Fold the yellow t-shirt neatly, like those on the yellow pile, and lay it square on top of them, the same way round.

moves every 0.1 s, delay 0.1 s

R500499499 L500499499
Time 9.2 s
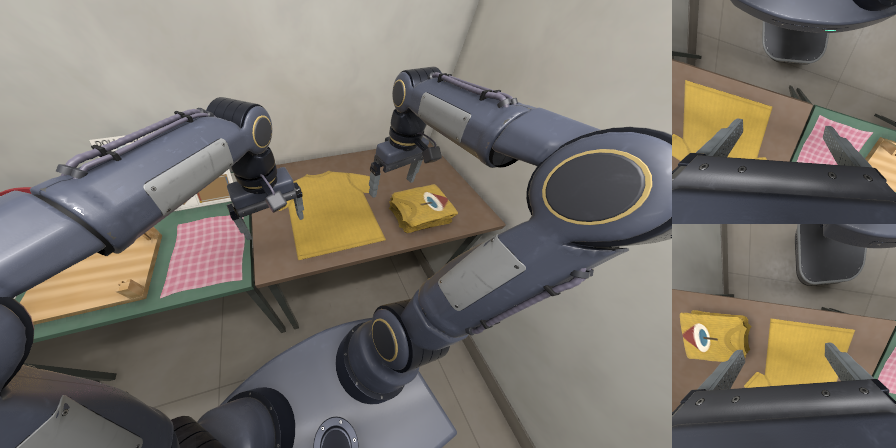C552 R536601361500600500412500453110e561533287 L466600327500600500412500453110e438533255 E472552

B502497498
B508489492
R500500499 L500500499 B517478484
B525467476
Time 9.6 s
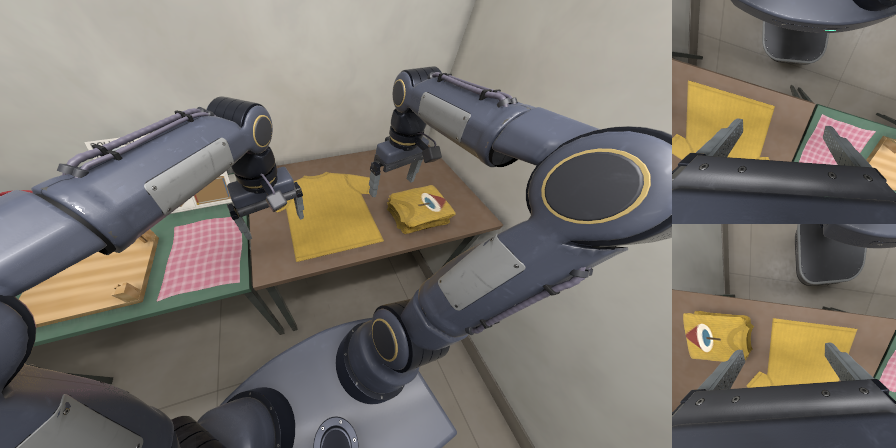C551 R537600361500600500412500453110e561534288 L466600328500600500412500453110e438533256 E472552

B530458471
B533453468
B536450465
B536450464
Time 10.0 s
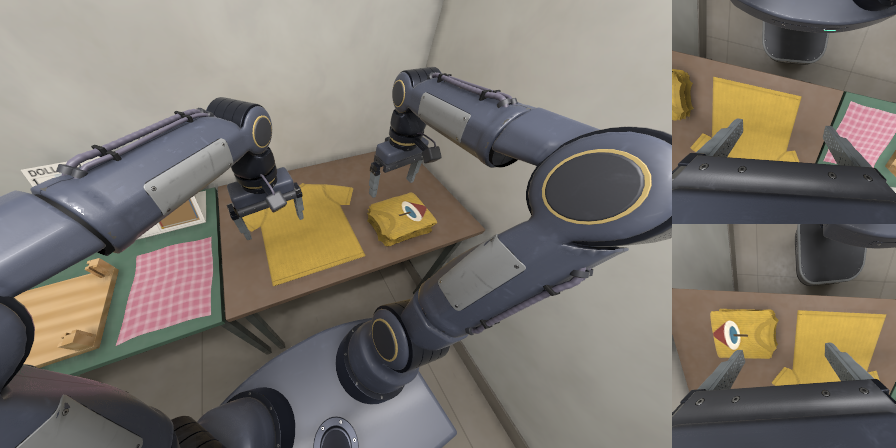C552 R536601361500600500412500453110e561533287 L466600327500600500412500453110e438533255 E472552

B533453467
B529460471
B524467476
B517477483
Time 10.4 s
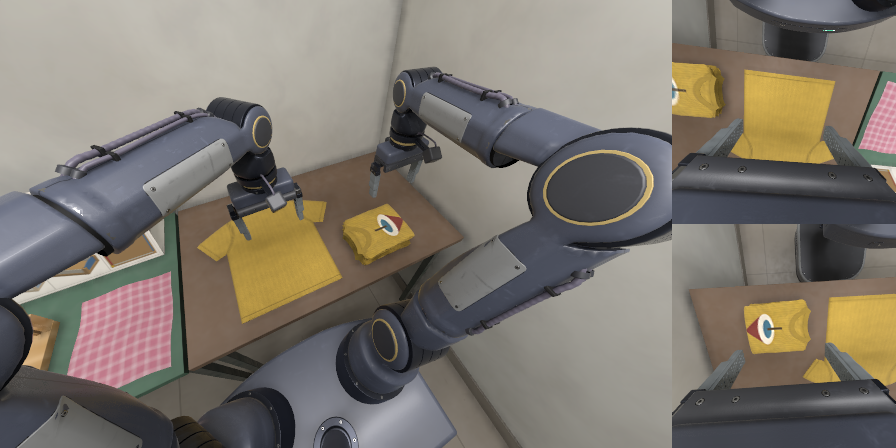C552 R536601360500600500412500453110e560533286 L466600327500600500412500453110e437533254 E472552

B509488492
hold
hold
hold
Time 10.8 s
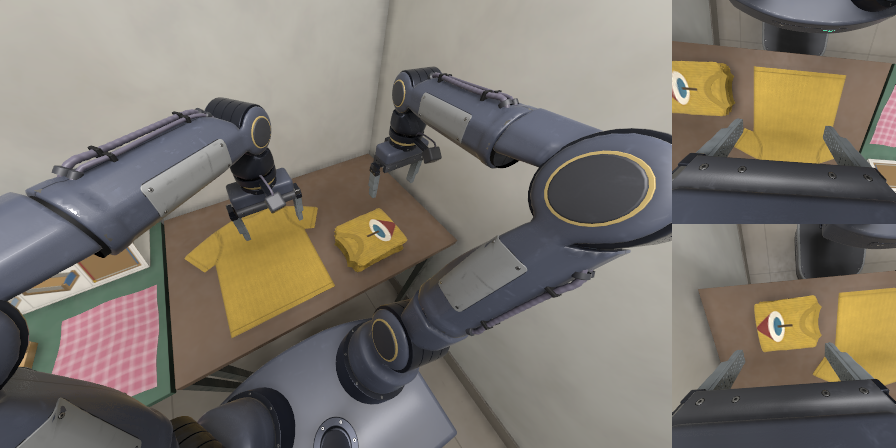C552 R536601360500600500412500453110e561533286 L465600327500600500412500453110e437533254 E472552

hold
hold
hold
hold
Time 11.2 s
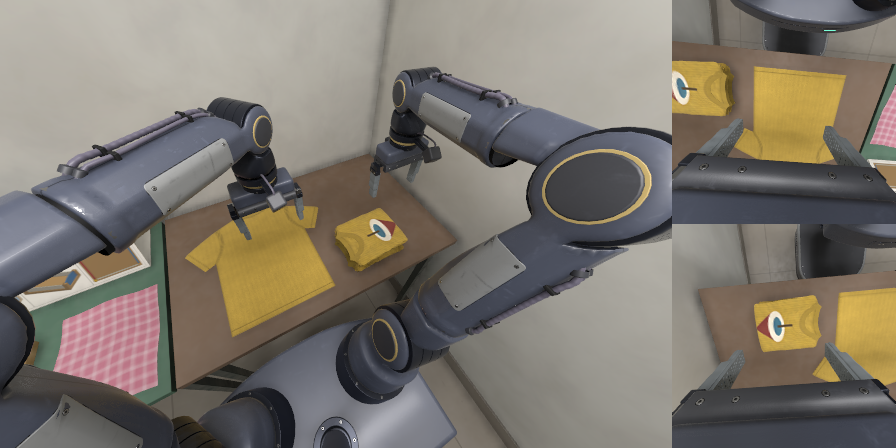C552 R536601361500600500412500453110e561533287 L466600327500600500412500453110e438533255 E472552

E503501
E521507
E549517
E574526
E582529
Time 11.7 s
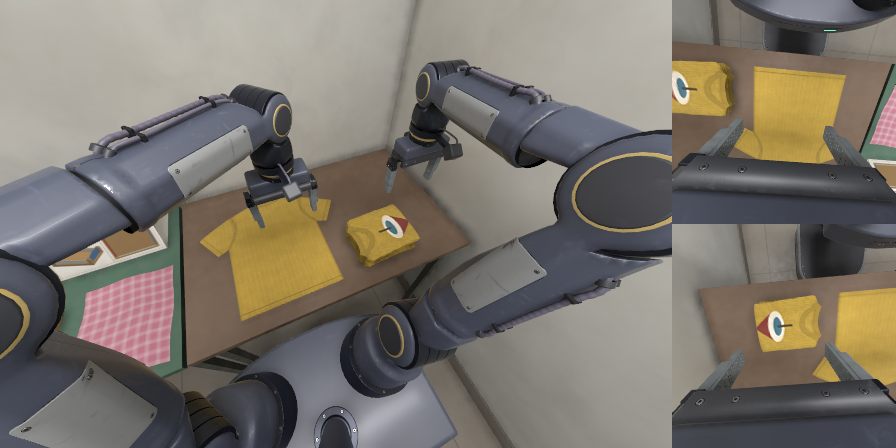C555 R556600354500600500406500467110e568533278 L481599332500600500406500467110e442532265 E481555

E569524
hold
hold
hold
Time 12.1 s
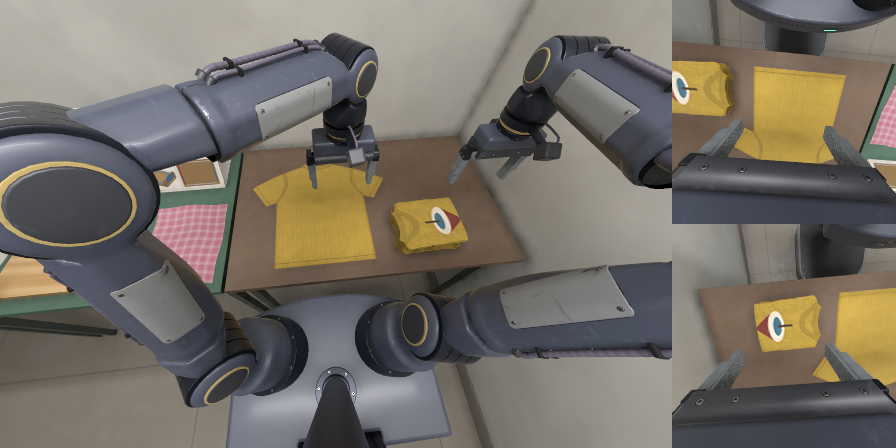C559 R583599340500600500401500490110e577531262 L505598336500600500401500490110e451531279 E495560

hold
hold
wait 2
R493502498 L495503502
R486505497500500500495 L491506505500500500495
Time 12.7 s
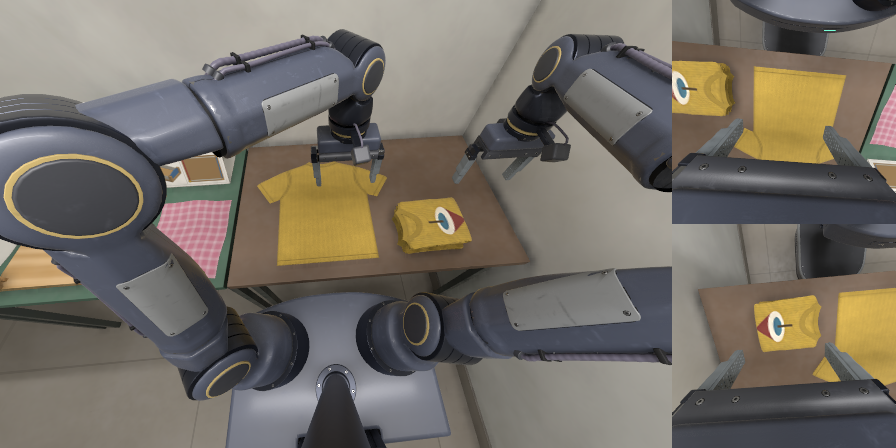C560 R582599339500600500400500491110e577531261 L505598336500600500400500491110e451531280 E495560

R480508496 L488508507
R478509495500500500492 L486509508501500500492
R475511494 L484511509
R472512494500500500495 L482512511501500500488
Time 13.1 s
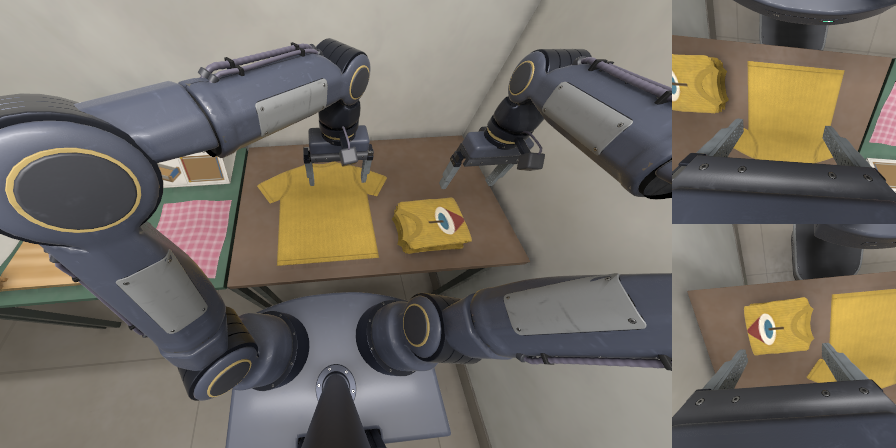C560 R574603337500600500400500491102e577531260 L499602340500600500400500491102e449531281 E495560

R468513494 L480515513501500500500
R466514494500500500495 L479516513501500500495
R464516493 L478516514501500500500
R462517492500500500495 L476517515501500500495
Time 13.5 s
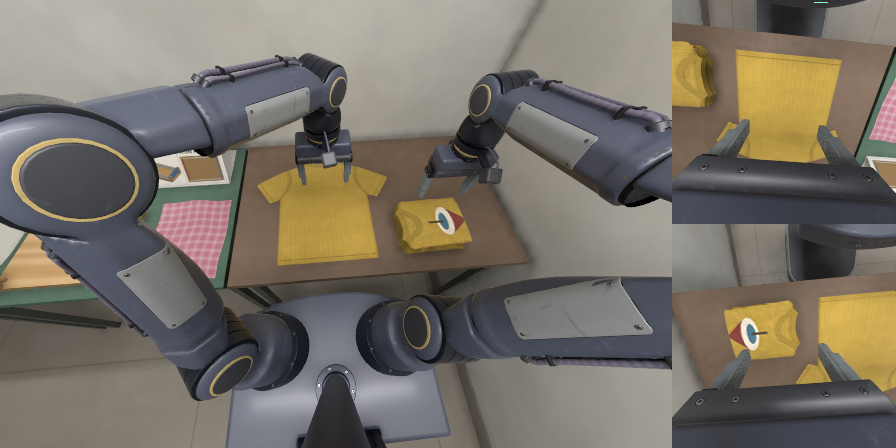C560 R559610335500600500400500491092e577531262 L490609346500600501400500491092e446532283 E495560

R460518492 L475518516501500500500
R456519492501500501494 L473520518501500500494
R455520492 L472521519502500500500
R455520491500500500494 L472521519502500500494
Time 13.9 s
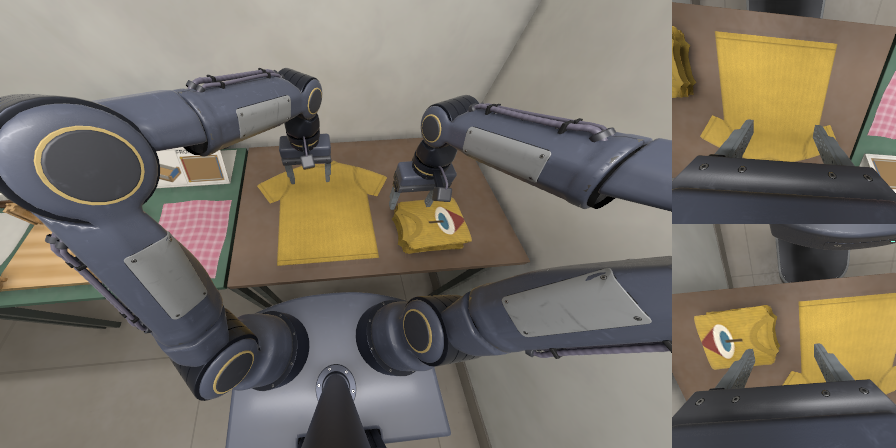C560 R542618332500600500400500491081e577531268 L479618354500600503400500491081e444534287 E495560

R453521491 L471521519
R452522491500500500494 L470522519501500500494
R452522491 L470522520502500500500
R452521491500500501494 L471522520502500500494
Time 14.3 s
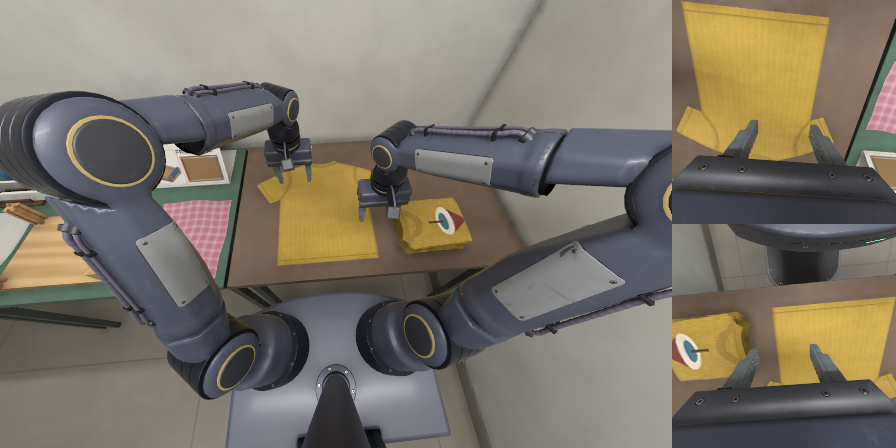C560 R521628328501600500400501491069e571532281 L467628362500600505400500491069e441537293 E495560

R452521491 L471522520
R452521491500500501494 L471521519501500500494
R454521491 L472521519502500500500
R454521491501500500495 L472521519502500501494
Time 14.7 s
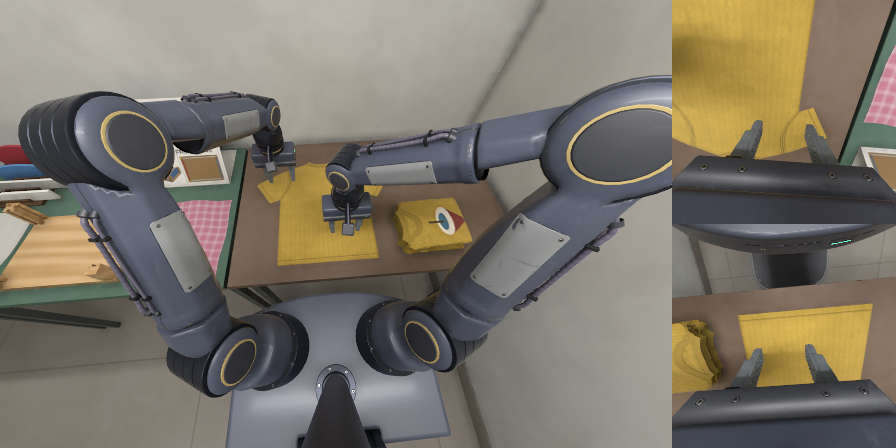C560 R499639324500600500400500491052e559534296 L453639372500600507400500491052e438542300 E495560

R456520492 L473520518
R458519492500500501495 L474519517501500500495
R460519492 L476519517502500500500
R461518492500500501495 L477518516502500500496
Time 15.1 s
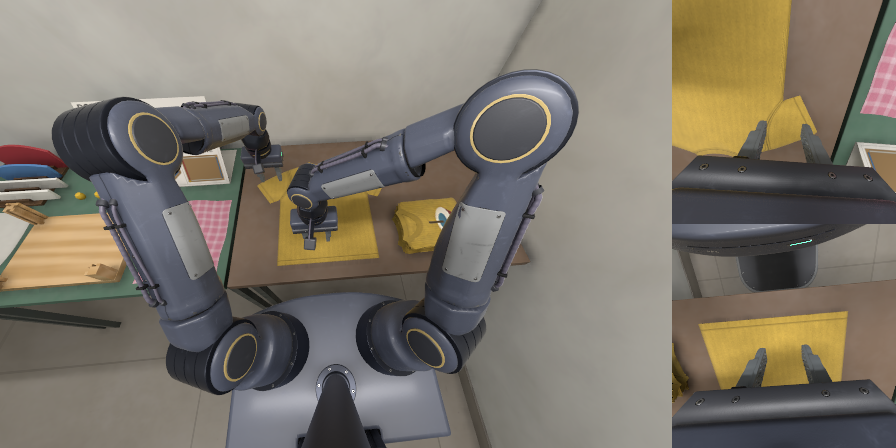C560 R482647321500600500400500491047e541539305 L443646379499600508400500491046e435549307 E495560

R465516493 L479516515
R467515494500500500497 L479515514501500500496
R470514495 L482514513
R472513494500500501497e474514507 L483513512
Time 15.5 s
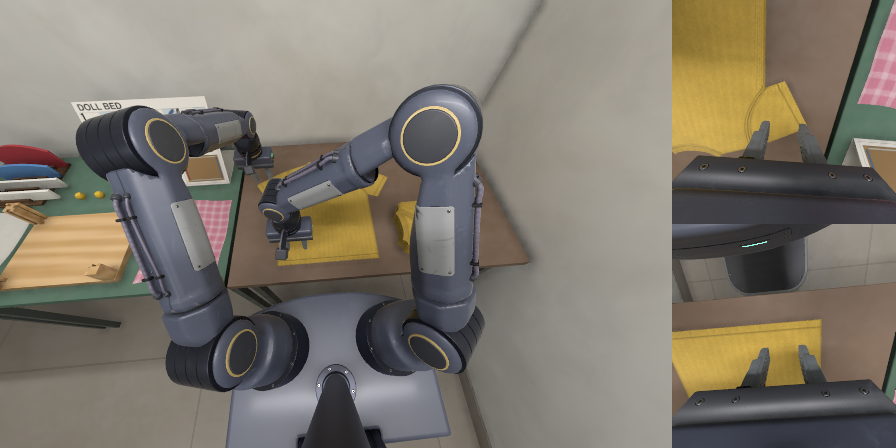C560 R468653318501600500400501491039e527545309 L434653385500600509400500491038e431555313 E495560

R475511494e478513506 L485511510501500501500
R479509495e480511504 L487509508502500501496
R482508496e482510502 L489508507
R485507497e485509502 L491507506
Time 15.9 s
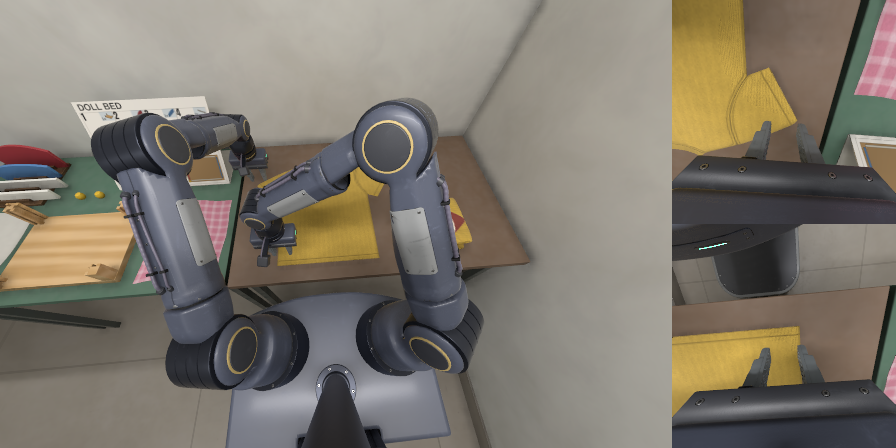C560 R458658316500600500400500491036e518550310 L428658390499599510400500491034e429560316 E495560

R492504498e492506501 L496503503
R498501499501500500497e497502501
R501499499501500500497e500501501
Re501500501
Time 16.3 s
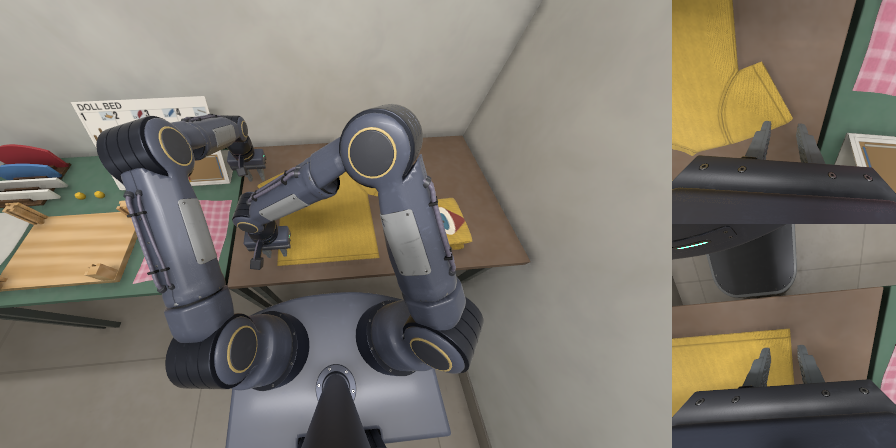C560 R455659316500600500400500491036e516551310 L427659391499599510400500491034e429561317 E495560

hold
R501499500500500500497
hold
R501500499
hold
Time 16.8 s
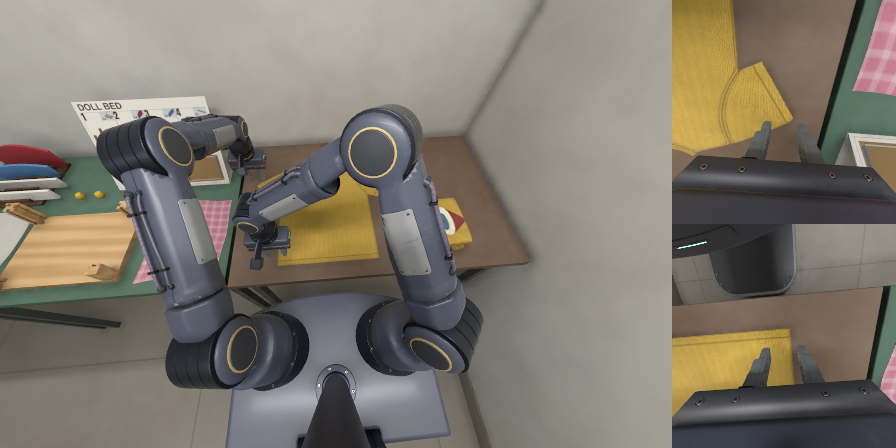C560 R456659316500600500400500491034e516551310 L427659391499599510400500491034e429561317 E495560

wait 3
R501499499
R502498499
L502498499
R501499499
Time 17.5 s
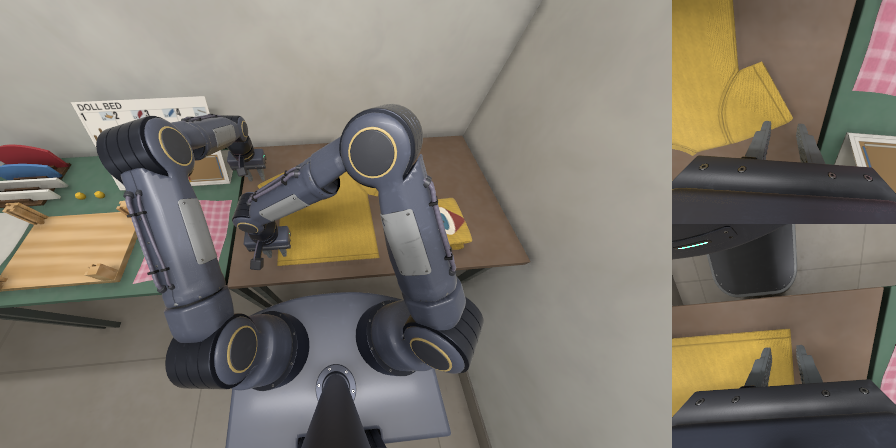C560 R456659316500600500400500491033e516551310 L427659391499599510400500491034e429561317 E495560

hold
hold
R502504499 L502503499498500500500
R504508499 L504508499497500499500
R505513499 L505513499496500499500
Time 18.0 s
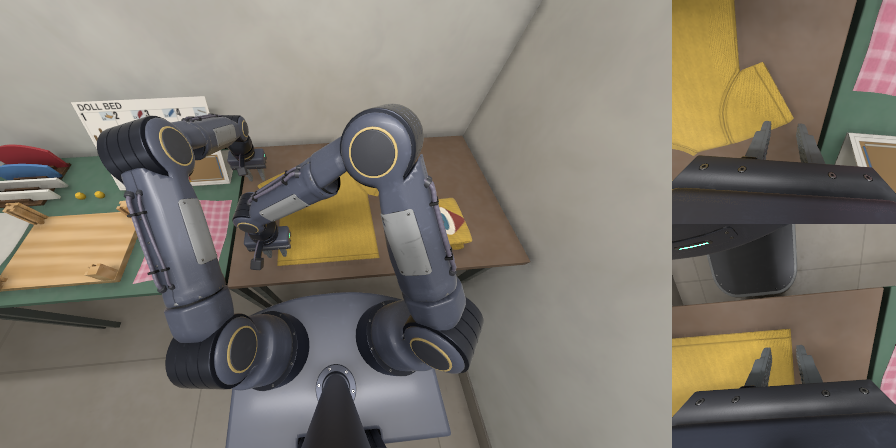C560 R456660316500600500400500491033e515551311 L427660391499600509400500491034e429563318 E495560

R504516499 L505516498495500500500
R504517499 L505517498495500500500
R504517499 L504517499497500500500
R503514499 L503514499498500500500
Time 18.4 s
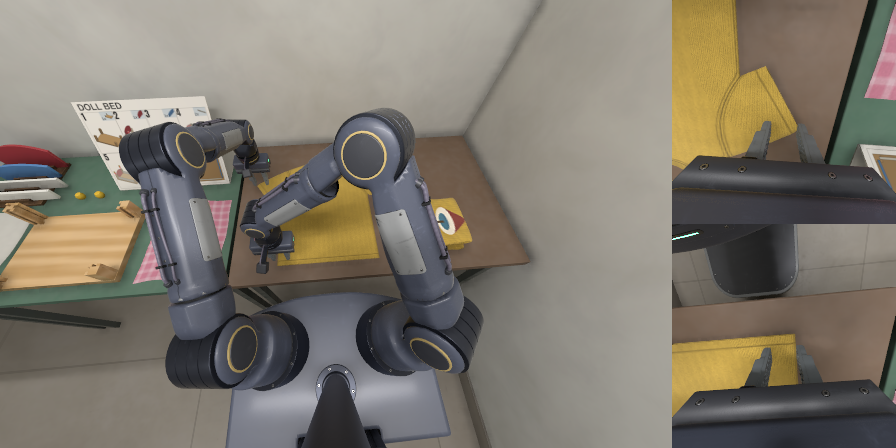C560 R458667316500600500400500491033e513554312 L429667390500600502400500491034e430569322 E495560

R502511499 L502511499498500500500
R501509499 L502508499
R501506500 L501506499
R501503500 L501503499
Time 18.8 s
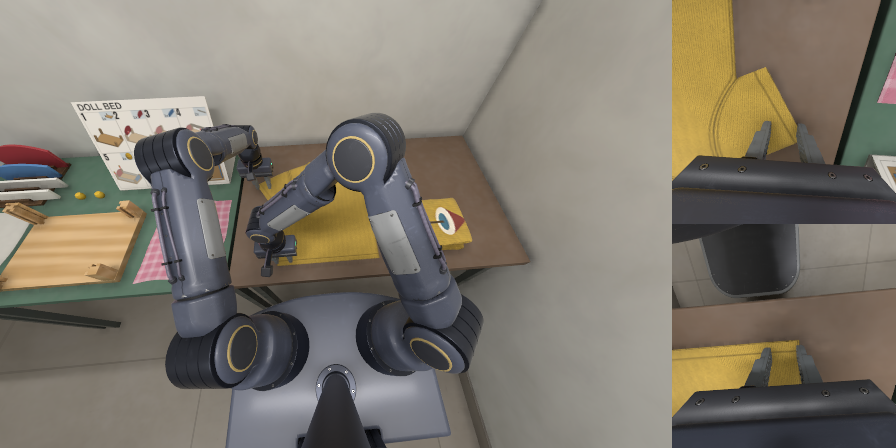C560 R458672316500600500400500491033e511556312 L430672390500600500400500491034e430572324 E495560

R501503500 L501502499
L500503499
R501504500
L501503499
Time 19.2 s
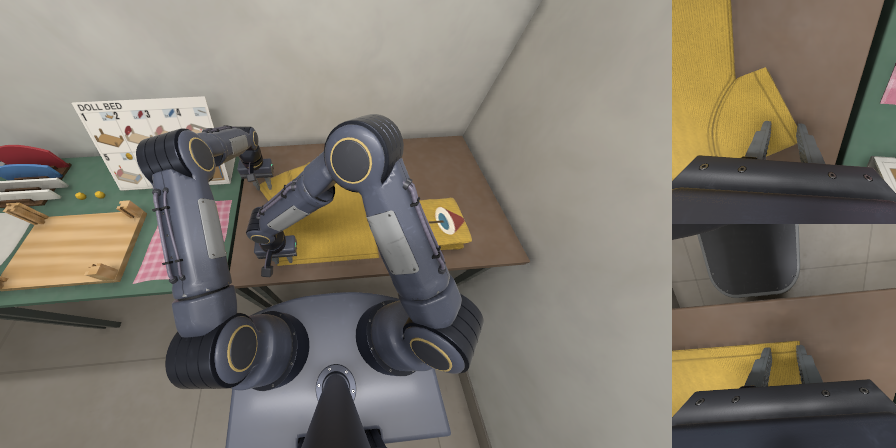C559 R458673316501600500400501491033e510556313 L430673391500600500400500491034e430572325 E495560

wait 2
R501503500500500501496 L500502499500500500495
R501502500500500501491 L501501499500500500490
R502502500 L502501499500500500490
R503502500500500500490 L502501499500500500496
R504502500 L503501499
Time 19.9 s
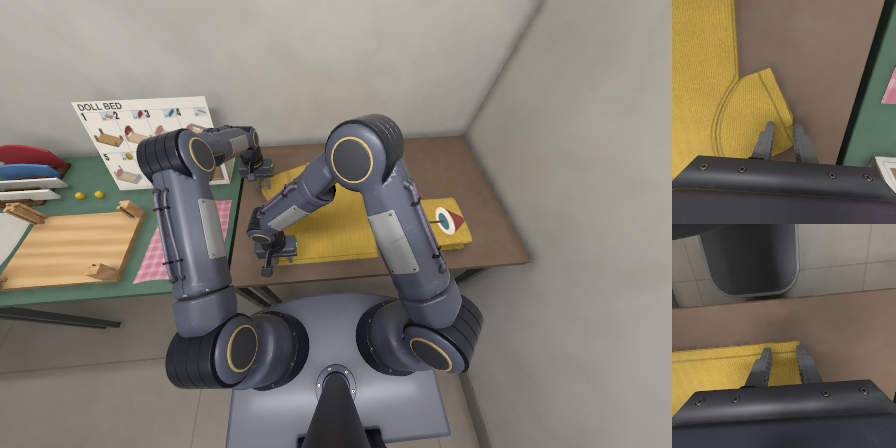C560 R458672316500600500400500491030e511556313 L430672391500600500400500491022e431572324 E495560

R503502499500500500493 L503501499500500500496
R504502499 L504501499
R504502499500500500497 L503501499500500500496
R504502500 L504501498
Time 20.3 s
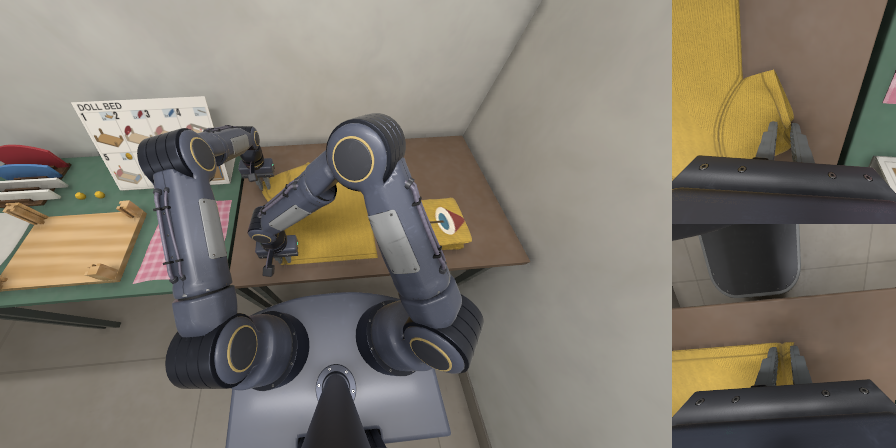C560 R459672316500600500400500491014e511556313 L431672391500600500400500491014e431572324 E495560

R504502500500500500496 L504501498500500500496
L504501499
R504502499500500500497 L503501499500500500497
R505502499 L504501499
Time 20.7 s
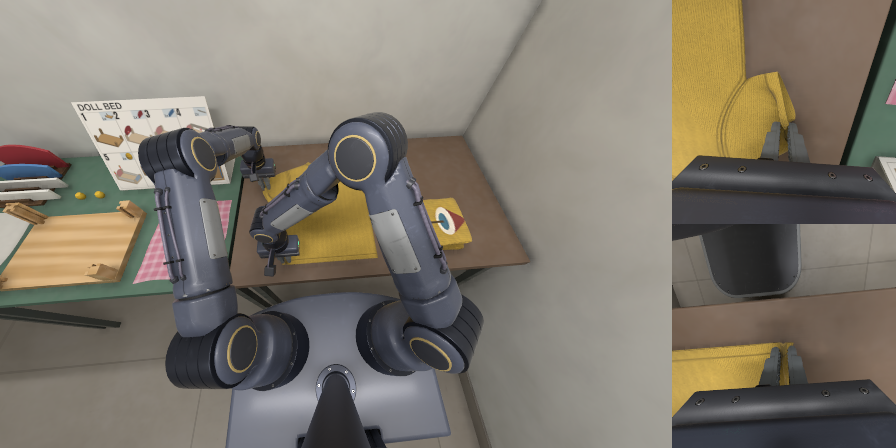C560 R460672316500600500400500491006e512555313 L432672391500600500400500491006e432571324 E495560

R505502500 L504501499500500500495
R504502500 L504501499
R504502500 L504501499
R504502499
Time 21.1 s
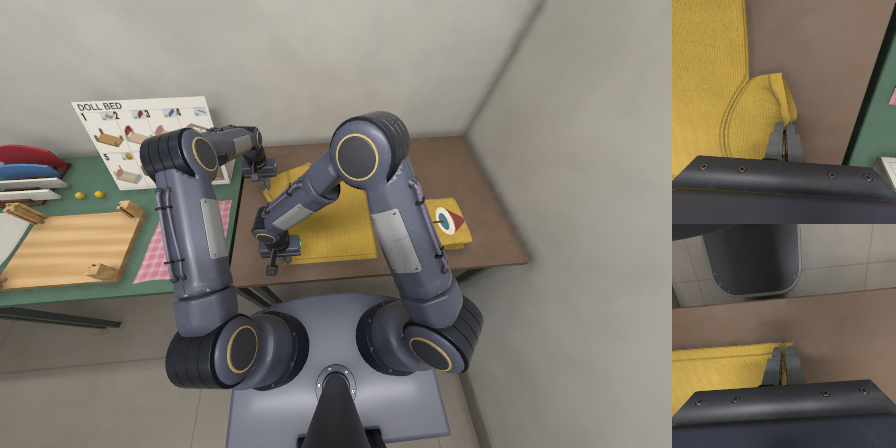C560 R461672316500600500400500491005e513555313 L433672391500600500400500491003e432571325 E495560

R504502499 L503501499
hold
hold
hold
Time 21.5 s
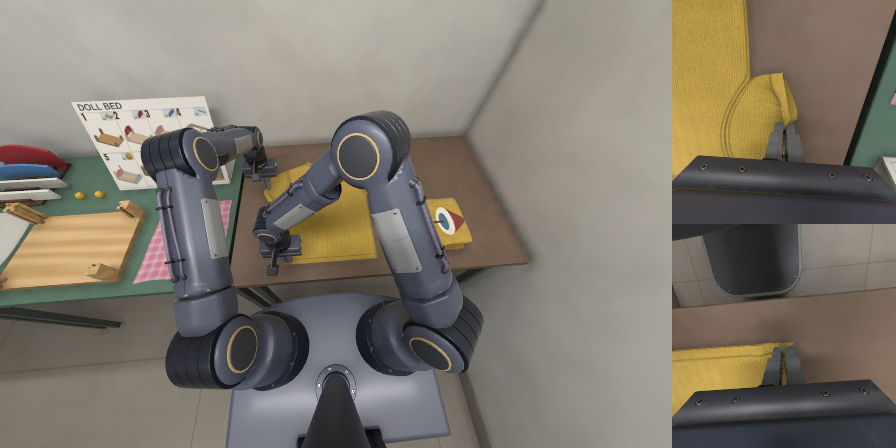C560 R461672316500600500400500491005e513555313 L433672391500600500400500491003e432571325 E495560

hold
R502499499500500501500 L502496498500500501500
R502497499500500502500 L502491498500500502500
R502496499500500504500 L503487499501500503500
R502495499500500504500 L503485499501500504500
R502495499500500504500 L504484500501500505500
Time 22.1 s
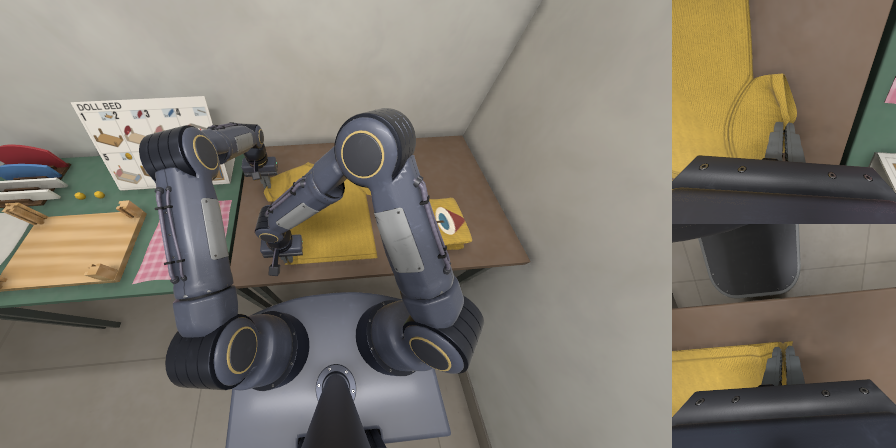C560 R462671316496600500400496491005e516553313 L434669391497600501401497490003e435568323 E495560

R502495499500500505500 L505483500501500506500
R503494500500500506500 L507482500501501506500
R503494500499500506500 L509481499501501506500
R504494499499500507500 L512480500501500507500
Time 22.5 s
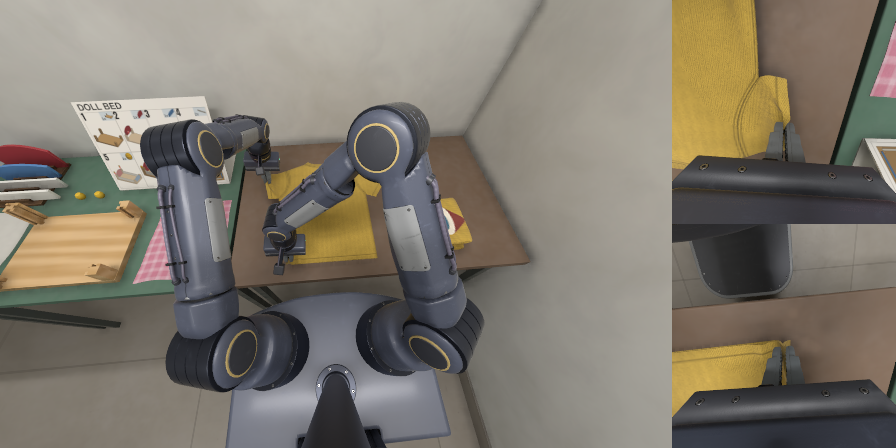C560 R463669316489599499401489491005e521551314 L436662391488599502401489491003e440564321 E495560

R504493499500500507500 L514480501502500507500
R506493499500500507500 L517480501502500508500
R506494500499500508500 L520480500501500508500
R507495500499500508500 L524482501501501508500
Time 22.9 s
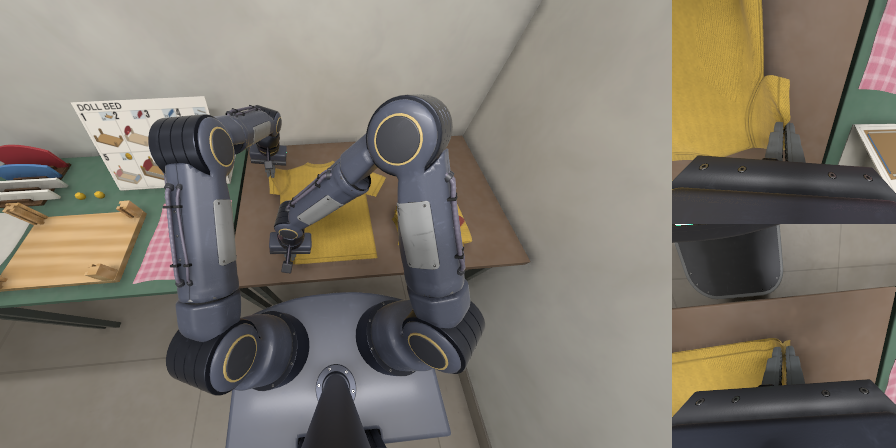C560 R464667316479598498403479491005e528549314 L442653391478597504403478491003e449560319 E495560

R508495500499500508500 L526484501502501508500
R509495500499499508500 L528486501502501509500
R509496500499500509500 L530488502502501509500
R509497500499500509500 L532491502502501510500
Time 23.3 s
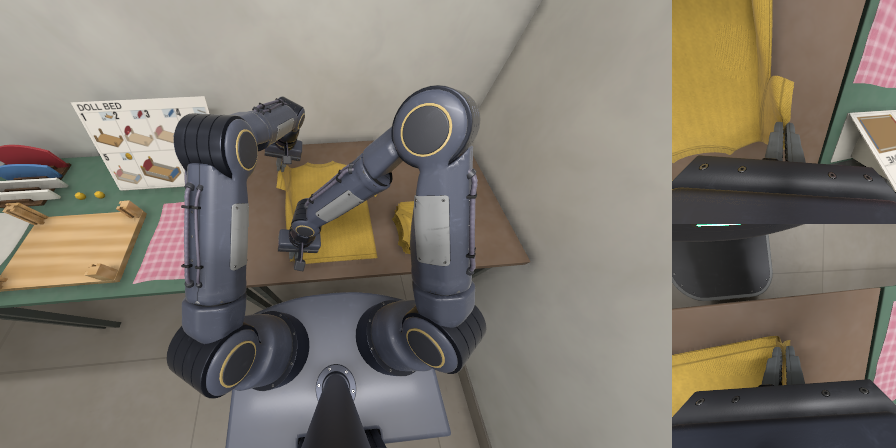C560 R468665317467594497406467491005e537548316 L453647392466594507406467492003e460560318 E495560

R509497500500500508500 L531494502502501509500
R506498500500500505500 L520497501
L506499499
L499499499500500500500
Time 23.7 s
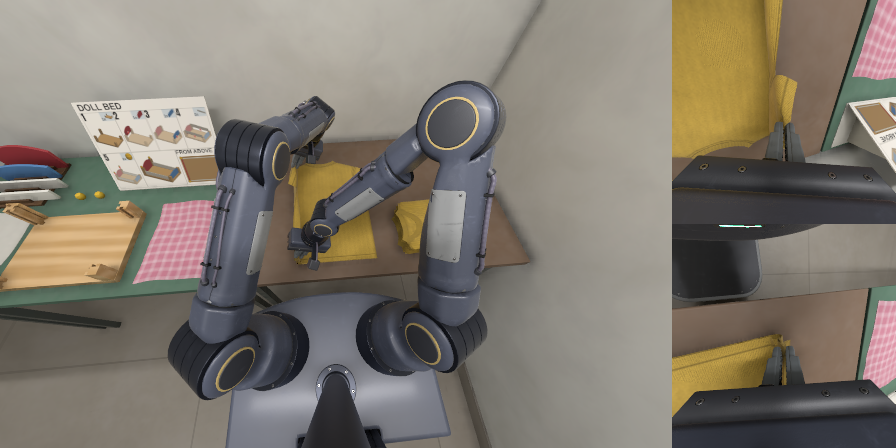C560 R470664317458591496410458492005e542548318 L463645393457590509410458492003e468563318 E495560

hold
hold
hold
L499500499
R499500499
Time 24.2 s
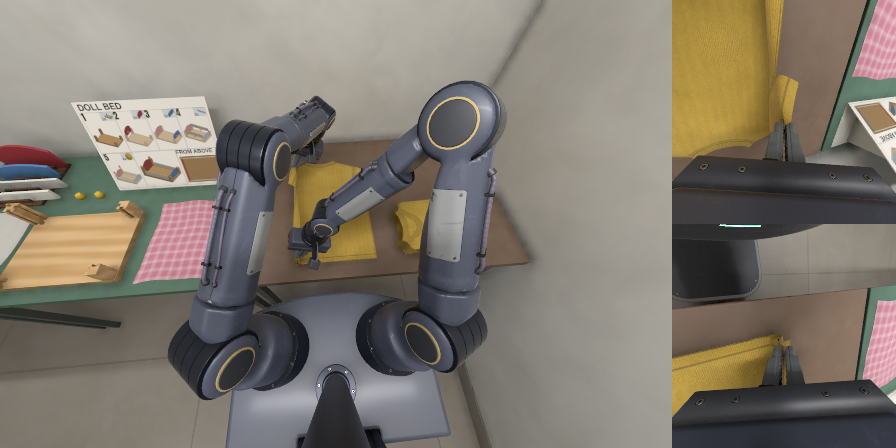C560 R470664317458591496410458492005e542548318 L463645393457590509410458492003e468563318 E495560

L499500499
hold
hold
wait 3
R504500499500500504500 L514500500501500504500
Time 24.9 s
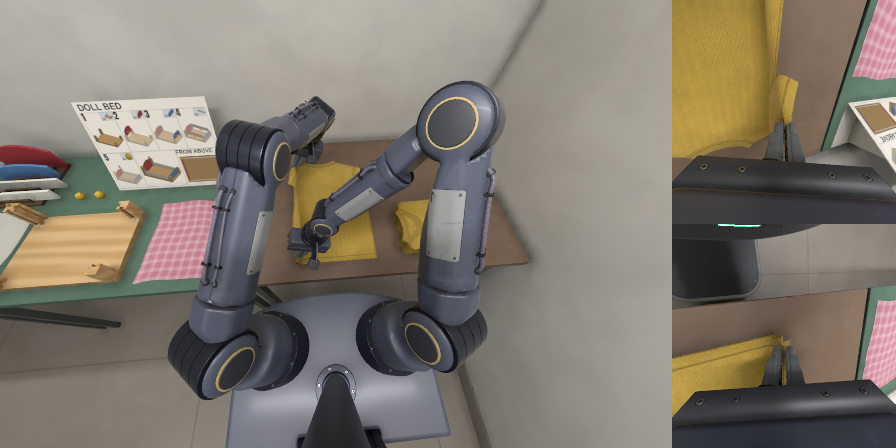C560 R470664317458591496410458492005e542548318 L463645393457590509410458492003e468563318 E495560

R508500499500500508500 L527501501501501508500
R511500500499500509500 L534504501502501510500
R509500500499500509500 L532507502502501509500
R508502500499500508500 L528510502502502508500
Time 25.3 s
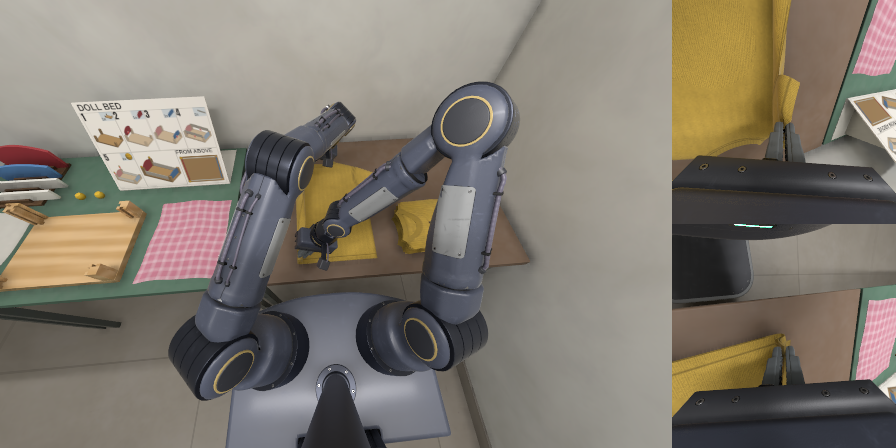C560 R473664317447585495415447492005e551551321 L475647395447584512415447492003e480571319 E495560

R507502499499500508500 L525512501501502508500
R506502499500500508500 L523514500501501508500
R506503500500500508500 L520515501502501508500
R504504499499500507500 L517516500502502508500
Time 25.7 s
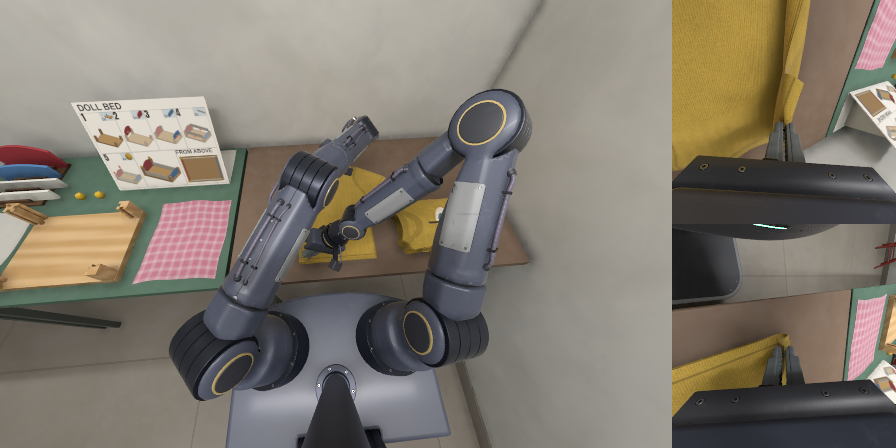C560 R477665318438578495422438493005e560557325 L486653395437577514422438493003e490584320 E495560

R504504499499500507500 L515517500501502507500
R503503499500500507500 L511516500501501507500
R502503499500500506500 L508516500501501506500
R501503499499500505500 L506515500501501505500
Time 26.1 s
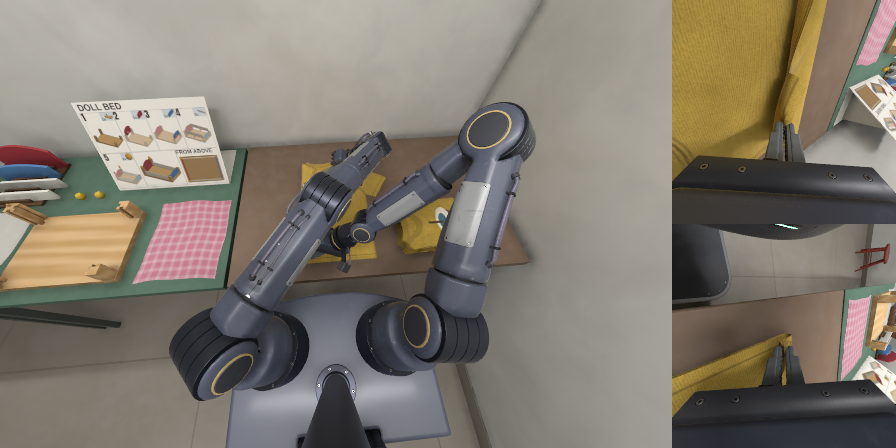C560 R478667318430571494429430493005e568565329 L491660396430569517429430493003e495598320 E495560

R500503499499500505500 L504515499501501505500
R500503500500500505500 L502513499501501505500
R500503499500500504500 L501511499500501505500
R499502499500500504500 L500510499500501504500
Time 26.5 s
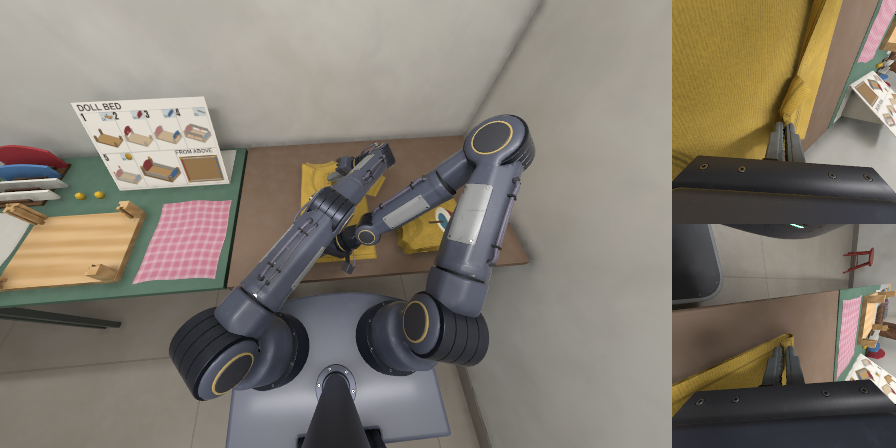C560 R479668318425566493435425494005e574572331 L493667396425564518435425494003e496610321 E495560

R499501499500500503500 L499509499501501503500
R500501499
hold
hold
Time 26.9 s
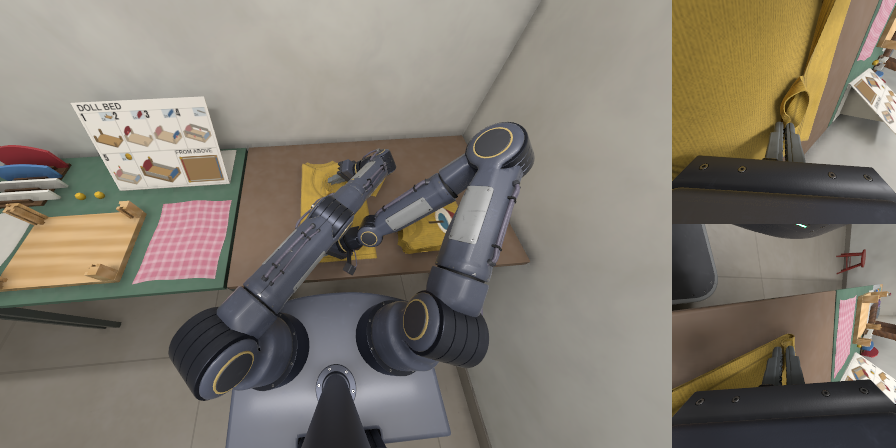C560 R479669318424564493436423494005e577575332 L493669396424562519436423494003e496615320 E495560

hold
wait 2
R498500499 L498499498
hold
hold
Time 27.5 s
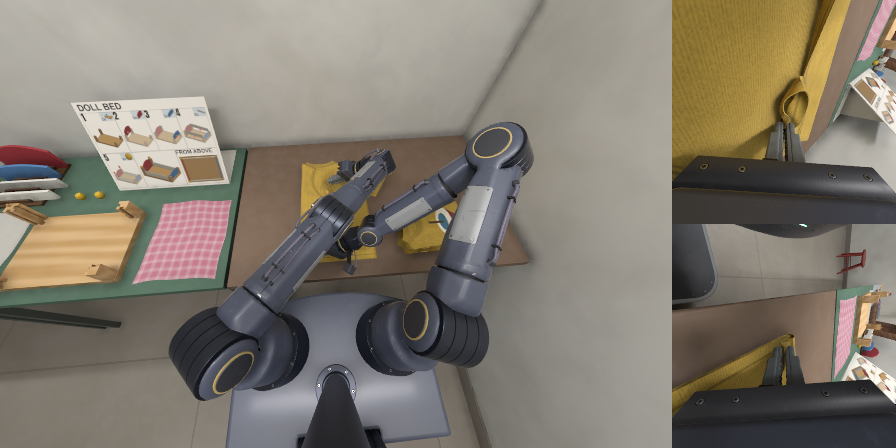C560 R478669318424564493436423494005e576575332 L493669396424562519436423494003e497614320 E495560

hold
hold
R498498498 L495495498
R497497498 L490490497
R496496498 L487485497
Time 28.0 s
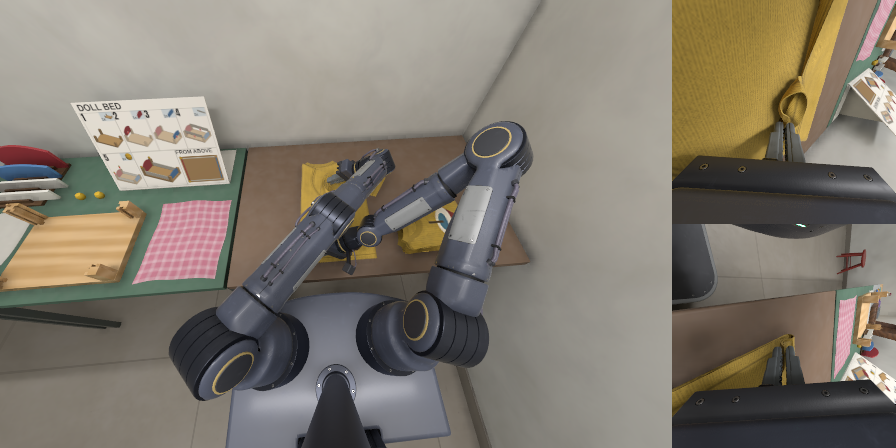C560 R478668318424564493436423494005e575574332 L491667396424562519436423494003e497608320 E495560

R495496499 L485484497
R494496499 L483483498
R494496499 L484483498
R495497498 L487487498
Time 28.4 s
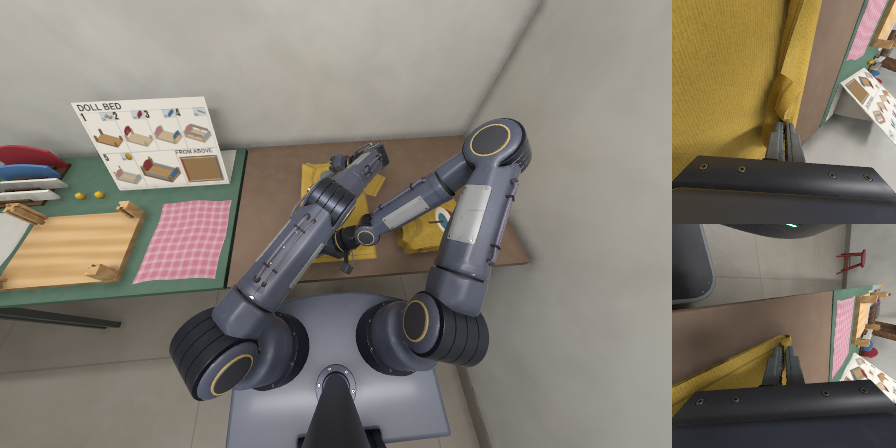C560 R476667318424564493436423494005e573572332 L485661395424562519436423494003e496595319 E495560

R496498498 L490492497
L494498498
R499500499 L499503499
R500502500 L504509500
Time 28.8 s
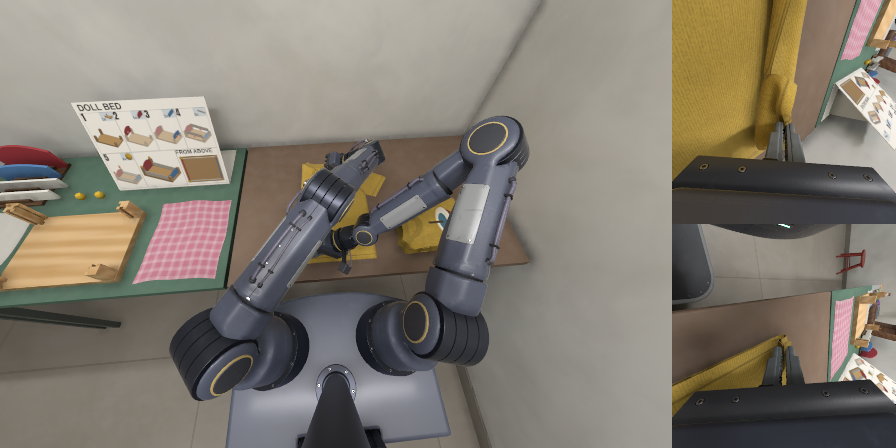C560 R475667317424564493436423494005e572572332 L482660395424562519436423494003e496592319 E495560

R501503499 L507513500
R502504499 L509516499
R501504499 L510515499
R501503499 L508513500
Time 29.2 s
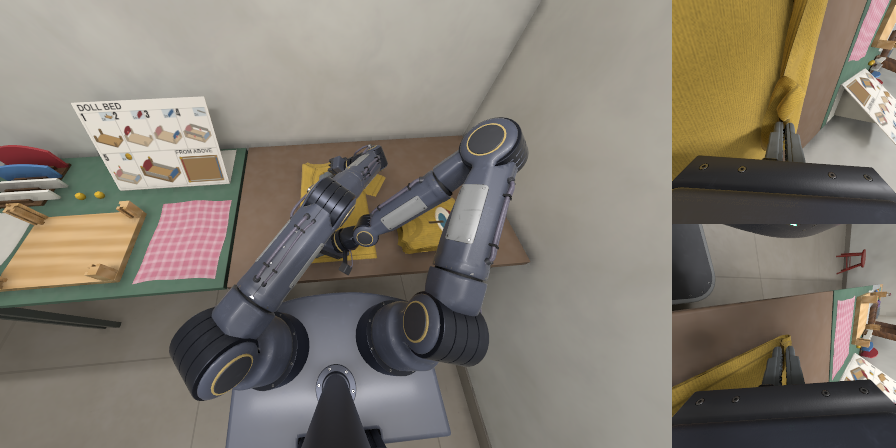C560 R476668318424564493436423494005e573573333 L486666395424562519436423494003e497600320 E495560

R501502499 L506510500
L503505499
hold
hold
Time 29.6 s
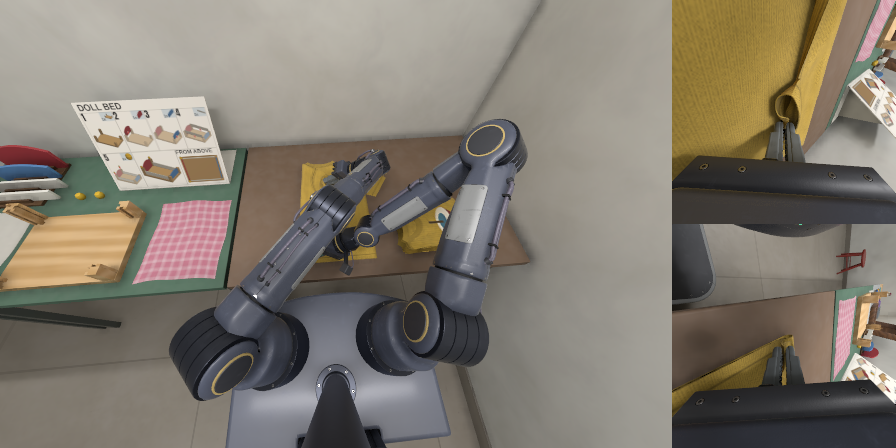C560 R477669318424564493436423494005e573574333 L488669395424562519436423494003e497605320 E495560

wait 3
L499499500
hold
hold
L499499499
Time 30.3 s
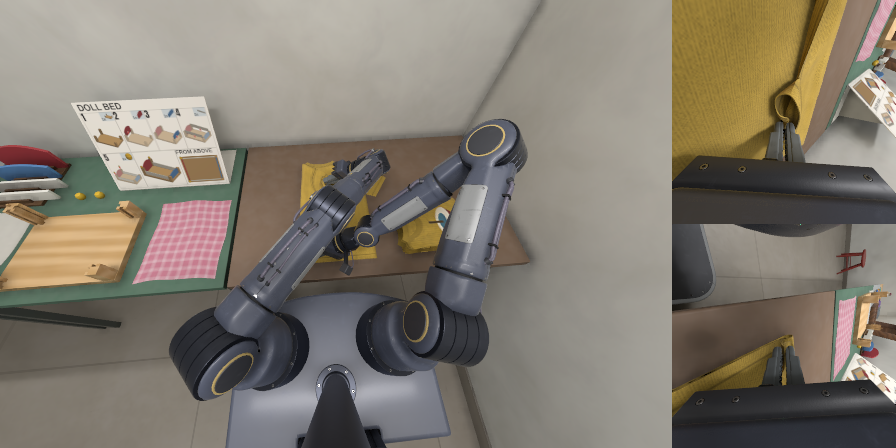C560 R477669318424564493436423494005e573574333 L488669396424562519436423494003e497605320 E495560

hold
L500499499
R501500499 L503499499
R502500499 L506499499
R502499499 L508499499500501500500
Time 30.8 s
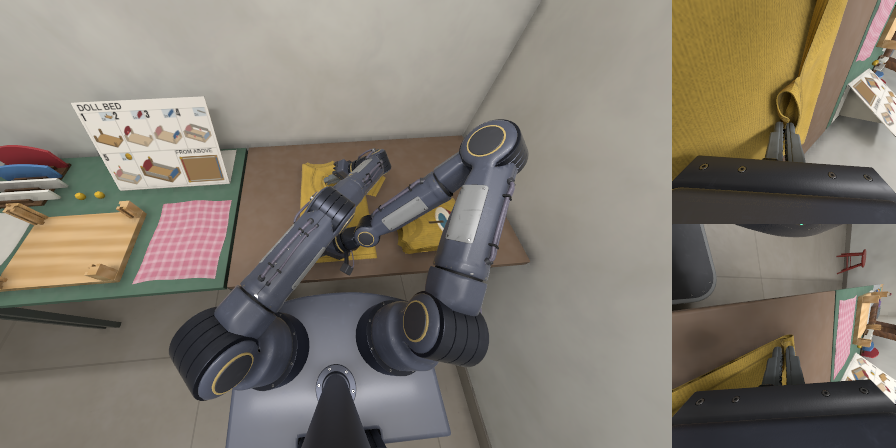C560 R477669318424564493436423494005e574574333 L490669396424562519436423494003e497608320 E495560

R502498499500500500509 L508498500501502500511
R503497499 L506497500502503499500
R504497499500500500517 L504496499503503498519
R505497500500500499500 L505495498504504496500
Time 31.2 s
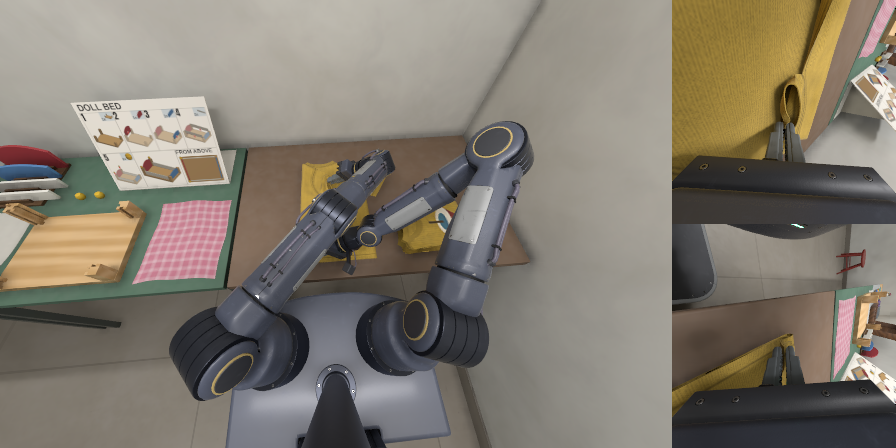C560 R479668318424564493436423494019e577574332 L493668396425562523435424494009e498606319 E495560

R507497500500500498505 L508496498505505494515
R512497500501500496500 L511497499505504492500
R517497500501500495500 L515497499505503491500
R523495501501500494500 L518495499504503489500
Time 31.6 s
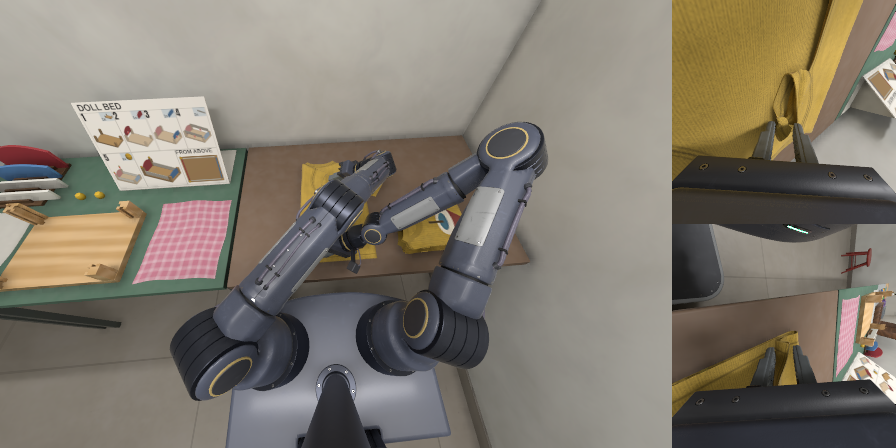C560 R484667318427568494432427494024e582572328 L498667396434568532427432493024e501595316 E495560

R528493502501500492506 L520492498503502487506
R533489502501500489500e532491473 L520486497501500486500
R536485502501499487504e530487468 L518480496498498486504
R540481503501500485500e526481461 L513473494495496485500
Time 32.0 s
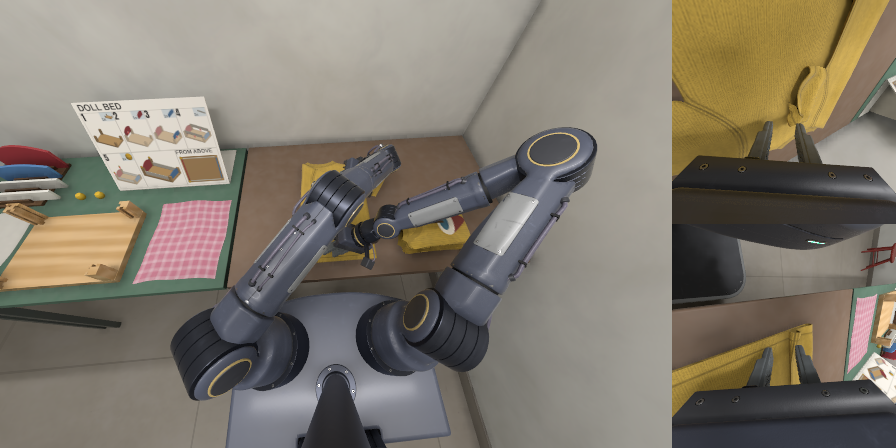C560 R498663320438578495422438492034e594567317 L506662396448579534415448492034e498585314 E495560

R540477502501500485500e520477458 L508470492494496485500
R537476502501500486500e513476459 L502470489493496485500
R534477502501500487500 L498471488493497486500
R520486501500500492500 L496482492495498491500
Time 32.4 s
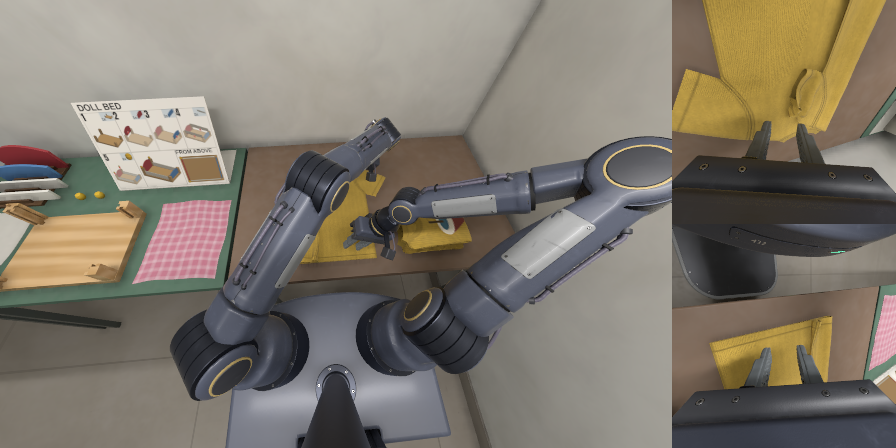C560 R515652321456590496411456492034e600556298 L508649392466591523406467491034e489572314 E495560

L498494497
hold
R499499499
hold
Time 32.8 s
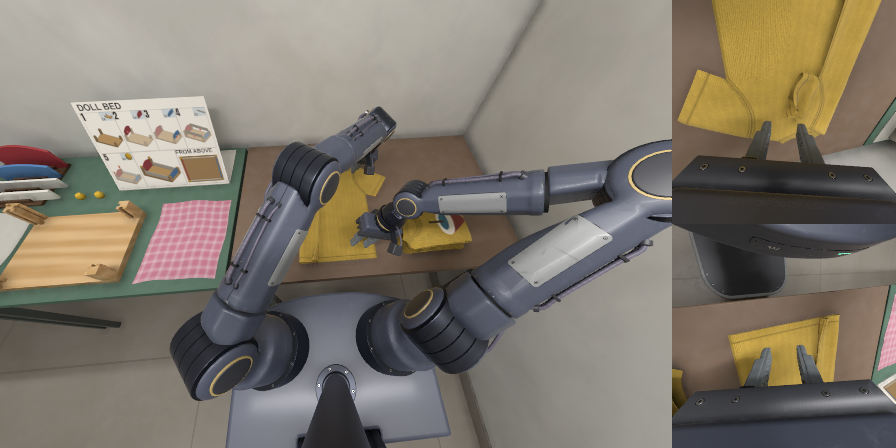C560 R516651321458590496410457492034e601555297 L508648391468592521405469491034e488571315 E495560

hold
hold
R480503498501500494500e481500525 L484503504499500495500
R461506496501500488500e461502549 L469508509498499491500
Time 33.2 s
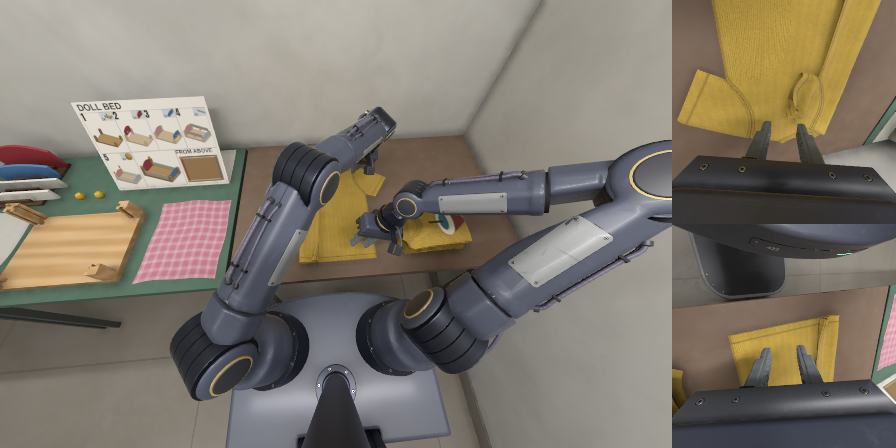C559 R513652321460592496409460492034e597555301 L506648392470593521405471492034e485570316 E495560

R451507496501500486500e445503555 L460510512498499489500
R455508495502500487500e439502545 L463511511498500490500
R458509494502500488500e434499535 L467511510499500490500
R462510495501500489500e436501527 L469512509499499491500
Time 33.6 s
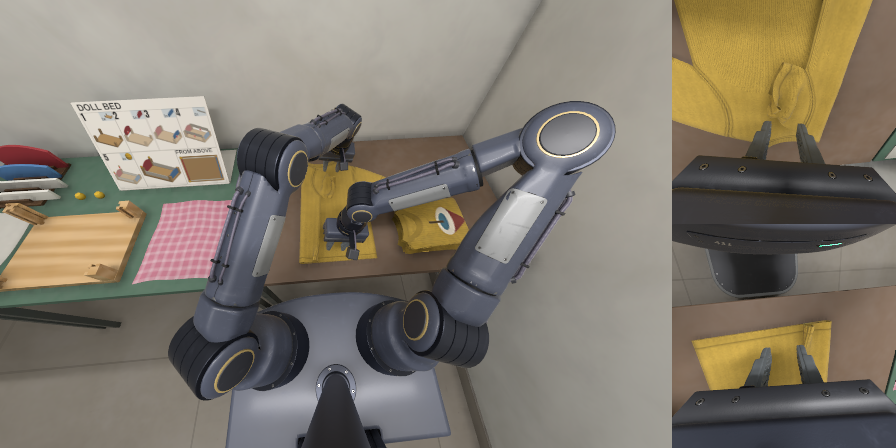C560 R495656319479598498403479491034e572556320 L491654397484597518401486491034e471567320 E495560

R469510496501500490500e447505520 L474512507499499492500
R476511497501500492500 L478514506499500494500
R483511498501500493500 L484514505500500496500
R488513498501500494500 L488516504501500496500
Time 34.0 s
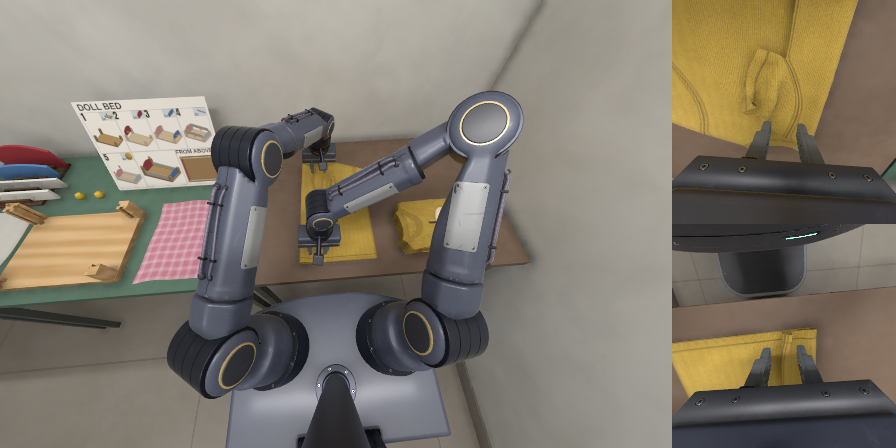C560 R484661318492600499401492491034e553558327 L482660400493598517401495491034e462568323 E495560

R490514498501500495500 L489518502500500497500
R492515498501500496500 L491518502500500497500
R494514498500500497500 L494516502
R496513498500500498500 L495514501
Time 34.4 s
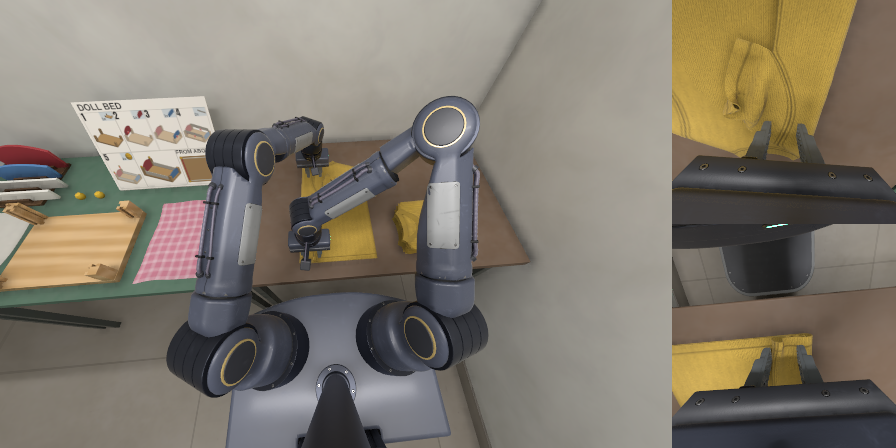C560 R481667318499600500400499491034e543562330 L478668401498599517400499491034e458572326 E495560

R501511500 L502509500501500499500
R504508500 L509506498
R507504499 L514503498
R508502500 L516501498
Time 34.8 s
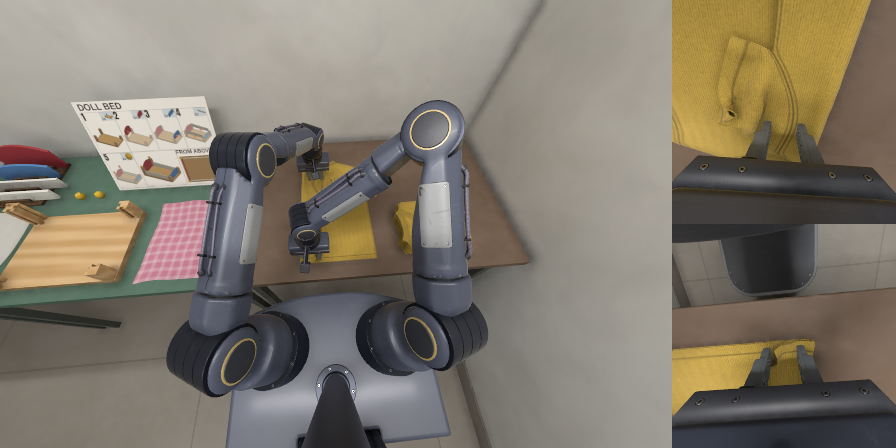C560 R482671318500600500400500491034e541563331 L481671401499598518400500491034e460574327 E495560

R508500500 L516499498
R509500500 L517499498
R509500500 L517500498
R508500500e508502502 L518500499501500500500
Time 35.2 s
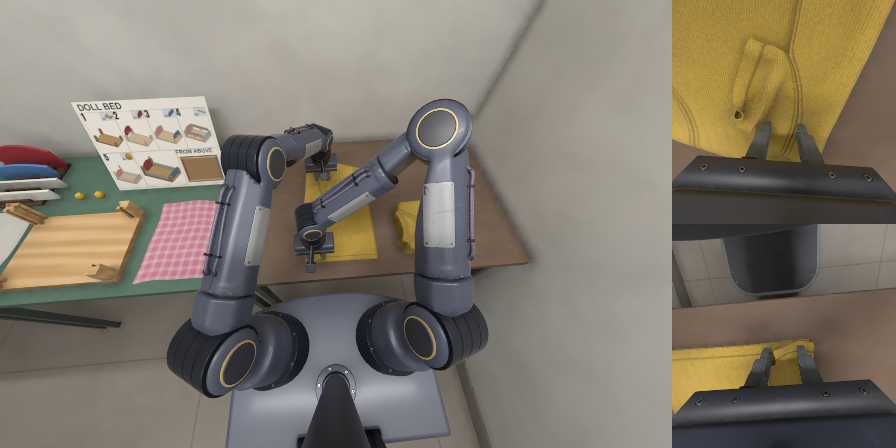C560 R485672318499600500400499491034e544563330 L487671401498598518400500491034e464575326 E495560

R508500499 L518499499
R509500499 L518499498501500500500
R510500500 L517500498
R510500500 L518499498501500500500
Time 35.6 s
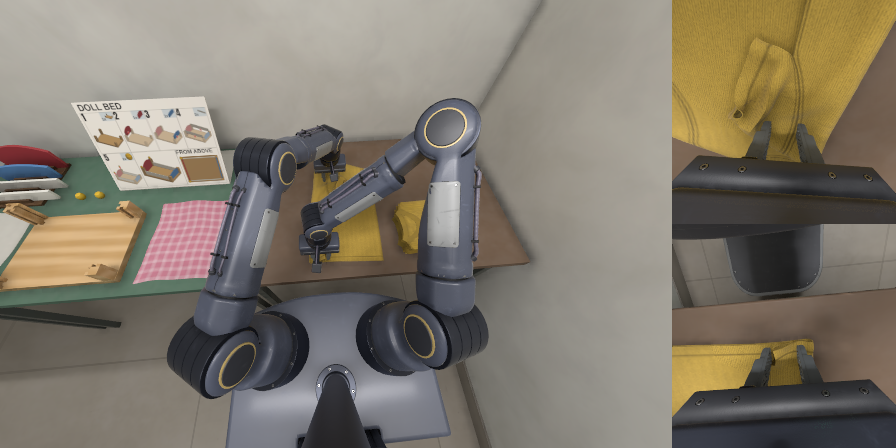C560 R489672319499600500400499491034e548562330 L495671401498598519400500491034e469577326 E495560

R510500500 L517499498501500500500
R510499500 L517499498
R511500500 L516500498501500500500
R511500500 L515500497
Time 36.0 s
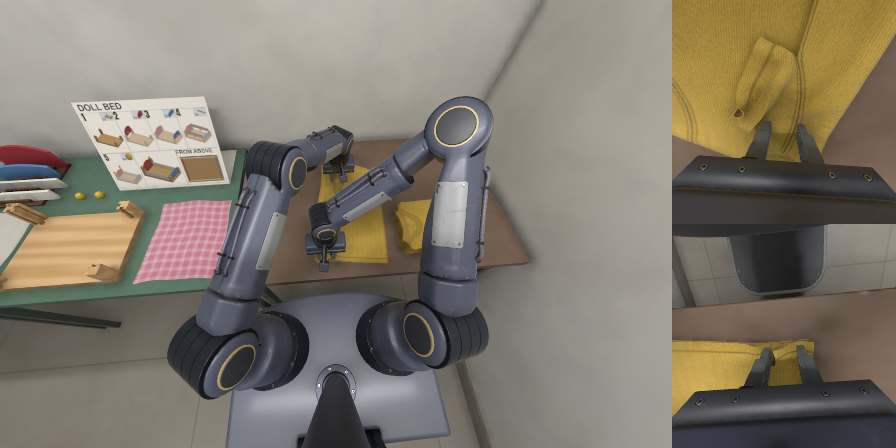C560 R494672319499600500400499491034e551561329 L503671401498598520400500491034e473578325 E495560

R512500501 L514499497
R513500501 L514499496
R514496500500500499500 L513496496
R515491500 L512491495
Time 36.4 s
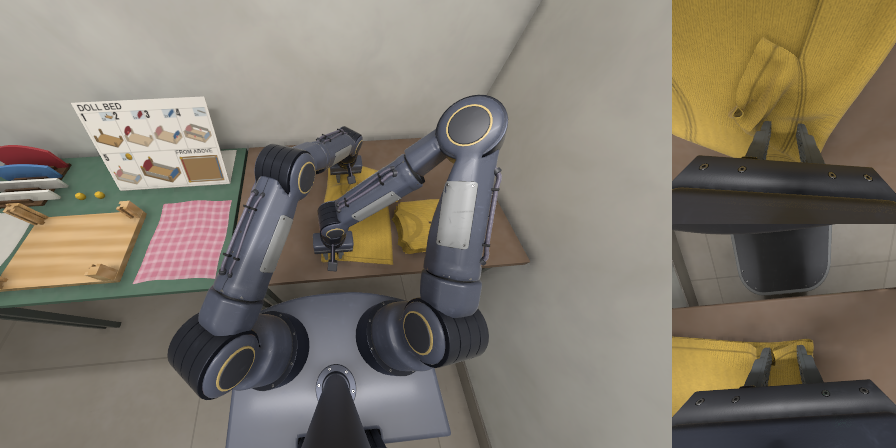C560 R499671320500600500400500491034e556559327 L508671399498598520400500491034e477580324 E495560

R518485501e524491488 L511485493
R519480501e528489484 L510481492
R514484500 L506484494
hold
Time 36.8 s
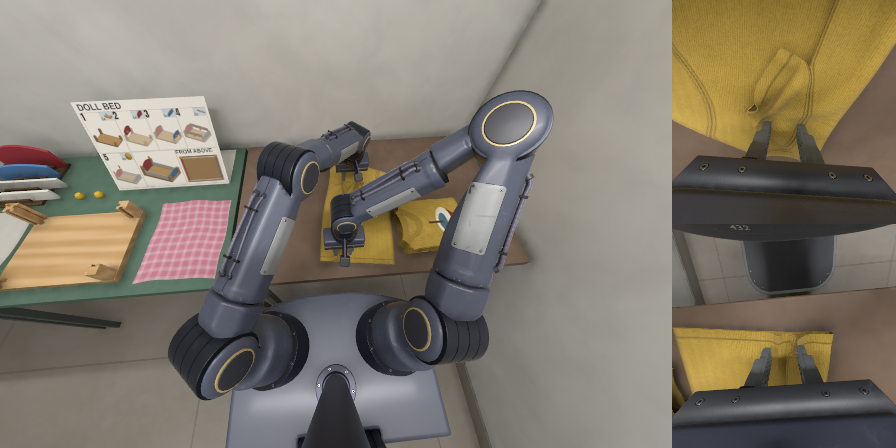C560 R506664320500600500400500491034e565555322 L513664397498598520400500491034e478576322 E495560

L499499499
hold
hold
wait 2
R489501502500500500490 L488500501497500500490
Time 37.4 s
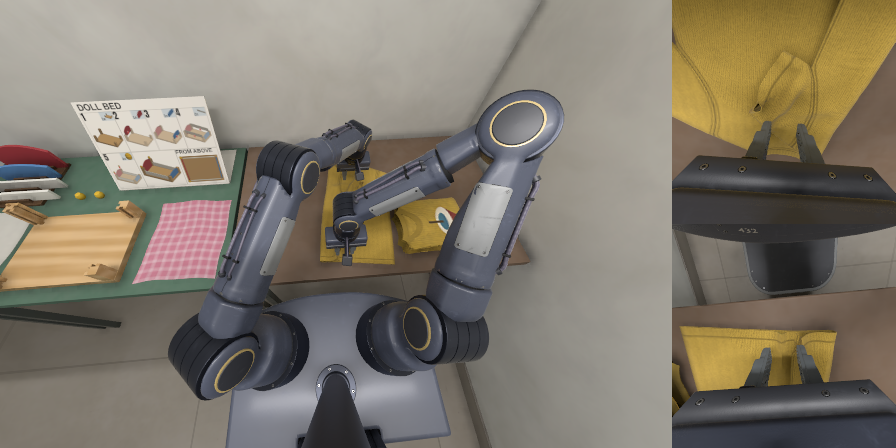C560 R507664320500600500400500491034e566554322 L513664397498598520400500491034e479576322 E495560

R479502505500500500482 L477502502494500499482
R475503506 L473504503493500499500
R478503505500500500476 L476503503494500499476
R482504504 L480503501494500499500
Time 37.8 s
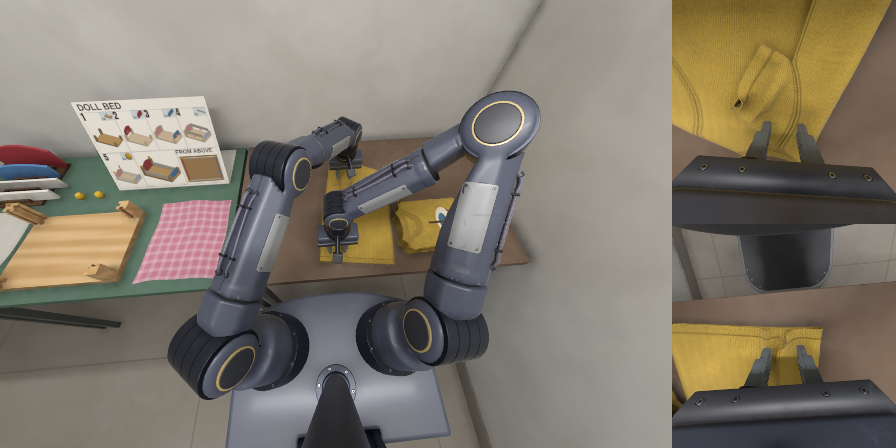C560 R499665322500600500400500491023e558558326 L504665398499599512400500491022e472578325 E495560

R484504504500500500493 L483504500494500500495
R488504502 L488505500495500500500
R492505501 L491505500497500500500
R495505500 L495504500498500500500
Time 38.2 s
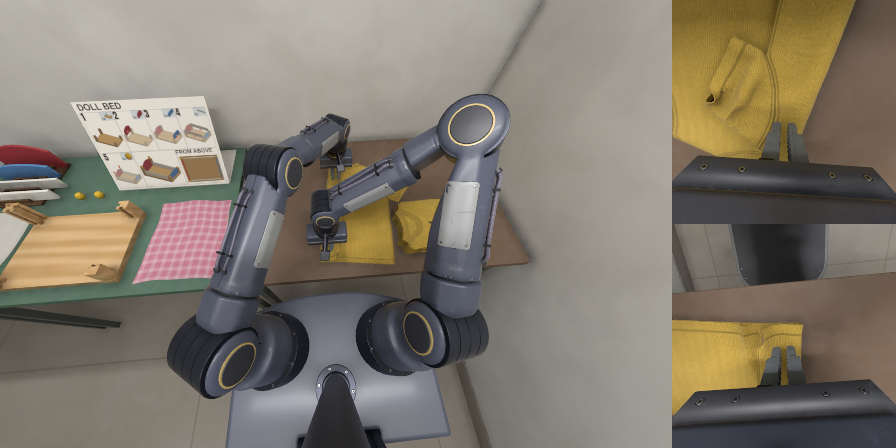C560 R493667324500600499400500491008e553560328 L498667399500600504400500491009e469582328 E495560

R498506499 L497506499498500500500
R499507499 L498507499498500500500
R499507499 L499507498498500500500
R499506499 L499505498
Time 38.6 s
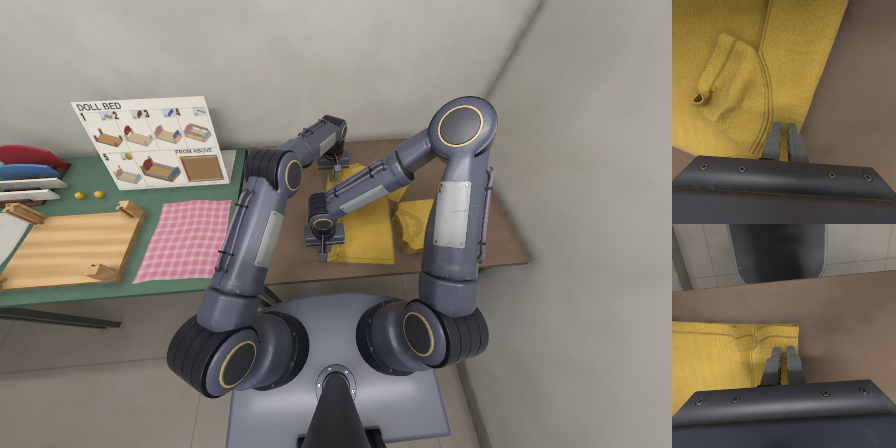C560 R492670324500600500400500491008e551562330 L497670399500600501400500491009e469586329 E495560

R500504499e500505504 L499504499
R499502499e501504503 L498501499500500500497
Re500503502 L498500499
R498500499 L497500499
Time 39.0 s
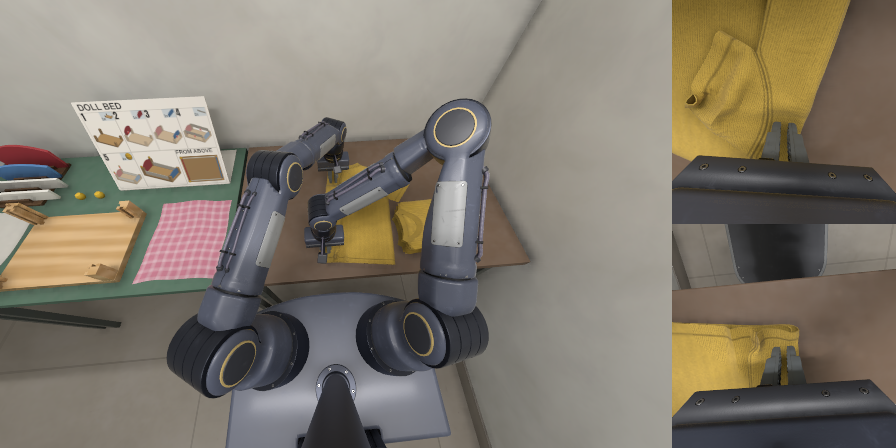C560 R491672324500600500400500491008e551563331 L496671399500600500400500491009e469587330 E495560

R496501499500499500500 L495500499
R494501498 L492500499500499500507
R493500498501499500500 L489500498500498500500
R492501499500498500500 L487500498500498500500
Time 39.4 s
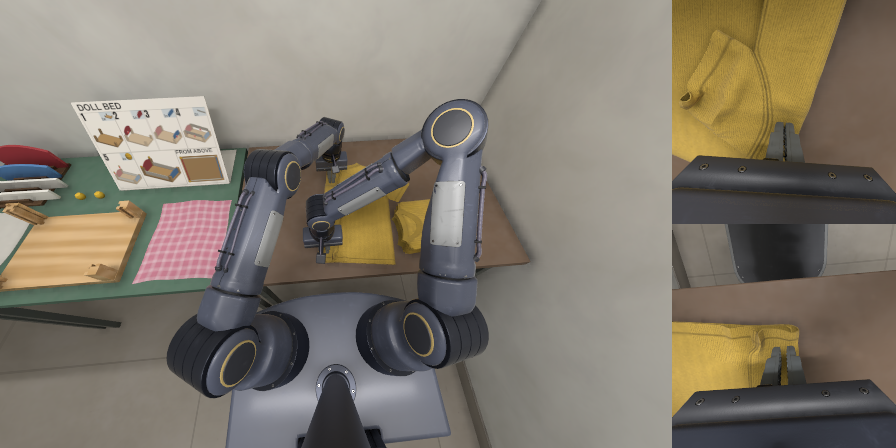C560 R489672324500600500401500490008e549563331 L493672399500600500401500489004e467585330 E495560

R491501499500498500500 L485500498500498500500
R490500498500498500500 L484500499500498500500
R489501498500497500500 L484500498500498500500
R489501498500497500500 L483499498500497500500
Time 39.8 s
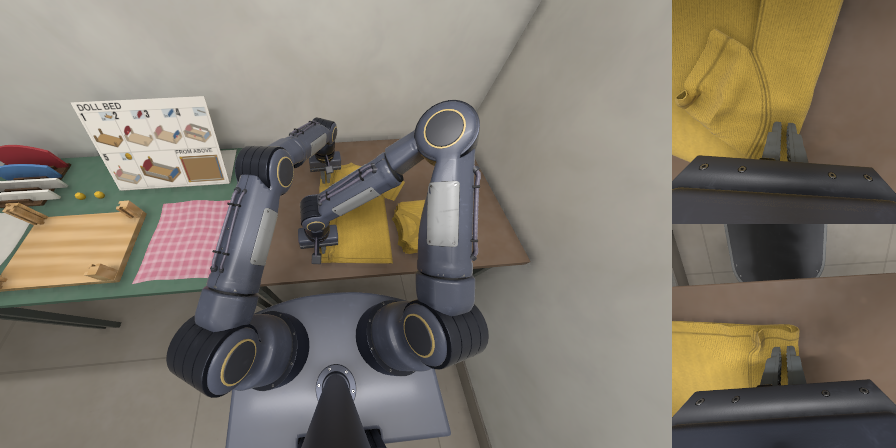C560 R486672324500600500401500487008e546564332 L488672398500600500401500487008e463583330 E495560

R489500498500497500500 L482500498500497500500
R489501498500497501500 L483500498500497500500
R490501498500497501500 L484499499
R491500498 L484500499500498500500
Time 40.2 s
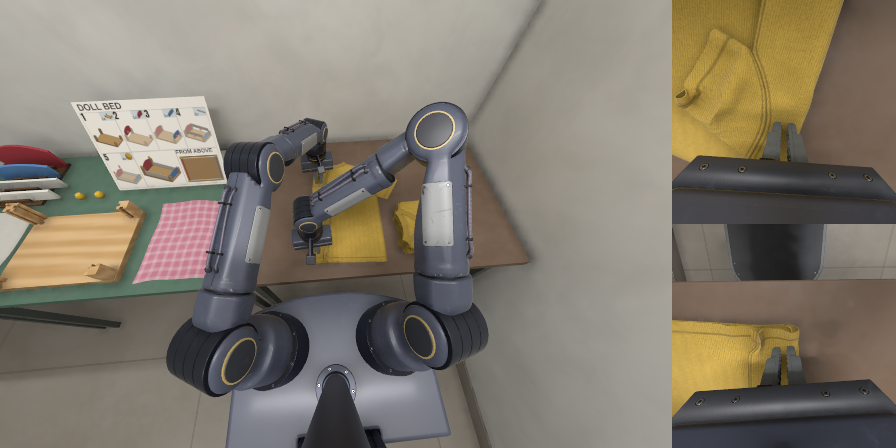C560 R482672323500600500402500482008e543566332 L481672398500600500402500482008e459580329 E495560

R491501499500498500500 L486500498500498500500
R492501499500498500500 L488500498500498500500
R494500498 L490500499500498500500
R496501498500499500500 L492500499
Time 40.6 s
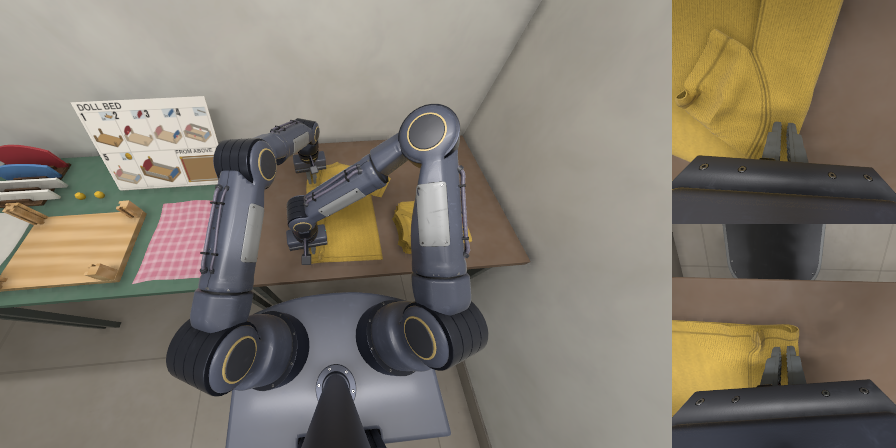C560 R478672323500600500402500480008e540566332 L475672398500600500402500480008e456579329 E495560

R497501499 L495500499
hold
hold
hold
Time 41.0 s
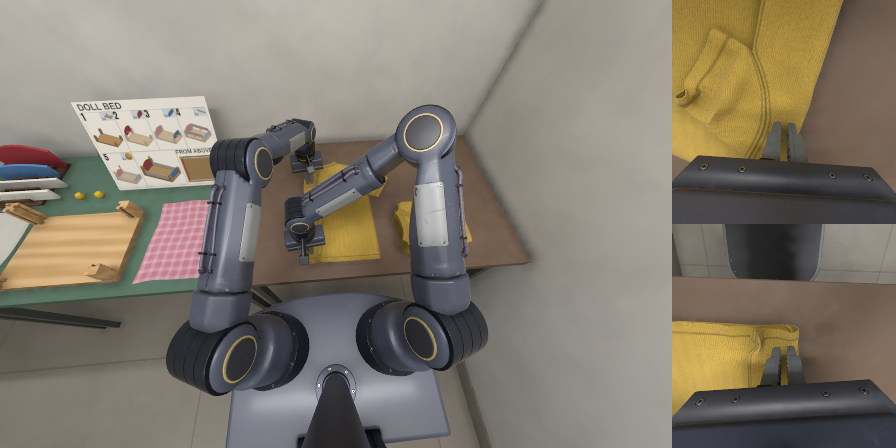C560 R477672323500600500402500479008e540567332 L473672398500600500402500479008e455579329 E495560

R501490499e506498500 L500489498
R503479499500500500506e512492496 L499478497500500500505
R505475500e514488493 L499473496
R508477500500500500504e515488493 L500476495500500500503
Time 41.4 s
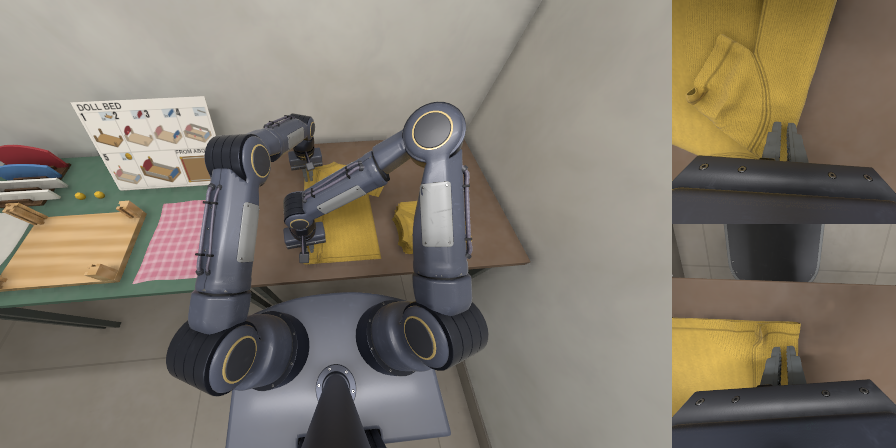C560 R479665323500600500402500479013e544563331 L473665397500600500402500479008e455574327 E495560

R513479501e519488493 L499479492
R520480502e525488491 L498481488
R530480505e534486487 L498481481500501500500
R540481507500501500503e541485483 L498482475500501500504
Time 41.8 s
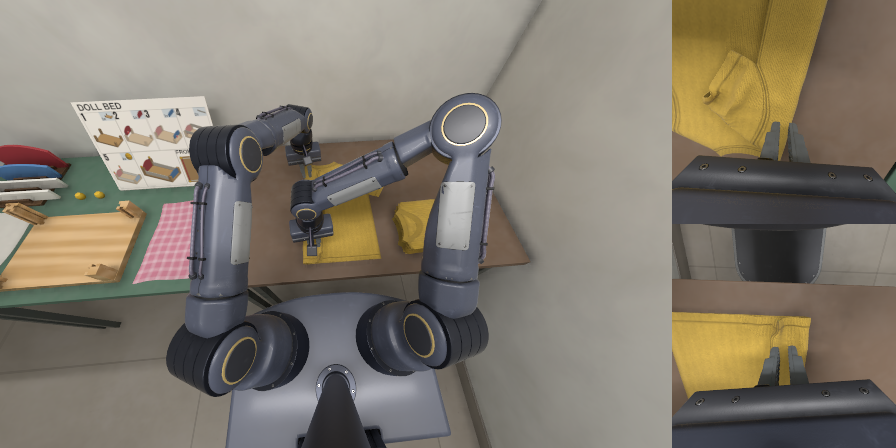C560 R487656324500600500402500479012e555557326 L472656392500600500402500480011e453565322 E495560

R547482509500502500500e545485478 L497483471500501500500
R551483511500502500505e547486473 L496484468500502500506
R551486512500502499500e543488471 L498486466500502500500
R551488513500502499507e539490469 L498488464500502500500
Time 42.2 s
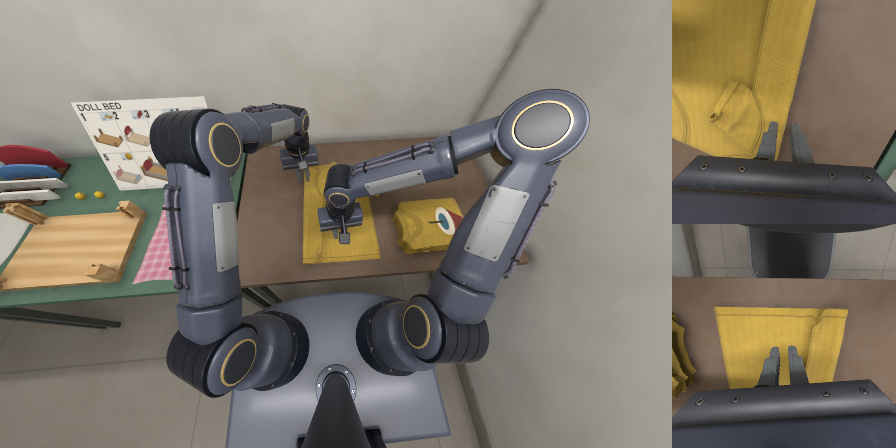C560 R511649330500600500402500482019e574551315 L471649377500600500402500482017e449553313 E495560

R547491513e533492471 L499492464
R541494514500501500500e525495477 L501495466499501500500
R536497519500502500500e519499483 L504497465499502500500
R530499521e514502491 L507499468500502500503
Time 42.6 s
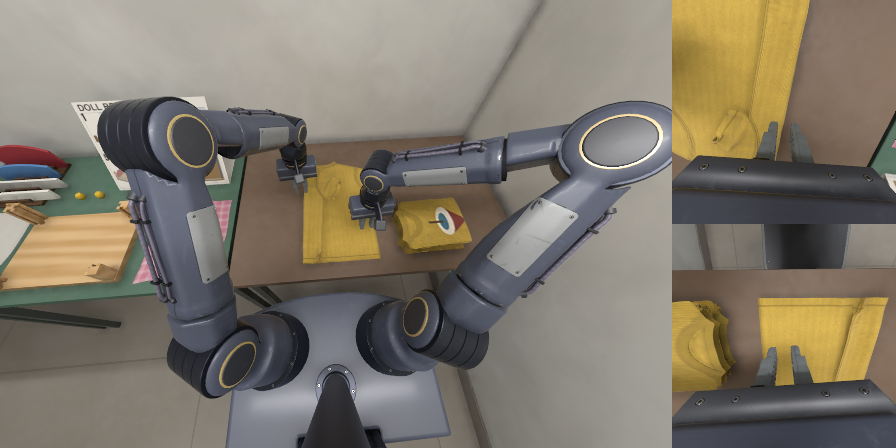C560 R526647337499600500401499484019e586549304 L472648364500600500401500484017e447545304 E495560

R518500514 L505500479
R506499504
R500500500
hold
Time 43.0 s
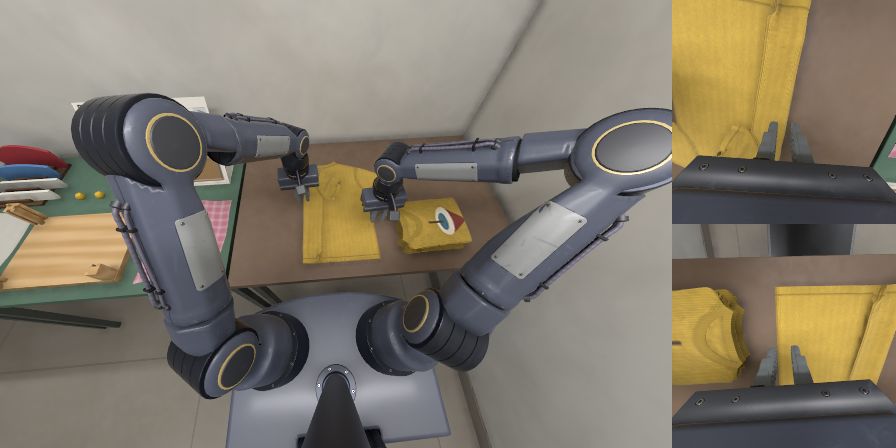C560 R531647340500600500401499484019e588549303 L473648359500600500401500485020e447543301 E495560

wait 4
L500500499
L501500499
hold
hold
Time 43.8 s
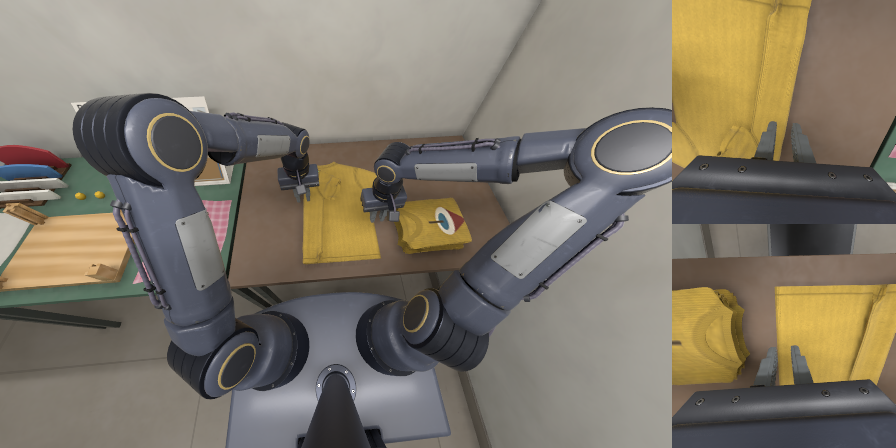C560 R531647340500600500401500484019e588549303 L473648359500600500401500485020e447543302 E495560

hold
R512499516500501500503 L508500484500501500500
R524500534500502500500 L517500468500501500503
R529501544500502500500 L525500462500501500500
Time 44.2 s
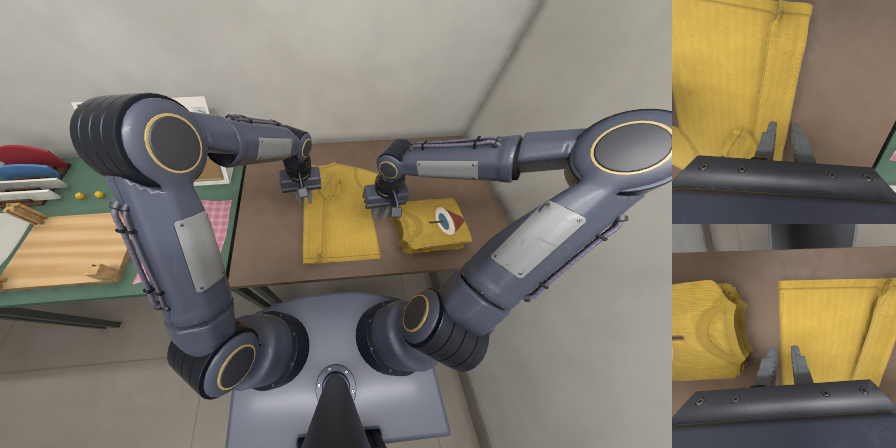C560 R536647348500600500401500486019e590551304 L477648353500600500401500486020e448541299 E495560

R526501546501501500505e508519516 L527500464500502500500
R523501547501501499500e506521519 L528500465
R519501545500502499500 L529501467500501500500
R512501541 L529501471500501500500
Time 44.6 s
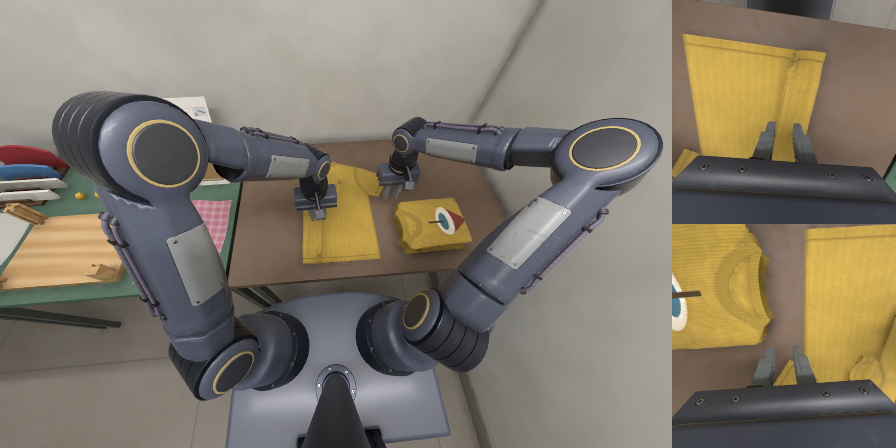C560 R546647368500600500401500488024e592559312 L489649339500600500401500488023e453537293 E495560

R507501536501501500500 L529502475
R503502531 L529503479499501500500
R500503527 L529503482499501500503
R498505524500501500500 L528504484500501499500
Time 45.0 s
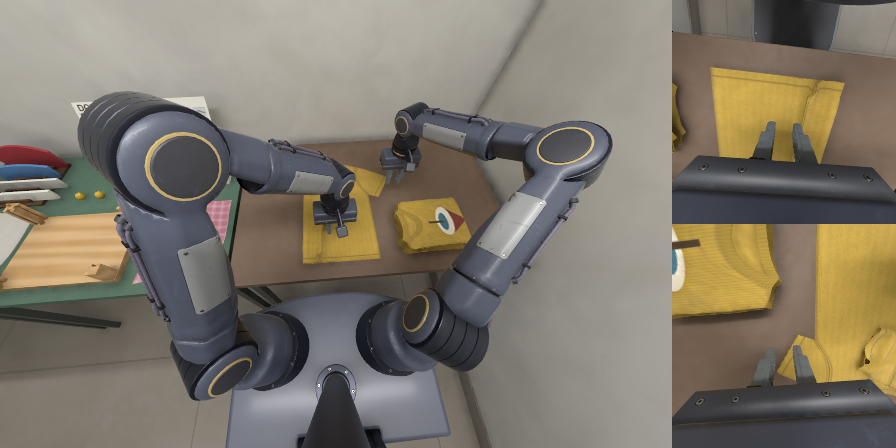C560 R548649382500600500401500489024e589566320 L502650330499600500401499489023e461537291 E495560

R498506523 L529506484
R498508522e492518517 L531508486
R498510521501501499503e492519516 L532509488500501500500
R498512520 L534510490
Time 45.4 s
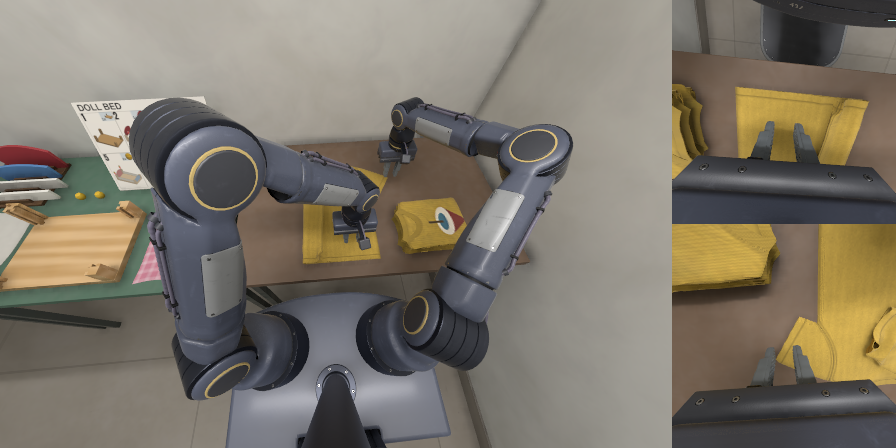C560 R547652392500600500400500490024e585573327 L515653324500600500400500490026e471539290 E495560

R498512518 L535511491
R498512516 L534512494
R498512514 L533511495
R499508508 L520506498
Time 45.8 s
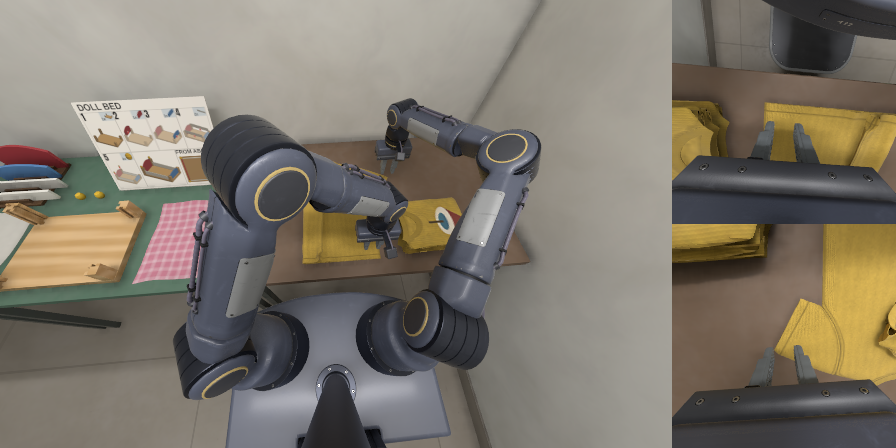C560 R547658399500600500400500491027e581579332 L531658322500600500400500491026e483545291 E495560

L507502498
hold
L499499499
hold
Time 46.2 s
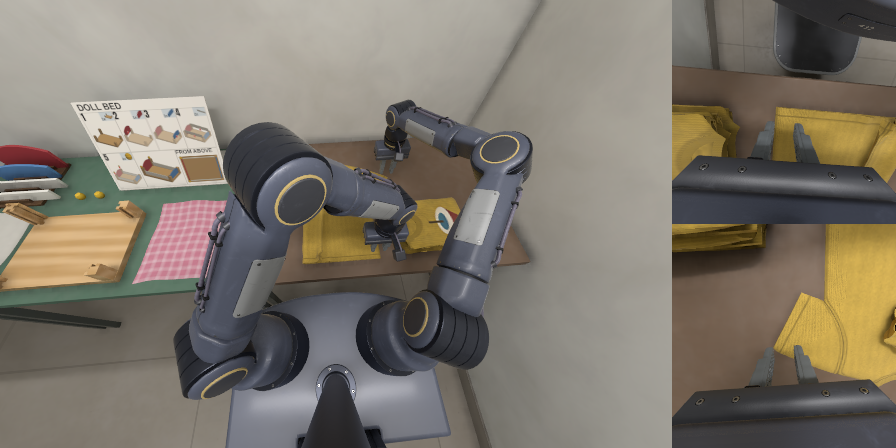C560 R547659400500600500400500491027e581580333 L533659321500600500400500491026e484546292 E495560

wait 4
R499498499
hold
hold
hold
R500503502500500500496 L499503499500500500496
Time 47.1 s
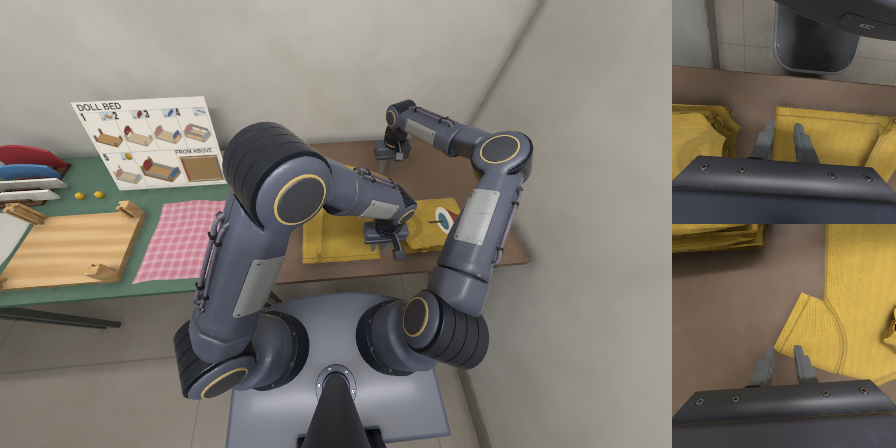C560 R547659400500600500400500491027e581580332 L532659321500600500400500491026e484546292 E495560

R501507504 L500508500
R502512505 L500513500
R502514506 L500515500
R501516505 L500516499
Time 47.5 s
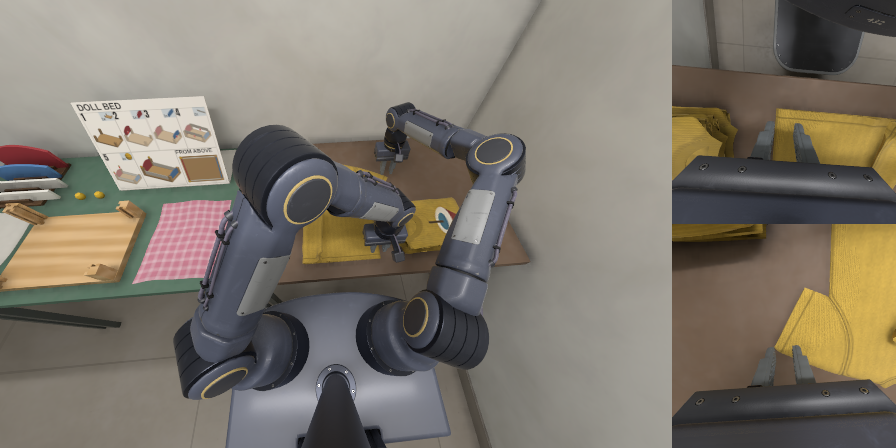C560 R548664403500600500400500491023e580584334 L533664322500600500400500491022e487548293 E495560

R500516504 L500516499
R501513503 L500513499
R501510501 L499511499
R500507500 L499508500
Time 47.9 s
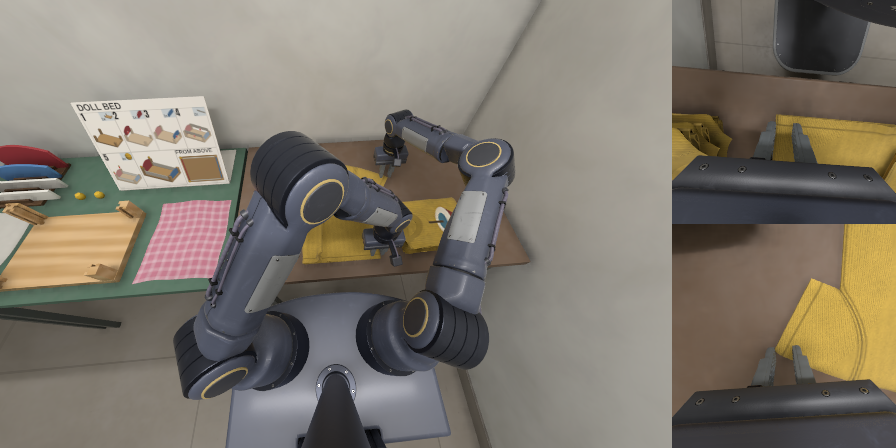C560 R548670404500600500400500491023e579587336 L533670322500600500400500491022e490552295 E495560

R499506499 L499506499
R499504499 L500504499
L499502499
R499500499 L499501499
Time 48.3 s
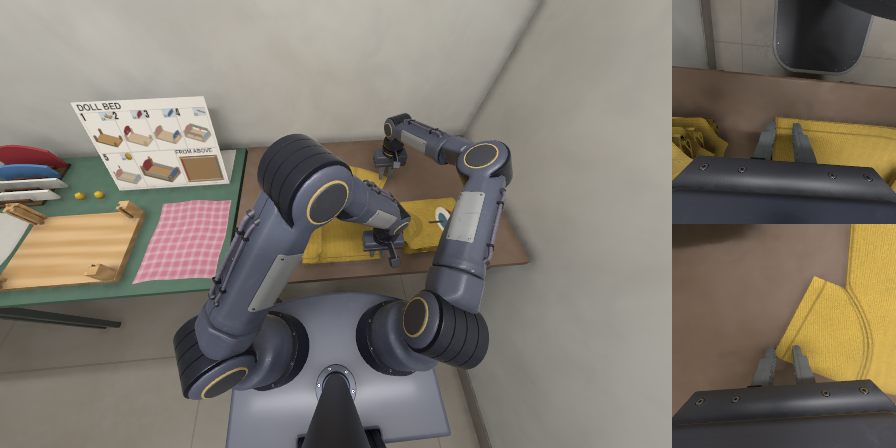C560 R548672404500600500400500491023e579588337 L533672322500600500400500491022e491553296 E495560

R499501499
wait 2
R498500499500500500495 L498501499500500500496
R497500499500500500490 L497501499500500500492
R496500499500500500490 L496501499e497500504
R496500499 L495501499500500500490e496500504
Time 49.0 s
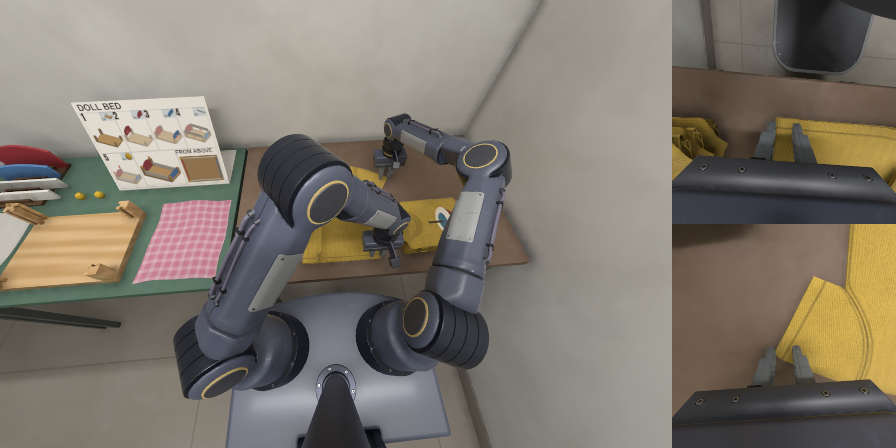C560 R547672405500600500400500491022e578589337 L533672322500600500400500491021e490553296 E495560

R497501499 L496501499
R497500498500500500496 L497501498500500500497
L496501498
R497500499500500500495 L497502498500500500495
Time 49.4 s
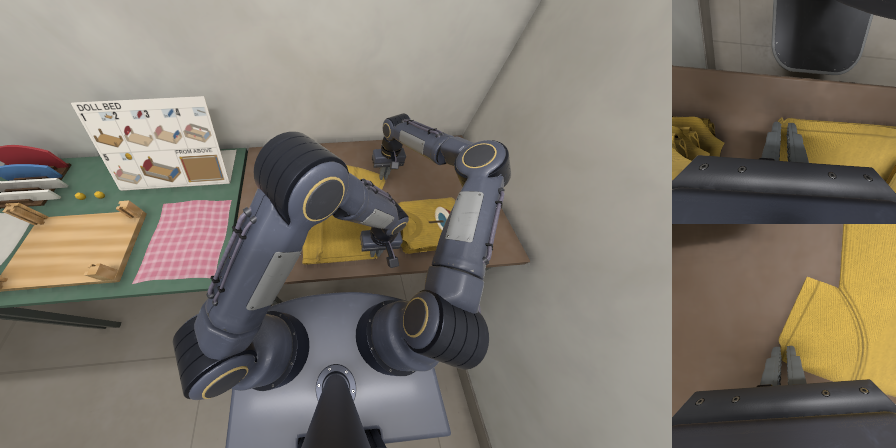C560 R546672404500600500400500491007e578589337 L532672322500600500400500491008e489552297 E495560

R496500499 L496501499
hold
L497502499
R498500499
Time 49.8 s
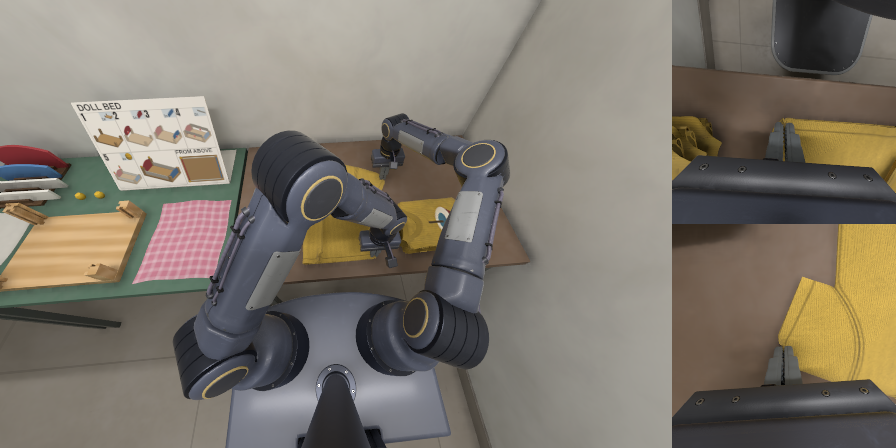C560 R546672404500600500400500491002e578589337 L531672322500600500400500491003e489552297 E495560

hold
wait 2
R498495498501500499500 L498499498500500499500
R498490498501500498500e500496499 L498496498500500498500
R498486499501500497500 L498495499501500497500
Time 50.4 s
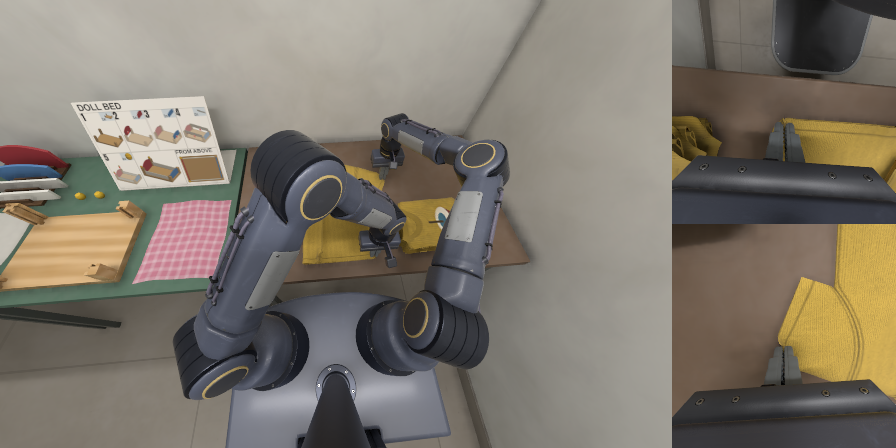C560 R545671404501600501400501491002e577587337 L530672322501600500400501491003e488551297 E495560

R498486499502500497500 L499494499501500497500
R497485499502499496500 L498493499500500496500
R496483499502500496500 L498493499500500495500
R493482498502500495500 L497493499501500495500
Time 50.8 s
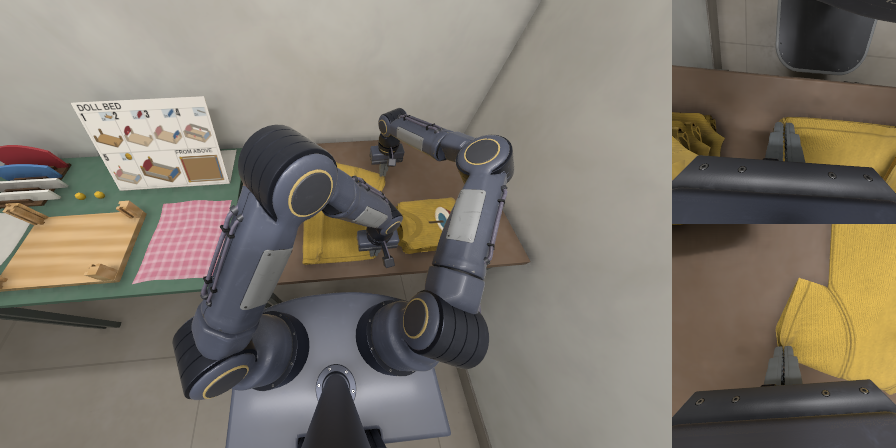C560 R545665404506600503401506491002e576583336 L530670322506600500401506491003e484549297 E495560

R492481498502500495500 L497492499501500495500
R491480498503500495500 L496492498500500495500
R488479498503500494500 L495492498500500494500
R485479498503499494500 L494492499501500494500
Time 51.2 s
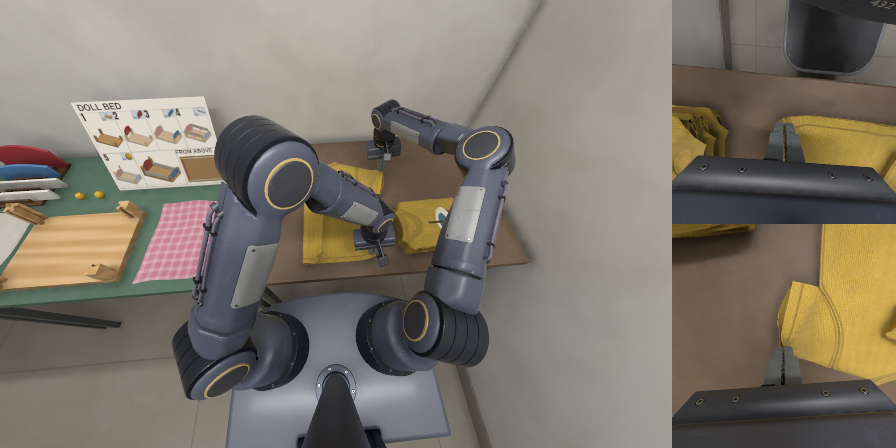C560 R541657404513599507401514491002e571577335 L529667321514599501401514491003e478546297 E495560

R482479498503499493500 L492491499501500494500
R481480497503499493500e483493501 L492492499501500493500
R477480497504499493500 L491492498501500492500
R475482497504500493500 L490493498500500493500
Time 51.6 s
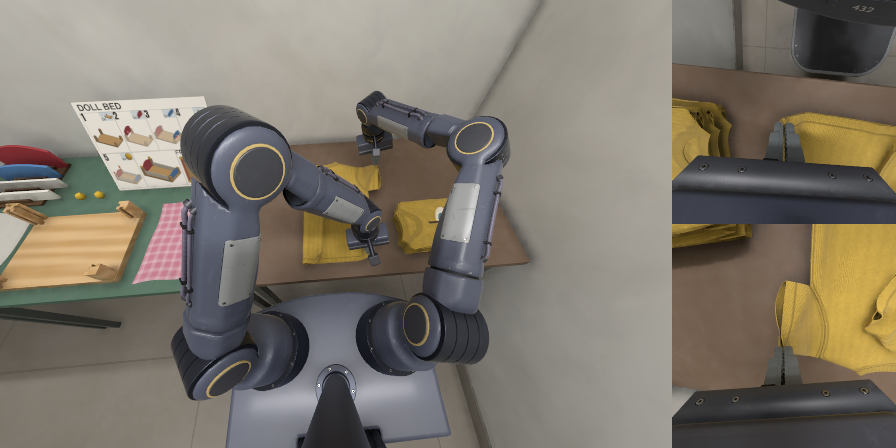C560 R534649403522597512403524491002e564572334 L526663321524597503403524491002e469543298 E495560

R473484497503500493500 L489493498500500493500
R470486497503499492500 L488494498501500492500
R469488496504499492500 L488495498501500492500
R467491496504499492500 L487496498500500492500
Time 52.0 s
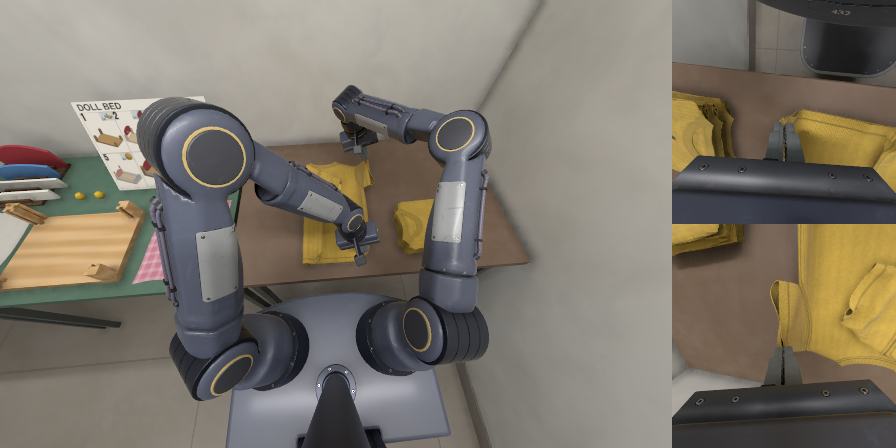C560 R522642402533593517407535491002e552570335 L521661321534594504407534491002e458542299 E495560

R468495496504499492500 L487497498500500492500
R467498496503498493500 L487498498501500492500
R467500496503498493500e466511503 L488499498501500492500
R467503496504498492500e464515503 L488501498501501492500
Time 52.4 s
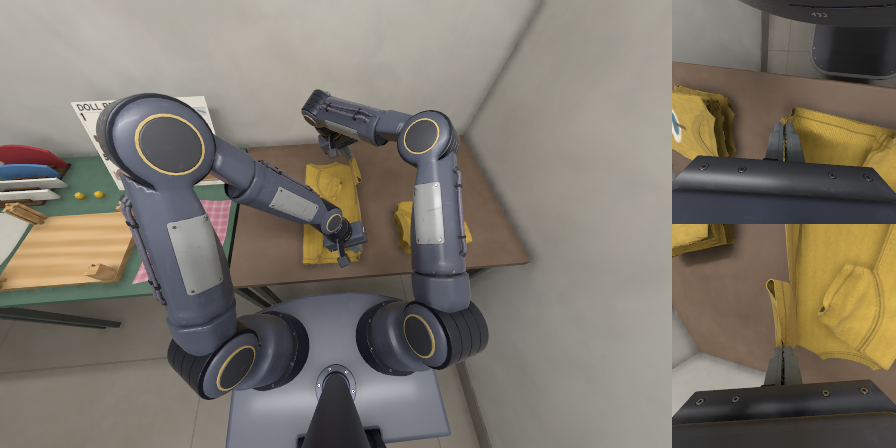C560 R508641401542588522411545492002e537572335 L516660320545589504411545492002e445544303 E495560

R468506496504498492500 L488502498500501492500
R470509496504498492500 L488503498500500492500
R472511497504499493500 L489503498501500492500
R475513497503499493500 L491505498501500493500
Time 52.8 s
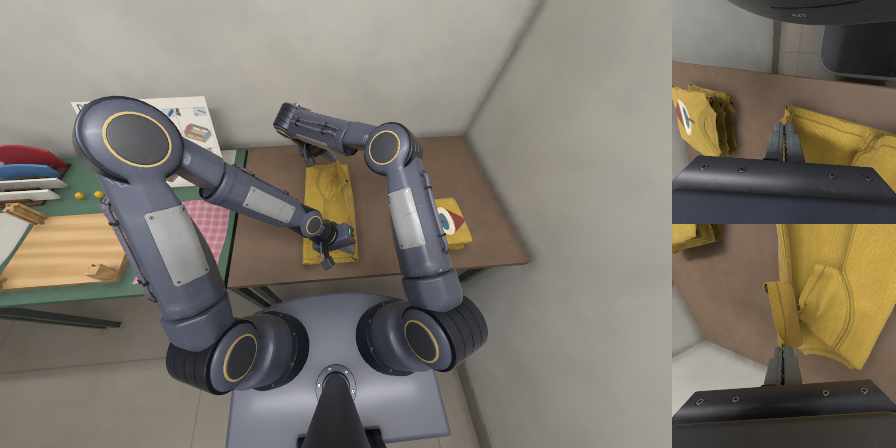C560 R495644399552581528417556492002e522579335 L511661320555583505417555492002e431550308 E495560

R478514497503498493500 L492505499501500493500
R481515497503498493500 L493505499500500493500
R483517498503498494500 L493505498500500493500
R485517498503498494500 L495506498501500494500
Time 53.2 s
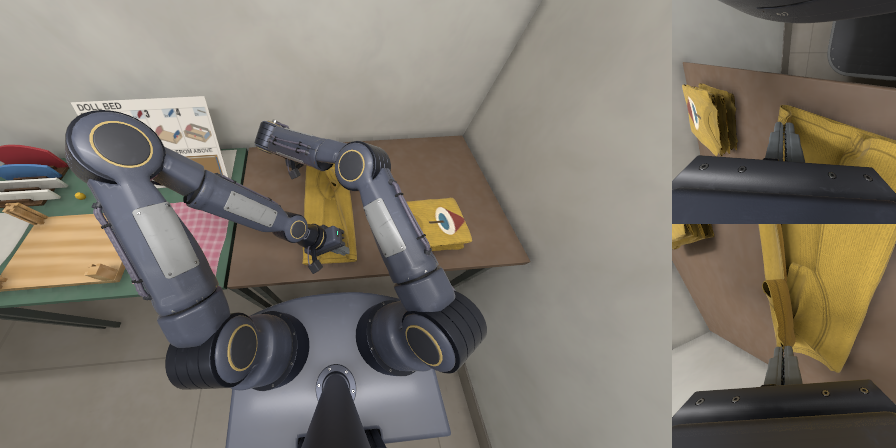C560 R484652398559573533424565493002e510589332 L507663319565576505424565493002e419559311 E495560

R489516498502498494500 L496506499501500494500
R491517498502498495500 L497506499501500494500
R493516499502498495500 L497505499500500495500
R495515499502499496500 L499505499500500496500
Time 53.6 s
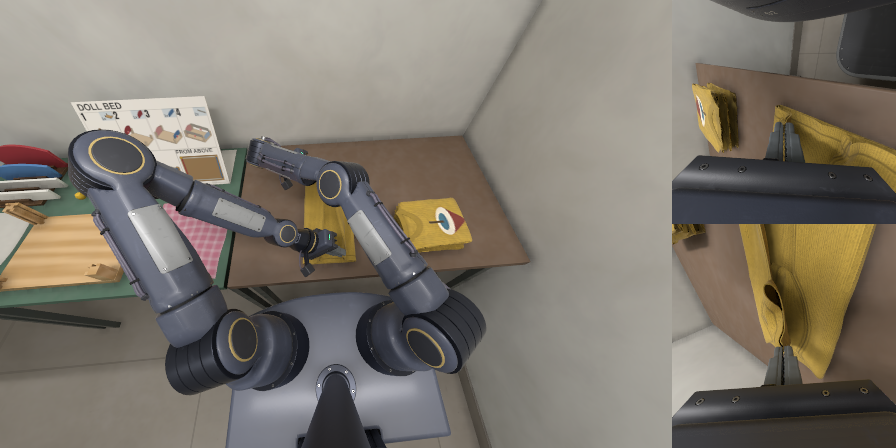C560 R480658398564568537429570493002e502598330 L506666319570571506429571494002e410568313 E495560

R497513498502499496500 L500505499501500496500
R499512498502499496500 L500504499501500496500
R499511499501499497500 L500503499500500496500
R500510499501499497500 L500503499500500497500
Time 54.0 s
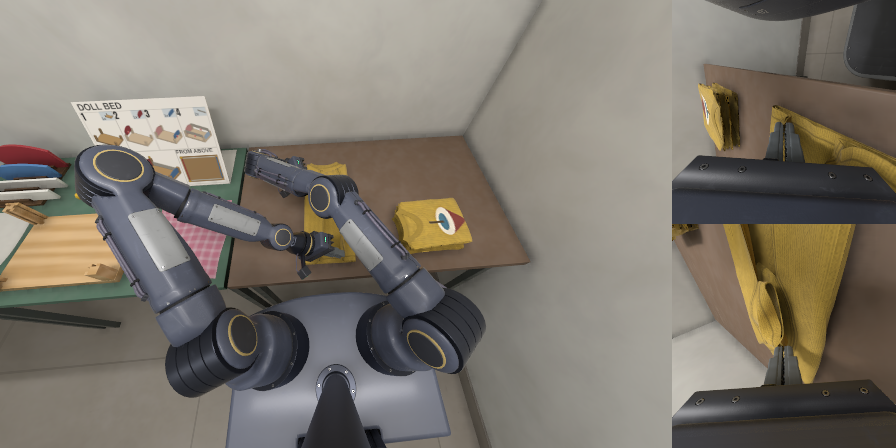C560 R479664398567563539434575494002e498605328 L505668319574566507434575494002e404576314 E495560

R501508499501499497500 L501503499500500498500
R501504499
hold
hold
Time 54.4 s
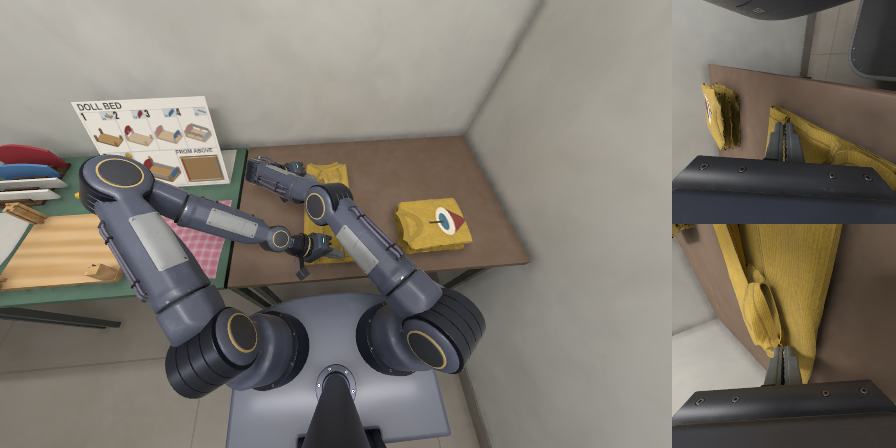C560 R478667398569560541436577494002e496608327 L505669319576564507436577494002e402579314 E495560

hold
hold
R502499499 L501500499
R503499499 L502500499
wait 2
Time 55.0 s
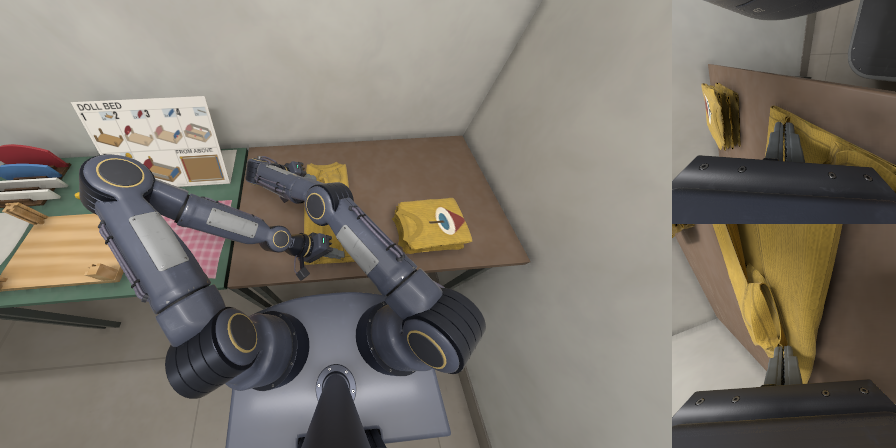C560 R479667398569560541436577494002e497607327 L505669319576564507436576494002e403579315 E495560

hold
R501499499500500500510 L500500499500500500510
R500499499501499501513 L500500499500500500512
L499499499
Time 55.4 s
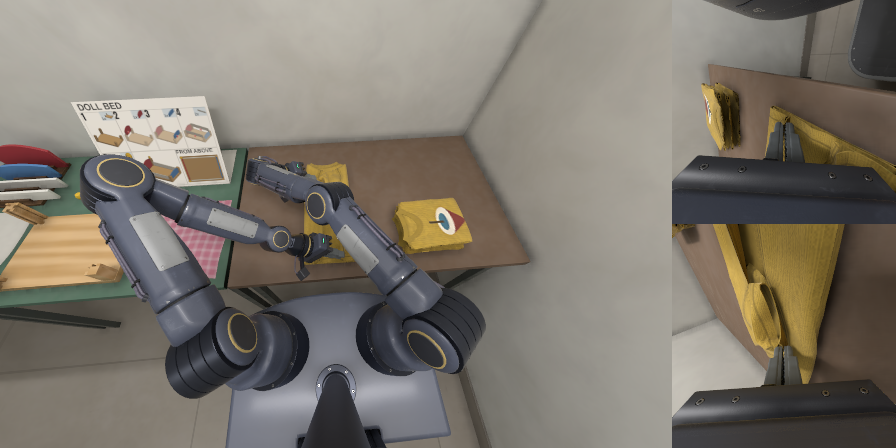C560 R479667398568560541436576494002e497607327 L505669319576564507436577494011e402579314 E495560

R499498499501499502517 L498498499500500500507
R495498498501498504500 L496497499500500501500
R492496497502497507500 L493497498500500502500
R488496496503497509500e509486506 L488496498500500503500
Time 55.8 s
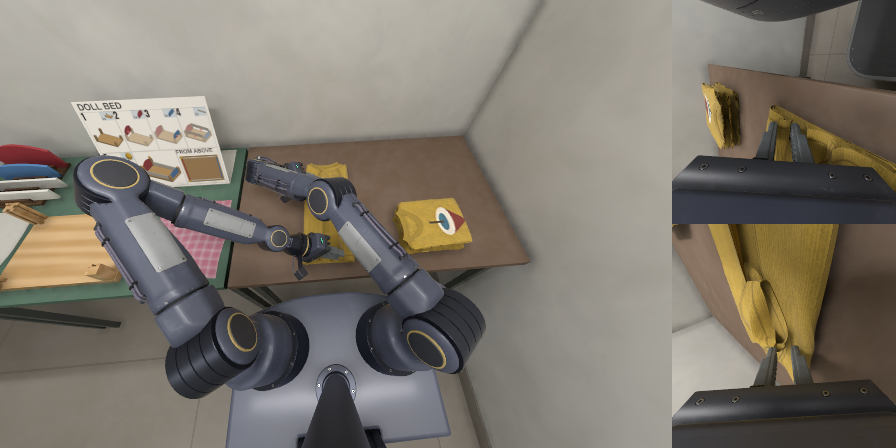C560 R476667397563563544432573493019e499602328 L503668319575565507435576494018e401577312 E495560

R485495496503497510504e509486504 L483495498500500505504
R482494496501498511500 L477492497500500508500
R481489494499499513500 L471488497499500511500
R485482491496501516500 L465483496499500513500
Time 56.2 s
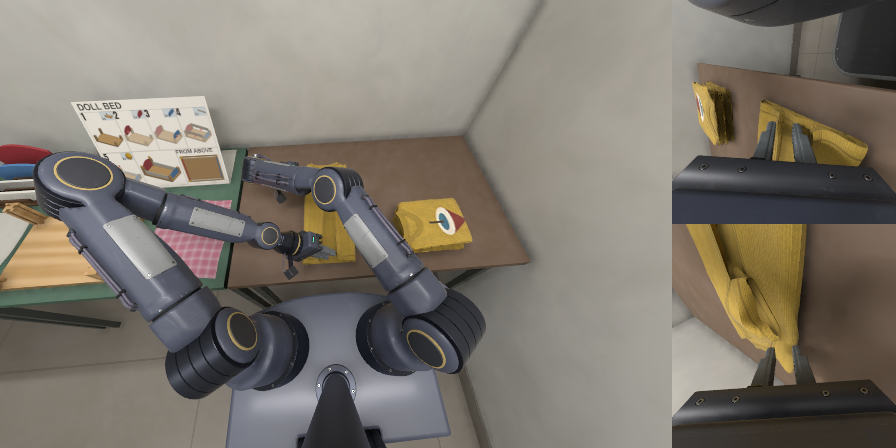C560 R469664396551572547421561492023e502595329 L493665318568573506427568493022e399566303 E495560

R489475489494503518503 L461477496499500515504
R497473487493504515500 L465477496499500514500
R504474485492504512500 L470480496498500512500
R511476484492503509500 L477483497499500510500
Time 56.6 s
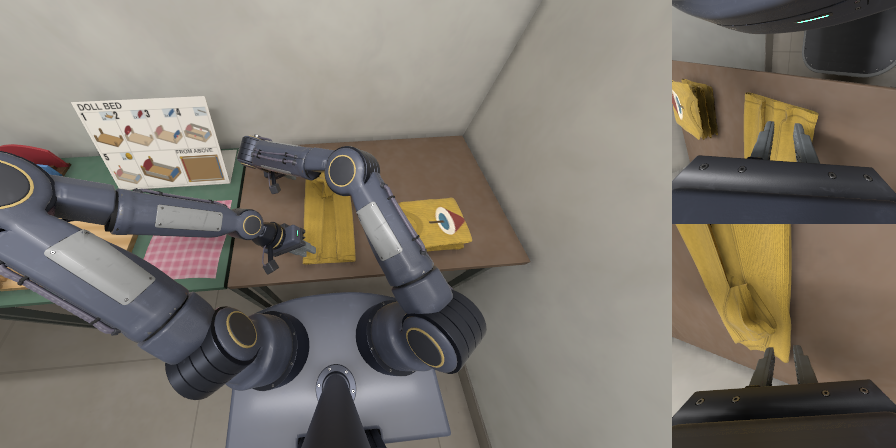C560 R466653391536586537409541492026e512583332 L478656317552585505415552492026e401549285 E495560

R514478484493502507500 L483485498499500508500
R511487489496501504500 L492491499500500505500
hold
R501500499
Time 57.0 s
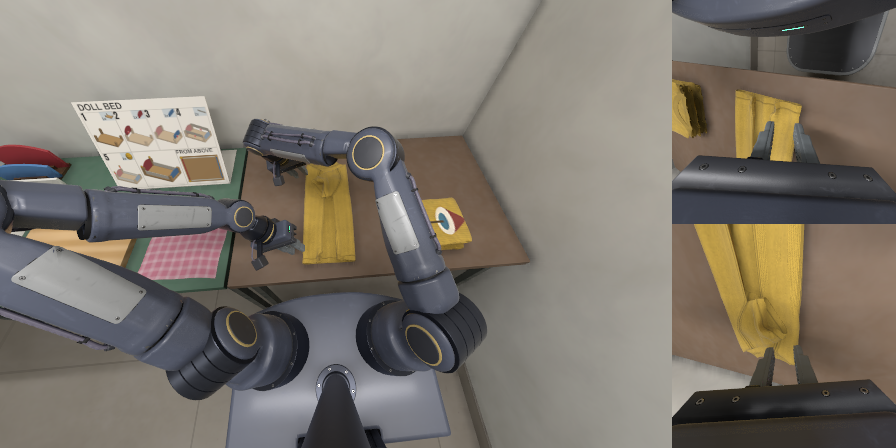C560 R470647386530590531406534491026e520576332 L473652316545589505411545492026e404544278 E495560

hold
L501499499
R501499499
R508499496499497500500 L500499499501503501500
R520499490496492500500 L500500498504509504500
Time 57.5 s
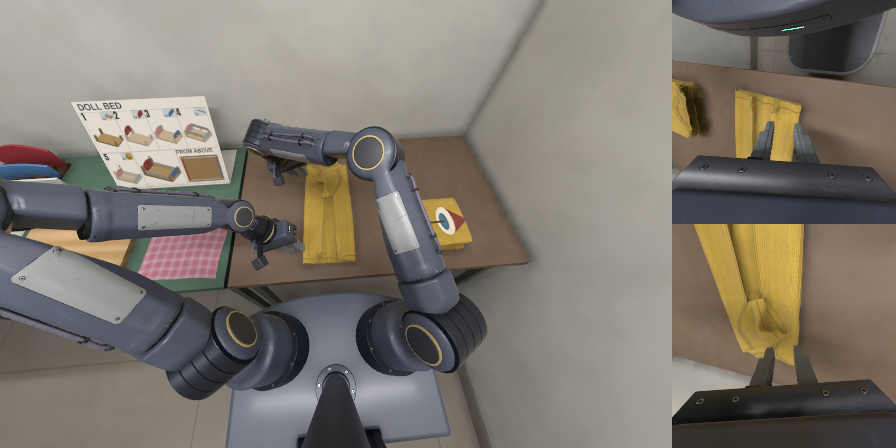C560 R470648386530590531407535490026e521576332 L473652316545589504411545492026e404544278 E495560

R529499485494488500500e539485504 L501500498507513506500
R531499483494486500500e541485503 L501499498508514506500
R530499482494486500500e538486500 L499499498507513506500
R529499481494486500500e537486497 L499500498506514507500
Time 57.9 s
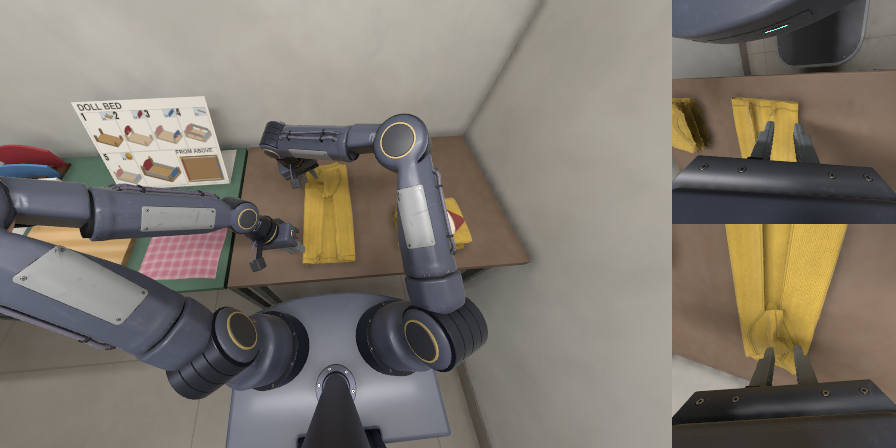C560 R482648380525592529410533471026e537569333 L472652316539592505408538513026e407542278 E495560

R527499482495487500500e534488496 L500500498506514507500
R526499481495487500500 L501500498506514506500
R524499480495486500500 L500500498506514506500e503500503
R522500479495486500500 L500500498506514506500
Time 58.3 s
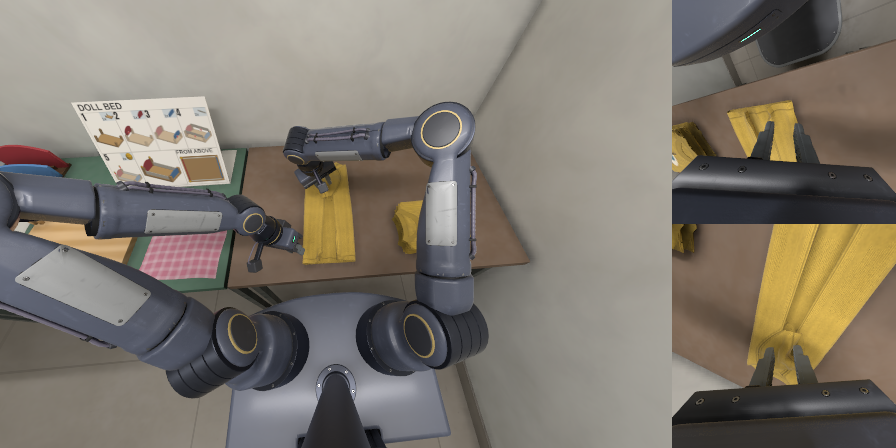C560 R493648372519595526418530451026e552563331 L472652315531595506410527535026e409541279 E495560

R520500479495486500500 L500500498505514506500
R517499479496486500500 L501500498505514506500
R515499478496486500500 L501501499505514506500
R512499477496486499500 L500500499504514506500
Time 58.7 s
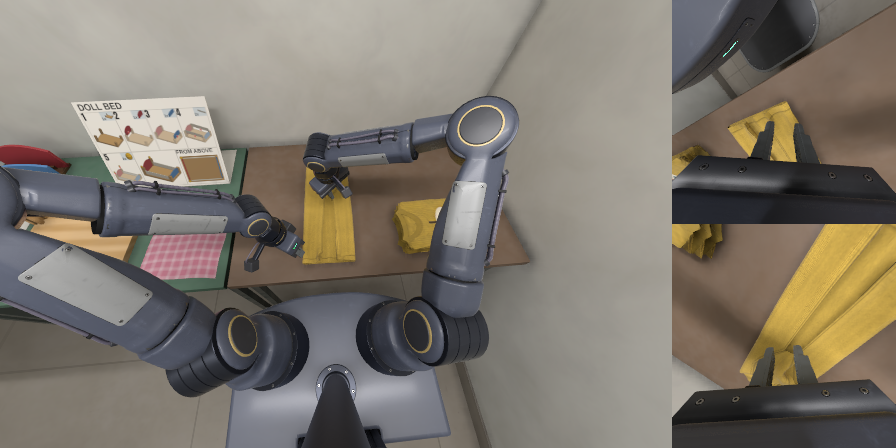C560 R501648364514596524431527433026e562559327 L472652315524597508418516555026e411541280 E495560

R510500477496486499500 L500500499504514506500
R508501477497486500500e516498494 L501501499504514506500
R507502476497486500500 L502502499504514506500
R507503475497486500500 L502503500504514506500
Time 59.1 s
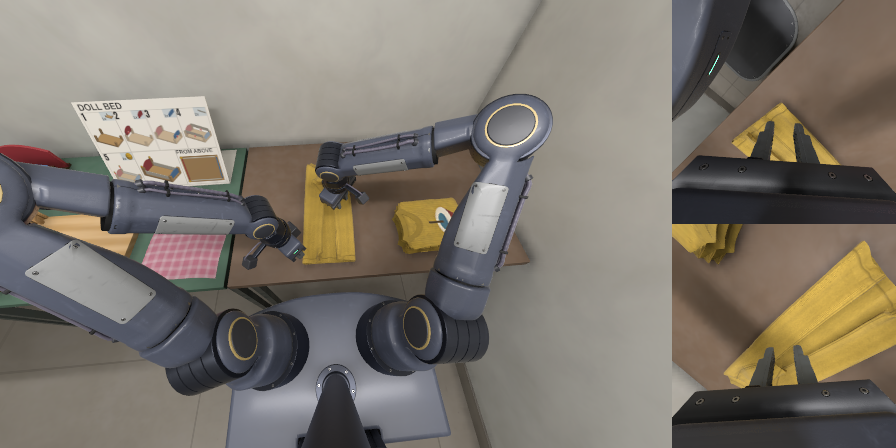C560 R505648354510597522447523418026e568557324 L472653315517598509431505572026e413541283 E495560

R507505474497486500500 L503504500503514505500
R507507474497486500500 L503505499503514505500
R506508474497486500500 L504505499503514506500
R505509473497485500500 L505506499502514506500
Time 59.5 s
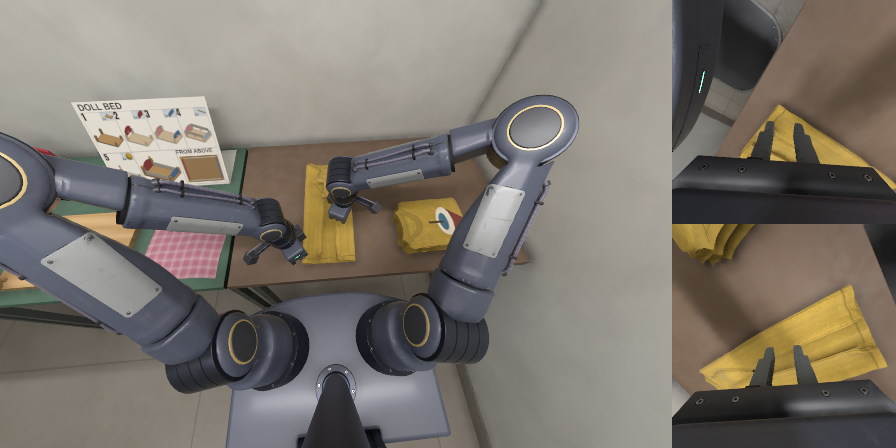C560 R508651343506598519466520408026e573556321 L473655315511599511447497585026e416542288 E495560

R505511472498485500500 L505507500502514506500
R505512472498486500500e506504500 L505507500502514506500
R505512472498487500500e505505502 L506508499502514506500
R504513471498486500500e503504503 L506509499502514506500e509509519
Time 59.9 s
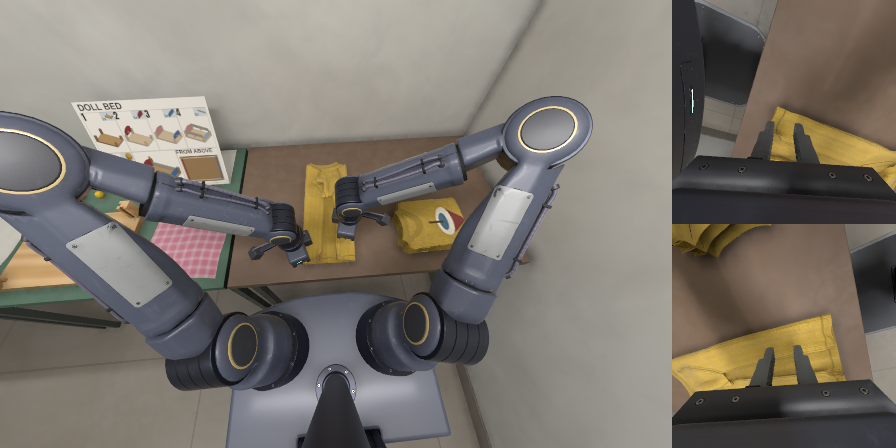C560 R510656332502599517486517402026e575556320 L475658315505599512467490594026e420544296 E495560

R504513470498486500500e500504503 L506509500502515505500
R503513470498486500500e498505505 L507508500501515505500
R503510476499489500500 L505506500501511504500
R501505488499495500500
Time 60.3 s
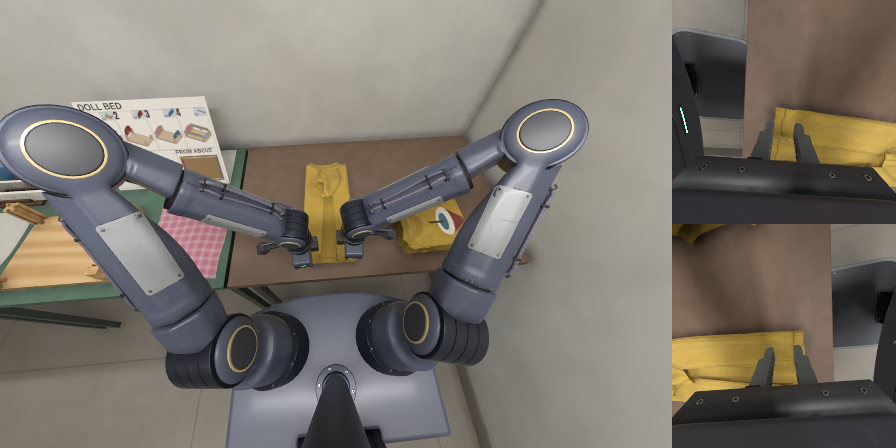C560 R512661319499599514507514401026e575558322 L478662316500599513489487598026e425548303 E495560

L500501499500501501500
L500500499
hold
hold
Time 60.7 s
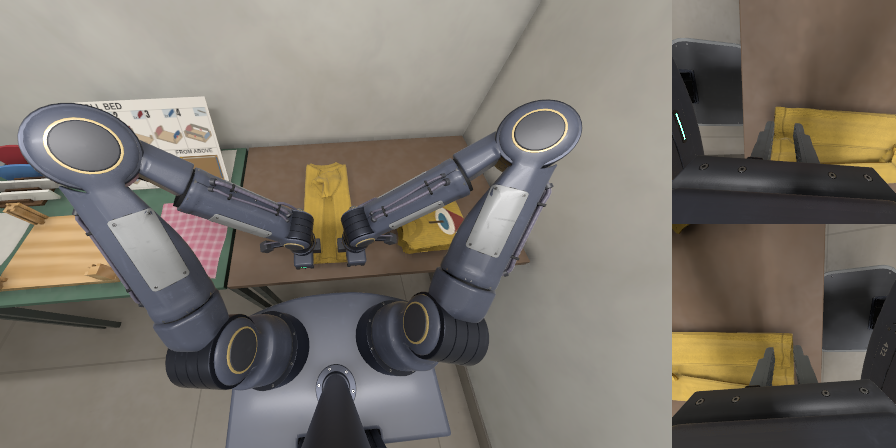C560 R512662318498599514509514401026e575558322 L478663316499599514491486599026e425548303 E495560

hold
R499500500 L499499499
hold
L499499499
hold
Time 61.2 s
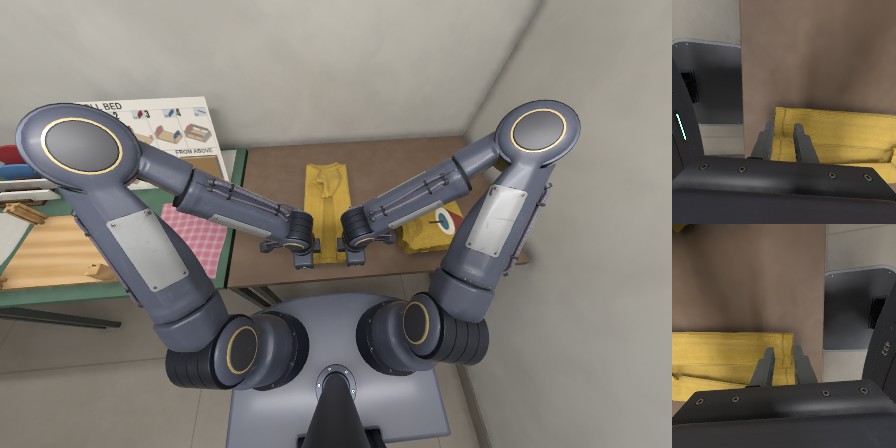C560 R511662318499599514509514401026e574558322 L478662316499599514491486599026e425548303 E495560

hold
R499508499 L501508499
R499516499 L501516499
R499516499 L501517499
R500513499 L500513498
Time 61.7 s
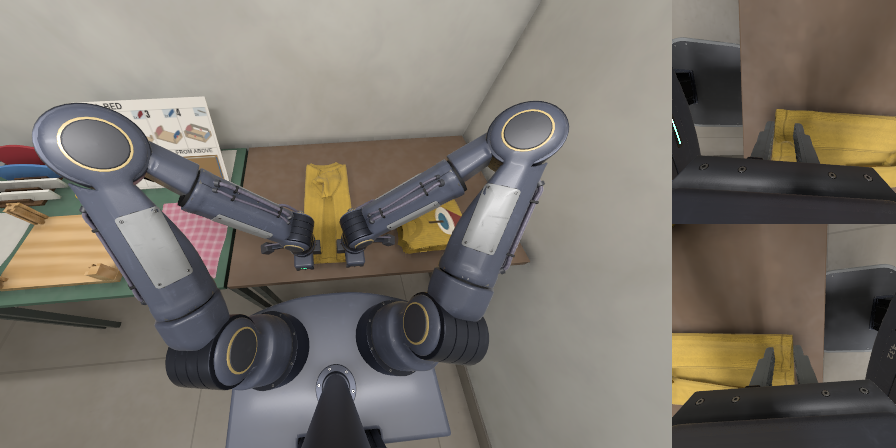C560 R511667318499599514509514401026e572562326 L478667316499599513491487599026e427551307 E495560

R500510499 L500509498
R500508499 L500508499
R500506499 L500506500
R500504499 L500504500
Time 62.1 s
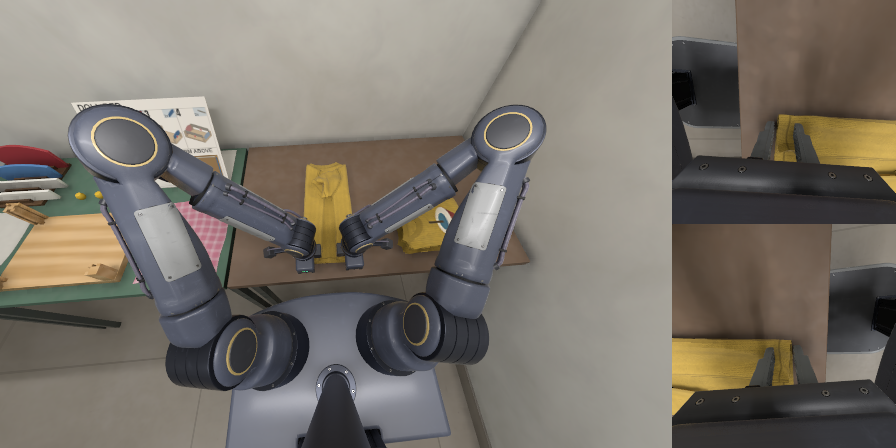C560 R511671318499599514509514401026e570565329 L478671315499599513491486599026e429553310 E495560

R500503499 L500503499
hold
R500501500 L500501499
hold
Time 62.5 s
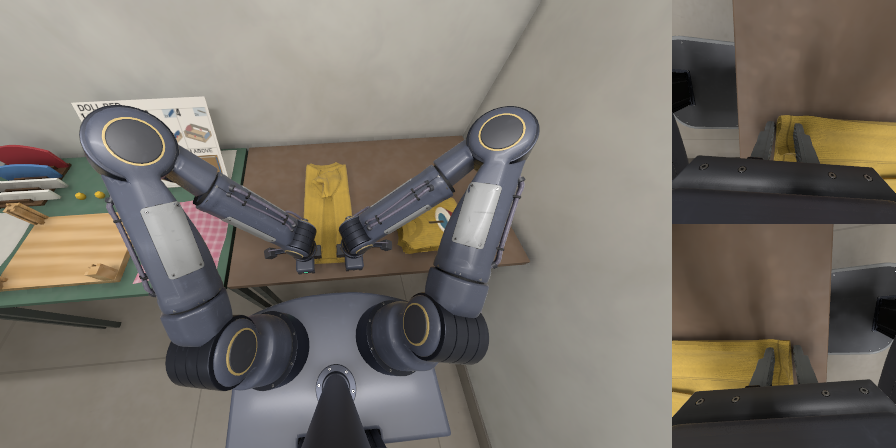C560 R511672318499599514509514401026e570565329 L478672315499599514491486599026e430554311 E495560

hold
R500501501502500500497 L500501501501500500497
R500501502503500500494 L500501502503500500494
R500501503503500500500 L500501502504500500500
R500501504503500500492 L500501503503500500490
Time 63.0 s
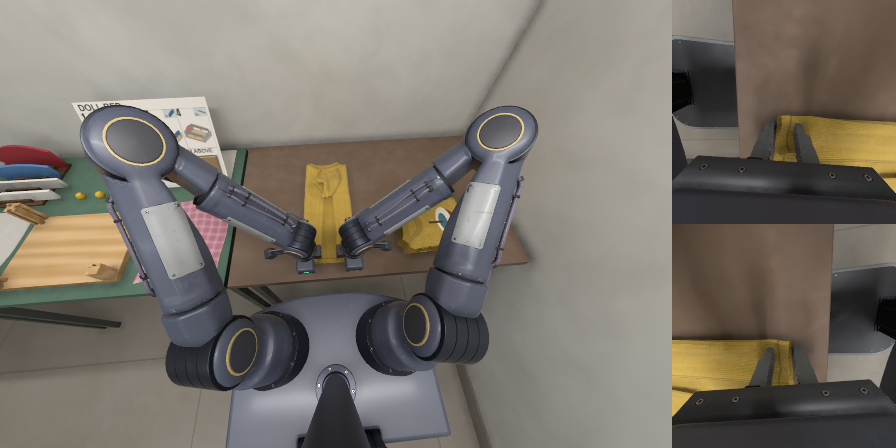C559 R511672319499599516509516402020e569565330 L478672316499599516491484598026e430553311 E495560

R499501502503500501500 L500501504503500500500
R499501502503500501495 L500501503504500500495
R499501503504500500500 L500501503504500500500
R500501502504500500496 L499501502503500500497
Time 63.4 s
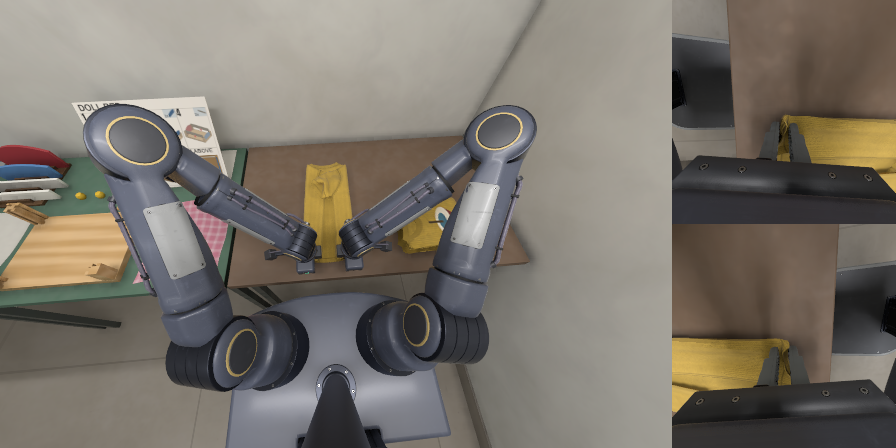C559 R511672320498598520509520402013e568565330 L478672317498598520491480598013e431553312 E495560

R500501502503500500500 L499501503503500500500
R500501502502500500497 L499500502503500501497
R500501502502500500500
L500501501
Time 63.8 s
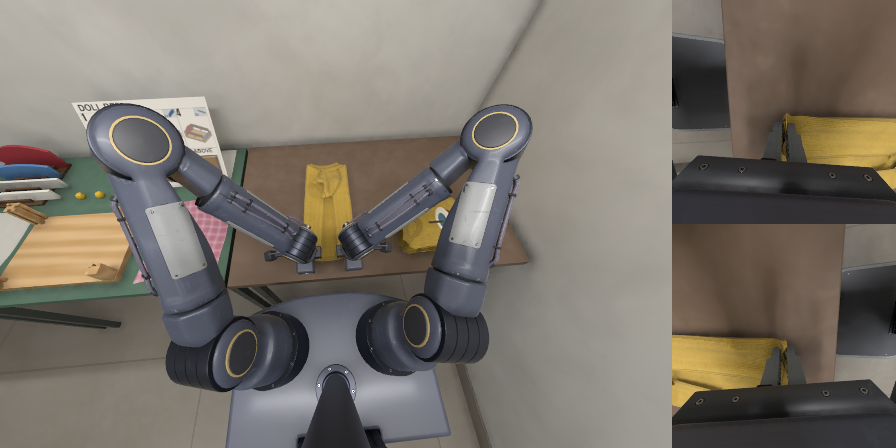C560 R511672321498597524509524403007e567565330 L478672318498597524491476597005e433553312 E495560

hold
hold
L499500499500500500490
hold
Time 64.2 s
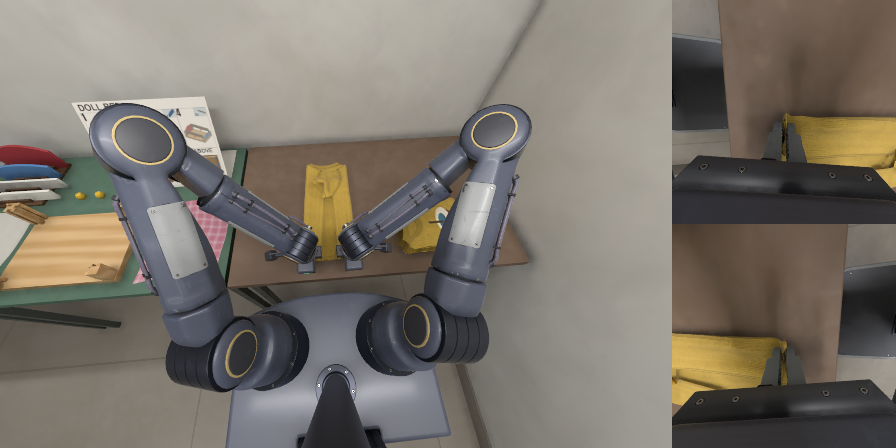C560 R511672321498597524509525403007e567565330 L478672318498597524491476597004e433553312 E495560

L500501499
hold
hold
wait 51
R501497499498500500500 L499497499498499500500
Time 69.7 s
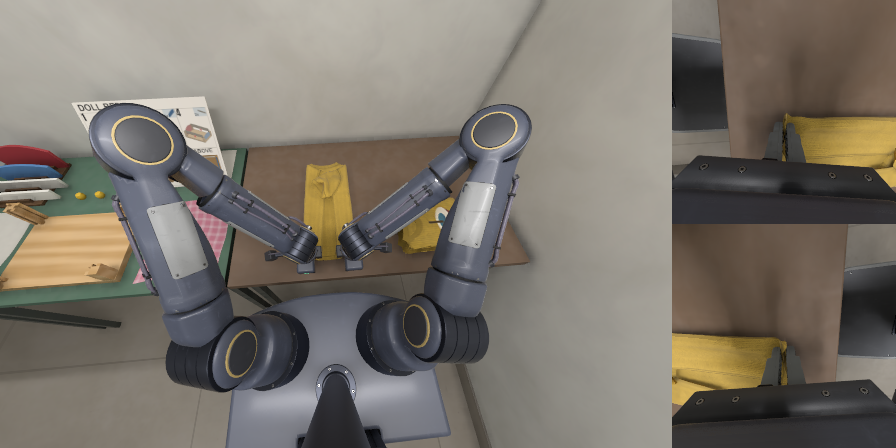C560 R511672321498597524509525404007e567565330 L478672318498597524492476597004e433553312 E495560

R501493499496500500500 L499493498496499500500
R500490498495500499500 L500490497495500499500
R499488497494500499500 L500488497495500499500
R500487496494500500500 L500487497494500500500
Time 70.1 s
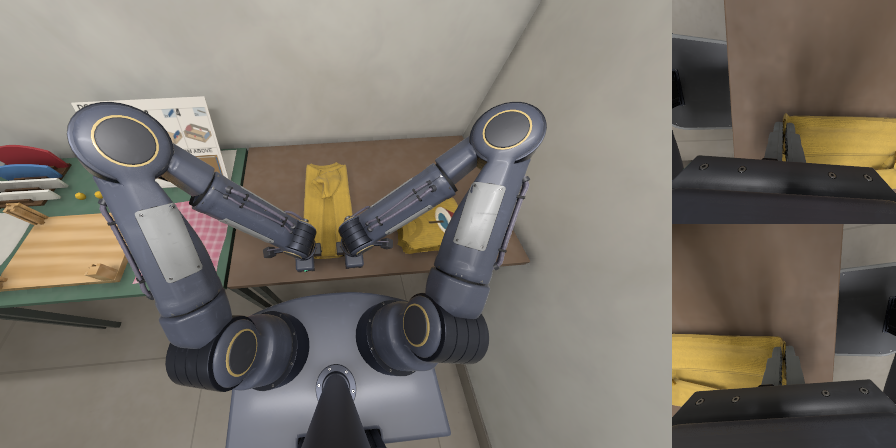C560 R511668320499599516509516402005e570561326 L478668317498599517491483598004e429550308 E495560

R501486496494500500495 L501486496494500500500
R501484495493500499500e512496491 L501484495493500499500
R500481494492500499500e513496491 L500481494492500499500
R500479493492500500500e513495490 L500479493491500499500
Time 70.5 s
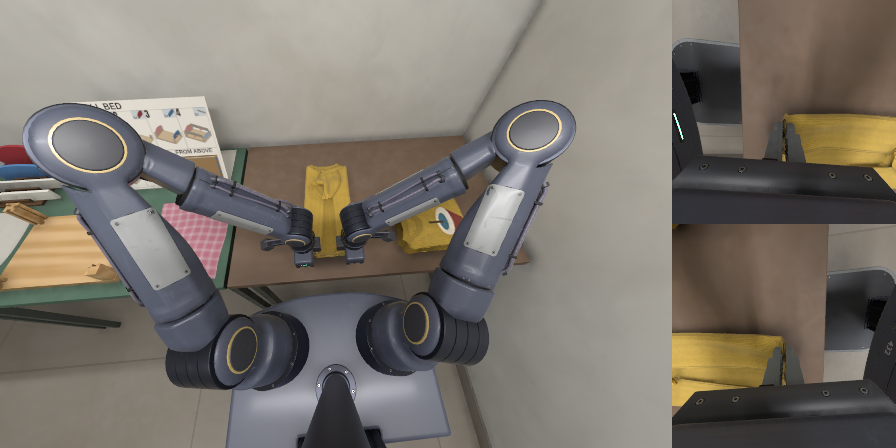C560 R511661318499600507509507401004e575559322 L478661316499600507491493599004e423548302 E495560

R501478492491500499500e512495490 L500477492491500499500
R501476491490500499500e511496491 L501476491491500499500
R500474490490500499500e511497491 L501475490490500499500
R501474489490500499500 L501475489490500500500
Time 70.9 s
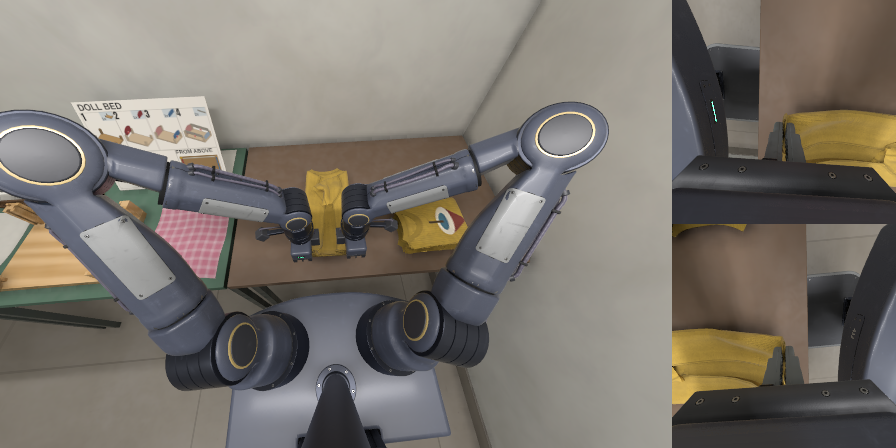C560 R511651315500600494509493401004e580556317 L479651312501600494491506599004e418546297 E495560

R501476489490500499500 L501476489490500500500
R501477489491500499500 L501477489491500499500
R501479490493500499500 L500479490492500499500
R500481490493500499500 L501480490493500499500
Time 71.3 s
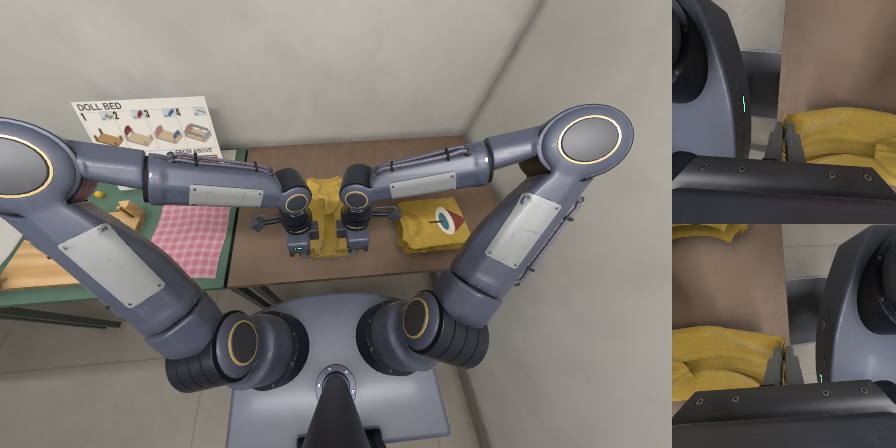C560 R512641311502598481509481402004e583554314 L479641308502598481491519598004e415545293 E495560

R501483490493500500500 L501482490493500500500
R501483491494500500500 L500484491494500500500
R501483490494500499500 L501484490494500500500
R501484490494500499500 L501484490494500499500
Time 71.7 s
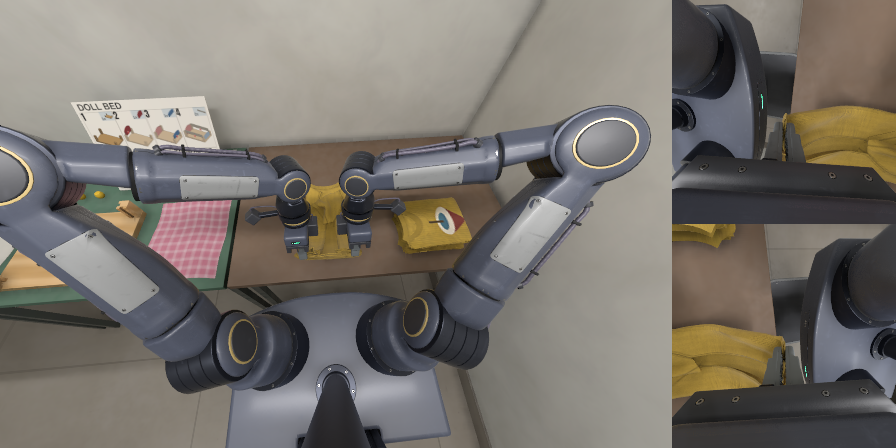C560 R512633307503596472509472405004e584553312 L479633304502596472491528596004e414544290 E495560

R501485490495500499500e503501500 L501484490494500499500
R501485490495500500500e503501500 L500484490495500500500
R500486490495500500500e501499498 L500486490495500500500
R501486490495500499500e500498497 L501486490495500500500
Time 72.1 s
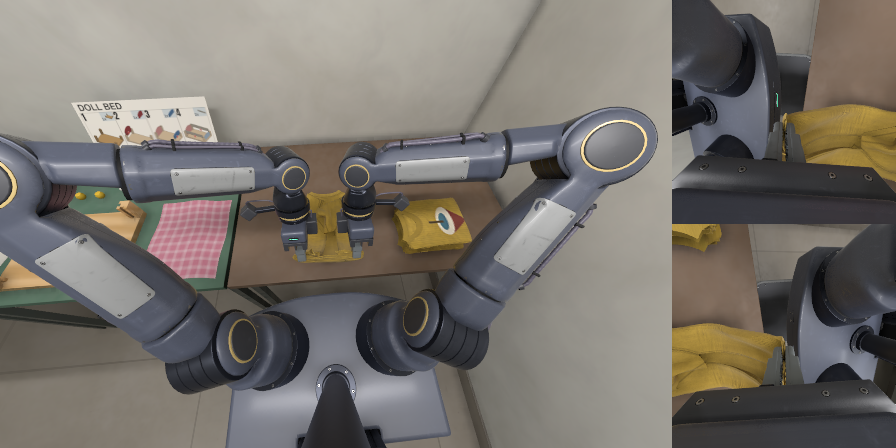C560 R513627303503594465509465407004e585553311 L480627300503593464492536593004e413543288 E495560

R501486490495500499500 L501487490495500500500
R501487489496500500500 L501487489496500500500
R501488489496500500500 L501488489496500499500
R501489489496500499500 L501489489497500499500
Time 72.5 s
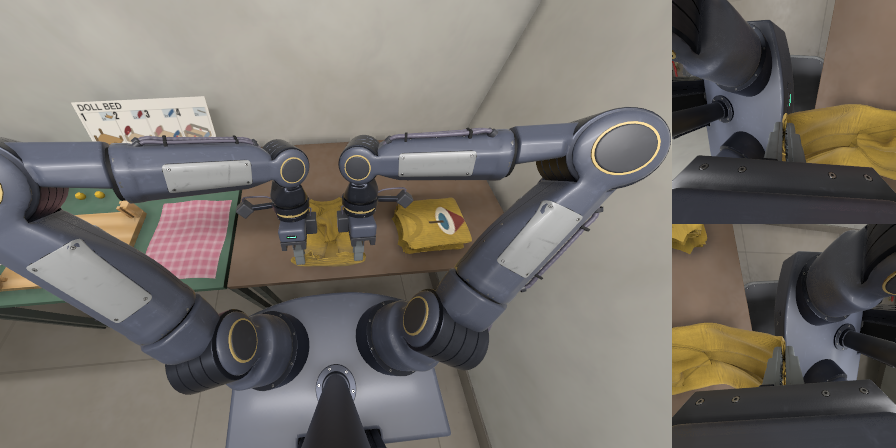C560 R513622299504591459509459409004e586552309 L480622296504591459492541591004e413542285 E495560

R500490491 L500490490497500500500
R500494493498500500500 L500494493
hold
hold
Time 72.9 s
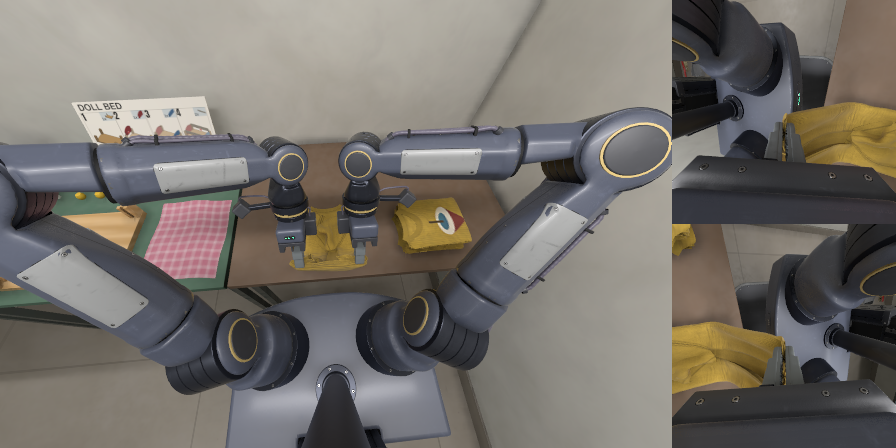C560 R513619296504590456508456411004e586551308 L480619294504590457492544590004e413541284 E495560

hold
R500499499
hold
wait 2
R500504504 L500503504
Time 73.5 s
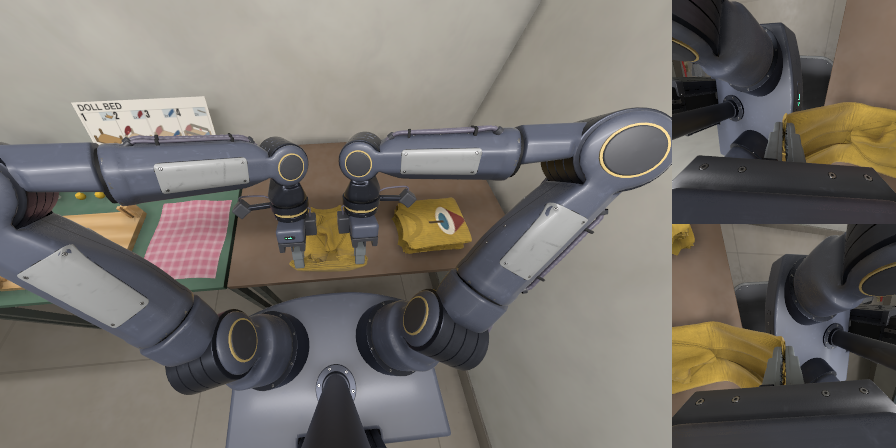C560 R513619297504590456508456411004e586551308 L480619294504590457492544590004e413541284 E495560

R500507509 L499507509499500500500
R499508512 L499508512
R499507513 L499507513
R499506514499500500500 L499505514500500500500
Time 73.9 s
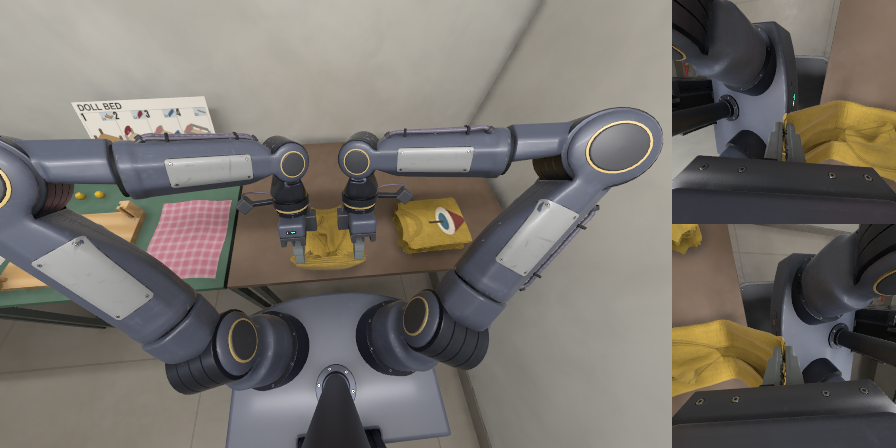C560 R513622301504590456508456411004e585554311 L480622299504589455492545589004e413544289 E495560

R499504515 L499505515499500500500
R499503516498500499500 L499504516498500500500
R499502518 L499502518498500500500
R499502520498500500500e497513514 L499501520498500500500
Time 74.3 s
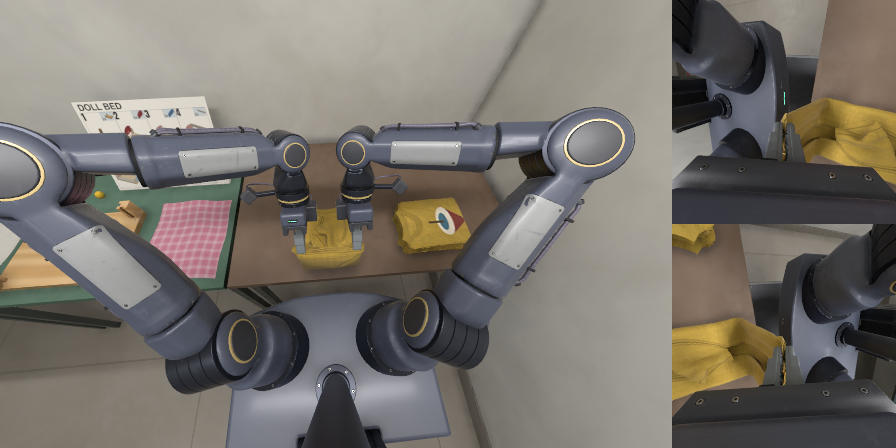C560 R512624309505588454508453412004e584557316 L479624306504588453492547588004e413547295 E495560

R499501521497500500500 L499501521497500500500
R499501522496500500500 L499502522496500499500
R499502523496500499500 L499502523496500499500e501516520
R499503523496500499500 L499503523497500500500e502517520
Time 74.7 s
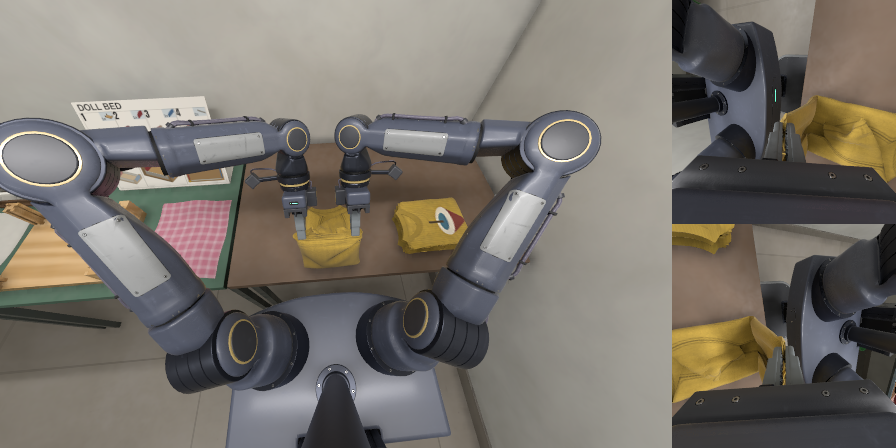C560 R512625319505586449508449415004e582563322 L479625316505586449492552585004e414553303 E495560

R499504522496500500500 L499504523496500500500
R499505522496500500500 L499505522496500500500
R499506523496500499500 L499506522496500500500
R499507524496500499500 L499507523495500500500
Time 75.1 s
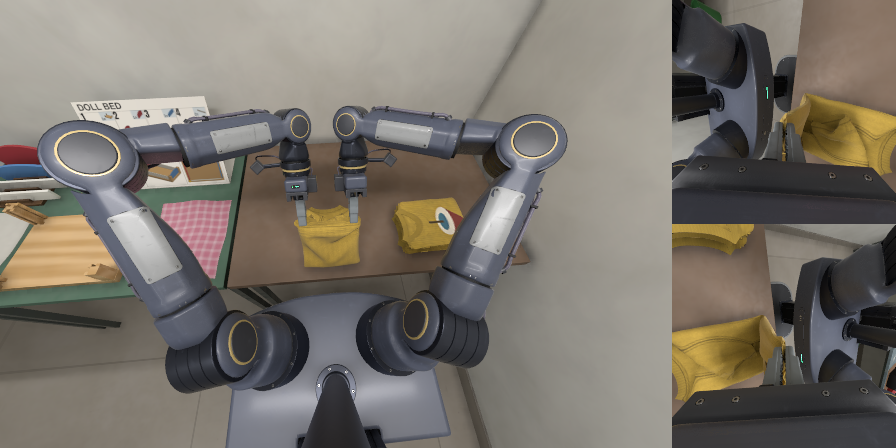C560 R511627329505582444508443418004e578569328 L478627326505582444492557582004e417560311 E495560

R499509523495500500500 L499509524495500499500
R499511523495500500500 L499511523496500499500
R499514523496500499500 L499513523496500500500
R499516522496500499500e484516513 L499516522495500500500
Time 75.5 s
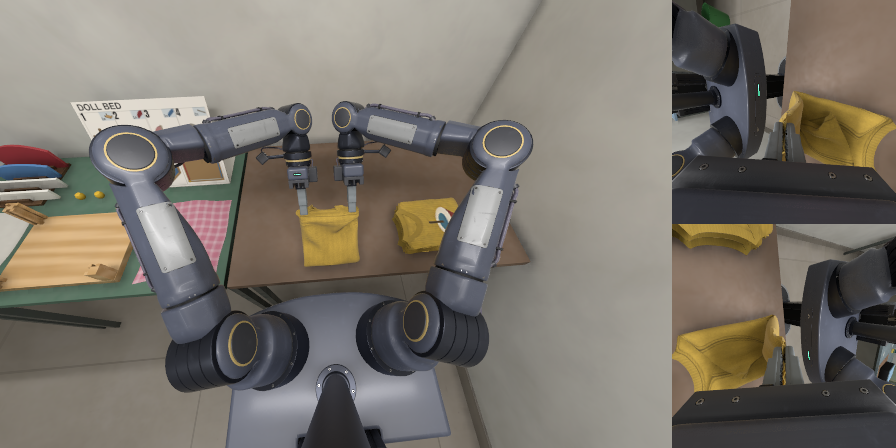C560 R511632339506578438507438422004e573576334 L478632337506578438493562578004e421568319 E495560

R499519522495500500500e482515512 L499520522495500500500
R499521521495500500500 L499521521496500500500
R499521519496500499500e482517511 L499521519496500499500
R499522517497500499500e480514510 L499522517496500499500
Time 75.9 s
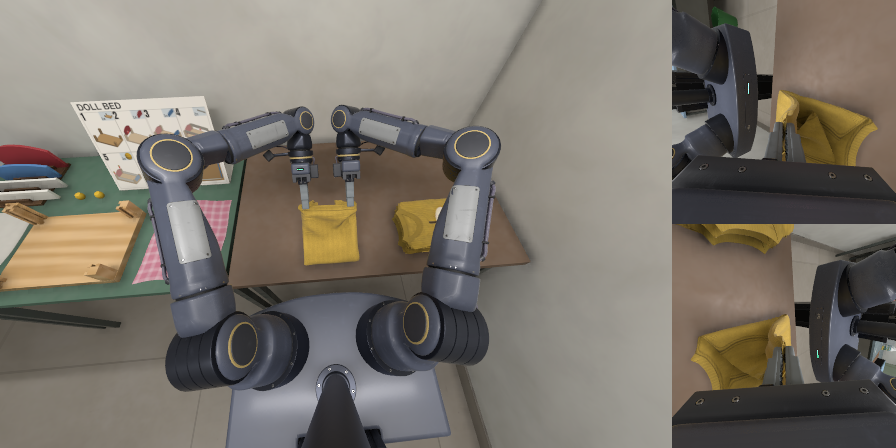C560 R510641349506573432507432427004e565583339 L477641346506573432493568573004e426579326 E495560

R499522515497500500500e482516509 L499522515496500500500
R499523514497500500500 L499522514497500500500
R499522513497500500500 L499522513497500500500
R499520510497500500500 L499521510498500500500
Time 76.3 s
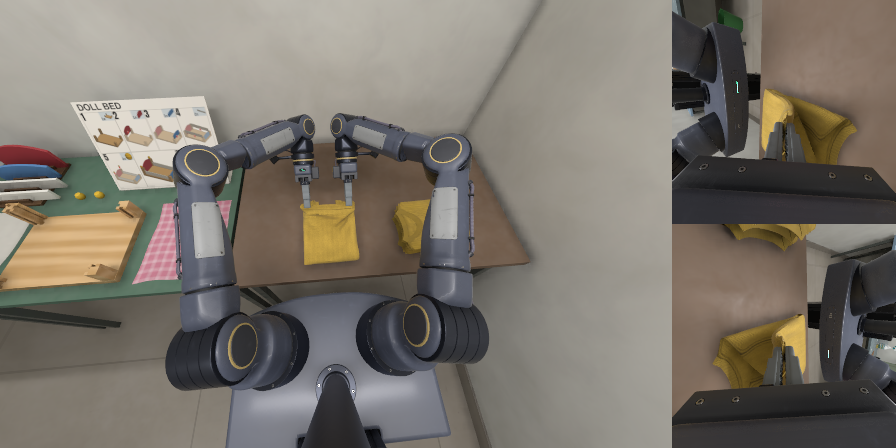C560 R510650355506570429506428431004e559591342 L477650353507570429493572569004e431589331 E495560

R500520509e483514506 L500520508498500500500
R500517506499500500500e485509504 L500517506
R499514504 L500515504499500500500
R500513503499500500500 L500513503
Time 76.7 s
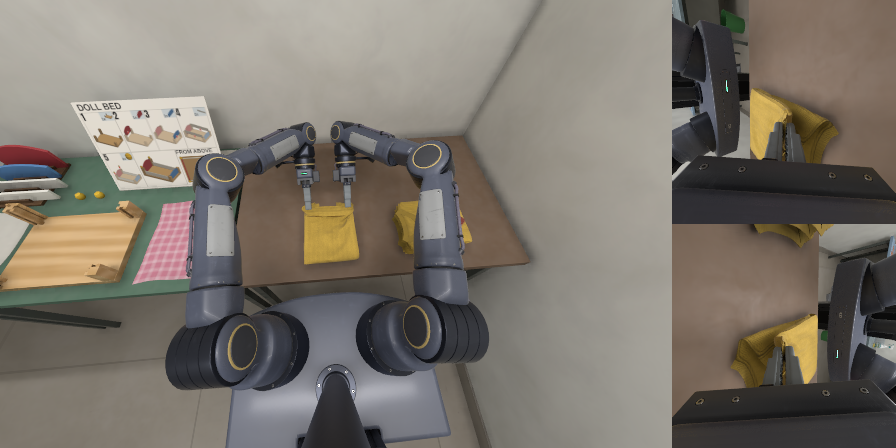C560 R510658359506568427506427432004e554595344 L477659356507568427494573568004e435597333 E495560

R500513503 L500513502499500500500
R500512502 L500512502
R500510501 L500510502
R500508500 L500508500
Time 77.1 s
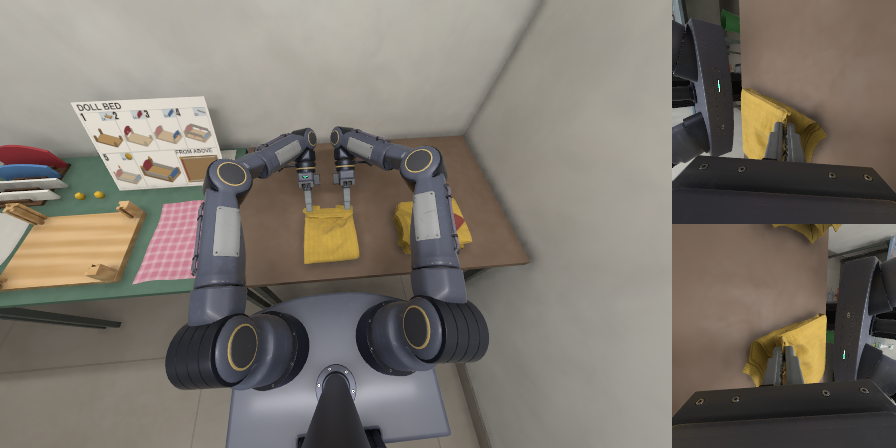C560 R510664360506567426506426433004e552600344 L477664357507567426494574567004e438601334 E495560

R500507500 L499507500
hold
L500501499
hold
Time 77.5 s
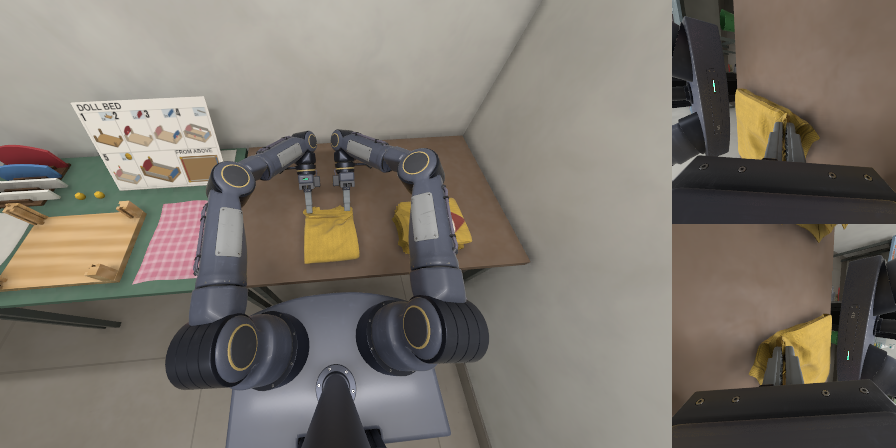C560 R510666360506567426506426433004e551601344 L477666358507567426494574567004e438602335 E495560

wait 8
R500500499499500500510 L500499499499500500510
R500500499500500500508 L500499499500500500508
R500499500501500500511 L500499499501500500511
R500498500 L499498500
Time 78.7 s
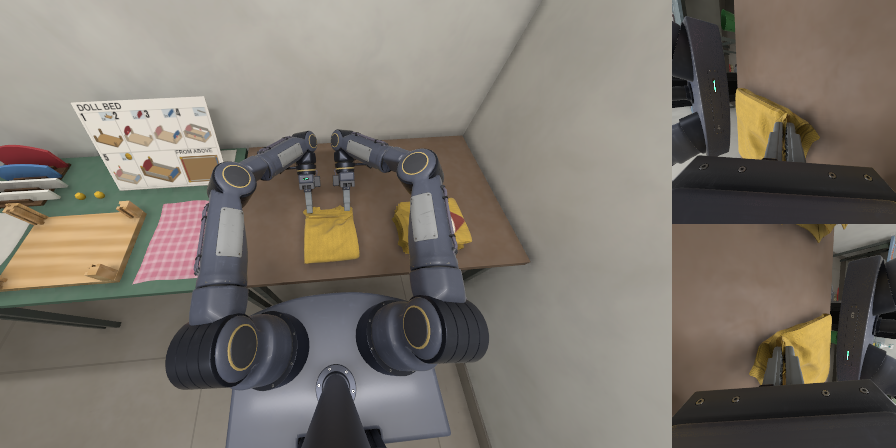C560 R510666360506567426506426433011e551601344 L477666358507567426494574567004e438602334 E495560

R500498502502500500504 L499498502502500500511
R499498505504500500500 L500498505504500500500
R499496509506500500500 L499496509506500500500
R499494513510500501500 L499494513510500501500
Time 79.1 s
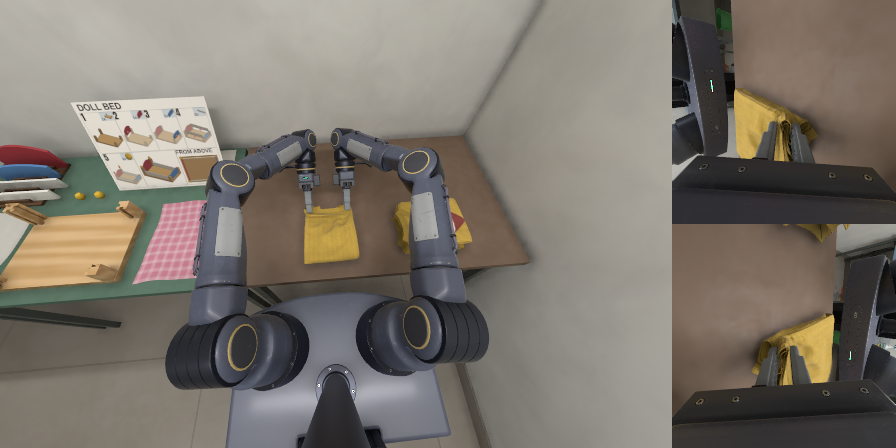C560 R509665363506570429506429430018e551599344 L477665360507570429494571570018e438601334 E495560

R499492514513500501500 L499492515513500501500
R499487512515499501500 L499487513515500501500
R499483510516500501500 L499483509516500501500e486474493
R500480503515500502500 L499480502515500502500e483471490
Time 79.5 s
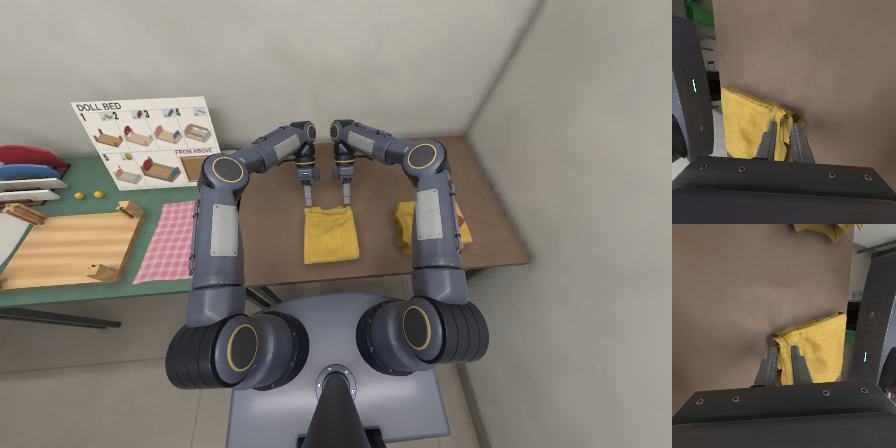C560 R509661368506583444508444418018e554589342 L476661366506583444492556582018e434591332 E495560

R500480496514500502497 L500480496514500502497
R500482490513500501497 L501482491513500501500
R501486486513500501500 L501486486513500501500
R502492483511500501500e520478485 L501492483512500501500
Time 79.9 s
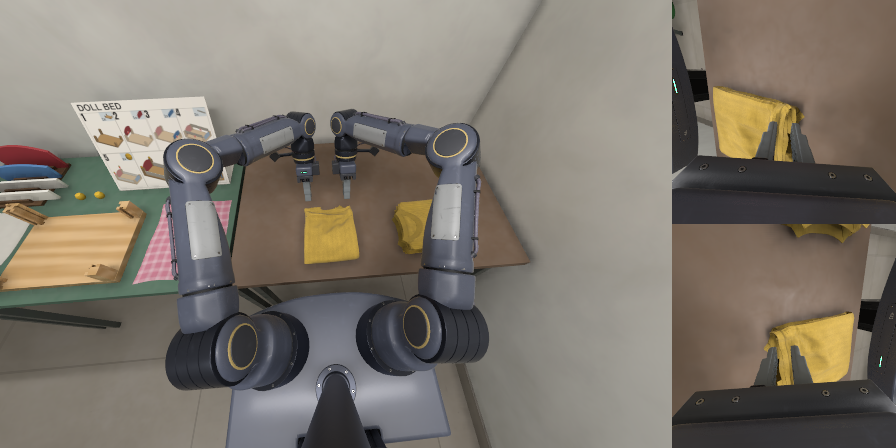C560 R509654367504593462509462408018e563575336 L476654364503592462491538592015e427577326 E495560

R502496479511500501500e519480485 L502496479511500500500
R503500474510500501500 L502499474510500500500
R502499469510500501497 L502499469510500501497
R503499464509500501500 L503499464509500501500
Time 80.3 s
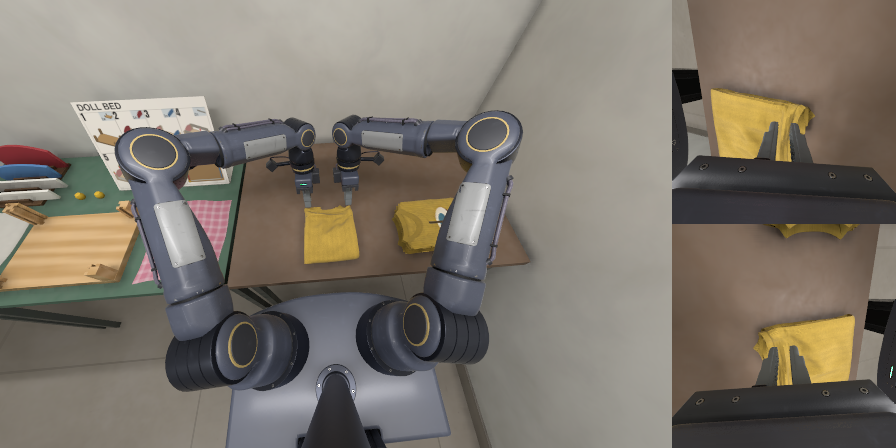C560 R510652357502598478509478403012e570565329 L477652354502598478491522597012e421566317 E495560

R503499463508500501500 L503499463508500501500
R503500475505500501500 L502500475505500500500
L501500491
R500500500
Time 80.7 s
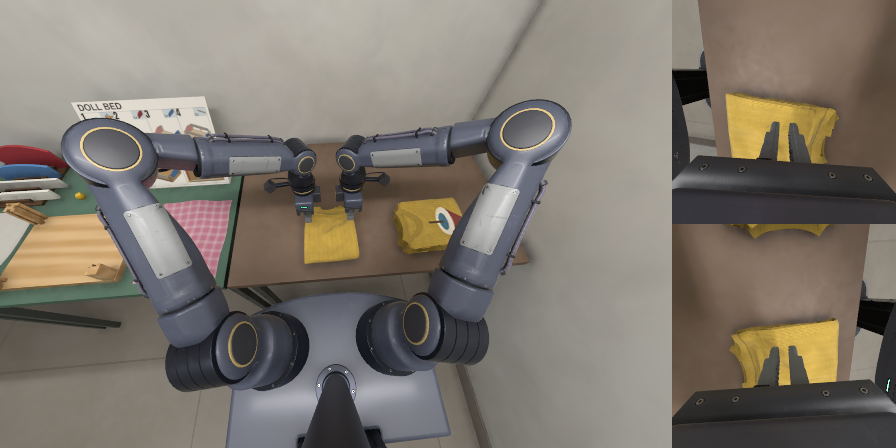C559 R511652346501599488510488401012e574559323 L478652343501599488491512599012e419559312 E495560

hold
R500500497501500500500 L500500497
R501505489504500500500 L501505488503500501500
R502511481506500500500 L501511480507500501500e499494494
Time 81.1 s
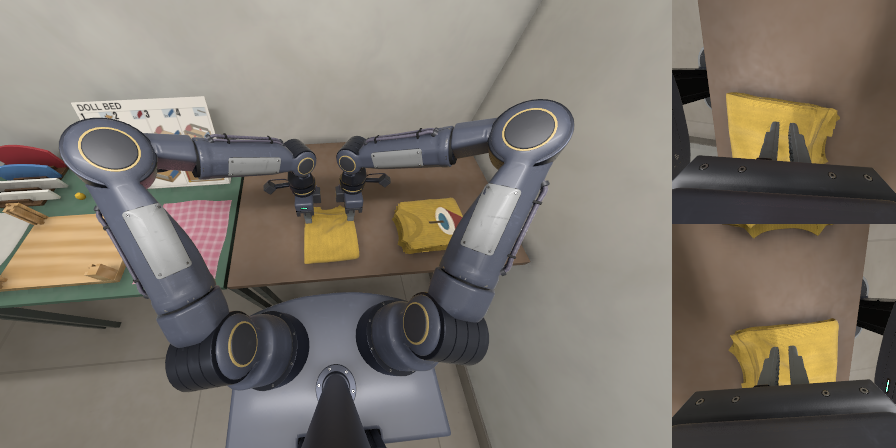C560 R511653345501599489509489401012e574558322 L478653342501599488491512599012e419558311 E495560

R502514478507500500500 L502514477508500500500
R501515480506500501500 L501515479506500500500
R501515484504500501500 L501515483504500500500
R501515487503500500500e497503504 L501515487503500500500
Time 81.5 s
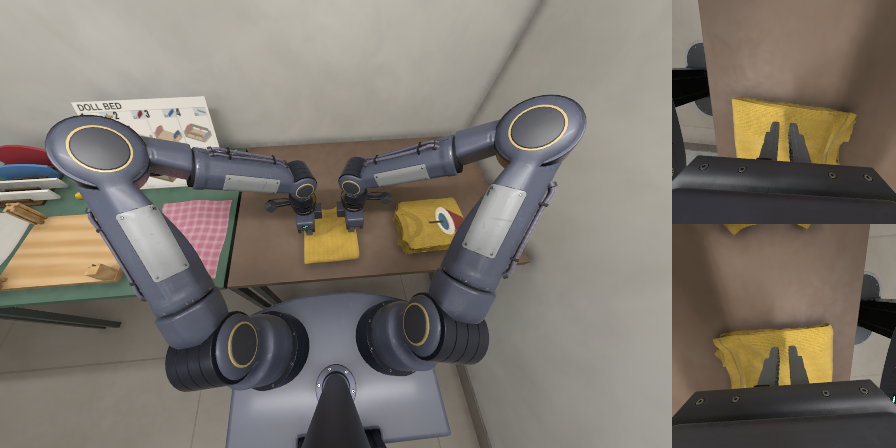C560 R512660336500600499509499400012e573555320 L479660333500600499491501600012e420556309 E495560

R500516490 L501516490
R501517492 L501516492
R501515494 L501515494
R500513495 L500513496
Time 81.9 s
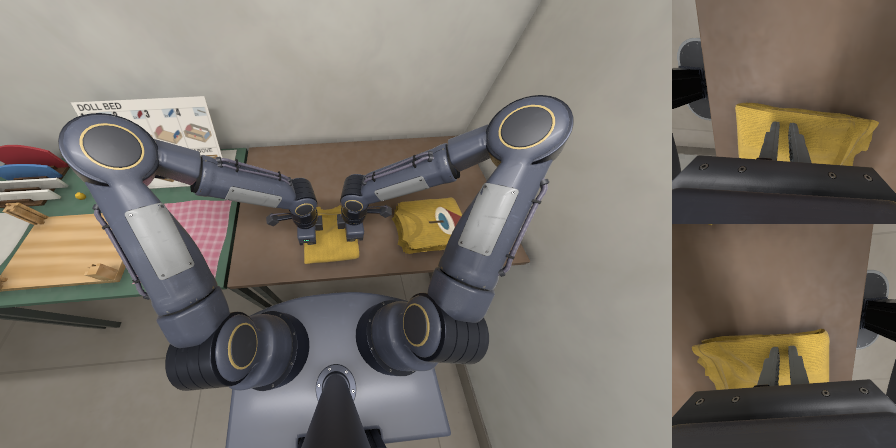C560 R512666333500600500509500400012e571557323 L479666330500600500491500600012e422557312 E495560

R500509497 L500510497
R500507499 L500507499
R500504499 L500504499
R500503499 L500503499
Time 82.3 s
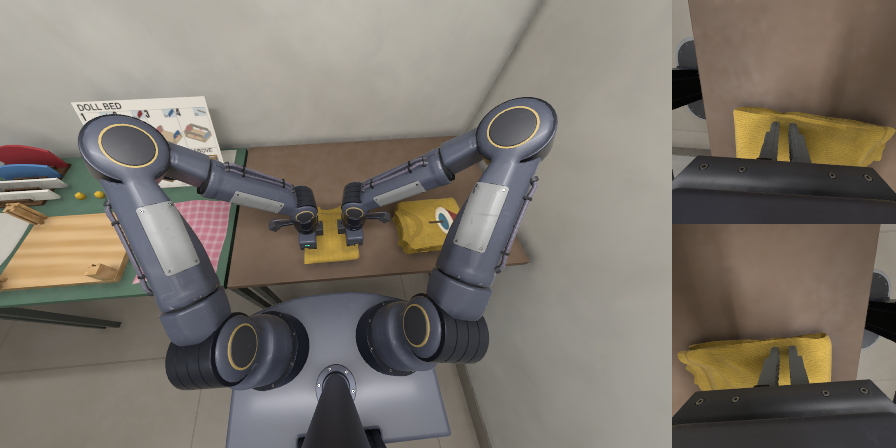C560 R512670332500600500509500400012e569559325 L479670329500600500491500600012e423559314 E495560

hold
L500501498
R501501498 L500501497
R501501496 L500501496
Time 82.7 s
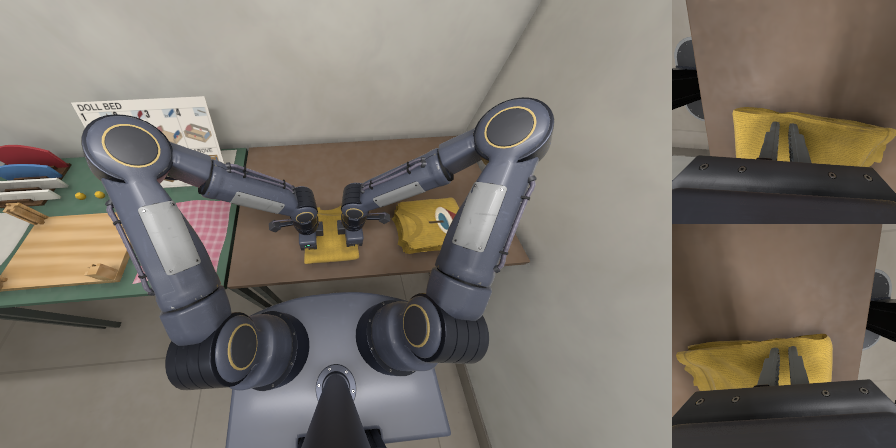C560 R512670332500600500509500400012e569559325 L479671329500600500491500600012e424559314 E495560

R501501495 L500501495
R501501494 L500501494
R501501493 L500501492
R501501491 L500500491
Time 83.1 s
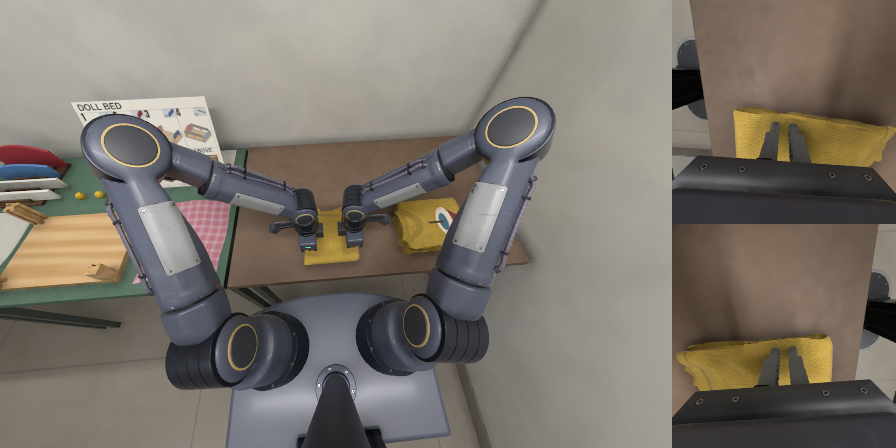C560 R512670331500600500510500400012e569558324 L480671327501600500491500600012e424558313 E495560

R501501490 L500500490
R501501489 L500501489
R501501488 L501501488
R502501487 L501501487
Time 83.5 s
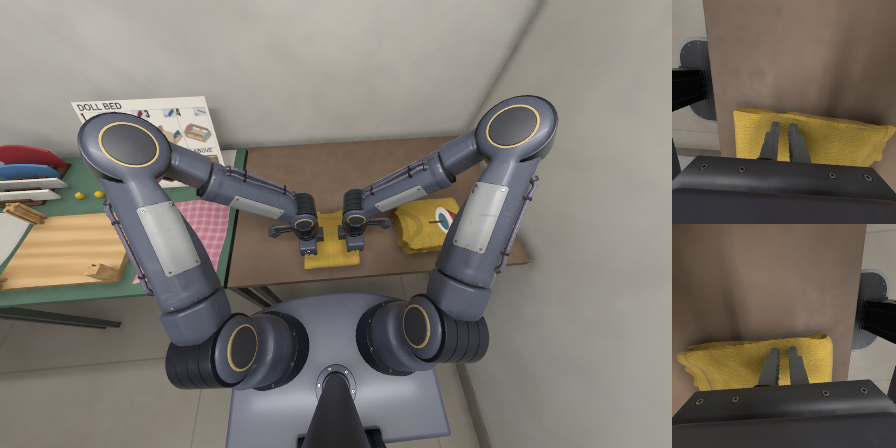C560 R513670327500600500509500400012e568557323 L480671324501600500491500600012e425557312 E495560

R502501486 L501501486
R502501485 L500501485
R502501483 L500501483
R502501482 L501501483
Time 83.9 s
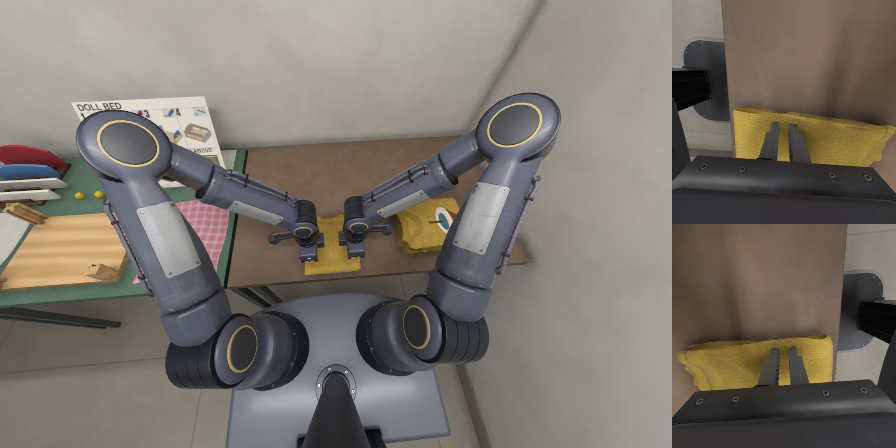C560 R513670322500600500510500400012e567555322 L480671318500600500491500600012e426555312 E495560

R502501482 L501501482
R502501481 L501501481
R502501480e497500501 L501500479e505499500
R502501481 L501501480
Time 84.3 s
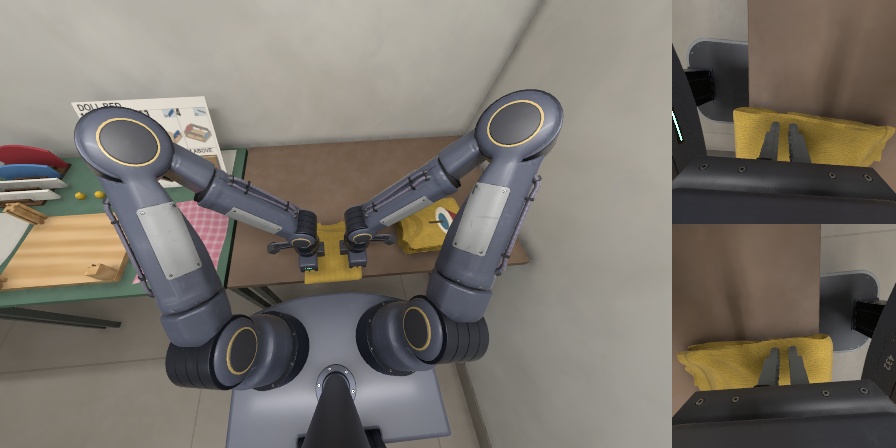C560 R514670314500600500510500400012e566554321 L481671311500600500491500600012e429554311 E495560

R501501487 L500501487
R501501494
hold
hold
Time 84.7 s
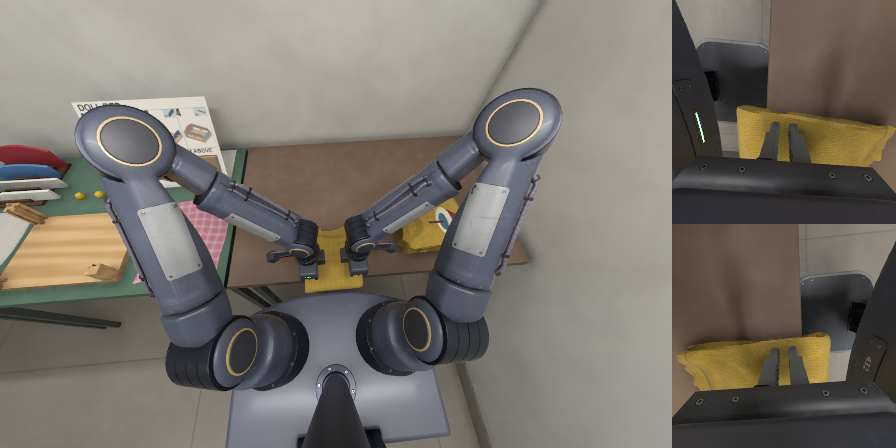C560 R514671310500600500510500400012e565553321 L481671307501600500491500600012e430553311 E495560

hold
R500491498 L500491498
R500481497500500500503 L500482498
R500478497500500500503 L499478498
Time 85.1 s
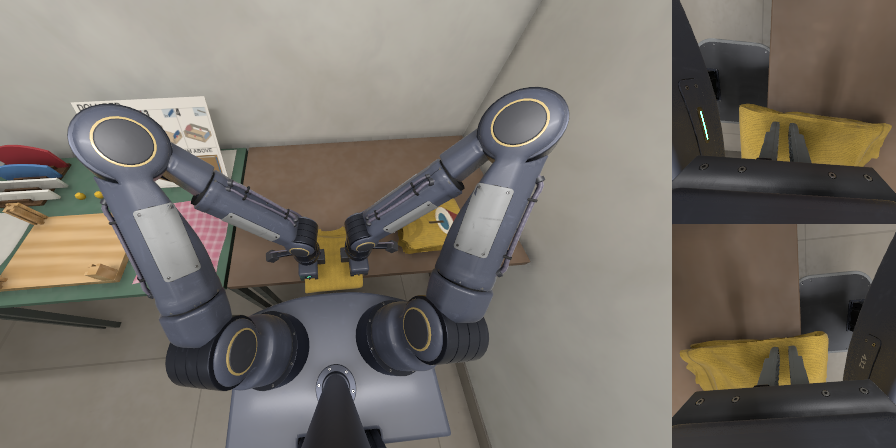C560 R514667310500600500509500400012e567551318 L481667307500600500491500600012e428551308 E495560

R501479499500500500504 L498478499500500500504
R501482502 L495480500
R501485503500500501500 L491482501500500501506
R501486504501500502500 L484483502
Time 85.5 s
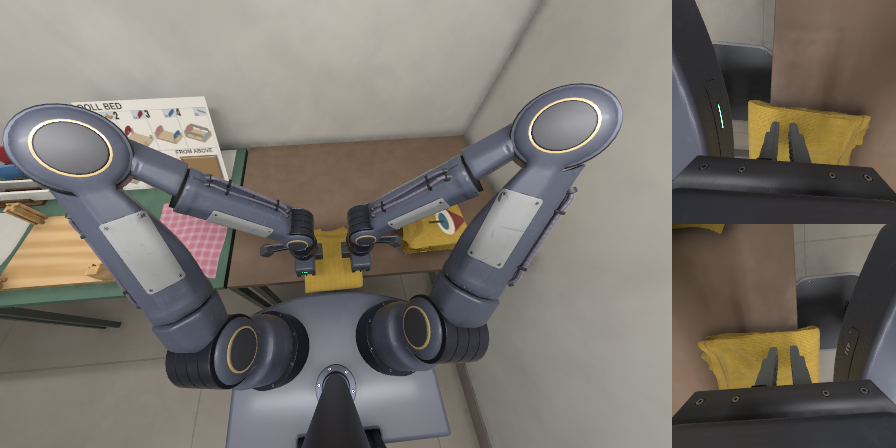C560 R515659311499600500510500400016e572546311 L479658307500600500491500600018e423546300 E495560

R502486505502500502506 L478483503500500500503
R503487506502500503500 L470484503
R504489508503500504503 L465485504500500500504
R505490510503501505500 L459485506
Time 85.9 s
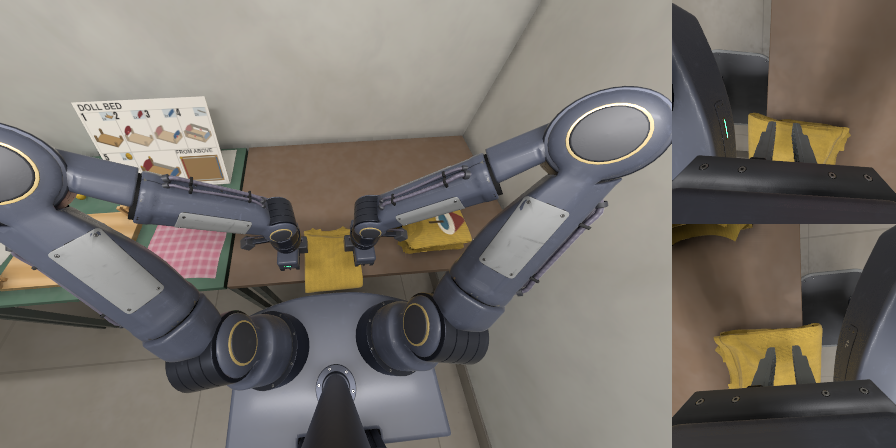C560 R516653314494600504509505401025e577543303 L465651309500600500491500600025e413541285 E495560

R505491511503501505505 L454486507500500500505
R505493512504500506500 L450487508
R505495512504500506500 L450488507
R504497507 L468493504
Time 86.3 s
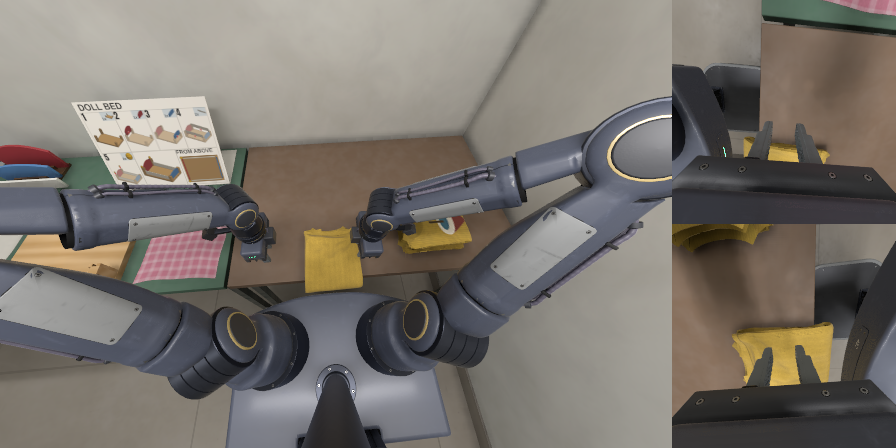C559 R518651319486599508508509401030e582541296 L447646312501600500490500600030e410537265 E495560

R502498502501500501500 L488497501
hold
R500500499
hold
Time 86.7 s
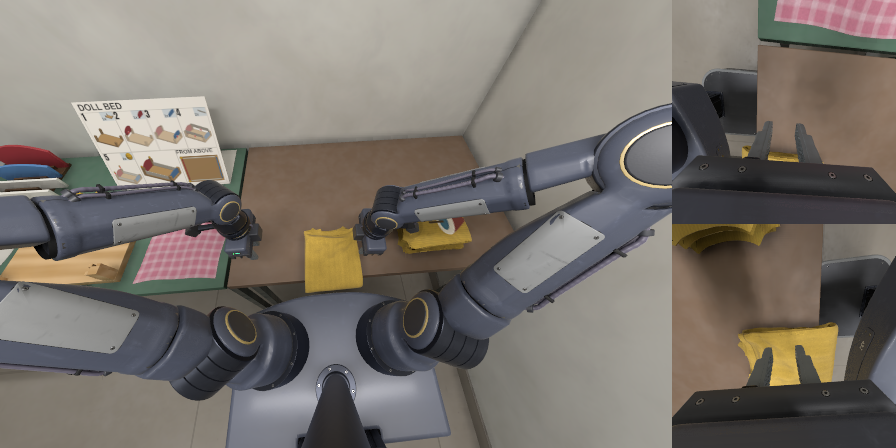C560 R518650320485599509508510401030e583541295 L444645313500600500491500600030e410536263 E495560

hold
L501500499
hold
hold
hold
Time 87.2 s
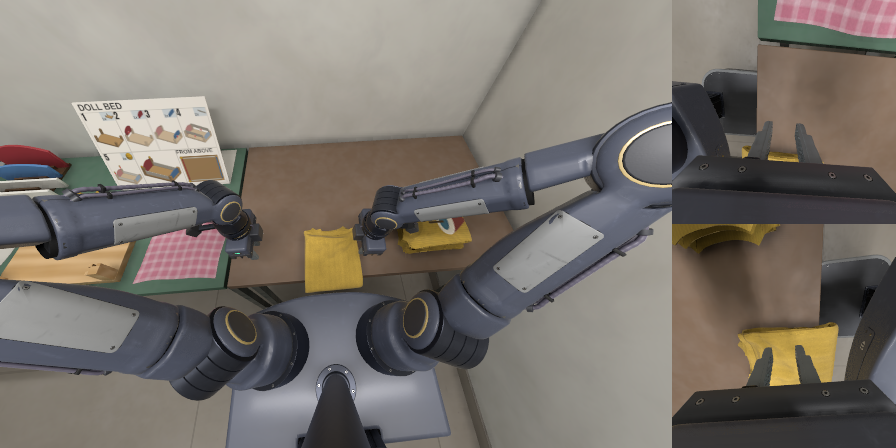C560 R518650320486599509508510401030e583541295 L444645313500600500491500600030e410536263 E495560

B497500500
B488500500
B476500500
B463500500
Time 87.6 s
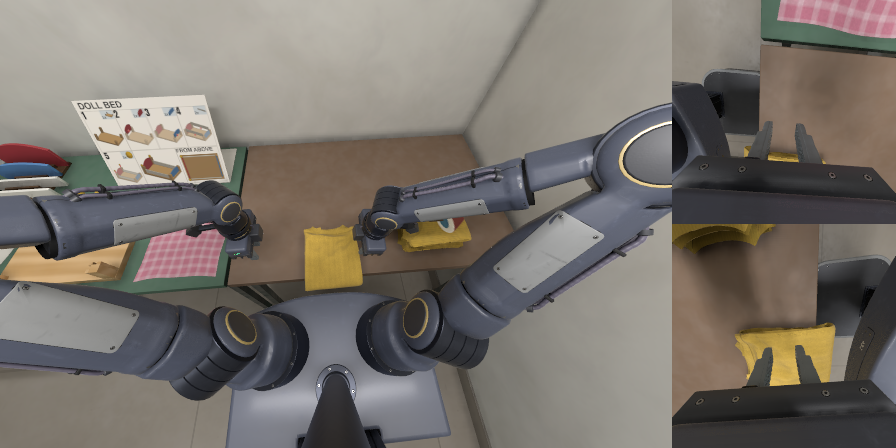C560 R518651319486599509508510401030e583541294 L444646312500600500491500600030e411536261 E495560

B452500500
B445500500
L500500500 B439500500
B436500500
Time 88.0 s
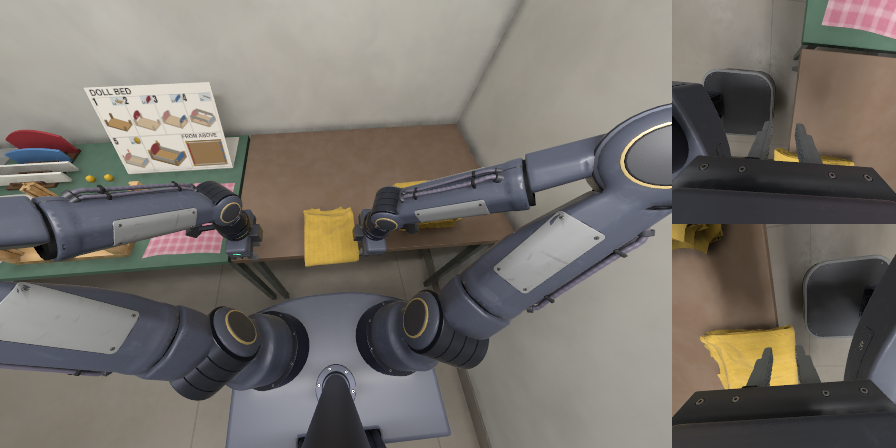C560 R518650319486599509508510401030e583541294 L444645312500600500491500600030e410536262 E495560

B437500500
B440500501
B446500501
B453500500
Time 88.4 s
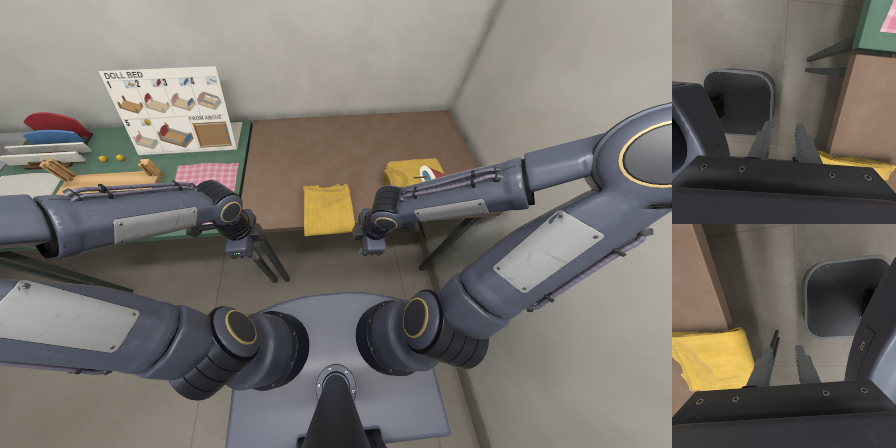C559 R518650320486599509508510401030e583541296 L444645313500600500491500600030e410536264 E495560

B465500500
B476500500
B488500500
hold
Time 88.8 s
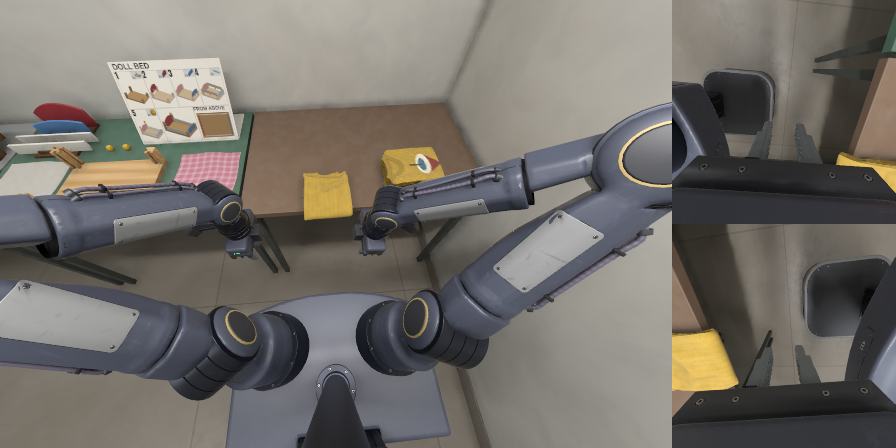C559 R518650320486598509508511401030e583541296 L444645313500600500491500600030e410536264 E495560

hold
hold
hold
hold
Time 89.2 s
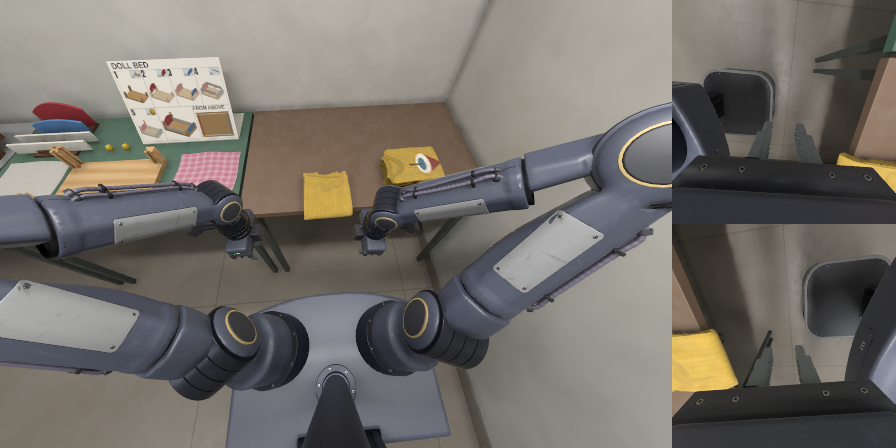C560 R518650320486599509508510401030e583541295 L444645313500600500491500600030e410536263 E495560

hold
R499501502502499501500
R498503505505498503503
R497505506506498504500
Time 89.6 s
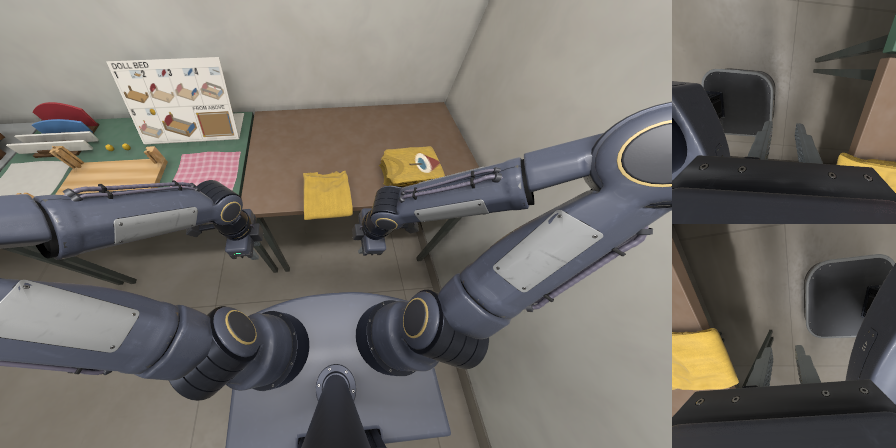C560 R518651321483598512509514401030e583541295 L444645313500600500491500600030e410536263 E495560

R497505507507497504505
R496506509509497505500
R495506511510496506508
R494506511510496506500
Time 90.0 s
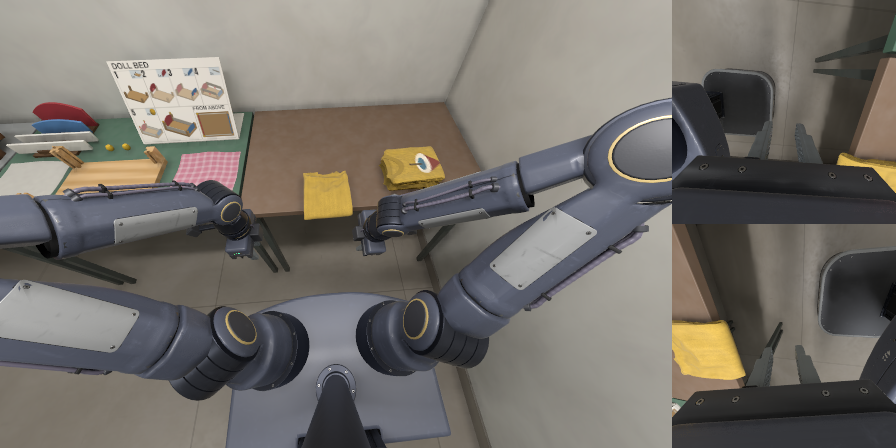C560 R516654325476594523513526404030e581541296 L444645313500600500491500600030e410536263 E495560

R495507511511496506511e500506512
R495508511511495506500e511516519
R494508512511495507500e522528525
R493508514513495508503
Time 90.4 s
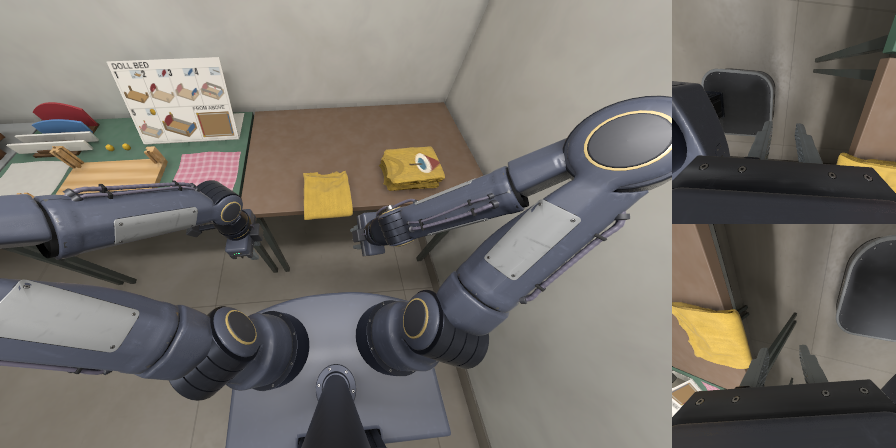C560 R514658330465587534516541410041e585548304 L444646313500600500491500600030e410536263 E495560

R492508515515494509500
R492508515515494509504
R492507516515494509500e540566518
R492507515515494509503e543574510
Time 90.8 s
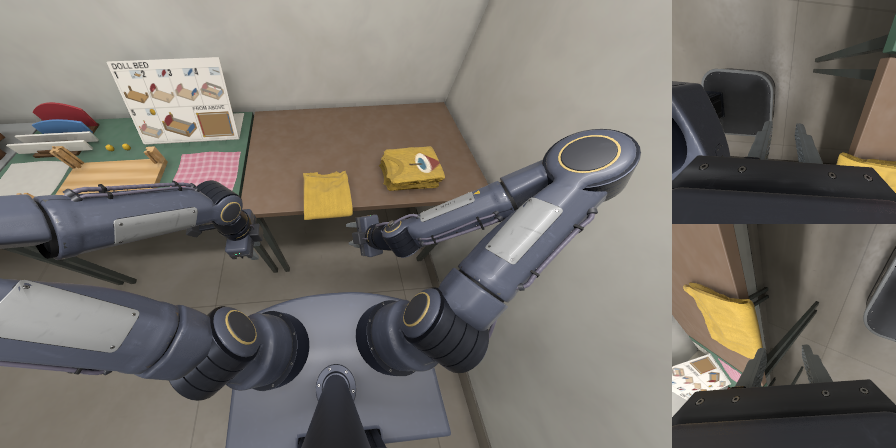C560 R510662338449571549516563424051e601571315 L444645313500600500491500600030e410536263 E495560

R493507513514494508500e542583499
R493507512513495507503e545603484
R493507512512495507500e540620465
R494506512512495508503e525616450
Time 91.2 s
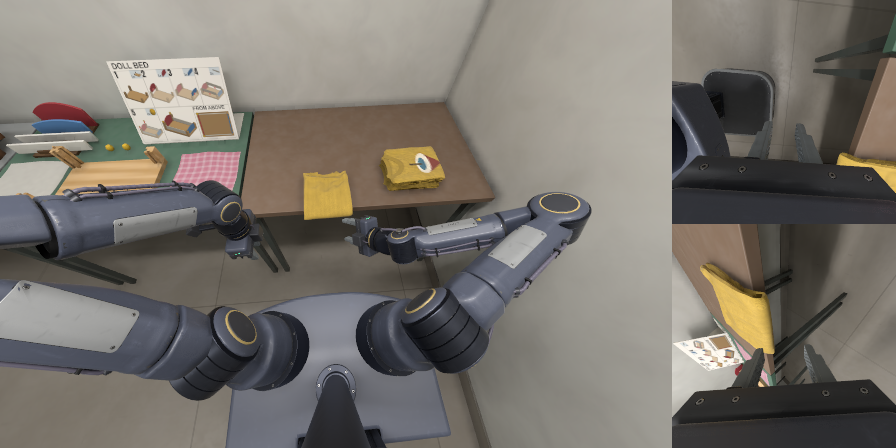C560 R507665342440558555514576436054e618613309 L444645313500600500491500600030e410536263 E495560

R494506512513495508500e510602445
R494506511513495507500e497578450
R494505510512496507500e491557459
R494505509511496506504e491540469
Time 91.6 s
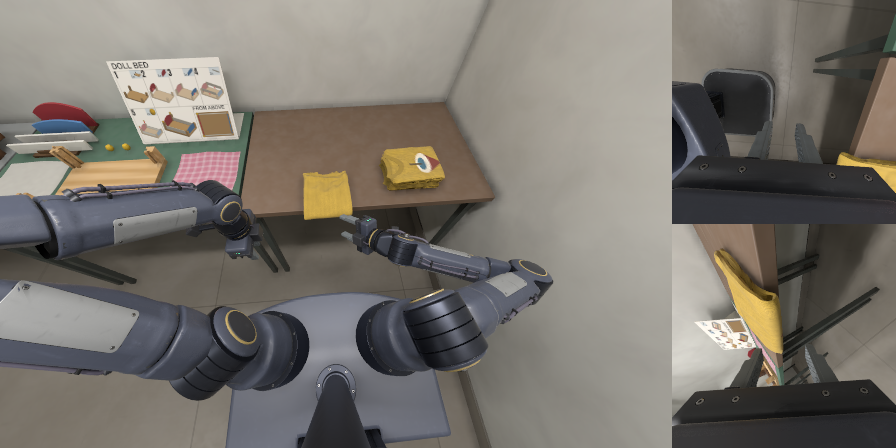C559 R505668348430540560509587452057e620648288 L444645313500600500491500600030e410536263 E495560

R495505508509496505500e491528477
R496504506508496505500e493518484
R497503505507497504500e495513489
R497503504505498503500e495511492
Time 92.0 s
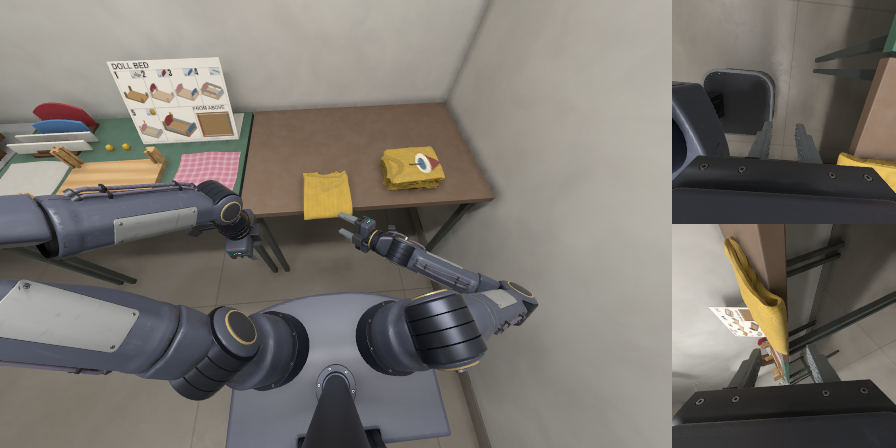C560 R503670351425527560505593463061e617657280 L444645313500600500491500600030e410536263 E495560

R498501502503499502500e497506496
hold
hold
hold
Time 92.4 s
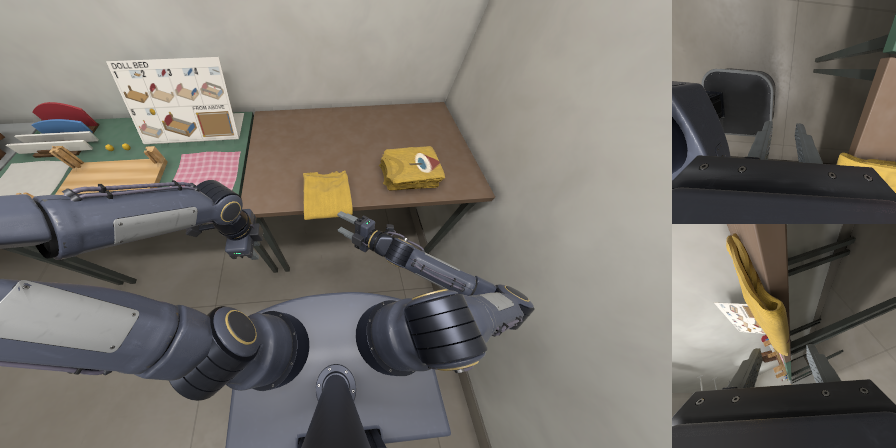C560 R503670352424524560503594466061e616659279 L444645313500600500491500600030e410536263 E495560

R497499501
R494500504
R491501507e490511506
R489501509e486515506
R488501511e484515508
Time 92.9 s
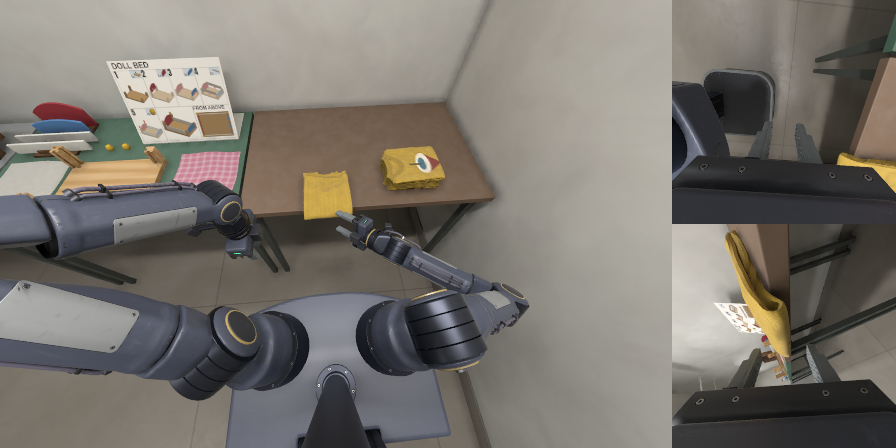C560 R500671355424524560503594466061e612663282 L444645313500600500491500600030e410536263 E495560

R486500512e485512512
R486501512e486509514
R486501511e487508515
R488501510e488507513
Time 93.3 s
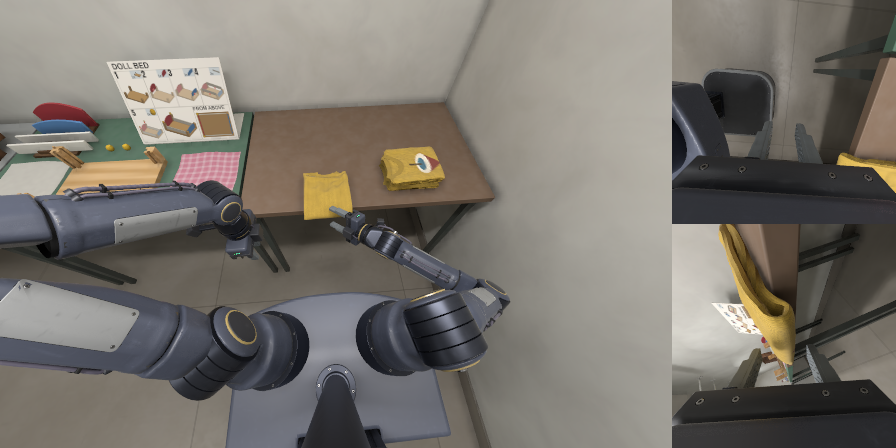C560 R494672360424525560503594466061e606667288 L444646313500600500491500600030e410536263 E495560

R489501510e489506512
R491500508e491504510
R493500505e493502507
R496499502e496501503
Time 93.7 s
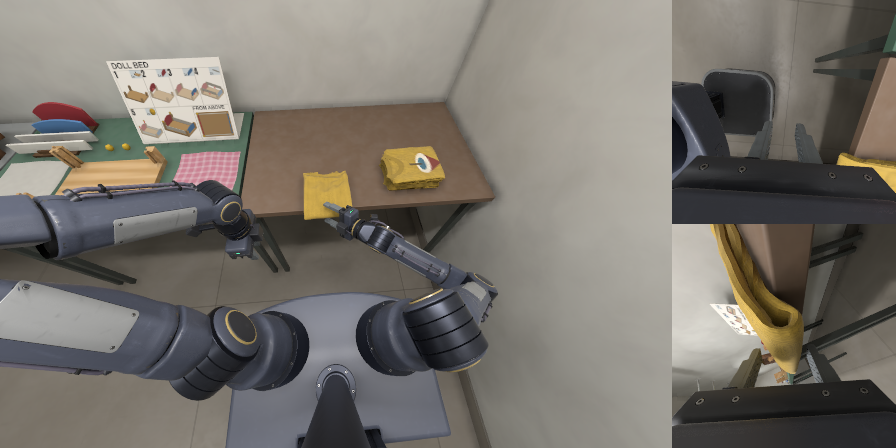C560 R489672364424525560503594466061e602669292 L444645313500600500491500600030e410536263 E495560

Re499501501
hold
R500499499500500500485
hold
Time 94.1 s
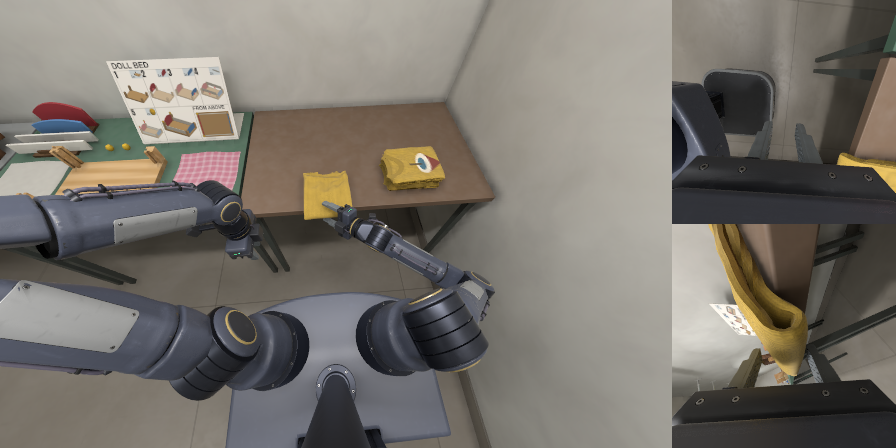C560 R489672364424524560503594466061e601669292 L444645313500600500491500600030e410536263 E495560

hold
hold
hold
hold
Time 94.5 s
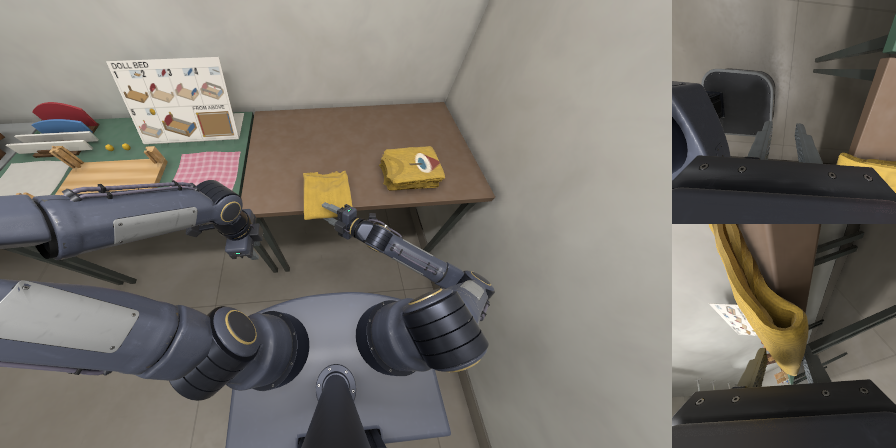C560 R489672364424525560503594466046e601669292 L444645313500600500491500600030e410536263 E495560

R500500500500500500486
hold
hold
hold
R500499499500500500490
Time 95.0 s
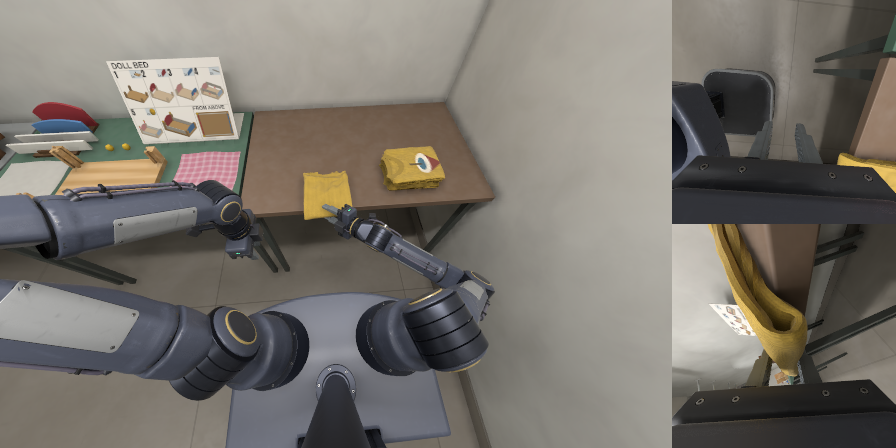C560 R489672365424525560503594466032e601669293 L444645313500600500491500600030e410536263 E495560

R500499499500500500490
R500499499500500500497
hold
R500500499500500500490
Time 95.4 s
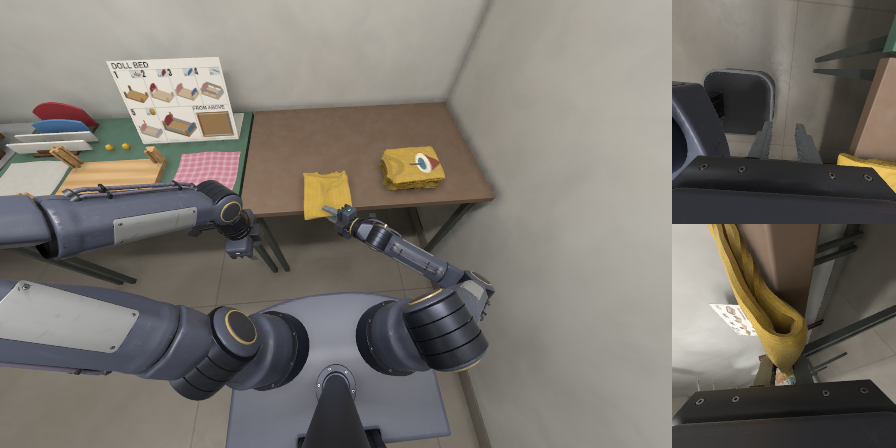C560 R489672365424525560503594466019e601669293 L444645313500600500491500600030e410536263 E495560

hold
hold
hold
R501500499500500500495
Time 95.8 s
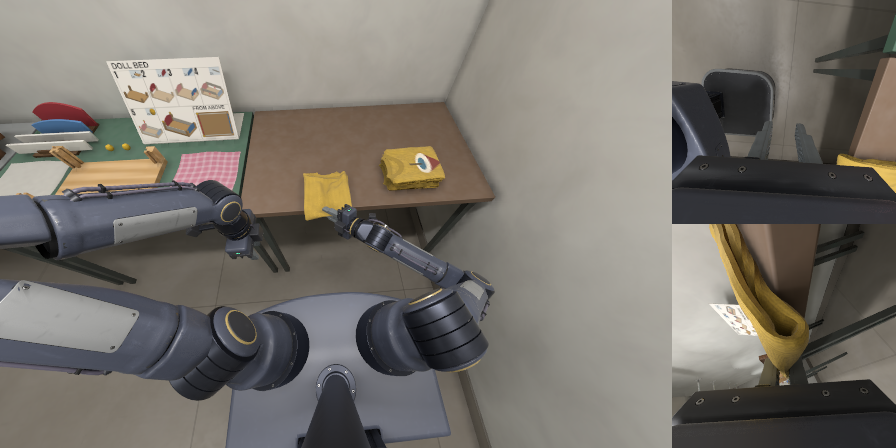C560 R489672365424524560503594466011e601669292 L444645313500600500491500600030e410536263 E495560

R501500499500500500495
hold
R500501500
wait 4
R500497499498500500500
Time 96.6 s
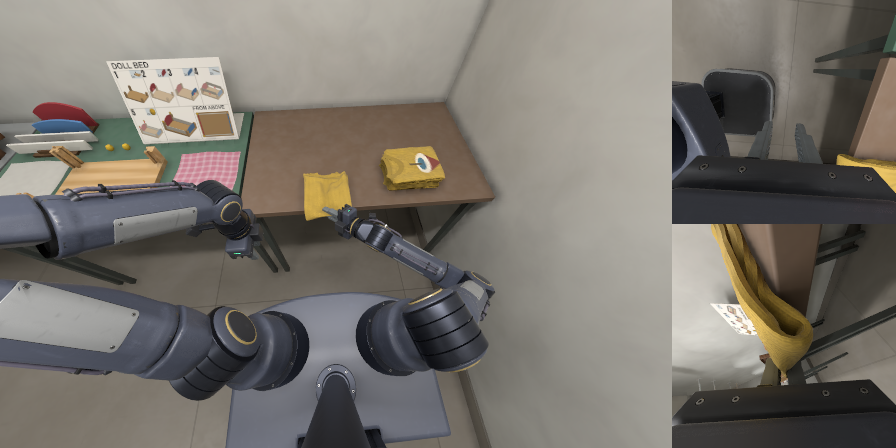C559 R489671365424524560503594466007e601669292 L444645313500600500491500600030e410536263 E495560

R500494499497500499500
R500491500496500499500
R500488500494500500500
R500486499494500500500
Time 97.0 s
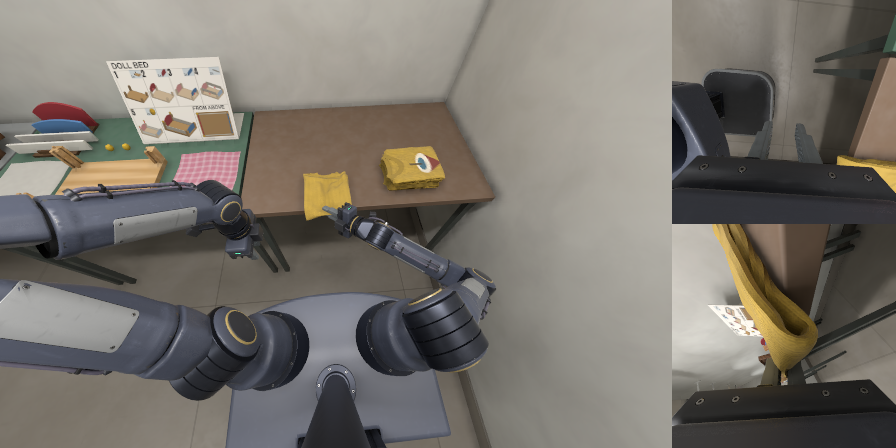C560 R489669365424527559503592461007e603665297 L444645313500600500491500600030e410536263 E495560

R500486500493500499500
R500485501492500499500
R500483501491500499500
R500482502490500499500
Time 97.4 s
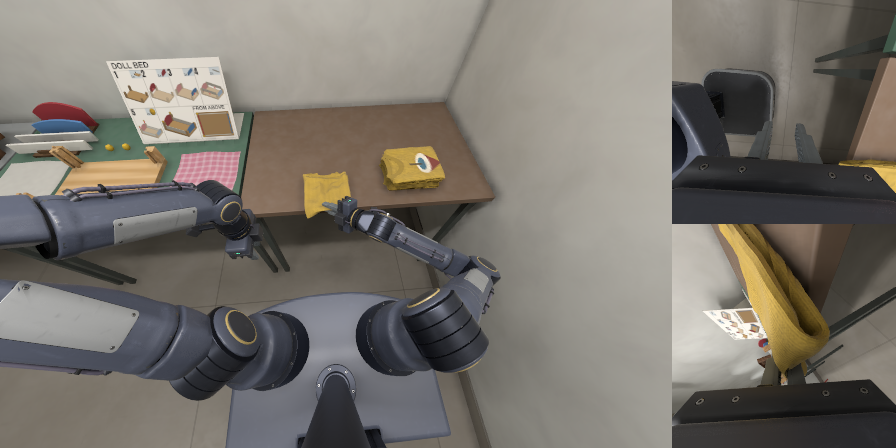C560 R489663365424535555504587451007e604658304 L444645313500600500491500600030e410536263 E495560

R499480504488500499500
R499479506487500499500
R500478506487500499500e501466523
R500478506487500499500e498468521
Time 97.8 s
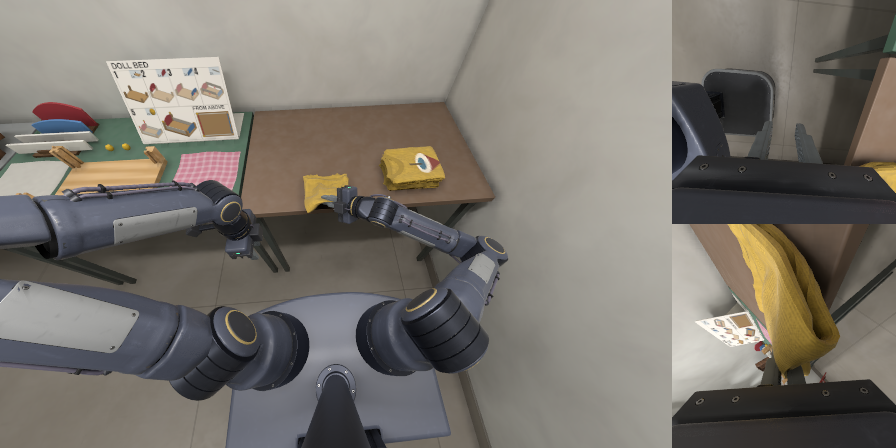C560 R489655367425545548506577436007e605643315 L444645313500600500491500600030e410536263 E495560

R499479506487500499500e497469519
R499479507487500499500e495470518
R499480508487500499500e495474515
R499480509487500499500e492476515
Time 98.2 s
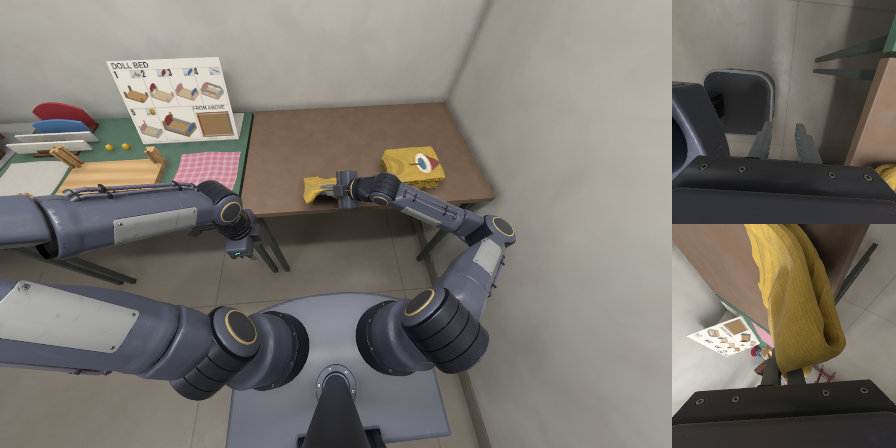C560 R488646371426555538507563423007e603631323 L444645312500600500491500600030e410536263 E495560

R499480510487499499500e489477515
R499482511487499499500e487483514
R499481512487500499500e486483514
R499482512487500499500e486485513
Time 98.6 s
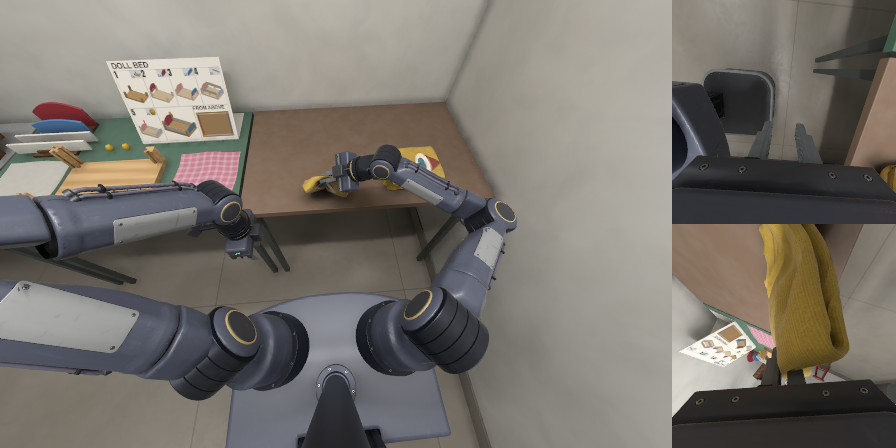C560 R488638375426563526508546412007e598623329 L444646312500600500491500600030e410536263 E495560

R499482512488500499500e484487513
R499484512489500499500
R499484513489500499500
R499484515489501499500
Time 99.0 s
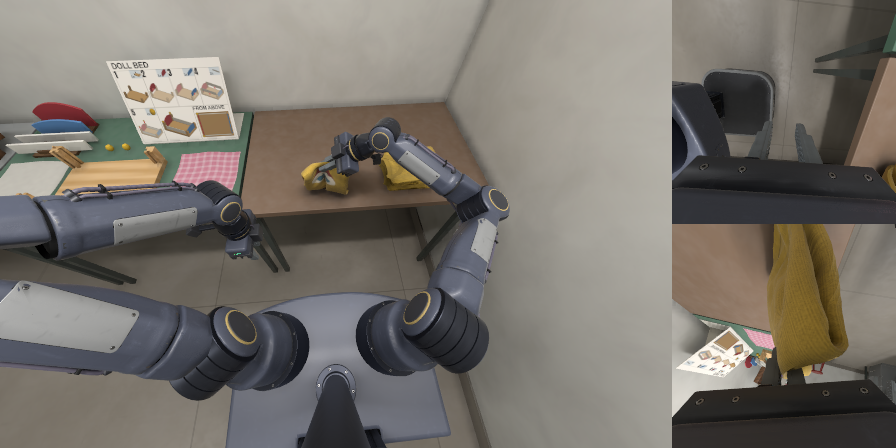C560 R487631381428567514509530405007e591617334 L444645312500600500491500600030e410536263 E495560

R499484515490501499500
R498486515490500499500
R498486515491500499500
R499487513493500499500
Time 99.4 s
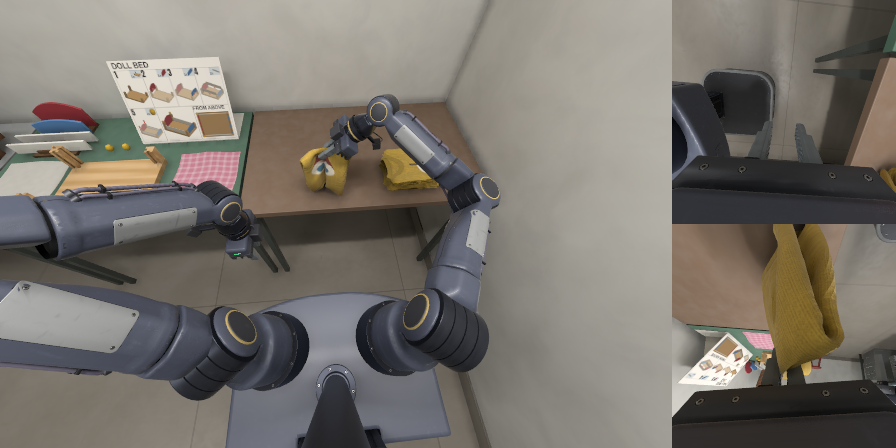C560 R487625388429570503509514401007e583611338 L444645312500600500491500600030e410536263 E495560

R500488512494500500500
R499490511495500500500
R499491510496500500500
R499491510497500499500
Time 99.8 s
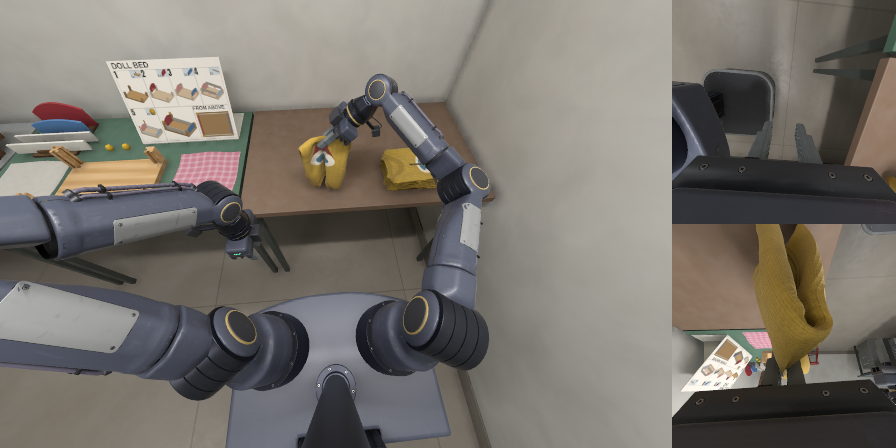C560 R486620393429570497509505401006e576606341 L444645312500600500491500600030e410536263 E495560

R500491509497501499500
R499492507498500500500e486496504
R499492507498500500500e485497504
R500494506
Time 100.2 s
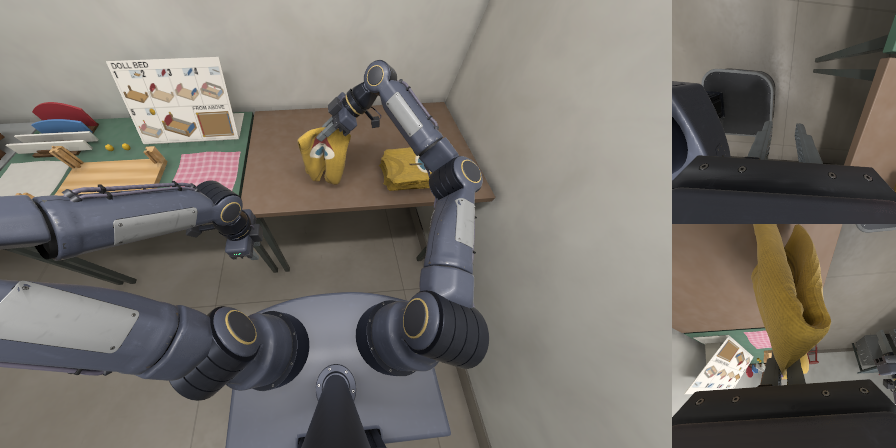C560 R486617397429571494509501400006e570604342 L444645312500600500491500600030e410536262 E495560

R500494505
R500497502
R500498500
hold
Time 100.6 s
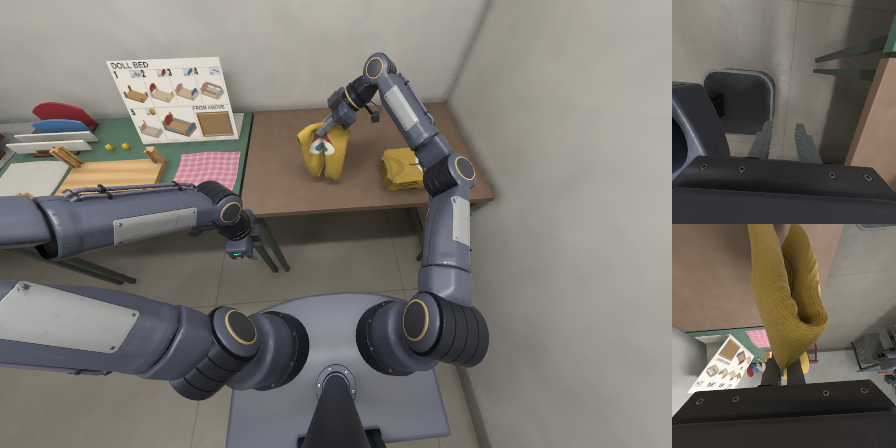C560 R486615399430571494509501400006e568603343 L444645312500600500491500600030e410536263 E495560

R500499499499500500500
hold
hold
hold
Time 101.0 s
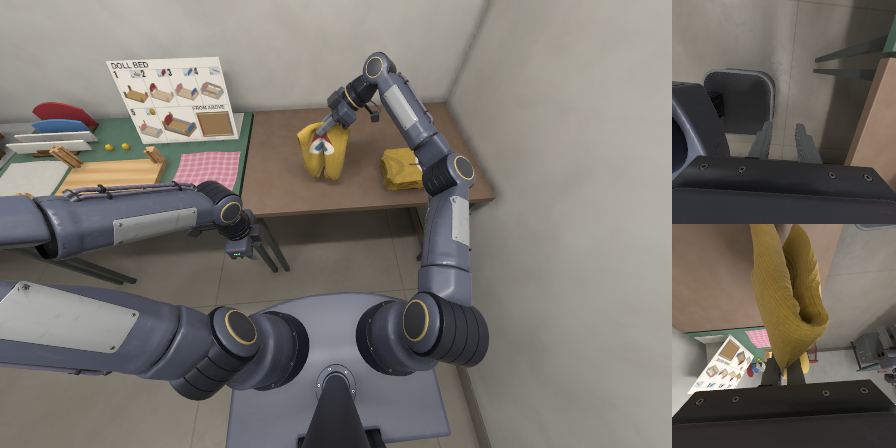C560 R485615400430571493509500400006e567602343 L444645312500600500491500600030e410536262 E495560

R501499499
hold
hold
hold
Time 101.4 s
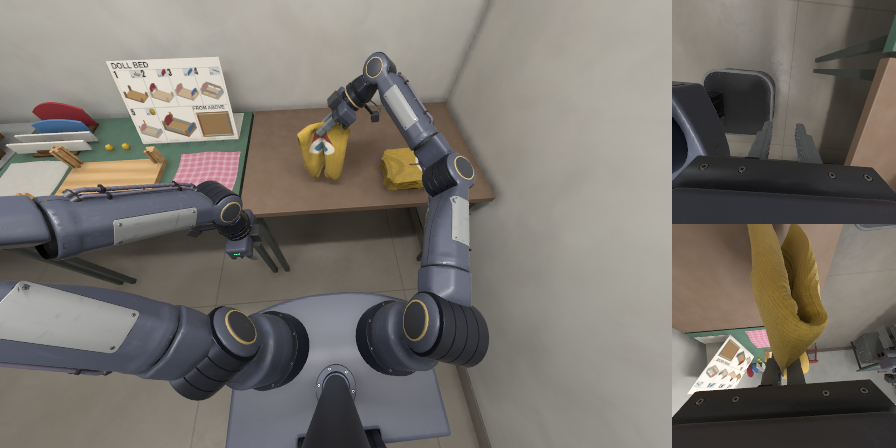C560 R486615400430571493509500400006e567602343 L444645312500600500491500600030e410536263 E495560

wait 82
R500499497 B502500500
R501499495 B504500500
R501500493 B506500500
R501500491 B508500500
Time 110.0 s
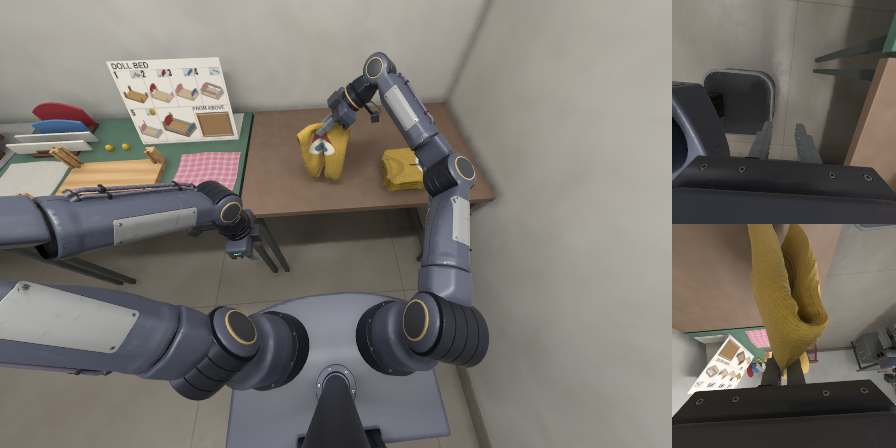C560 R486615399430571493509500400006e569603343 L444645312500600500491500600030e410536263 E495560

R501499489 B510500500
R502499488 B511500500
R502499486 B513500500
R501498484 B514500500
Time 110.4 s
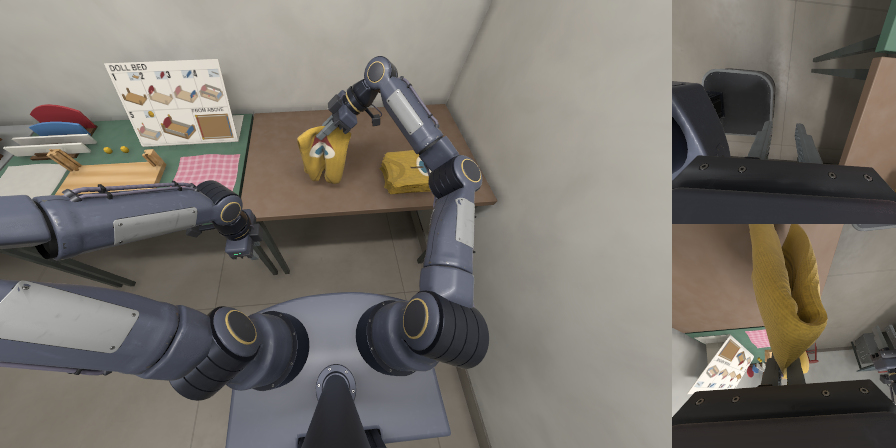C560 R486615394430571493509500400006e574604342 L444645312500600500491500600030e410536263 E495560

R502499485 B515500500
R502499483 B515500500
R502499483e511506496 B516500500
R501499483e510506496 B516500500
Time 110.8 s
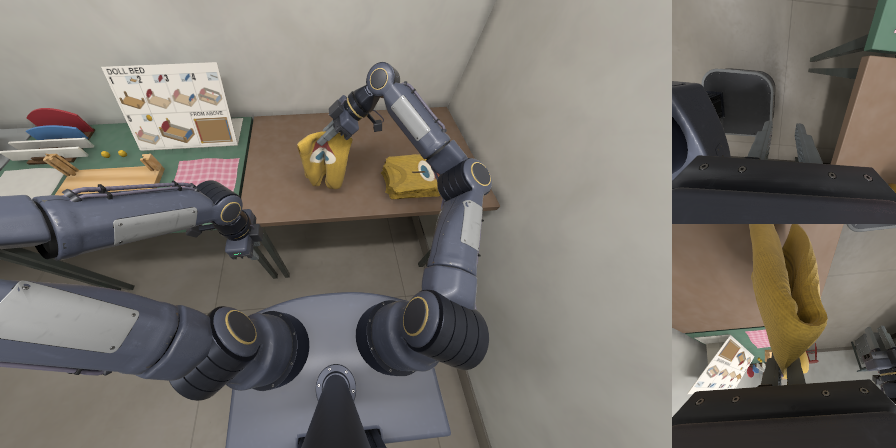C560 R487615387430571494509500400006e579605341 L444645312500600500491500600030e410536264 E495560

R501499484e508505497 B516500500
R502499484e508503497 B515500500
R502499485 B514500500
R501499485 B513500500
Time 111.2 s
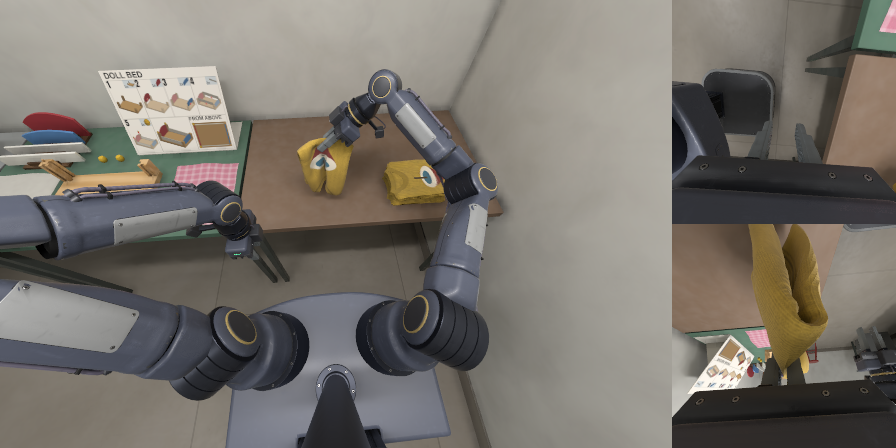C560 R487615381430571493509500400006e583607339 L444646312500600500491500600030e410536263 E495560

R501499487 B512500500
R501499490 B510500500
R501499491 B508500500
R501499492 B506500500
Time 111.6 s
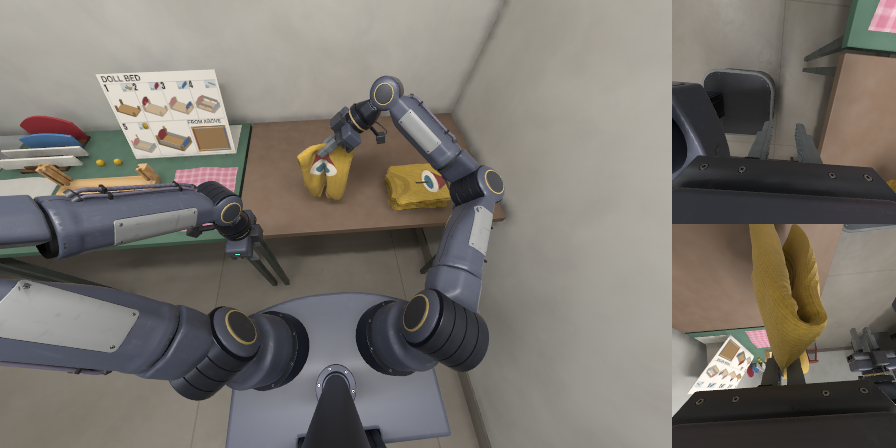C560 R488615376430571493509500400006e586607337 L444646312500600500491500600030e410536263 E495560

B504500500
R500499497
R500499498
hold
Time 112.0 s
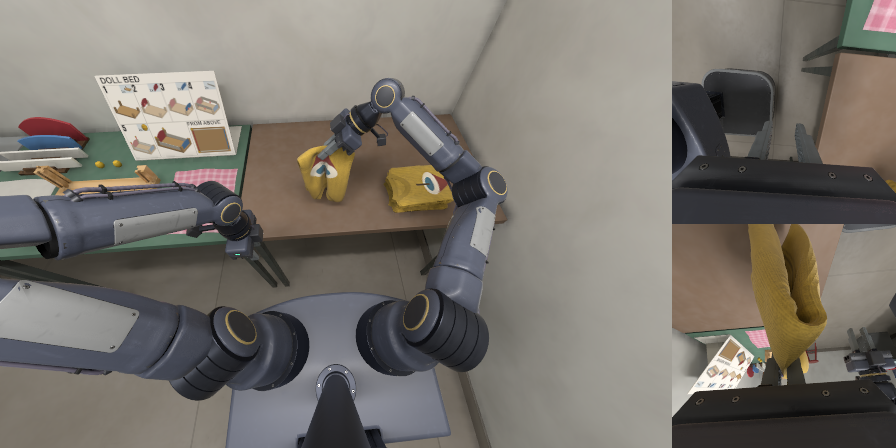C560 R488615375430571493509500400006e586607336 L444646312500600500491500600030e410536263 E495560

hold
hold
R500499497
R501499489
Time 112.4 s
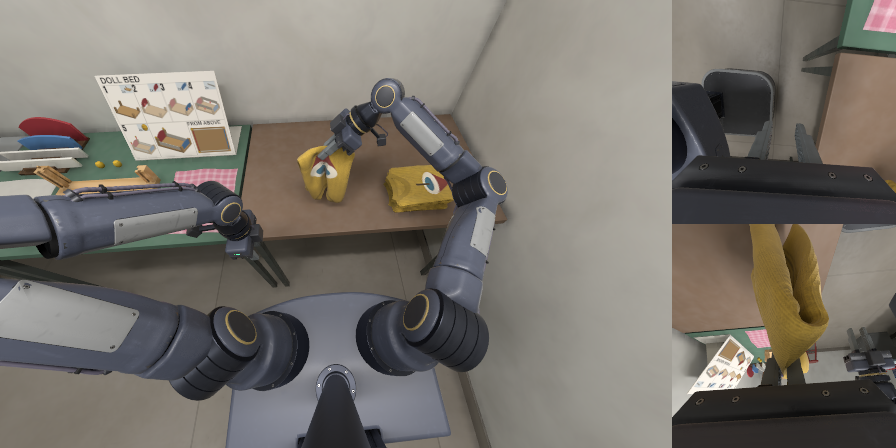C560 R488615375430571493509500400006e586607336 L444646312500600500491500600030e410536263 E495560

R502499480
R502500475
R502500474
R502500475e512503493
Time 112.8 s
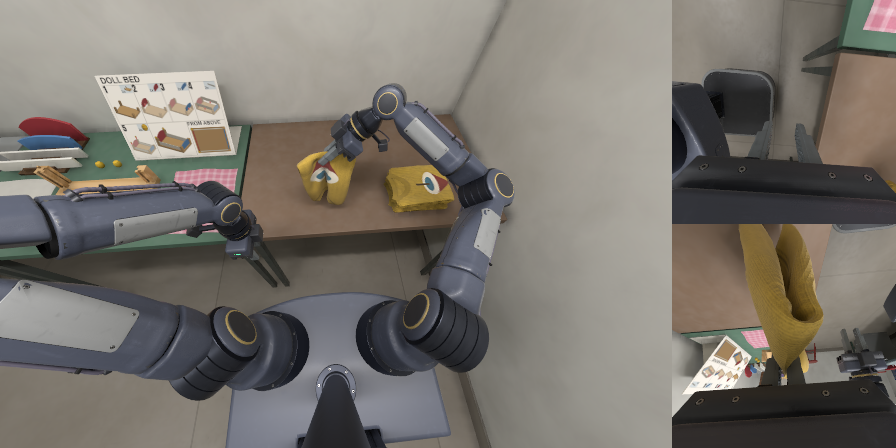C560 R489616367430571494509500400006e592606334 L444646312500600500491500600030e410536263 E495560

R502499476e510503494
R502500477e508503495
R502500477
R502500478
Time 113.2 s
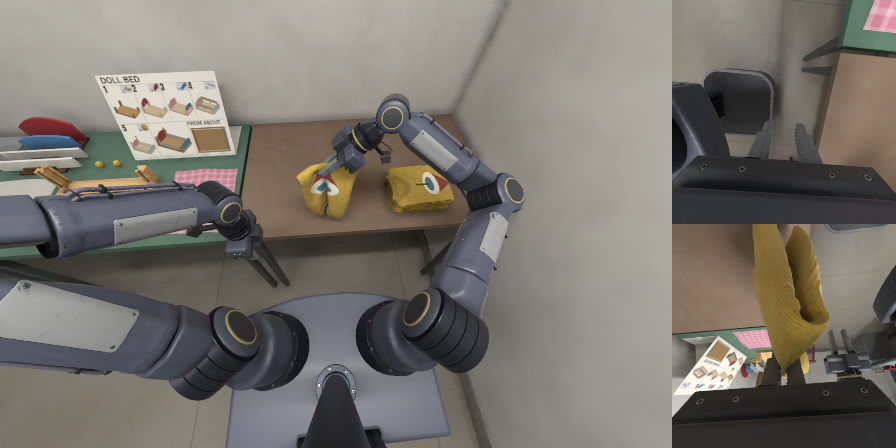C560 R489616357430571494509500400006e596607331 L444646312500600500491500600030e410536263 E495560

R502500478
R502500477
R502501477e507502495
R502501477e507503495
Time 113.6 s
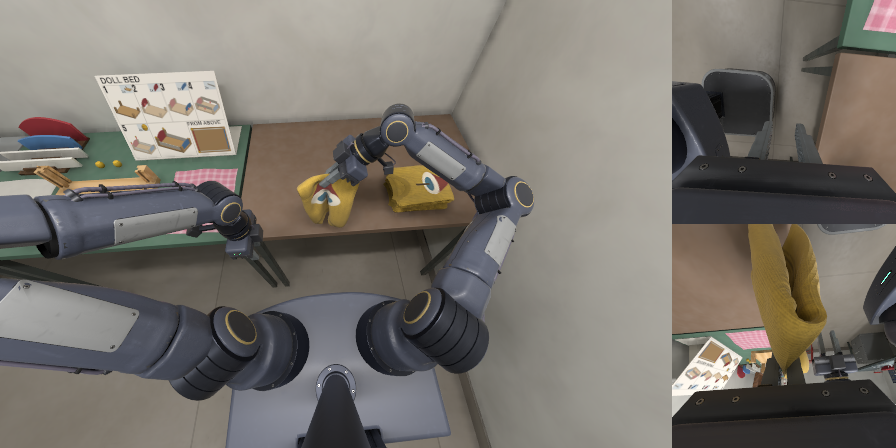C560 R490616347430571494509500400006e600607328 L444646312500600500491500600030e410536263 E495560

R502502476e508502494
R502503475e509499493
R502504476e507500494
R502504478e505500495
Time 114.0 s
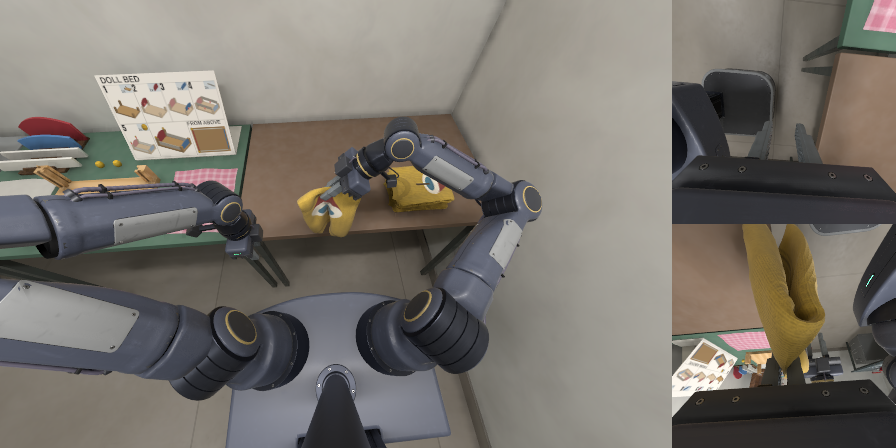C560 R491617338430571494509500400006e603607326 L444646313500600500491500600030e410536263 E495560

R502505479e506502495
R501505482e504501496
R501506485e505503496
R501506489e502504498
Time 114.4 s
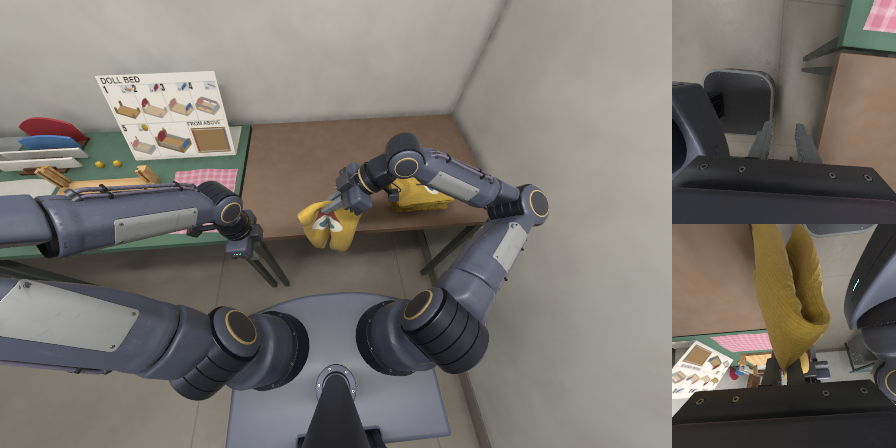C560 R492620330430571494509500400006e605607324 L444646312500600500491500600030e410536263 E495560

R501507493
R500509498
R500512501
R500515504499500500500
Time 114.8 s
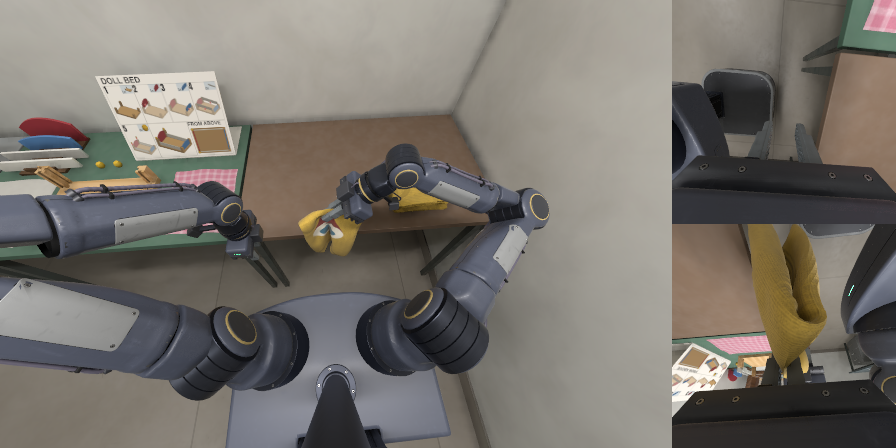C560 R492624328430571493509500400006e606610323 L444646313500600500491500600030e410536264 E495560

R500517506498500500500
R499515507498500500500
R499513508498500499500
R499511509497500499500
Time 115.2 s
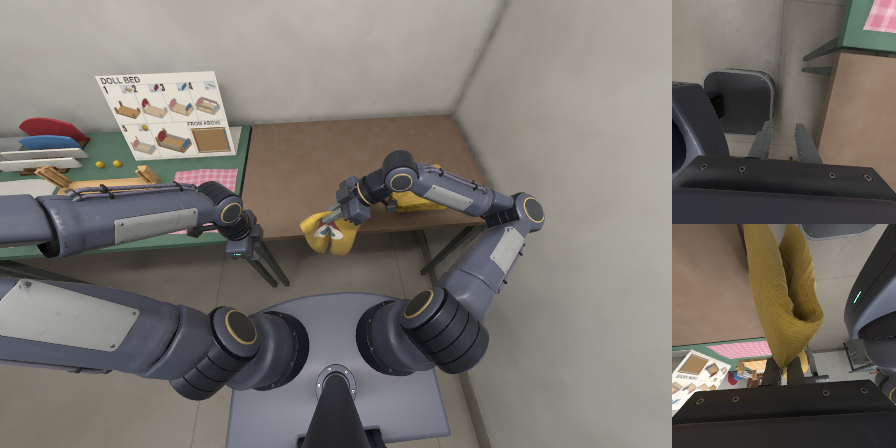C560 R492631331430570492509497400006e606614323 L444646313500600500491500600030e410536264 E495560

R499509510496500500500e496511503
R499507512495500500500e495511504
R499506515493500499500e493508506
R499505516492500499500e491506507
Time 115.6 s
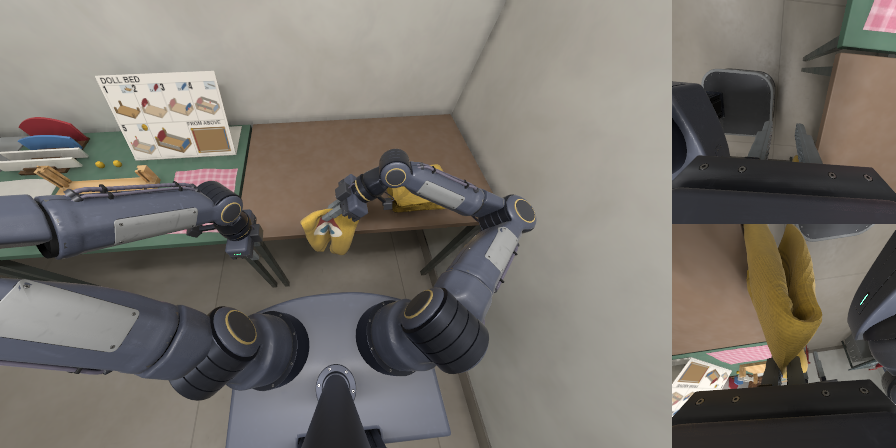C560 R491635336430570487509490401006e603618325 L444646313500600500491500600030e410536263 E495560

R498505516492500499500e491508507
R498505516492500499500
R499505516493501499500
R499503510496501500500
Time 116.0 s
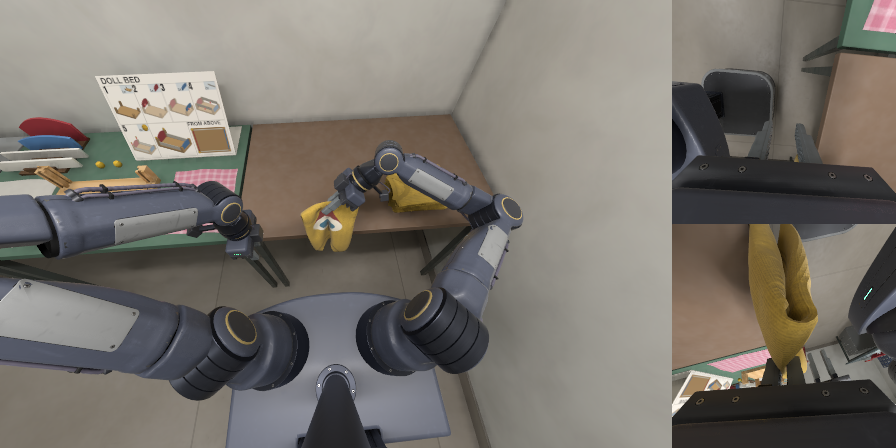C560 R491638343431569478509478403006e599621328 L444646312500600500491500600030e410536263 E495560

R500501503499500500500
hold
hold
hold
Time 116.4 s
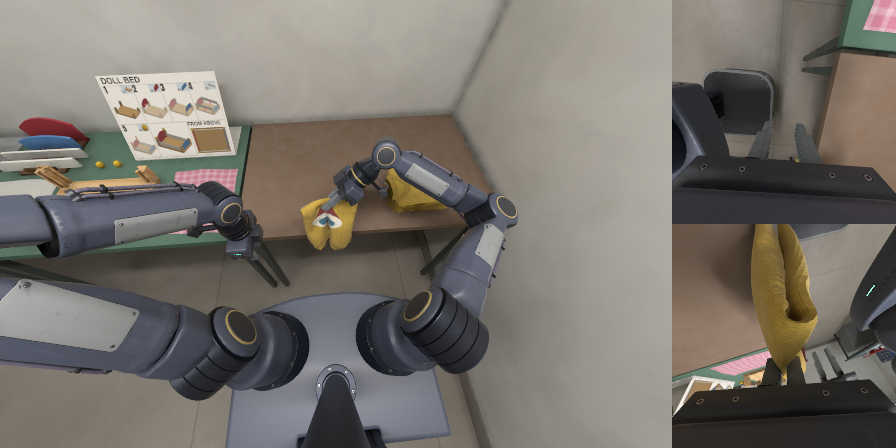C560 R491638345431569477509476403006e599621328 L444646312500600500491500600030e410536263 E495560

hold
hold
hold
hold
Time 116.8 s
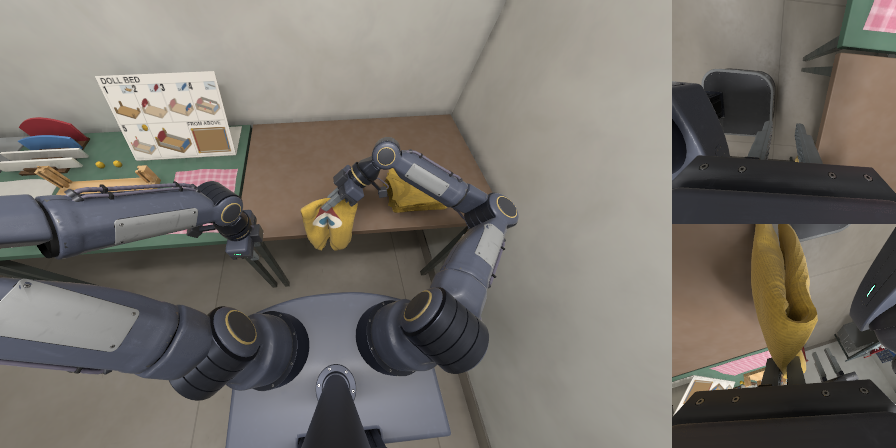C560 R491638345431569477509476403006e599621328 L444646312500600500491500600030e410536263 E495560

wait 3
R499503506496500500500
R499507514493500499500
R498509518491500499500
R498509519492500499500
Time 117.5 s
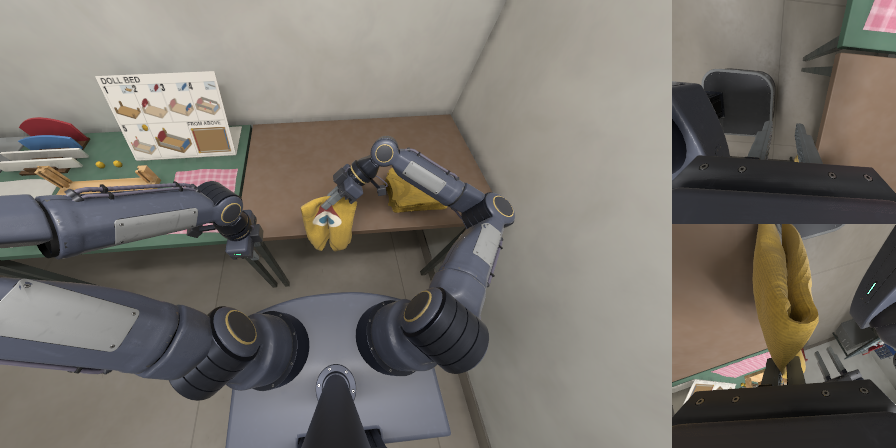C560 R490640349432568472509470405006e596623330 L444646312500600500491500600030e410536263 E495560

R499510519492500499500e484509509
R499511519492500499500
R498511517492500500500
R498511516493500500500
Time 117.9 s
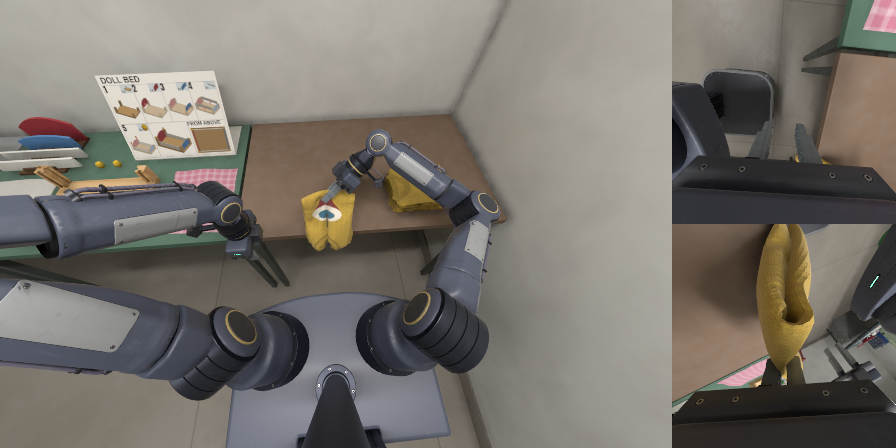C560 R489645358433564464508458410006e589626334 L444646312500600500491500600030e410536263 E495560

R499511516493500499500
R499512515493501499500
R499513514493501499500
R499513514493500499500
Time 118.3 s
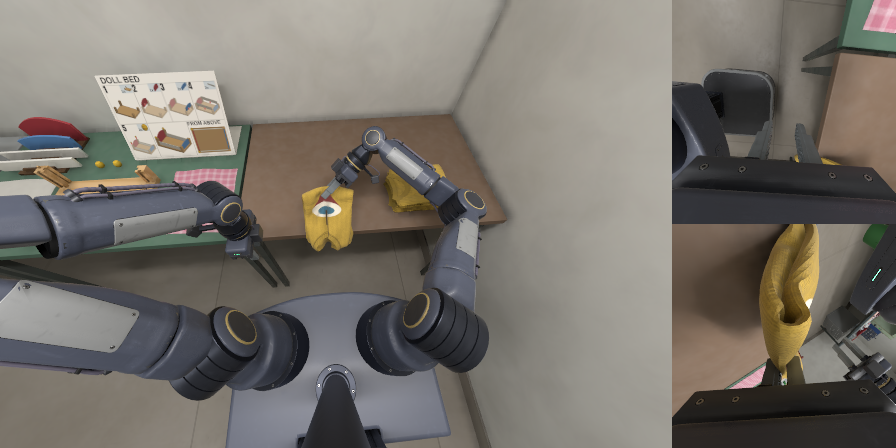C560 R489651366433560456507447416006e583627336 L444646312500600500491500600030e410536263 E495560

R499513513494500500500
R499514513495500500500
R499513511496500499500
R498512510496500499500
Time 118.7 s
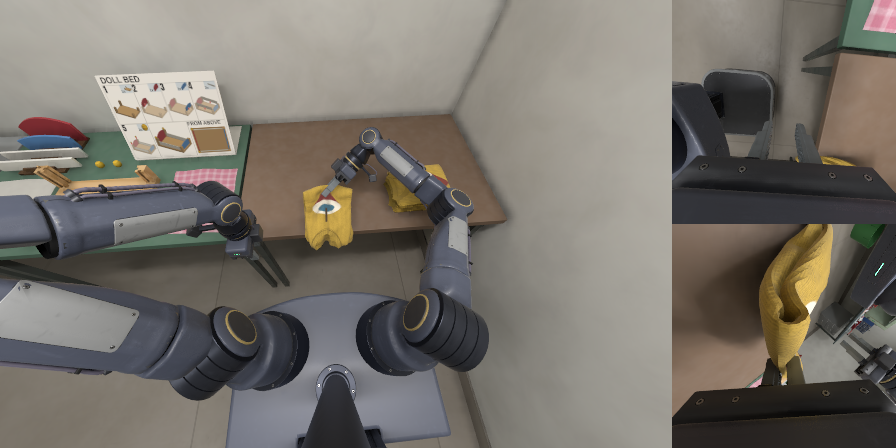C560 R488656371433557452508441420006e576629339 L444646312500600500491500600030e410536263 E495560

R499511509497500500500e485507503
R500511508497500500500
R500510507
R499510507498500499500
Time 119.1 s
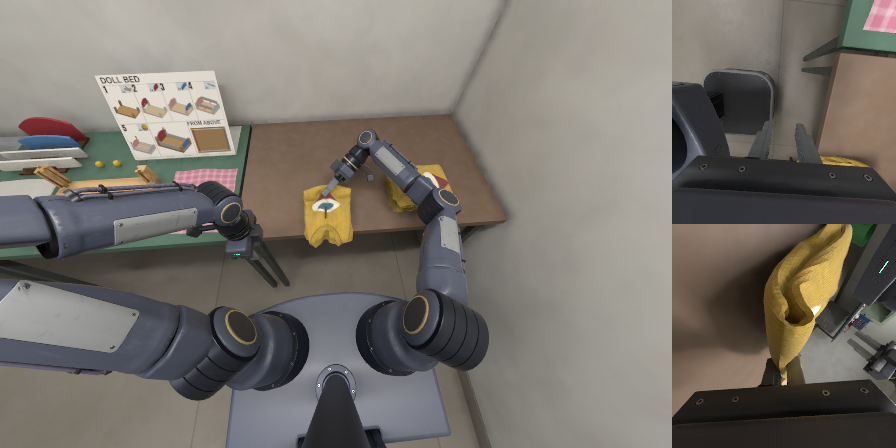C560 R488661375434555449507437423006e570631340 L444646312500600500491500600030e410536263 E495560

R499510506
R499509505498500500500
R500508504
R500507503
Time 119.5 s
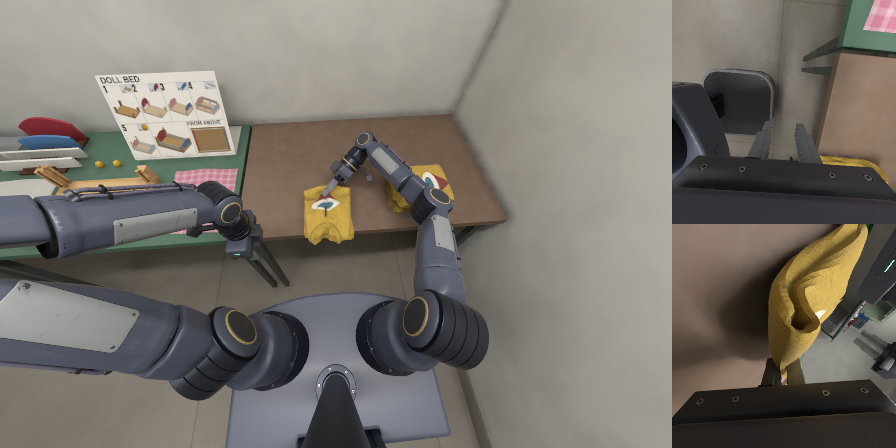C560 R488666378434553447507435425006e565632341 L444646312500600500491500600030e410536263 E495560

R501505501
hold
R500499500
hold
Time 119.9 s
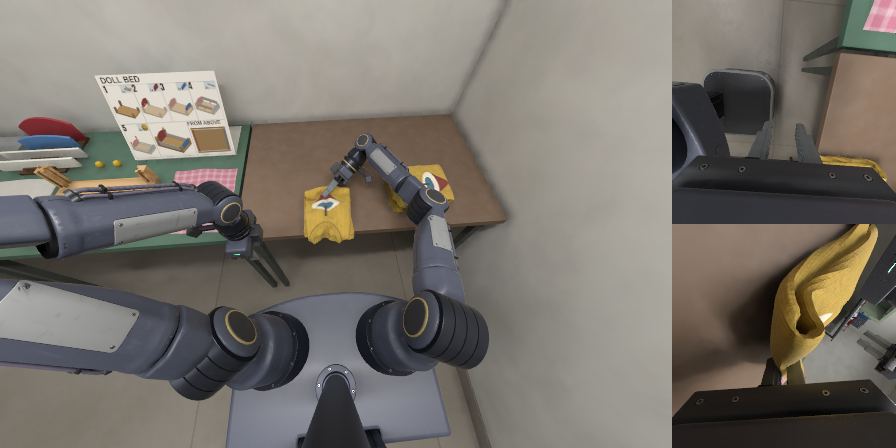C560 R488668379434553447507435425006e564632341 L444646312500600500491500600030e410536263 E495560

R500499499
hold
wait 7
R500499499499500500509
R500499500499500500512
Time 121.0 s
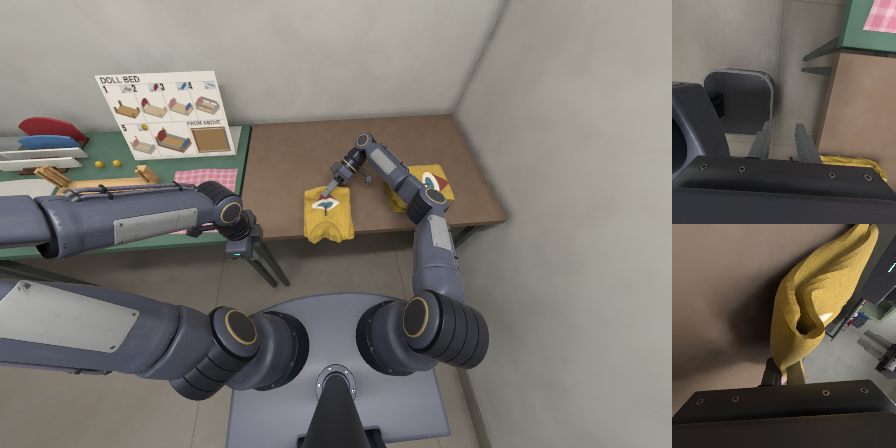C560 R488668379434553447507434425006e564632341 L444646312500600500491500600030e410536263 E495560

R501498500499500500500
R502498501499500500516
R506497505
R510496509500500500505
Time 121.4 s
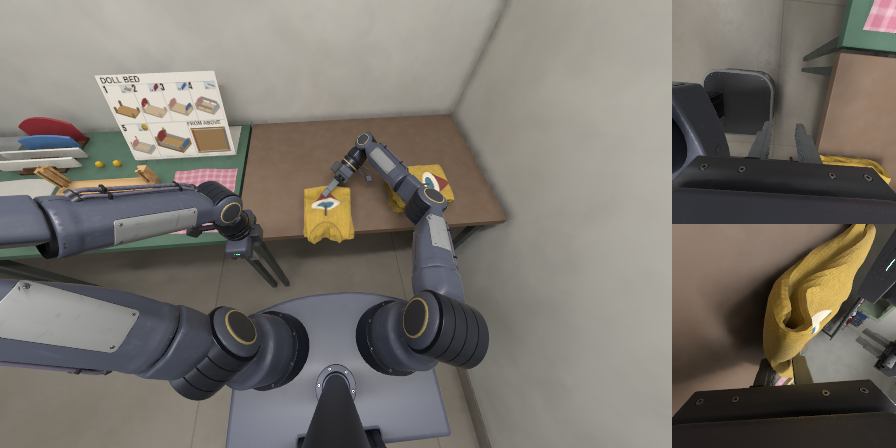C560 R489667380434552446507433426022e563631342 L444646312500600500491500600030e410536263 E495560

R515493514502500500500
R518490517504500500500
R521484517508498498500
R522479515511497496500
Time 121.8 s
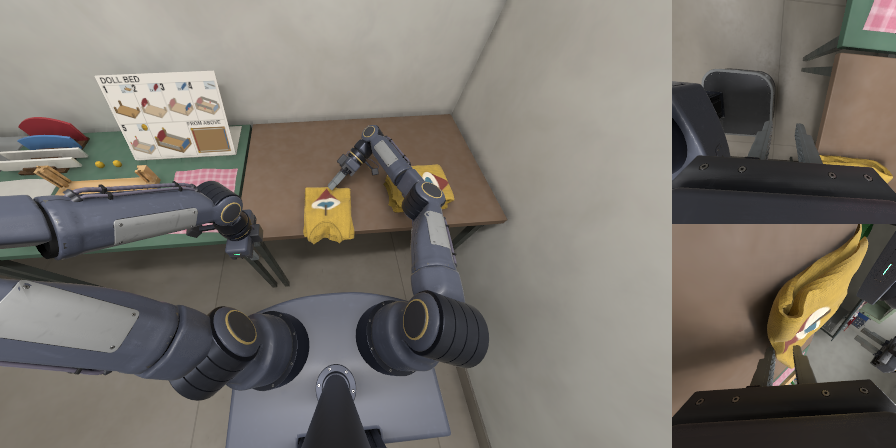C560 R496663387435556449507438422024e561625343 L444646312500600500491500600030e410536263 E495560

R519475508512496495500
R517476501512495494500
R515478497511495493500e518482498
R514481495511496492500e518485498
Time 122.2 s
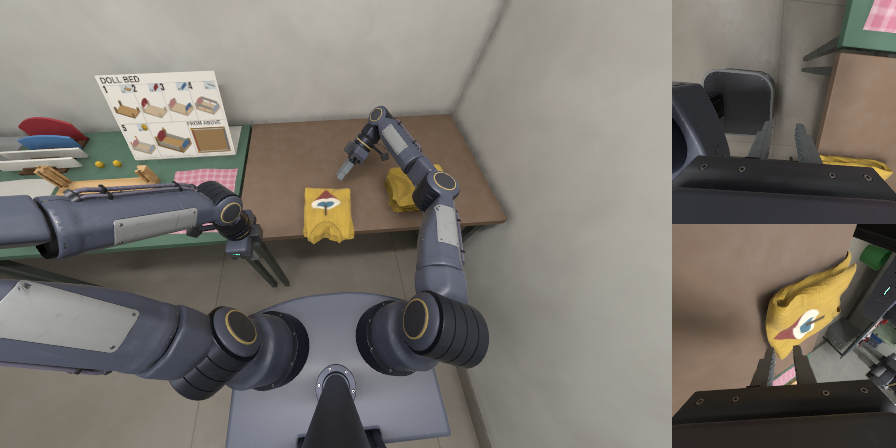C560 R503653389444570456508451413024e568616343 L444646312500600500491500600030e410536263 E495560

R514482493511496492500e519485496 Le499500502
R515484492510496492500
R515486491510496493500
R515489488510497492500
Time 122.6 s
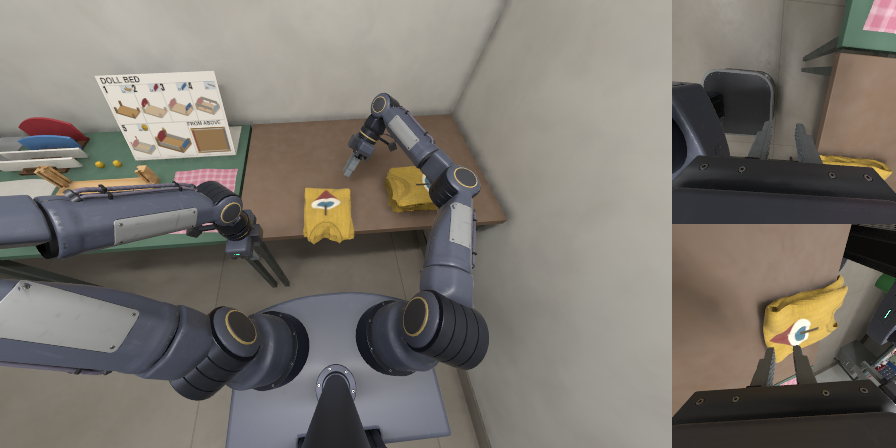C560 R510647386455582465508465407024e577609341 L444646312500600500491500600030e410536263 E495560

R516490486510497492500
R515491485509497493500
R510495490505498495500
R503498496
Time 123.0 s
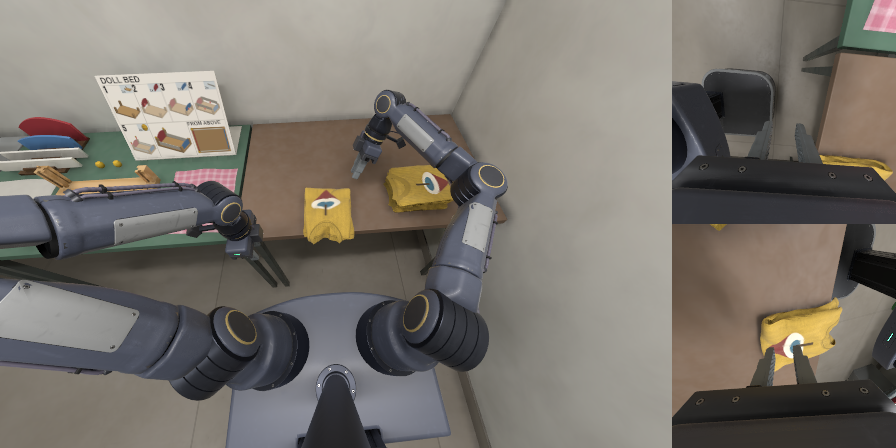C560 R515643382465590475509476403024e585604337 L444646312500600500491500600030e410536263 E495560

hold
hold
R498500491502500498500 L509500509500500499497
R496501484504500496497 L518501519
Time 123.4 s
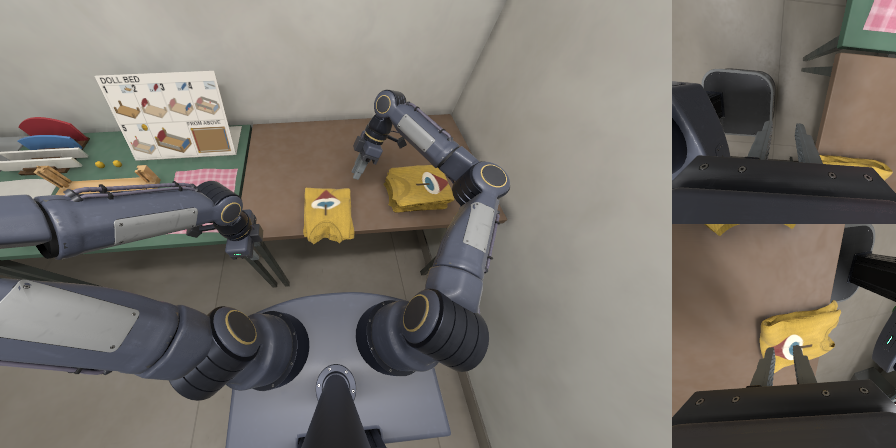C560 R515643380466591475509477403024e586603337 L445646314501600500491500600030e409537265 E495560

R495504481505499495500e508499496 L522502525500500499500
R494505480505499495500 L524503527501500498500
R494507479506499495500 L526506529501500498492
R494509478506499494496 L527508530501500498491
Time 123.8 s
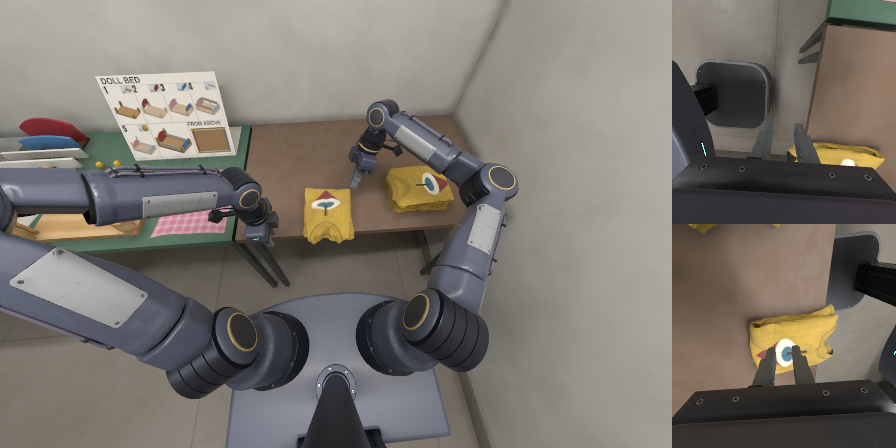C560 R513646372473595483508484402021e590602334 L455648326503600500491500600022e407544282 E495560

R494511478506499494500 L527510530501500498500
R493513478506499494500 L526512530501500498500
R494515479505499494500e499498500 L525513529500500498500
R494515480505500494496e498501501 L524513528500500498495
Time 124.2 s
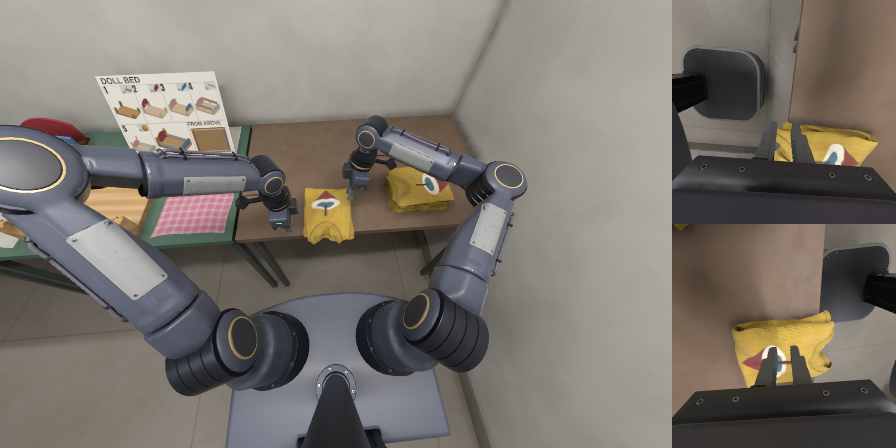C560 R510652363482598491508492401017e590599334 L466653339506600500491501600018e411552299 E495560

R495516481505500495500 L522514525
R495515483504499496500 L520513522501500499500
R496513486503499497500 L516511517501500498500
R496511489503499497500 L513510514
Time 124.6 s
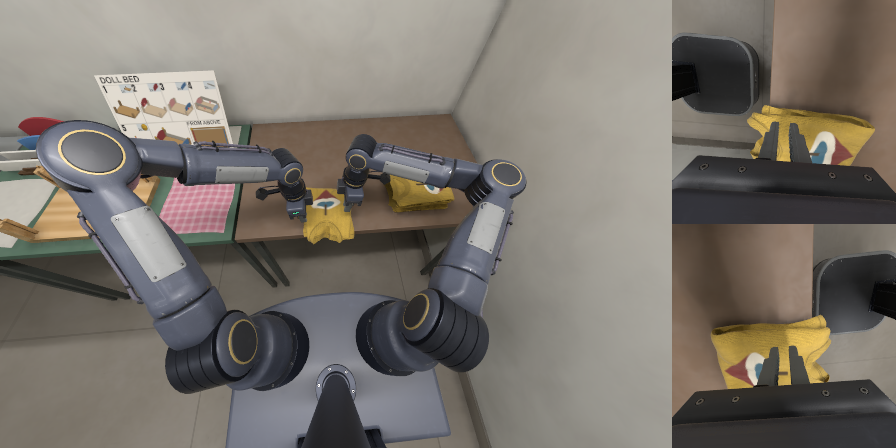C560 R508658356489599497509498400013e589599334 L475658349508600500491501600013e416559310 E495560

R498508492502500498500 L509507510
R499506494501500498500 L506506506
R500509497 L502509502
R499514499e500511502 L500514500
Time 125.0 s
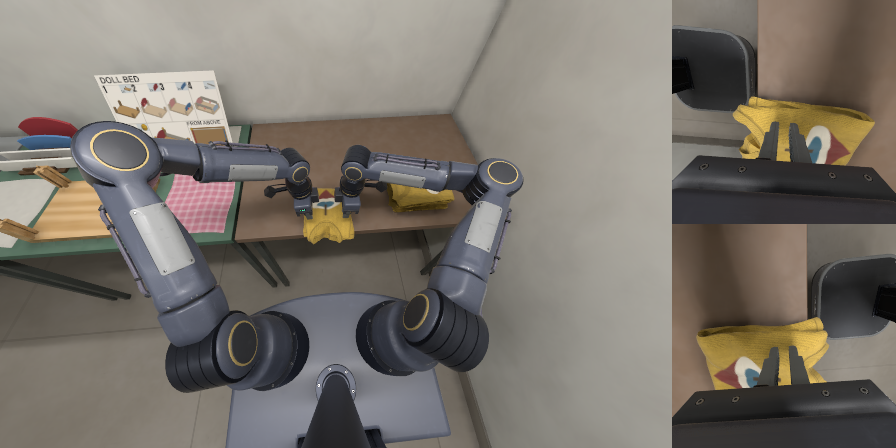C560 R508662354492600499509500400013e588599335 L478662352508600500491500600013e418562314 E495560

R500516499 L500515499
R500514499 L500514499
R500511499500500500497 L500511498
R500508500501500500496 L499508499501500500497
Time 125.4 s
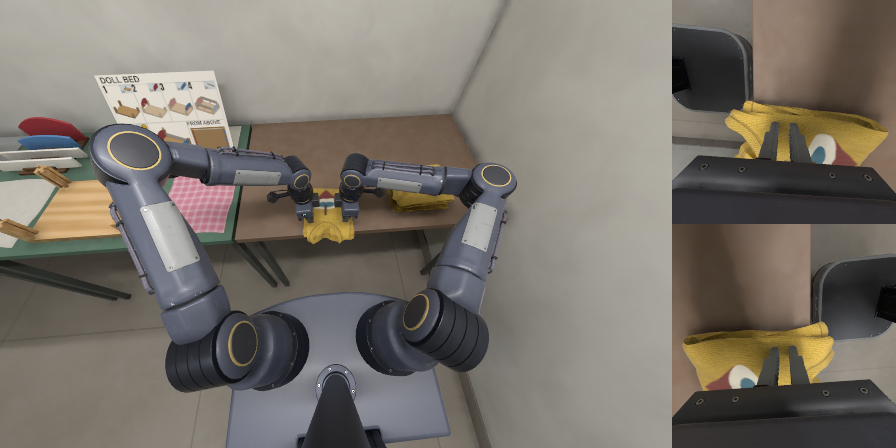C560 R507669354492600499509500400013e588603335 L478668352508600501491500600013e419565316 E495560

R500506499501500500509 L500506499
R500503499 L500504499500500500500
R500502499 Le497505503
hold
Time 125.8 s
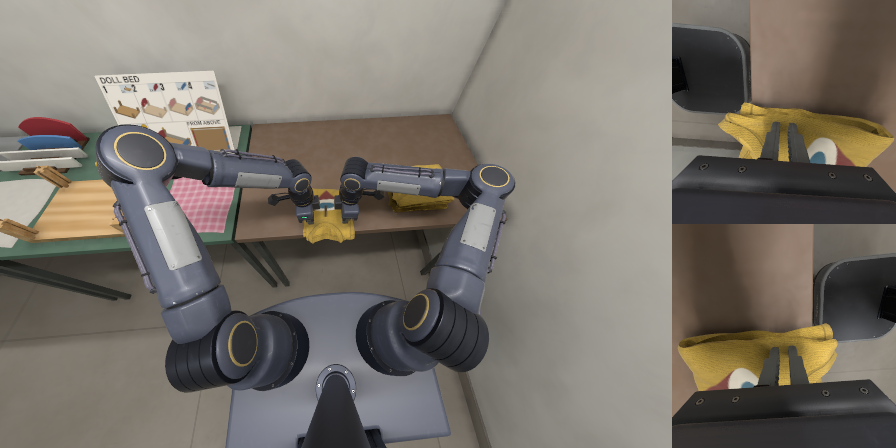C560 R507671354492600500509500400012e588604335 L478671352508600501491500600011e419566317 E495560

hold
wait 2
L500500499500500500503
hold
hold
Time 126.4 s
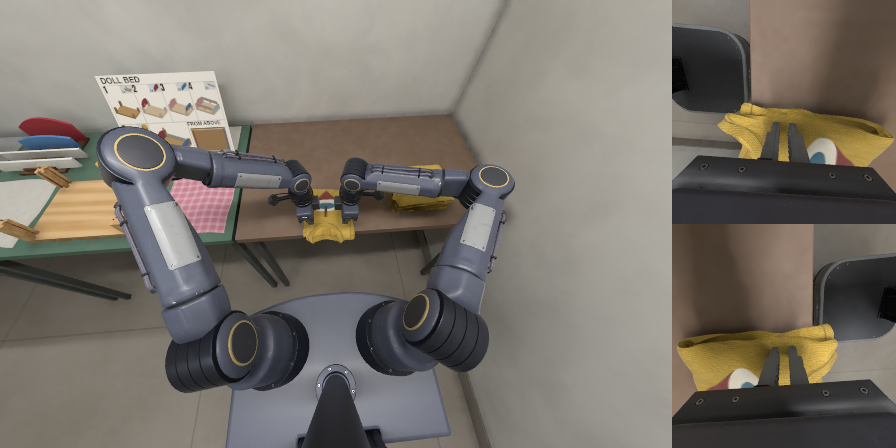C560 R507671354492600500509500400012e588604335 L478671352509600501491500600013e419567317 E495560

L500500499500500500497
hold
hold
L499500499500500500509
hold
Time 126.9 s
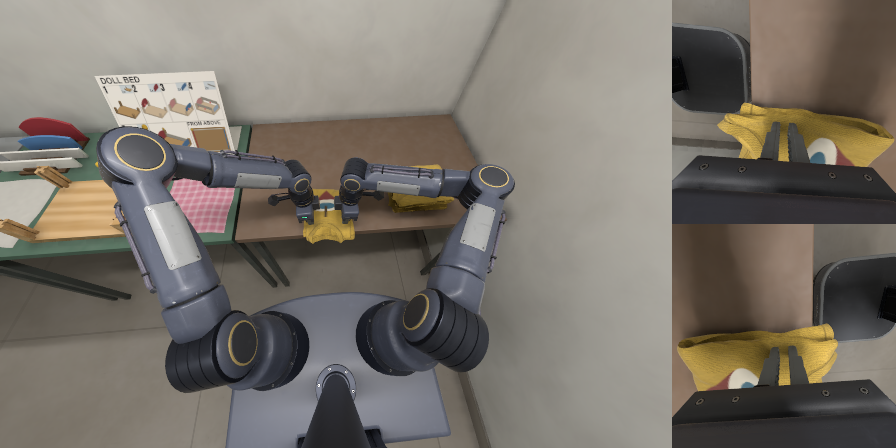C560 R507671354492600500509500400012e588604335 L478671352509600501491500600010e419567317 E495560

hold
hold
hold
hold
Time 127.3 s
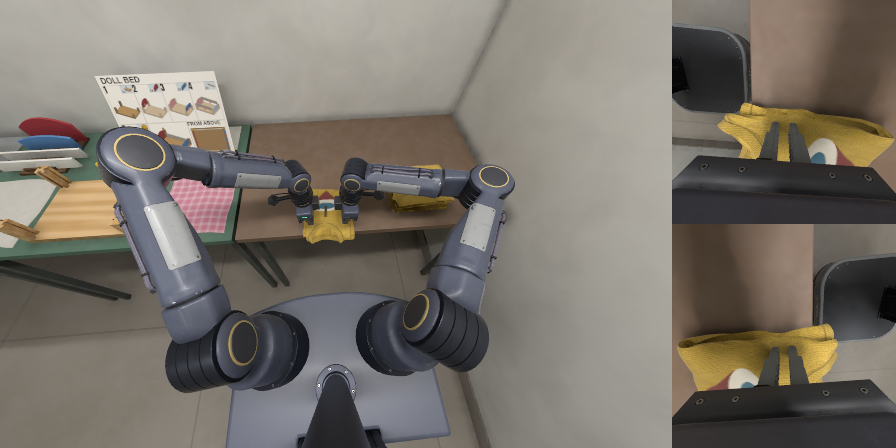C560 R507671354492600500509500400012e588604335 L478671352509600501491500600012e419567317 E495560

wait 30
R502500500 L499500499
R504500500 L497500499
R504500499 L497500499
R503500499 L497500499
R503500500
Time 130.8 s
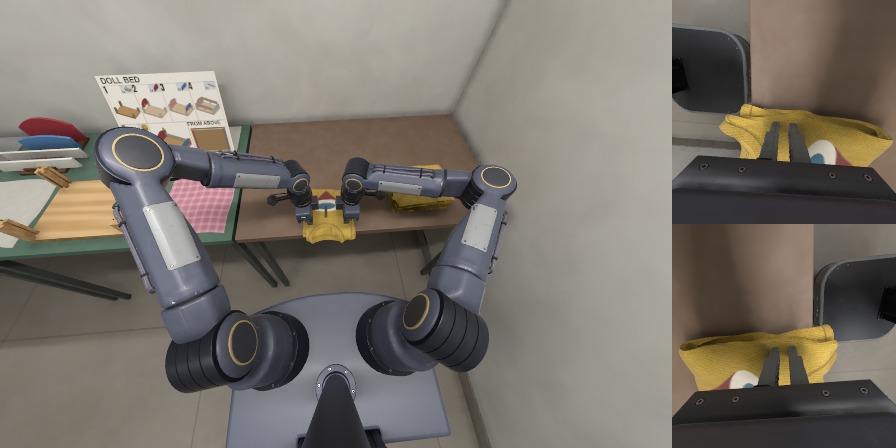C560 R509671354492600500509500400012e589604335 L477671352509600501491500600012e418567317 E495560

L498500499
R501501499
Re501506500 L499501499
R501501498
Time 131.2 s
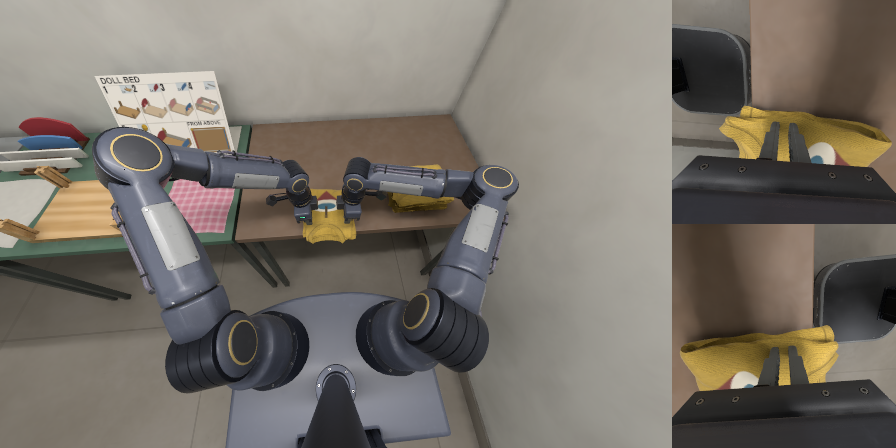C560 R509671354491600500509500400012e590605335 L476671352509600501491500600012e418567317 E495560

R501502498 L499501499
L499501498
R500501498 L500501496
R501501496 L500501495
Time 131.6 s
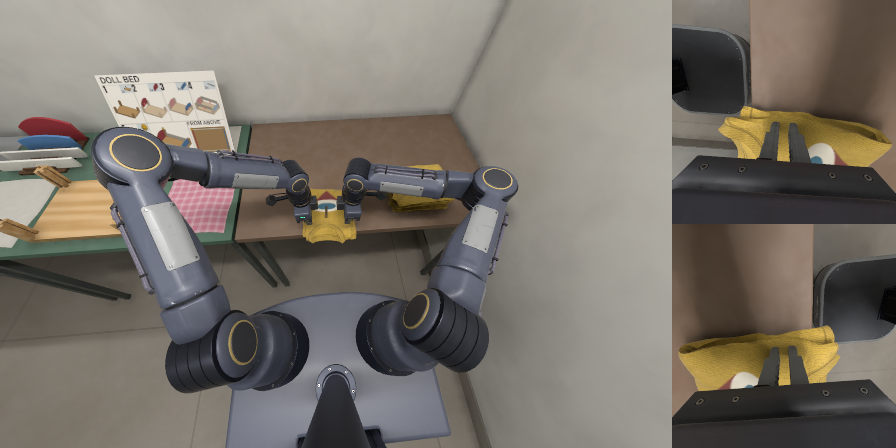C560 R509671354491600500509501400012e590605334 L476671352509600501491500600012e418566317 E495560

R501501495 L500501494
R501501495 L500501493
R500501494499500500500 L500500492
R500501493 L501500491
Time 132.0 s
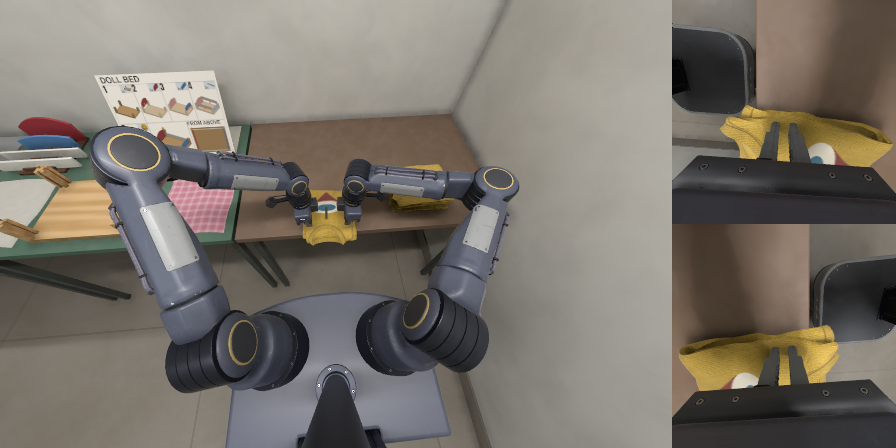C560 R510671352492600500509501400012e590604334 L476671350509600501491500600012e418565316 E495560

R501501493 L501501490
hold
hold
hold
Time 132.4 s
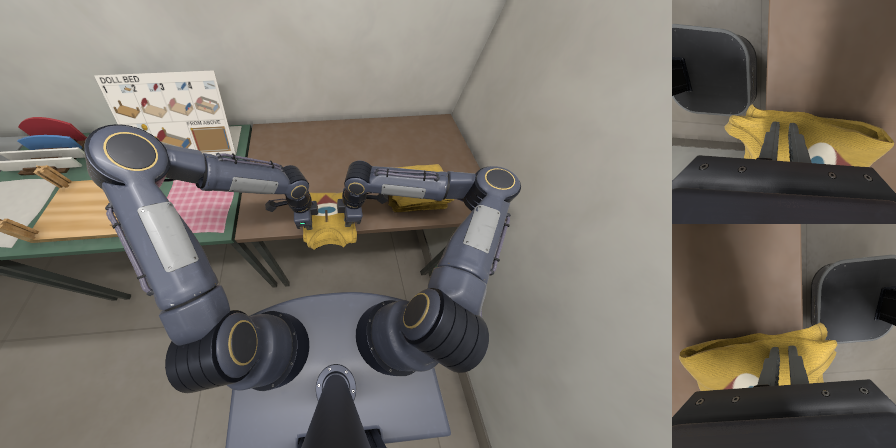C560 R510671351491600499509500400012e591604334 L477671347509600501491500600012e418565315 E495560

L500500498
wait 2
R500497499 L500497499
R500492499500500500504 L500492499500500500504
R500485499 L500485498
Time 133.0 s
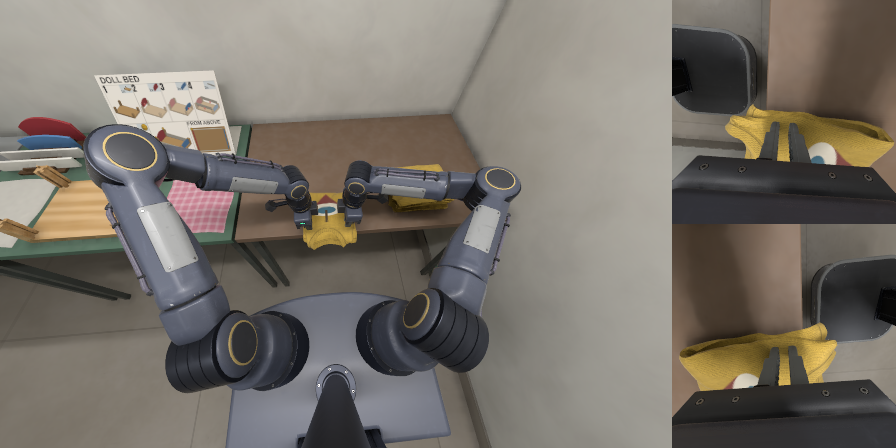C560 R510669351491600499509500400012e591603334 L477669347509600501491500600012e418564314 E495560

R500479499500500500508 L500479498500500500508
R499477499e500490499 L500477499
R499479499e500491499 L500479499
R500487499e498495500 L500487500
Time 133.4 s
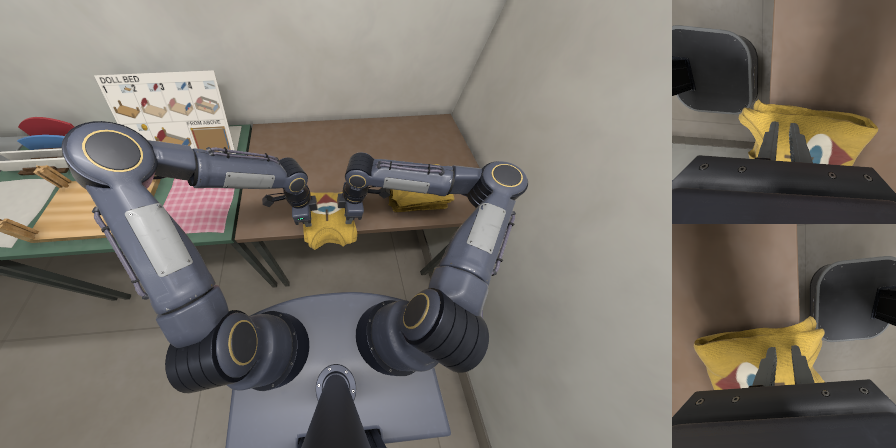C560 R510662351491600499509500400020e591599333 L476662347509600501490500600020e416559310 E495560

R500495499
hold
hold
hold
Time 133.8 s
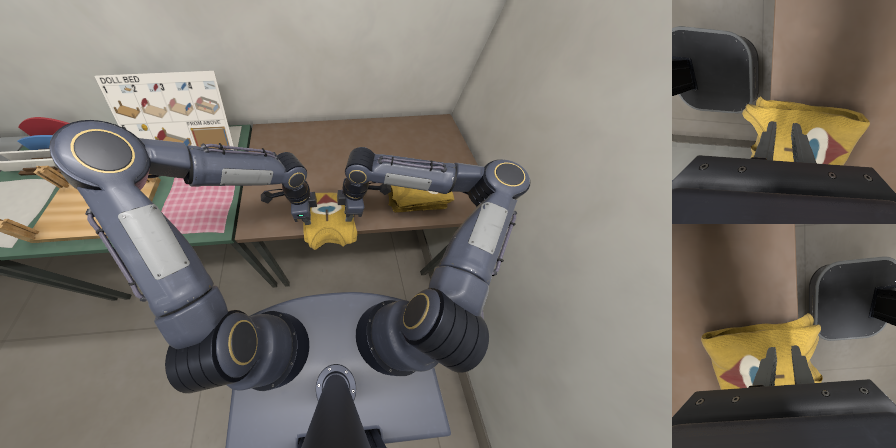C560 R510660350491600499509500400020e591598333 L477660347509600501491500600020e416559310 E495560

hold
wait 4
B499500500
B491500500
B477500500
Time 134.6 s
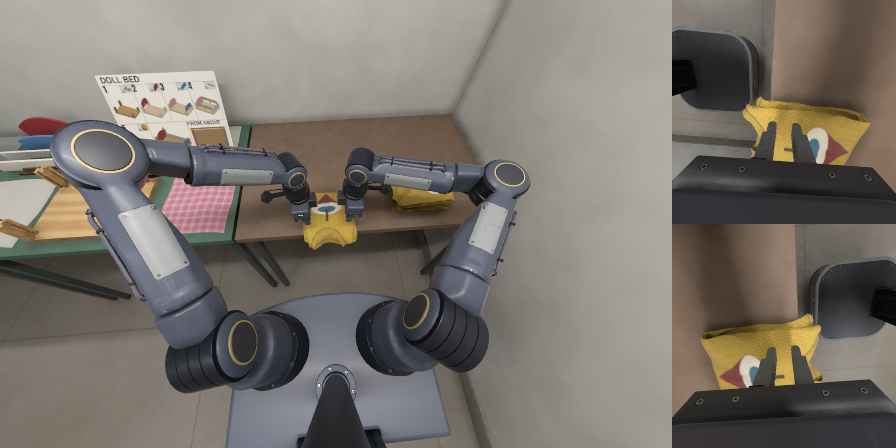C560 R510660350491600499509499400020e591598332 L477660347509600501491500600020e416559309 E495560

B461500500
B450500500
B447500500
B448500500
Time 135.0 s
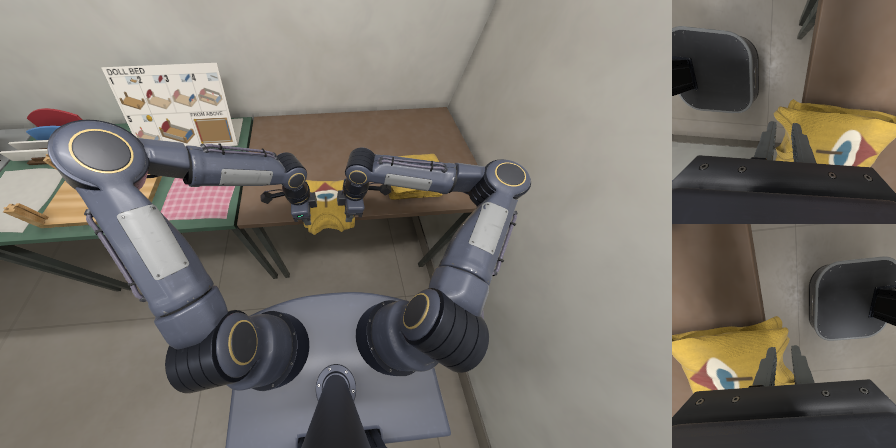C560 R510660350491600499509500400020e591598333 L477659347509600501491500600020e416559310 E495560

B457500500
B470500500
B486500500
hold
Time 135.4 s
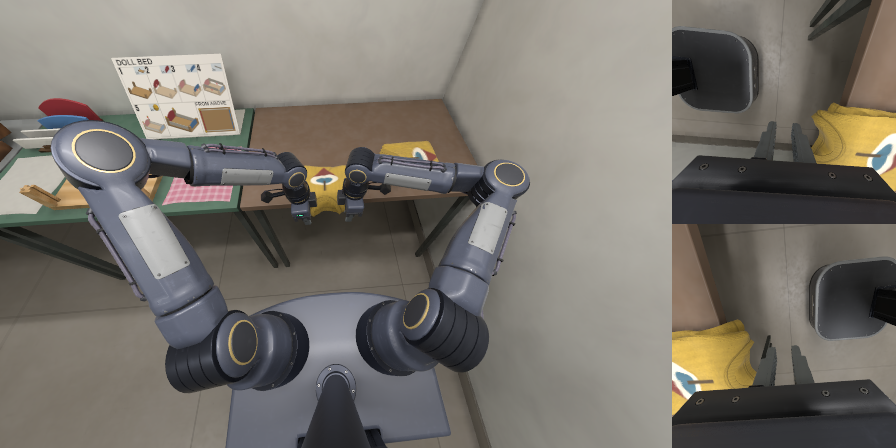C559 R510660351491600499509500400020e591599334 L476659348509600501491500600020e416559311 E495560

hold
hold
hold
R500500499502499501503 L500500499502500500500
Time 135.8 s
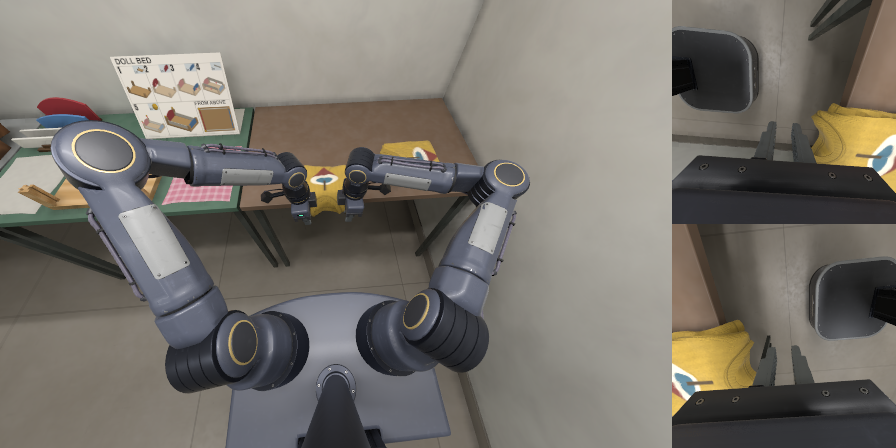C560 R510660350491600499509500400020e591598333 L477660347509600501490500600020e416559310 E495560

R499502501504498502505 L500502500505500501504
R499503501506498503500 L500503500507500501500
R499503500507498504503 L500502501508500501508
R499503500508497505500 L500503501508499501500
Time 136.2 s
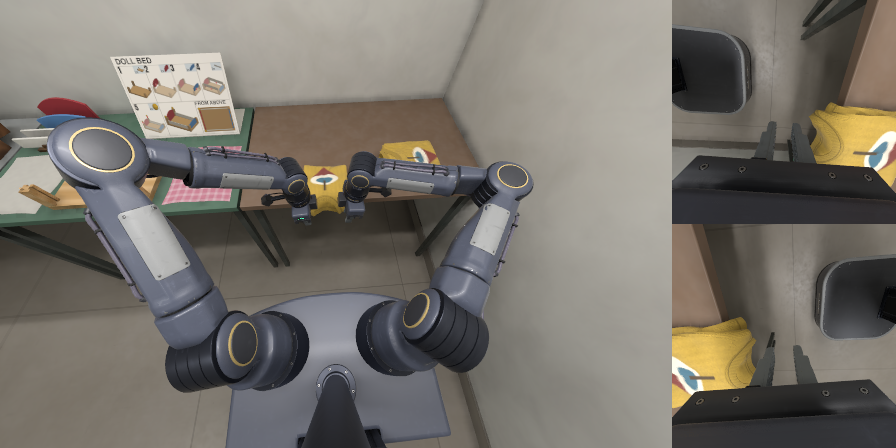C560 R509661351487599506512508401028e593599332 L476661348507599510490491599020e418557309 E495560

R499503501509496506504 L501503501510499501512
R498504502511496506500 L500504501511500502500
R498504502511496506505e513509492 L500504502512500502504
R498504502512496507500e513514491 L499505502513499502500
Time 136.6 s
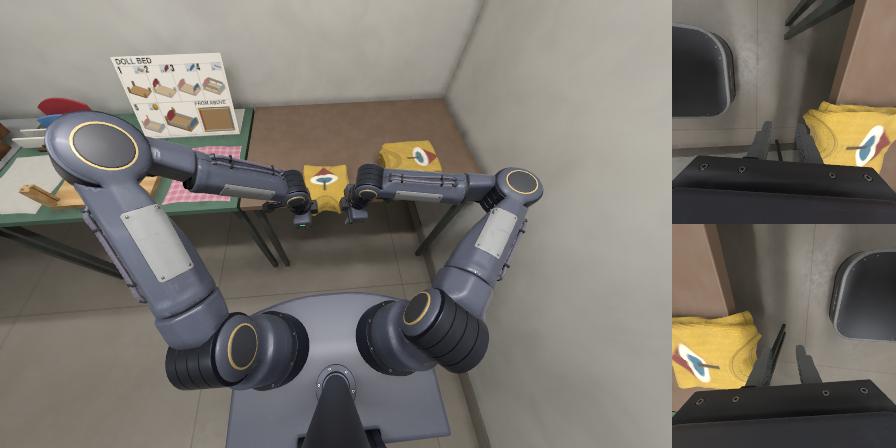C560 R509663352478595520516524404037e599601328 L477663349505597525490475596036e423553307 E495560

R498504502513495507505 L500505501514499502506
R498505501513495507500 L500505501514499502500
R498505501514495508505 L500505502515500502505
R497504502514495509500 L499504502515499502500
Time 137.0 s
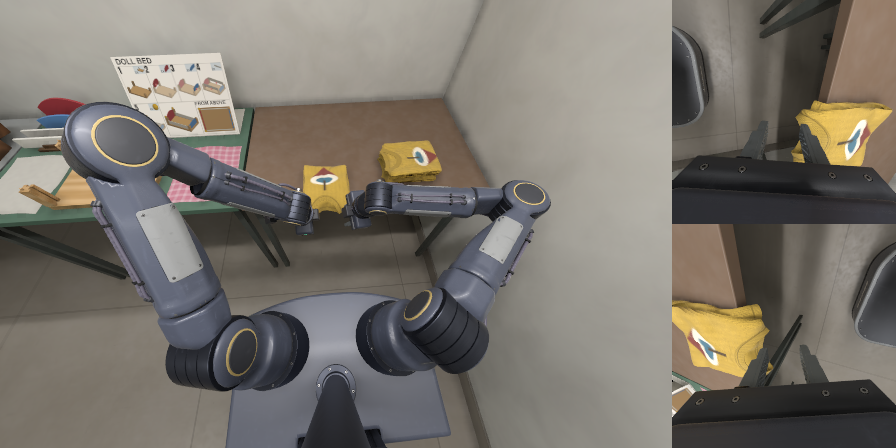C560 R508666354464585538519546413047e605607323 L476666350501588547491453588047e430551308 E495560

R497505502515494509506 L500504502516499502505
R497505502515494508500 L500505503517499502500
R497504501514495508505e515534480 L501504503516499502506
R497504501515495509500 L501504502516499502500
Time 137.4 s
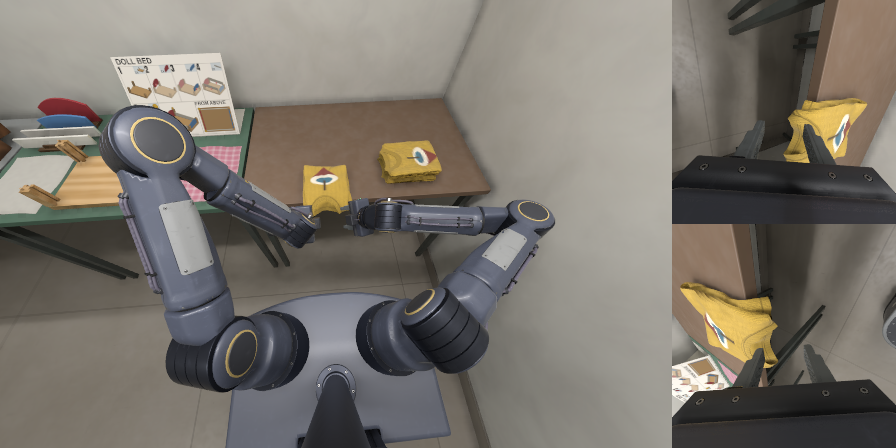C560 R507668354451572549519564425058e612619316 L477668351498577564491436576058e435557316 E495560

R498503501515495509505 L501503501516500503505
R498503500515494508500 L500504501516500503500
R498503500514495508505e509542466 L500503501516499502505
R498503500514495507500e505547462 L500503501515499502500
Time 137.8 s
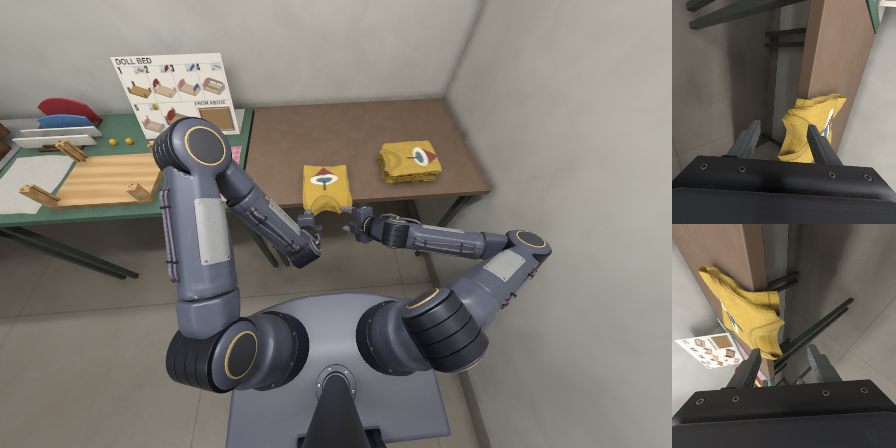C560 R506669355439553558515580442068e617636303 L477669352495559580493420559068e443569325 E495560

R498503500513495507504e501544461 L500503501514499502504
R498502500512495507500e498538462 L499503500513500502500
R498502500511496507504e495533464 L499502500513500502503
R499502500511497506500 L500502500512499501500e527523507
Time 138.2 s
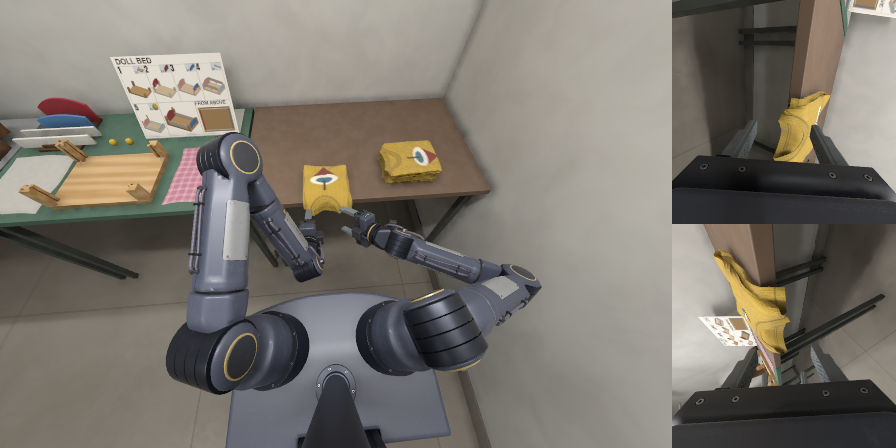C560 R505671355430536562510591459076e617653287 L477671352493542590496409542075e452580330 E495560

R499502499510497505500 L500502499510499501503e531516502
R499502499508497505500 L500501499509500502500e528513500
R498501499507497505504 L499501500508500502500e523513500
R498501499506497503500 L499501500507499501500e519512500
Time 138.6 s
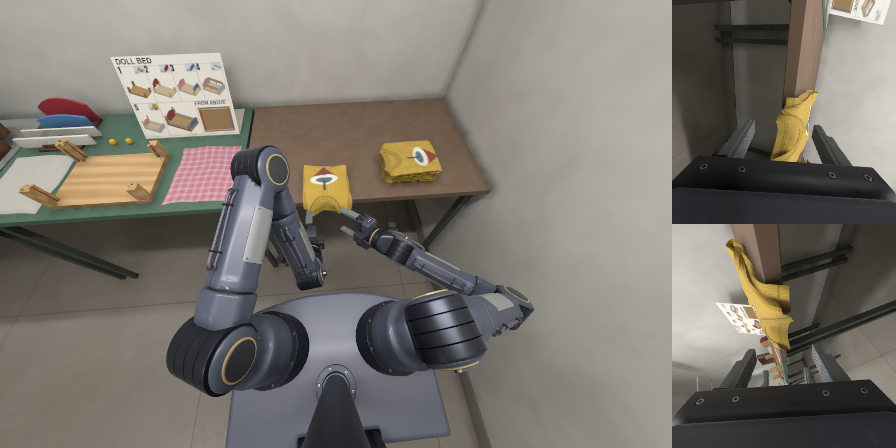C560 R505671355425522563504596471080e615660277 L477671353492529595498404529078e464587331 E495560

R499500498505498502500 L500500499506499500500e517510499
R500500499503499502500 L500500499
L499500499501500500500
hold
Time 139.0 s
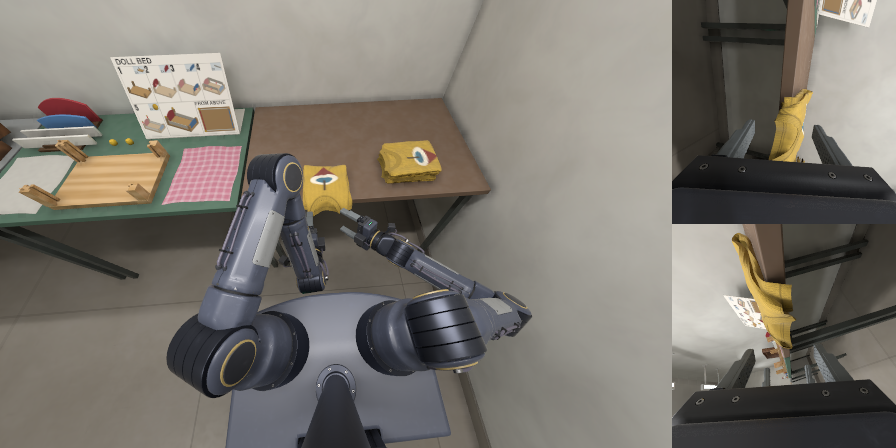C560 R505672355423517562502597476080e614661275 L477672353491524597498403524078e468590331 E495560

hold
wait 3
R498499500
hold
hold
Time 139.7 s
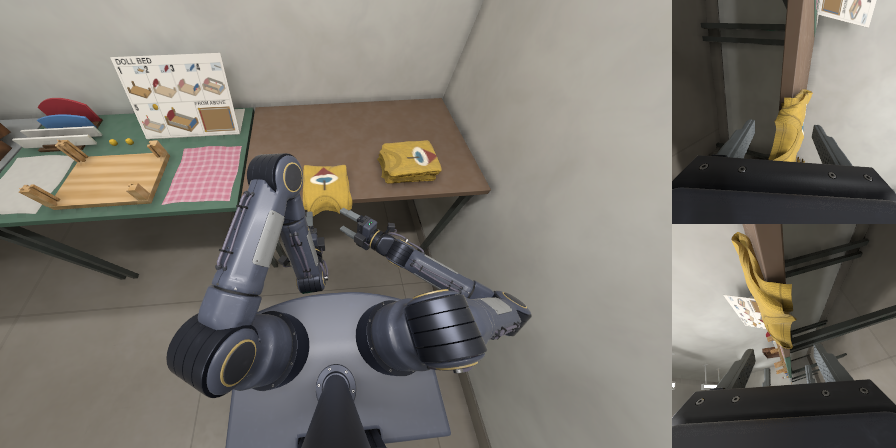C560 R504672355423517562502597476080e614662276 L477672353491524597498403524078e468590331 E495560

hold
R499501504502500500510 L499500504502500500511e505500499
R499502509503500500519 L498501510503500500519e510499497
R498502512503500500500e494506505 L497501513503500500500e509498497
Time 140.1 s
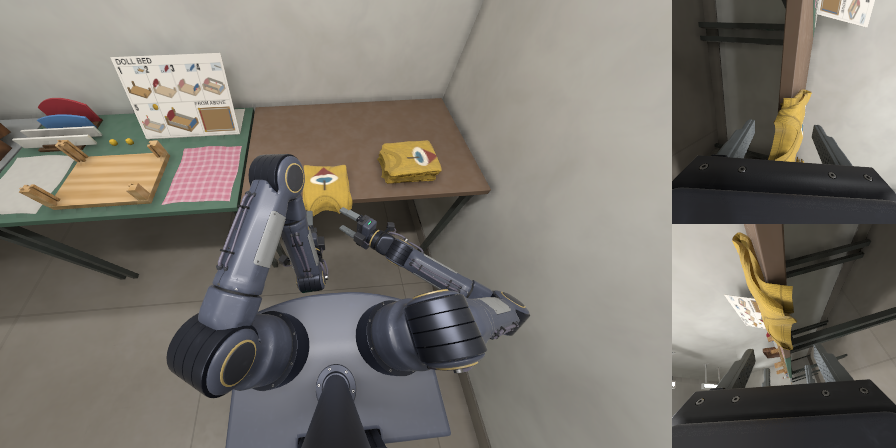C560 R504672357423516562502598478080e613662276 L477672355491522597498402522078e470590330 E495560

R498501513503500500522e494506506 L497500514503500501522e508498497
R498501513503500500500 L498500513503500500500e511498496
R498501513503500500500 L498500514503500500500e515497494
R498500515503500500500 L498500516503500500500e517497493
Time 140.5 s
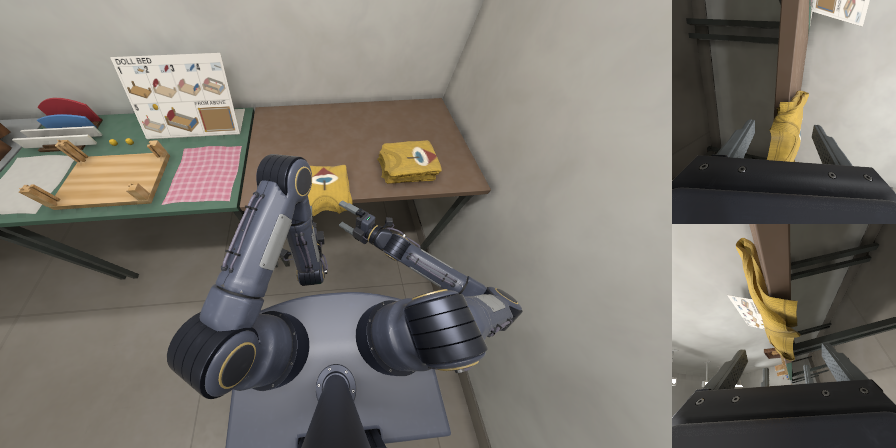C560 R503673363423513563502598482102e611664280 L476672361491517598498402517078e475588329 E495560

R498499517503500500500 L498500518503500500500e517498493
R498499520503500500500 L498500520503500500500e517498493
R498500522503500500500 L497499522503500501500e514499494
R498499521503500500500 L497499522e506500497
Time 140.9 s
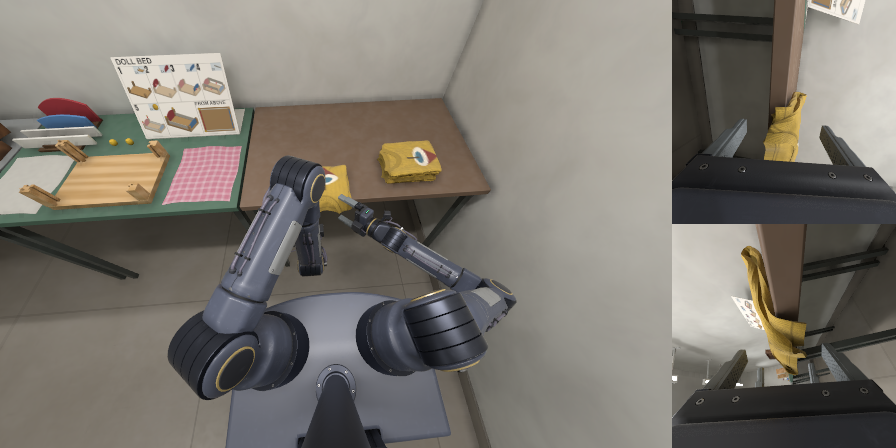C560 R503673372423510563501599486102e609663287 L475673370491513599499401513100e482588326 E495560

R498499518503501500500 L497499519502500500500
R498500513 L498499514502500500500
R499499509501500500496 L499499509501500500496
R500497503501500500500 L499498503
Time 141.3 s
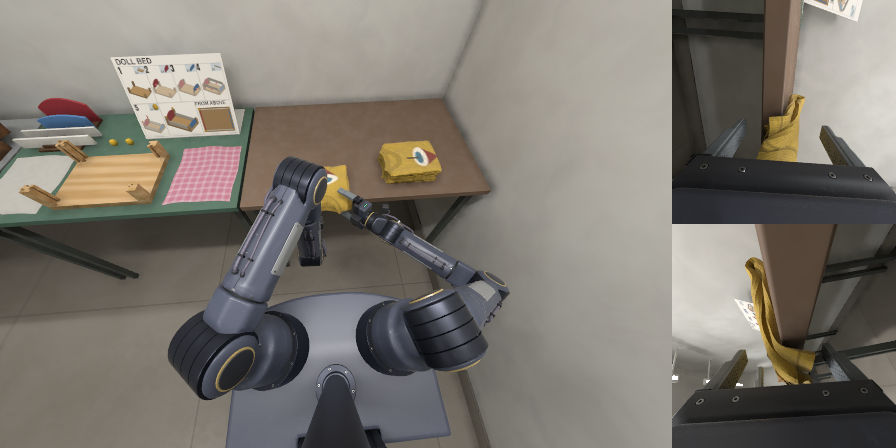C560 R502673378423508563501599489102e607663291 L475673377491511599499401511100e481589326 E495560

R499496498501500500488 L499496498500500500488
R499495495 L499495496
R500494495500500500480 L500494495501500500479
R500494494 L500495495
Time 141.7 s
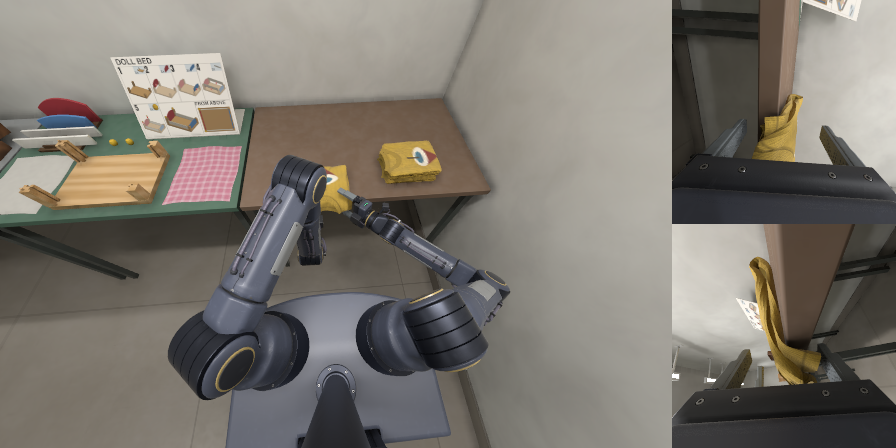C560 R502672378423507564501599490082e608663291 L475671376491510599500401510100e481587326 E495560

R499495494500500500490e500504495 L500496495500500499470
R500496494 L500496495
R500493493501500500489 L500493493501500500486
R500491490 L500490490
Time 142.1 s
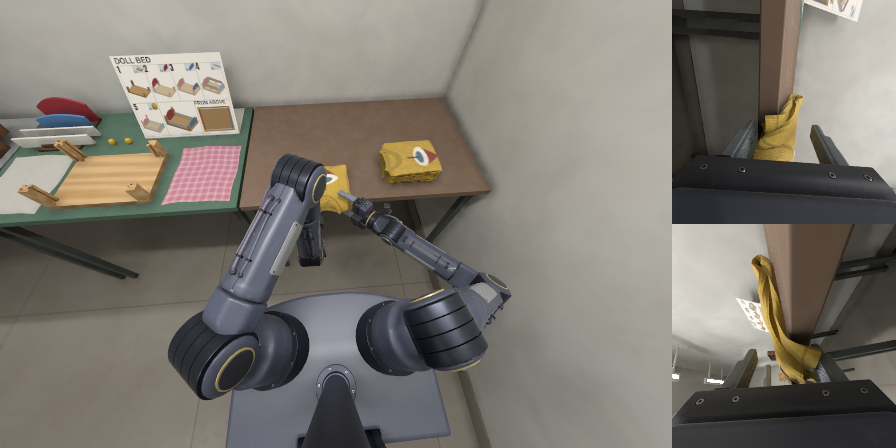C560 R503672375423509564502599488064e608664287 L475672374491512599499401512065e482586324 E495560

R500484487502500501488 L500484487503500500487
R500483485 L500483485
R501497494500500500495 L501495491500500500495
L499501500
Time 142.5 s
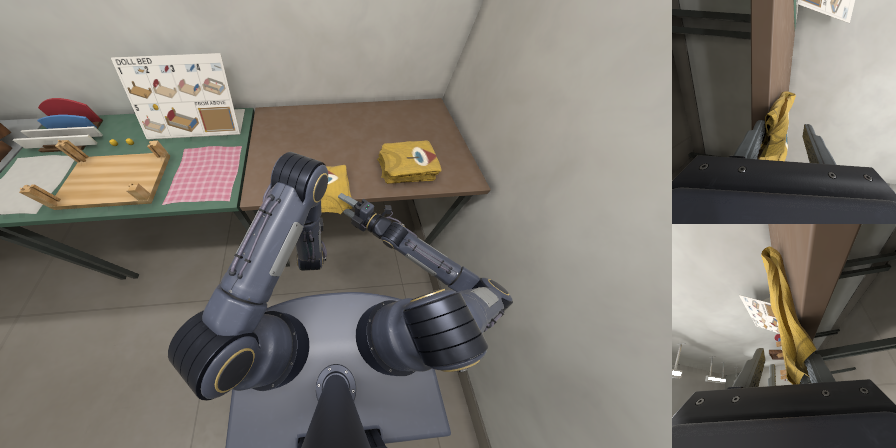C559 R503667372423507564501600490047e608665286 L475667372491510599499400510047e482584325 E495560

R499501502500500500497 L499501503500500500497
R499500504 L498501504
R499499506 L499500505
R498499505 L499500504
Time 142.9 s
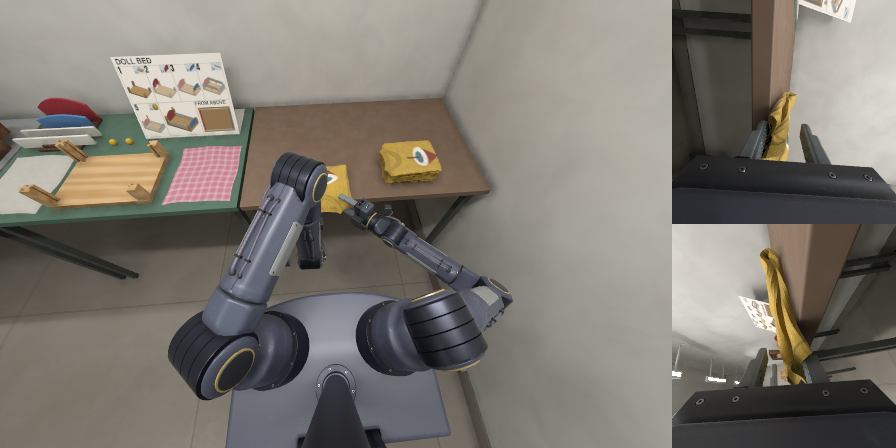C560 R503668374423507564501599490044e608664287 L475668373491510599499401510044e482584324 E495560

R499499501
hold
hold
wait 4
R499502499500500500491 L499501499500500500491
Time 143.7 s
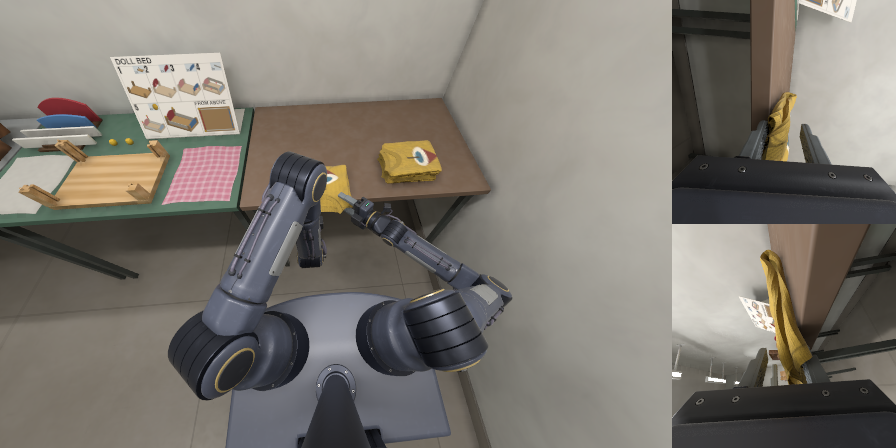C560 R503668374423507564501599490044e608664288 L475668374491510599499401510044e482584325 E495560

R499504499500500500482 L499504498500500500482
R500504499 L499505498
R500504499500500500474 L500504499500500500474
R499504498 L500504499
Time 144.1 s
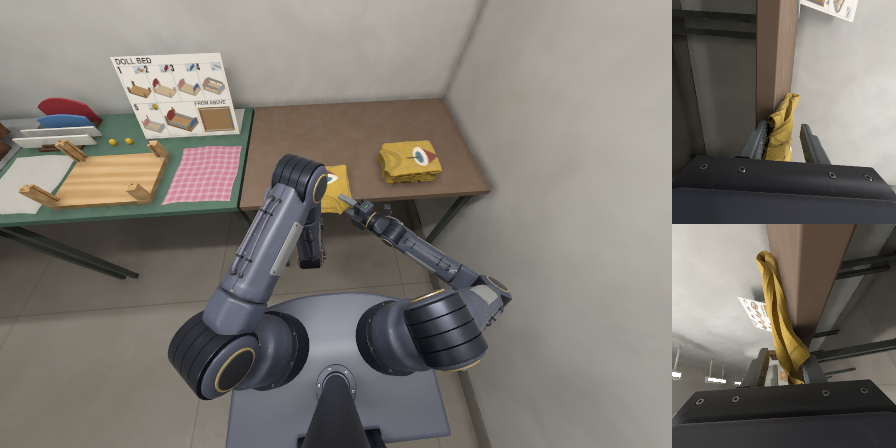C560 R503670374423507564501599490026e608664287 L475670373491510599499401510032e482586325 E495560

R499504498500500500485 L499504498500500500479
R499504499 L499504498
R499503499500500500494 L499503499500500500494
R499502499500500500494 L499502499500500500494
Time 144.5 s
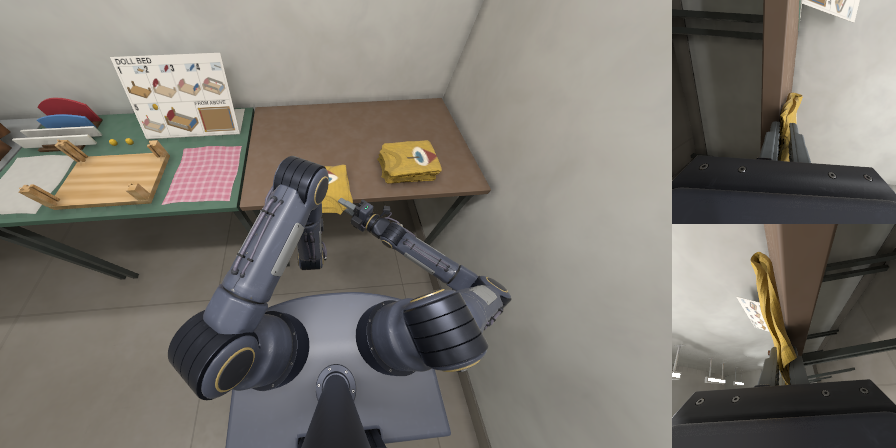C560 R503672374423507564501599490007e608665287 L475672373491510599499401510008e482588325 E495560

hold
L499501499
R499500499
hold
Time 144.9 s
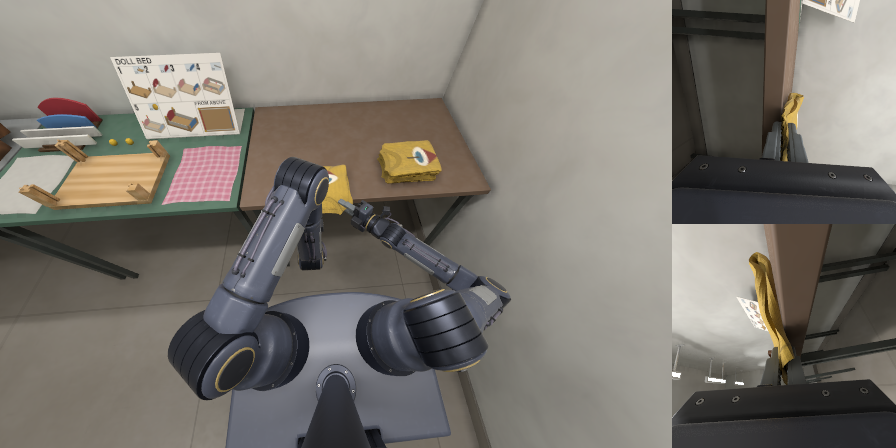C560 R503672374423507564501599490008e608665287 L475672373491510599499400510008e482589326 E495560

hold
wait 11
R499495499498500499500 L499496499498499500500
R499491499496500499500 L499491499496499500500
R499488500495500500500 L499488500495500499500
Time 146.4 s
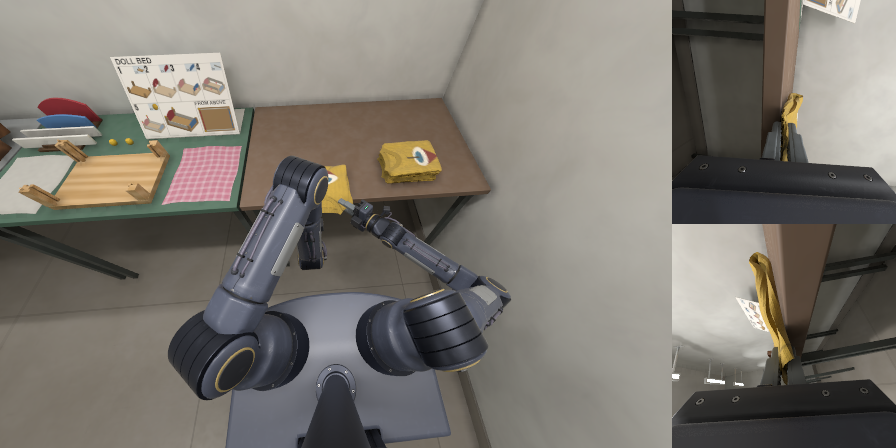C560 R503670374423509564501599487007e608664287 L475670373490512599499401512008e482586325 E495560

R499486500495500500500 L499487500494500499500
R500485500494500499500 L500486500494500499500
R499484499494499499500 L500485499494500500500
R499483500493499499500 L499484500493500500500
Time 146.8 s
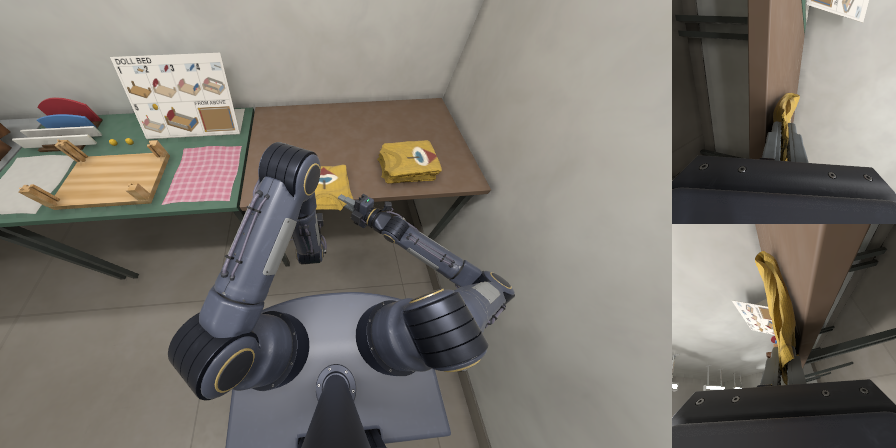C560 R503665374423515562502598478007e610660291 L475665373491521597498402521008e478574322 E495560

R499482501492500500500e502490511 L499482502492500499500
R499480503491500499500 L499480503490500499500
R499478503490500499500 L499479503490500499500
R499477504489500499500 L499478504490500499500
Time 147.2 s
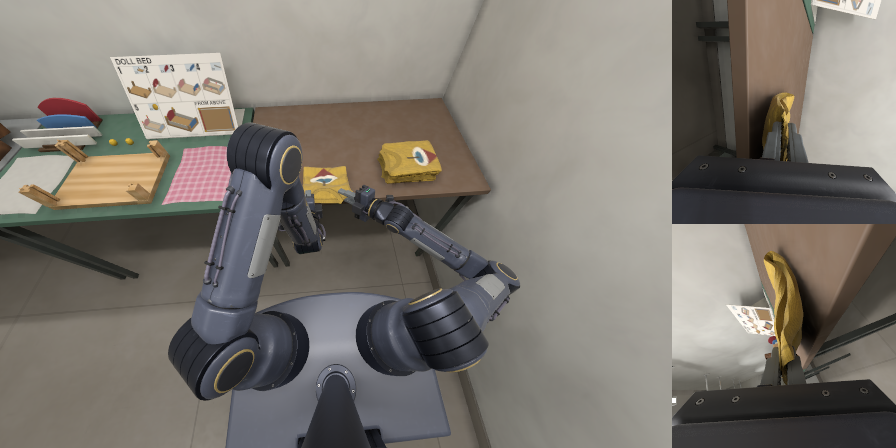C560 R503657376423525559503594466007e611653297 L475657375491534593497406534008e470559315 E495560

R499477505489500499500 L499478505489500499500
R498477505490500499500 L498478505489500499500e482469474
R498478505491500499500 L498478505490500499500e486474474
R499478506491500499500 L499478505491500499500
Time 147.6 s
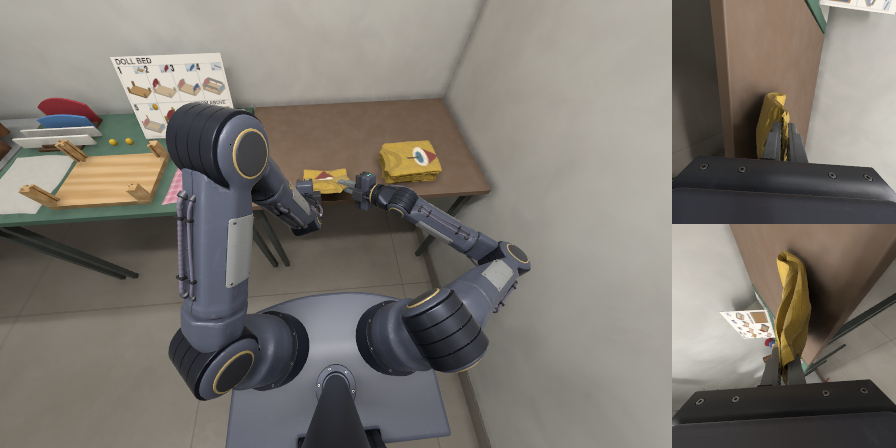C560 R502647378424534555505587452007e613640307 L474648377492549587496413549007e462546304 E495560

R499478507492501499500e499475516 L499479505492500499500
R499478507492500499500e497477515 L498478507492500499500
R499479507492500499500e497476514 L498479508492500499500
R499478508493500499500 L499479508492500499500
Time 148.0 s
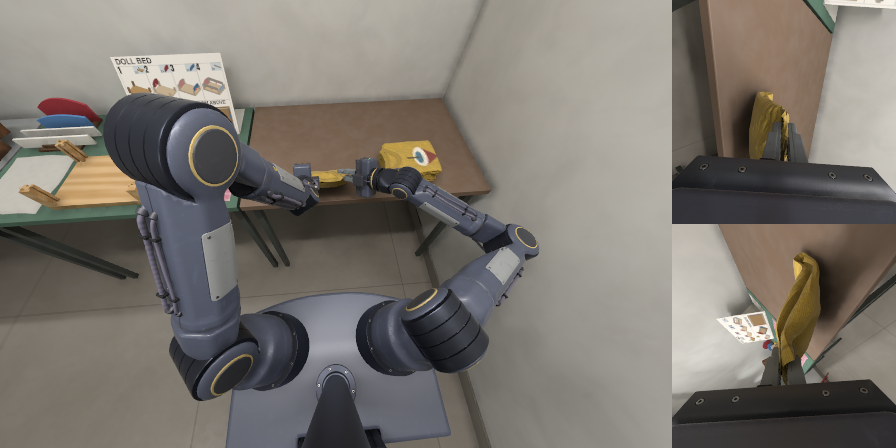C560 R502638382424542550506581441007e612629313 L474639381492559580495419559007e459539294 E495560

R498478508493500500500 L499480507493500500500
R498478507494500500500 L499479507494500500500
R499479507495500500500 L499479506495500499500
R499480506496500499500 L499479506496500499500
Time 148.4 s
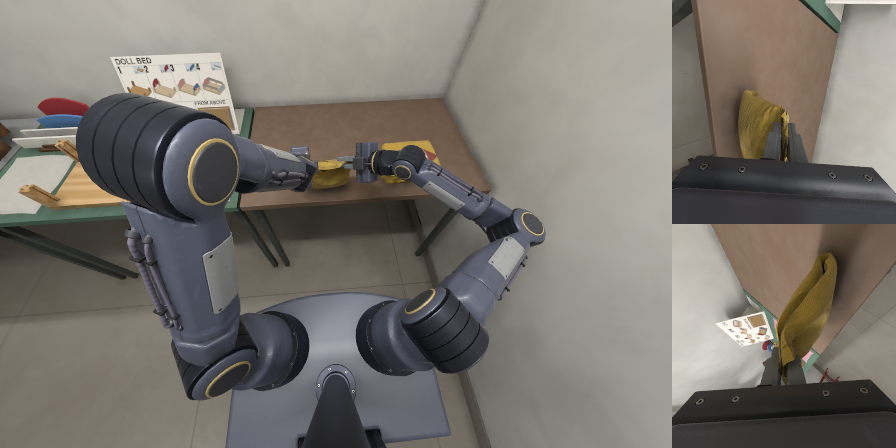C560 R502629385425547546506575434007e610620318 L474630384493566575494425566007e463535287 E495560

R498480506496500499500e492489510 L498481506497500500500
R498481505497500500500e493492508 L498482505496500500500
R499481505497500500500 L498482504496500500500
R499482505497500500500 L498482503497500500500
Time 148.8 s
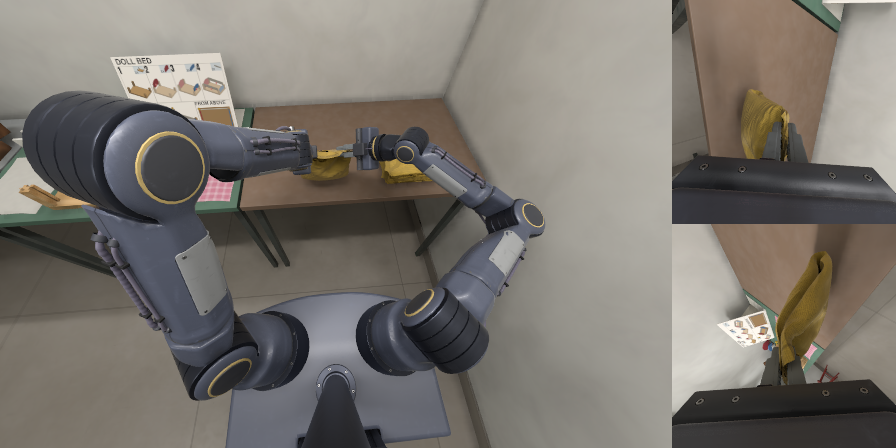C560 R502621388425550544506571430007e608615321 L474622387493570571494429570007e453534287 E495560

R499481505497500500500 L499482504497500500500
R499481504497500499500 L499481504497500500500
R499482504 L499483504498500500500
R499482504499500500500e493493506 L499483504498500499500e496502501
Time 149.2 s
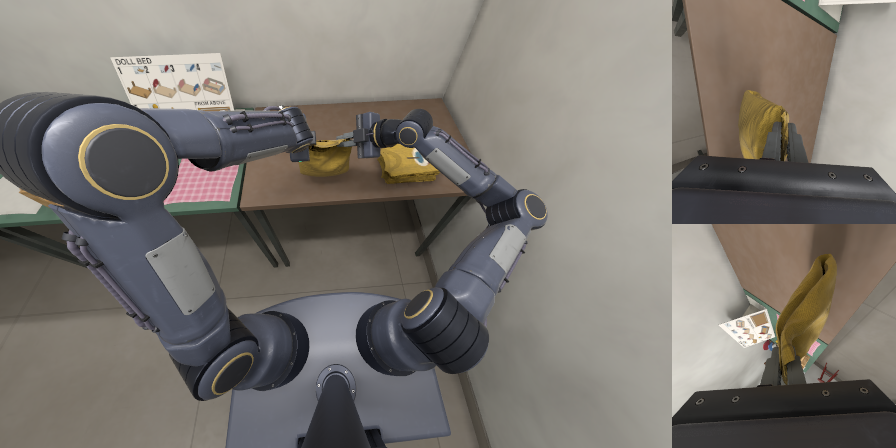C560 R501614390425552542507569428007e605610323 L474615389493573568494432573007e447534287 E495560

R499483503498500500500 L499482503e493501500
R499483503 L499482503499500500500
R499484503 L498484502
R499490501 L500491501
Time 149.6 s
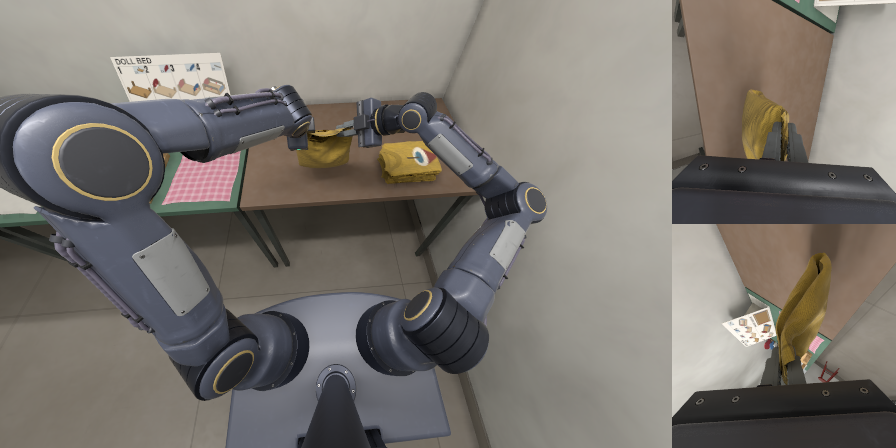C560 R501606392425552541507567426007e603606325 L473608391494574567493433574007e445534286 E495560

L500496500
hold
hold
hold
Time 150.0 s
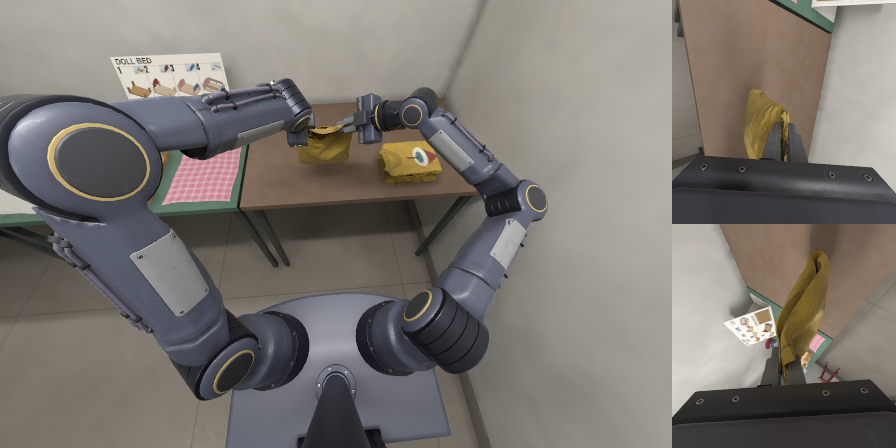C560 R501606392425552541507567426007e603605325 L474607391494574567493433574007e445534286 E495560

hold
hold
hold
hold
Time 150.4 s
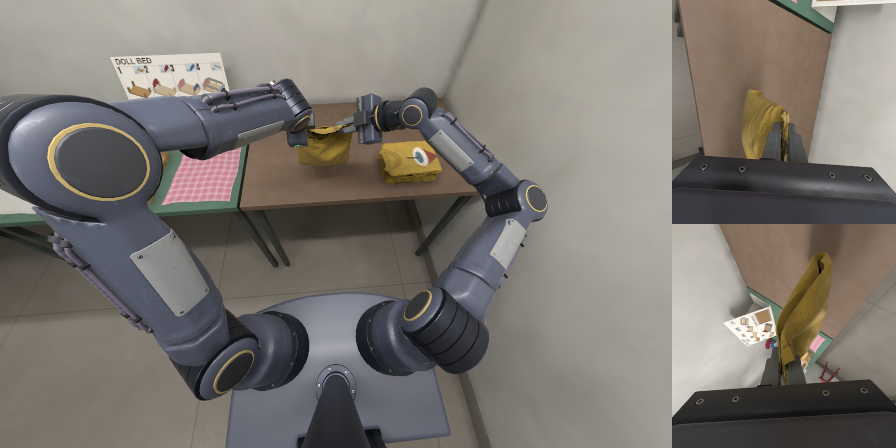C560 R501606392425552541507567426007e603605325 L474607391494574567493433574007e445534286 E495560

hold
hold
hold
hold
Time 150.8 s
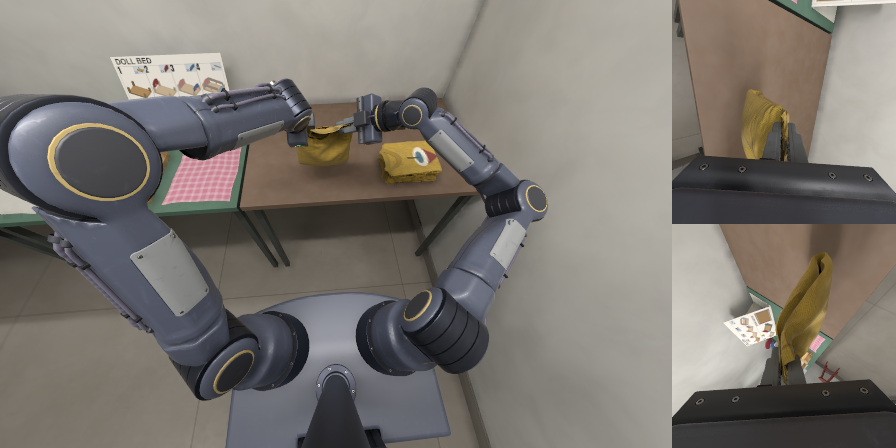C560 R501606392425552541507567426007e603605325 L474607391494574567493433574007e445534286 E495560

hold
hold
hold
hold
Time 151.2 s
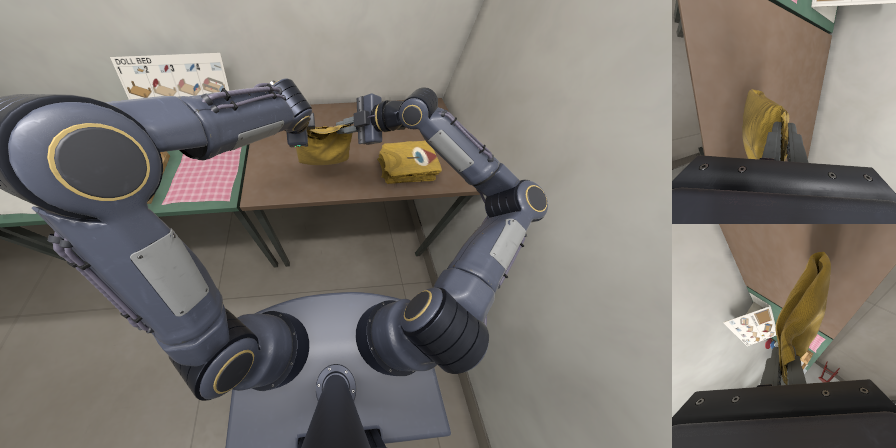C560 R501606392425552541507567426007e603605325 L474607391494574567493433574007e445534286 E495560

hold
hold
hold
B505501496
B516502486
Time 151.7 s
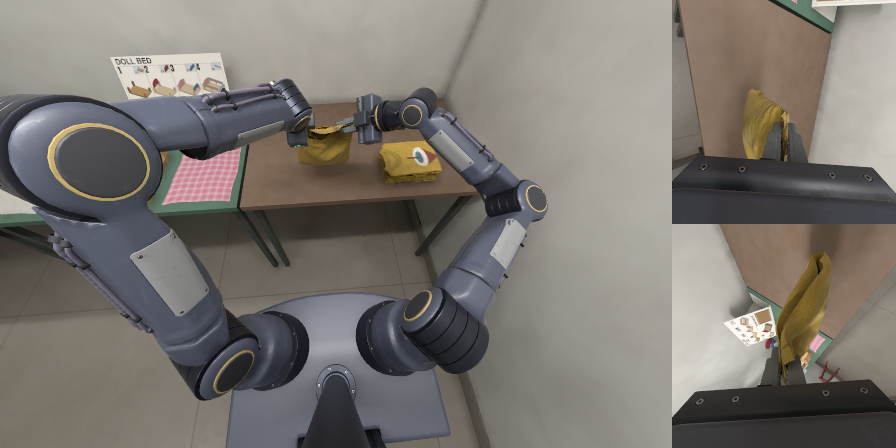C560 R501606392425552541507567426007e603605326 L474607391494574567493433574007e445534287 E495560

B529503473
B543504462
R500501501499500500500 L499501501 B552505454
B558505448
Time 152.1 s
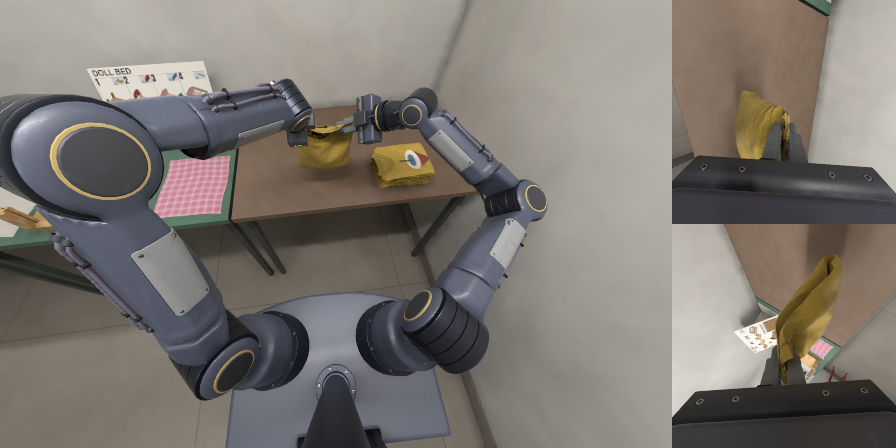C559 R501606393425552541507567426007e603605327 L474607391494574567493433574007e445534292 E495560

B560505445
B561505445
B556505449
B547504457
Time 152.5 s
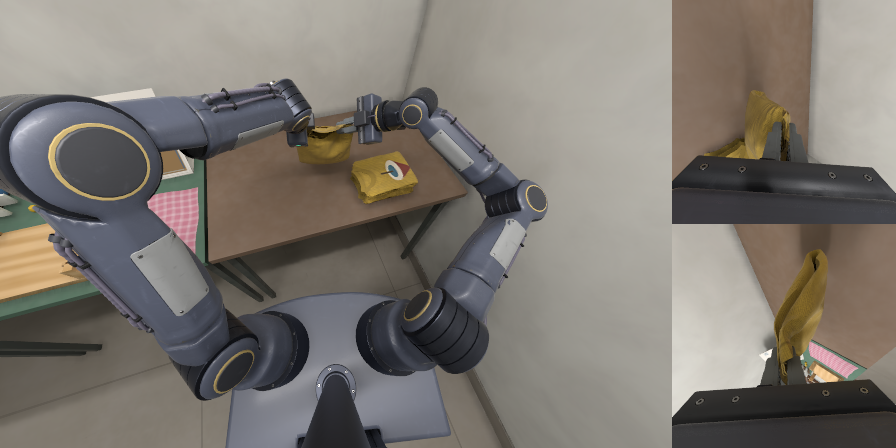C560 R501606392425553540507567426007e604605326 L474607391494574567493433574007e445534290 E495560

B537504466
B523503478
B510501490
hold
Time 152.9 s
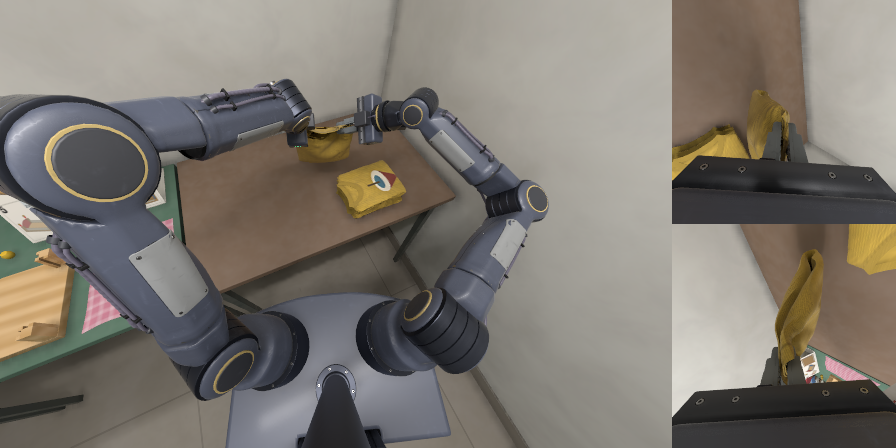C560 R501606391425553540507567426007e603605324 L473607390493574567493433574007e445534285 E495560

hold
hold
hold
hold
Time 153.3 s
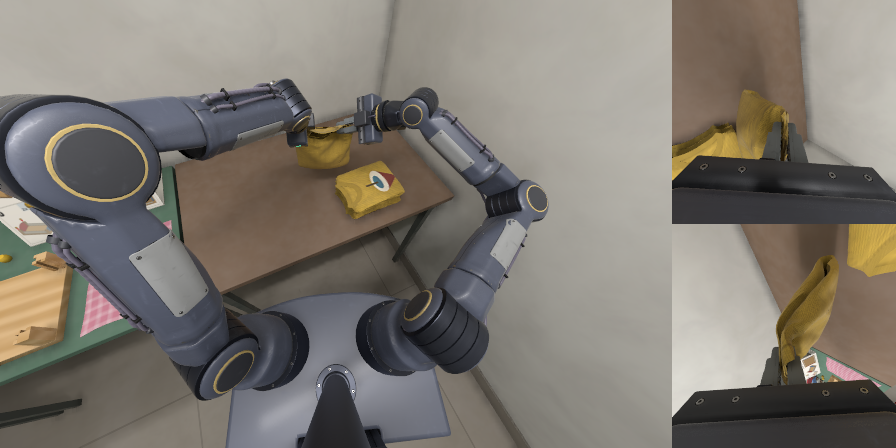C560 R501606392425553540507567426007e603605325 L473607391494574567493433574007e444534286 E495560

hold
hold
hold
hold
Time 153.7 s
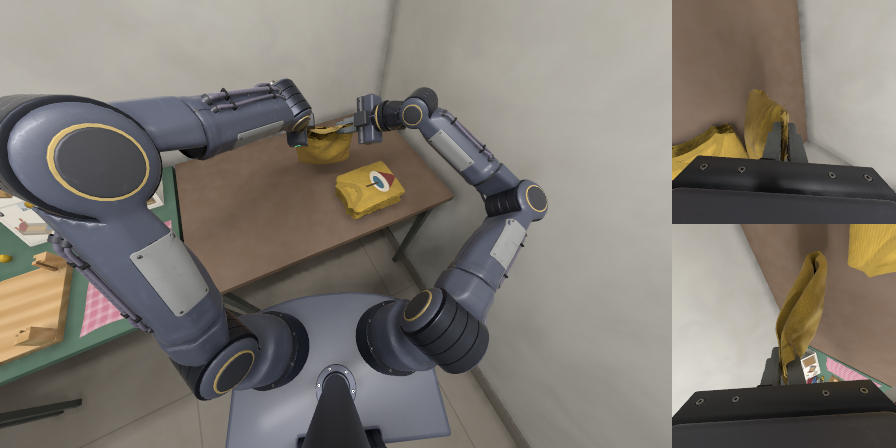C560 R501606392425553540507567426007e603605325 L473607391494574567493433574007e444534286 E495560

hold
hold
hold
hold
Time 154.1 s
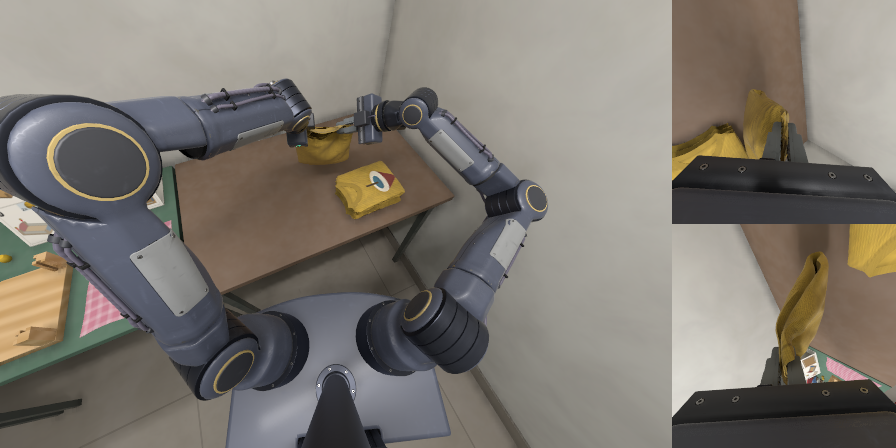C560 R501606392425553540507567426007e603605325 L473607391494574567493433574007e444534286 E495560

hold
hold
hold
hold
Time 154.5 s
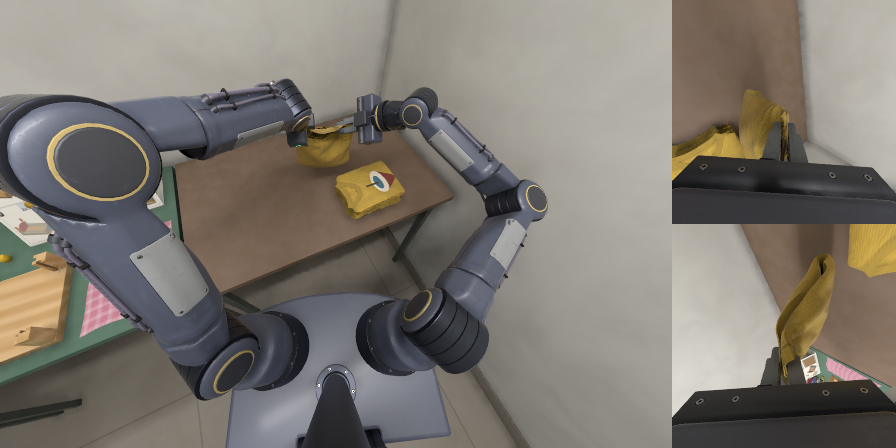C560 R501606392425553540507567426007e603605325 L473607391494574567493433574007e444534286 E495560

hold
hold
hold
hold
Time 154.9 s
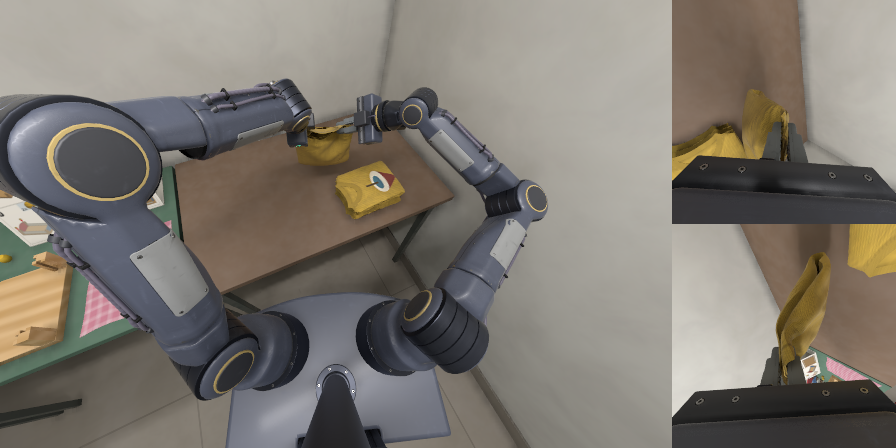C560 R501606392425553540507567426007e603605325 L473607391494574567493433574007e444534286 E495560

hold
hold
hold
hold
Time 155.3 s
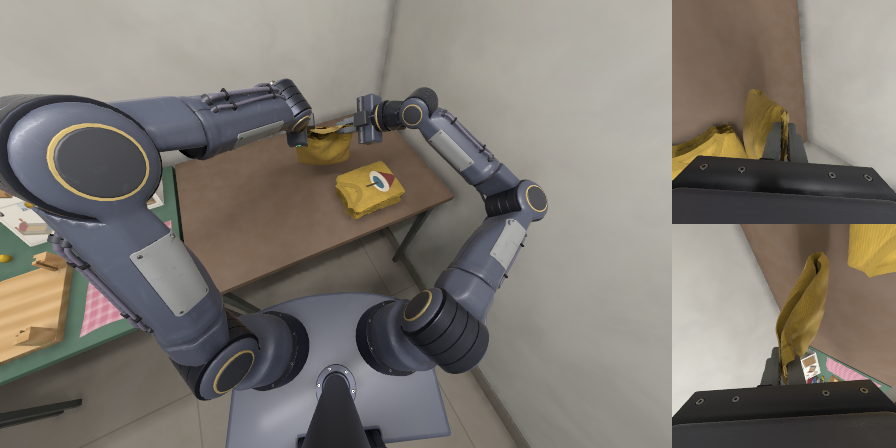C560 R501606392425553540507567426007e603605325 L473607391494574567493433574007e444534286 E495560

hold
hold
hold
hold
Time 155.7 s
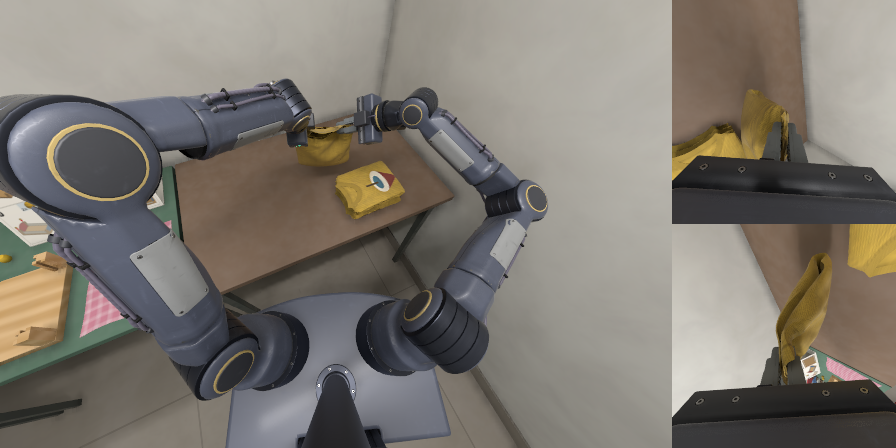C560 R501606392425553540507567426007e603605325 L473607391494574567493433574007e444534286 E495560

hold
R507499497500504500500 L507499501500504500500
R514499495500509500500 L514499504500509500500
R517499495500510500500 L517499505500510500500
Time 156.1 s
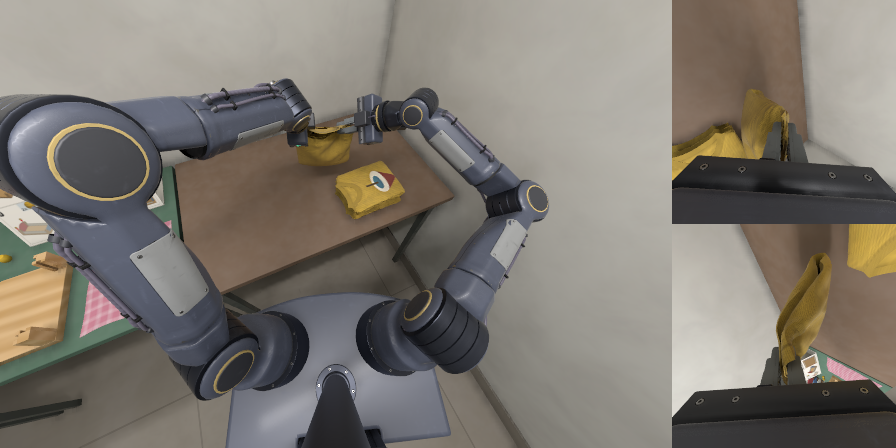C560 R503606392427553543504567426007e606603323 L476607392496574567496433574007e444534287 E495560

R517499495500510500500 L518499505500511500500
R517499496500511500500 L518499505500511500500
R516499495500511500500e511491486 L517499504500510500500
R515499495500510500500e510493487 L518499504500510500500
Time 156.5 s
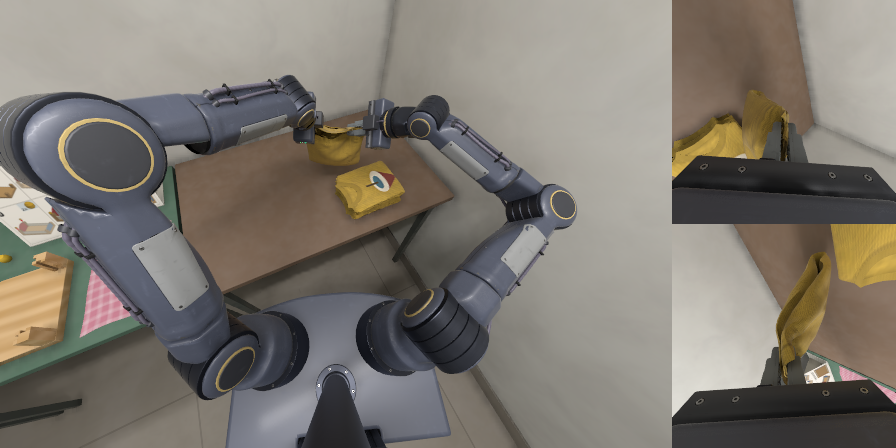C560 R511606390435553555492567426007e611599316 L483607394507574567508433574007e443536291 E495560

R516499495500510500500e509492487 L518500504500510500500
R516499495500510500500 L518499505501510499500
R515499495500510500500 L518499504501511500500
R515499495500510500500 L519499504500511500500
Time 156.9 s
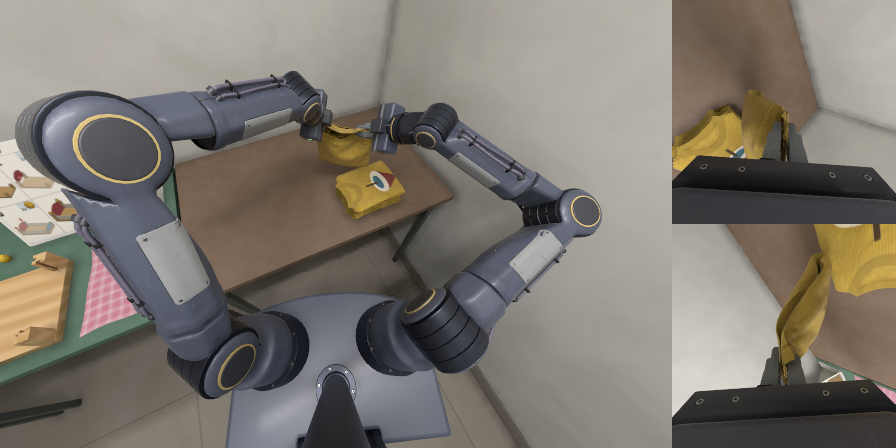C560 R518606388444553564481567428007e615594310 L492607397517574565519433572007e442539296 E495560

R515499495500510500500 L519499504500510500500
R515499496500510500500 L519499505500510500500
R515499496500511500500 L519499504500511500500
R515499496500511500500e503493492 L519500504500511500500
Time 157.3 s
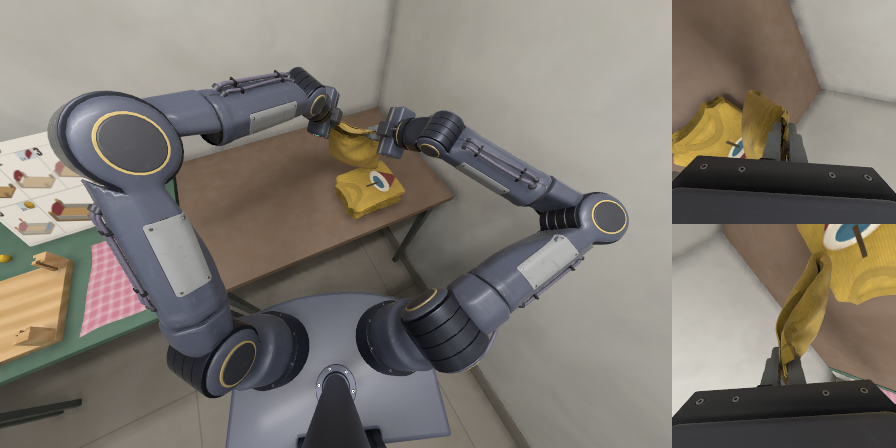C560 R525606387454553571470567432007e617589305 L500607399526574561530433568007e441543302 E495560

R515499495500510499500e503495493 L519499504501510499500
R515499496500510499500 L520499504500510499500
R513499496500510500500 L518499503500510500500
R508499497 L511499502
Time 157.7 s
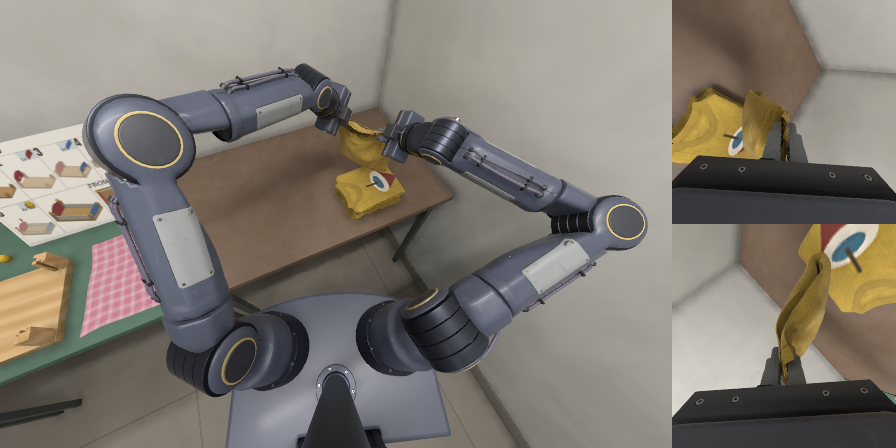C560 R531606386466553578461567437007e619587301 L509607402536574557540433563007e441548308 E495560

R502498498500502500500
hold
hold
hold
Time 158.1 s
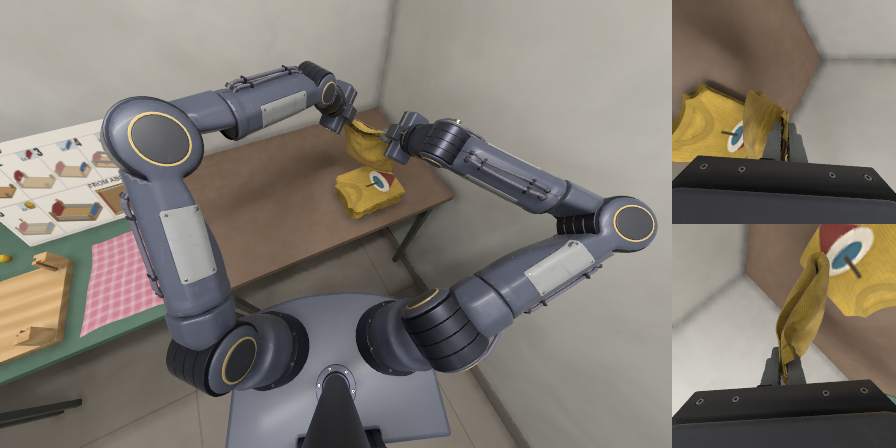C560 R533606385468553579458567438007e619586301 L511607402537574556542433561007e441548308 E495560

hold
L499499498
hold
hold
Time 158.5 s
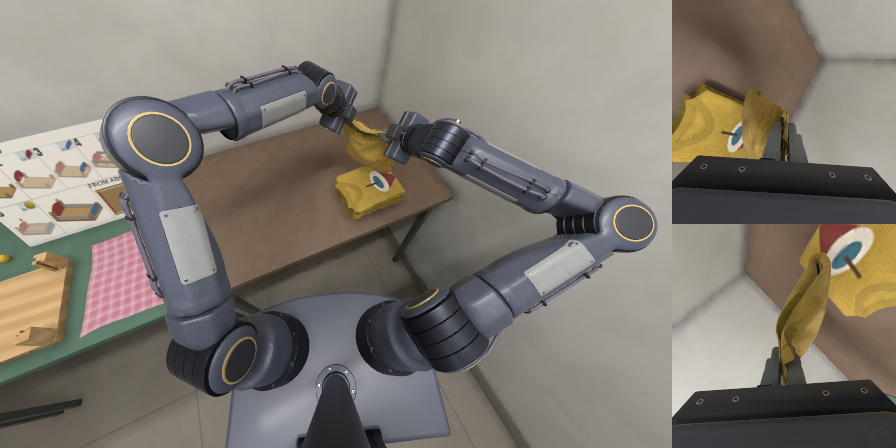C560 R533606385468553579458567438007e619586301 L511607402537574556542433561007e441548308 E495560

hold
R505499498501505500500 L507498500500505500500
R511499496501509500500 L516498502500509500500
R514499496500510500500 L520500504500510500500
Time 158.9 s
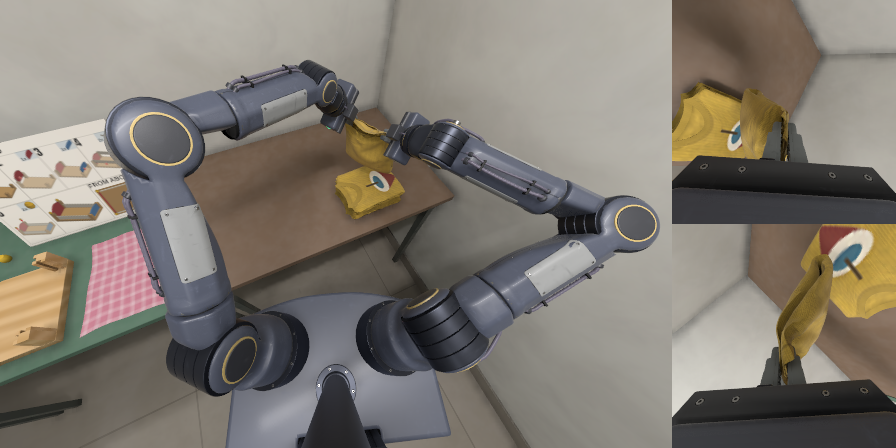C560 R535606385473553581455567441007e619585300 L514607402541574553546433559007e442551311 E495560

R515499496500510500500 L521500504500511500500
R514499496500511500500 L521499503501511500500
R514499496500511500500 L521498503501510500500
R513499497500510500500e499496499 L521498503500510500500
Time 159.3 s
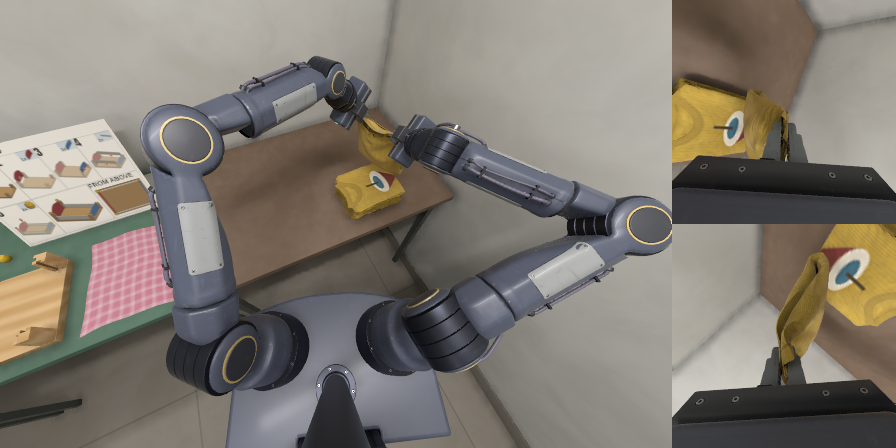C560 R542606383486553584446567449007e619581297 L524607405548574546554433551007e445557317 E495560

R514499497500510500500e499497500 L521499503500510500500
R513499497500511500500 L522500502500510499500
R513499497500511500500 L522499502501510499500
R512499497500510500500 L521498502501511500500
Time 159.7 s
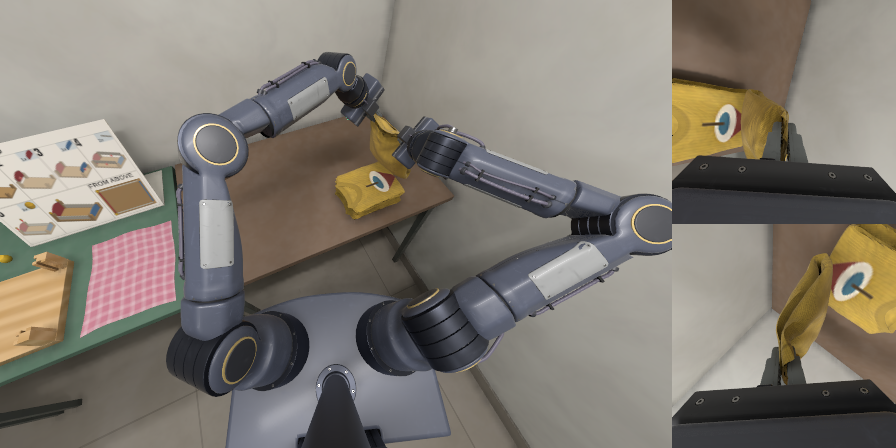C560 R548606383499553585439567458007e618579297 L533607406555574538561433542007e451565322 E495560

R513499497500510499500 L522498502500511500500
R514499497500511499500 L523499502500510500500
R513499497501510500500 L521500501500509500500
R507499498501506500500 L512499500501506500500
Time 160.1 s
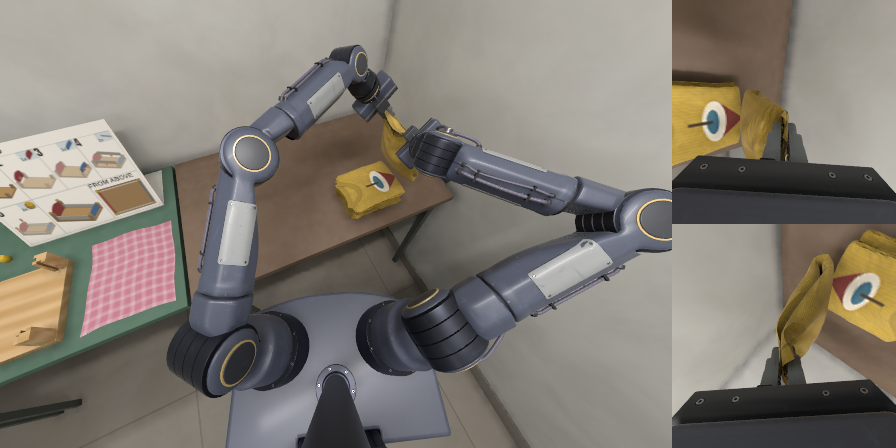C560 R554606382512552584433567468007e616576297 L544607408560574529567433532007e463574326 E495560

hold
R499498499500501500500
hold
hold
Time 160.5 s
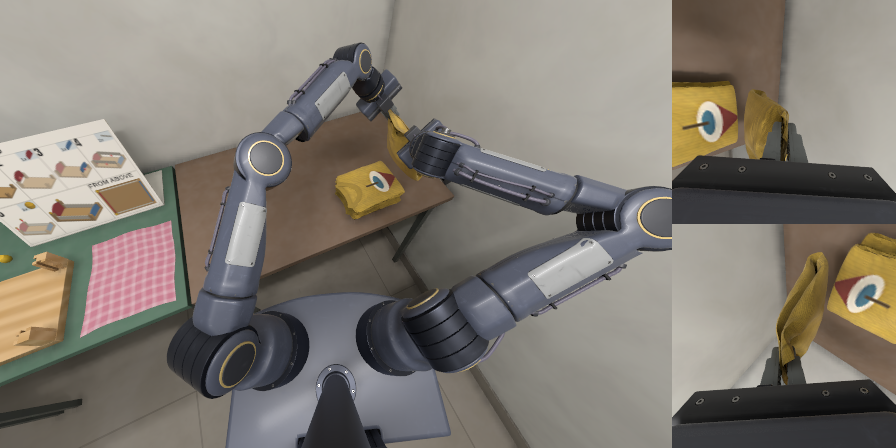C560 R555606382514552584433567469007e616575297 L544607408561574529568433531007e465576326 E495560

hold
hold
hold
hold
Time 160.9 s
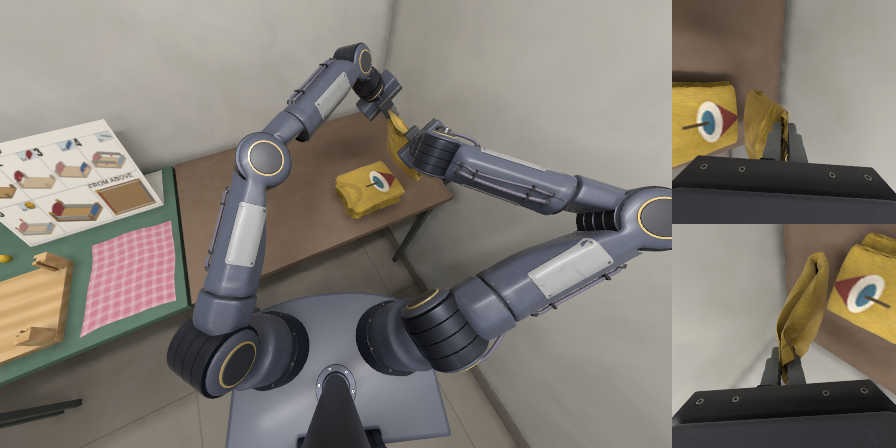C560 R555606382514553584433567469007e616575297 L544607408560574529568433531007e465576326 E495560

hold
hold
hold
hold
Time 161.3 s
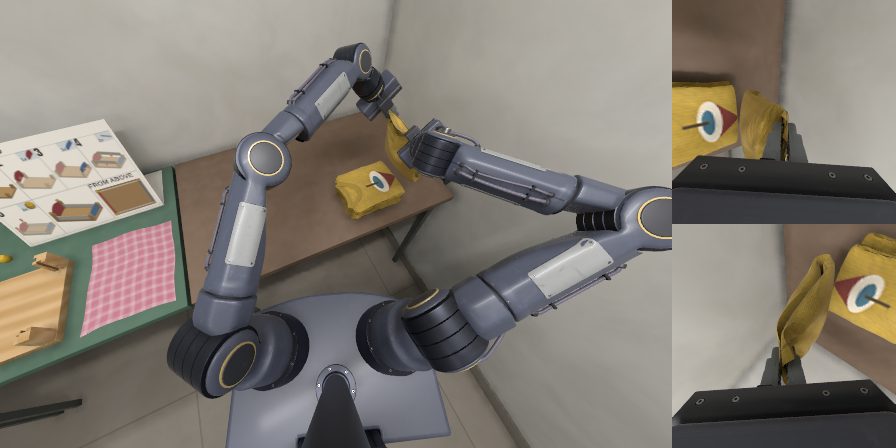C560 R555606382514553584433567469007e616575297 L544607408560574529568433531007e465576326 E495560

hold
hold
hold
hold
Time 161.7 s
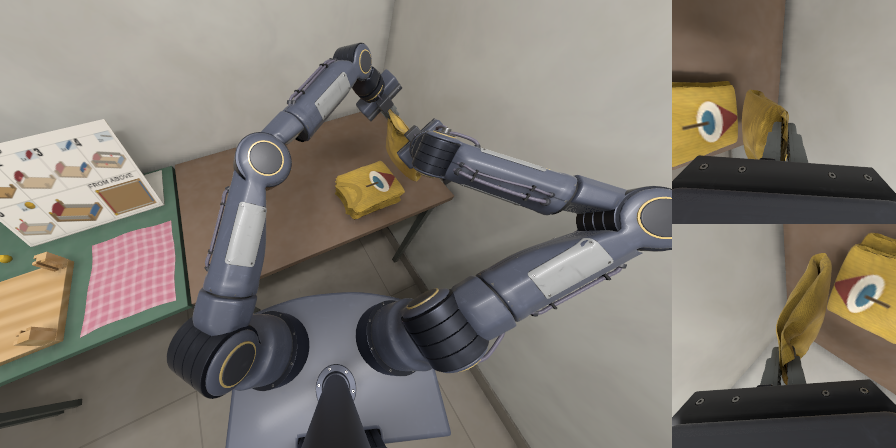C560 R555606382514553584433567469007e616575297 L544607408560574529568433531007e465576326 E495560

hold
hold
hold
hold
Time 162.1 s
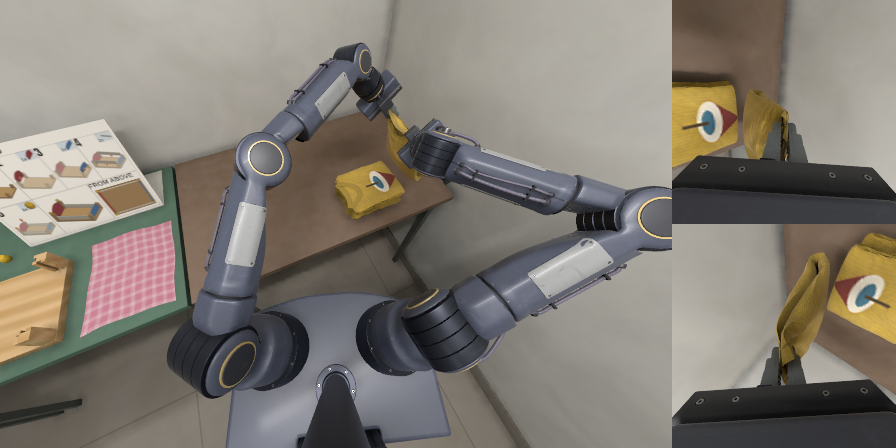C560 R555606382514553584433567469007e616575297 L544607408560574529568433531007e465576326 E495560

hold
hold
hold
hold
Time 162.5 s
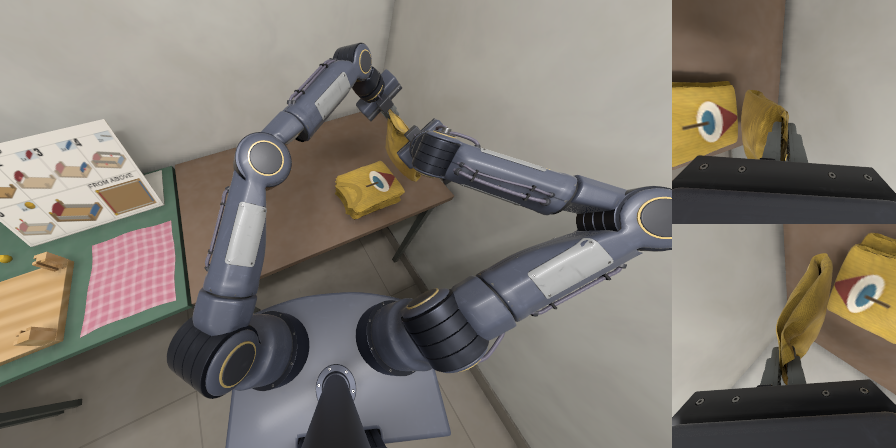C560 R555606382514553584433567469007e616575297 L544607408560574529568433531007e465576326 E495560

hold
R498503499 L498503498
R498507499500499500500 L497507498
R497508499 L496508499500499500500
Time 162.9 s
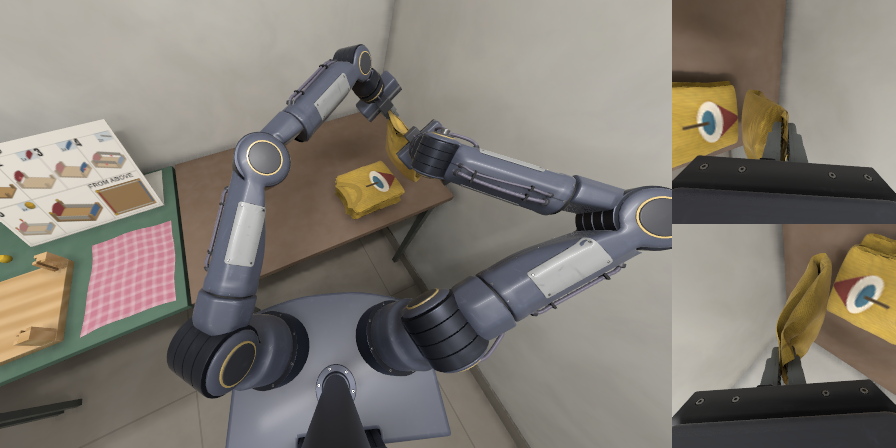C560 R554607382513553584433567468007e616576297 L544609408560574529568433531007e464576327 E495560

R496508499500499500500e501508505 L496508498
R495508498e500508506 L494508497
R495508497 L493508497
R494507497 L494507497500500500500
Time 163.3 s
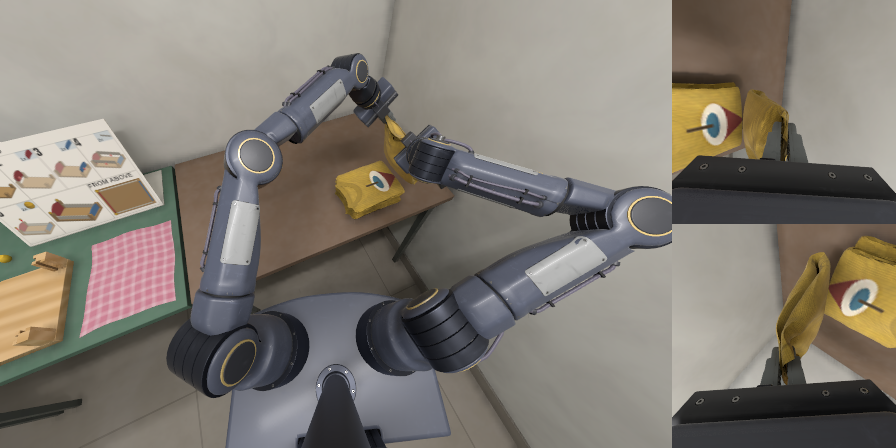C560 R553611382512553584433567468007e616578299 L542612407560574529567433532007e460575327 E495560

R494508497 L494508497
R493508496501500499500 L493507496500500499500
R492507495 L492507495
R490507495501500498500 L490507495501500498500
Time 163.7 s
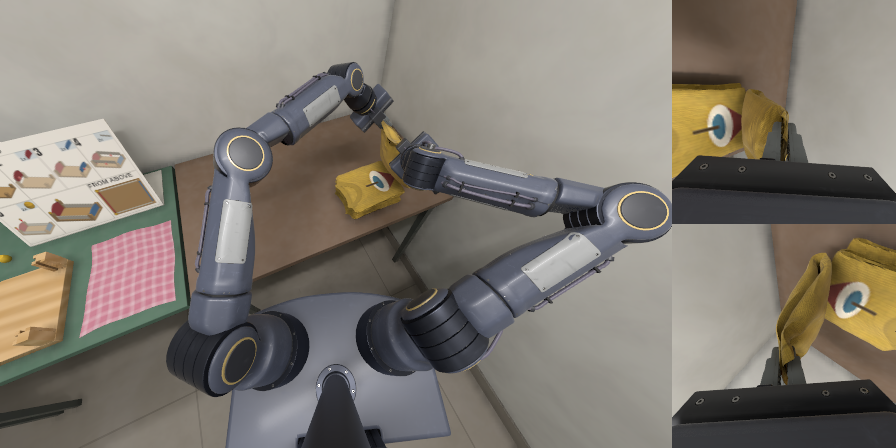C560 R550615381512552585434568468007e615579302 L539616406561574529566432532007e455574327 E495560

R489507495501500497500 L489507494502500497500
R489506494501500497500 L488506494
R489505493501500498500 L489505494501500498500
R489505494502500498500 L489504494501500497500
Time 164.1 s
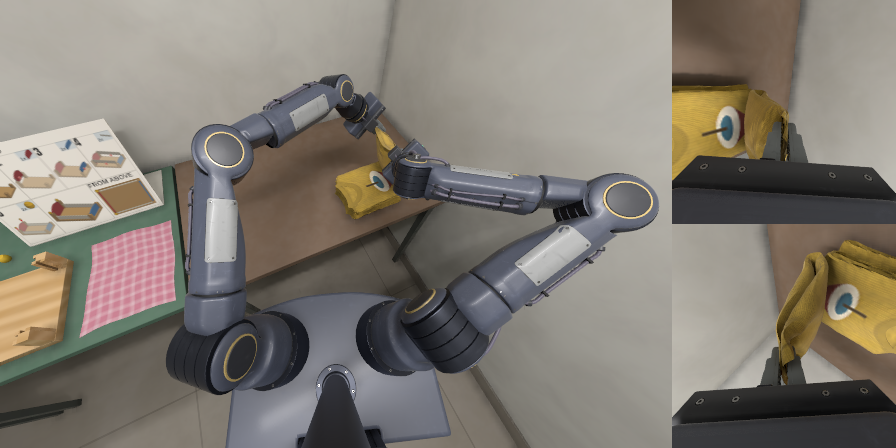C560 R546618379514550585436571469007e612578306 L535619404563571531564430531007e447572326 E495560

R489506494502500497500 L488505493502500497500
R487506493501500497500e489504517 L487506493502500497500
R487506493501500497500 L487506493502501497500
R487507493502500496500 L487508493501501497500
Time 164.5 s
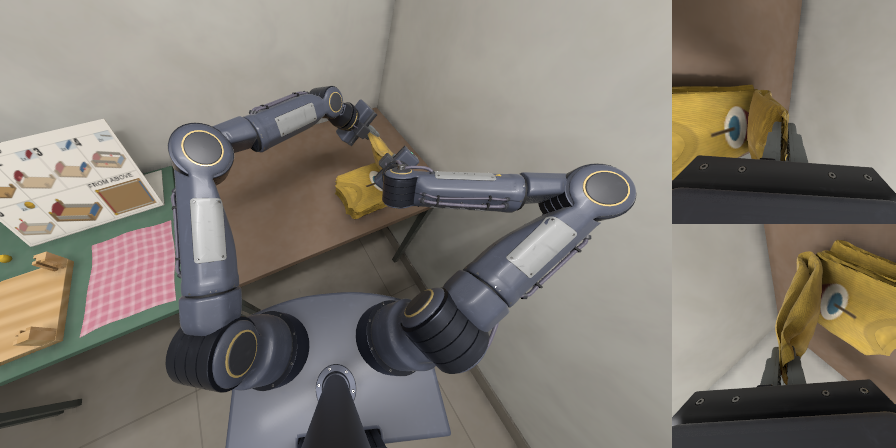C560 R541621376516548586439574470007e607580313 L530622402566567533561426529007e438571325 E495560

R486509493502500496500 L486509493501500496500
R486511493502500496500 L486510493502500496500
R486512492502501496500 L486512493502500496500
R486513492502501495500 L486513492502500495500
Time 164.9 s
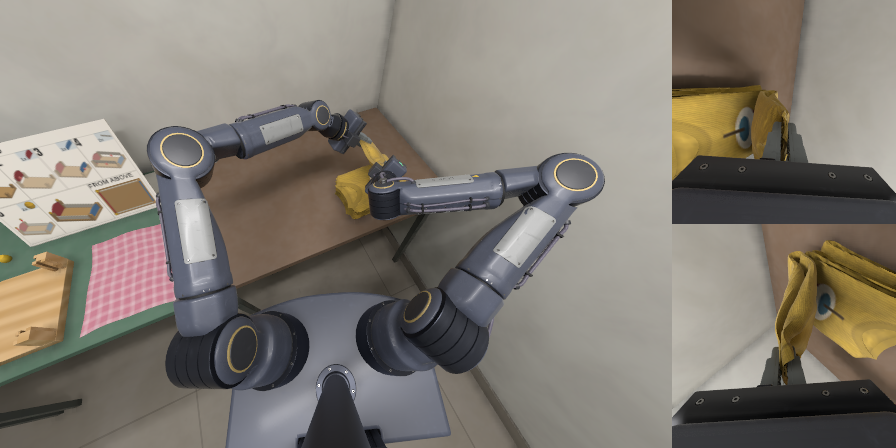C560 R535626373519544588444578473007e600581321 L524627399570563534556422527007e429573325 E495560

R486514493502500495500e476503520 L486513493503500495500
R486515493502500495500e474498518 L487515493503501495500
R487516492503500495500e470495517 L487517493502501495500
R487518493503500495500e469497517 L487518493502500495500
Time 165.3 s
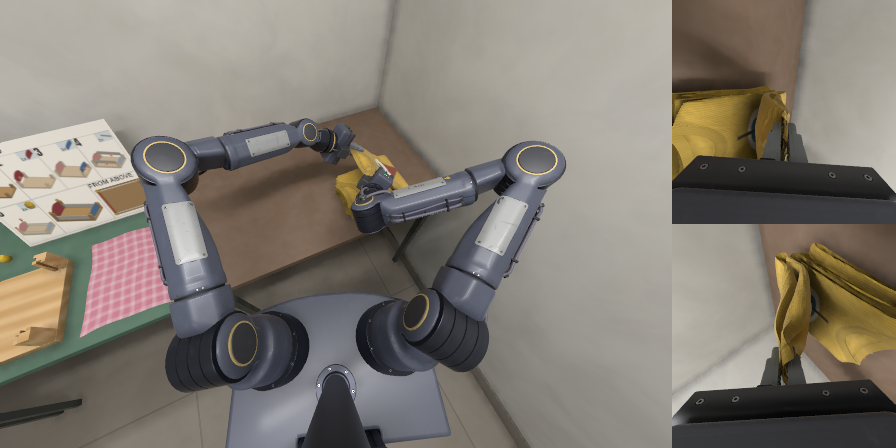C560 R529634370522539589451584476007e588580329 L518635396575555536550417524007e419579324 E495560

R488519493502500495500e467499517 L488518494503500495500
R489518494502500495500e468500515 L489518494503500495500
R490518495502500496500e468501513 L490517495502500495500
R492517495502500496500e470501511 L492516495502500495500
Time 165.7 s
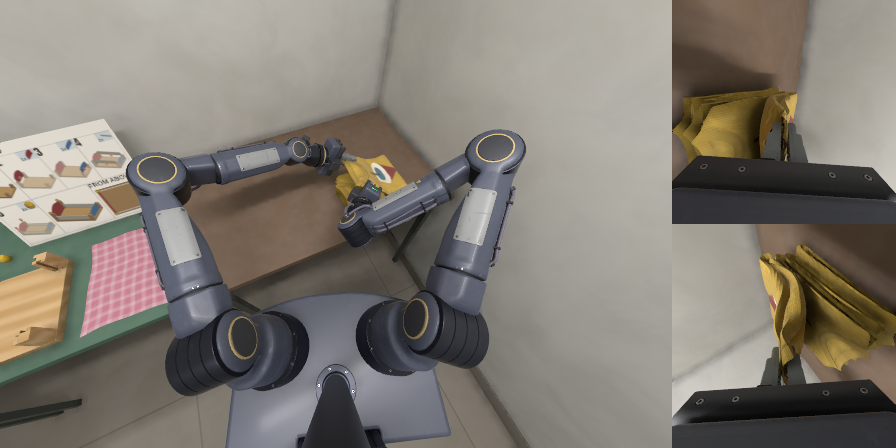C560 R525641368524535590456587478007e574580335 L514642394578549538544413521007e411589324 E495560

R493516495502500496500e470501509 L494515496502500496500
R495515496502501496500e472501508 L495515496502500496500
R496514497502501496500e472501506 L495514497502500496500
R496512497501500496500e476502505 L495513497502500497500
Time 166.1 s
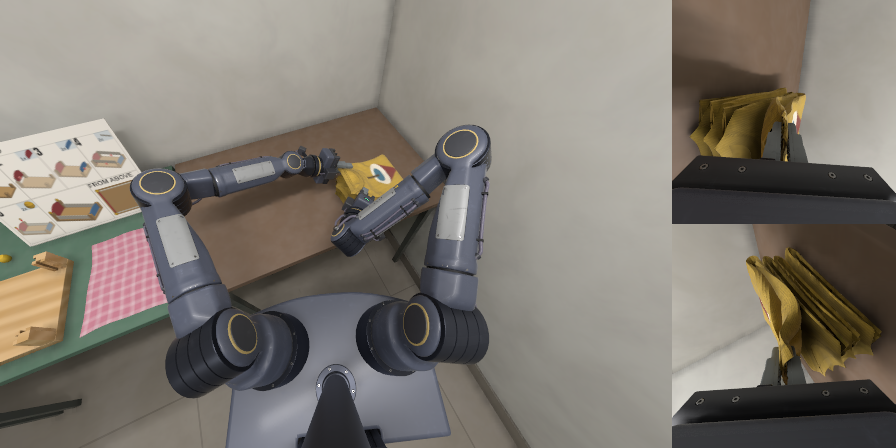C560 R523648367527530591461590481007e562581339 L512648393581543539539410519007e405600323 E495560

R496511497501500497500e480504504 L497511497502500497500
R497509497501500498500e483503503 L498508497502500497500
R498508498501500498500e485503502 L497508498
R498506498501500498500e487501502 L498505499501500498500
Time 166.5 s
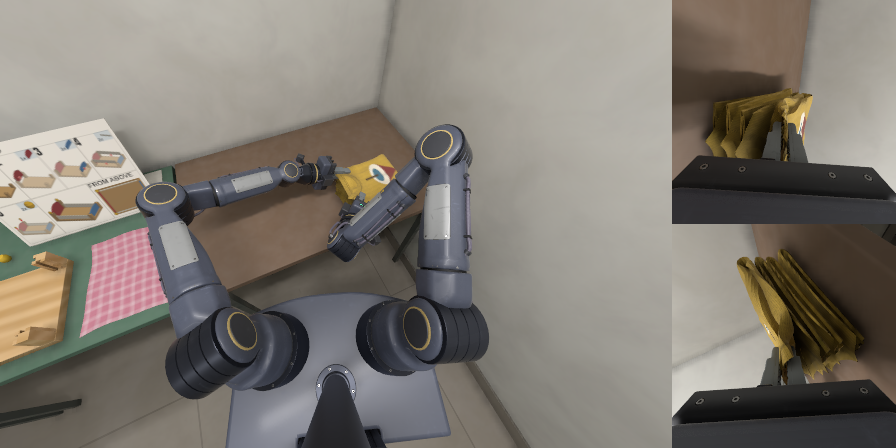C560 R521652366528528592465592483007e554582340 L510653392583539540536408517007e403607322 E495560

R498505498e486500500 L499505498
R499504498501500499500e488499500 L499504498501500499500
R500503499e489498499 L499503498
R500502499500500499500e495499500 L499503499
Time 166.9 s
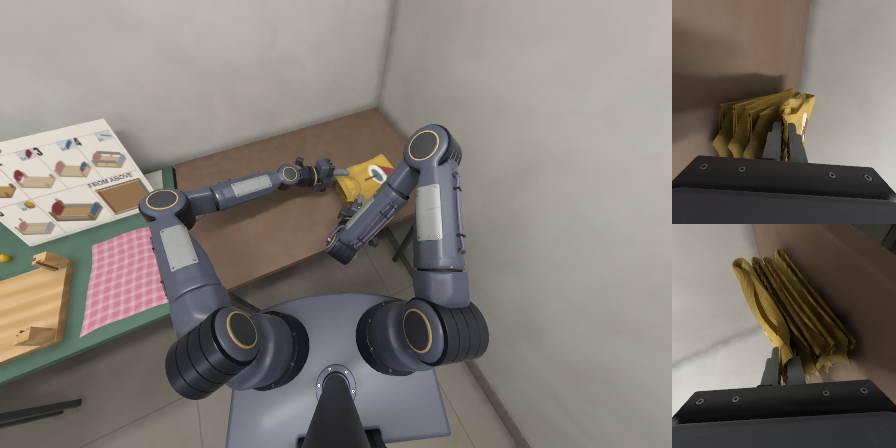C560 R521654366528526592466593484007e549581340 L510654392583537541534407516007e401611322 E495560

hold
hold
hold
hold
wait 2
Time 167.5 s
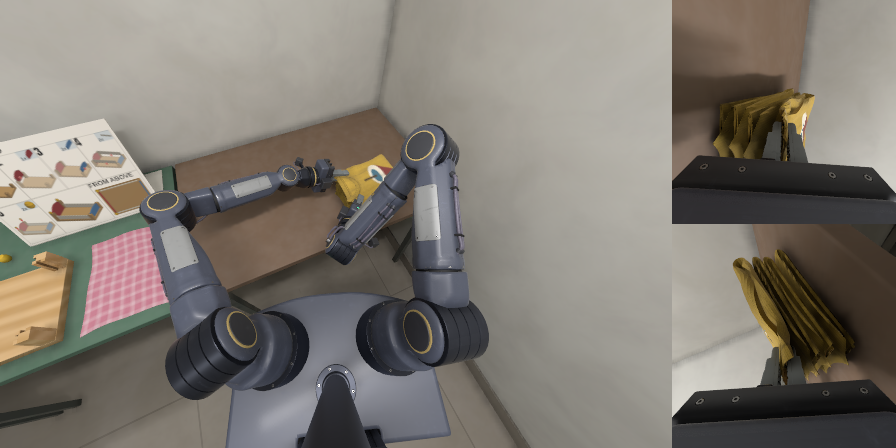C560 R520654366528526592467593484007e548582340 L510654392584537541533407516007e401612321 E495560

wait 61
R501498499e500495499 L501499499
R502496499e496490496 L502497499
R503496499e496489496 L503497499
R503498499e496491497 L503498499
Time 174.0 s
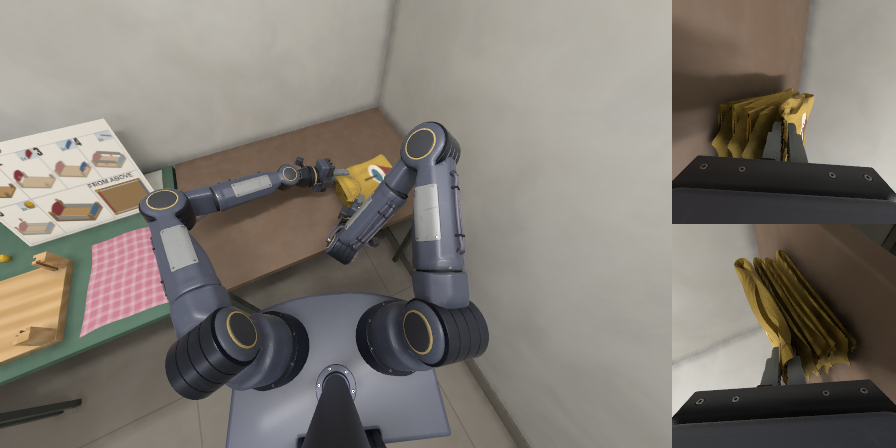C560 R521653366528526592467593484007e547578339 L511654392583537541534407516007e402611322 E495560

R503499499e497493498 L503499499
R503499499e495493497 L503500499
R503499499e494493497 L503500499
R503499498e495494497 L503499499
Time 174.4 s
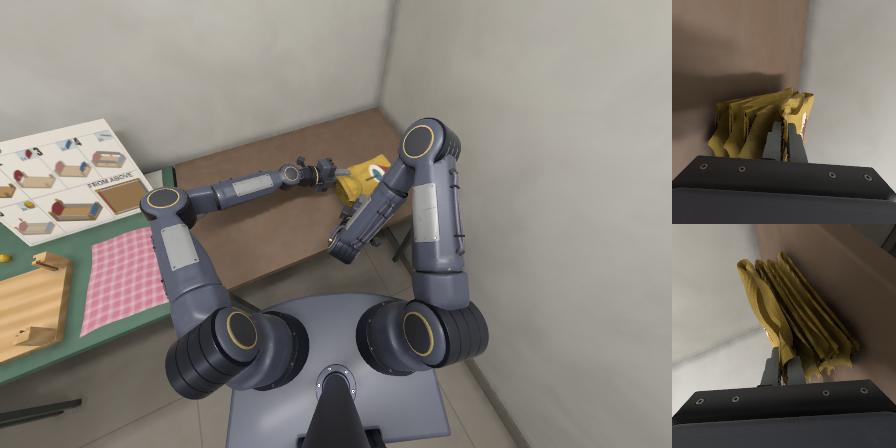C560 R522653366528526592467593484007e545575338 L511654392583538541534407516007e403610322 E495560

Re497496498
R501500499
hold
L501500499
hold
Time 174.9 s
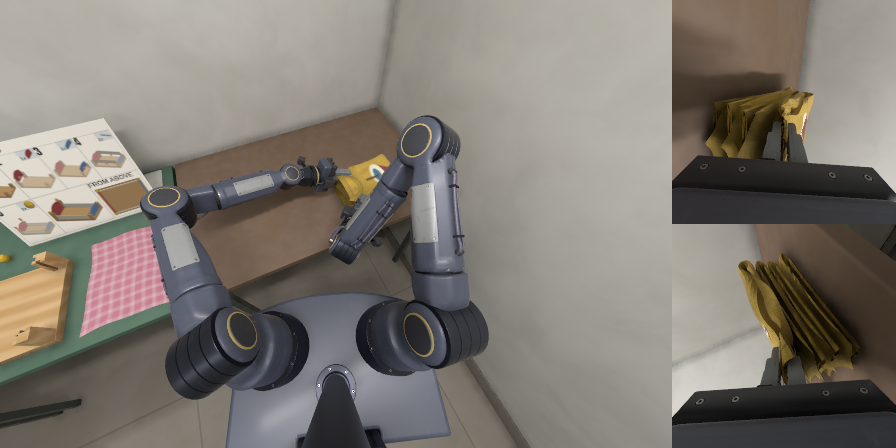C560 R523653366528526592467593484007e544574337 L512654392583538541534407516007e403610322 E495560

hold
L501500499
R501499499 L502500499
hold
hold
R501500499
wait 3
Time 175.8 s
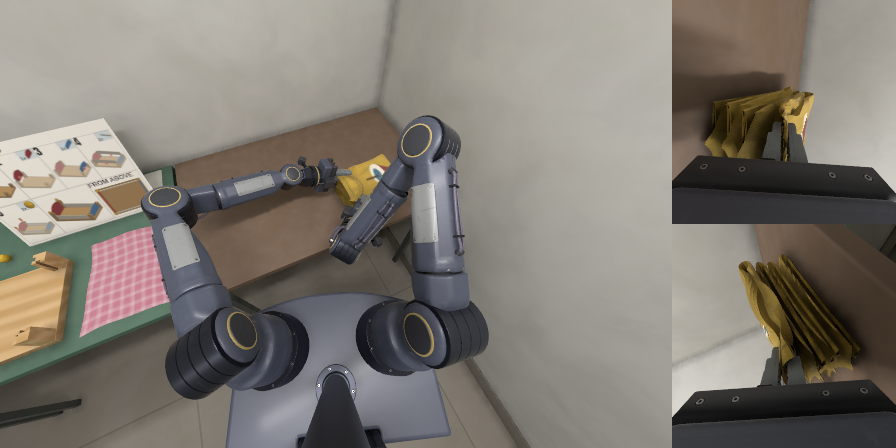C560 R523653366528526592467593484007e544574337 L512654392583538541534407516007e403610323 E495560

R500498499500500500515e497496498 L501498499500500500515
R500496499e495492496 L501497499
R501495499e494491495 L501496499
R501496499e495492496 L501496499
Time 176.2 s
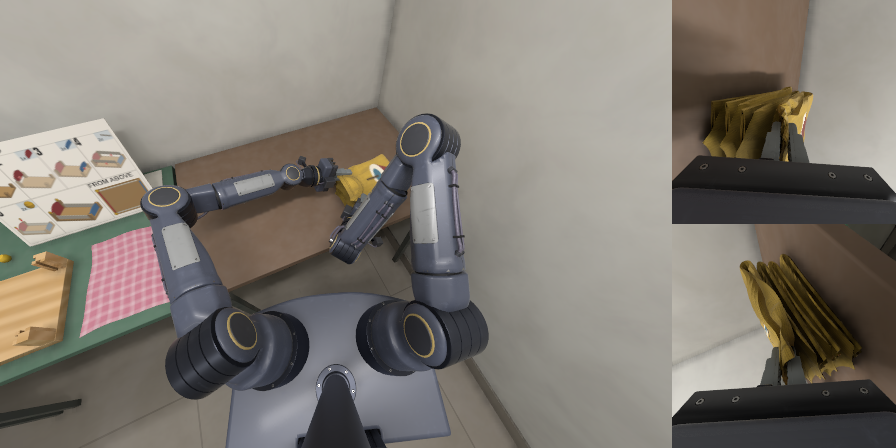C560 R523652366528527592467593484007e543572336 L513652392583537541534407516021e403609323 E495560

R500497500e493493496 L499499499
Re493494496 L499499499
R500498499
hold
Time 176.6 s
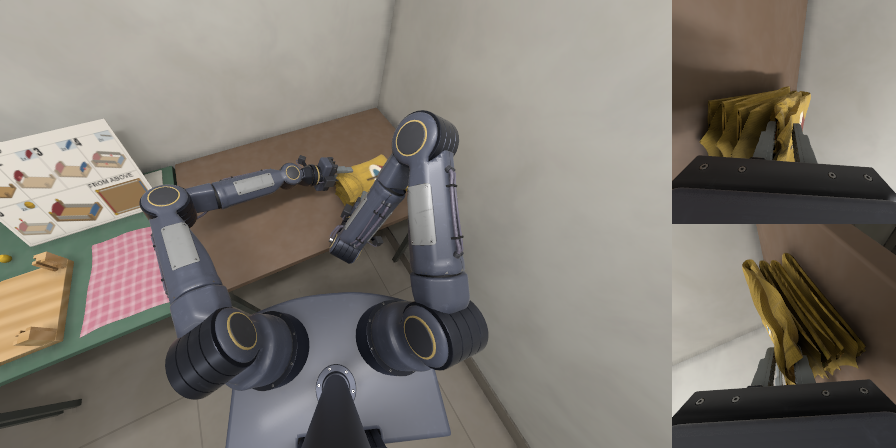C560 R523652366528526592467593484022e540569334 L512652392583537541534407516022e403609323 E495560

hold
hold
R498499497e495498498 L498499498
R497499495e489497497 L496499497
R495499492e486497497 L492499496
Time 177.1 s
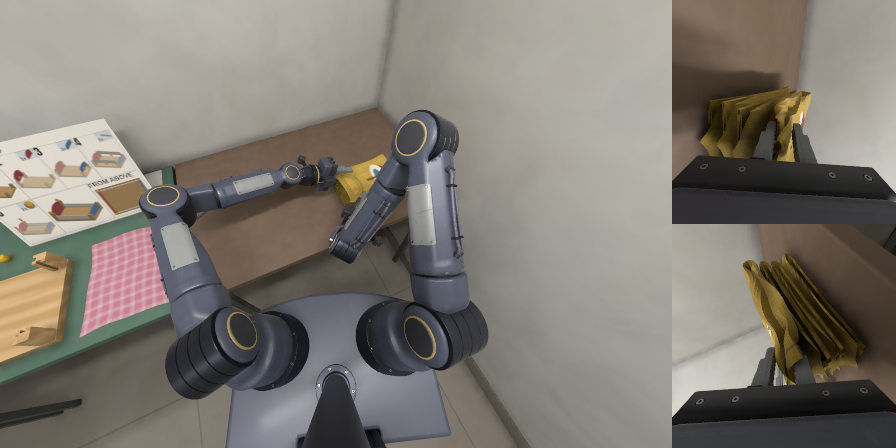C560 R522651365528526592467593484022e538568333 L511652391583538541534407516022e402608322 E495560

R494500490e484498496 L490499494
R492500487e479497494 L487499493
R490500485e475496492 L485499492
R489499484e477498493 L483499491
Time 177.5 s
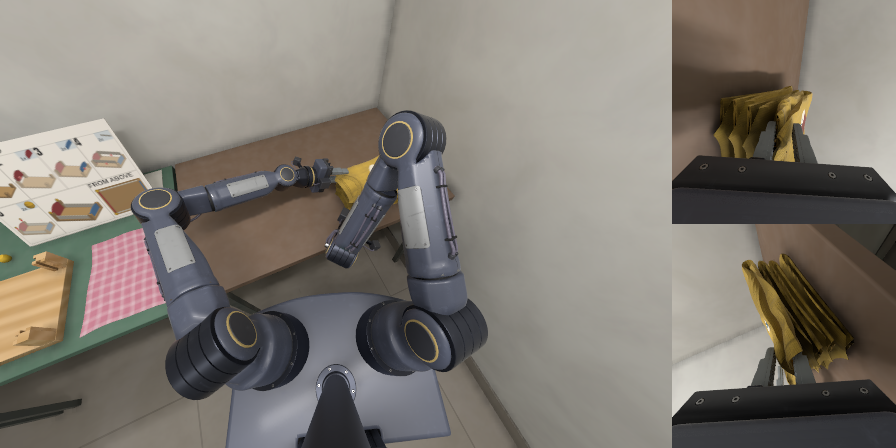C560 R520652361528526592467593484022e529567331 L507652389583538541534407516022e397609319 E495560

R489500483e478498492 L483500491500500500503
R490499484e476496488 L484499492
R490498484500500500506e475494486 L484498492500500500506
R490497485e480495488 L484496492
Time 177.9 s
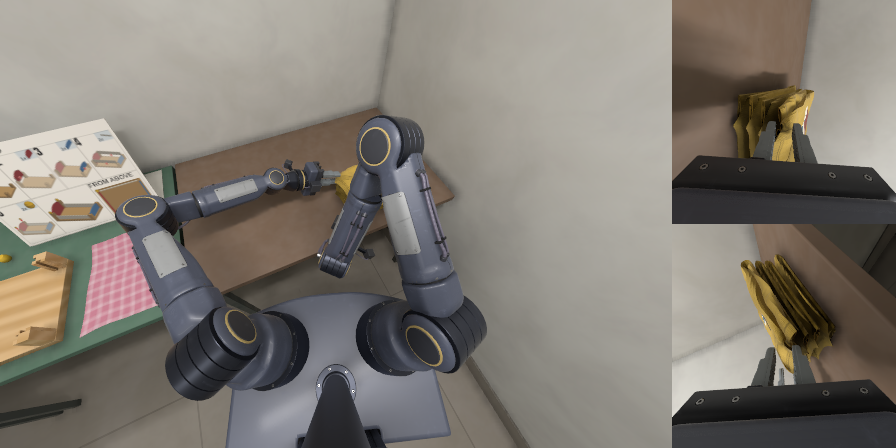C560 R515651354528526592467593484022e519565326 L500652386583538541534407516028e391609313 E495560

R491496486500500500510e483494488 L486495492500501500504
R493493488e489493489 L489494493
R494490490500500500505e495492491 L490491495500500500500
R495490492e497491491 L493490495
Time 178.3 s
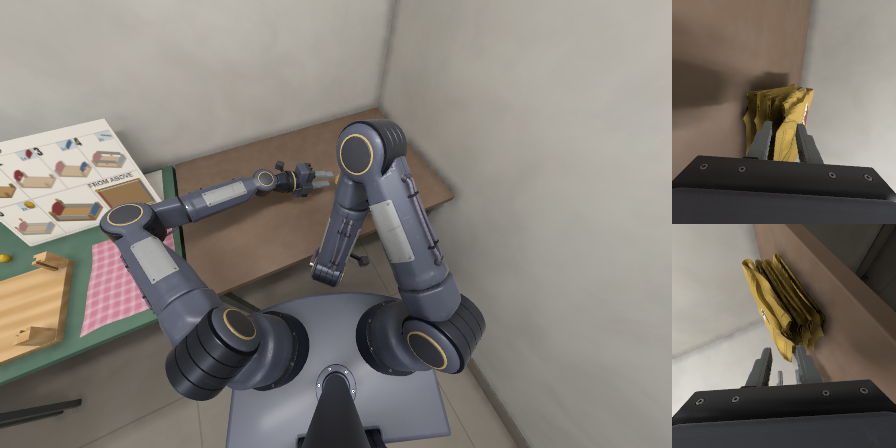C560 R511649348528526592467593483034e514563321 L493650383583537540534407516032e387608309 E495560

R497491494e497490489 L495491496
R499494496 L498494498
L500497499500500500503
hold
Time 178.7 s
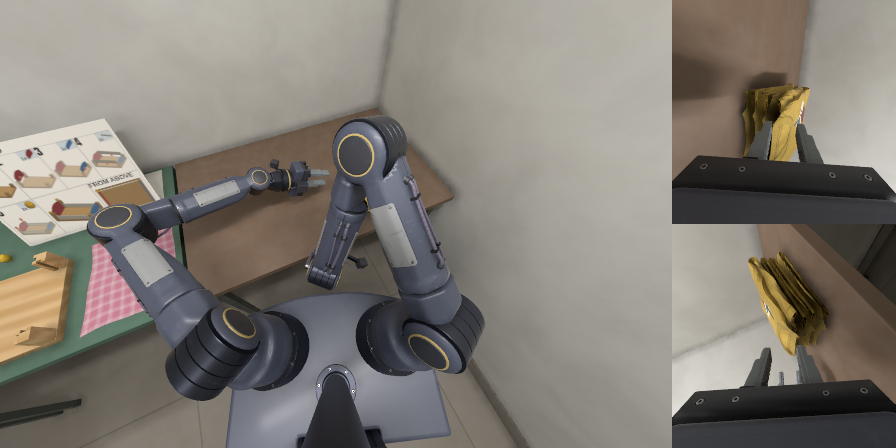C560 R510646347528527592467593483034e514560318 L491647382583537540534407516032e386606308 E495560

hold
hold
hold
hold
R502491498498500501500 L498493498498497501500
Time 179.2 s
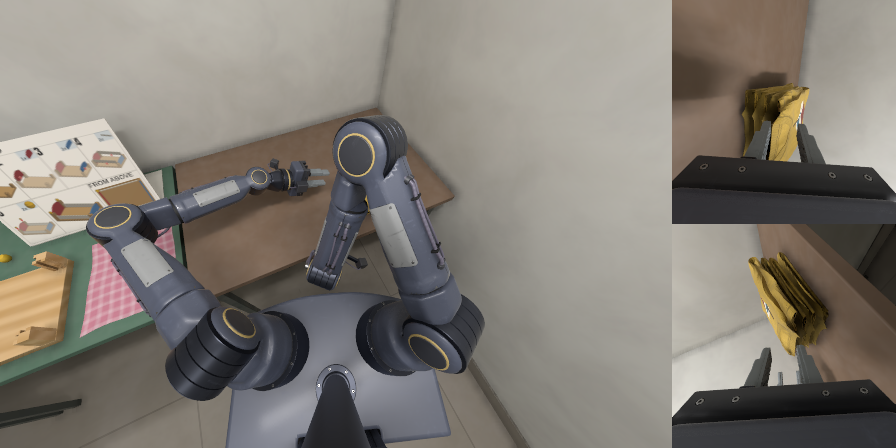C560 R510646347528527592467593483034e514560318 L491647382583537540534407516035e386606308 E495560

R504483496495499501503 L496486497495495502500
R507479495494498501500 L497483495494494502500
R508480496493498502504 L497484496493493502503
R508482498493499502500 L497487496492493502500
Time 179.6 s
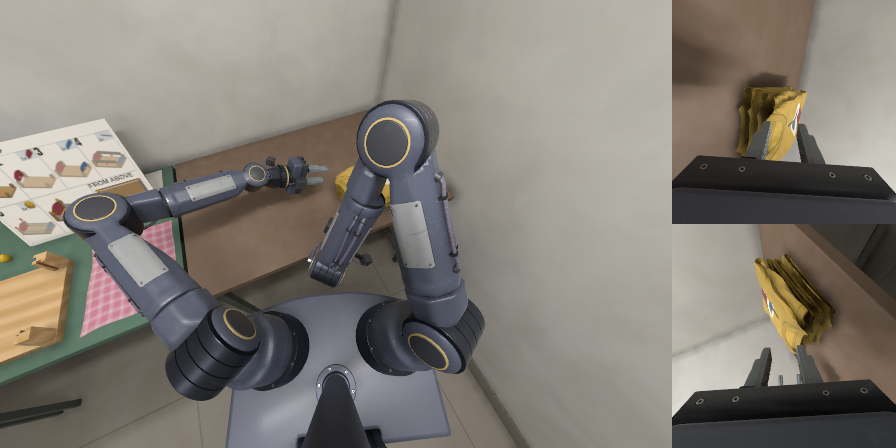C560 R512639346525535590465590475038e526549313 L489641381579543544534410527035e387591306 E495560

R509484498492499502500 L497487496492493502505
R509485498492498502500 L497488495492492503500
R511486498492498502504 L498489495492492503506
R513488499491498502500 L499490495491491503500
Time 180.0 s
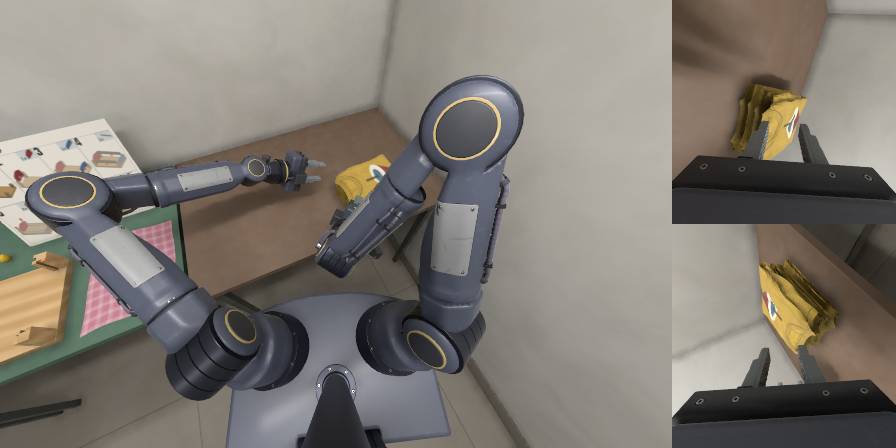C560 R515632345522546586464586463042e543539305 L488636379572551547533415542042e393574303 E495560

R516490500490498502500 L498492495490490503500
R520490502488497502500 L499491494489489504500
R523490504488497503505 L499492493488489504505
R526491505488498503500 L499492493488489504500
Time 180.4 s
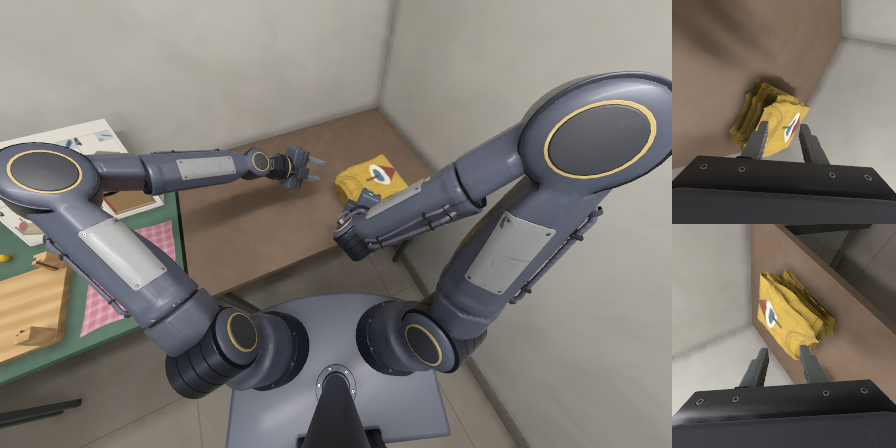C560 R523628346517561578463577448047e563533291 L487633377562562548529425560047e405556299 E495560

R528491505488498503500 L499493493487488504500
R528492506488497503500 L499494493487488504500
R528494507487496502504 L500494493488488504504
R526495508488497502500 L499495494489489503500
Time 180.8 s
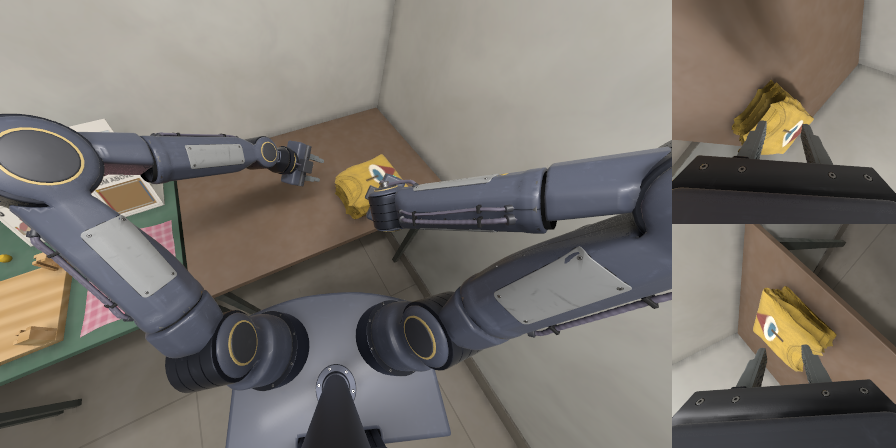C560 R537625350511576564463563432051e575531273 L487630374548575545519441579051e419544295 E495560

R524496507489497502500 L499496494489489503500
R522498507490497502500 L499498494490490503500
R522499507491498502503 L499497495491491503504
R521500507491498502500 L499498495491491503500
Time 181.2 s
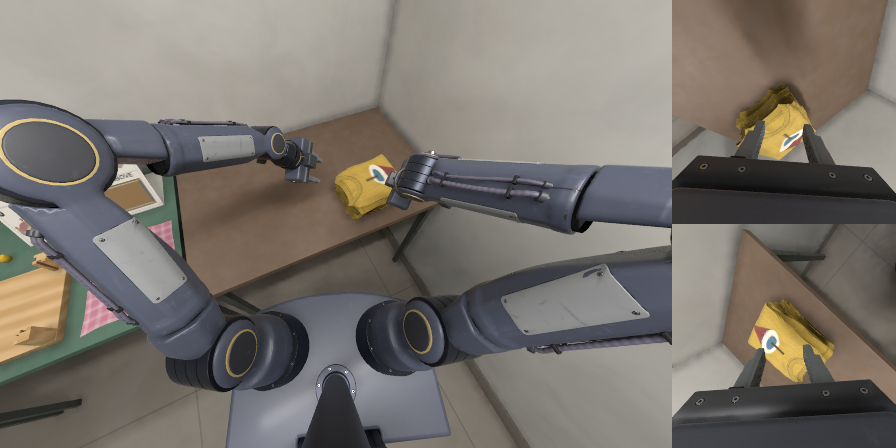C560 R545624353507584554463552423054e577531267 L486629372540582540510453587055e427540292 E495560

R520500507491497501500 L499498495491491503500
R520500506492497501500 L499499495491492503500
R519500506492498502504 L499498496492493503500
R519500507492498502500 L499499495492493502500
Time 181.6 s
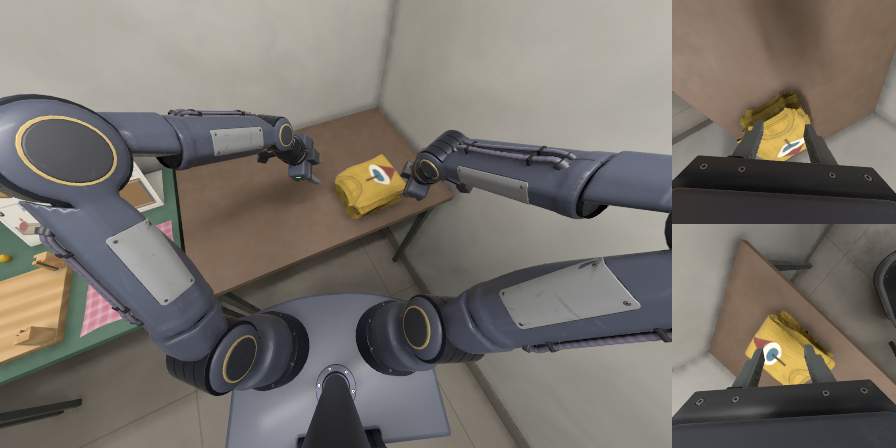C560 R554624357503590543464541416058e577532269 L486629371532589533500465594055e433538292 E495560

R519501507492498501500 L499499495492493502504
R520502507493498501500 L499499496492493502500
R518503506494498501500 L500499496493493502505
R518503506494498501500 L500499496494493502500
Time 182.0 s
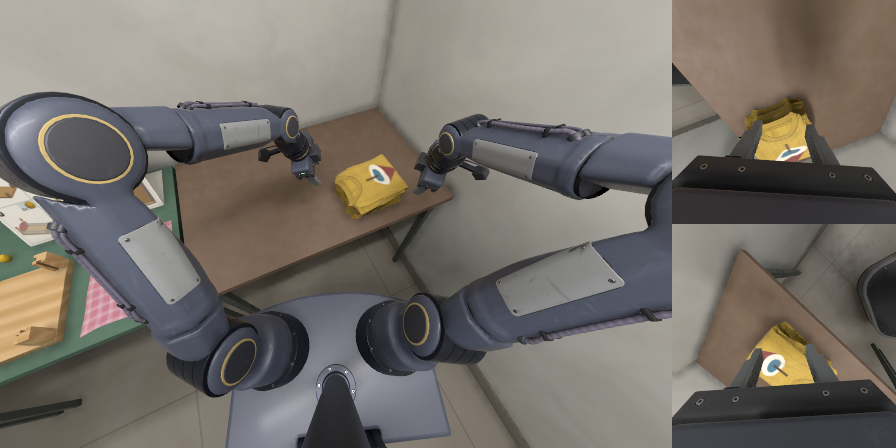C560 R562626360500595533466531411058e578532274 L486628369526593526491476597060e436538293 E495560

R517503506494499501503 L500499497495494502500
R510502504 L499499498497497501500
R503500501499500500500
L499499498500500500500
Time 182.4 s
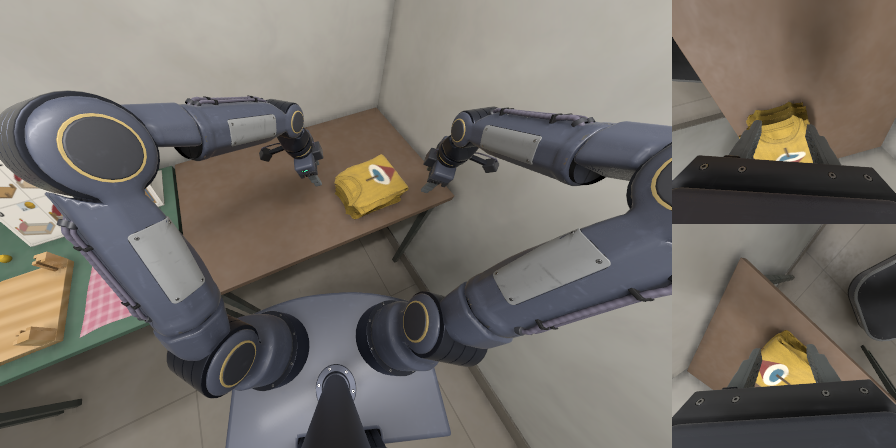C560 R567627362499596527467525409061e579534278 L485628369523595522486481597060e438538293 E495560

R499499499
hold
hold
hold
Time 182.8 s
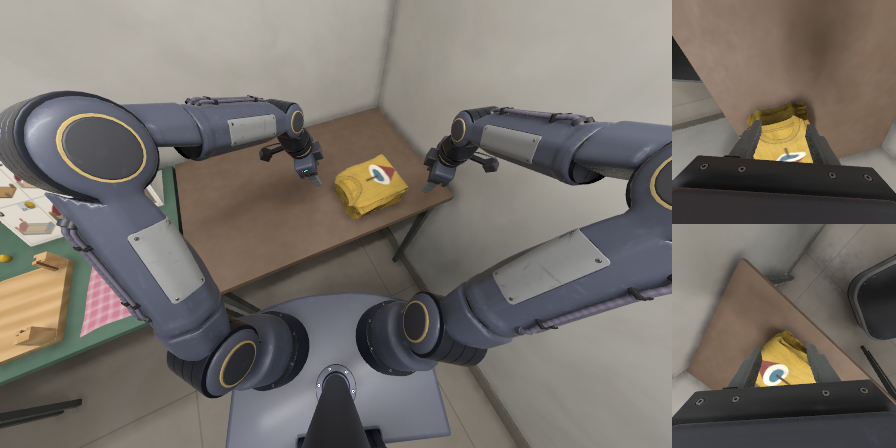C560 R567627362499596527467525409061e579534278 L485628369523595522486481597060e438538293 E495560

hold
hold
R499499499 L499499499
hold
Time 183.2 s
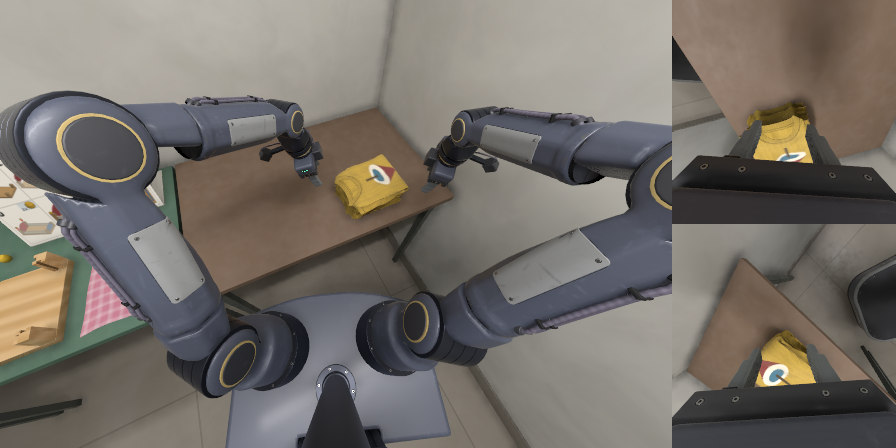C560 R567627362499596527467525409061e579534278 L485628369523595522486481597060e438538293 E495560

hold
R499499499
hold
hold
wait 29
done
